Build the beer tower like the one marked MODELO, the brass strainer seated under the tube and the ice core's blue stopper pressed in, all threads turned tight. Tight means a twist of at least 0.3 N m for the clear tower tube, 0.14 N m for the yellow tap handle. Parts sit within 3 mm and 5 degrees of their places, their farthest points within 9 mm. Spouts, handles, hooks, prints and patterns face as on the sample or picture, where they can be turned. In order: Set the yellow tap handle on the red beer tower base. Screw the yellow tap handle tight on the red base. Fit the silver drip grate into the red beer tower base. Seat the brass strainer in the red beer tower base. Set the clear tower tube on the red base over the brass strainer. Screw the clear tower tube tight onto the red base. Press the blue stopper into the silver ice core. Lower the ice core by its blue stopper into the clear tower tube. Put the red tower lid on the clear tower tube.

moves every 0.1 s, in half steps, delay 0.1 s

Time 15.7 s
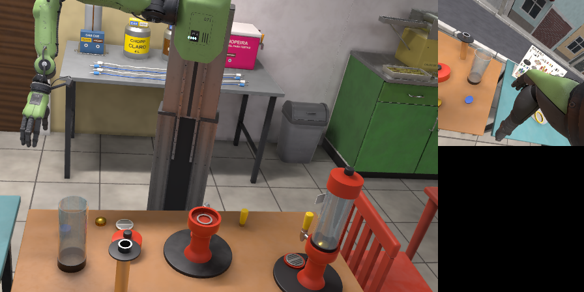C528 R379702597500600500496500400096t515488623i521606624m504606625r487607622e372596665

hold
B499500503
B495500511
B490500524
R502498501 B486500536
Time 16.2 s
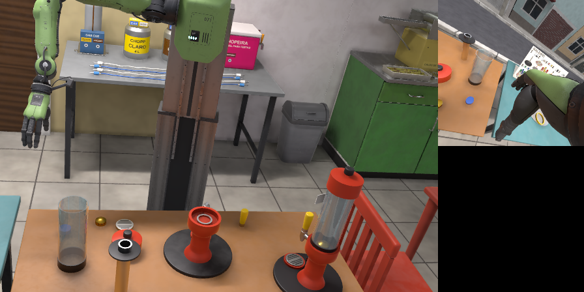C528 R381702596500600500498500400096t515488623i521606624m504606625r487607622e372596665

B482499546
R503498499 B478499555
R503498499 B474499563
B471498569
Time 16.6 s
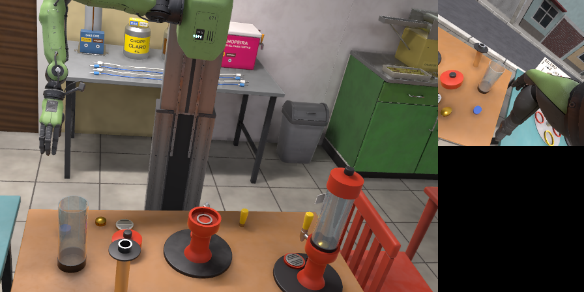C528 R397702588500600500513500401096t515488623i521606624m504606625r487607622e378596656

B470498575
R502498501 B469498577
B468498579
B468498579
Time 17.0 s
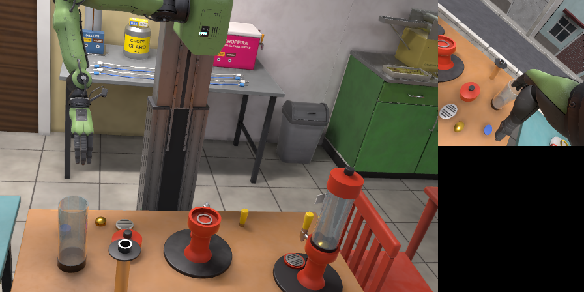C528 R423702581500600500535500406096t515488623i521606624m504606625r487607622e389595643

B468498577
B470498572
B473498567
B476498560
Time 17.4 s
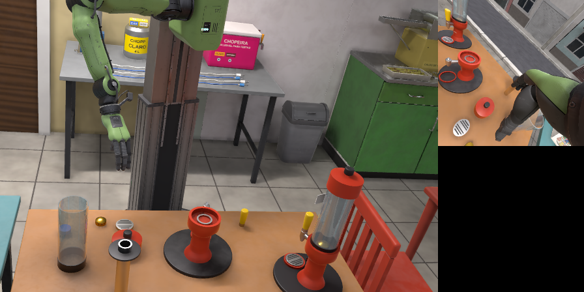C528 R453702581500600500557500418096t515488623i521606624m504606625r487607622e407595631

B479499551
B483499540
R497500501 B487499530
B492499519
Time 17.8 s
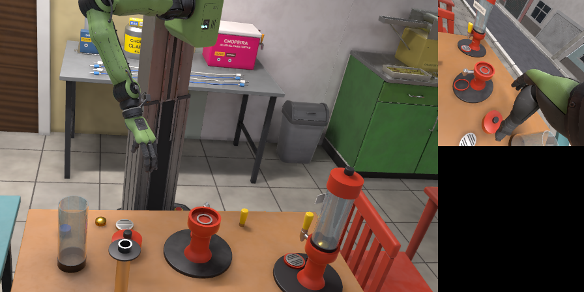C528 R467702583500600500566500425096t515488623i521606624m504606625r487607622e415595628

R498502499
hold
hold
hold
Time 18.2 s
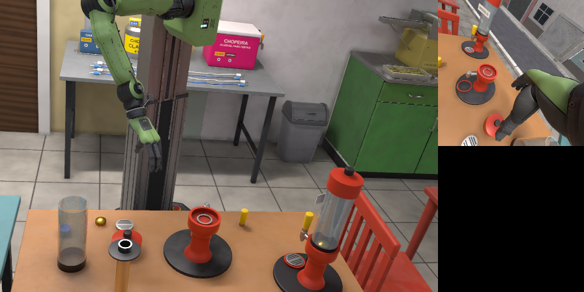C528 R469702584500600500568500427096t515488623i521606624m504606625r487607622e417596627

hold
hold
Rm500499500 B500500500
Ri498500500m500485500r500492501
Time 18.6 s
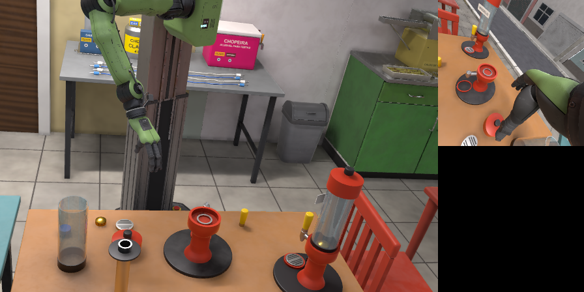C528 R469702584500600500568500427096t515488623i521606624m504606625r487607622e417596627

Ri496500500m500453485r500462496
Ri495500500m501444465r502437471
Rm502457453r502445450
Ri498500500m502481463r503471453
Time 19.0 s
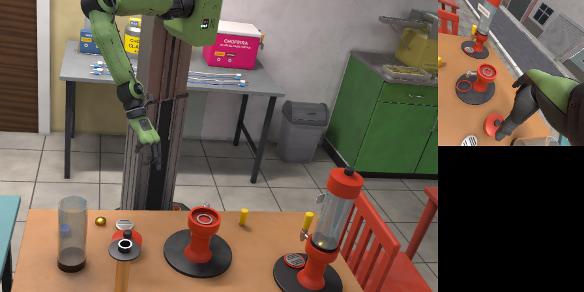C528 R469702584500600500568500427077t515488623i517605624m505554602r488554607e416596627

Rr501495471
Rr500500490
Rr500501495
R494496490494504499500t500508501i499492501r500500498
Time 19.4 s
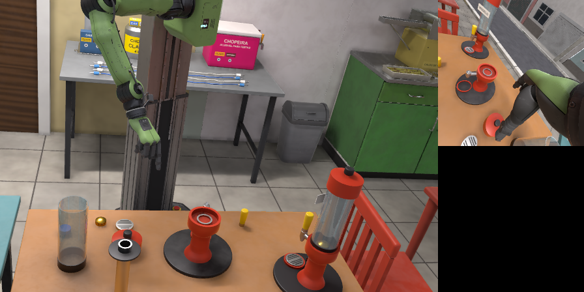C528 R469702584500600500568500427072t515488623i516605624m506543575r490540568e416596627

R483488472481508498500t500512501i499489501
R475484461470514497500t500513501i500488501
R469484458467518499500t500513500i500487500
R466490464468522502500t500513500i500487500
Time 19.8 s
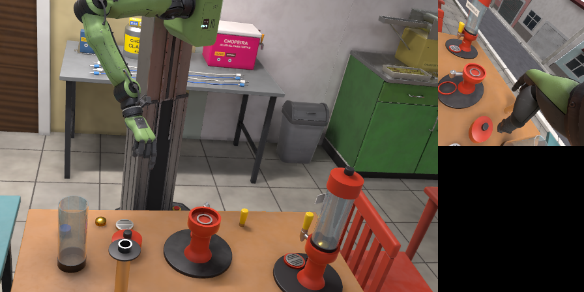C528 R464699576500598482561485422050t515502624i515591625m506543575r490540566e407604635

R469500467470524503500t500513500i500487500
R479514479474526503500t500507500i500494500m500500499
R495530488479530506500t501520498i502481498m500500497r500500498
R522546500489530508500t500503500i500498500m500501500r501500500
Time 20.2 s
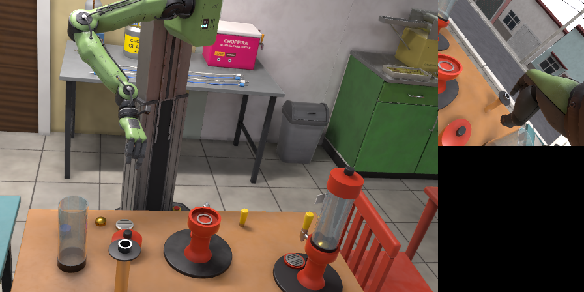C528 R459700570494594466547472416033t515513624i515579625m506543574r490540566e400621645

R556560514501524507500t500504500i500494500m500500501r501500500
R583562522511516505500t499494501i499507501r500500501
R597552525516508503500
R600544528517500502500t500497500
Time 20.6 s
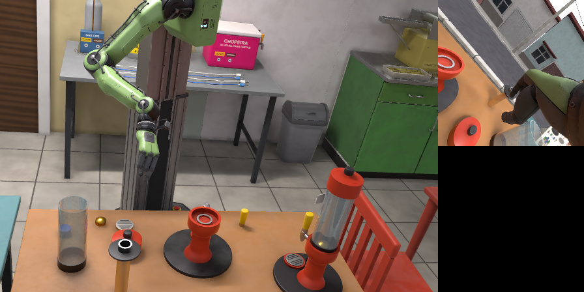C528 R471712574484594470535476409026t515518624i515575625m506543574r490540566e413658660

R601536531516494499500
R600530533516492499500
R604526533517490497500
R604520533515486496500
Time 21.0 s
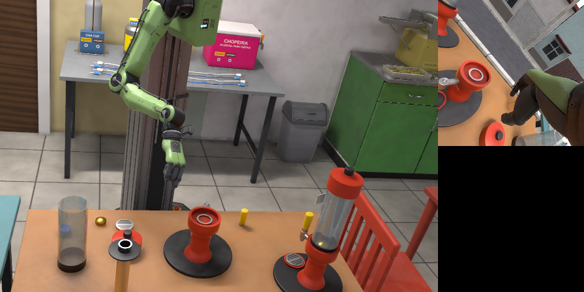C528 R493720581485597481538488408029t515516624i515577625m506543575r490540566e436674664

R606516534512484497500
R605514535512482497500
R605512535512482495500
R606512538512482495500
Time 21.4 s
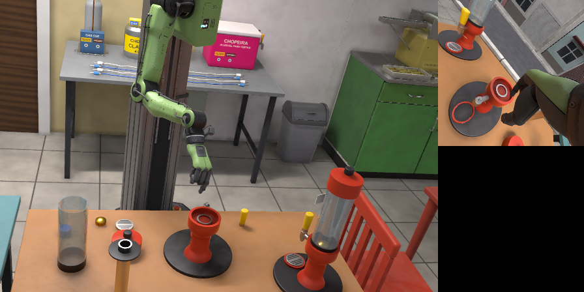C528 R518724589490599490550497414029t515516624i515577625m506543575r490540566e460681668

R606510538511480496500
R605510540509478495500
R603514544507478495500
R600518546507478495500
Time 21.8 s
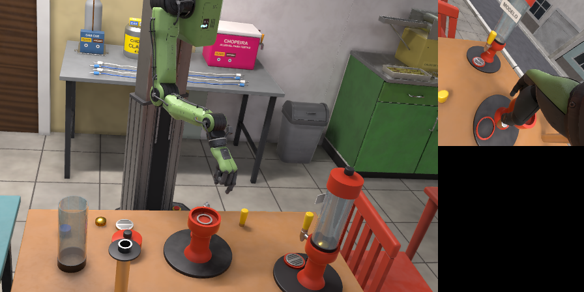C528 R538726597494600495562500421029t515516624i515577625m506543575r490540566e473681670

R596524549507478495500
R593534552505480494500
R580552555503482495500
R562568555503484495500
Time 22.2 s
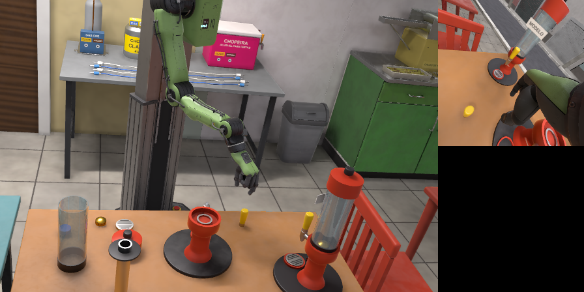C528 R558732607498600499573501432029t515516624i515577625m506543575r490540566e488679674

R536584553502488496500
R513586546
R495574538501498498500
R490552524
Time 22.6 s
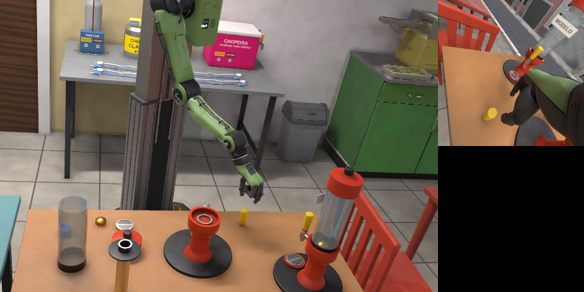C528 R565750618500600500578501438029t515516624i515577625m506543575r490540566e493678677

R492528512
R496512505
hold
hold
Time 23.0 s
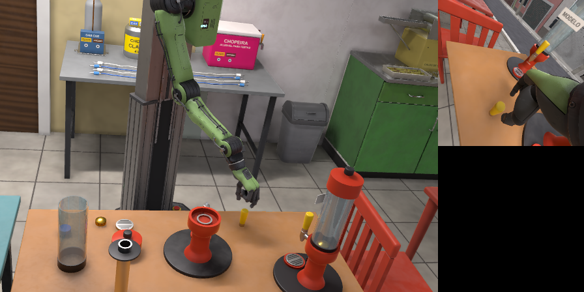C528 R563755620500600500578500438029t515516624i515577625m506543575r490540566e493679678

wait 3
R508516502
R513532504500498500500
R510542503
R504544500
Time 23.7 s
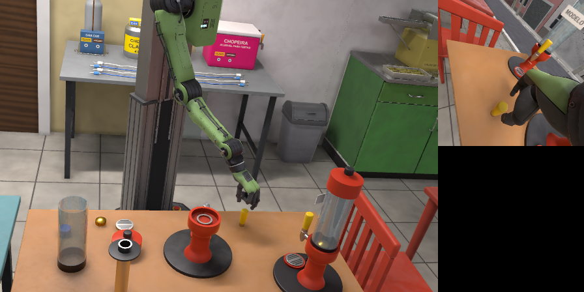C528 R565759621500600500578500438029t515516624i515577625m506543575r490540566e495677676

R500536500
R500524500
R498514499
R500508500
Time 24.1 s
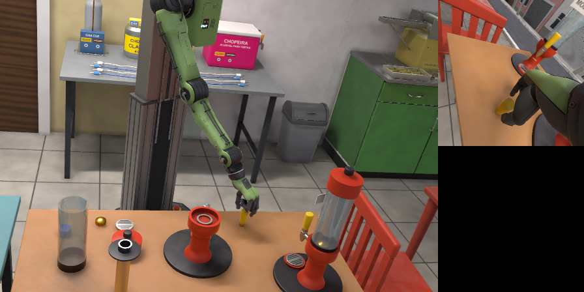C528 R565767621500600500579500438029t515516624i515577625m506543575r490540566e501672670

hold
hold
hold
Rt500505500i500496500
Rt500506500i500495500
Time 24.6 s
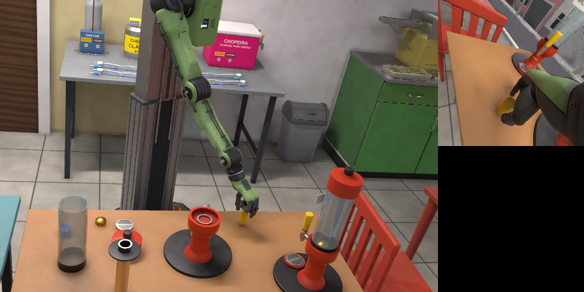C528 R565768621500600500579500438028t515517624i515577625m506543575r490540566e502671668

Ri500495500
Rt500504500i500495500
Rt500504500i500495500
Rt500504500i500495500
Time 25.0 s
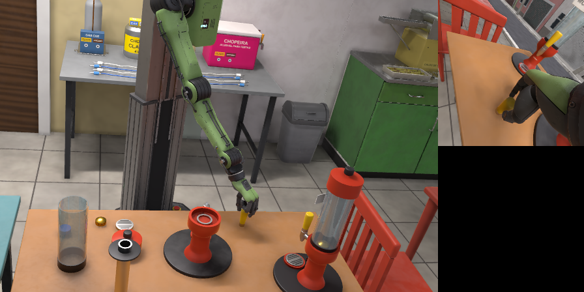C528 R565768621500600500579500438019t515523624i515570626m506543574r490540566e502671668

Rt500504500i500495500
Rt500504500i500495500
Rt500504500i500494500
Rt500502499i500496499
Rt500508498i501491497m500500498r500500498
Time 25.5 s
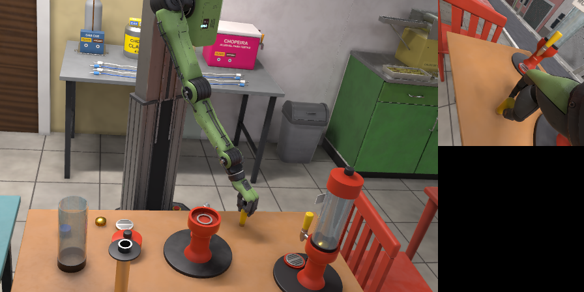C528 R565767621500600500579500438014t515526625i515566626m506543574r490540566e502671668

Rt501513496i502487495m500500497r500500497
R500496500t501515496i502487496
R498480499t501515496i502487496m500500497r500500497
R496460498m500500497r500500497
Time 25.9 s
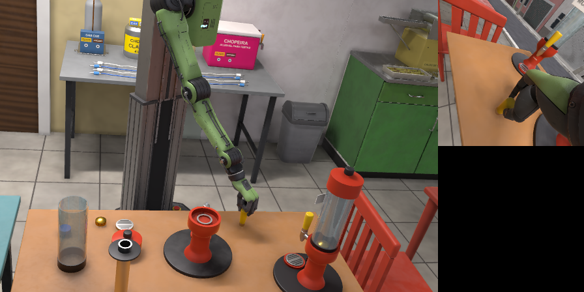C528 R565767621500600500579500438012t515527624i515565625m506543572r490540563e502671669

R481440489500504500500m500500497
R463428475500510500500m500500497r500500497
R450426465498516499500
R445430458498518499500m500500497r500501497
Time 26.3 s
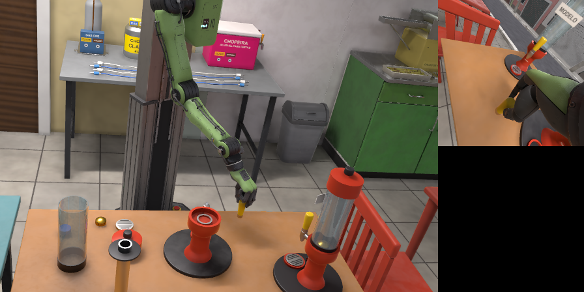C528 R560754617500600500575500434012t515527624i516565625m506544568r490540560e492679677

R441432456500520500500
R440432455500522500500m500500497r500501498
R441434456500522500500
R441434456500522500500
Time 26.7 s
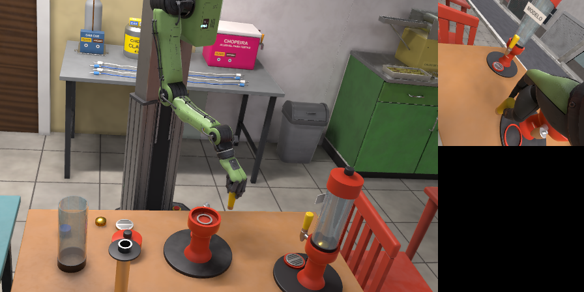C528 R547739608500600500565500424012t515527624i516565625m507544565r490541557e481682678

R440432455500524500500m500501498r500501499
R439434457500526500500
R440436458500526500500
R444438459500526500500
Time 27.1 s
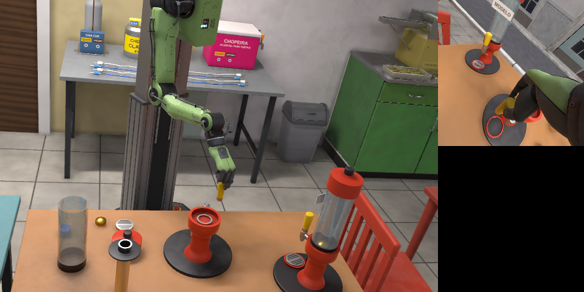C528 R534725599501600500549500413013t515527624i515565625m507545563r490542556e471682673

R452448466500522500500
R464460474499518502500
R478476485
R492490494500504500500
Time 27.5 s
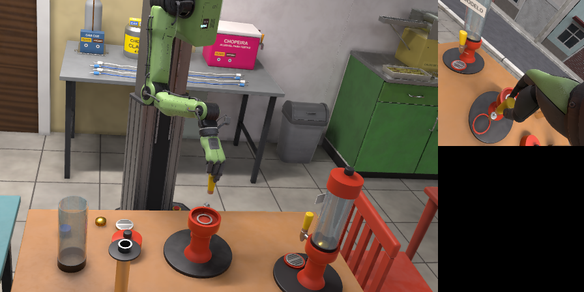C528 R525715592501600500535500406013t515527624i515565625m507545563r490542556e465680667

hold
hold
R500504500
R500512500e503510499
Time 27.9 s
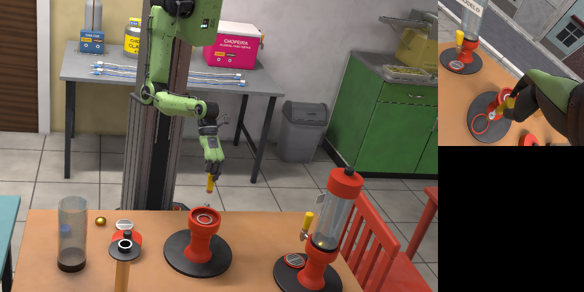C528 R525714592501600500535499406013t515527624i515565625m507545563r490542556e464680666

R502520501e503522499
R502520501e503524499
hold
hold
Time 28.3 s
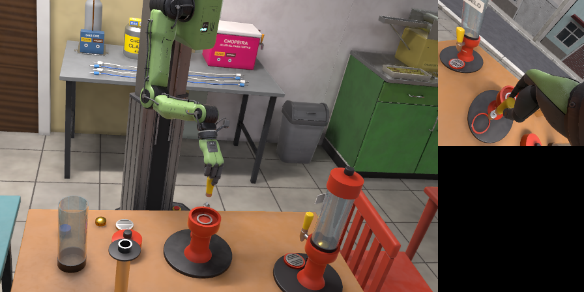C528 R525718592501600500535500406013t515527624i515565625m507545563r490542556e464684666

hold
hold
R500506500501500503500t502515496r500501500
R500514500501498503500
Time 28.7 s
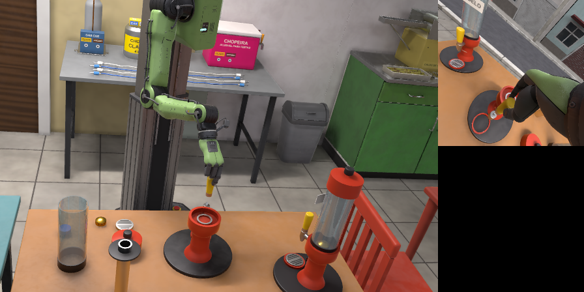C528 R525718592500600500535500406013t515527624i515565625m507545563r490542556e464684666

R500520500
R499522502500498500500
R499514502
R500506500
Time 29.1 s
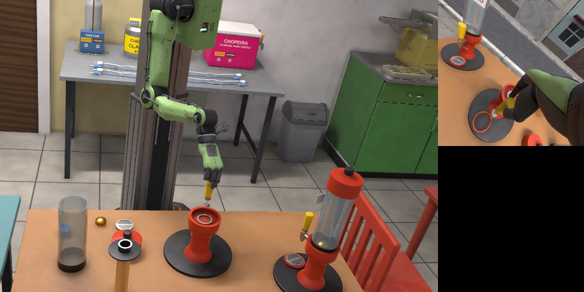C528 R525722592500600500536501407013t515527624i515565625m507545563r490543556e465684667

R500502500
hold
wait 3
R500502500499498502500
R501506498500496504500
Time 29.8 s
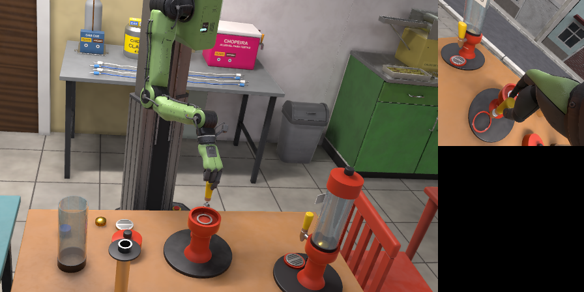C528 R525723592500600500536500407013t515527624i515565625m507545563r490543556e465684667

R504510497502496505500
R503510499501496503500
R501510498
R500508500
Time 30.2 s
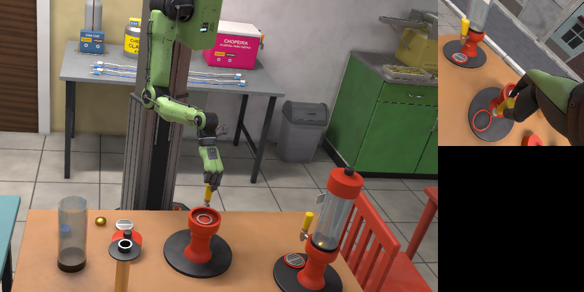C528 R525725591497600501539502408013t515527624i515565625m507545563r490543556e466684667

R500506500
R500510500
R500514500
R500510500
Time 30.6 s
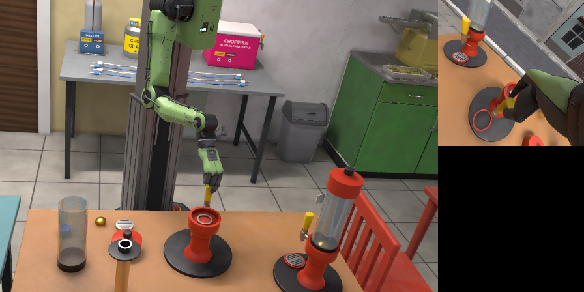C528 R525726591497600501539502408013t515527624i515565625m507545563r490543556e466684667

R499508502500498500500
hold
hold
hold
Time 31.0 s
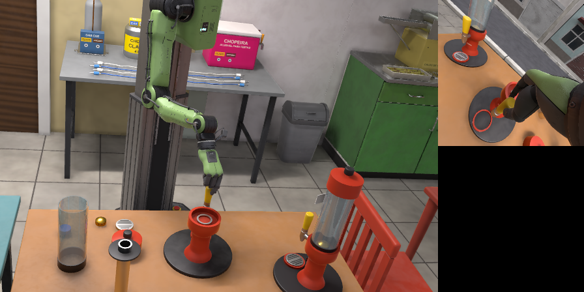C528 R525727591497600500540501408013t515528624i515566625m507545563r490543556e466684667

Rt501510497i502490497m500500501r500500501
Rt500498500i500503500m500500502r500499502
Rt499495500i501505500m500500503
Rt494496500i506503500r500499502
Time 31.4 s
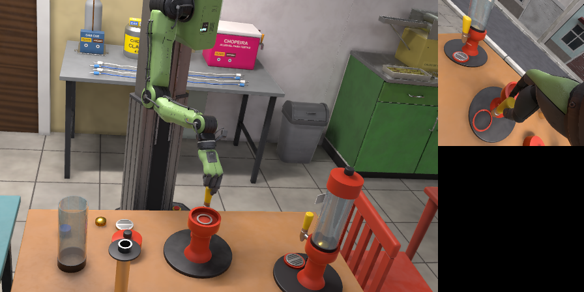C528 R525728591497600500540501408014t515526624i515567625m506545564r490543557e466684667

R500502500500500500500t488501500i512499500m500500502r500500502
Rt484506500i515494500m500500502r500500502
Rt488509500i511492500r500500502
Rt496510500i503491499m500500502
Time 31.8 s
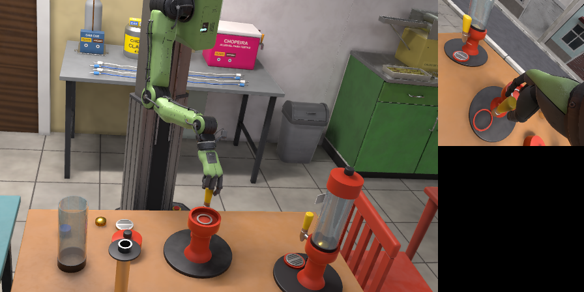C528 R525728592497600501540502408013t502527624i529566625m506545567r490542559e466684667

Rt506513499i495488497
Rt511515498i492485496r500500501
Rt513510499i493489497
Rt514509499m500500501
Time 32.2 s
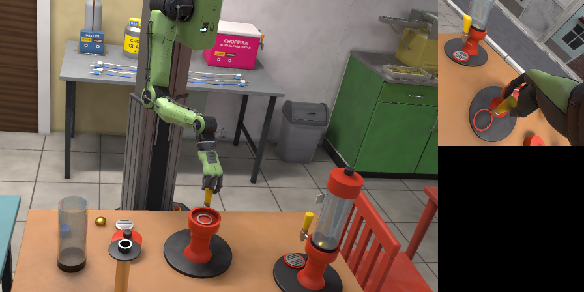C528 R525728592497600501540502408003t500534624i529559625m506545568r490542561e466684667

Rt514509498
Rt513511497i493489495
Rt514512496i493488494
Rt514513495i492488494
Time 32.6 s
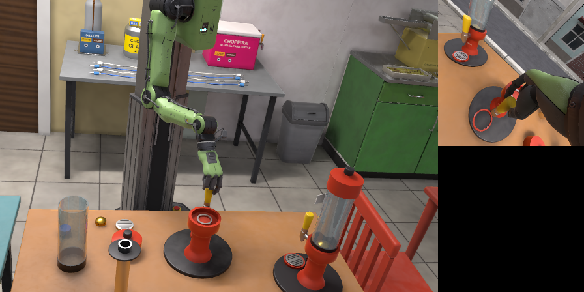C528 R525728591497600500540502408008t505530624i526562626m506545569r490542561e466684667

Rt513515495r500500501
Rt512516495i495485495
Rt510517495
Rt505500500i497500500
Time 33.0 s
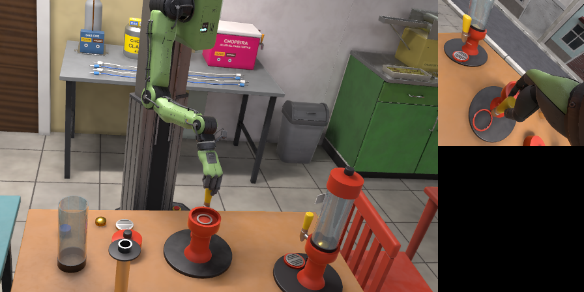C528 R525728591497600501540502408013t514527624i517566625m506545569r490542562e466684667

Rt502497500i498503500
Rt501496500i499504500
Rt497497499i502503499
R500500500t490500500i510500500
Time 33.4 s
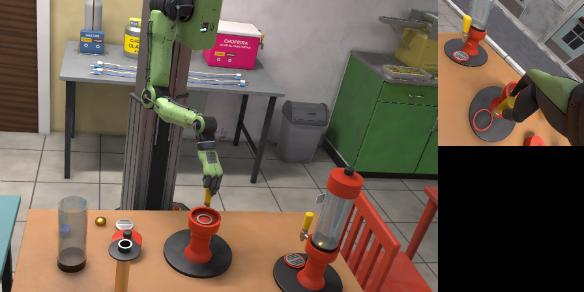C528 R525728592497600501540502408018t517524624i514569625m507545569r490542562e466684667

Rt484504500i515495500
Rt484508500i516492500
Rt491509499i508491499
Rt502512499i499489498
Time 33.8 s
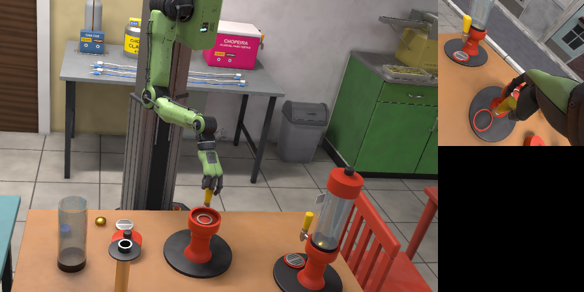C528 R525728592497600501540502408011t500528624i531564625m506545569r490542562e466684667

Rt510514498i492486496
Rt512514498i492486496
Rt513510499i493489496
Rt513509499
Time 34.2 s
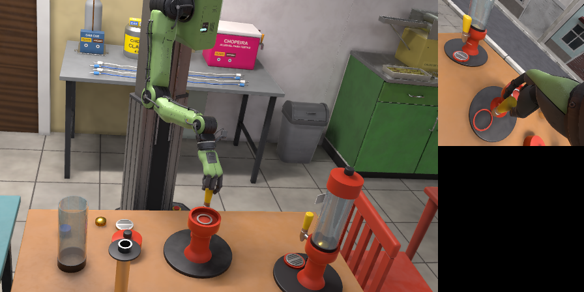C528 R525728592497600501540502408003t501534624i529559625m506545569r490542562e466684667

Rt514510498i493489496
Rt514511497i492489495
Rt515512496
Rt514514495i493487494
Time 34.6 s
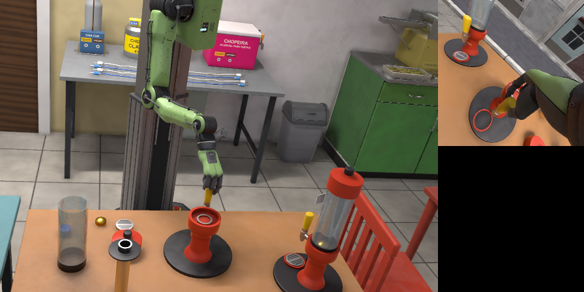C528 R525728591497600500540502408010t507529625i523564626m506545569r490542562e466684667

Rt513516495i495486495
Ri496485495
Rt509517494
Rt503498499i498502500
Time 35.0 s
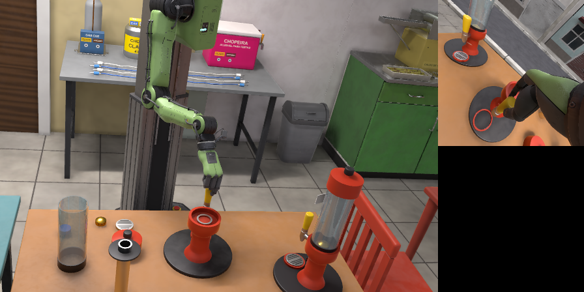C528 R525728591497600501540502408013t515527625i516566625m506545569r490542562e466684667

Rt501496500i499504500
Rt498496500i500504500
Rt492498500i507502500
Rt485502500i513497500
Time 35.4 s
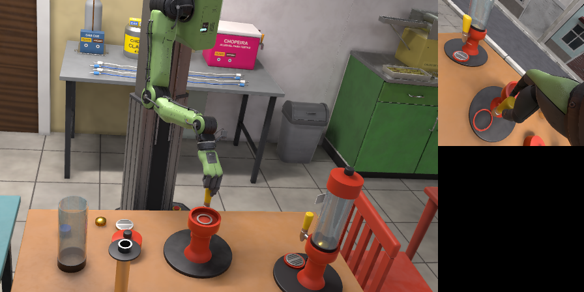C528 R525728592497600501540502408018t516524624i515570625m507545569r490542562e466684667

Rt483507500i516493500
Rt488509500i511491500
Rt498511499i503490498
Rt508514499i495487497
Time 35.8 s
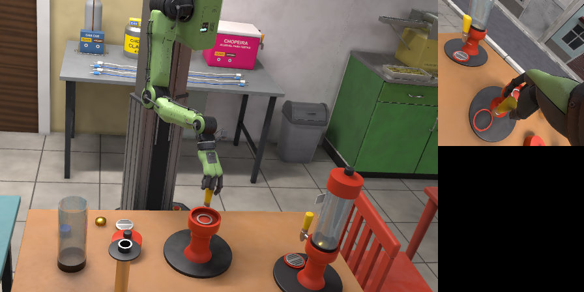C528 R525728592497600501540502408008t499530624i532563626m506545569r490542562e466684667

Rt512515498i492485495
Rt513510499i493489496
Rt513509499
Rt514510498i493489496
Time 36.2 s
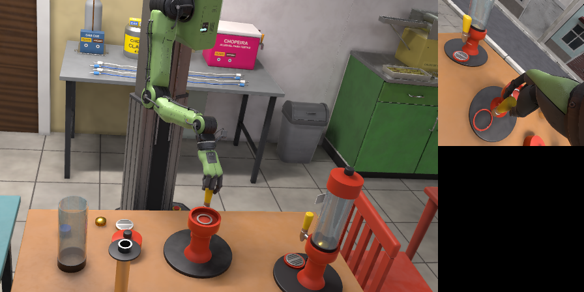C528 R525728592497600501540502408005t502532624i529560625m506545569r490542562e466684667

Rt514511497i492489495
Rt514512496i492489495
Rt514514495i492488494
Rt513515495i494486495
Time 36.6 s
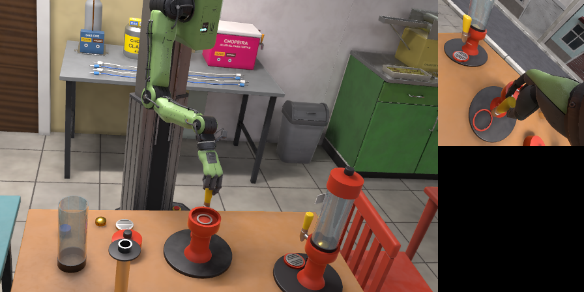C528 R525728591497600501540502408010t507529625i523564626m506545569r490542562e466684667

Rt511516495i495485495
Rt509517494
Rt503500499i498501500
Rt502496500i500503500
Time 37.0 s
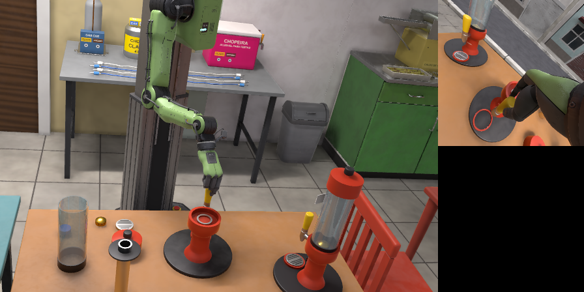C528 R525728591497600501540502408013t516527624i515566625m507545569r490542562e466684667

Rt501496500i500504500
Rt496497500i504502500
R500500500t488501500i511499500
Rt482505500i515495500
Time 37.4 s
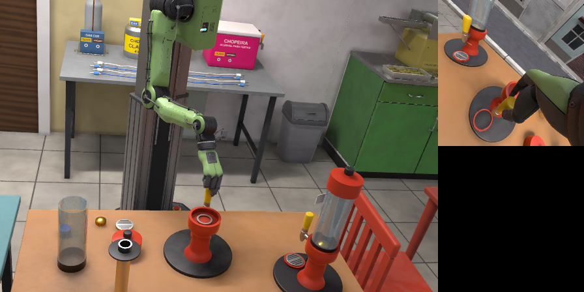C528 R525728592497600501540502408019t515523624i517570626m507545569r490542562e466684667

Rt484508500i514493500
Rt493510500i506491499
Rt504513499i497488497
Rt511515498i492485496
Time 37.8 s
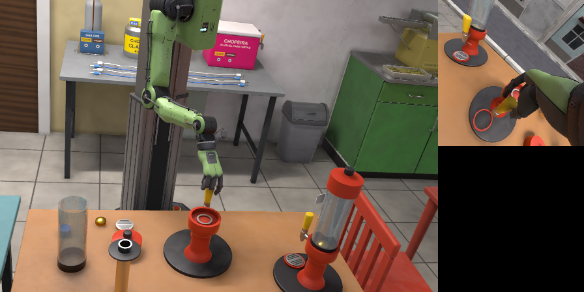C528 R525728591497600501540502408006t498532624i532561625m506545569r490542562e466684667

Rt514510499
hold
Rt514509498i494489495
Rt514510497i493489495
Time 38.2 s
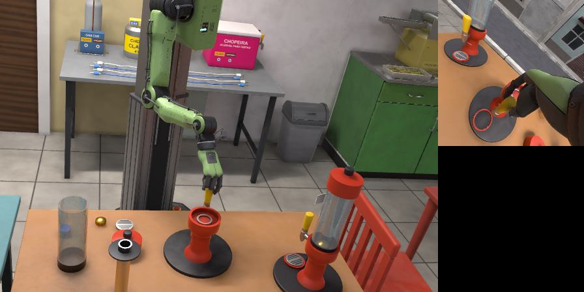C528 R525728591497600500540502408005t502533625i529560625m506545569r490542562e466684667

Rt514511496i492489494
Rt514513496i491488495
Rt514514495
Rt513516495i494486495
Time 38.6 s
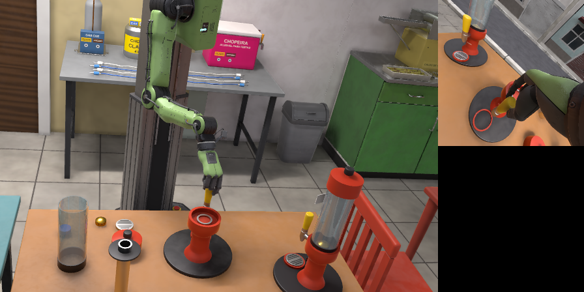C528 R525728591497600501540502408011t508528624i521564625m506545569r490542562e466684667

hold
Rt505501500i497500500
Rt502498499i499503500
Rt501496499i499504500
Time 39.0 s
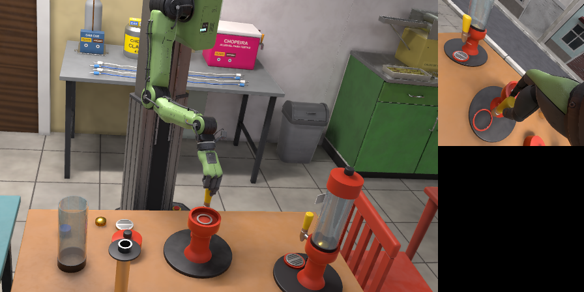C528 R525728591497600501540502408014t516526625i515567625m507545569r490542562e466684667

Rt498497499i501503499
Rt491499500i508500500
Rt485504500i515496500
Rt484508500i516493500
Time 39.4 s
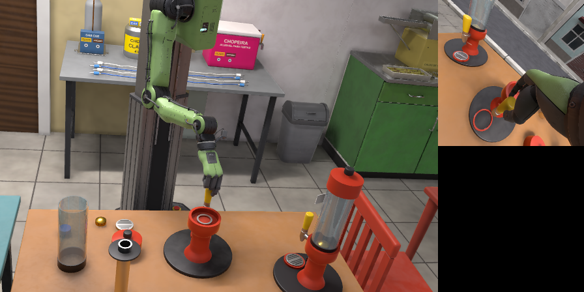C528 R525728591497600501540502408019t511523624i519570625m506545569r490542562e466684667

R500500500t490509500i510492499
Rt500511500i501490499
Rt508514499i493486497
Rt511515498i491485496
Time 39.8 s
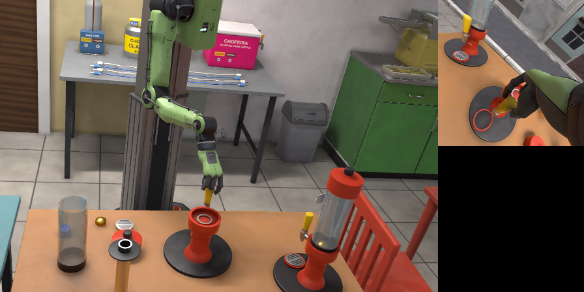C528 R525728592497600501540502408004t500533624i531560625m506545569r490542562e466684667

Rt513510499i493489496
hold
Rt514510498i493489495
Rt514511497
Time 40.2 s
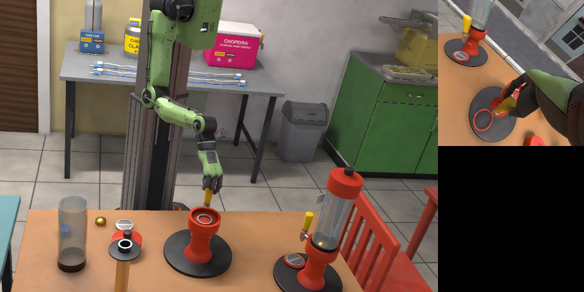C528 R525728591497600500540502408005t502532625i528560625m506545569r490542562e466684667

Rt514512496i492489495
Rt514514495i493487495
Rt513515495i493486495
Rt512516495
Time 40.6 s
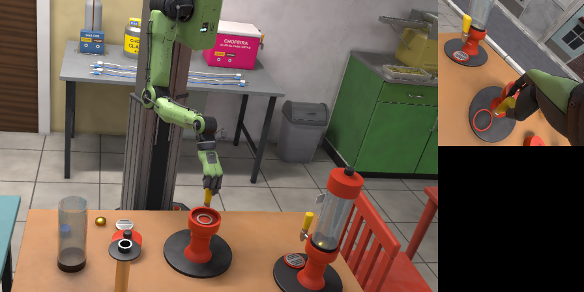C528 R525728591497600501540502408012t510528625i520565626m506545569r490542562e466684667

hold
Rt503499499i499501499
Rt501496499i499504499
Rt499496499i499504499
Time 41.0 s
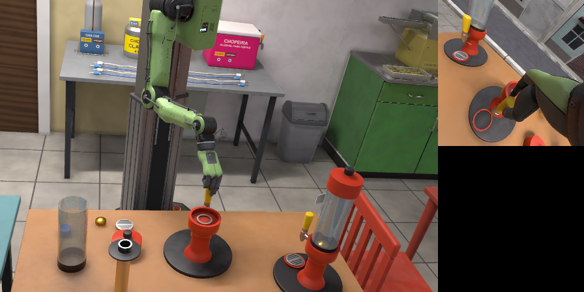C528 R525728591497600501540502408015t517526624i515567625m507545569r490542562e466684667

Rt494498500i505502500
Rt487502500i512498500
Rt483506500i516494500
Rt487509500i513492500
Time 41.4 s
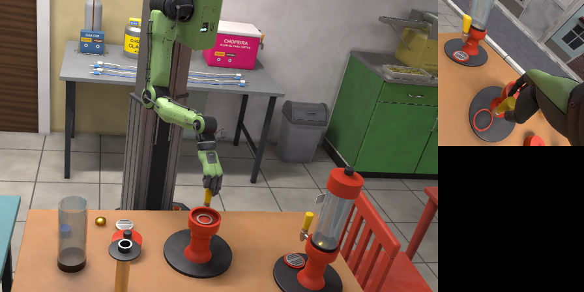C528 R525728592497600501540502408017t508524624i523569625m506545569r490542562e466684667

Rt495510500i504491500
Rt505513500i496488498
Rt511515498i492485495
Rt513510499i493489496
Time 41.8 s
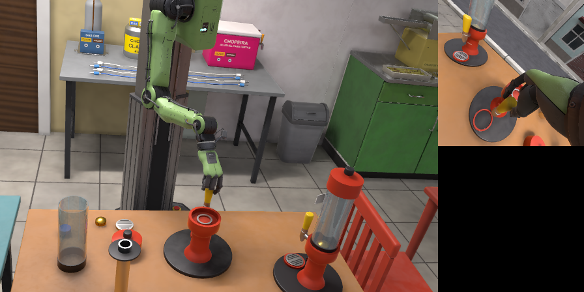C528 R525728592497600501540502408003t500534624i530559625m506545569r490542562e466684667

Rt513509498
Rt513509498i493489496
Rt514511497i493489495
Rt514512496i493488495
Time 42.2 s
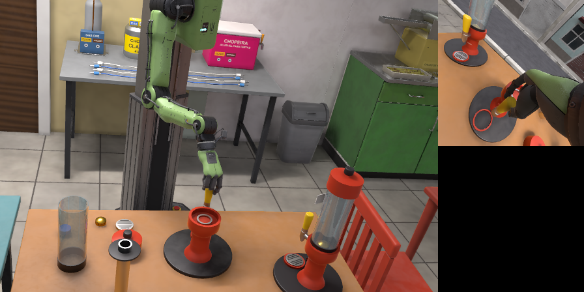C528 R525728591497600501540502408007t503531624i527561625m506545569r490542562e466684667

Rt514514496i493488495
Rt513515495i494486495
Rt512516495i495485495
hold
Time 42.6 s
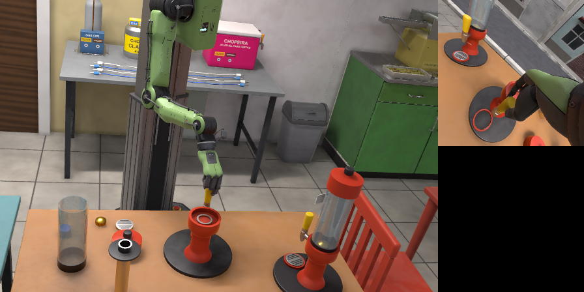C528 R525728591497600501540502408013t511527625i519565626m506545569r490542562e466684667

Rt504500499i497500499
Rt502497499i498503499
Rt501496500i499504500
Rt497497500i502503500
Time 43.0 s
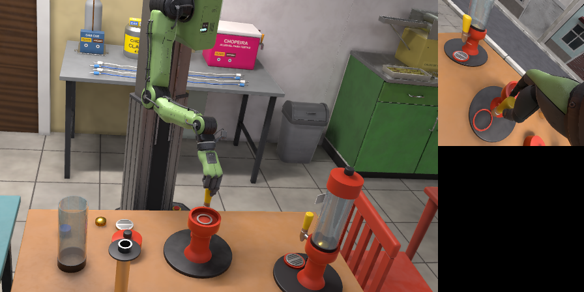C528 R525729591497600501540502408016t516525624i515568625m507545569r490542562e466684667

Rt490500500i510500500
Rt484505500i515495500
Rt484508500i515492500
Rt492509500i508491500
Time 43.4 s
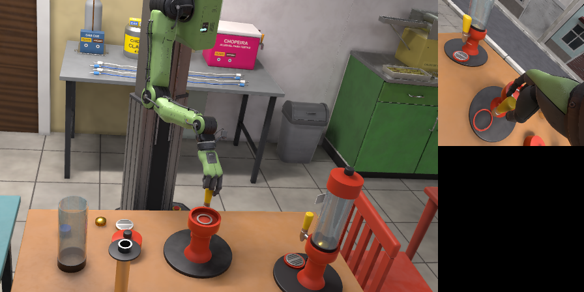C528 R525728591497600501540502408013t502527624i529566625m506545569r490542562e466684667

R500500500t502512499i499489498
Rt510515498i493486496
Rt512515498i492486495
Rt513509499i493489496
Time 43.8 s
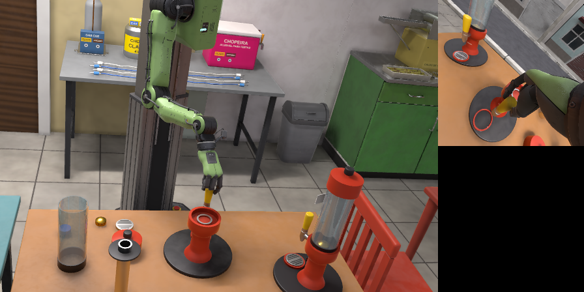C528 R525728592497600501540502408003t501534624i530559625m506545569r490542562e466684667

Ri493489496
Rt514510497i493489495
Rt514511497i493489495
Rt514513496i492488495
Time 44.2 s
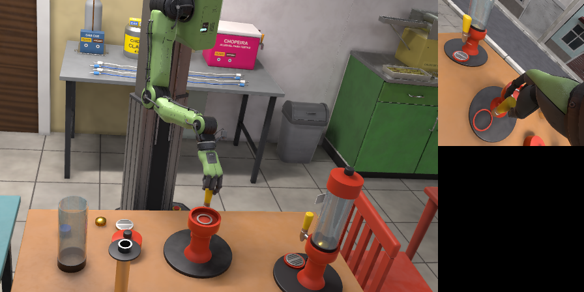C528 R525728591497600501540502408008t504530625i527561625m506545569r490542562e466684667

Rt514514495i493487495
Ri494486495
Rt511517495
Rt508517495
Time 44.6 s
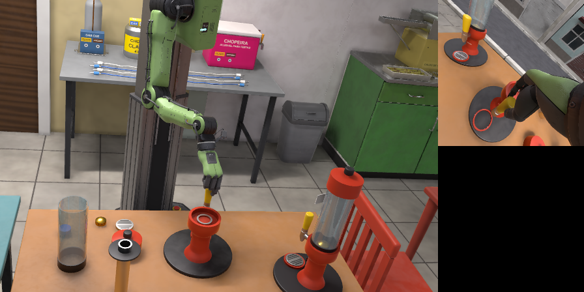C528 R525729591497600501540502408013t513527624i518565625m506545569r490542562e466684667

Rt503499500i498502500
Rt501496500i498505500
Rt499496499i500504499
Rt493498499i506502499
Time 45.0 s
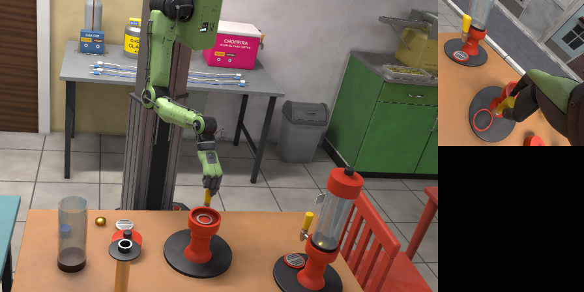C528 R525729591497600501540502408017t517525625i515569625m507545569r490542562e466684667

Rt486502500i513497500
Rt483507500i516493500
Rt488509500i512492500
R500500500t498511500i503490499
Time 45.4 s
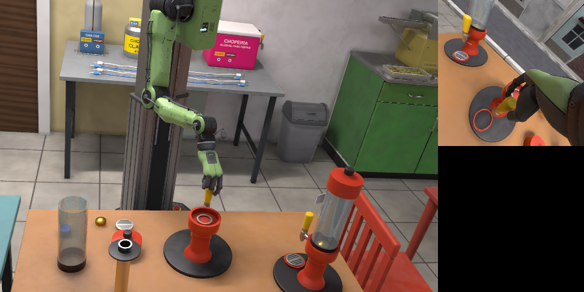C528 R525729591497600501540502408013t501527624i530565625m506545569r490542562e466684667

Rt507514499i494487497
Rt511515498i491485496
Rt513510499i493489497
hold
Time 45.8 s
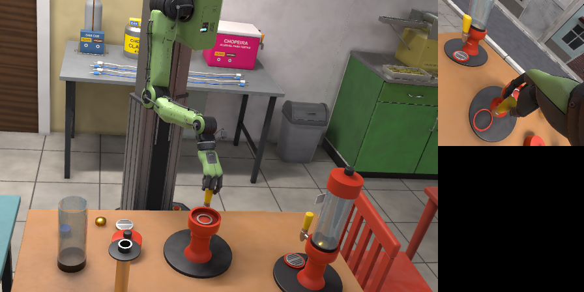C528 R525728592497600501540502408003t500534624i529559625m506545569r490542562e466684667

Rt514510498i494489495
Rt514511497i493489495
Rt514512496i492488495
Rt514513495i492488495
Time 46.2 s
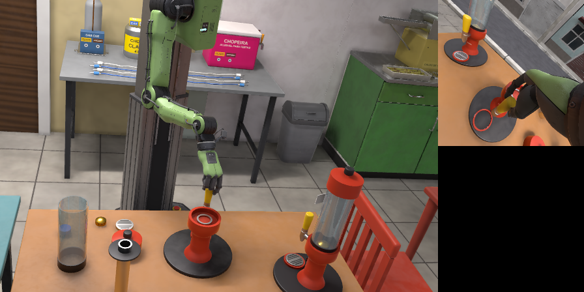C528 R525728591497600501540502408008t505530625i526562625m506545569r490542562e466684667

Rt513515495i493486495
Rt512516495
hold
Rt504500499i498501499
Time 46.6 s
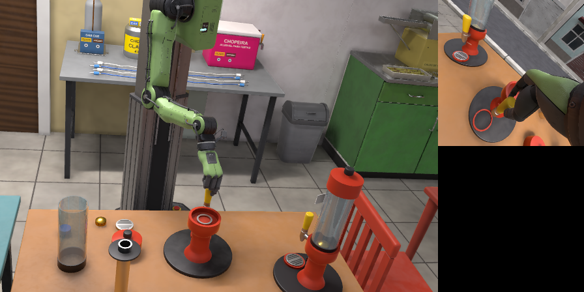C528 R525729591497600500540502408013t514527625i517565626m506545569r490542562e466684667

Rt502497499i498504499
Rt501496499i498504499
Rt496497500i503502500
Rt488500500i510499500
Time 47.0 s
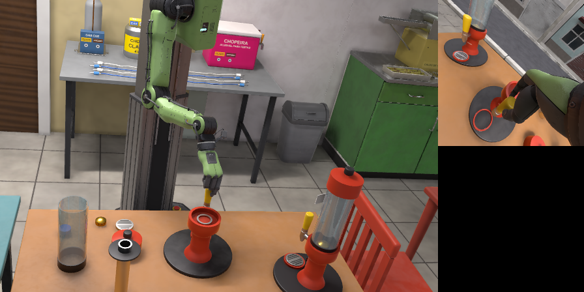C528 R525729592497600501540502408018t517524624i515569625m507545569r490542562e466684667

Rt483505500i516495500
Rt485508500i515492500
Rt494510500i507491500
Rt504513499i497488498
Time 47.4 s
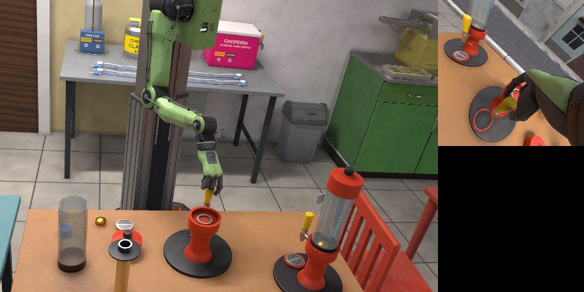C528 R525729591497600501540502408011t499528624i532564625m506545569r490542562e466684667

Rt511515498i492485496
Rt513510499i492488496
Rt513509499i493489496
hold
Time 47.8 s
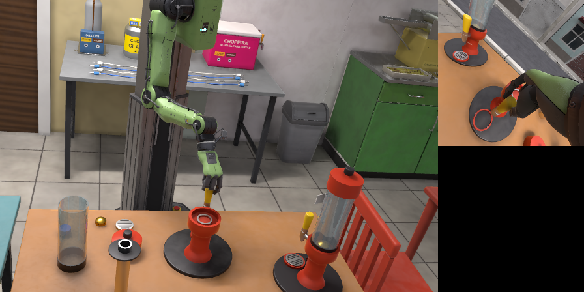C528 R525729591497600501540502408004t502533624i529560625m506545569r490542562e466684667

Rt513511497i493489495
Rt514512497i493489495
Rt514513496i492488495
Rt513514495i493486495
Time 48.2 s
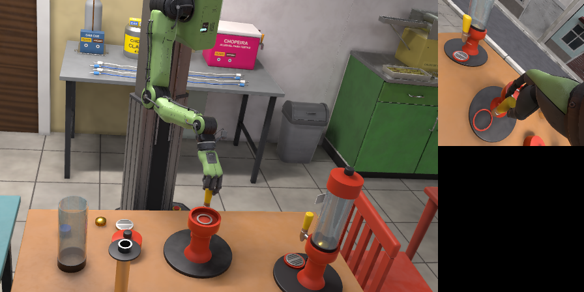C528 R525728591497600501540502408010t507529625i524564626m506545569r490542562e466684667

Rt512516495
Ri498484495
Rt504501499i498500499
Rt502498499i498503499
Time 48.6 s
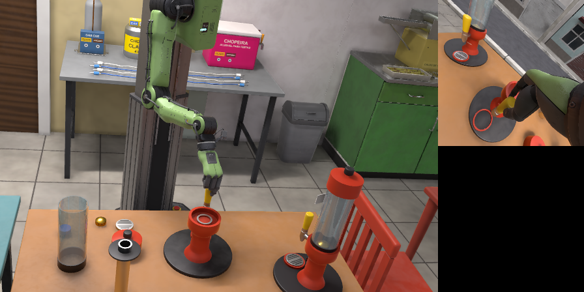C528 R525729591497600501540502408013t515527625i516566626m506545569r490542562e466684667

Rt502496499i499504499
Rt499497500i501503500
R500500500t491499500i508500500
Rt484504500i514496500
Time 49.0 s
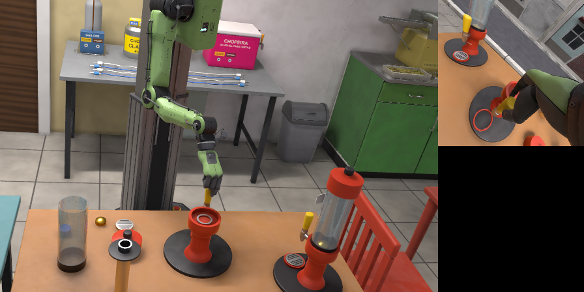C528 R525729591497600501540502408019t516523624i516570625m507545569r490542562e466684667

Rt483508500i516492500
Rt490509500i510492500
Rt500511500i500490499
Rt509514499i493486497
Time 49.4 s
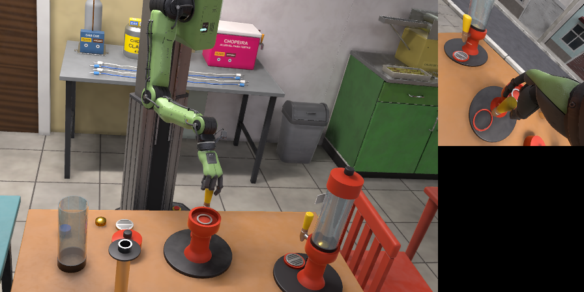C528 R525729591497600501540502408008t499531624i532562625m506545569r490542562e466684667

Rt512515498i492485495
Rt513510499i493489496
Rt513509498
Rt514509497i493489495
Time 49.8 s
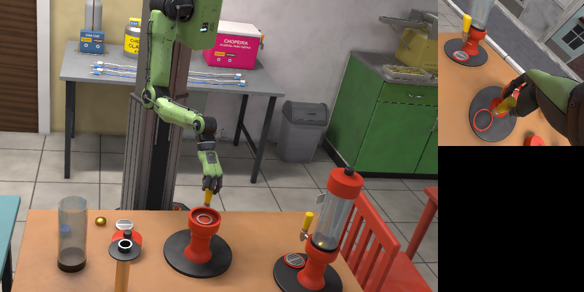C528 R525729591497600501540502408005t502532625i528561626m506545569r490542562e466684667

Rt514511497i493488495
Rt514513496i493488495
Rt514514496i493487495
Rt513516495i494486495
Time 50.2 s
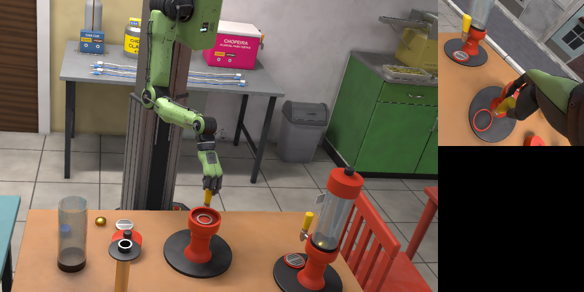C528 R525729591497600501540502408011t508528625i523564626m506545569r490542562e466684667

Ri495485495
Rt509517494
Rt503499499i497502499
Rt502496499i499504499
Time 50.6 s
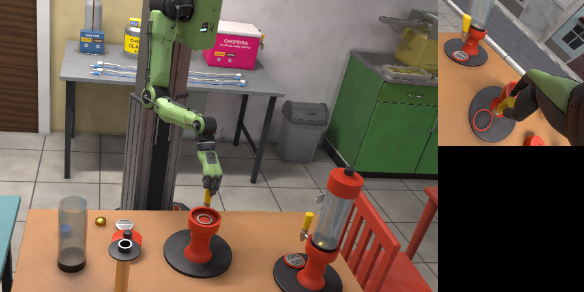C528 R525729591497600501540502408013t516527624i515566626m507545569r490542562e466684667

Rt500496500i500504500
Rt494498500i505502500
Rt487502500i512498500
Rt483506500i516494500
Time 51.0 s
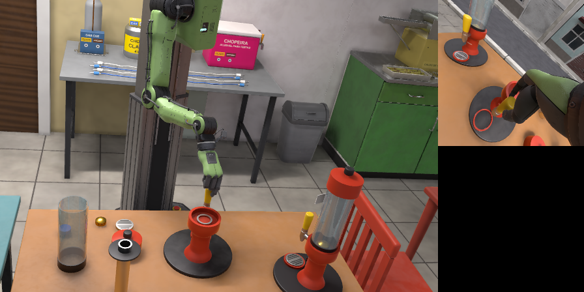C528 R525729592497600501540502408019t514523624i518570625m507545569r490542562e466684667

Rt487509500i513492500
Rt495510500i504491499
Rt506513499i496487497
Rt511515498i492485496
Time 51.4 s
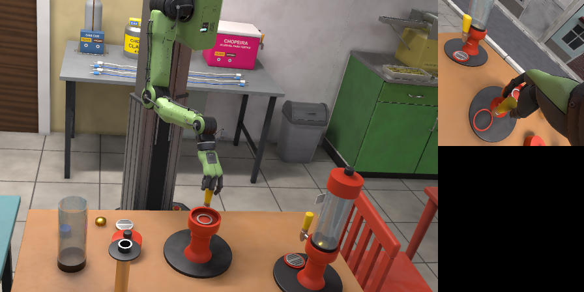C528 R525729591497600501540502408005t499532624i531560625m506545569r490542562e466684667

Rt513510499i493489497
Rt513509499i493489496
Rt514510498i493489495
Rt514511497i493489495
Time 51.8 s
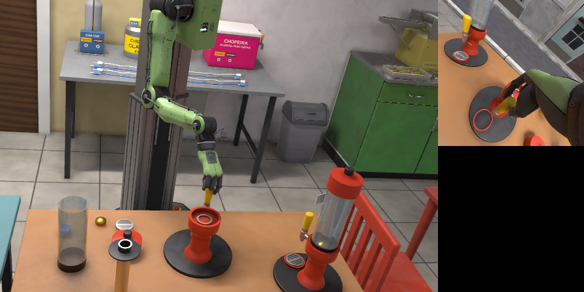C528 R525729591497600500540502408006t502532625i528560625m506545569r490542562e466684667

Rt514512496i493489495
Rt514513496i493488495
Rt513515495i493486495
Rt512516495
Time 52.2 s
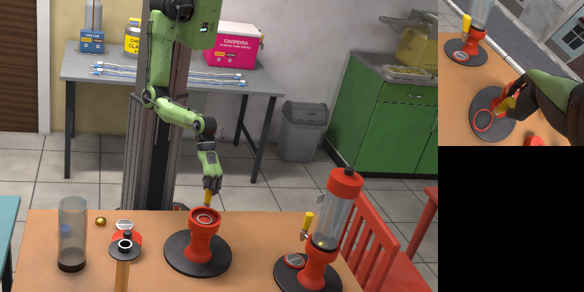C528 R525729591497600501540502408012t511528625i520565626m506545569r490542562e466684667

hold
Rt504500499i498500499
Rt502497499i498503499
Rt502496499i499504499
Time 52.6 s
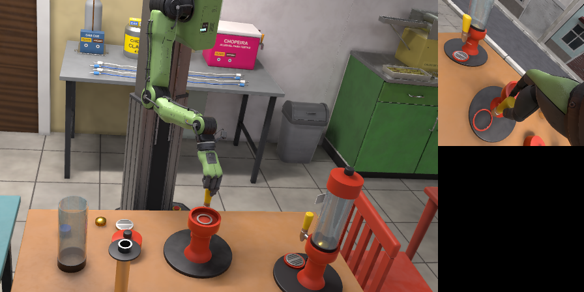C528 R525729591497600501540502408015t516526624i516567625m506545569r490542562e466684667

Rt497497500i502503500
Rt490500500i509500500
Rt484505500i515496500
Rt484508500i515492500
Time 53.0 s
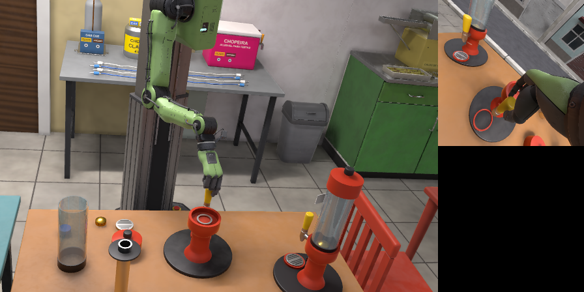C528 R525729592497600501540502408019t510524624i521569625m506545569r490542562e466684667

Rt491509500i508491500
Rt502512500i499489499
Rt510515498i493486496
Rt512514498i492486495
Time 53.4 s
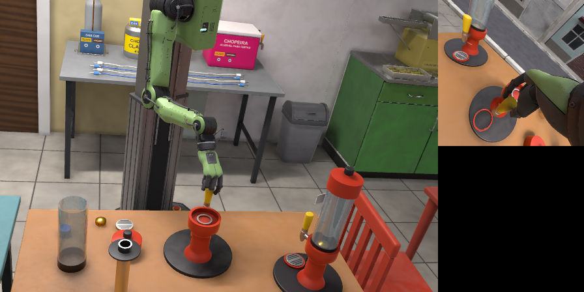C528 R525729591497600501540502408004t500533624i531559625m506545569r490542562e466684667

Rt513509499i493489496
Rt513509499i493489496
Rt514510498i493489496
Rt514511497i493489495
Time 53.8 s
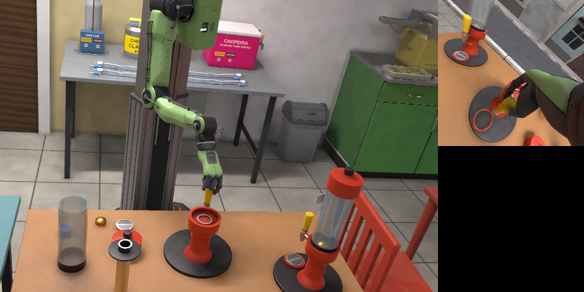C528 R525729591497600501540502408006t503532625i528561625m506545569r490542562e466684667

Rt514513496i492488495
Rt514514495
Rt513515495i494486495
hold
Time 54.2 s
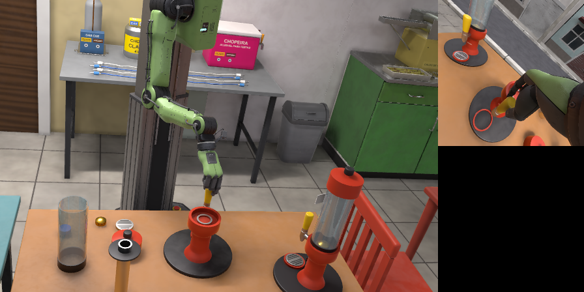C528 R525729591497600501540502408012t510528625i520565626m506545569r490542562e466684667

Rt509517495
Rt503499499i498502499
Rt502496499i499504499
Rt499496499
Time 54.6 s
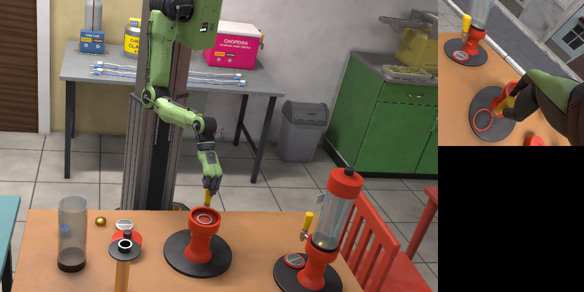C528 R525729591497600501540502408015t516526624i515567625m507545569r490542562e466684667

Rt493498500i506501500
Rt486502500i513498500
Rt483507500i516493500
Rt488509500i512492500
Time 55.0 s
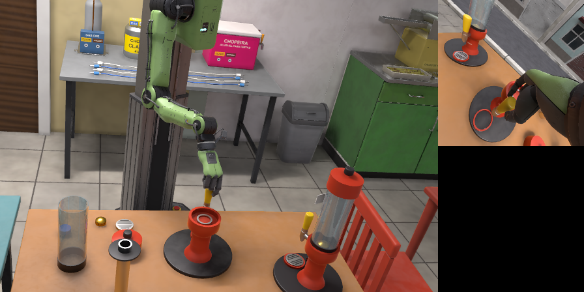C528 R525729591497600501540502408017t507524624i524569625m506545569r490542562e466684667

Rt498511500i503490499
R500500500t507514499i495487497
Rt511515498i491485496
Rt513510499i493489497
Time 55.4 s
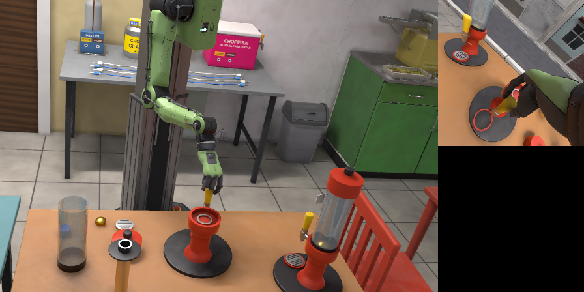C528 R525729591497600501540502408003t500533624i530559624m506545569r490542562e466684667

Ri493489496
Rt514510498
Rt514511497i493489495
Rt514512496i492489495
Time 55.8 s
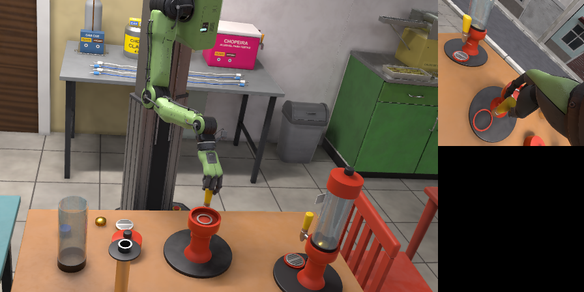C528 R525729591497600500540502408007t504531625i528561625m506545569r490542562e466684667

Rt514514495
Rt513515495i494486495
Rt511516495i496485495
hold
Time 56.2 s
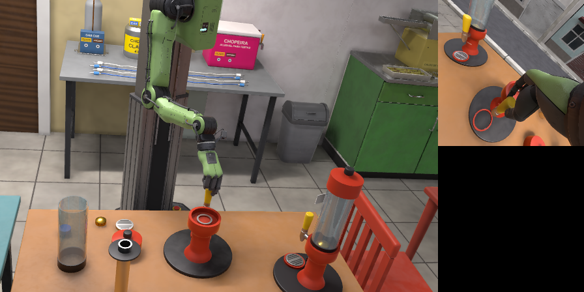C528 R525729591497600501540502408012t512527625i519565626m506545569r490542562e466684667

Rt503500499i497501499
Rt502497500i499504500
Rt501496500i499504500
Rt496497500i504502500
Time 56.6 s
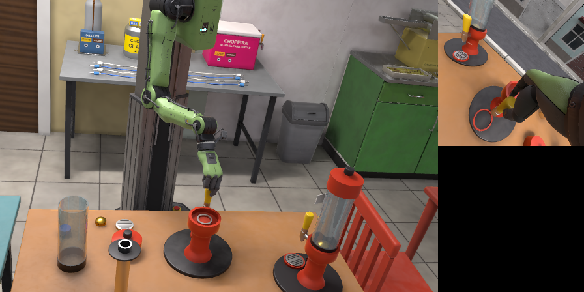C528 R525729591497600501540502408016t516525624i515568625m507545569r490542562e466684667

Rt488500500i510499500
Rt483505500i515495500
Rt484508500i514493500
Rt494510499i507491499
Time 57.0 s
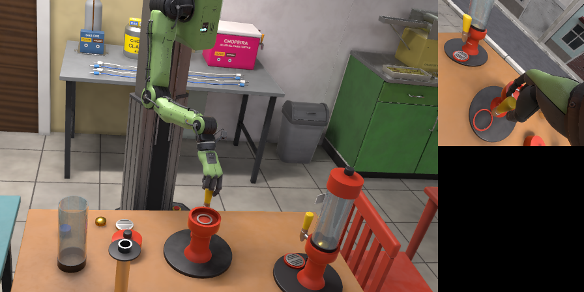C528 R525729591497600501540502408015t503526625i527567626m506545569r490542562e466684667

Rt505513499i498488498
R500500500t511515498i492485496
Rt514510499
Ri493489496
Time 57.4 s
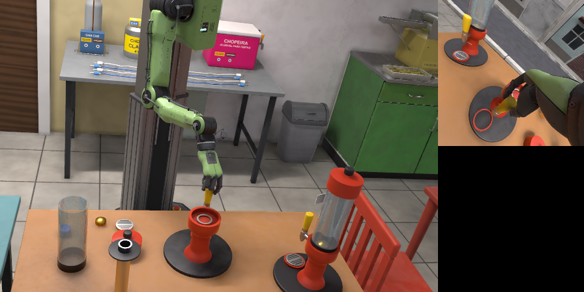C528 R525729591497600501540502408003t500534624i530559625m506545569r490542562e466684667

Rt513509498
Rt513511497i493489495
Rt514512496i493489494
Rt514513496i492488495
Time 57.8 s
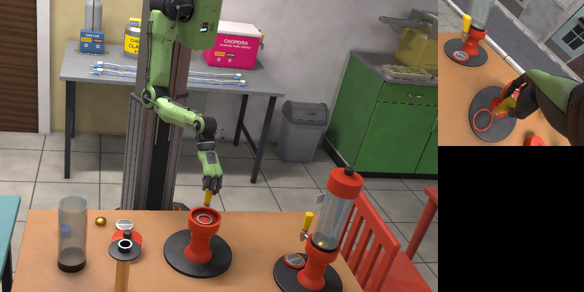C528 R525729591497600501540502408008t504531624i527562625m506545569r490542562e466684667

Rt514514495i493487495
Rt513515495i494486495
hold
Rt505500500i497500500
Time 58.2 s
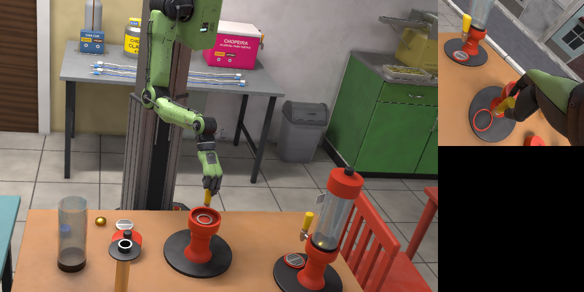C528 R525729591497600501540502408013t514527624i517566625m506545569r490542562e466684667

Rt502498500i498502500
Rt502496500i499504500
Rt498497499i501503499
Rt491499499i508501499
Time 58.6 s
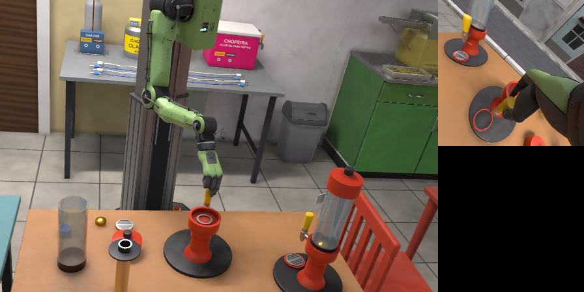C528 R525729591497600501540502408017t517524624i515569625m507545569r490542562e466684667

Rt484503500i514496500
Rt484507500i516493500
Rt490509500i510491500
Rt500512500i501489499
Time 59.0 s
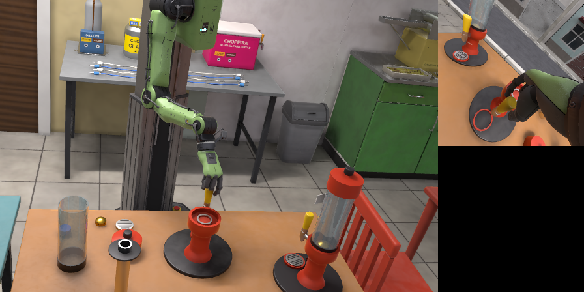C528 R525729591497600501540502408012t500527624i530565625m506545569r490542562e466684667

Rt509514499i494486497
Rt512515498i492485495
Rt513509499i493489496
Ri492489496
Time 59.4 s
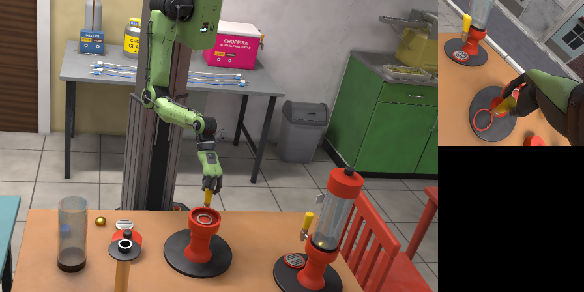C528 R525729591497600501540502408003t501534624i531559625m506545569r490542562e466684667

Rt514509498
Rt514511497i492489495
Rt514513496i492488495
Rt514514495
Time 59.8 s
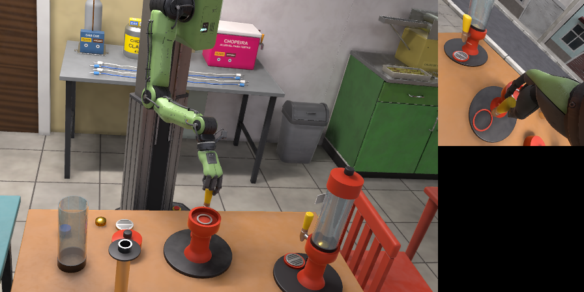C528 R525729591497600501540502408010t507529625i524563626m506545569r490542562e466684667

Rt513515495i494486495
Rt511517494
hold
Rt503499499i498501499
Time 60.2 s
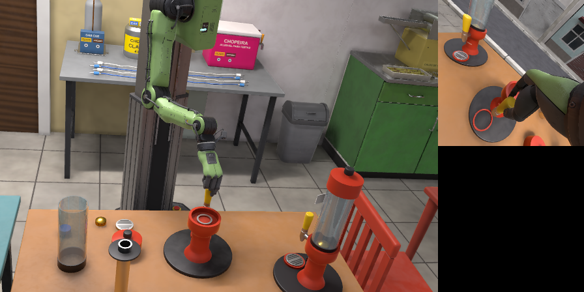C528 R525729591497600501540502408013t515527624i516566626m506545569r490542562e466684667

Rt501496500i498504500
Rt500496500
Rt494498500i505502500
Rt487501500i512498500
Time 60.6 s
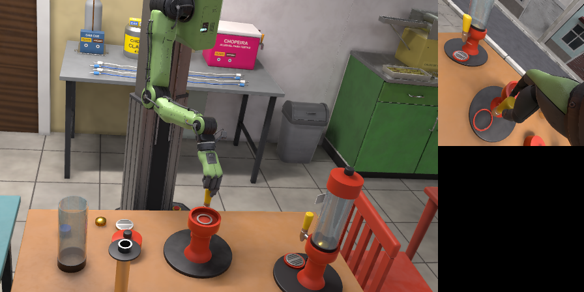C528 R525729592497600501540502408018t516524624i515569626m507545569r490542562e466684667

Rt482506500i516494500
Rt487509500i513492500
Rt496510500i505491499
Rt506513499i496488497
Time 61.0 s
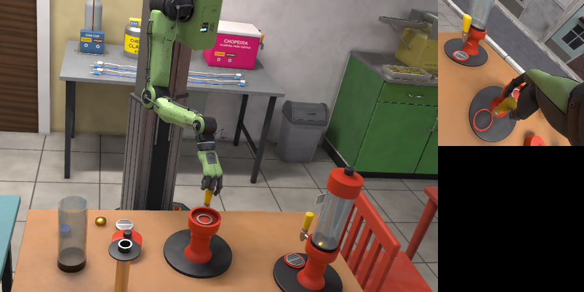C528 R525729591497600501540502408007t499531624i532562626m506545569r490542562e466684667

R500500500t511515498i492485495
Rt513510499i493489496
Ri493489496
Rt513509498
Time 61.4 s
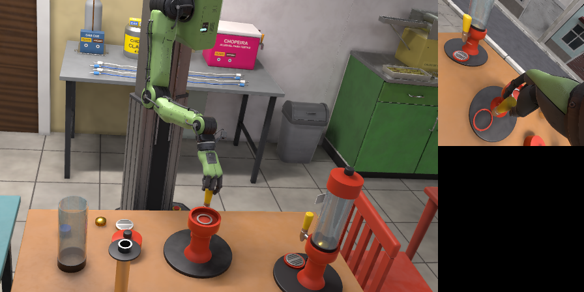C528 R525729592497600501540502408004t502533625i529560625m506545569r490542562e466684667

Rt514511497i493489495
Rt514512496i493489495
Rt514513495i492488494
Rt513515495i493487495
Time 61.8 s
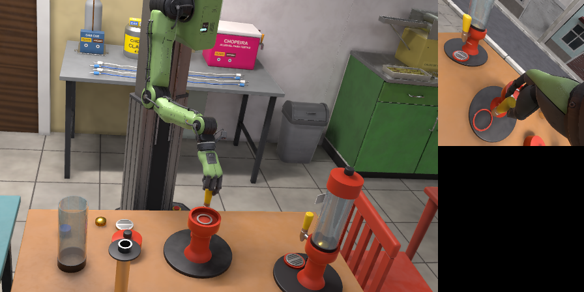C528 R525729591497600501540502408010t507529625i524563625m506545569r490542562e466684667

Rt512516495i495485495
hold
Rt504500499i497500500
Rt502497500i498503500
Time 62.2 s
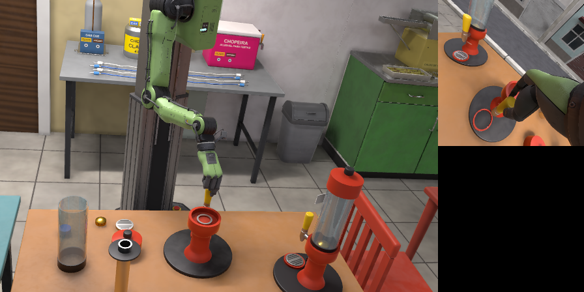C528 R525729591497600501540502408013t516527625i516566625m506545569r490542562e466684667

Rt501496500i498504500
Rt497497500i502503500
Rt489500499i509500499
Rt483504499i515495499
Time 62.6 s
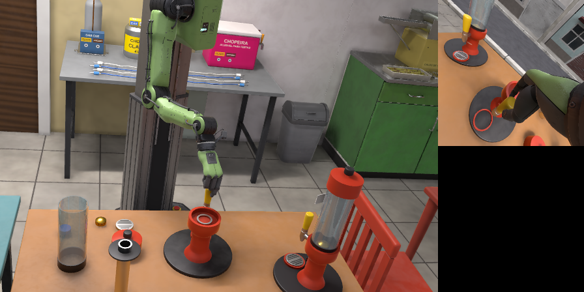C528 R525729591497600501540502408019t515524624i516570626m507545569r490542562e466684667

Rt484508500i516492500
Rt492509500i508492500
Rt502512500i499489499
Rt510515498i492486496
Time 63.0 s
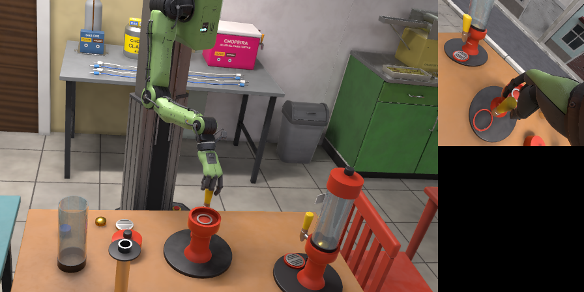C528 R525729591497600501540502408007t498531624i532562625m506545569r490542562e466684667

Rt512514498i492486495
Rt513509499i493489496
Rt514509499
Rt514510497i493489495
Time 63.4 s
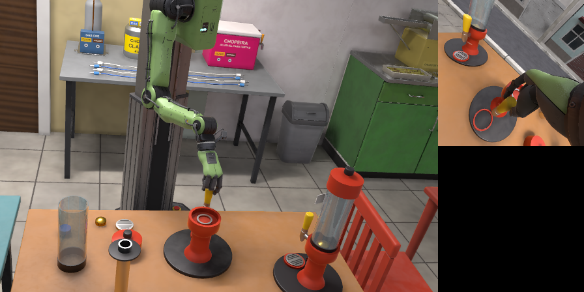C528 R525729591497600501540502408005t501533624i528560625m506545569r490542562e466684667

Rt514511497i493489495
Rt514513496i493488495
Rt513514495i493487494
Rt512515495i494485495
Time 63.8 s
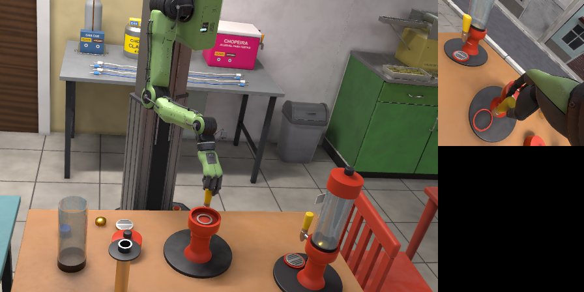C528 R525729591497600501540502408011t508529625i522564626m506545569r490542562e466684667

Rt511516495
Rt509517495
Rt503498500i499502500
Rt502495500i500504500
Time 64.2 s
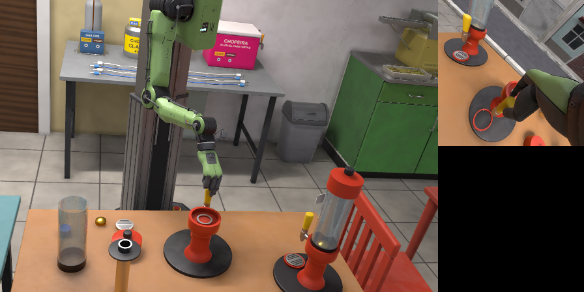C528 R525729591497600501540502408013t516528624i515566626m507545569r490542562e466684667

Rt499496499
Rt493498499i507501499
R500500500t485503500i513497500
Rt483507500i516493500
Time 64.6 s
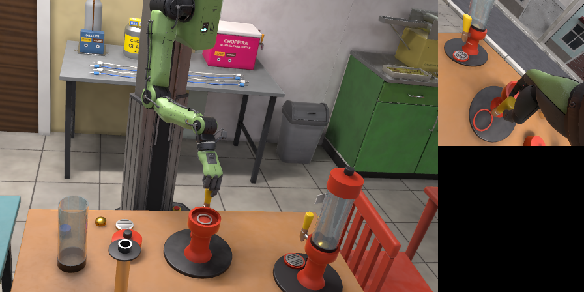C528 R525729591497600501540502408018t513524624i518569625m506545569r490542562e466684667

Rt488509500i511492500
Rt498511500i503490499
Rt507513499i495487497
Rt512515498i492485495
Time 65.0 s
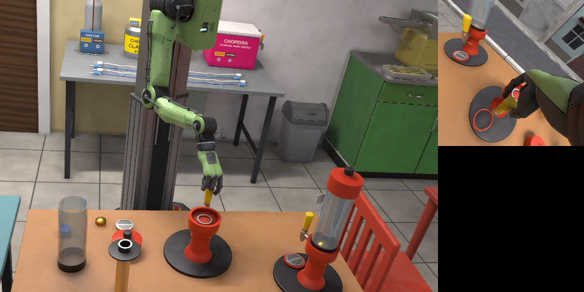C528 R525729591497600501540502408004t500533624i531559625m506545569r490542562e466684667

Rt513510499i493489496
Rt513509499i493489496
Rt513509498i492489496
Rt514511497
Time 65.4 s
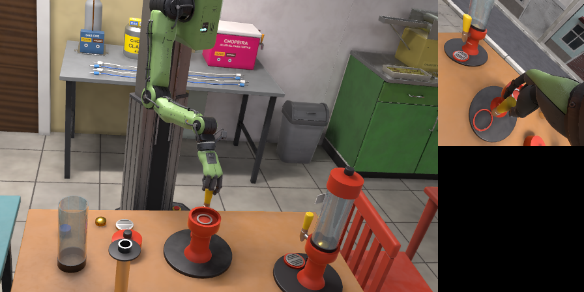C528 R525729591497600501540502408006t502532625i529560625m506545569r490542562e466684667

Rt514512496i492488495
Rt514514495i493488494
Rt513515495i493487494
Rt511517495
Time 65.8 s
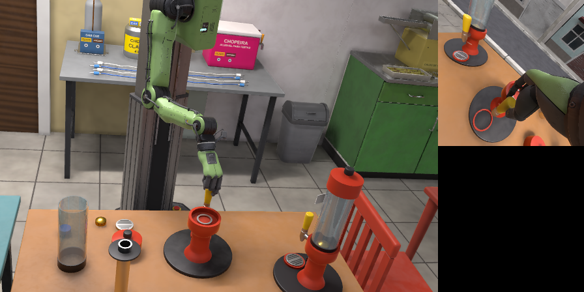C528 R525729591497600501540502408012t510528625i520565626m506545569r490542562e466684667

hold
Rt503500499i499501500
Rt502496499i499504500
Rt501496499
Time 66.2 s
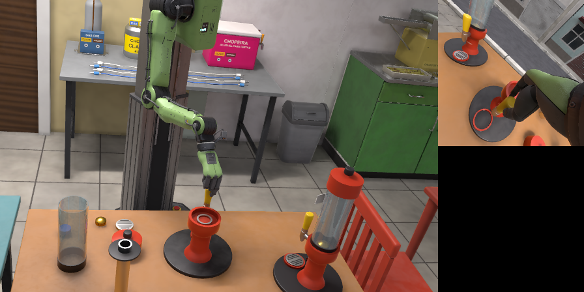C528 R525729591497600501540502408015t516526624i515568625m507545569r490542562e466684667

Rt496497500i503502500
Rt488501500i510499500
Rt483505500i515495500
Rt485508500i515492500
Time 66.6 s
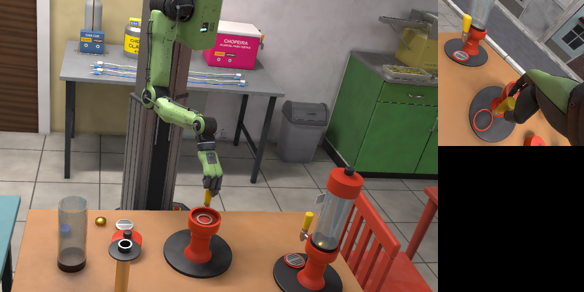C528 R525729591497600501540502408017t506525624i524568625m506545569r490542562e466684667

Rt494509500i507491499
Rt504513500i498488498
Rt511515499i492485496
Rt513510499i492488496
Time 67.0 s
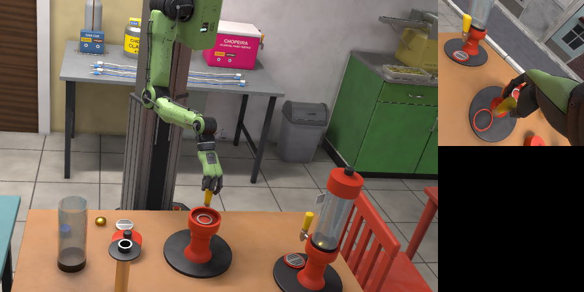C528 R525729591497600501540502408004t500533624i531559625m506545569r490542562e466684667

Rt513509499
Rt513510498i493490496
Rt514511497i493489495
Rt514512496i492489495
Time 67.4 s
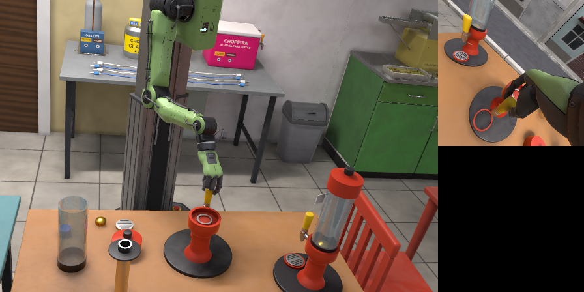C528 R525729591497600501540502408006t502532624i528560625m506545569r490542562e466684667

Rt515512496i492489495
Rt516513496i493488495
Rt516515496i495487495
hold
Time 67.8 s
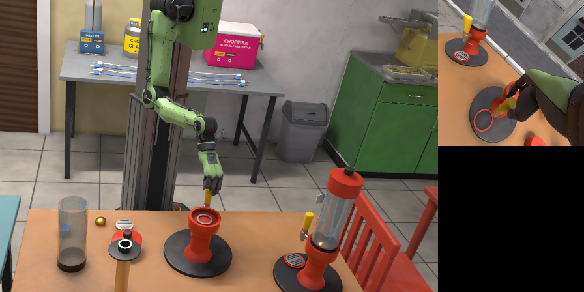C528 R525729592497600501540502408011t505529624i520564625m506545569r490542562e466684667

Rt512515496i498486496
Rt511509498i498493498
Rt509499499i497502499
Rt509495500i497506500
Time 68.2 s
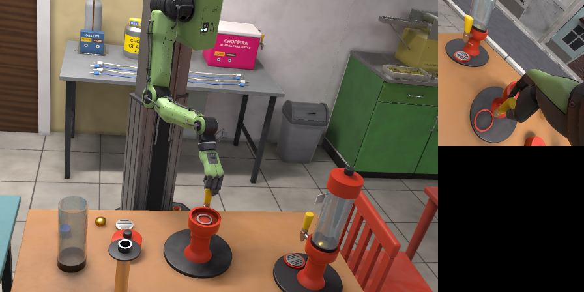C528 R526729592497600501541502409013t511527624i517566625m506545569r490542562e466684667

hold
hold
Rt499499500
hold
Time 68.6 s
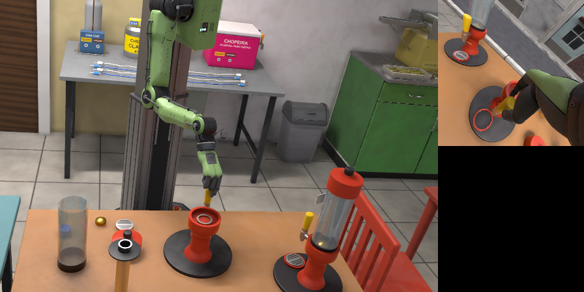C528 R525729591497600501540502408019t517523624i515571625m507545569r490542562e466684667

R500500500t499500500
Rm500500502r500499502
Rt499500501r500498504
Ri500498500m500499505
Rt499504501i500494500
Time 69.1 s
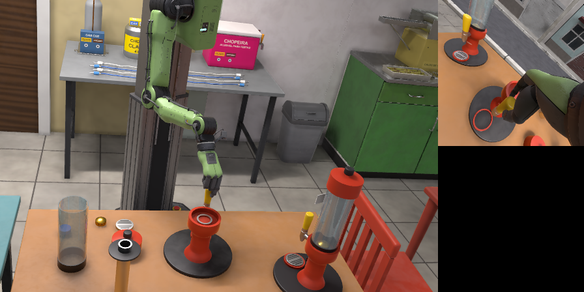C528 R525729591497600501540502408020t516523624i515571625m507544570r490541564e466684667

Rt500505500
Rt500506500i500494500
Rt500502499i500497499
Rt501511497i502488497m500500499r500500499
Rt501520494i503480493m500500497r500500497
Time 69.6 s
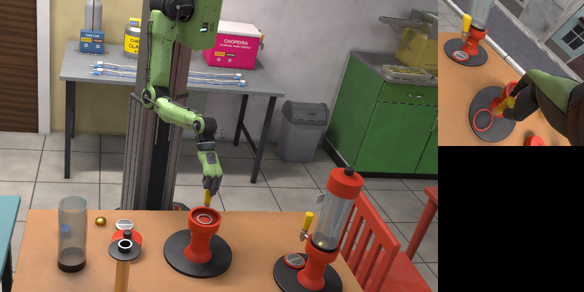C528 R525729591497600501540502408014t515526625i515567626m507543574r490540566e466684667

Rt502525492i504475491
Rm500500497r500500497
R500500500501508494500m500500497r500500497
R499500497503520486500m500500497
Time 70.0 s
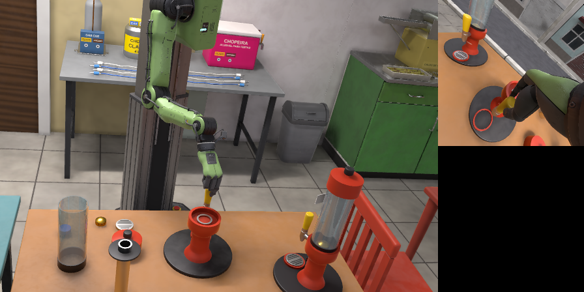C528 R525729591498600501539502408012t515528624i515566625m507544571r490540562e466684667

R497500496503526479500m500500497r500500497
R497500496503528479500
R495500497503528479500t505524492m500500497r500501497
R495500497504528478500
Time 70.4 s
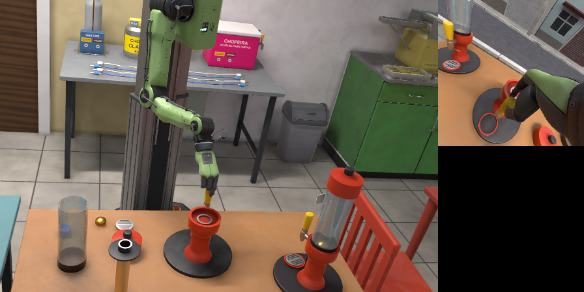C528 R525729591514599503519500402012t511528624i515565625m507544567r490541559e463685668

R495500497502524479500t509524492m500500497r500501498
R494502499500520482500
R494502499501516485500t512525492m500501498r500501499
R494502499501516485500
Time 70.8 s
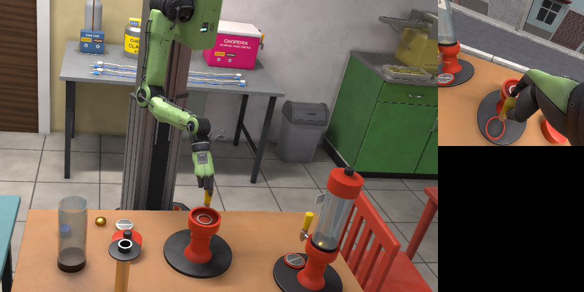C528 R525729591527596501505500400011t508528624i515565625m507544564r490541557e460685670

R495502497501512489500
Rt515524492m500501499r500501499
hold
Rt517525492i504478492
R495500497t515522493i503480493
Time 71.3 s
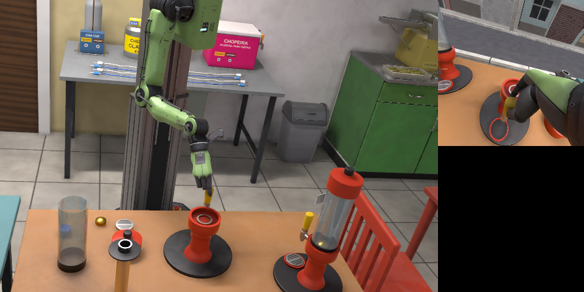C528 R525729591532595500500500400012t507528623i515565625m507545563r490543556e459685671

Rt507510498i501491497
Rt499500500i499500500
Rt499498500i499502500
Rt499497500i499503500
Rt500497500i500503500
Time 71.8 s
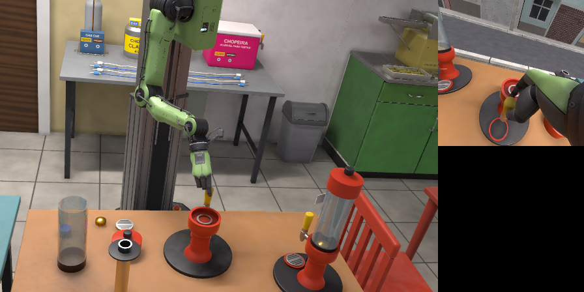C528 R525729591532595500499500400015t508526624i515567626m507545563r490543556e458685671

Rt502492500i500508500m500499504r500499503
Rt505493501m500499506r500497506
Rt506495501r500497507
Rm499500506r500498506
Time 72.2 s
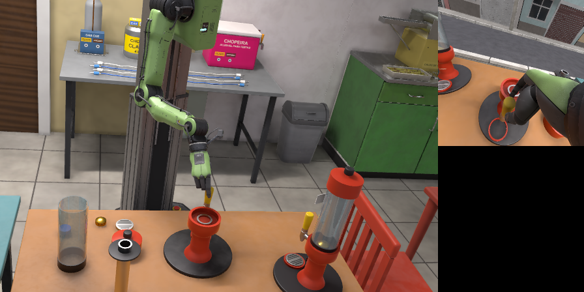C528 R524729591532595500499500400025t509519624i515574625m507544566r490542558e458685671

Rt503500500m499499505r500500504
R502480501m499499505r500500503
R505454503500502500500m500500502
R490462502499500506500m500500501r500500501
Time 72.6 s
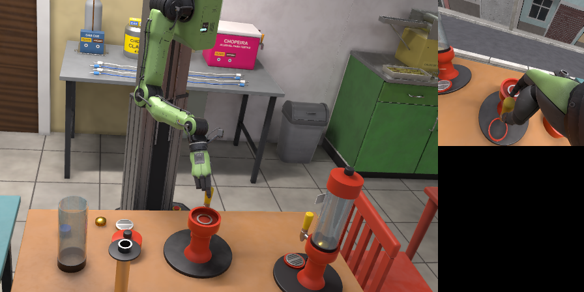C528 R524727591532595500499500400027t514518624i515576625m506543573r490540565e458685671

R463496502500494518500m500500501
R454526502501492521500
R462538501500490518500
R477532502499492511500
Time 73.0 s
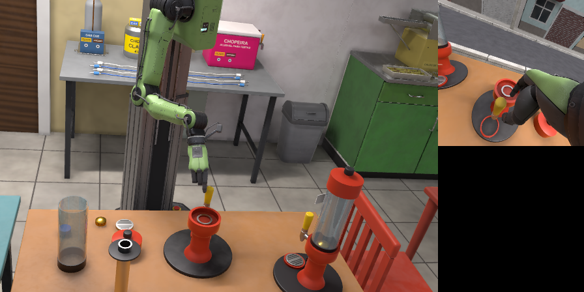C528 R518725591523597500502500400026t514518624i515576625m506543574r490540566e455684669

hold
R500502500
R500500500
hold
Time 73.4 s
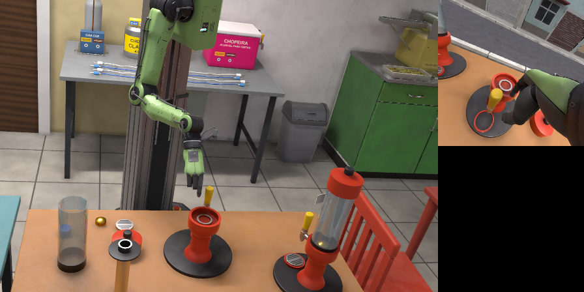C528 R515729592518598501505500400026t514518624i515576625m506543574r490540566e454684670

B500500493
B499500479
B498500460
R497500501 B497500446
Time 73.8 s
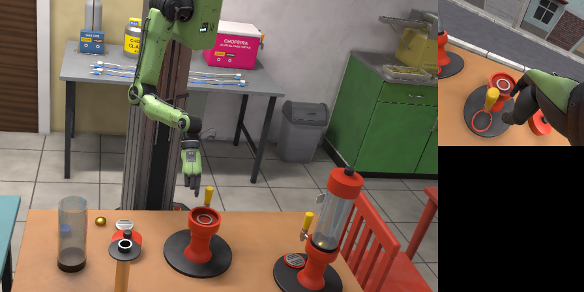C528 R512729591518598500503500400026t514518624i515576625m506543574r490540566e452684671

R495500502 B497500438
B497500439
B497500446
R503498499 B498500460
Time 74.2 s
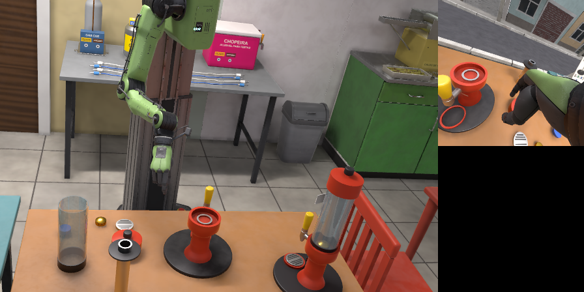C528 R481729589518598497483500401026t514518624i515576625m506543574r490540566e437684680

B499500477
R503500499
R504500497
R503500499
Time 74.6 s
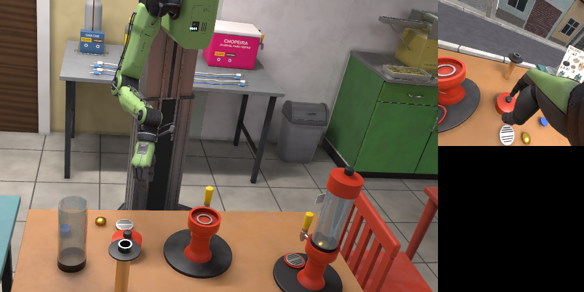C528 R472729590518598496477500403026t514518624i515576625m506543574r490540566e434684683

hold
hold
hold
hold
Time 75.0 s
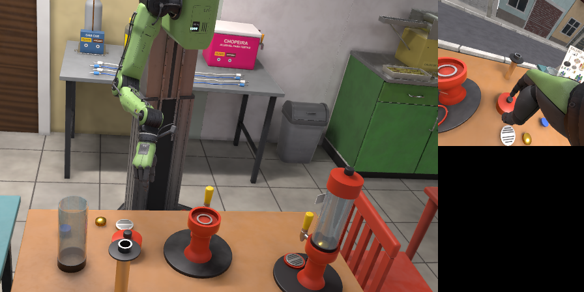C528 R472729590518598496478500403026t514518624i515576625m506543574r490540566e434684682

R492522503500496504500t500496500i500504500
R482544505502490510500t500487500i500512500
R471566508503486512500t500480500i500520500
R466580510502482514500
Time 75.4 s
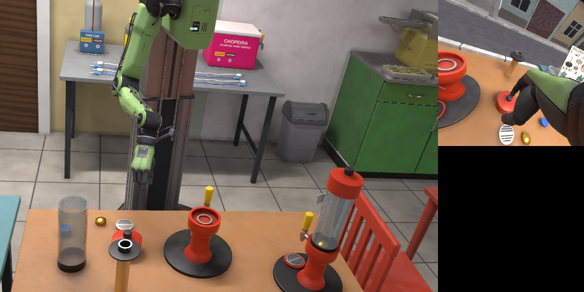C528 R470735591514599497483500402037t514511624i515583626m506543574r490540566e434685683

R463590513503478517500
R463590513502476519500
R463588513500476518500
R464584514498476517500
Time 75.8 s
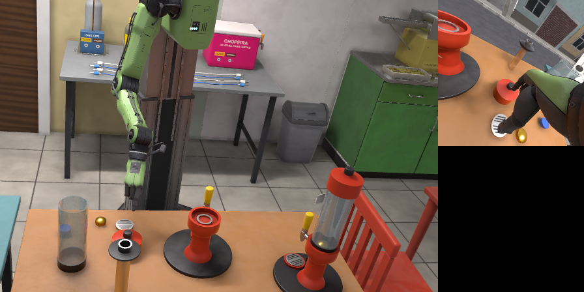C528 R462752593503600500496500400057t515498624i515596626m506543574r490540566e434685684

R470570512498480513500
R478552509499486511500
R488528503499492506500
R496510500
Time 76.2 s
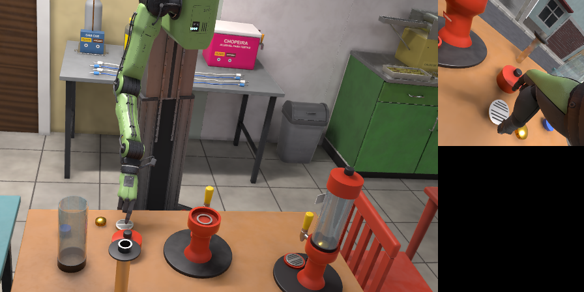C528 R456768596493600499511500401057t514497624i515596626m506543574r490540566e436685682

hold
hold
R498500499
hold
R500500500
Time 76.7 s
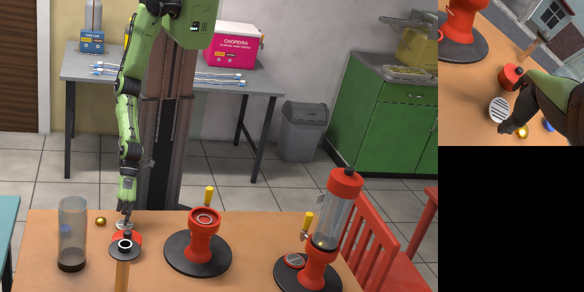C528 R455769596492600499513500401057t514497624i515596626m506543574r490540566e436684681

hold
hold
R502512501500498500500
R501526498500496500500
R501538498
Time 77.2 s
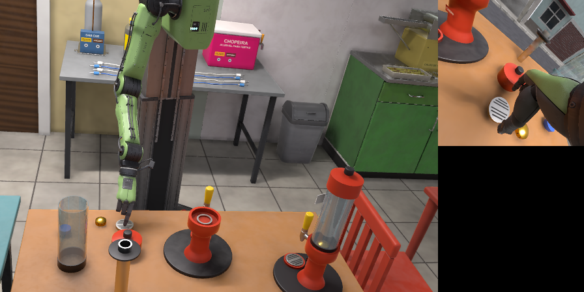C528 R455771596492600499514500401057t514497624i515596626m506543574r490540566e438684680

R501542498500496500500
R500536500
R500524500
R500514500
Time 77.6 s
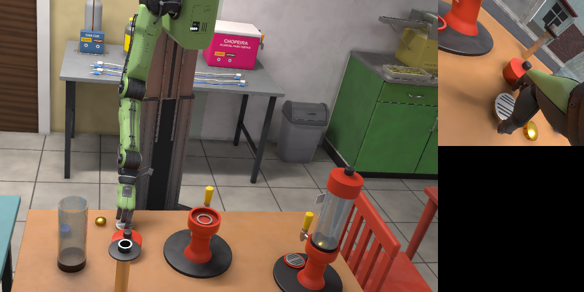C528 R455779595492600499516500401057t514497624i515596626m506543574r490540566e443683673

R500508500
hold
hold
hold
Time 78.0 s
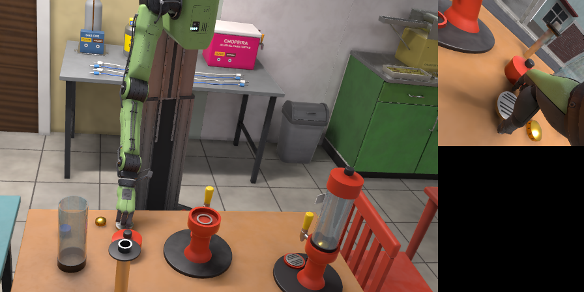C528 R455781595492600499516500401057t514497624i515596626m506543574r490540566e444682672

Rt501506500i500496500
hold
Ri500496500
Rt500505500i500496500
Rt500505500i500496500
Rt500505500i500496500
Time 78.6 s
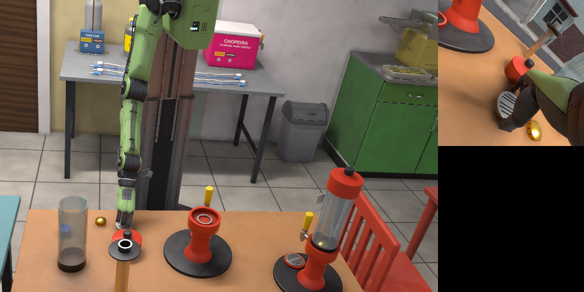C528 R455781595492600499516500401048t515504624i515591626m506543574r490540566e444682672

Rt500505500i500496500
Rt500505500i500496500
Ri500496500
Rt500499500i500501500
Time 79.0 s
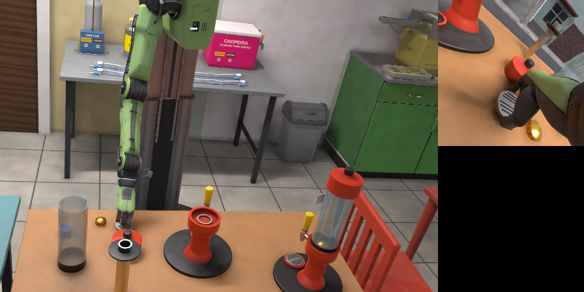C528 R455781595492600499516500401040t515510624i515586626m506543574r490540566e444682672

Rt500504500i500496500m500500499
Rt500509500i500491500m500500497r500500498
Rt501512499i501488499r500500497
Rm500500497
R504488502501502498500t500512499i501488499m500500497r500500497
R507464503502508496500m500500497r500500497
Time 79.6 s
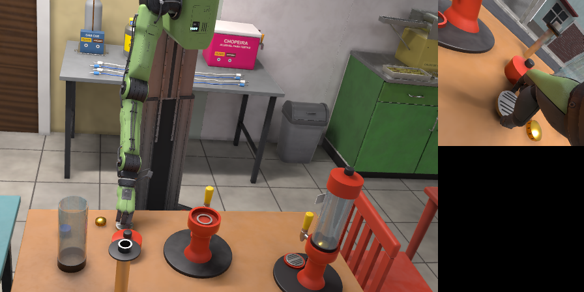C528 R455780596492600499515500401038t515511624i515584625m506543570r490540563e444683673

R526450510502512487500t500512499m500500497
R558448522502516479500t501512499m500500497r500500497
R584458529502518472500
R592466531501516470500m501500497r500501497
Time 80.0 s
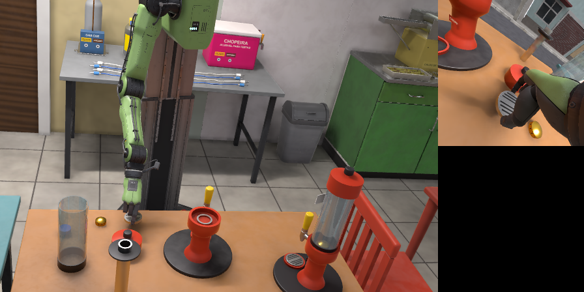C528 R464771599503600500505500400038t515511624i515584625m506543567r490540559e440685682

R595474533500514469500
R595476533500512469500m500500497
R595476533498510468500m500501498r500501499
R597476534497508470500
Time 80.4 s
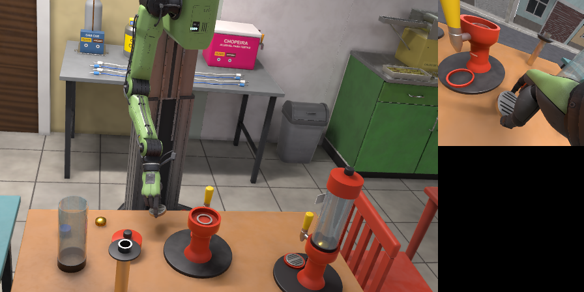C528 R485765605526597499495500400038t515511624i515584625m507543564r490541557e444688691

R594478535497506470500
R595476533497506470500m500501499r500501499
R583480531499506475500
R566484523498504481500
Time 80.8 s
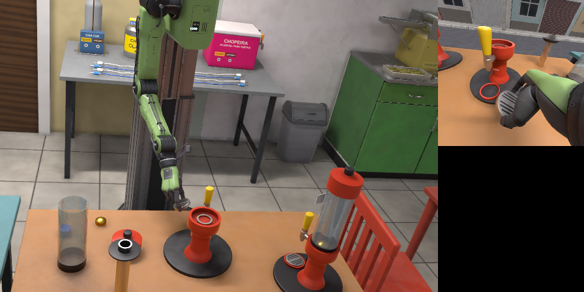C528 R505760612546589495490500401039t515511624i515584625m507545563r490542556e452690699

R542490514497502488500
R519496507
R505498503
hold
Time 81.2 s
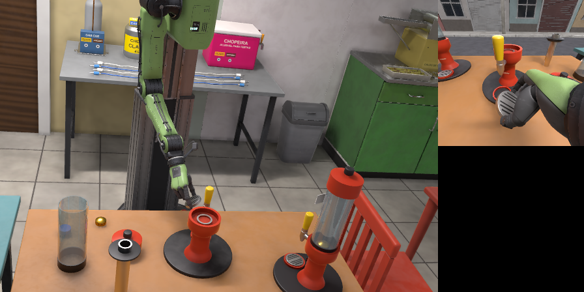C528 R513758615552585494488500401039t515511624i515584625m507545562r490543556e457690702

hold
hold
B501500500
B508500497
B518500493
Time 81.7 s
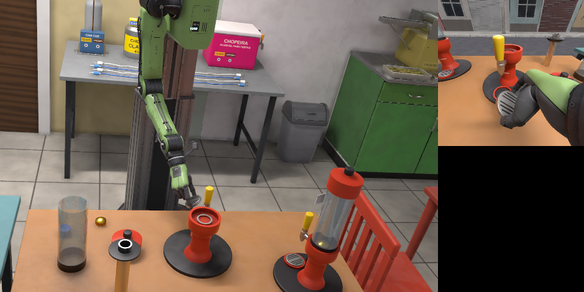C528 R513758615552585494489500401039t515511624i515584625m507545562r490543556e457690702

B523500491
B517500493
hold
hold
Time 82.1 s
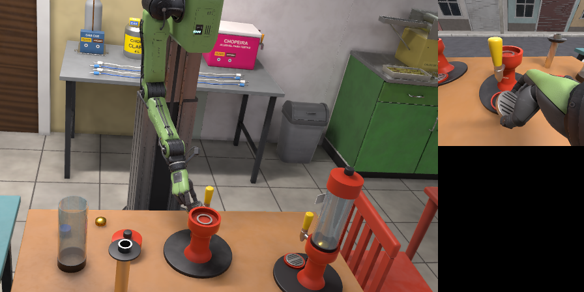C528 R514759606552585493486500401039t515511624i515584625m507545562r490543556e460690695

hold
hold
hold
hold
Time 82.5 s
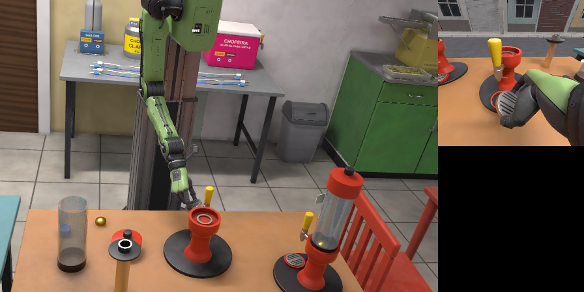C528 R513758608552585493486500401039t515511624i515584625m507545562r490543556e459690696

hold
R498496504500500500500
hold
hold
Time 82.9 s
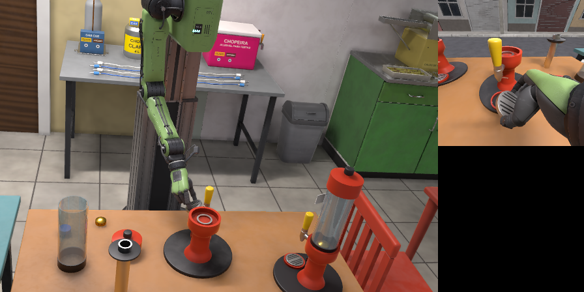C528 R513758608552585493486500401039t515511624i515584625m507545562r490543556e459690696

R501506498
R500520500e500518500
R500534500e500536500
R499542502e499546502
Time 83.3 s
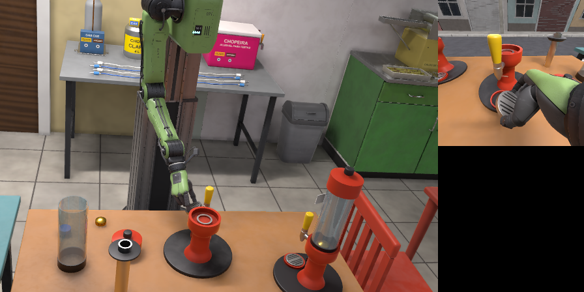C528 R514761607552585493486500401039t515511624i515584625m507545562r490543556e460691695

R500536500e499544502
R500526500e499532502
hold
hold
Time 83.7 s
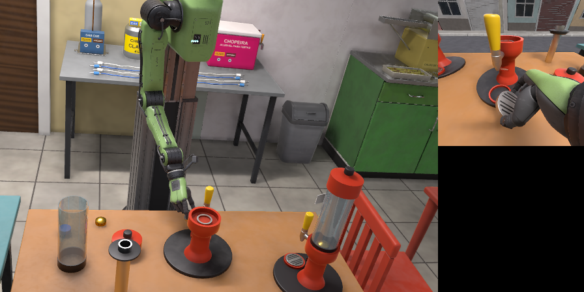C528 R514768607552585493486500401039t515511624i515584625m507545562r490543556e459700696

hold
hold
R501508498
R500516500
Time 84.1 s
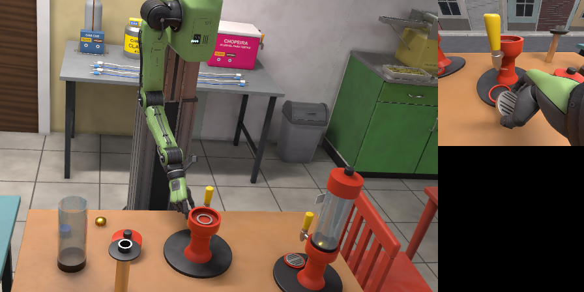C528 R514768607552585493486500401039t515511624i515584625m507545562r490543556e459700696

R500514500
hold
hold
hold
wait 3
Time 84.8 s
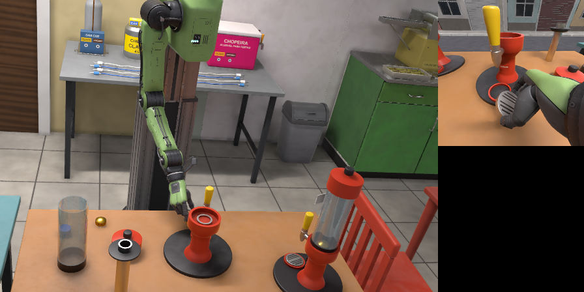C528 R514770607552585493486500401039t515511624i515584625m507545562r490543556e460700694

R514496480t502510499i501490500r500501500
R526494459t502509499i501492500
R533490450t501508500
R533494451500498500500t500507500i500493500m500500501
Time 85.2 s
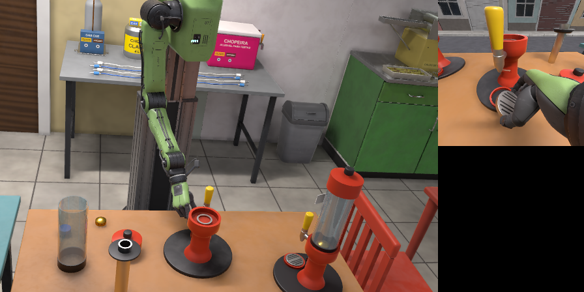C528 R517770602552585493487500401039t516511624i515585625m507545562r490543556e462699690

R531496455r500499501
R525502463t501507500m500499502
R512510479r500499502
R503514493t501506500i501494500
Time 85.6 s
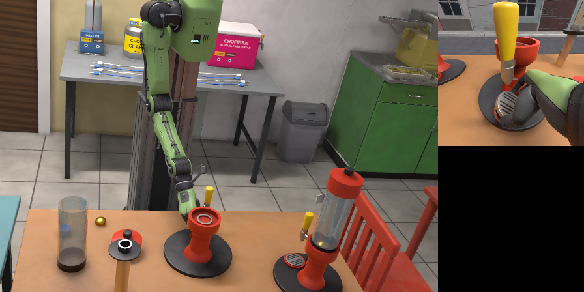C528 R523770593553585494488500401039t515511624i515585625m507545564r490543557e469696679

R497516501m500500501
R497514501m500500501
R499516502
R503512499m500500501
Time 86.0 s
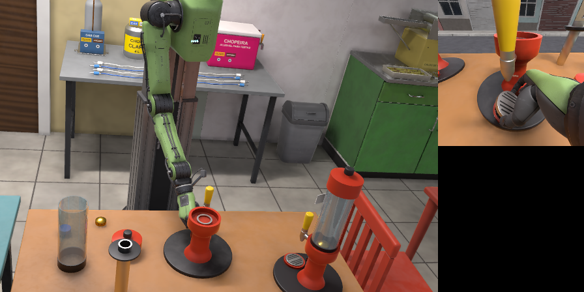C528 R523773593553585493488500401039t515511625i515585625m507544565r490542558e470695675

R503510499r500500501
R503508499
R502510501
R500508500
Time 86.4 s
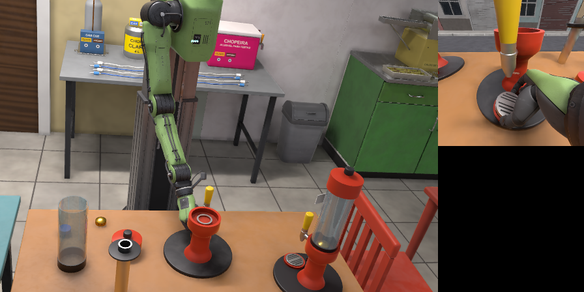C528 R524776593553585494488500401039t516511625i515585625m507544566r490542559e471694673

R500504500
R500502500
hold
hold
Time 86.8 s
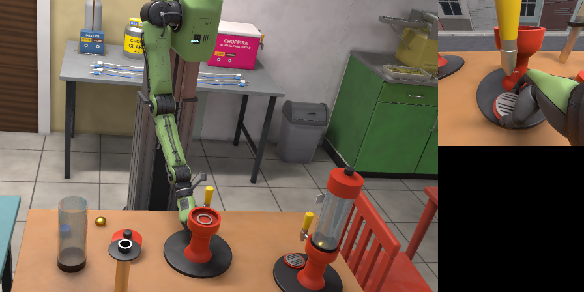C528 R524777593553585493488500401039t516511625i515585625m507544566r490542559e472693671

Rt500504500i500496500
Rt500501500i500499500
Rt500499500i500501500
Rt500498500i500502500
Rt500496500i500504500
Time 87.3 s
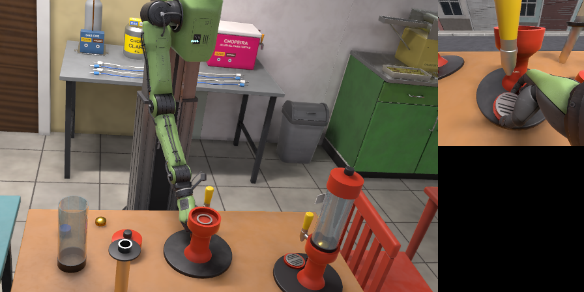C528 R524777593553585494488500401040t516510625i515585625m507544566r490542559e472693671

Rt500495500i500505500
Rt500493500i500506500m500499504r500499503
Rt500496500i500505500m500500506r500499505
R500498500500500500500t499498500m500500506r500499505
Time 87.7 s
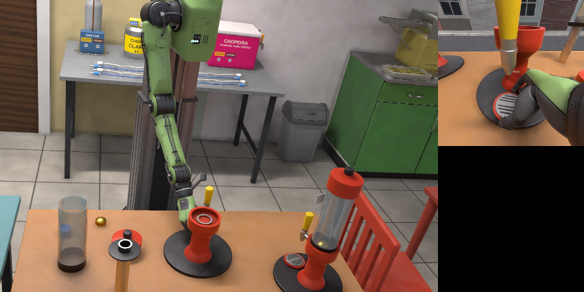C528 R524777593553585494488500401047t516505625i515590625m507544566r490542559e472693672

R501490498i499500500m500500504r500499504
R498482504i500498500m500500503
R488476521r500499502
R474476539500502500500
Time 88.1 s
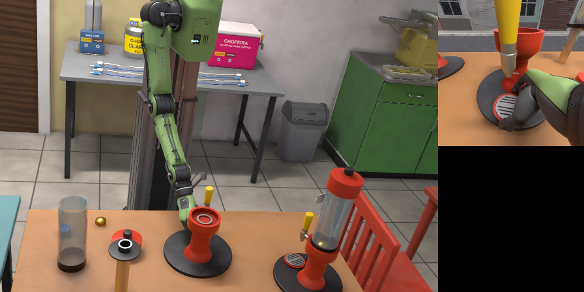C528 R523774593553585494488500401049t515503625i515592625m507544573r490541565e469695677

R467476546
R468478542
R482486527
R496496509
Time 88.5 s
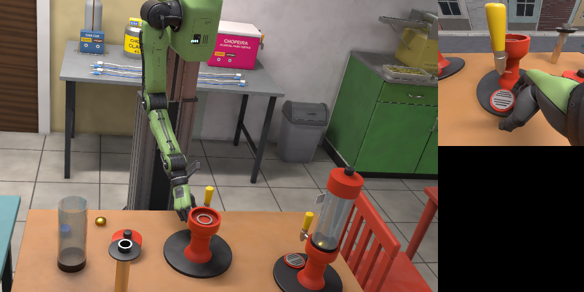C528 R517770602552585493487500401049t515503625i515591625m507544574r490540566e463699688

hold
hold
hold
hold
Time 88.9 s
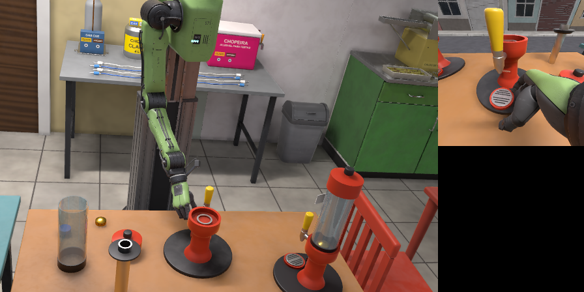C528 R516769603552585493487500401049t515503625i515591625m507544574r490540566e462699690

Rt500499500i500501500m500500501
Rt500496500i502504501m499500512
Rt500491500i505510500m498511533
Rt500487499i506510500m499541547
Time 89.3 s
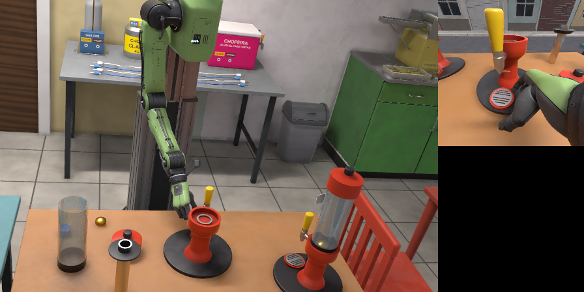C528 R516769603552585493487500401051t515502625i516592626m506543577r490540566e462699690

Rt501489498i507510498m500555538
Rm502550518
Ri502503499m502528503
Rt500499500m501512500
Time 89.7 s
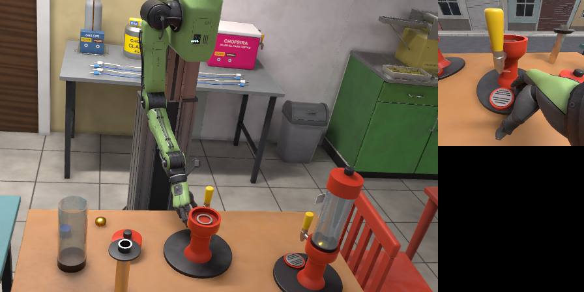C528 R516769603552585493487500401095t515489623i523605625m506594626r490540566e462699690

hold
Rm500502500
R487500505499500502500t500514501i500488501m500491499
R461500512501500507500t500511501i500484501m500489499
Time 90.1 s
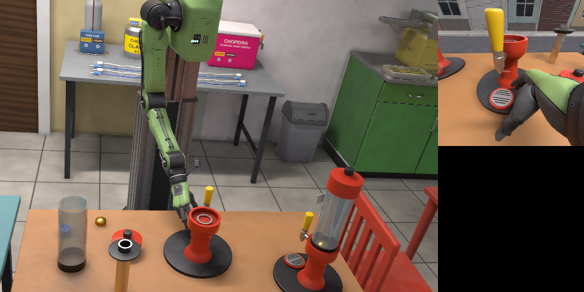C528 R516769603552585493487500401096t515488623i524606624m507606626r490540566e462699690

R433498519503500512500t500512501i500486501m500489500
R411498523503500517500t500511500i500488500m500487500
R399498524502500519500t500512500i500495500m500487500
R396498523502500519500t500505500i500496500
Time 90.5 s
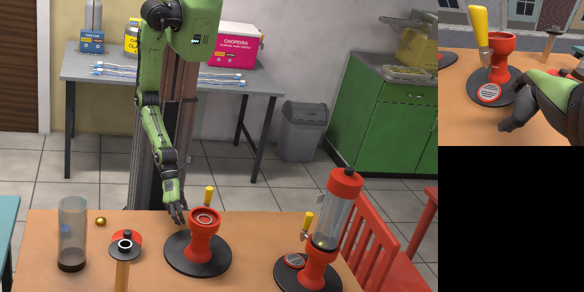C528 R500769607544590494487500401068t515505625i523586626m506590625r490540566e450700697

R393498515503500521500t500504500i500497500
R393498506503500521500t500502500m500499500
R392498499503502521500t500505500i500497500m500499500r500500497
R391498491503504521500t499500500i500499500r500501500
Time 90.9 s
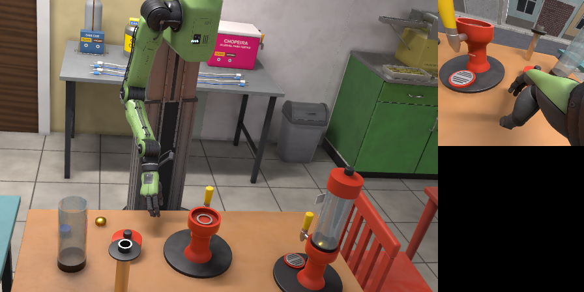C528 R480769610531595496487500401058t515510625i523583626m506583625r490540566e438698699

R393498482503504521500t500504500i500497500m500497500r500500499
R393498473503506521500t500499500i501500500m500500501r500500502
R395498465503508521500i500501500
R398498457506510521500m500501500
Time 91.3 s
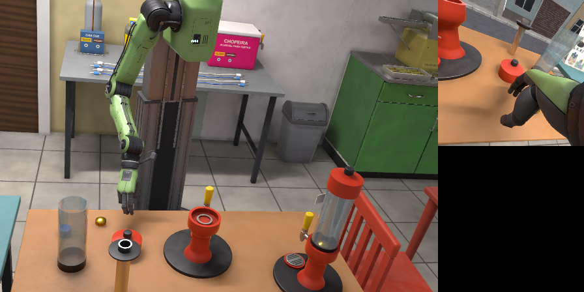C528 R456769606516599497484500401053t515513625i524581626m506581625r490540565e424694695

R411498459505510518500i500501500
R428498465504508515500
R451498476502506510500
R475498488
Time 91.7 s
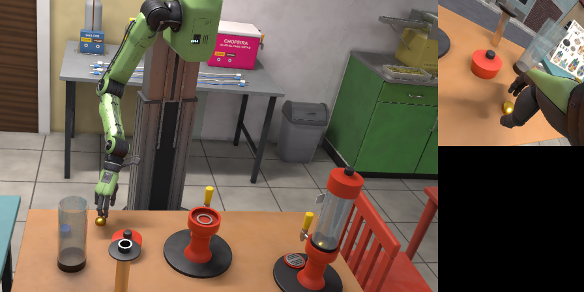C528 R437769598503600500477500403056t515511625i524582626m506582625r490540566e419691687

R491498496499502502500
R495498497
R498498499
hold
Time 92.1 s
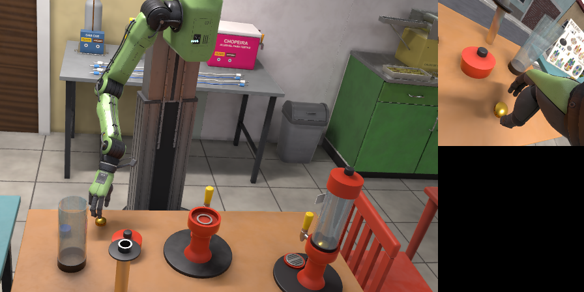C528 R433769597501600500475500403056t515511625i524582626m506582625r490540566e418690685

hold
hold
R499512497502498501500
R500526496502496501500
R502538496500494500500
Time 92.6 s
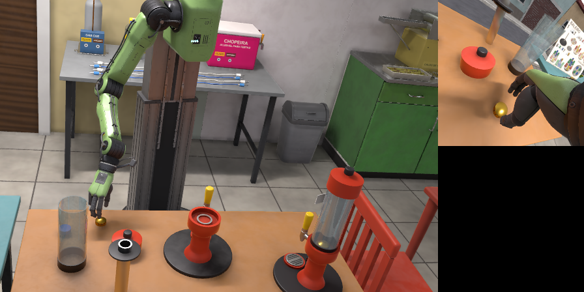C528 R433769596500600500476500403056t515511625i524582626m506582625r490540566e419690685

R500542500500492500500
R500534500500494500500
R500522500500496500500
R500514500
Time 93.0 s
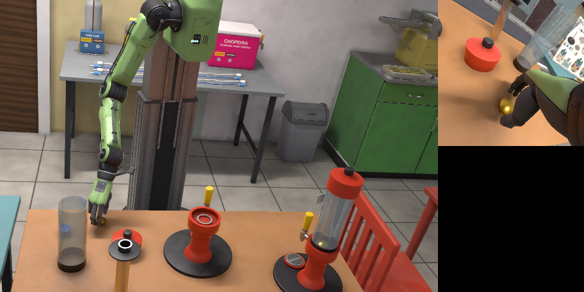C528 R433777596500600500480500402056t515511625i524582626m506582625r490540566e423692682

R500510500
R500504500
hold
hold
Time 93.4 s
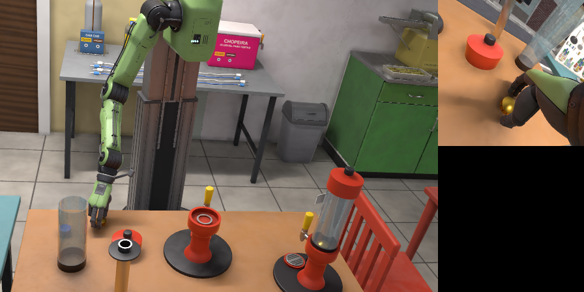C528 R433780596500600500481500402056t515511625i524582626m506582625r490540566e425692681

Rt500505500i500495500m500495500
hold
Rt500505500i500495500m500495500
Rt500504500i500495500m500495500
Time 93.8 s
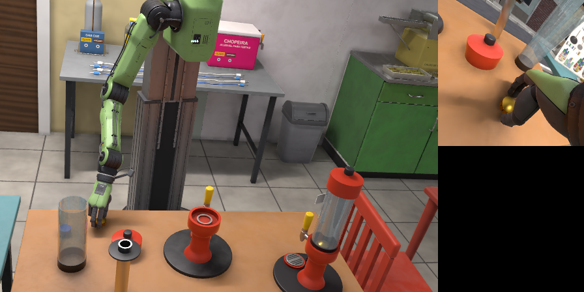C528 R433780596500600500481500402048t515515625i524578626m506578625r490540566e424692681

Rt500504500i500494500m500495500
Rt500504500i500494500m500495500
Rt500504500i500494500m500495500
Rt500504500i500494500m500495500
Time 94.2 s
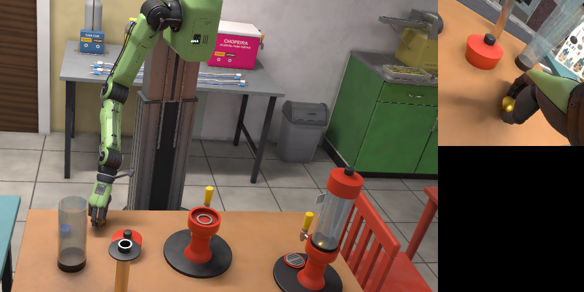C528 R433780596500600500481500402038t515519625i524572626m506572625r490540566e424692681

Rt500505500i500494500m500495500
Rt500502500i500499500m500499500
Rt500508499i499497499m500498499r500500499
Rt501514497i499495498m500496498r500500497
Rt501516496i499493498m500494497
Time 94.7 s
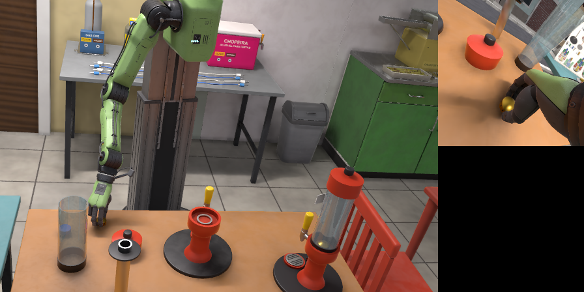C528 R433780596500600500481500402034t515520625i524569626m506570626r490540566e424692681

Rr500500497
R503486499t501515497i499491498m499492498r500500497
R508462497500504500500
R524442492r500500497
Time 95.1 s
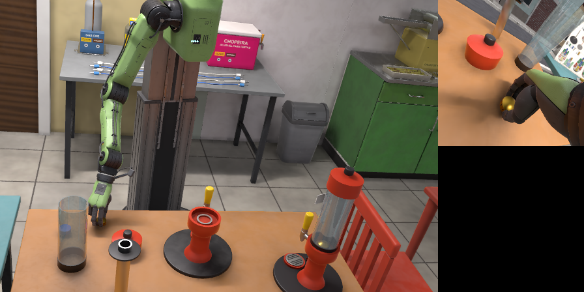C528 R433778596500600500481500402032t515522624i524568625m506569625r490540562e423692682

R552434485500498500500
R573436478500490500500r500501497
R586442475500486500500
R591448473500484500500
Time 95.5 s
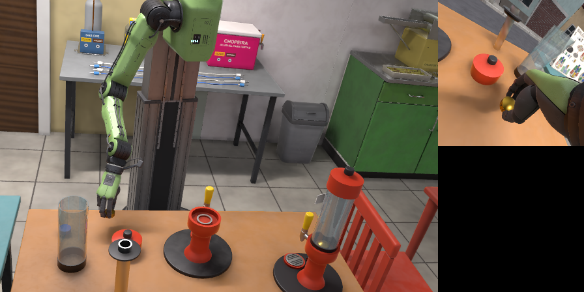C528 R443766593500600500482500402032t515522625i524568625m506569625r490541559e423692683

R591448473500484500500r500501498
R590448475500482500500
R590448475500482500500
R591448473500482500500r500501499
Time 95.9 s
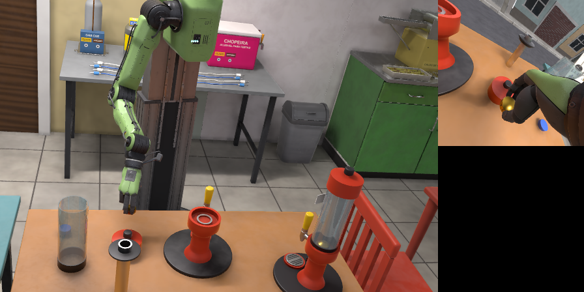C528 R464753587500600500496500400032t515522625i524568625m506569625r490542556e436695677

R591448473500480500500
R588448474500480500500
R588446474498480499500
R590448475498478499500
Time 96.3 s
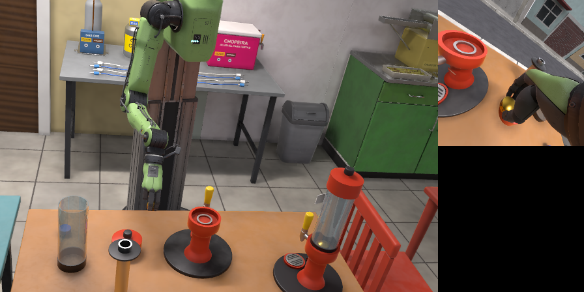C528 R481743581500600500509500400032t515522625i524568625m506569625r490543556e446695672

R591448473500478500500
R591450473500478500500
R593450474500478500500
R593460474500476500500
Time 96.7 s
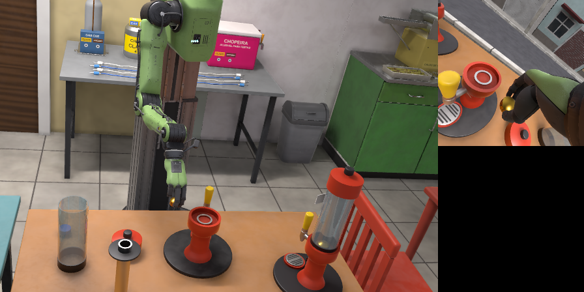C528 R500732576500600500525500403032t515522625i524568625m506569625r490543556e460692664

R594470470500476500500
R580494477501480498500
R556520485499488497500
R529530494499494497500
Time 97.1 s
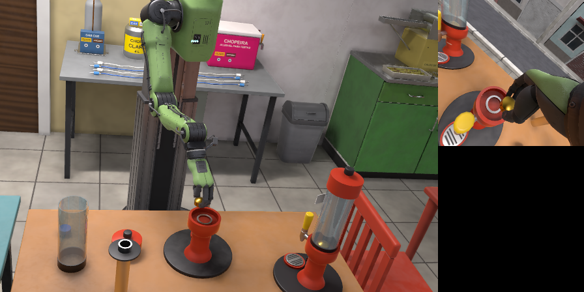C528 R519726570500600500541500409032t515522625i524568625m506569625r490543556e474685656

R510518498
R503506499500498500500
R502502501
hold
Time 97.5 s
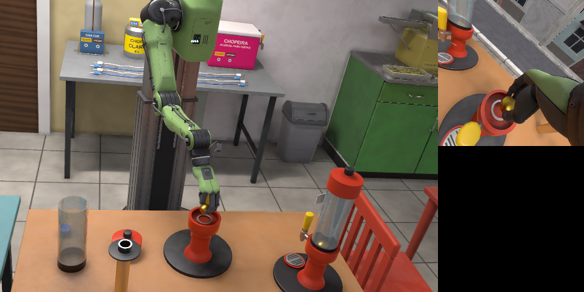C528 R523730569500600500544500410032t515522625i524568625m506569625r490543556e477683655

hold
hold
hold
R500512500499498502500
R500524500497496501500
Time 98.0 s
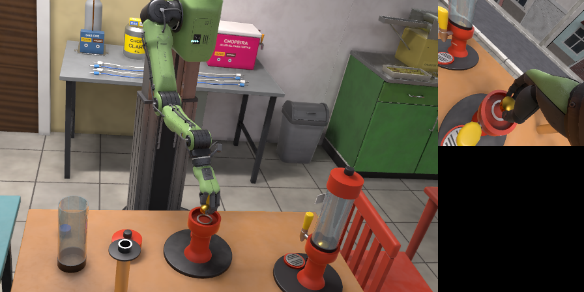C528 R523730569500600500544500410032t515522625i524568625m506569625r490543556e477683655

R503526499
R502522501
R500518500
R500518500t500516496
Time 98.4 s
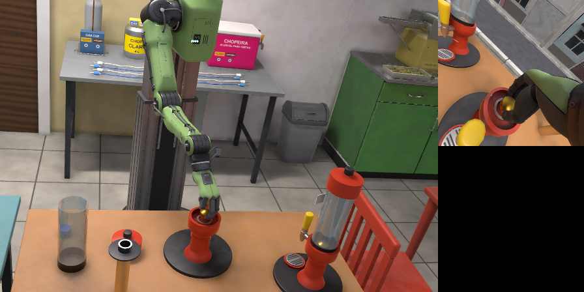C528 R523736569500600499546499411032t515522625i524568625m506569625r490543556e477683655

R500514500
R500510500
R500510500
R500508500
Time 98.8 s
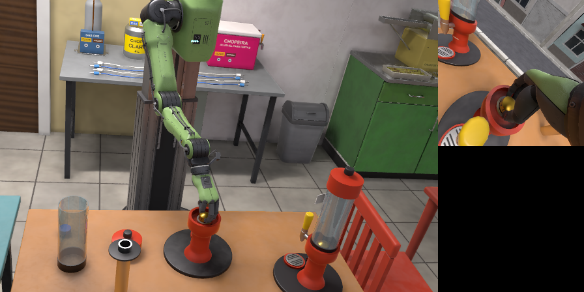C528 R523739569499600499546499411031t515522624i524568625m506569625r490543556e477683655

R500504500
hold
hold
Rt500508499i499496499m500496499
Rt500499500i500499500m500499500
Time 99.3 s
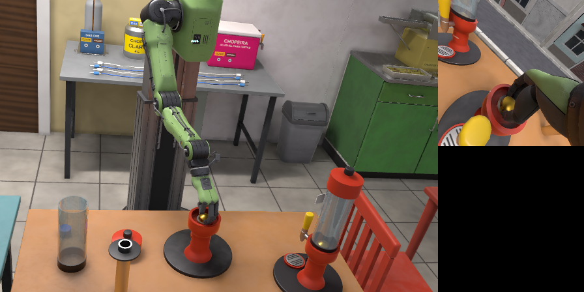C528 R523740569500600498546499411031t515522624i524568625m506569625r490543556e477683655

Rt500498500i500502500m500502500
Rt500498500i500503500m500503500
Rt500498500i500505500m500505500
Rt500497500
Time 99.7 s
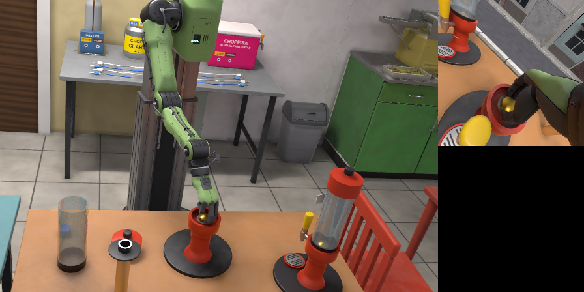C528 R523740569500600499546499411037t514519625i524571625m506572625r490543556e477683655

Rt500498500m500503500
Ri500501500m500502500
R500494500t500501500i500502500m500502500r500499502
R500482500m500501500r500499505
R500466500t501501500r500499505
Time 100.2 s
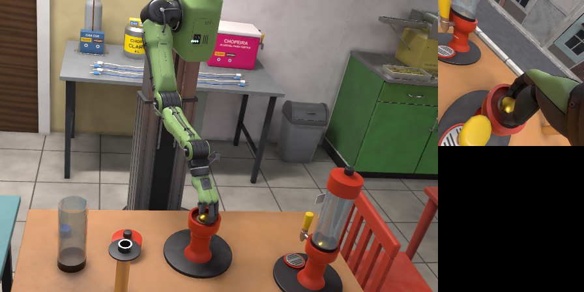C528 R523740569500600499546499411042t514517625i524573625m506575625r490543556e477683655

R500448500r500499505
R500452500r500499505
R500476500t500501500m501500500r500499505
hold
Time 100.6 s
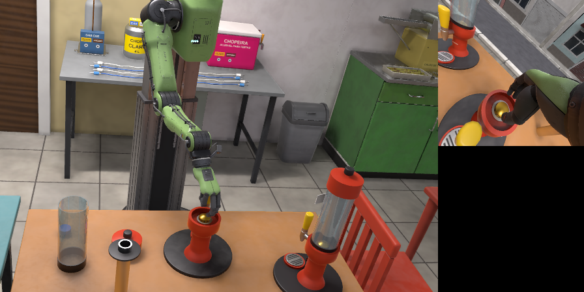C528 R523731569500600498546499411042t515518625i524575625m506575625r490541563e477683655

hold
R474496494500508500500t500496500i500504500m500504500
R445490489500516500500t500488500i500513500m500512500
R418486482500524500500t500480500i500520500m500520500
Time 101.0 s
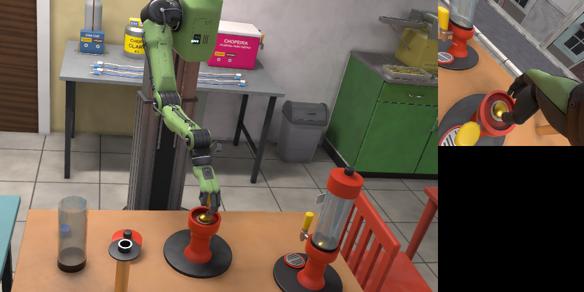C528 R520729568499600499542499409045t515517625i524577626m507577626r490541566e474684655

R403482475500530500500t500475499i500525499m500525500
R396480472500534500500t500480498i500519498m500520499
R393482473500534500500t500488498
R393480473500536500500
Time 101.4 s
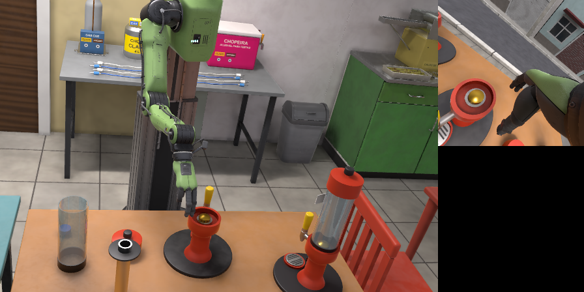C528 R502726563500600499524499403095t515492624i524602625m507602626r490541566e465685654

R392480474502536501500
R392480474502536501500
R393482473500538500500
R393482473500538500500
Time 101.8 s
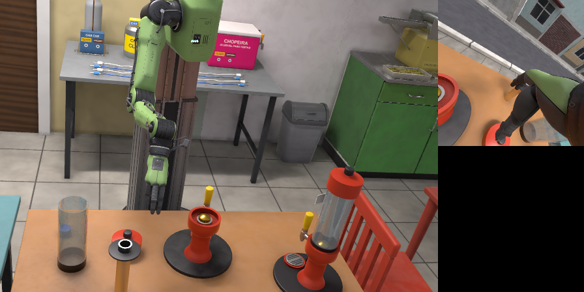C528 R477722557500600500494500400096t515488623i524605624m507606625r490541566e449683649

R395480473500538500500
R396480476500538500500
R394480475500538500500
R392480474500536500500
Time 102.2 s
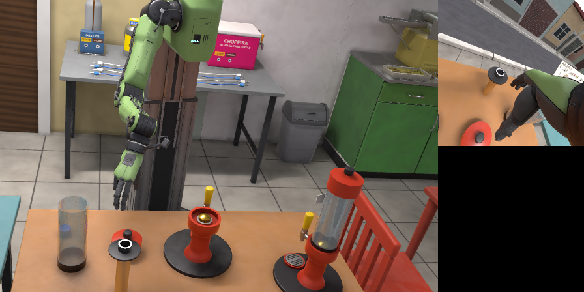C528 R457718552500600500469500405096t515488623i524605624m507606625r490541566e442679646

R393480473500536500500
R393480473500534500500
R398486477500530500500
R418502485500522500500
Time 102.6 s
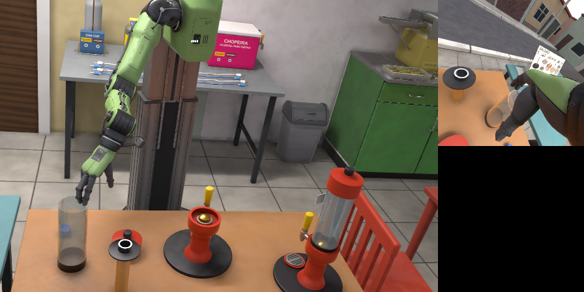C528 R435714546500600500445500417096t515488623i524605624m507606625r490541566e434671640

R443518490500512500500
R470516494
R487506498
hold
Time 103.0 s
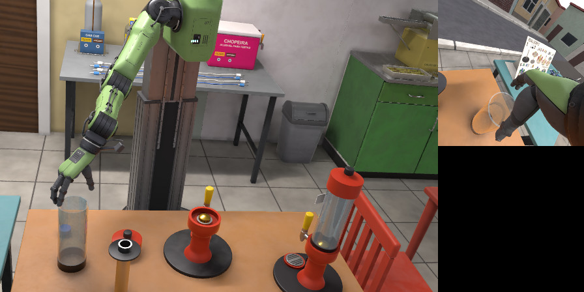C528 R422717543500600500436501423096t515488623i524605624m507606625r490541566e432666636

hold
hold
hold
hold
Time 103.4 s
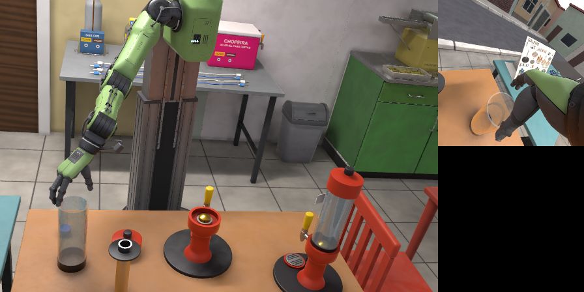C528 R421717543500600500436500423096t515488623i524605624m507606625r490541566e432666636

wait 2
R502512501500498500500
R502526501500496500500
R502538501500494500500
R500542500500492500500
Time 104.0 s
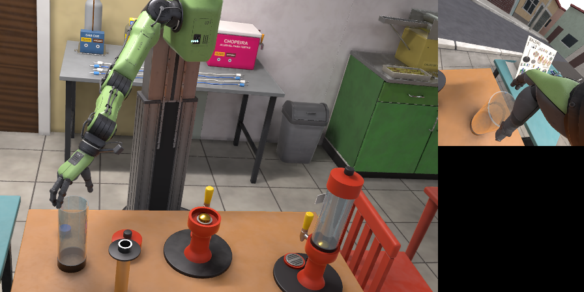C528 R421719543500600500437500422096t515488623i524605624m507606625r490541566e432667636

R500536500500494500500
R502524501500496500500
R502514501
R500508500500498500500
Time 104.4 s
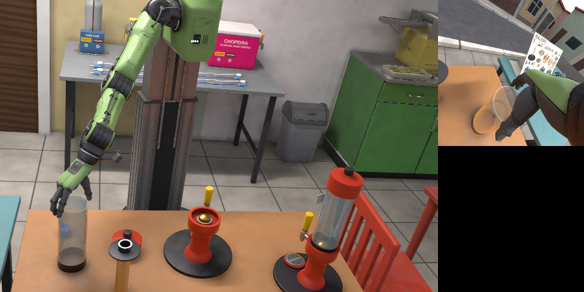C528 R421727543500600500441500420096t515488623i524605624m507606625r490541566e434667636

hold
R500500500
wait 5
Rt500510502i500490502m500494501
hold
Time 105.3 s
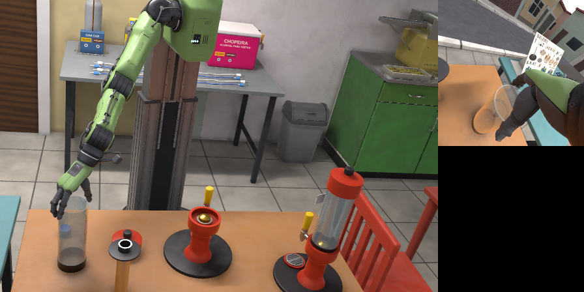C528 R421728543500600500441500419096t515488623i524605624m507606625r490541566e434667636

Rm500494500
Rt500505500i500495500m500496500
Rt500498500i500501500m500496500
Rt500498500m500495500
Rm500495500
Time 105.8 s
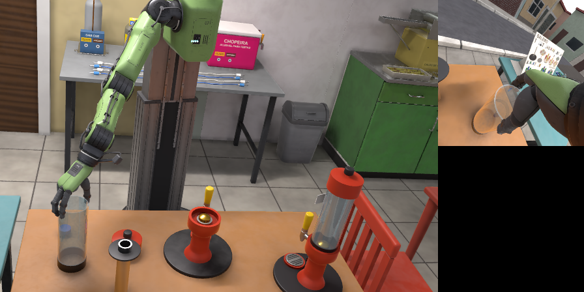C528 R421728543500600500441500419087t515495625i524597625m507598625r490541566e434667636

Rm499500500
Rt500510502i499495501m500496500r500500499
Rt500521502i499490501m500491500r500500497
Rt501528501i499486501m500486499
Rr500500497
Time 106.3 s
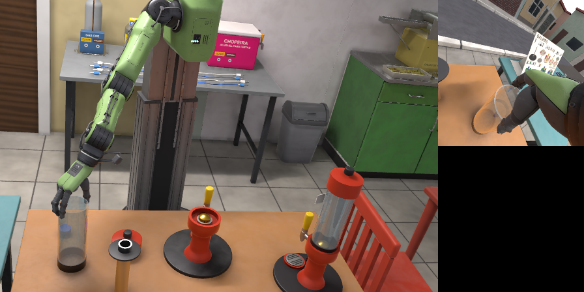C528 R421728543500600500441500419082t515499625i524596626m506596625r490541564e434667636

R502486501500502500500i499487501m500485499r500500497
R508464502500506500500
R524442505r500500497
R551432514500498500500
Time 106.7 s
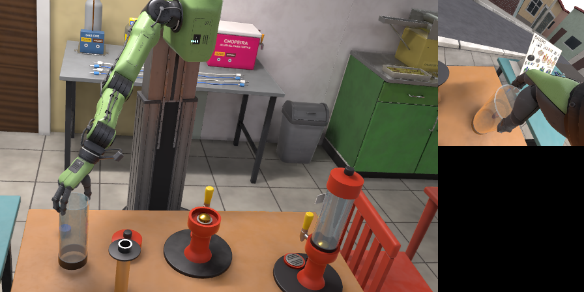C528 R422723543500600500439500421081t515499625i524595626m506595625r490541561e433667637

R575434519500490500500r500501497
R587440522500484500500
R591446522500480500500
R591450522500476500500t500525500r500501498
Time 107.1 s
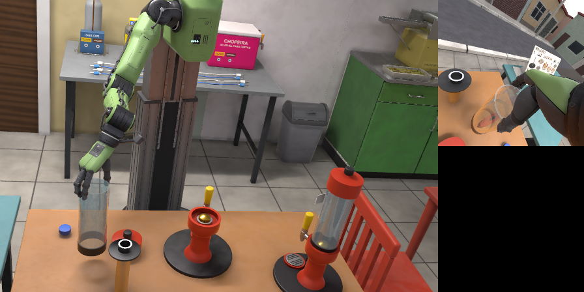C528 R438710547500600500446500416081t515499625i524595626m506595625r490542558e434671640

R591448522500474500500
R594448521501472498500
R594446521501472498500
R592448520502470501500
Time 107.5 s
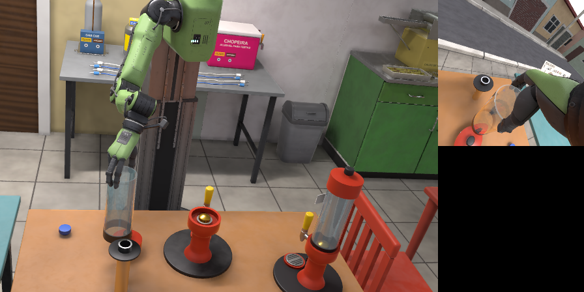C528 R457699552500600500463500407081t515499625i524595626m506595625r490542556e440675641

R591448522500468500500
R593446523500468500500
R591448522501468498500
R590450521501468498500
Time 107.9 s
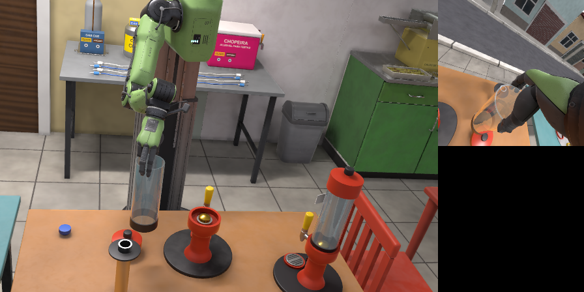C528 R476688557500600500486500401081t515499625i524595626m506595625r490542556e450675640

R579456521500472500500
R563464517500478500500
R539476510500486500500
R518488504
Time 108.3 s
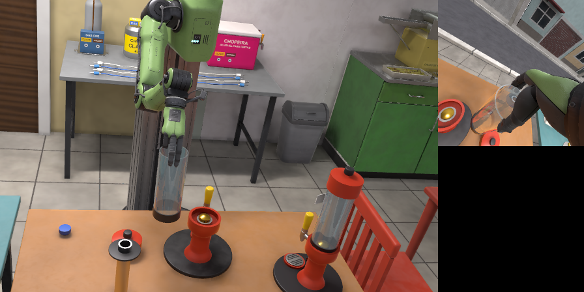C528 R492679561500600500506500400081t515499625i524595626m506595625r490542556e463673639

hold
hold
R502498501500500500500
R502494501
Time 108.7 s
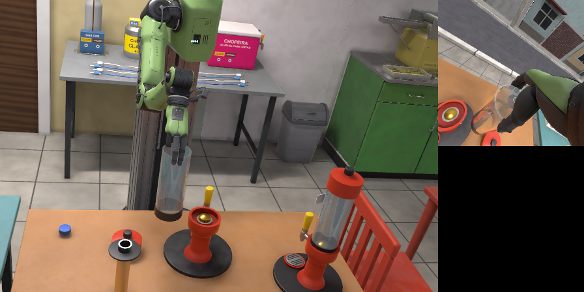C528 R492679561500600500506500400081t515499625i524595626m506595625r490542556e463673639

R499482502e501486498
R499474502e500476500
R500476500e500476500
hold
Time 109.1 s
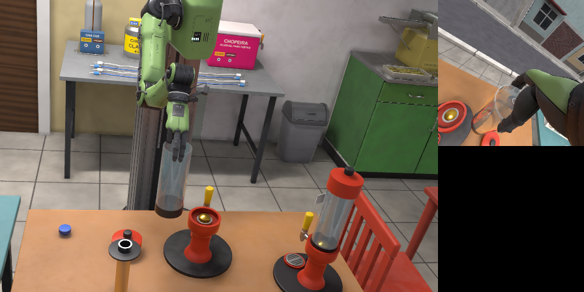C528 R492675561500600500506500400081t515499625i524595626m506595625r490542556e463669639

hold
hold
hold
hold
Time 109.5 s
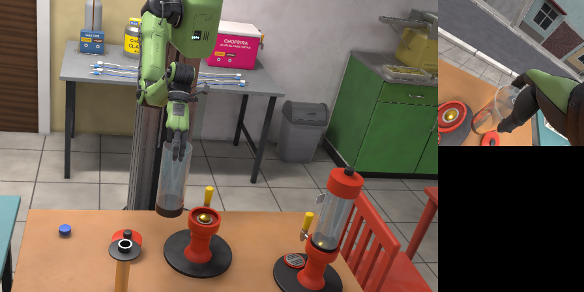C528 R492676561500600500506500400081t515499625i524595626m506595625r490542556e463669639

R522496509500492500500
R547496514500484500500
R569496518500476500500
R583498522500470500500
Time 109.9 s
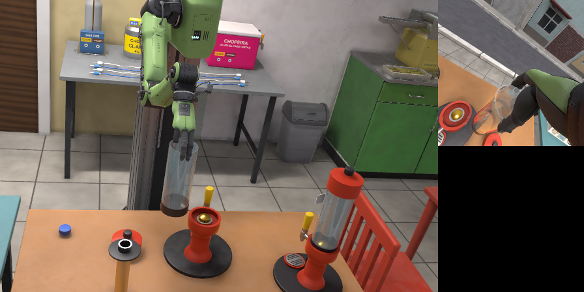C528 R499675563500600500515500401081t515499625i524595626m506595625r490542556e466670639

R591498524500466500500
R589498523500468500500
R574496521500474500500
R555496515500482500500
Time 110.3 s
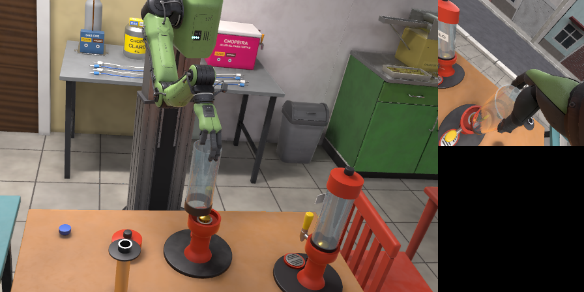C528 R517675567500600500537500407081t515499625i524595626m506595625r490542556e478669642

R531498509500490500500
R513498504500496500500
hold
R501498503t502524501m499486499r500501500
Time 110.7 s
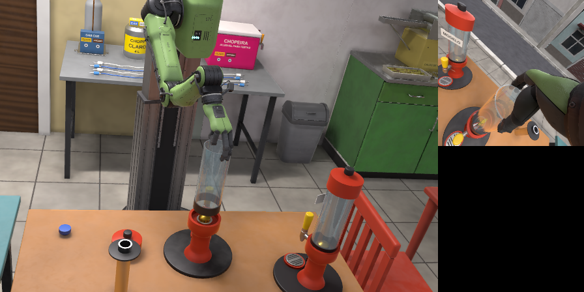C528 R523675569500600500544500410081t515499625i524595626m506595625r490542556e483668643

R501498503498500499500
hold
R502498501500500500500
hold
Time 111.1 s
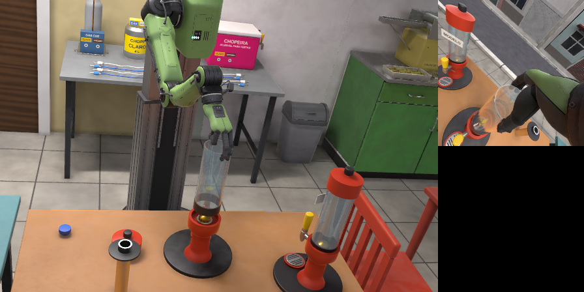C528 R523675569500600500544500410081t516499625i524595626m505595625r490543556e483668643

hold
hold
R496506509495500497500
R491514518491500496500t500525500
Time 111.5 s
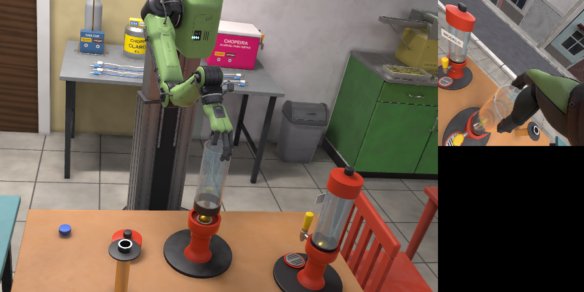C528 R523675569500600500544500410081t516499625i524595626m505595625r490543556e483668643

R489518523489500495500
R490516522487500494500
R491518522487500494500
R492518521489500495500
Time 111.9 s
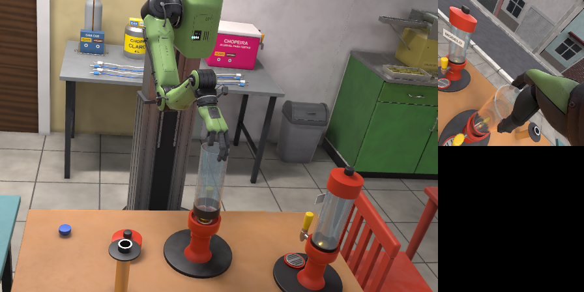C528 R521680573505599491544490411081t515499625i524595626m505595625r490543556e479675650

R496518513
R498516504
R499512502t499524501
R497508505
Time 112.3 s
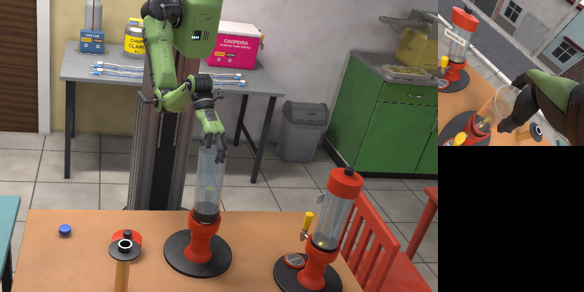C528 R520684575506599488543486411081t515499625i524595626m505595625r490543556e477680655

R497504507502500501500
R497500505
R503498495505500503500
R508500484511500505500
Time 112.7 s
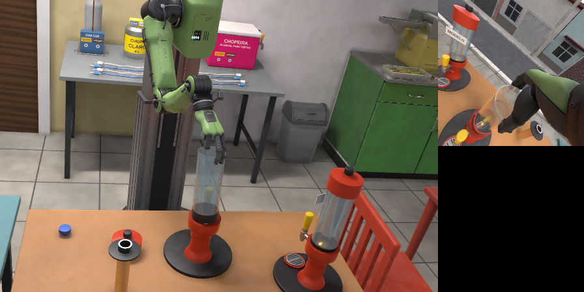C528 R520685576506599488543487411081t514499625i524595626m505595625r490543556e476681656

R510498478513500506500
R510498478513500506500
R510498478513500506500
R510498480511500505500
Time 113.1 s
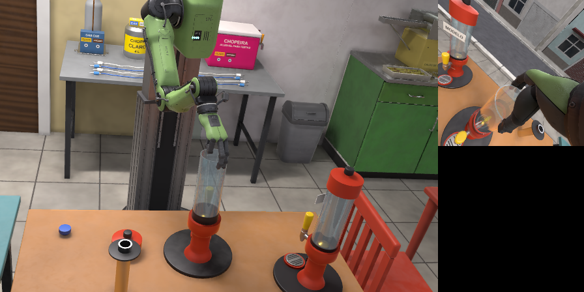C528 R522685571502600497544496410081t514499625i524595626m505595625r490543556e479676650

R505502489
R501506498
R499508502
R499506502498500499500t502524501
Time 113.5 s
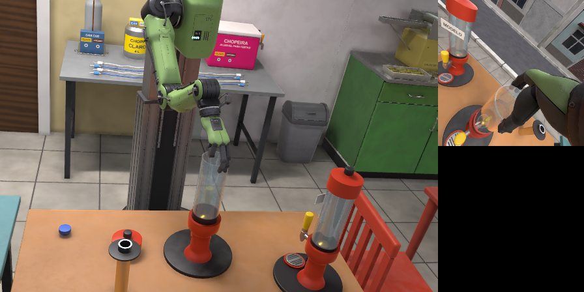C528 R523686569500600500544500410081t514499625i524595626m505595625r490543556e481672647

hold
R499502502
hold
hold
R497500501503510495500
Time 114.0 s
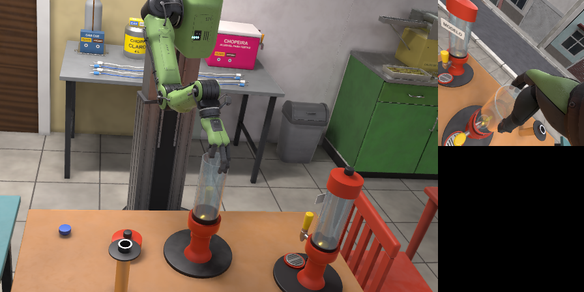C528 R523687569501600500544499410081t515499625i524595626m506595625r490543556e481673648

R497500501506520487500
R497500501508526484500
R497500501506526483500
R496500503504526482500
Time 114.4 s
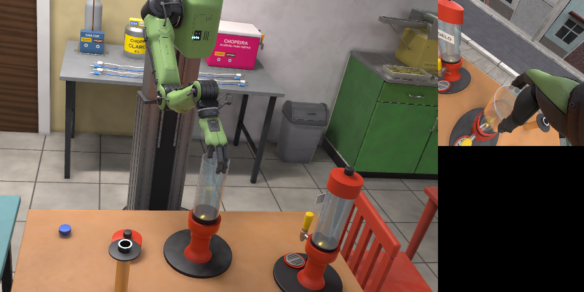C528 R523687569510599503531500405081t514499625i524595626m505596625r490543556e480673648

R496500503504526482500
R496500503504526482500
R496500503502526481500
R496502503502526479500
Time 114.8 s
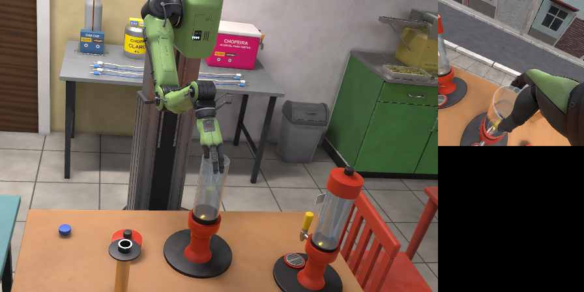C528 R523687569523597503513500401081t515499625i524595626m505596625r490543556e478675649

R496502505501524480500
R496500503502514487500
R498500504
R498500504501502498500
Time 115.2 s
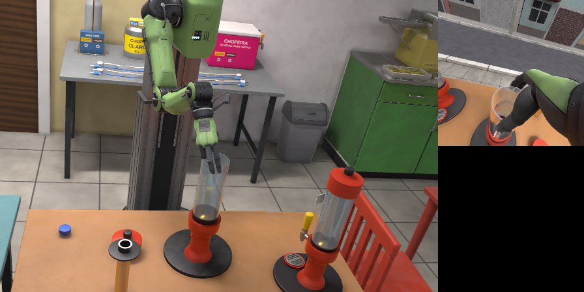C528 R523687569534594500499500400081t516499625i525595626m505596625r490543556e476677651

hold
Rt499523501m501485500
R497498501
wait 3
Rt499520501i497490501m500488500
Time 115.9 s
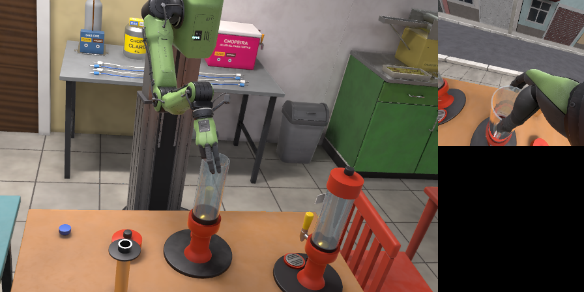C528 R523687569534594499499500400081t516499625i525595626m506595625r490543556e476678651

R499500502t499508501i499496501m500495501
R500500504t500499500i500501500m500501500
Rt500498500i500502500m500502500
Rt499497500i500502500m500503500
Rt499497500i499503500m500503500
R504500502t499493499i498505500m500509500r500498504
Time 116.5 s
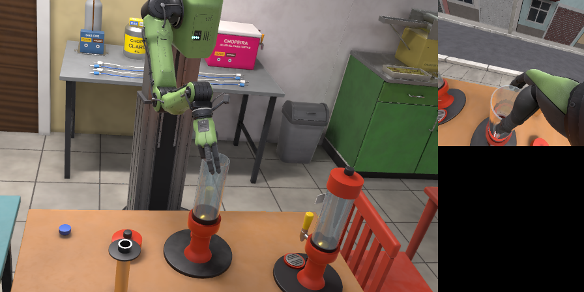C528 R522687569534594500499500400087t517496625i526598626m507598625r490543556e476678652

Ri497506499r500499505
Ri498507498m500505500r500499505
Rt499498499i498505498r500499505
Rt499498499i499502499r500499505
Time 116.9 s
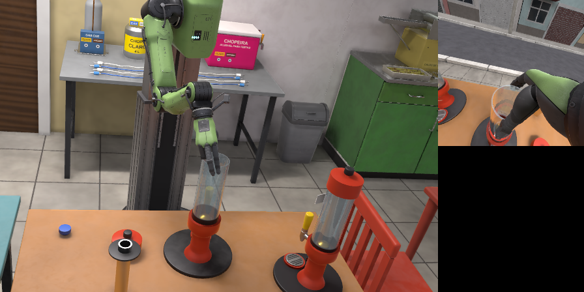C528 R523687570534594500499500400096t516490624i524606624m507606625r490542561e476678652

Ri500499500r500499504
Rt500499500
Ri501500500
hold
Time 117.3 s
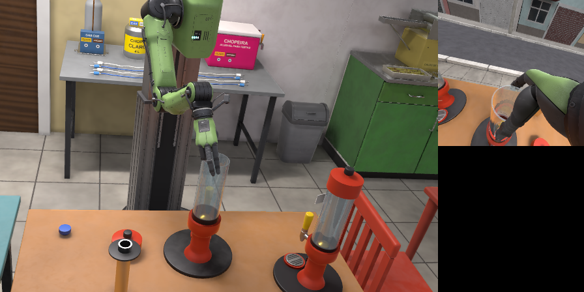C528 R523687569534594500499500400096t515487623i523605624m507606625r490541566e476678652

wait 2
Ri501501500
hold
R499498502
hold
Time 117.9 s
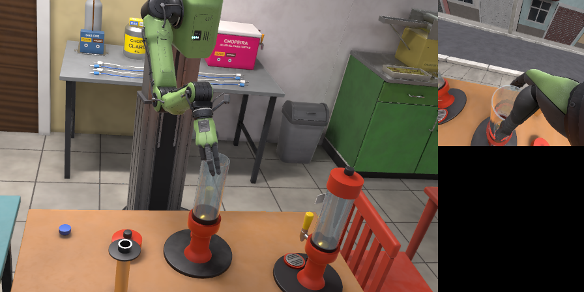C528 R523687569534594500499500400096t515488623i524606624m507606625r490541566e476678652

R500498500i499500500
R501496498
R501488498
R500478500
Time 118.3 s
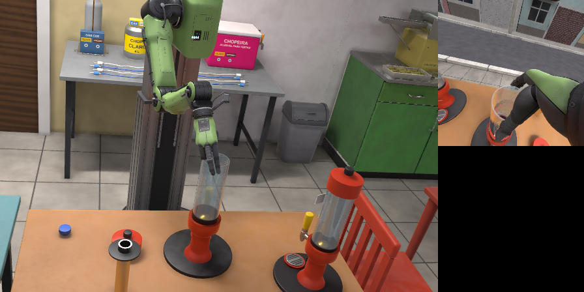C528 R523686569534594500499500400096t515488623i524606624m507606625r490541566e476678651

R500464500
R500454500
R500464500
R500484500
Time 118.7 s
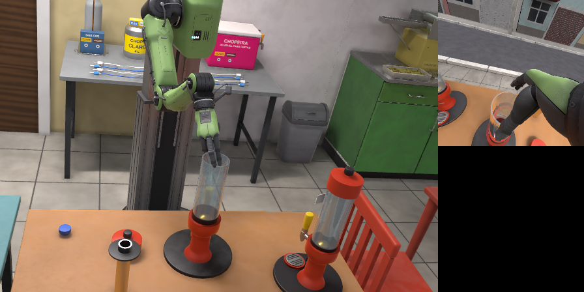C528 R523678569534594499499500400096t515488623i523606624m507606625r490541566e477675649

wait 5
R502500501
hold
hold
R503496499504484515500t500502501i500498501m500497500
R504492497507466530500t500510501i500489501m500489500
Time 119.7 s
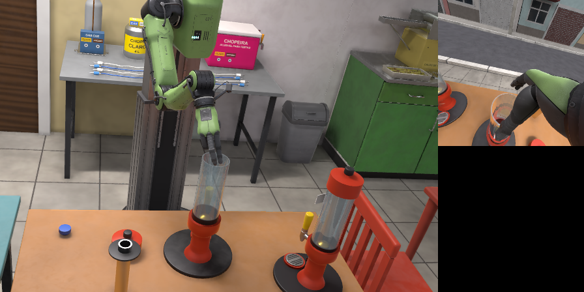C528 R523678569534594500499500400096t515488623i523606624m507606625r490541566e478674648

R501492498505448545500t500511501i500489501m500488500
R493494501503430553500t500513500i500488500m500488500
R488490501503422553500t500512500i500490499m500488500
R487486500502418550500t500513500i500489500m500488500
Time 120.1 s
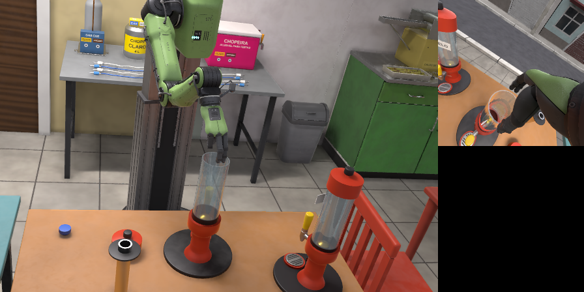C528 R521677570502599510534509406080t515499624i523594626m507594625r490541566e482666641

R487486500504414546500t500514500i500488500m500488500
R487486498505412545500t500513500i500487500m500488500
R488486497508412539500t500511500i500488500m500488500
R488490497508410537500t500509500i500488500m500488500
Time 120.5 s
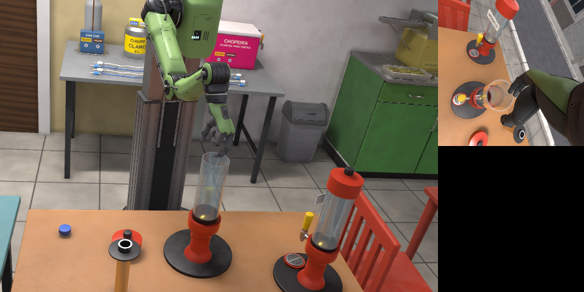C528 R517673569463593501576531443049t515515624i523579625m507579625r490541566e486656635

R491492496508408533500t500508500i500495500m500495500
R494494495510406529500t500502500i500496500m500496500
R496496494514406527500t500503500
R499500493515406523500t500504499i500496499m500496499
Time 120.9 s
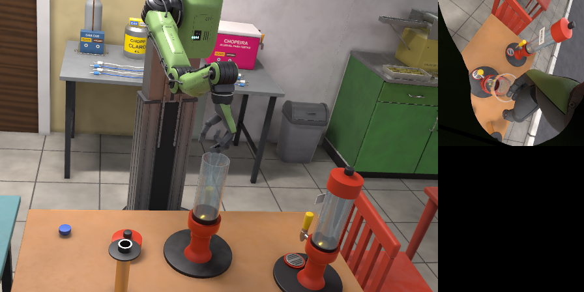C528 R514671567449582476584554503030t515525624i523569625m507569625r490541566e489648632

R502504492518406518500t500502500i500499500m500499500
R506506492520404514500t500508498i500496499m500496499r500500499
R516504490512404508500t500499501i500501501m500501501r500500501
R524502487502404501500
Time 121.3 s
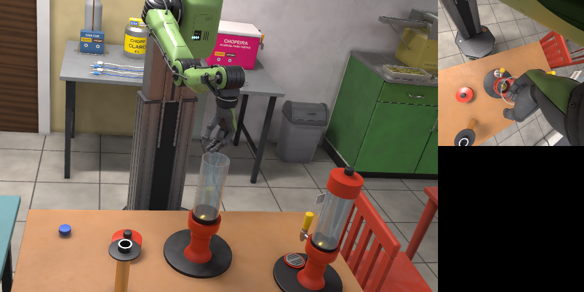C528 R516672564466581452546559566021t515530624i523565625m507566625r490541565e492638629

R531502486497404496500t500496501r500500501
R531508486497408496500m500501500
R523528489498428499500
R512546493500452500500
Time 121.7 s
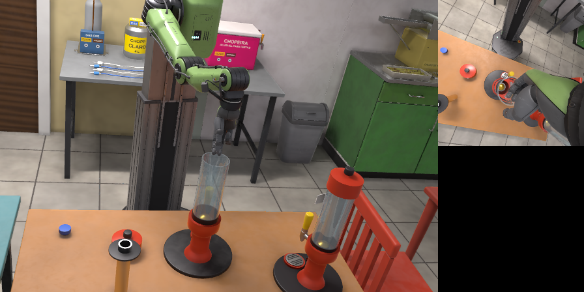C528 R523673561502580441500559580026t515526625i523567626m507567626r490541566e493638629

R506550496500476500500
R501544498
R499536502
R499526502
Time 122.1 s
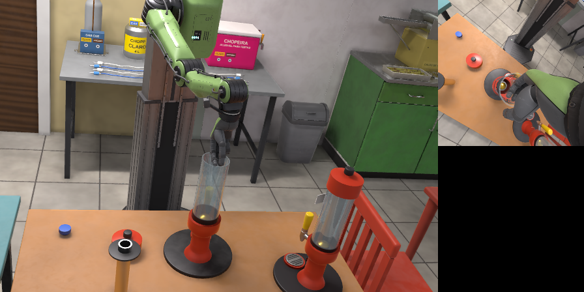C528 R525683560515581443482559579026t515526624i523567626m507568625r490541566e493641630

R500518500
R500512500
hold
hold
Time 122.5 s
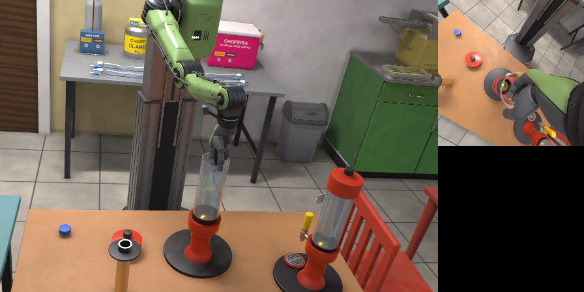C528 R525687560515580443483559579026t515526624i523567626m507568625r490541566e493643631

hold
hold
Rt500505500i500494500m500496500
Rm500495500
Rt500505500i500493500m500495500
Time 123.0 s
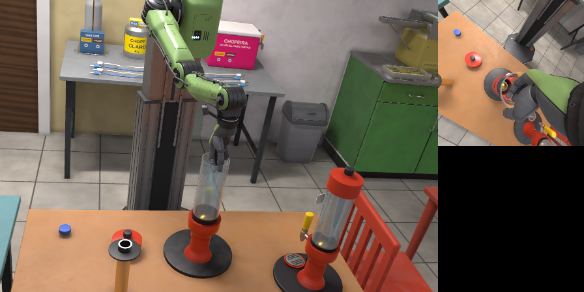C528 R525687560515580443483559579022t515528625i523565626m507566625r490541566e493643631

Rt500505500i500493500m500495500
Rt500505500i500493500m500495500
Rt500499500i500493500m500495500
R499502502i500493499m500494499
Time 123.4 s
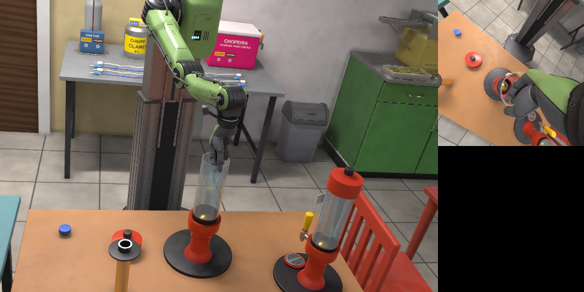C528 R525687560515580442483559579011t515532625i523556626m507560626r490541566e493643631

Rt500499499m500494500
Rm500495500
Ri500499500m500495500
Rt500506499i499498499m500500499r500500499
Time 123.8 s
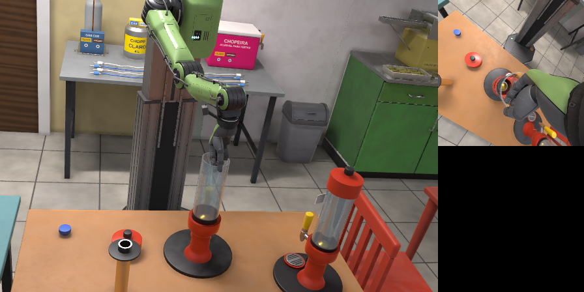C528 R525687561515581443483559579008t515530624i524552626m507553626r490541566e493643631

Rt501510498i499496498m499498498r500500497
R500500500500504500500
R496500500500520500500t501510498i499496499r500500497
R491500500500540500500m500497498r500500497
R486500502500564500500t501511497i499496499m500496498r500500497
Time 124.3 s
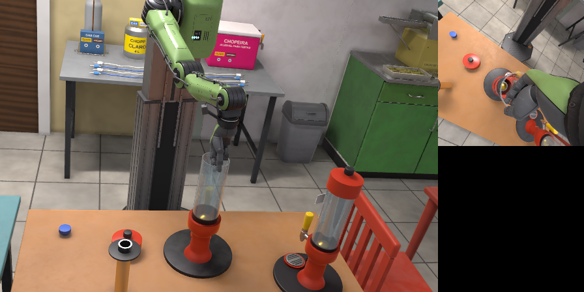C528 R524687560506581441495559580006t515532624i523550625m506554625r490541562e493642631

R480502504500582500500m500495498r500500497
R480502508502590501500t502513496i499495498r500500497
R481500511502592501500
R485500513502592501500i499496498r500501497
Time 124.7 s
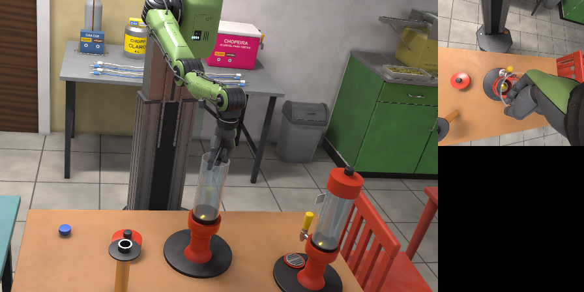C528 R518687562469581450543559568005t515531624i523550625m506552624r490541559e492640629

R488502516500592500500
R490502520500592500500
R492500521500592500500r500501499
R497500521500592500500
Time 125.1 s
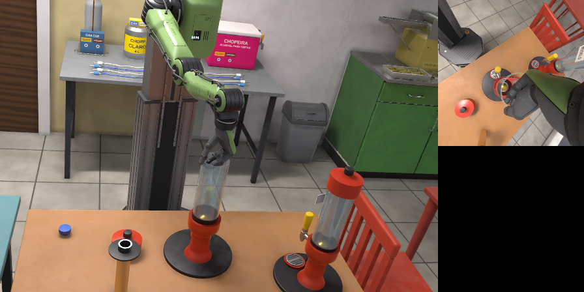C528 R515688567444581481576559525005t515531624i523550625m506551624r490542557e491640629

R499502520500592500500
R503500521502592501500
R506500521502592501500m500499499r499501499
R509502518500592500500
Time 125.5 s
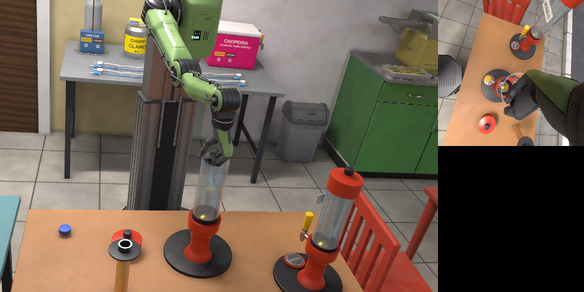C528 R515688572444580522575560471005t515531624i523551625m506551624r490543556e490642629

R512502517500592500500
R515500514502592501500
R516502512502592501500
R518502509502590501500
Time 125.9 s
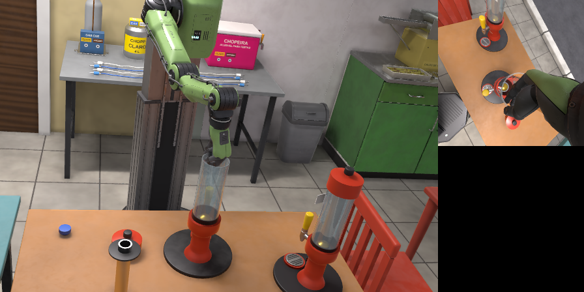C528 R519688576471580552540560430005t515531624i523551625m506551623r489543555e489646631

R519500507502590501500
R521502503502588501500
R521502502502588501500
R521500497502590501500t500513497i499494498m500500501
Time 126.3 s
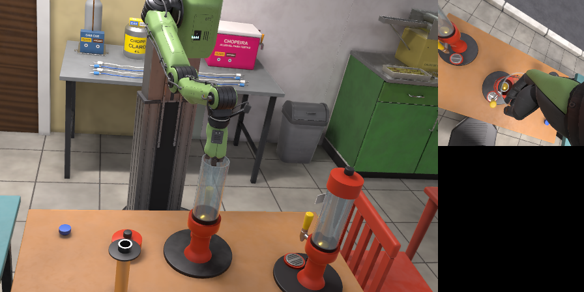C528 R524688577504580560495560420005t515532624i523551625m506552623r489543555e489648632

R521502494503590499500
R520502492502590501500
R519502489503590499500
R516502486503590499500
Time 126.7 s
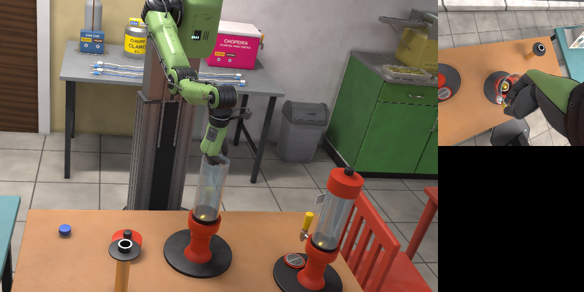C528 R529688574545579541442561446005t515532625i524551626m506552624r489543555e489650633

R514502485503590499500
R511500483503590499500
R509500482502588501500
R504502482502588501500
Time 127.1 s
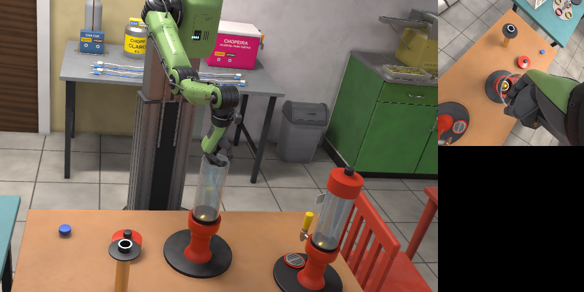C528 R531688569561579506421561494005t515532625i524551626m507552624r489543555e490650633

R500502482502590501500
R497502483502590501500
R494502484500588500500
R495502488500572500500
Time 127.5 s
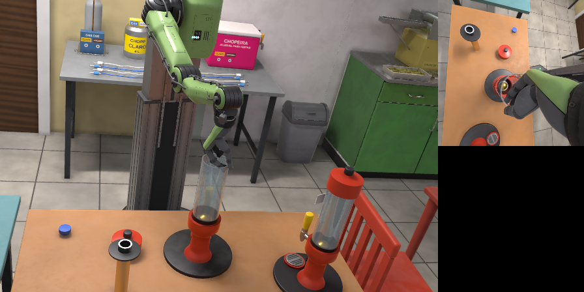C528 R530688564552580469434561544005t515532625i524551626m507552624r489543555e492648633

R495502491500552500500
R498502495500528500500
R501502498
hold
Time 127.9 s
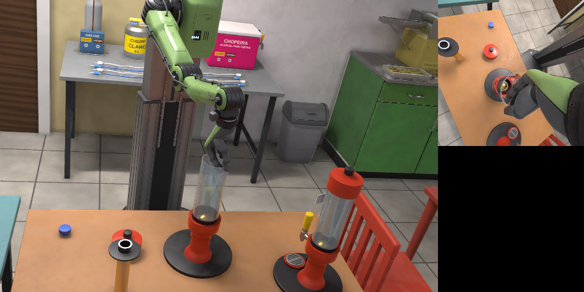C528 R529688563542580457447560560005t515532625i524551625m507552624r489543555e492646632

hold
Rt501507498i499497499
Rt500501500i500501500m500500501
R503502499500498500500t500498500i500502500m500502500
R503500499500496500500t500497500i500503500m500503500
R503498499498494499500t500497500i500504500m500505500
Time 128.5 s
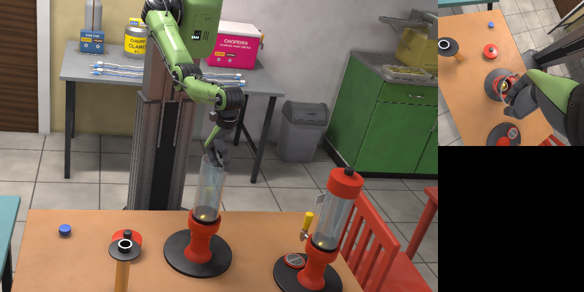C528 R529688563543580458446560559008t515530625i524552625m507553625r489543555e492646632

R502496501498490499500t500494499i501513500m500510500r500499503
R503494504500476500500i500517500m500512501r500499505
R505492507500460500500t500498500i500512500
R507494512498438499500i500505500r501499505
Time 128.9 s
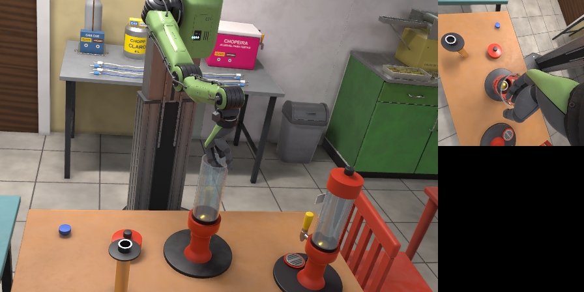C528 R530687563548580464439560551026t514525624i524566625m507564625r489542559e492647632

R508498515498418499500t501502500r501499505
R506500519498410499500i500499500
R504500520498410499500r500499503
R501500521498410499500r500499502
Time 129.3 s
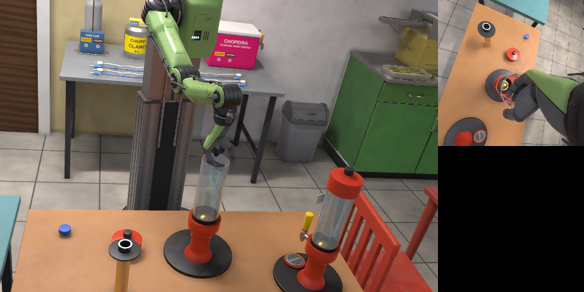C528 R532687569561579501421561500026t515526624i524568625m507567625r490541565e491649633

R499502520498412499500
R497506516498428499500
R497510510498448499500
R499508506500472500500
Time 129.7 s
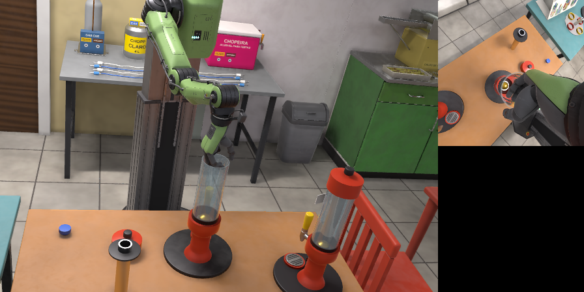C528 R531688573554579529431561462026t515526624i524567625m507567625r490540566e490650633

R501502503500490500500
hold
hold
R500500500t500504500i500496500m500496500
Rt500505500i500495500m500495500
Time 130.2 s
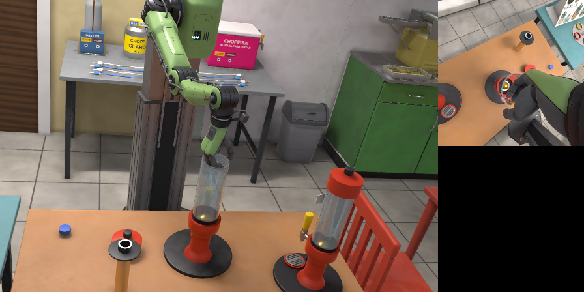C528 R531688574551579534434561456026t515526624i524567625m507567625r490540566e490651633

Ri500495500m500495500
Rt500504500i500495500m500495500
Rt500504500i500495500m500495500
Rt500504500i500495500m500495500
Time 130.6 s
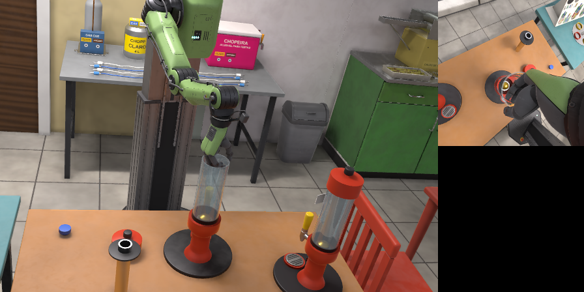C528 R531688574551579534434561456015t515531624i524561626m507561625r490540566e490651633

Rt500499500i500494500m500495500
Ri500494500m500495500
Ri500494500m500494500
Rt500505499i499499499m500499499
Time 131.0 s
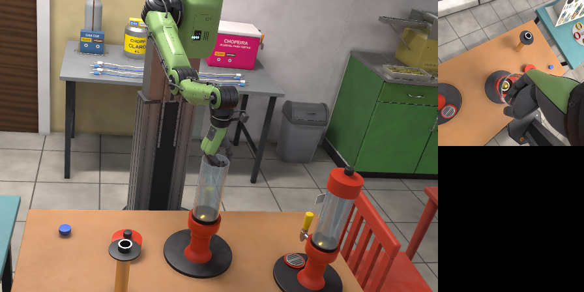C528 R531688573551579534434561457010t515531625i524555626m507555626r490540566e490651633

Rt500511497i499498498m499498498r500500499
Rt501516496i499497498m499498497r500500497
R502500501500502500500m499496498
R501500498500516500500t500509498i499497499m500496498r500500497
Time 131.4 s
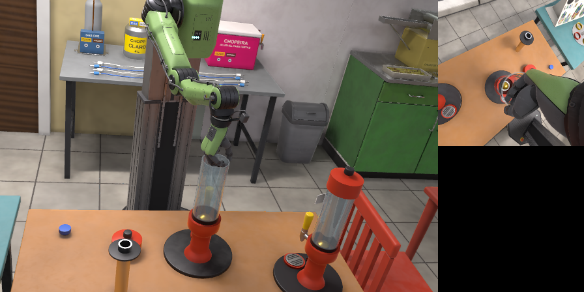C528 R531688573551579534434561457007t515533624i524555625m506556625r490540564e490651633

R503500495500532500500t500508498r500500497
R503502488502552501500t501510497m500495498
R505502485502568501500t501512497r500500497
R503500484502574501500t501513496i500497499r500501497
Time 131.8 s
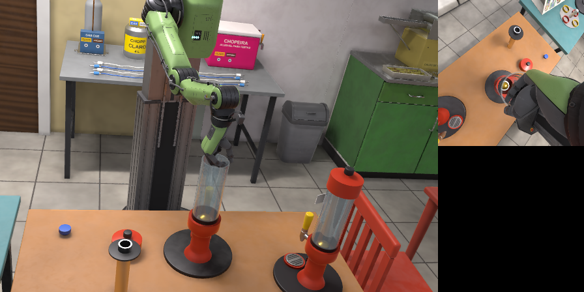C528 R532688571559579518424561478007t515532625i523554625m507555625r490540561e490651633

R501500485502576501500m499495498
R498502486502576501500t501512497i500498499r500501498
R495502487502576501500t502512496i499497499r500501498
R493502488502576501500
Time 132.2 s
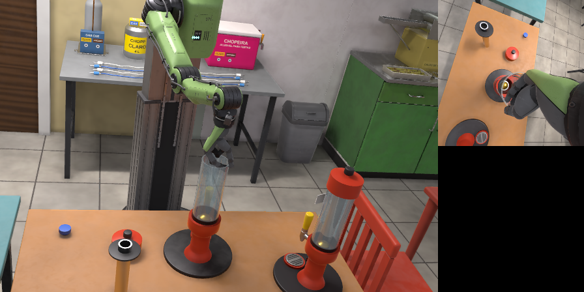C528 R531688566559579485424561522007t514533625i524553625m506555625r490541558e491649633

R493502488502574501500r500501499
R493502492500560500500i500498499
R495502497500542500500
R498500499500522500500
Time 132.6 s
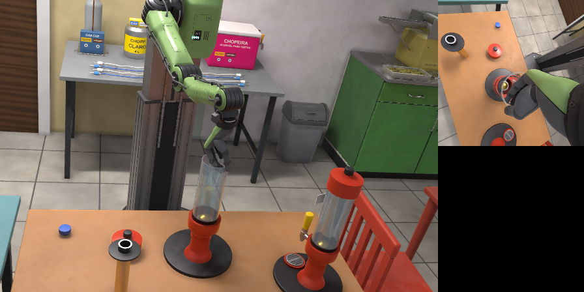C528 R529689562545580460443561555006t514532624i523553625m506555625r490543556e492647632

R501500503500508500500
R501500503
hold
Rt502510498i500499500m500496498
R501500503500500500500t501503499m500499499
R502500501t500499500i500501500m500501500
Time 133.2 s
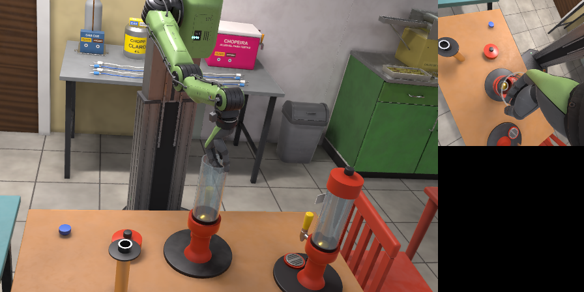C528 R529689562542580457447560559007t514532624i524553625m506555625r490543556e492646632

Rt500498500i500502500m500503500
R502498501t500497500i500504500m500504501
Rt500496500i500505500m500505500
R502496501t500489499i500515500m500514500r500499504
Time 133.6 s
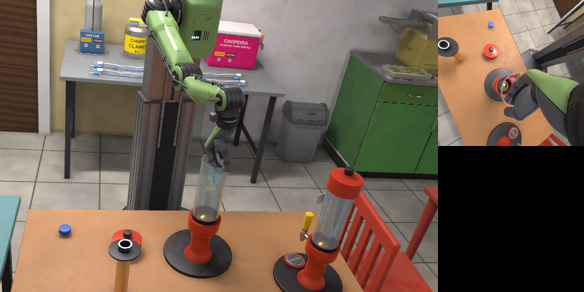C528 R529688562542580457447560560012t514529625i524555625m506558625r490543556e492646632

R500480500t501482500i500522501m500521500r500498506
R498462499t501477500i500527501m500526500r500497507
R496454498t501474500i500529500m500528500r500499505
R499456497498494499500t500475499i500525500m500528500r500500504
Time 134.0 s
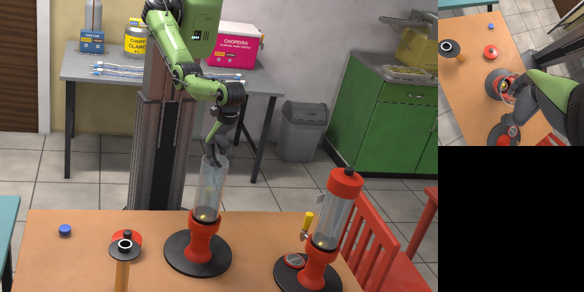C528 R529683562542580457447560559057t515509625i524581626m506582625r490540563e492645632

R511462496491464496500i500517500
R522468495485430495500t500492499
R527480500480414495500i500504499
R526488501477410498500
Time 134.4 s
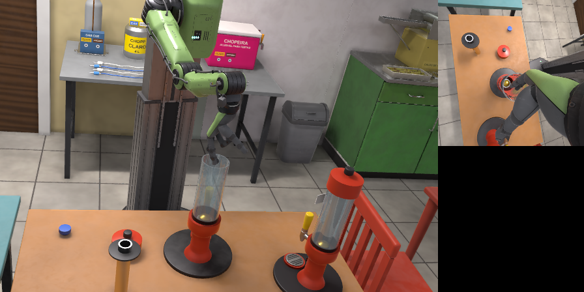C528 R532675562558575468432566533096t515488623i524602626m506605625r490540566e492644631

R522496506476410499500
R518496509474412503500
R514498513472412507500
R511498514470412507500
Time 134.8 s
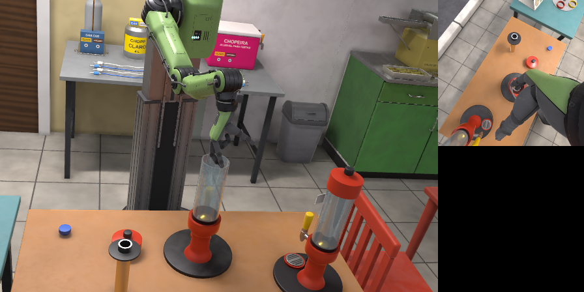C528 R537674564569573498430566473096t515489623i524605625m506605625r490540566e491650634

R506500514468414511500
R504502515469416514500
R501504516467416517500
R497506516464416520500
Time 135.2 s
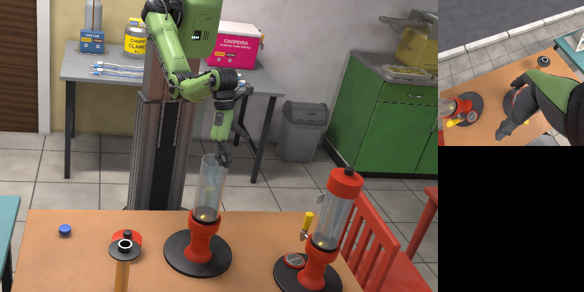C528 R537674568555581521459548422096t515489623i524605625m506606625r490540566e490656637

R490510515463418522500
R489510514462422524500
R486512511462422528500
R484514510460424532500
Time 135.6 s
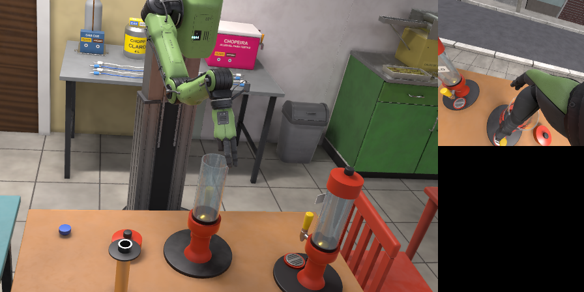C528 R534677571526594520508519402096t515489623i524605625m506606625r490540566e488662641

R481512506457424533500
R479508506457428534500
R477504502455430538500
R476502499456432541500
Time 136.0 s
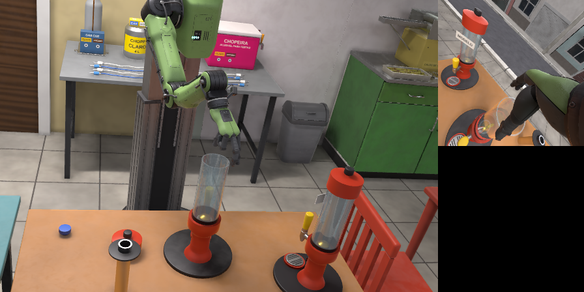C528 R528679571496600495557498418096t515489623i524605625m506606625r490540566e486669646

R477500498454434544500
R479502497455440543500
R488514497471462528500
R496528498
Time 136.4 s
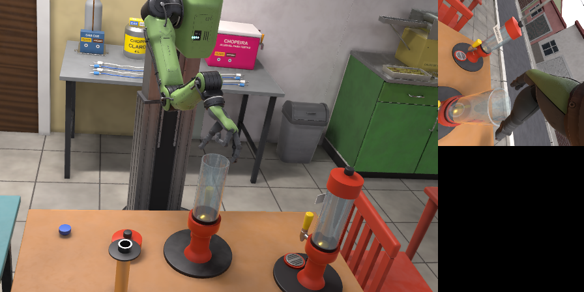C528 R523680569478587455589499455096t515489623i524605625m506606625r490540566e483676653

R498536499
R498534499
R500526500
R500518500
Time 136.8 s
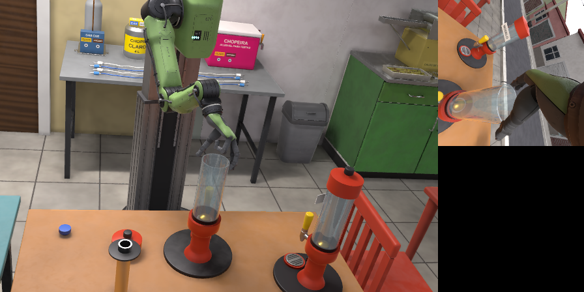C528 R523686569478587455589500455096t515489623i524605625m506606625r490540566e482678655

hold
hold
hold
Rt500508501i500495501m500495500
hold
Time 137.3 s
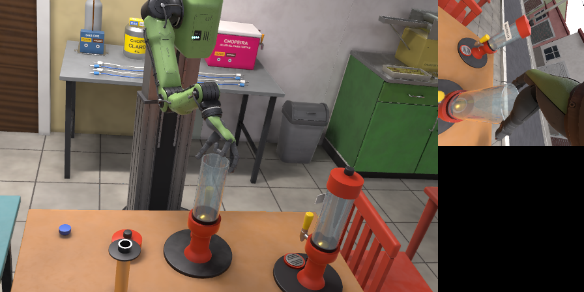C528 R523688569478587455589500455096t515489623i524605625m506606625r490540566e481678656

Rt500507501i500495501m500495500
Rt500505500i500495500m500495500
Rt500505500m500495500
Rt500502500i500501500m500495500
Rt500499500m500495500
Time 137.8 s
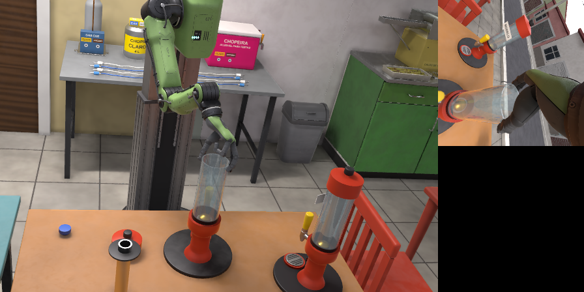C528 R523688569478587455589500455085t515498624i524598625m506597625r490540566e481678655

Rt500508501i500496501m500497500
Rt501525500i499487501m500490500r500500498
Rt502540497i499479501m500482499r500500497
R500502500505504498500t503545495i499478501m500479498
R502506501512514493500t503544494i498478501m500479498r500500497
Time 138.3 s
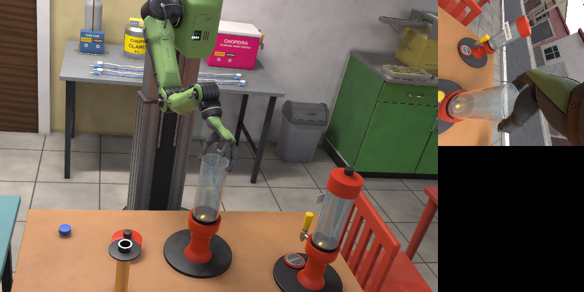C528 R522688569478587456589500455081t515500625i524597626m506596625r490540563e481678655

R501508498519520489500r500500497
R501506498521522488500i498478501m500478498
R501506498519524489500t506543494r500500497
R501506498517524488500
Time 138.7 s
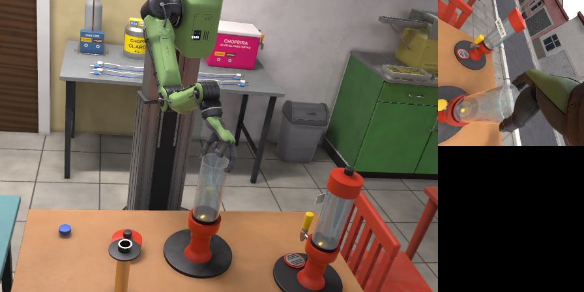C528 R522688569479592468583499444080t512501624i524597626m505596625r490540561e482676652

R501506498517522488500
R501506498517522488500t507543494i498478501r500501498
R501506498515524487500
R501506498515524487500
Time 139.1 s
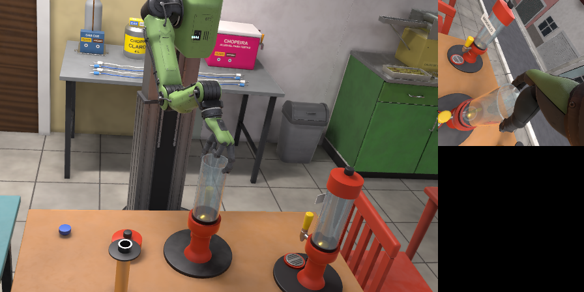C528 R522688569483597481573499431080t513501624i524597626m505595625r490541558e482674650

R503506499512522488500t508543494m500479498r500501499
R502508501512524488500
R500506500510522489500
R502506501508516493500
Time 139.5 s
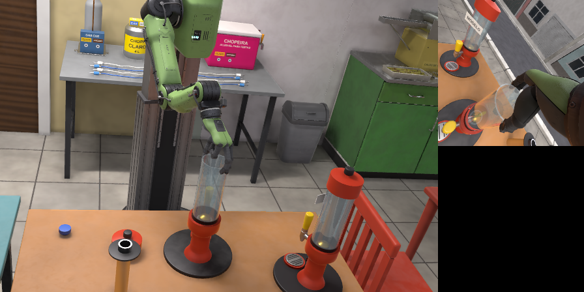C528 R522688569490599491561499420080t512501624i524596626m505595625r490542557e481673648

R502506501505510494500t510544495r499501499
R502506501504510495500
R503500499500500500500t512544495
hold
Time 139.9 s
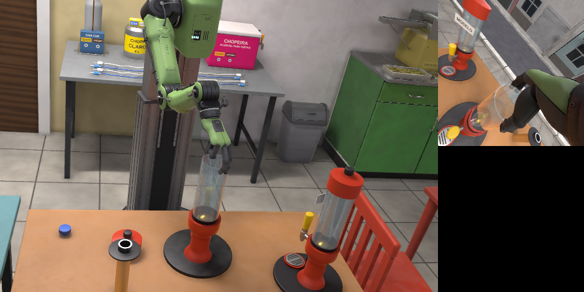C528 R522688569494600495554499416080t511501624i524596626m505595624r489543556e481673648

hold
hold
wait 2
R502504501504508495500
R503508499505512494500t511544494i497479501
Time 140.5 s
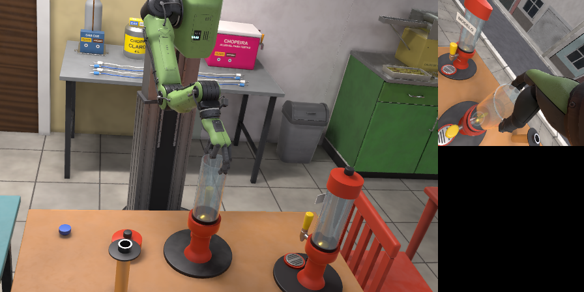C528 R522688569493600494556499417080t513500624i524596626m505595624r489543556e481673648

R503508499506514492500
R503508499506514492500
R503508499505510494500
hold
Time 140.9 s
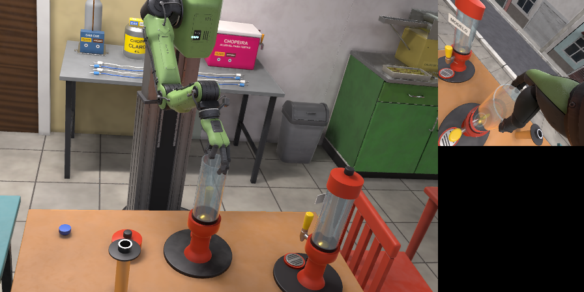C528 R522688569497600497549499413080t513500624i524596626m505595624r489543556e481673647

hold
R503508499505512494500
R503508499508522488500
R500508500507524486500
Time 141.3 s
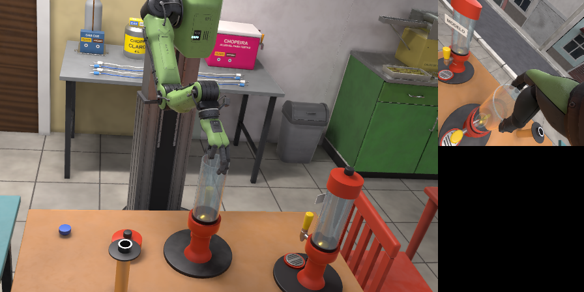C528 R522688569499600499546500411080t513500624i524596626m505595624r489543556e480673647

R500508500507524486500
R501508498508526484500t514544494i496479500m500480499
R498508499506526483500
R496508498506526483500t520545494m499479499
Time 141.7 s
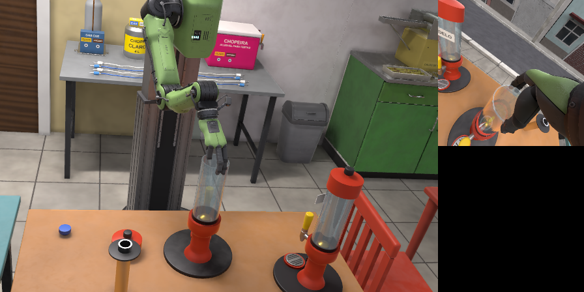C528 R523688569508600503532500405080t508500624i525595626m506595624r489543556e480673648

R495508497506526483500
R495508497504522487500t524545494m498477499
R503500499500496504500t526545494i494480501
hold
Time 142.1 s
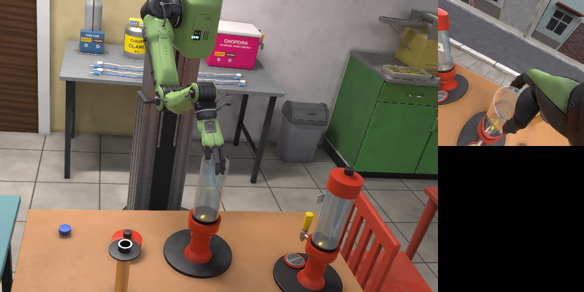C528 R523688569518598503521499402080t506501623i524595626m507596624r489543556e479674649

hold
Rt517546493i497481500m499481499
Rt513545493
R495502493504506497500
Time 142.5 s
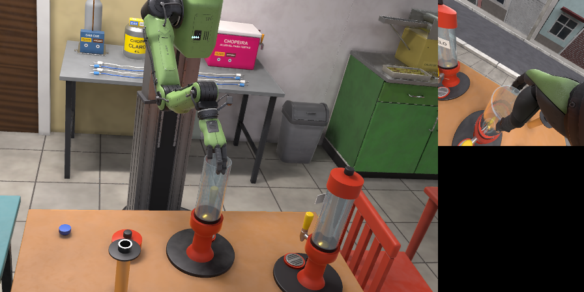C528 R524688570514599502526498403081t519499624i521595626m505594625r489543556e479675649

R495504493506512496500t511545494i498481501
R495508493508516493500
R495508493508518493500
R493508492506516492500
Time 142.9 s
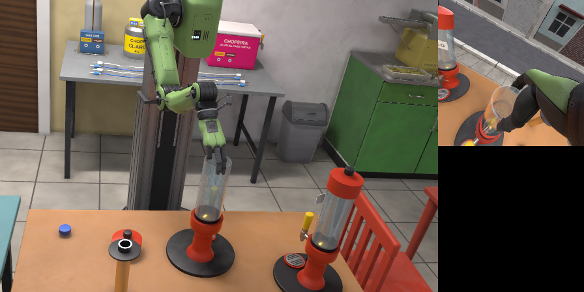C528 R524688570517598503523499403080t516499624i522595626m506594625r489543556e479675649

R493508492
hold
R493508492505508498500
hold
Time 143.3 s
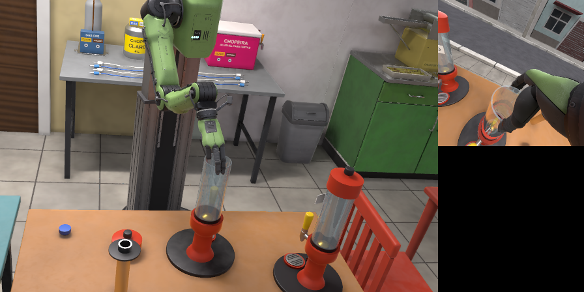C528 R524688570520598503519499402080t514499624i523595626m506595625r489543556e479675650

hold
R493512492504512495500
R493514492505518489500
R493514492506522487500
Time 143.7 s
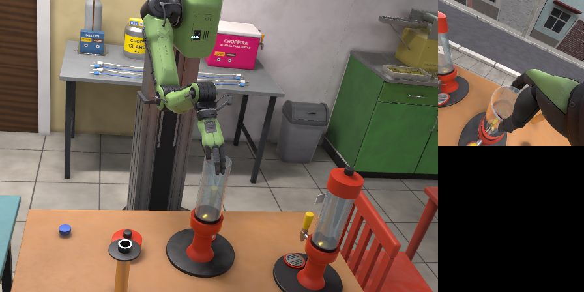C528 R524688570522598503517499401080t514499624i523595626m506595625r489543556e479675650

R493514492505520489500
R491514491503516493500t520545493i497481500m498479498
hold
Rt523545493
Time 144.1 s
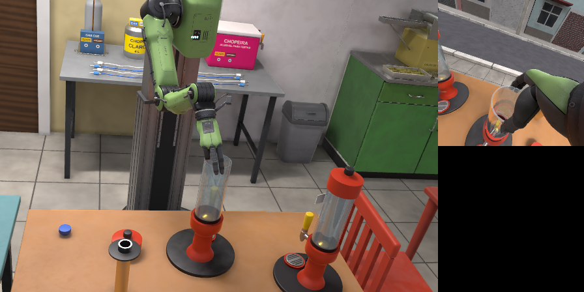C528 R525688570528596503508500400080t510500624i524594626m506595625r489543556e478676651

hold
Rt516534498i497486501m499484499
R495510493501502503500t506511501i499495500m500494500
R497504496500496504500t500499500i500501500m500501500
R499502497498496504500t500498500i500502500m500502500
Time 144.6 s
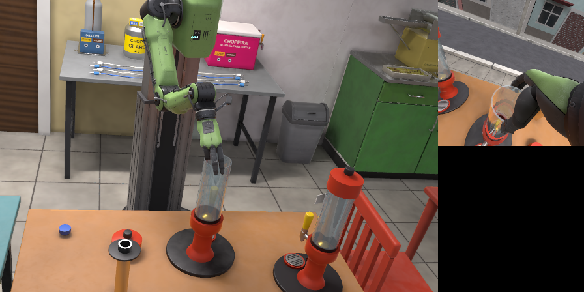C528 R525688570527596503510500401081t510500624i524596625m505596625r489543556e478676651

R501500498498496504500t500497500i500503500m500503500
R500498500t500497500i500504500m500504500
Rt503491499i500505500m501508500r500498504
R498498499500500500500t504493500i500504500m501505500r501497506
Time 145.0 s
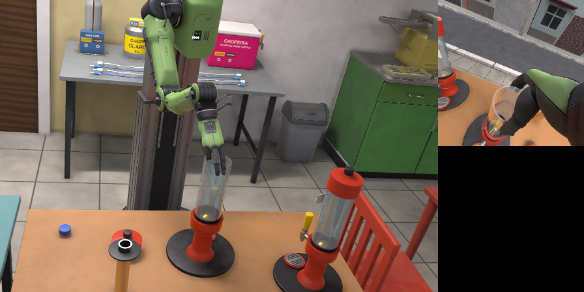C528 R525688570525597503513500401090t509495624i524600625m505600625r489543556e479676651

R498494499t505496500r501498507
R500470500m501500500r501499506
R493450501500502500500r500500504
R466466501499508502500r500500503
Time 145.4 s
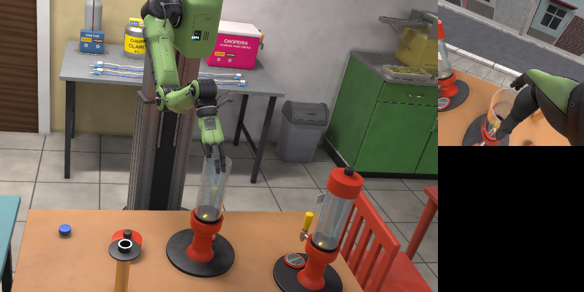C528 R525684570524597503513500401096t514489623i524603625m506604625r490540564e479675650

R437500501500514504500
R421536502500518504500
R417562502500520504500
R417572502501520507500
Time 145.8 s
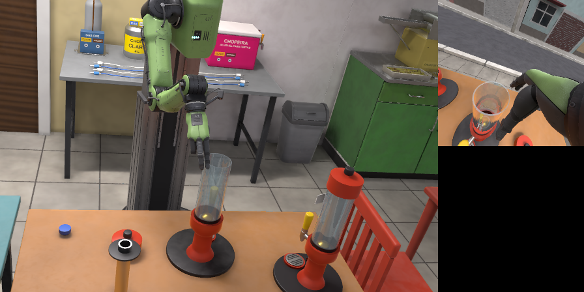C528 R511686570522598500502500400096t515489623i524603625m506604625r490540566e472677649

R417572502501520507500
R417572502499520506500
R416572504500520504500
R415572505502520505500
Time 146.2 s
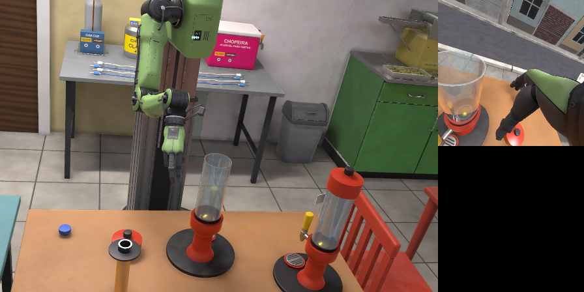C528 R493702571518598498487500401096t515490623i524603625m506604625r490540566e457684656

R416570508502518505500
R417570511501516507500
R415570514499516506500
R415570519500516504500
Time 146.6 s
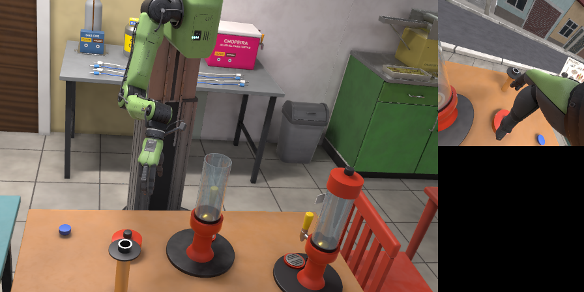C528 R473719573513599496473500404096t515490623i524603625m506604625r490540566e441687664

R415568523502516505500
R416566526502514505500
R417566529502512505500
R418566531502512505500
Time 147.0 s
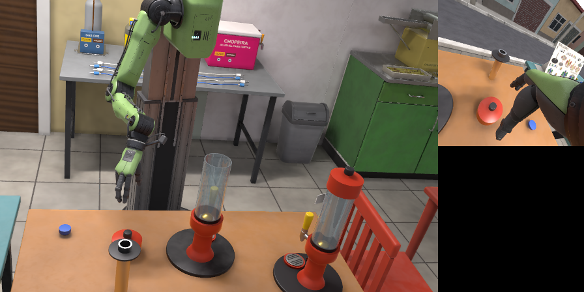C528 R457732578509599496464500407096t515490623i524603625m506604625r490540566e431687669

R417566533502510505500
R418564536502508505500
R420564537502508505500
R420564537502506505500
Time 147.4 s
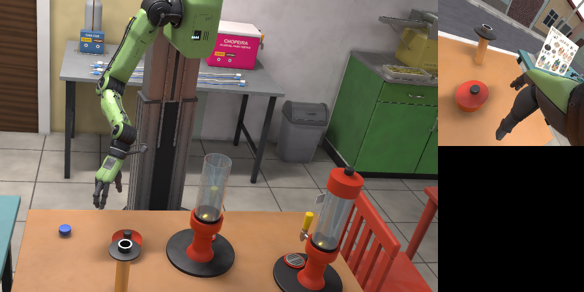C528 R439747585505600497457500410096t515490623i524603625m506604625r490540566e421685676

R418564536502504505500
R419564534502502505500
R424560532502502505500
R435550528
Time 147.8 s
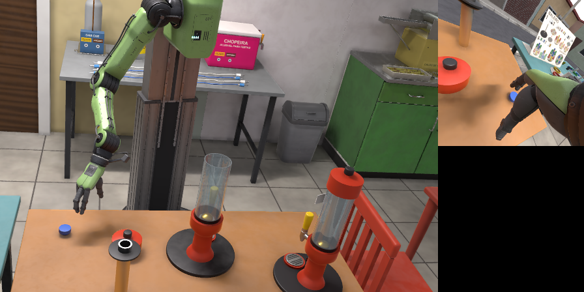C528 R420762593502600499455500411096t515490623i524603625m506604625r490540566e414683681

R451538523501500503500
R474518512
R492504503
hold
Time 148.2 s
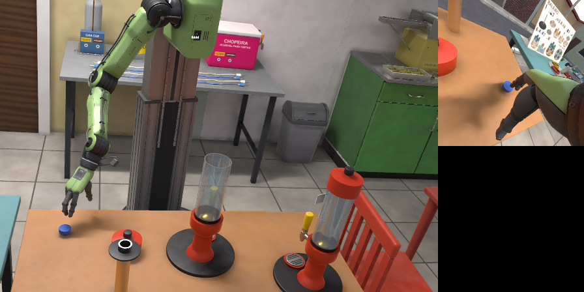C528 R413768596501600499455500411096t515490623i524603625m506604625r490540566e412683682

hold
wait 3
R498498499
hold
hold
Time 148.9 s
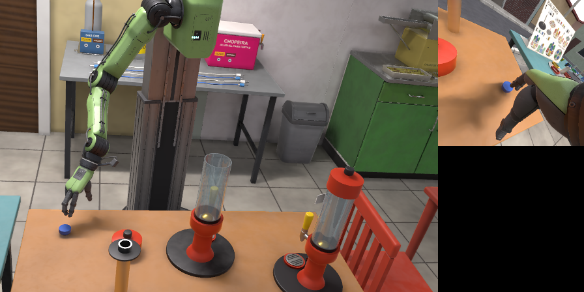C528 R413767596500600499455500411096t515490623i524603625m506604625r490540566e412683682

hold
B504500498
B515500491
R501500498502500501500 B531499481
B545499471
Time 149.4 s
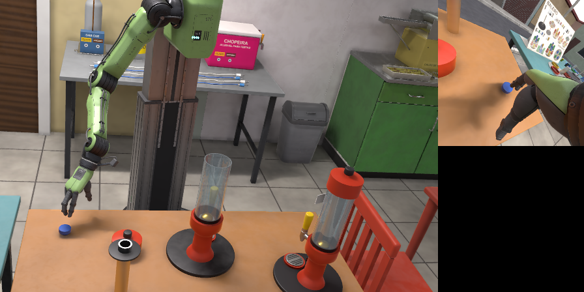C528 R413767595501600499454499411096t515490623i524603625m506604625r490540566e413683680

B552498467
B553498467
B548498471
B537499479
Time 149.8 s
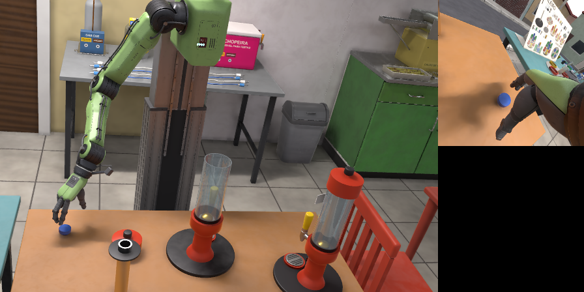C528 R409767582500600500446500416096t515490623i524603625m506604625r490540566e417683668

B522499488
hold
R500498504
hold
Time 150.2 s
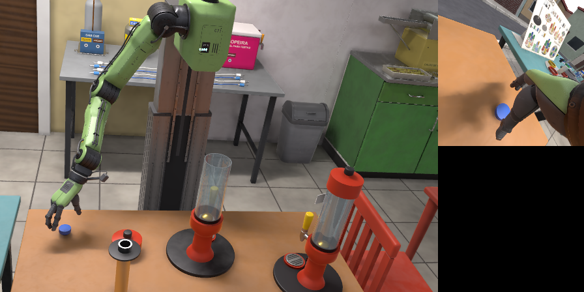C528 R407768576500600500443500418096t515490623i524603625m506604625r490540566e418683661

hold
hold
hold
hold
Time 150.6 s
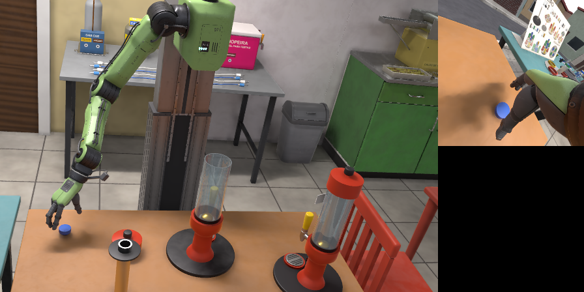C528 R407768576500600500443500418096t515490623i524603625m506604625r490540566e418683661

hold
hold
hold
B500500500
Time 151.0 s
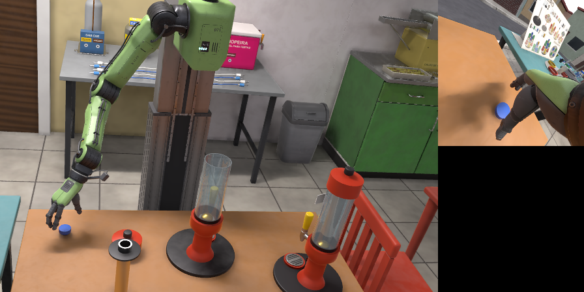C528 R407767576500600500443500418096t515490623i524603625m506604625r490540566e418683661

hold
hold
hold
R495514502500498500500t500506501i500497500m500495500
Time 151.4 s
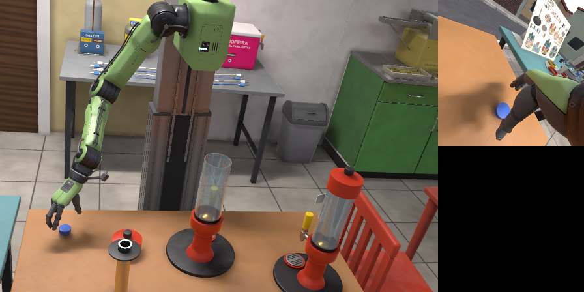C528 R407767576500600500443500418096t515490623i524603625m506604625r490540566e418683661

R489526504t500514501i500489500m500487500
R494528504500496500500i500489500
R499524502500494500500i500490499m500488500
R500522500500494500500i500490500m500494500
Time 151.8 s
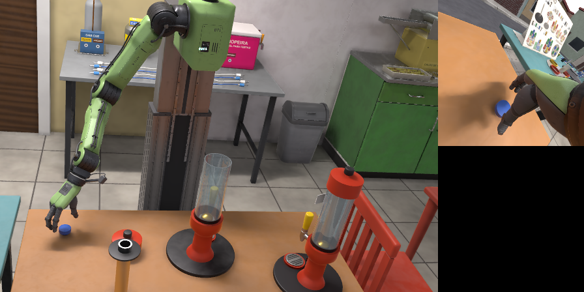C528 R406772577500600500444500417078t515500626i524593626m506593625r490540566e420683660

R500522500500494500500t500502498i500495500m500495500
R500522500i500495500m500495500
R500520500500496500500t500508500i500495500m500494500r500500499
R500514500t500502500i500498500m500497500r500500501
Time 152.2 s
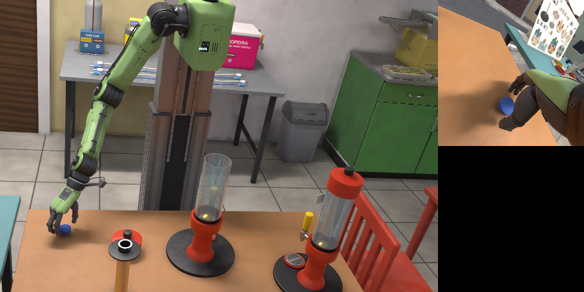C528 R406777577500600500448500415065t515506624i524585625m506586625r490540566e423685657

R500508500500498500500t500509500i500495500m500496500r499500500
Rt500501500i500501500m500501500r500500501
Rm500501500
hold
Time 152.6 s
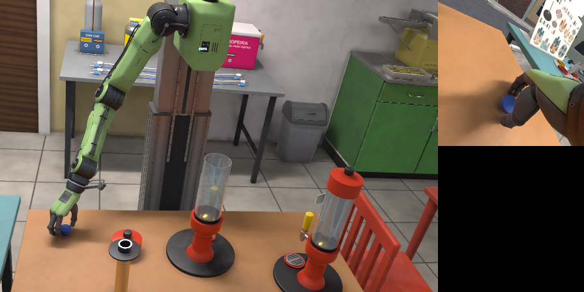C528 R406779577500600500449500414056t515512625i524582625m506583625r490540566e425685656

hold
Rt500504500i500496500m500496500
Ri500495500m500495500
Rt500505500i500495500m500495500
Rt500504500i500495500m500495500
Rt500504500i500495500m500495500
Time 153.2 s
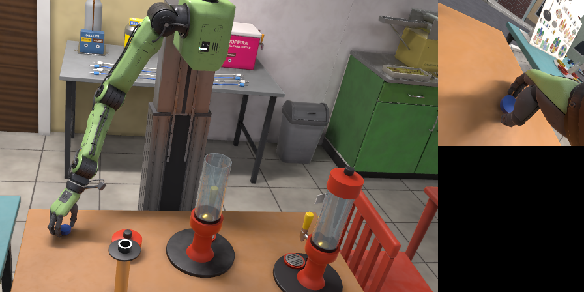C528 R406779577500600500449500414049t515514625i524578625m506579625r490540566e425685656

Rt500504500i500495500m500495500
Rt500504500i500495500m500495500
Rt500505500i500495500m500495500
Rt500505500i500495500m500495500
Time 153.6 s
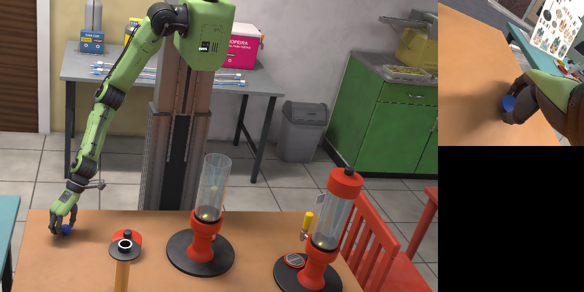C528 R406779577500600500449500414039t515519625i524572625m506573625r490540566e425685656

Rt500501500i500499500m501500500
Rt501516497i499493499m500494498r500500498
R500500500t503530491i498486496m499487495r500500497
R501496498t504540485i498480494m499482493
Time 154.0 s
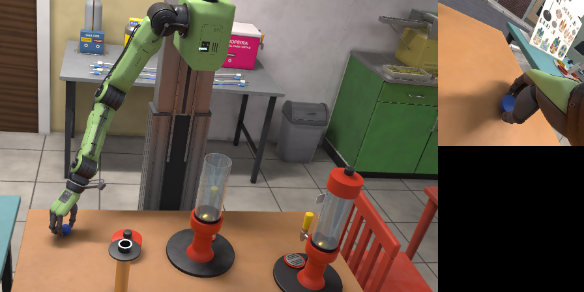C528 R406779577500600500449500414036t515520625i524571626m507571625r490540566e425685656

R504474495500504500500t504538485r500500497
R510450489500510500500t504539485i497478493m500480492r500500497
R527436471500510500500
R545432453500506500500i497478493r500500497
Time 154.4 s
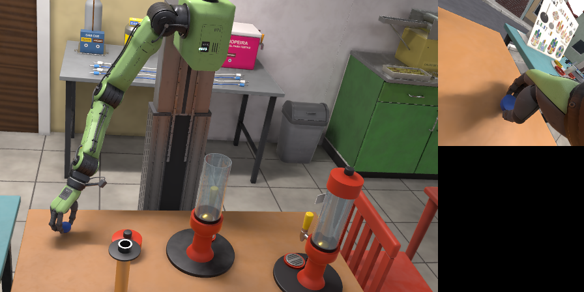C528 R407774576500600500446500416032t515523624i524570626m506571625r490541562e422684658

R557434439
R561438434500498500500r500501497
R562442432500494500500
R561442434500492500500
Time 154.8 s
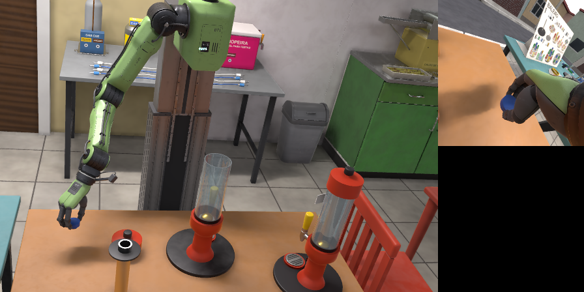C528 R418759564500600500444500417032t515523625i525570626m507570625r490541559e424684654

R562442432500490500500t505539484r500501498
R562442432500488500500
R564442433500488500500
R561440434500486500500
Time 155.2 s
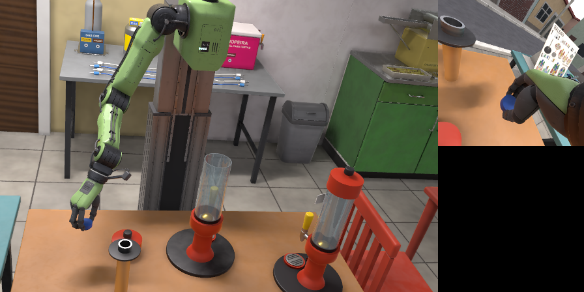C528 R432745548500600500452500413032t515523624i525570626m507570625r490542556e434684640

R561442434500484500500
R561442434500484500500
R562442432500484500500
R559442433500484500500
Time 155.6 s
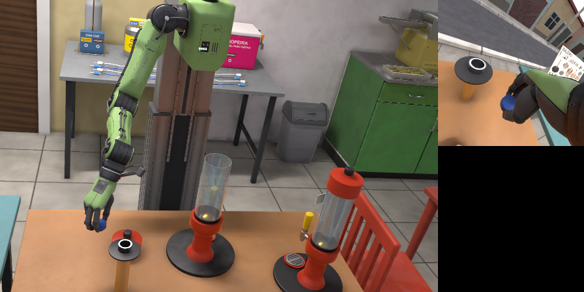C528 R445733533500600500462500408032t515523624i525570626m507570625r490542556e443680628

R561442434500482500500
R560448436498482499500t506539484r499501500
R549470446498484499500
R536494462500486500500
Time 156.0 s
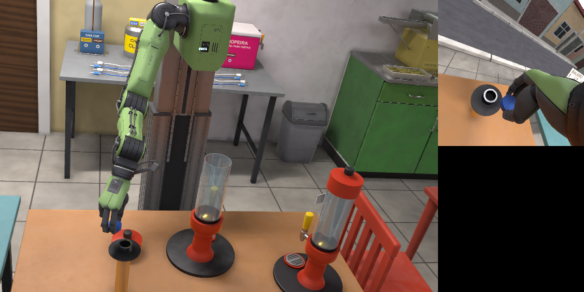C528 R457722521500600500473500404032t515523624i525570626m507570625r490542556e451674618

R519504478500492500500
R509502491
hold
hold
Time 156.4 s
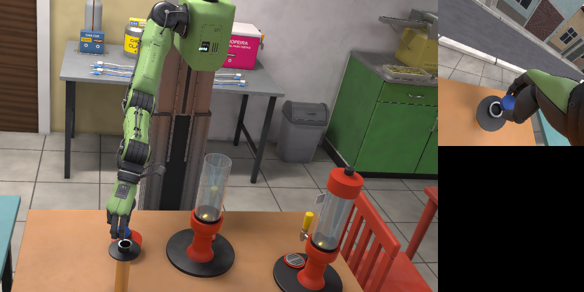C528 R462722515500600500479500402032t516523624i525570626m507570625r489543556e456670612

hold
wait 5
R499500502
hold
hold
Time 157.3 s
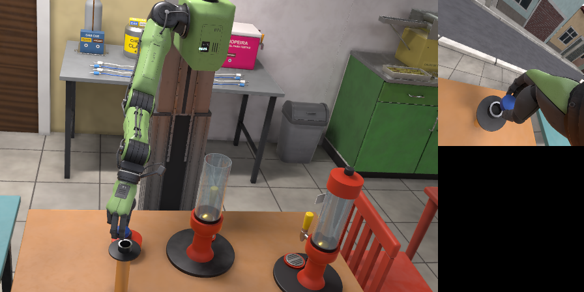C528 R462722515500600500479500402032t516523624i525570626m507570625r489543556e456670612

hold
R507510503489488504500
R513520506478478509500
R514526509472474511500
R513524506475474510500
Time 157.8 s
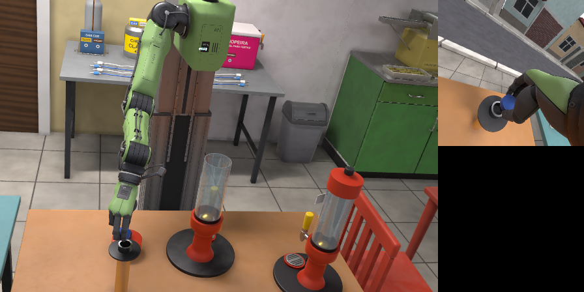C528 R463724516497600492487492401032t516523624i525570626m507570625r489543556e455674616

R509522504483484507500
R504516502495494502500
R503510504
R504506506503500499500
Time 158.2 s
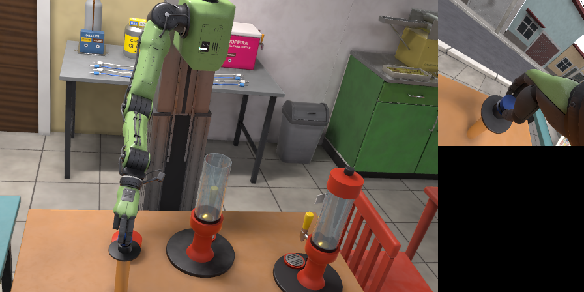C528 R464728516494598479500479402032t516523624i525570626m507570625r489543556e454678622

R503502508503502499500t506539484
R501502507505502498500
R500502500511508496500
R501502494519514494500
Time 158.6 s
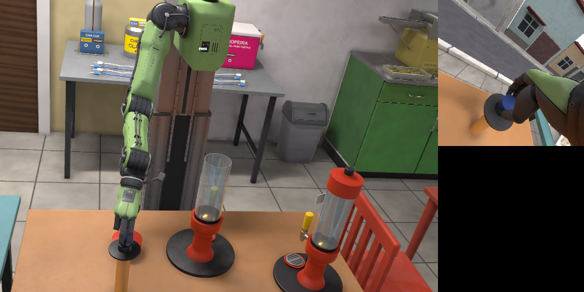C528 R465729518494598482499482402032t517523625i525570626m507570625r489543556e454679622

R500502491523516493500
R499502493523516493500
R498500495515510496500
R499500497
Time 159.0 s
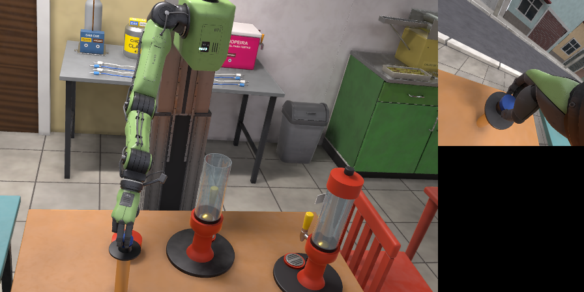C528 R465730517498600497488497401032t517522625i525570626m507570625r489543556e457672615

R498502499
R498504499
hold
hold
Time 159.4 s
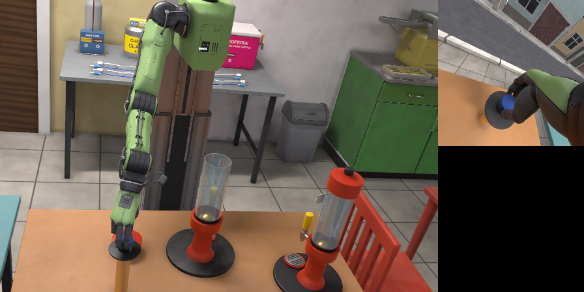C528 R464730516499600500486500401032t517522625i525570626m507570625r489543556e458671613

hold
Rt503539485
R500500500
R500504500
R502508501
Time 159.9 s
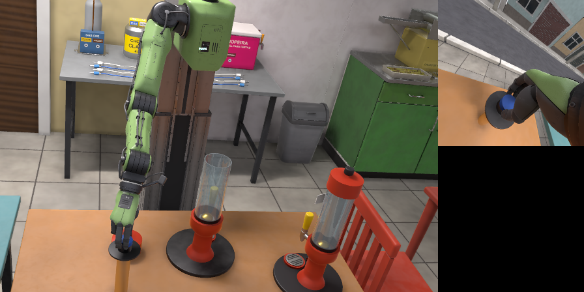C528 R464731516499600500486500401032t517522625i525570626m507570625r489543556e458670613

R502512501500498500500
R499516502
R499520502
R499524502
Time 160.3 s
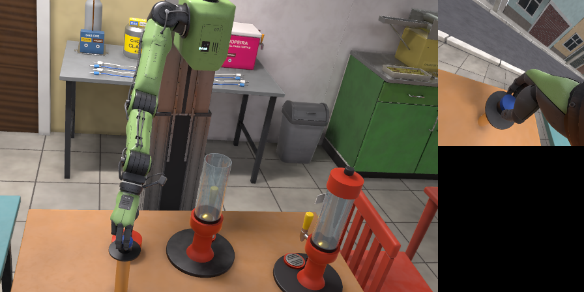C528 R465731516499600499487499401032t517522625i525570626m507570625r489543556e458670612

R498524504
hold
hold
R499512502
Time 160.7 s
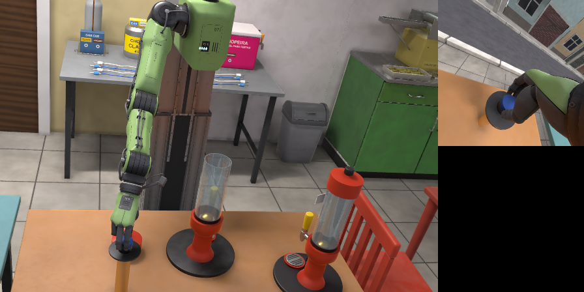C528 R465731516499600498487498401032t517522625i525570625m507570625r489543556e459669612

R500500500
R498494499
R498484499
R500466500500502500500
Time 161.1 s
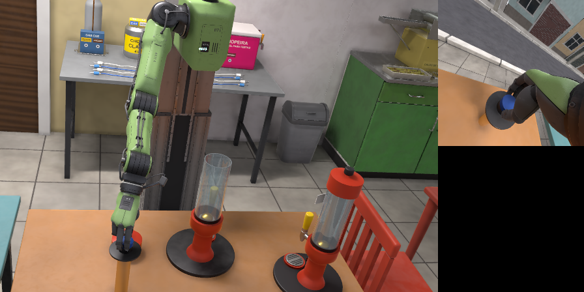C528 R465731516498600500487500401032t517522625i525570626m507570625r489543556e459670612

R499458502500504500500
R499472502t503539484m499481493
R500490500
hold
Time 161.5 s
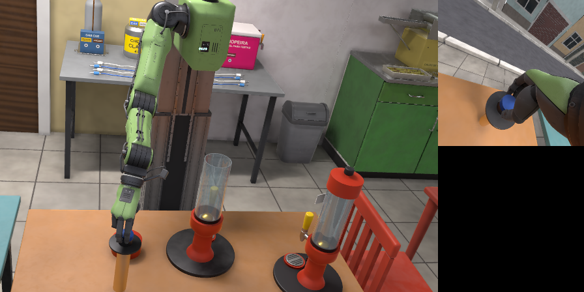C528 R465724516498600500485500401032t516522625i525570626m507570625r489543556e458670613

hold
R502498501
R504494502
R517476506500498500500
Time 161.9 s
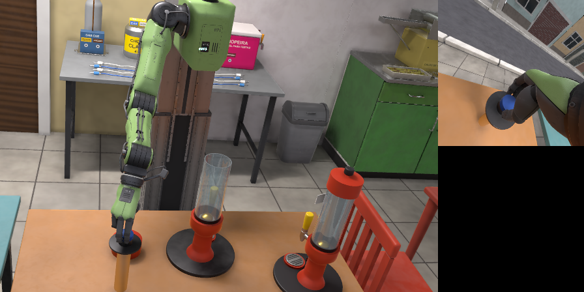C528 R465724516498600500485500401032t516522625i525570626m507570625r489543556e458670612

R532454511500494500500
R548432516500490500500
R557416519500488500500
R563410522500486500500
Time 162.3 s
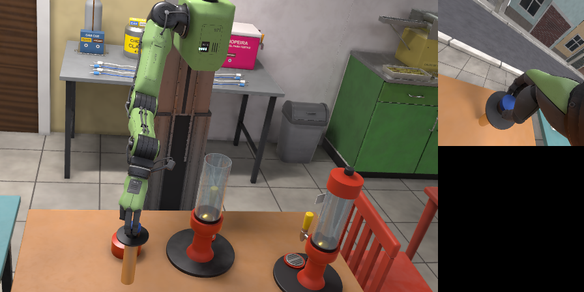C528 R471716518498600500489500401032t516522625i525570626m507570625r489543556e459672614

R565410523501486498500
R564408520501484498500
R565408518500482500500
R564410520502482501500
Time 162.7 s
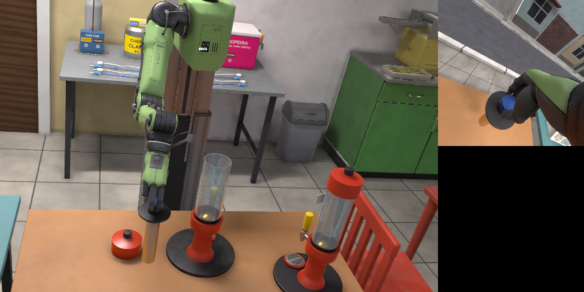C528 R486693523499600499502499400032t516522624i525570626m507570625r489543556e467671613

R565410523503482499500
R566408521500480500500
R564408520500478500500
R563410522500480500500
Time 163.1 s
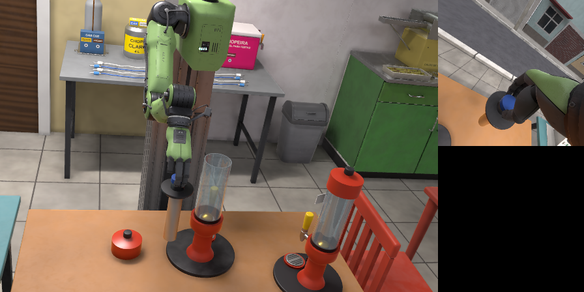C528 R498676527499600500514500401032t516522624i525570626m507570625r489543556e474666610

R565410523501480498500
R566410521501478498500
R564410520500478500500
R563410522500480500500
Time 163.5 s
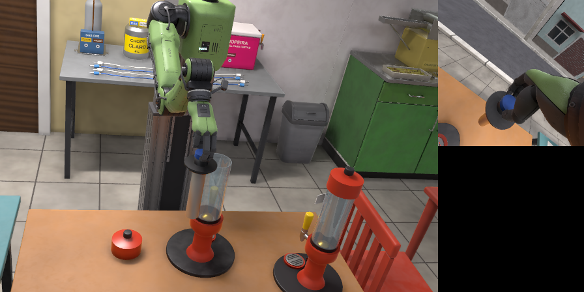C528 R511657531500600500530500405032t516522624i525570626m507570625r489543556e484657605

R565408523501480498500
R563410522501482498500
R559414520500484500500
R549428517500488500500
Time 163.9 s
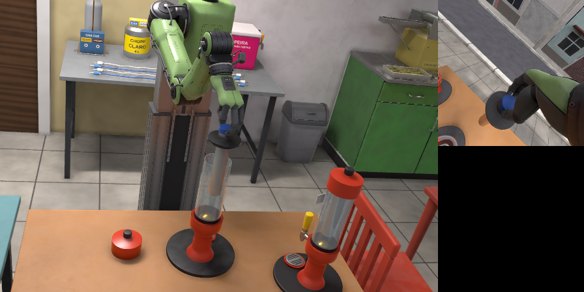C528 R524637536500600500544500410032t516522624i525570626m507570625r489543556e494643601

R538446514501492498500
R522472509501496498500
R507490503500498500500
hold
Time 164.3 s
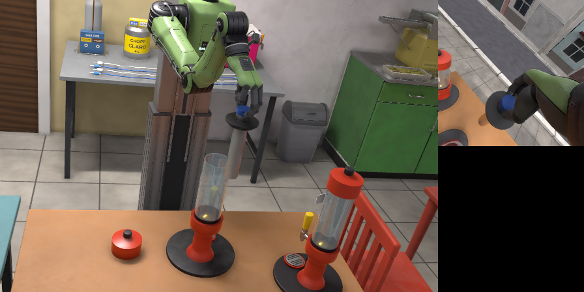C528 R532626539500600500549500413032t516522624i525570626m507570625r489543556e500633600

R500500500
hold
hold
hold
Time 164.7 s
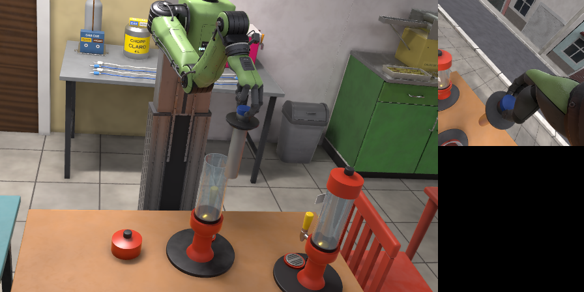C528 R532626539500600500550500413032t516522624i525570626m507570625r489543556e500633600

R502500501
hold
hold
hold
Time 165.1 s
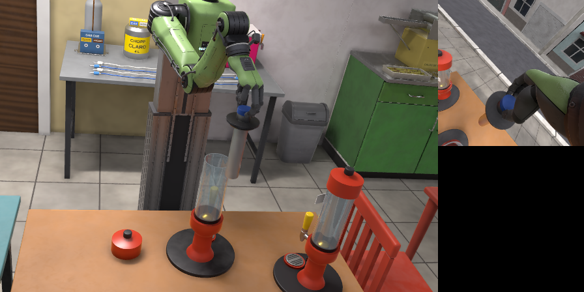C528 R533626539500600500550500413032t516522624i525570626m507570625r489543556e500633600

B496500500
B484500501
Rt505539484i496478492 B468500503
R497492512 B455500504
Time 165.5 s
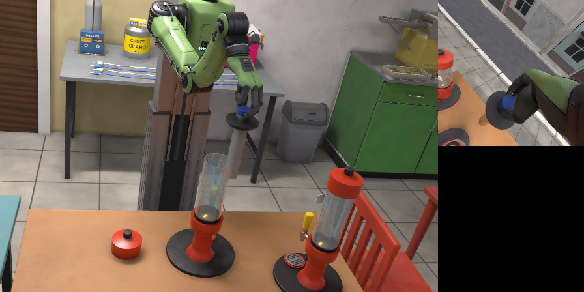C528 R532627541500600501550501413032t516522624i525570626m507570625r489543556e499633603

B448500505
B447500505
B454500504
B466500503
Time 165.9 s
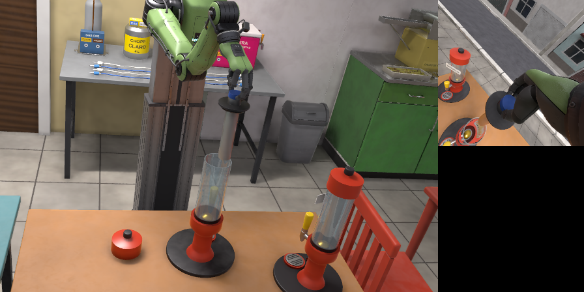C528 R526625567500600499551499414032t516522625i524570625m507570625r489543556e493633627

B483500502
hold
hold
hold
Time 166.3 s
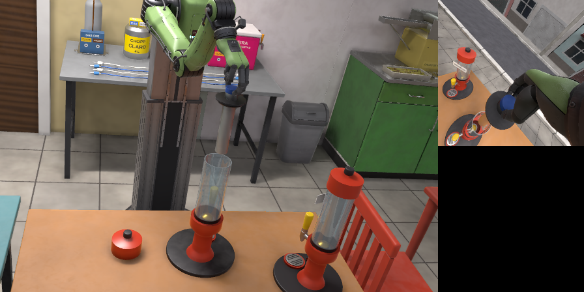C528 R526626571500600500552500414032t516522625i524570625m507570625r489543556e492633631

hold
hold
hold
hold
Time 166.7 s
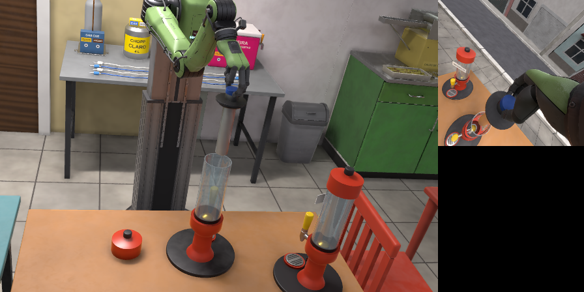C528 R526626571500600500552500414032t516522625i524570625m507570625r489543556e492633631

hold
hold
hold
hold
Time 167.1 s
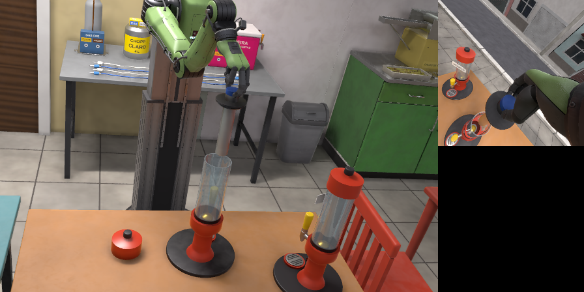C528 R526626570500600500551500414032t516522625i524570625m507570625r489543556e492633631

hold
hold
hold
hold
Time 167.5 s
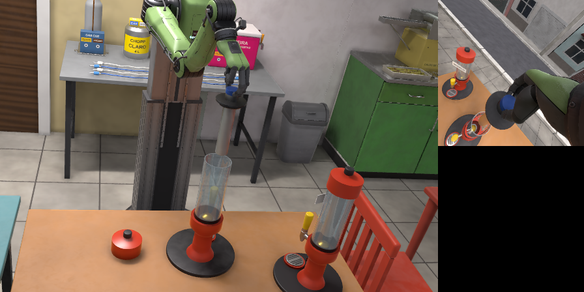C528 R526626570500600500552500414032t516522625i524570625m507570625r489543556e492633631

hold
R498516499
R495540497499498502500
R495574496499496502500t503539484i497478493m498481492
R499598497500496500500
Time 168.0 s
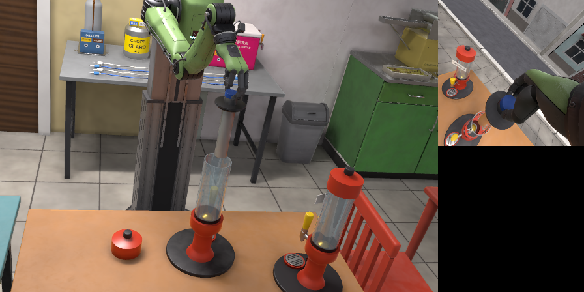C528 R525630570500600500552500415032t516522625i524570625m507570625r489543556e491637632

R500610500500496500500
R501608503
R501610503500498500500
R500602500500500500500
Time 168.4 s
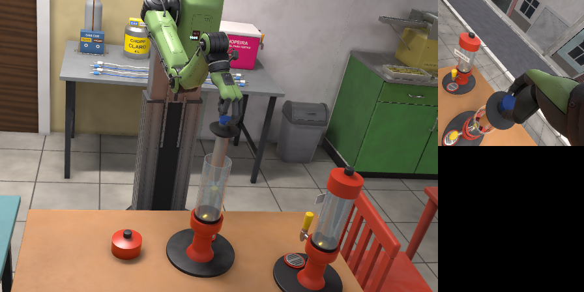C528 R525652570499600500554500416032t516522624i524570626m505570625r489543556e489652638

R498576499503508495500
R498544499504516491500
R498528499508520488500
R497526501507520490500
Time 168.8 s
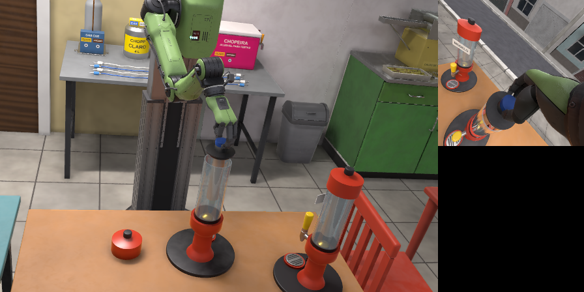C528 R525669570503600501550500413032t516522624i524570626m505570625r489543556e486662644

R497522501505512494500
R500516500
R498508499500502500500
R495502497
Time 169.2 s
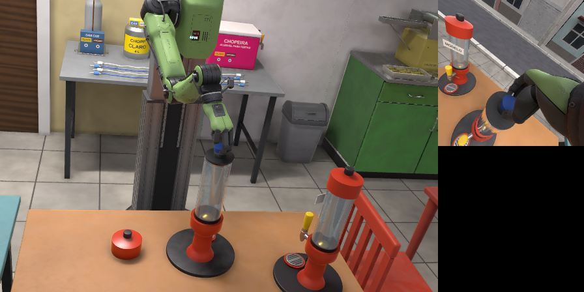C528 R525674570508600505541501409032t516522624i524570626m505570625r489543556e485664645

R493500497500502500500t502539485
R493498497500502500500
R493500497500502500500
R494500495
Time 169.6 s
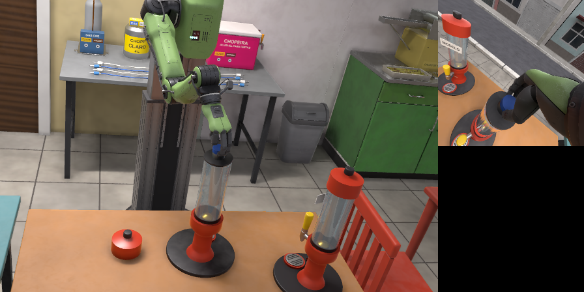C528 R524675569508600505540501408032t515522624i524570625m505570625r489543556e485665645

R497504496497492505500
R501506498493482510500
R504506502492478512500
R505508503493480510500
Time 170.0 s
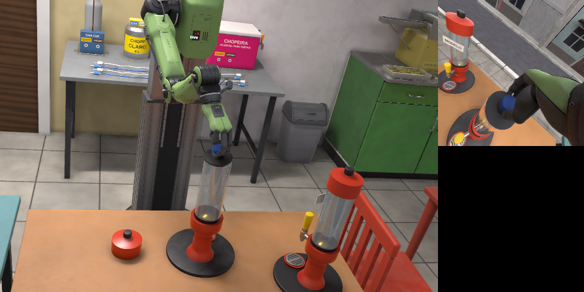C528 R524674569505600503545500411032t516522624i524570625m505569625r489543556e485664645

R504510500495486506500
R504510500
R504510502499496502500
R504512500
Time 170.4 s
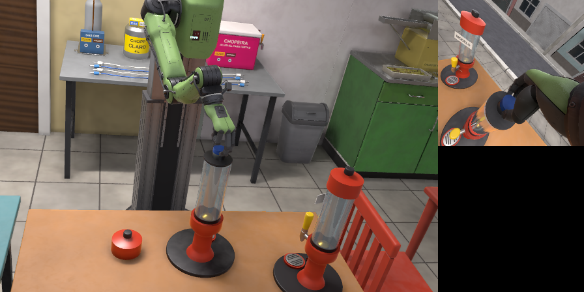C528 R525675570500600499554499416032t516522625i524570625m505569625r489543556e486665646

R503510499
hold
hold
R501492498
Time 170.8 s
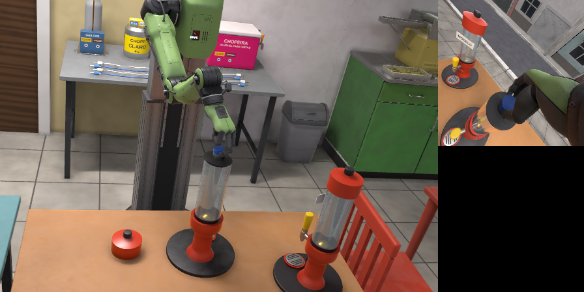C528 R525676570500600499555499416032t516522625i524569625m505569625r489543556e486665647

R500480500500500500500
R500472500
R501474503
R501482503
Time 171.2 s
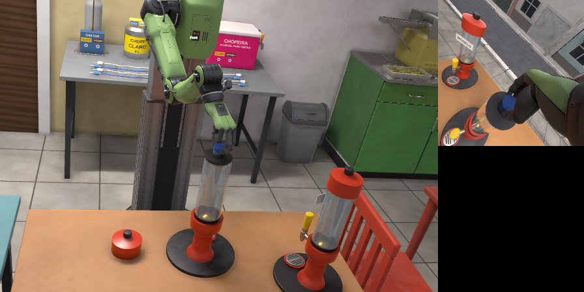C528 R525673570500600499555499416032t515522625i524569625m505569625r489543556e486664646

R501492503
R500498500
hold
hold
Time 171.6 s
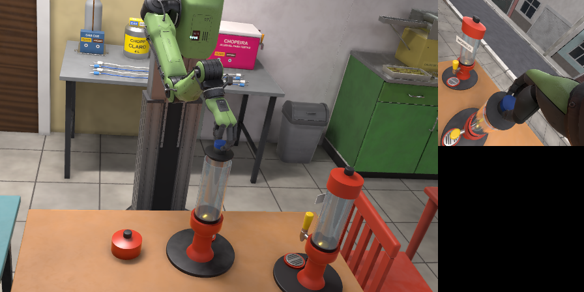C528 R525671570500600499555499416032t515522625i524569625m505569625r489543556e487663645

hold
hold
hold
R502504501497492505500
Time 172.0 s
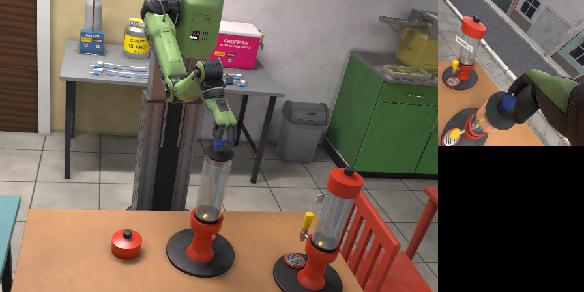C528 R525671570500600499555499416032t515522625i524569625m505569625r489543556e487663645

R502508501496484509500
R503510504495482511500
R503510504495482511500
R501512503
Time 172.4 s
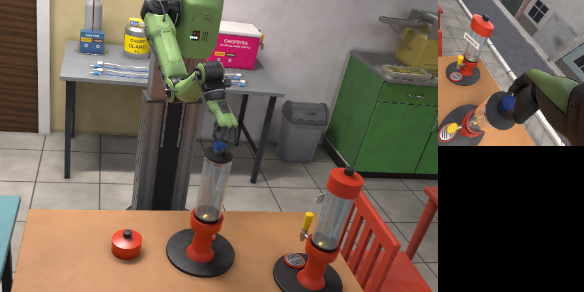C528 R525672570494600495563500423032t515522625i524569625m505569625r489543556e487663645

R502512501499496502500
R504508502
R505502504500498500500
R506500505500498500500
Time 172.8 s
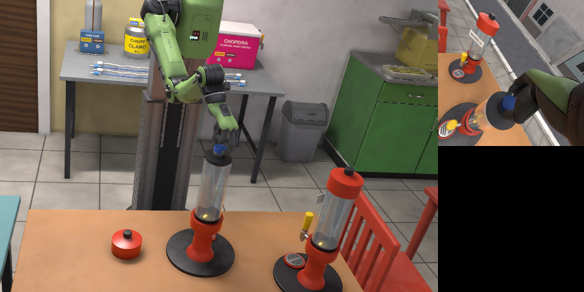C528 R525675571492600494566501425032t515522625i524569625m505569625r489543556e487664646

R508500506500496500500
R508500506
hold
R502502501503508495500
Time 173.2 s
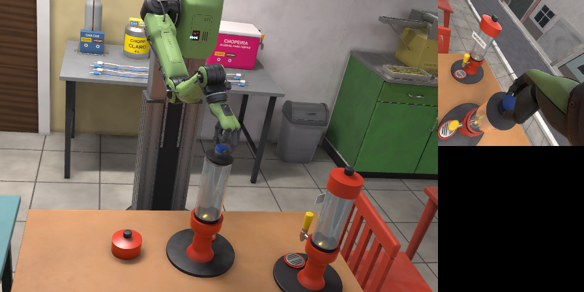C528 R527675571492600494568501426032t514522625i524569625m505569625r489543556e488664647

R499502497505518489500
R495504496506522487500
R495504497506522487500
R495504497503514493500
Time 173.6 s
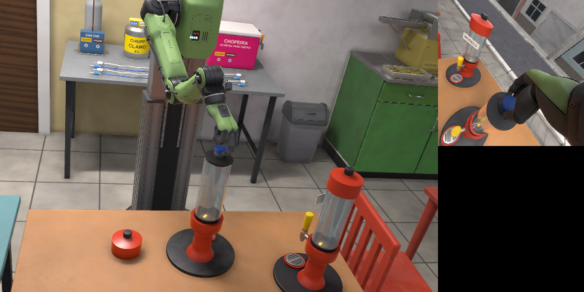C528 R526676571499600498558499419032t513522624i524569625m505570625r489543556e487665647

R496506498502506496500
R496506498500502500500
R496504498500502500500
hold
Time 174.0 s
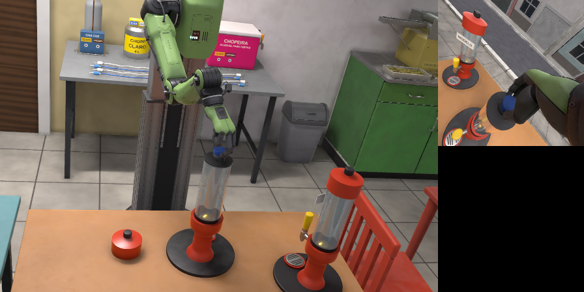C528 R525677570501600499554499416032t513522624i524569625m505570625r489543556e486666647

R498500499
hold
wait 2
Rt506539485
hold
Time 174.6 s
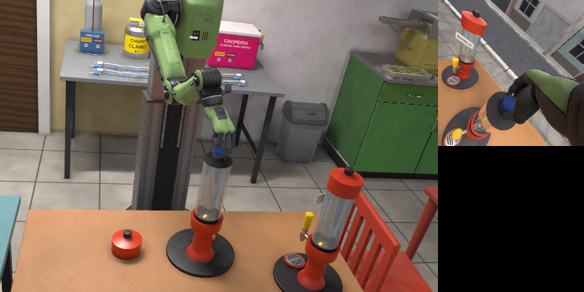C528 R525677570501600500553499415032t513522624i524569625m505570625r489543556e486666647

R498500499
hold
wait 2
Rt503521495i498489497m500490497
Rt500499500i500499500m500499500
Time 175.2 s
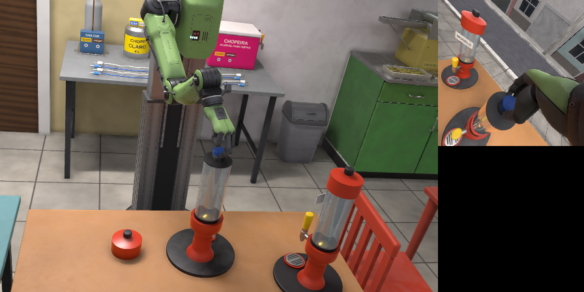C528 R525677570501600500553499415032t514522624i524569625m505569625r489543556e486666647

Rt500499500i500501500m500501500
Rt500498500i500503500m500503500
Rt500498500i500504500m500504500
Rt500493499i500508500m500508500r500499502
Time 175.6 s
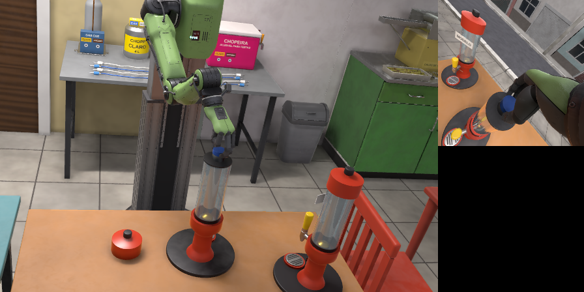C528 R525677570501600499553499415037t514519625i524571626m505571625r489543556e486666647

Rt501492499i500508500m500508500r501498506
Rt501495500m501505500r501497507
Rt501499500r501498506
Rt501502501r500499504
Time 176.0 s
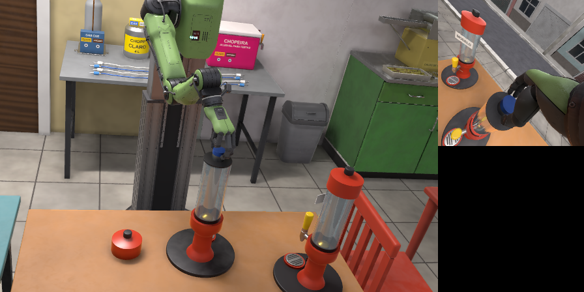C528 R525677570501600499553499415053t514512624i524579626m506580625r490541561e486666647

R500486500t500502500r500500503
R500462500t500501500
R486460493500506500500
R459486480500516500500
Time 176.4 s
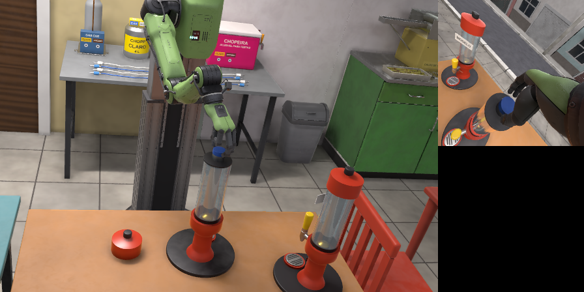C528 R525673570501600499553499415051t515514624i524580626m506580625r490540566e486664646

R437520469500522500500
R428550465502524501500
R427566467502526501500
R427568471500526500500
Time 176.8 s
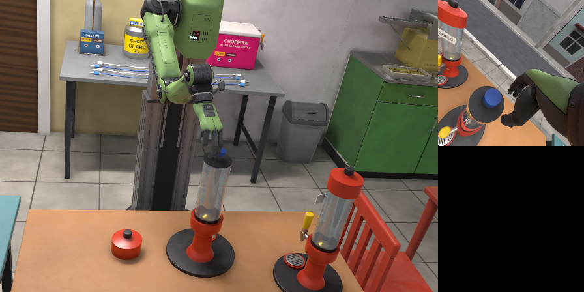C528 R513676564500600500541500409051t515513624i524580626m506580625r490540566e479666644

R425566477500526500500
R423568485500524500500
R420566495499524502500
R418566500500524500500
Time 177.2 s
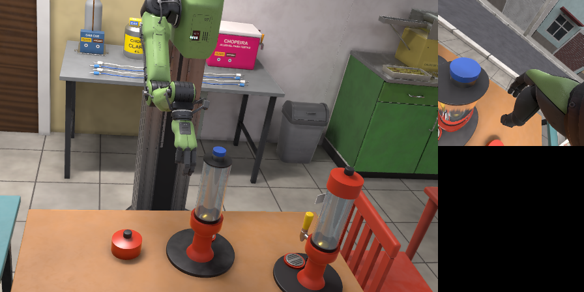C528 R498691559501600500522500403051t515513624i524580626m506580625r490540566e468672646

R419564507500524500500
R420564514500524500500
R422566518500522500500
R428572520500520500500
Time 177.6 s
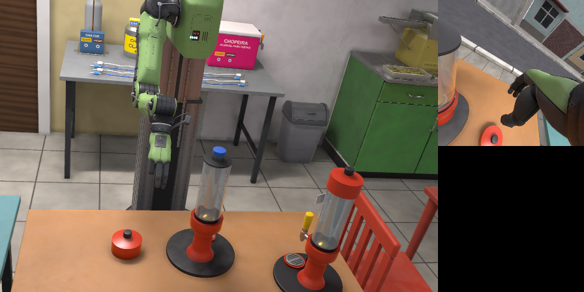C528 R480705561500600500504500400051t515513624i524580626m506580625r490540566e456678652

R438578519500516500500
R446586514500512500500
R457592510
R467596508499502502500
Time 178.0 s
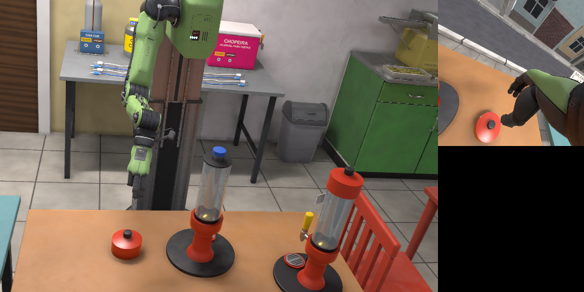C528 R467722564501600500492500400051t515513624i524580626m506580625r490540566e447683659

R477598507500500500500
R485600504500498500500
R494590504500496500500
R496570503500494500500
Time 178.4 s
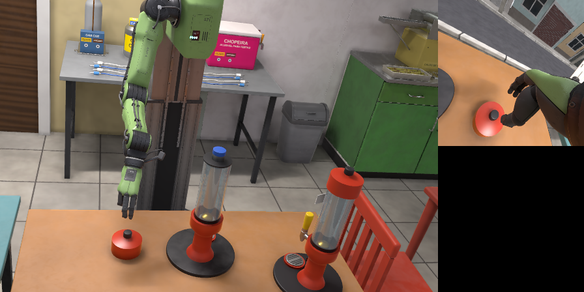C528 R461743566500600500491500400051t515513624i524580626m506580625r490540566e446684661

R500544500
R500522500
R498508499
hold
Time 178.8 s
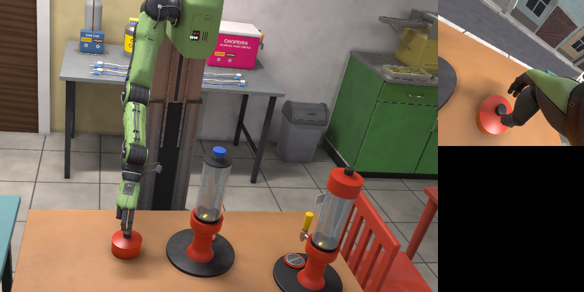C528 R461754566500600500494500400051t515513624i524580626m506580625r490540566e448683659

hold
hold
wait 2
R500512500500498500500t500504500i500498500m500498500
R502526501t501516498i499492499m500492498r500500498
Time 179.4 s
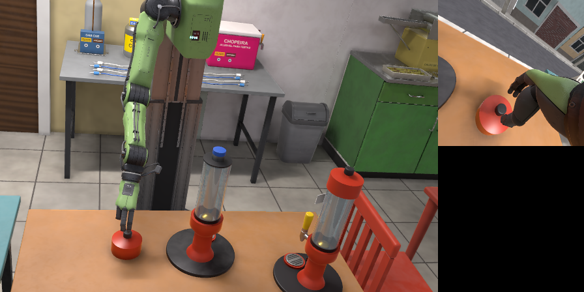C528 R461755566500600500494500400051t515513624i524580626m506580625r490540566e448683658

R502536501500496500500t500504500i500498500m500498500r499500500
R500542500t501517497i499490499m500491498r500500498
R501536498500498500500t500494501i501501500m500502501r500500501
R500524500500498500500
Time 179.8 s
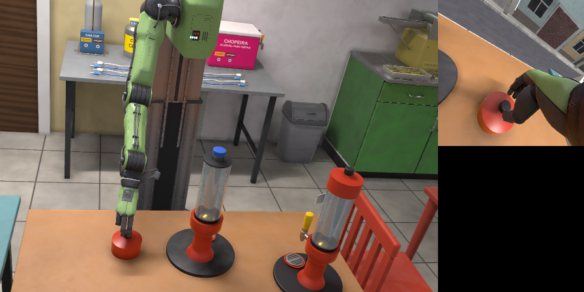C528 R461762566500600500496500400037t515523624i523575625m506575625r490540565e450681655

R500514500t499489501
R500508500t500495500
Rt500499500i500501500
hold
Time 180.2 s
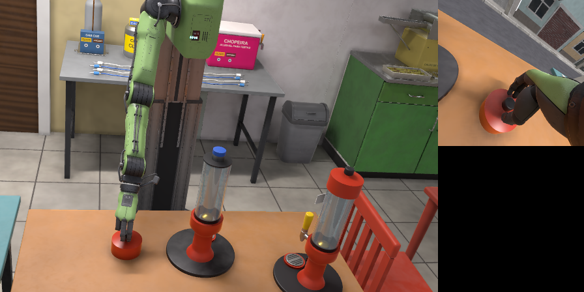C528 R461766566500600500497500400044t515517624i524576625m506576625r490540566e452678651

hold
Rt500505500i500495500m500495500
Rt500505500
Rt500505500m500495500
Rt500504500i500496500m500495500
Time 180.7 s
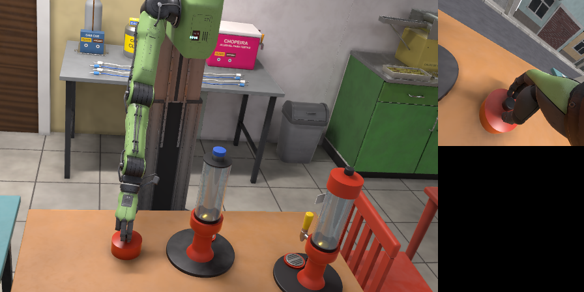C528 R461766566500600500497500400036t515521624i524572625m506572625r490540566e452678651

Rt500504500i500496500m500495500
Rt500504500i500496500m500495500
Rt500504500i500496500m500495500
Rt500504500i500496500m500495500
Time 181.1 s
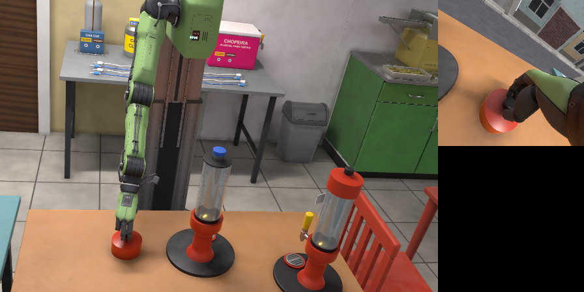C528 R461766566500600500497500400028t515525624i524568625m506567625r490540566e452678651

Rt500502500i500496500m500499500
Ri499500500m500499499
Rt500511497i499496499m500494497r500500499
Rt502521493i498492497m499489495r500500497
Ri499491497m499489496
Ri499491497r500500497
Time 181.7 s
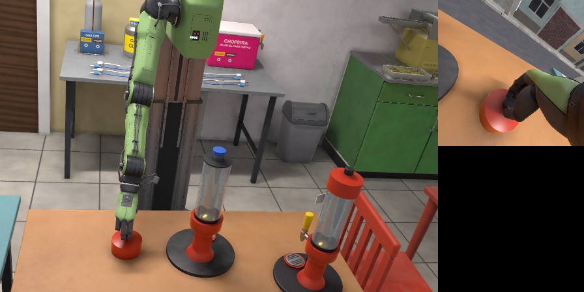C528 R461766566500600500497500400022t515528624i524565625m506565625r490540565e452678651

R502486501t501519494r500500497
R502460501500502500500
R501432498500504500500r500500497
R500408500500506500500
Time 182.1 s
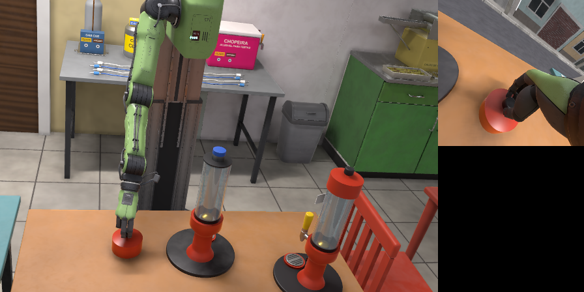C528 R461762566500600500496500400021t516528624i524565625m506564625r490540561e450681655

R502396501500508500500t501522493i498490497m500489496r500501497
R502392501500508500500t502524492i498488497m500487495
R503392499500508500500t502527490i498487496m500486494r500501498
R503392499500508500500r500501498
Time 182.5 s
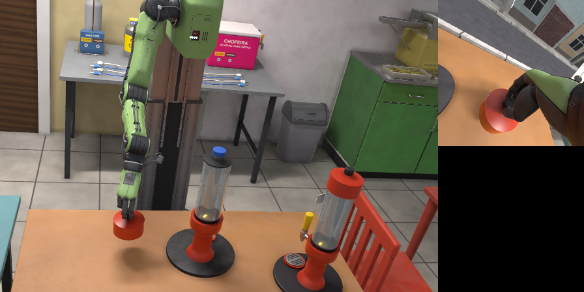C528 R461741566500600500491500400021t515529624i524565625m506564625r490541558e445685661

R501392498500508500500r500501499
R501392498500508500500r500501499
R504394500500508500500
R506394501500506500500
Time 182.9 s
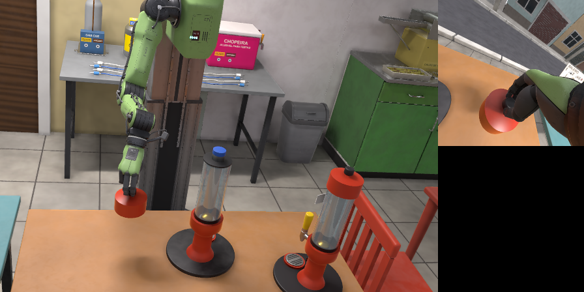C528 R461719566500600500485500401020t515529624i524564625m506564625r490542556e443683660

R511394505
R517396511
R526398515500496500500
R535402519500490500500
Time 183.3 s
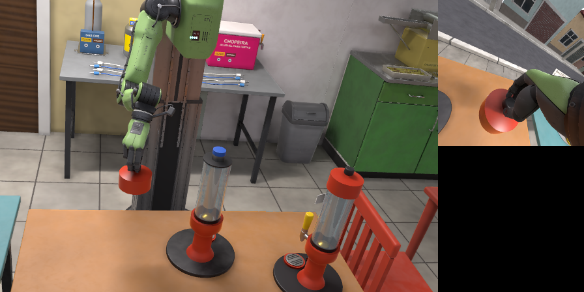C528 R463696567500600500482500402020t515529624i524564625m506564625r490543556e444679654

R546410525500484500500
R558418532500478500500
R567426535500474500500
R576432535502468501500
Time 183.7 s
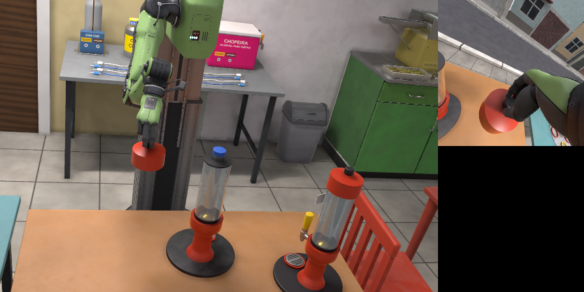C528 R472677572500600499493499400020t515529624i524564625m506564625r490543556e451676648

R582436529502466501500
R585438517500466500500
R589438505500466500500
R589440495500466500500
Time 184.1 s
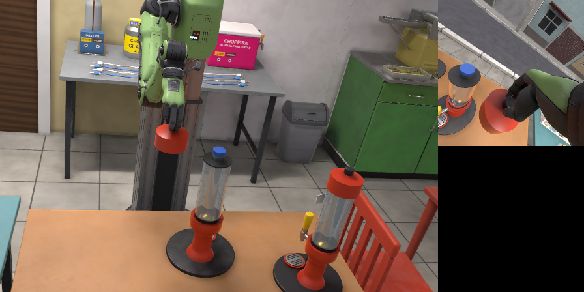C528 R491661578500600500521500402020t515529624i524564625m506564625r490543556e469668643

R589442486500468500500
R590444479500472500500
R590454475501476498500
R594468472500476500500
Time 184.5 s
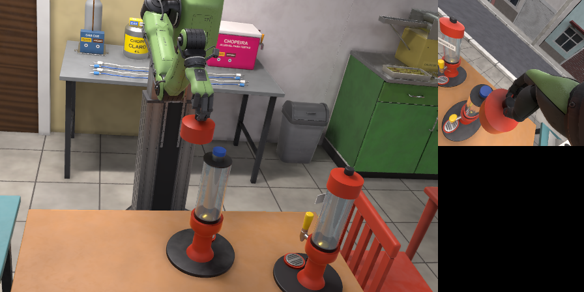C528 R508651576500600500540500408020t515529624i524564625m506564625r490543556e480659639

R578492476498480499500
R552522485498488499500
R526534493
R508522497
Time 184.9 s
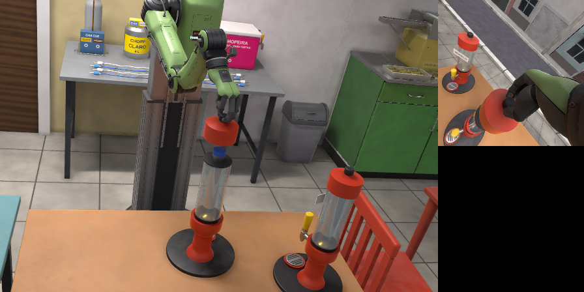C528 R524650570499600500553501415020t515529624i524565625m506564625r490543556e489652638

R500508500
R501502503498500499500
R502500501
R502498501500500500500
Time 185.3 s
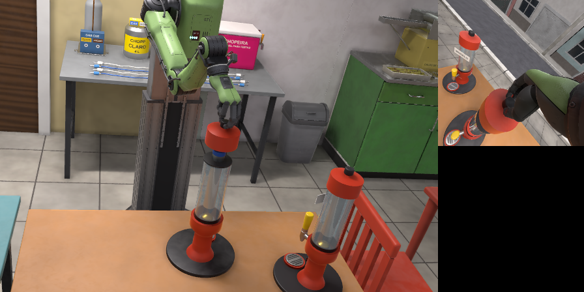C528 R525652570500600500553500415020t515529624i524564625m506564625r490543556e489653638

hold
hold
hold
R497514501497498501500
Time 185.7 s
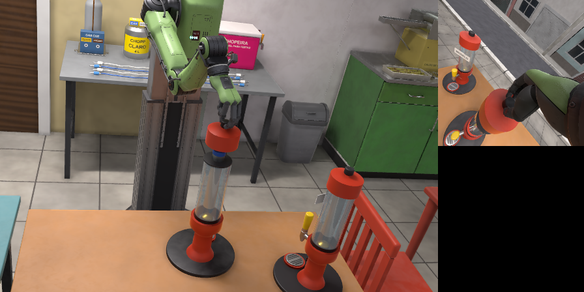C528 R525652570500600500553500415020t515529624i524564625m506564625r490543556e489653638

R497534501496498500500
R497548501
R499552502
R499542502t501526490i498486495r500501500
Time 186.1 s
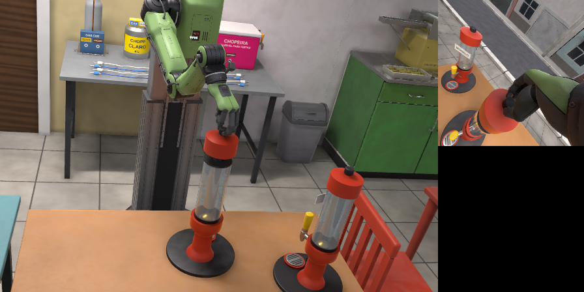C528 R524660570500600498554498416020t515529624i524564625m506564625r490543556e488657641

R500528500
R500516500
R499514502
R502510501500498500500
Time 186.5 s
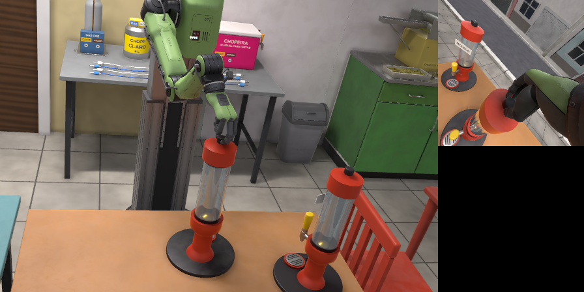C528 R524667570500600498554498416020t514529624i524564625m506564625r490543556e487662644

R502508501
R502508501
R500506500
R499500502500500500500
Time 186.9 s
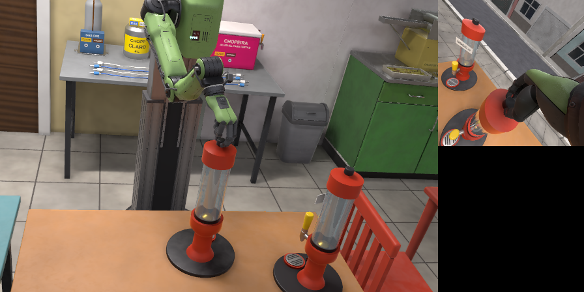C528 R525668570500600498555498416020t514529624i524564625m506564625r490543556e487662644

R500498500
hold
hold
hold
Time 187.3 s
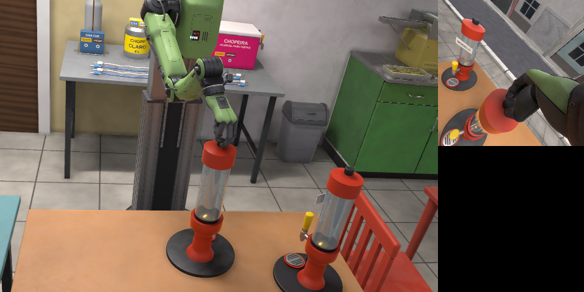C528 R525668570500600498555498416021t514528624i524564625m506564625r490543556e487662644

Rt502520494i498490497m500490496
Rt501507498i499497499m500496499
Rt500499500i500501500m500501500
Rt500498500i500502500m500502500
Rt500497500i500503500m500503500
Rt500497500i500504500m500504500
Rt500489500i500512500m500512500r500498504
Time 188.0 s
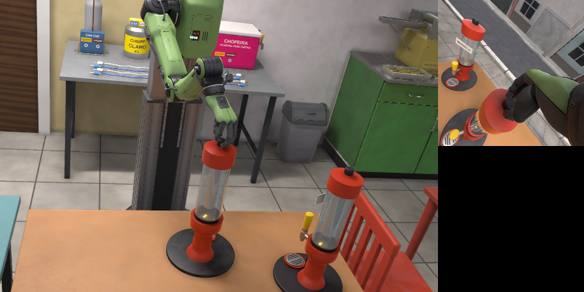C528 R525668570500600498555498416027t514525624i524567625m506567626r490543556e487662644

Rr500497506
Rt501492500r500498507
Rr500499506
hold
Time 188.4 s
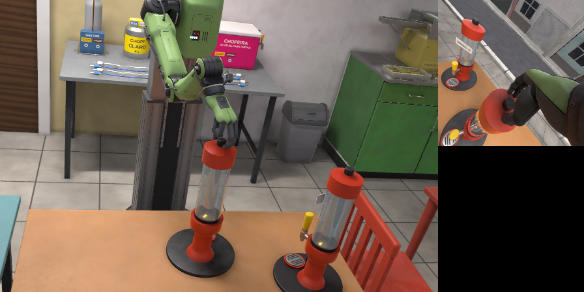C528 R525668570500600498555498416048t515515624i524578625m506578626r490541562e487662644

Rr500500503
hold
R500488500502502501500r500500501
R500470500504502500500
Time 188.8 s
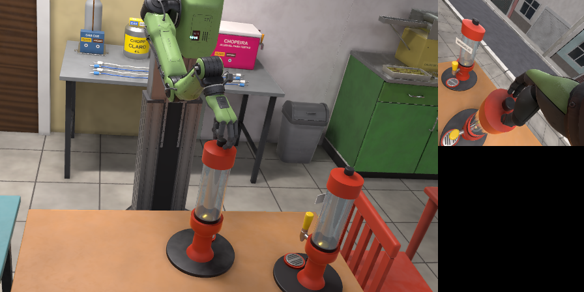C528 R525668570500600498555499416049t515515624i524578625m506578626r490541566e487662644

R500444500
R501426498500502500500
R503416493495502497500
R504416487488500497500
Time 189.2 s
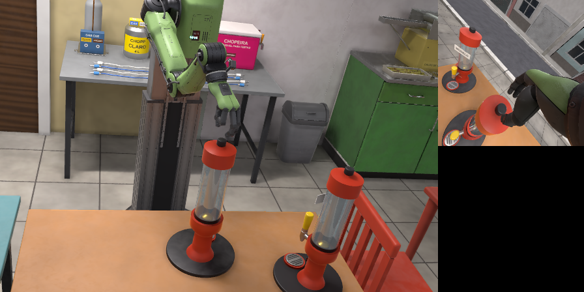C528 R525655570500600499553499415049t515515624i524578625m506578626r490541566e488656640

R504432487488500497500
R503454490490500497500
R503478495
R501492498
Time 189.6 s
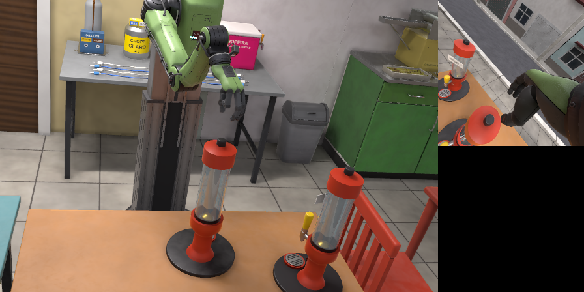C528 R526642567503600491553491416049t515515624i524578625m506578626r490541566e489649636

hold
hold
hold
hold
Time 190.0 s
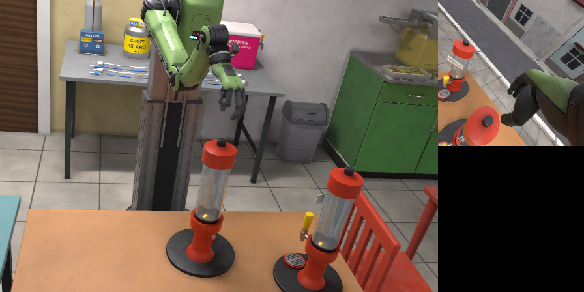C528 R526642567503600491553491416049t515515624i524578625m506578626r490541566e490648636

hold
hold
hold
hold
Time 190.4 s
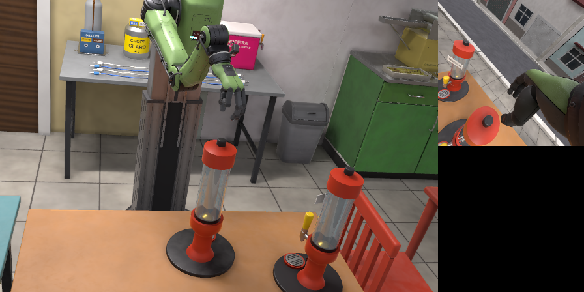C528 R526642567503600491553491416049t515515624i524578625m506578626r490541566e490648636

done
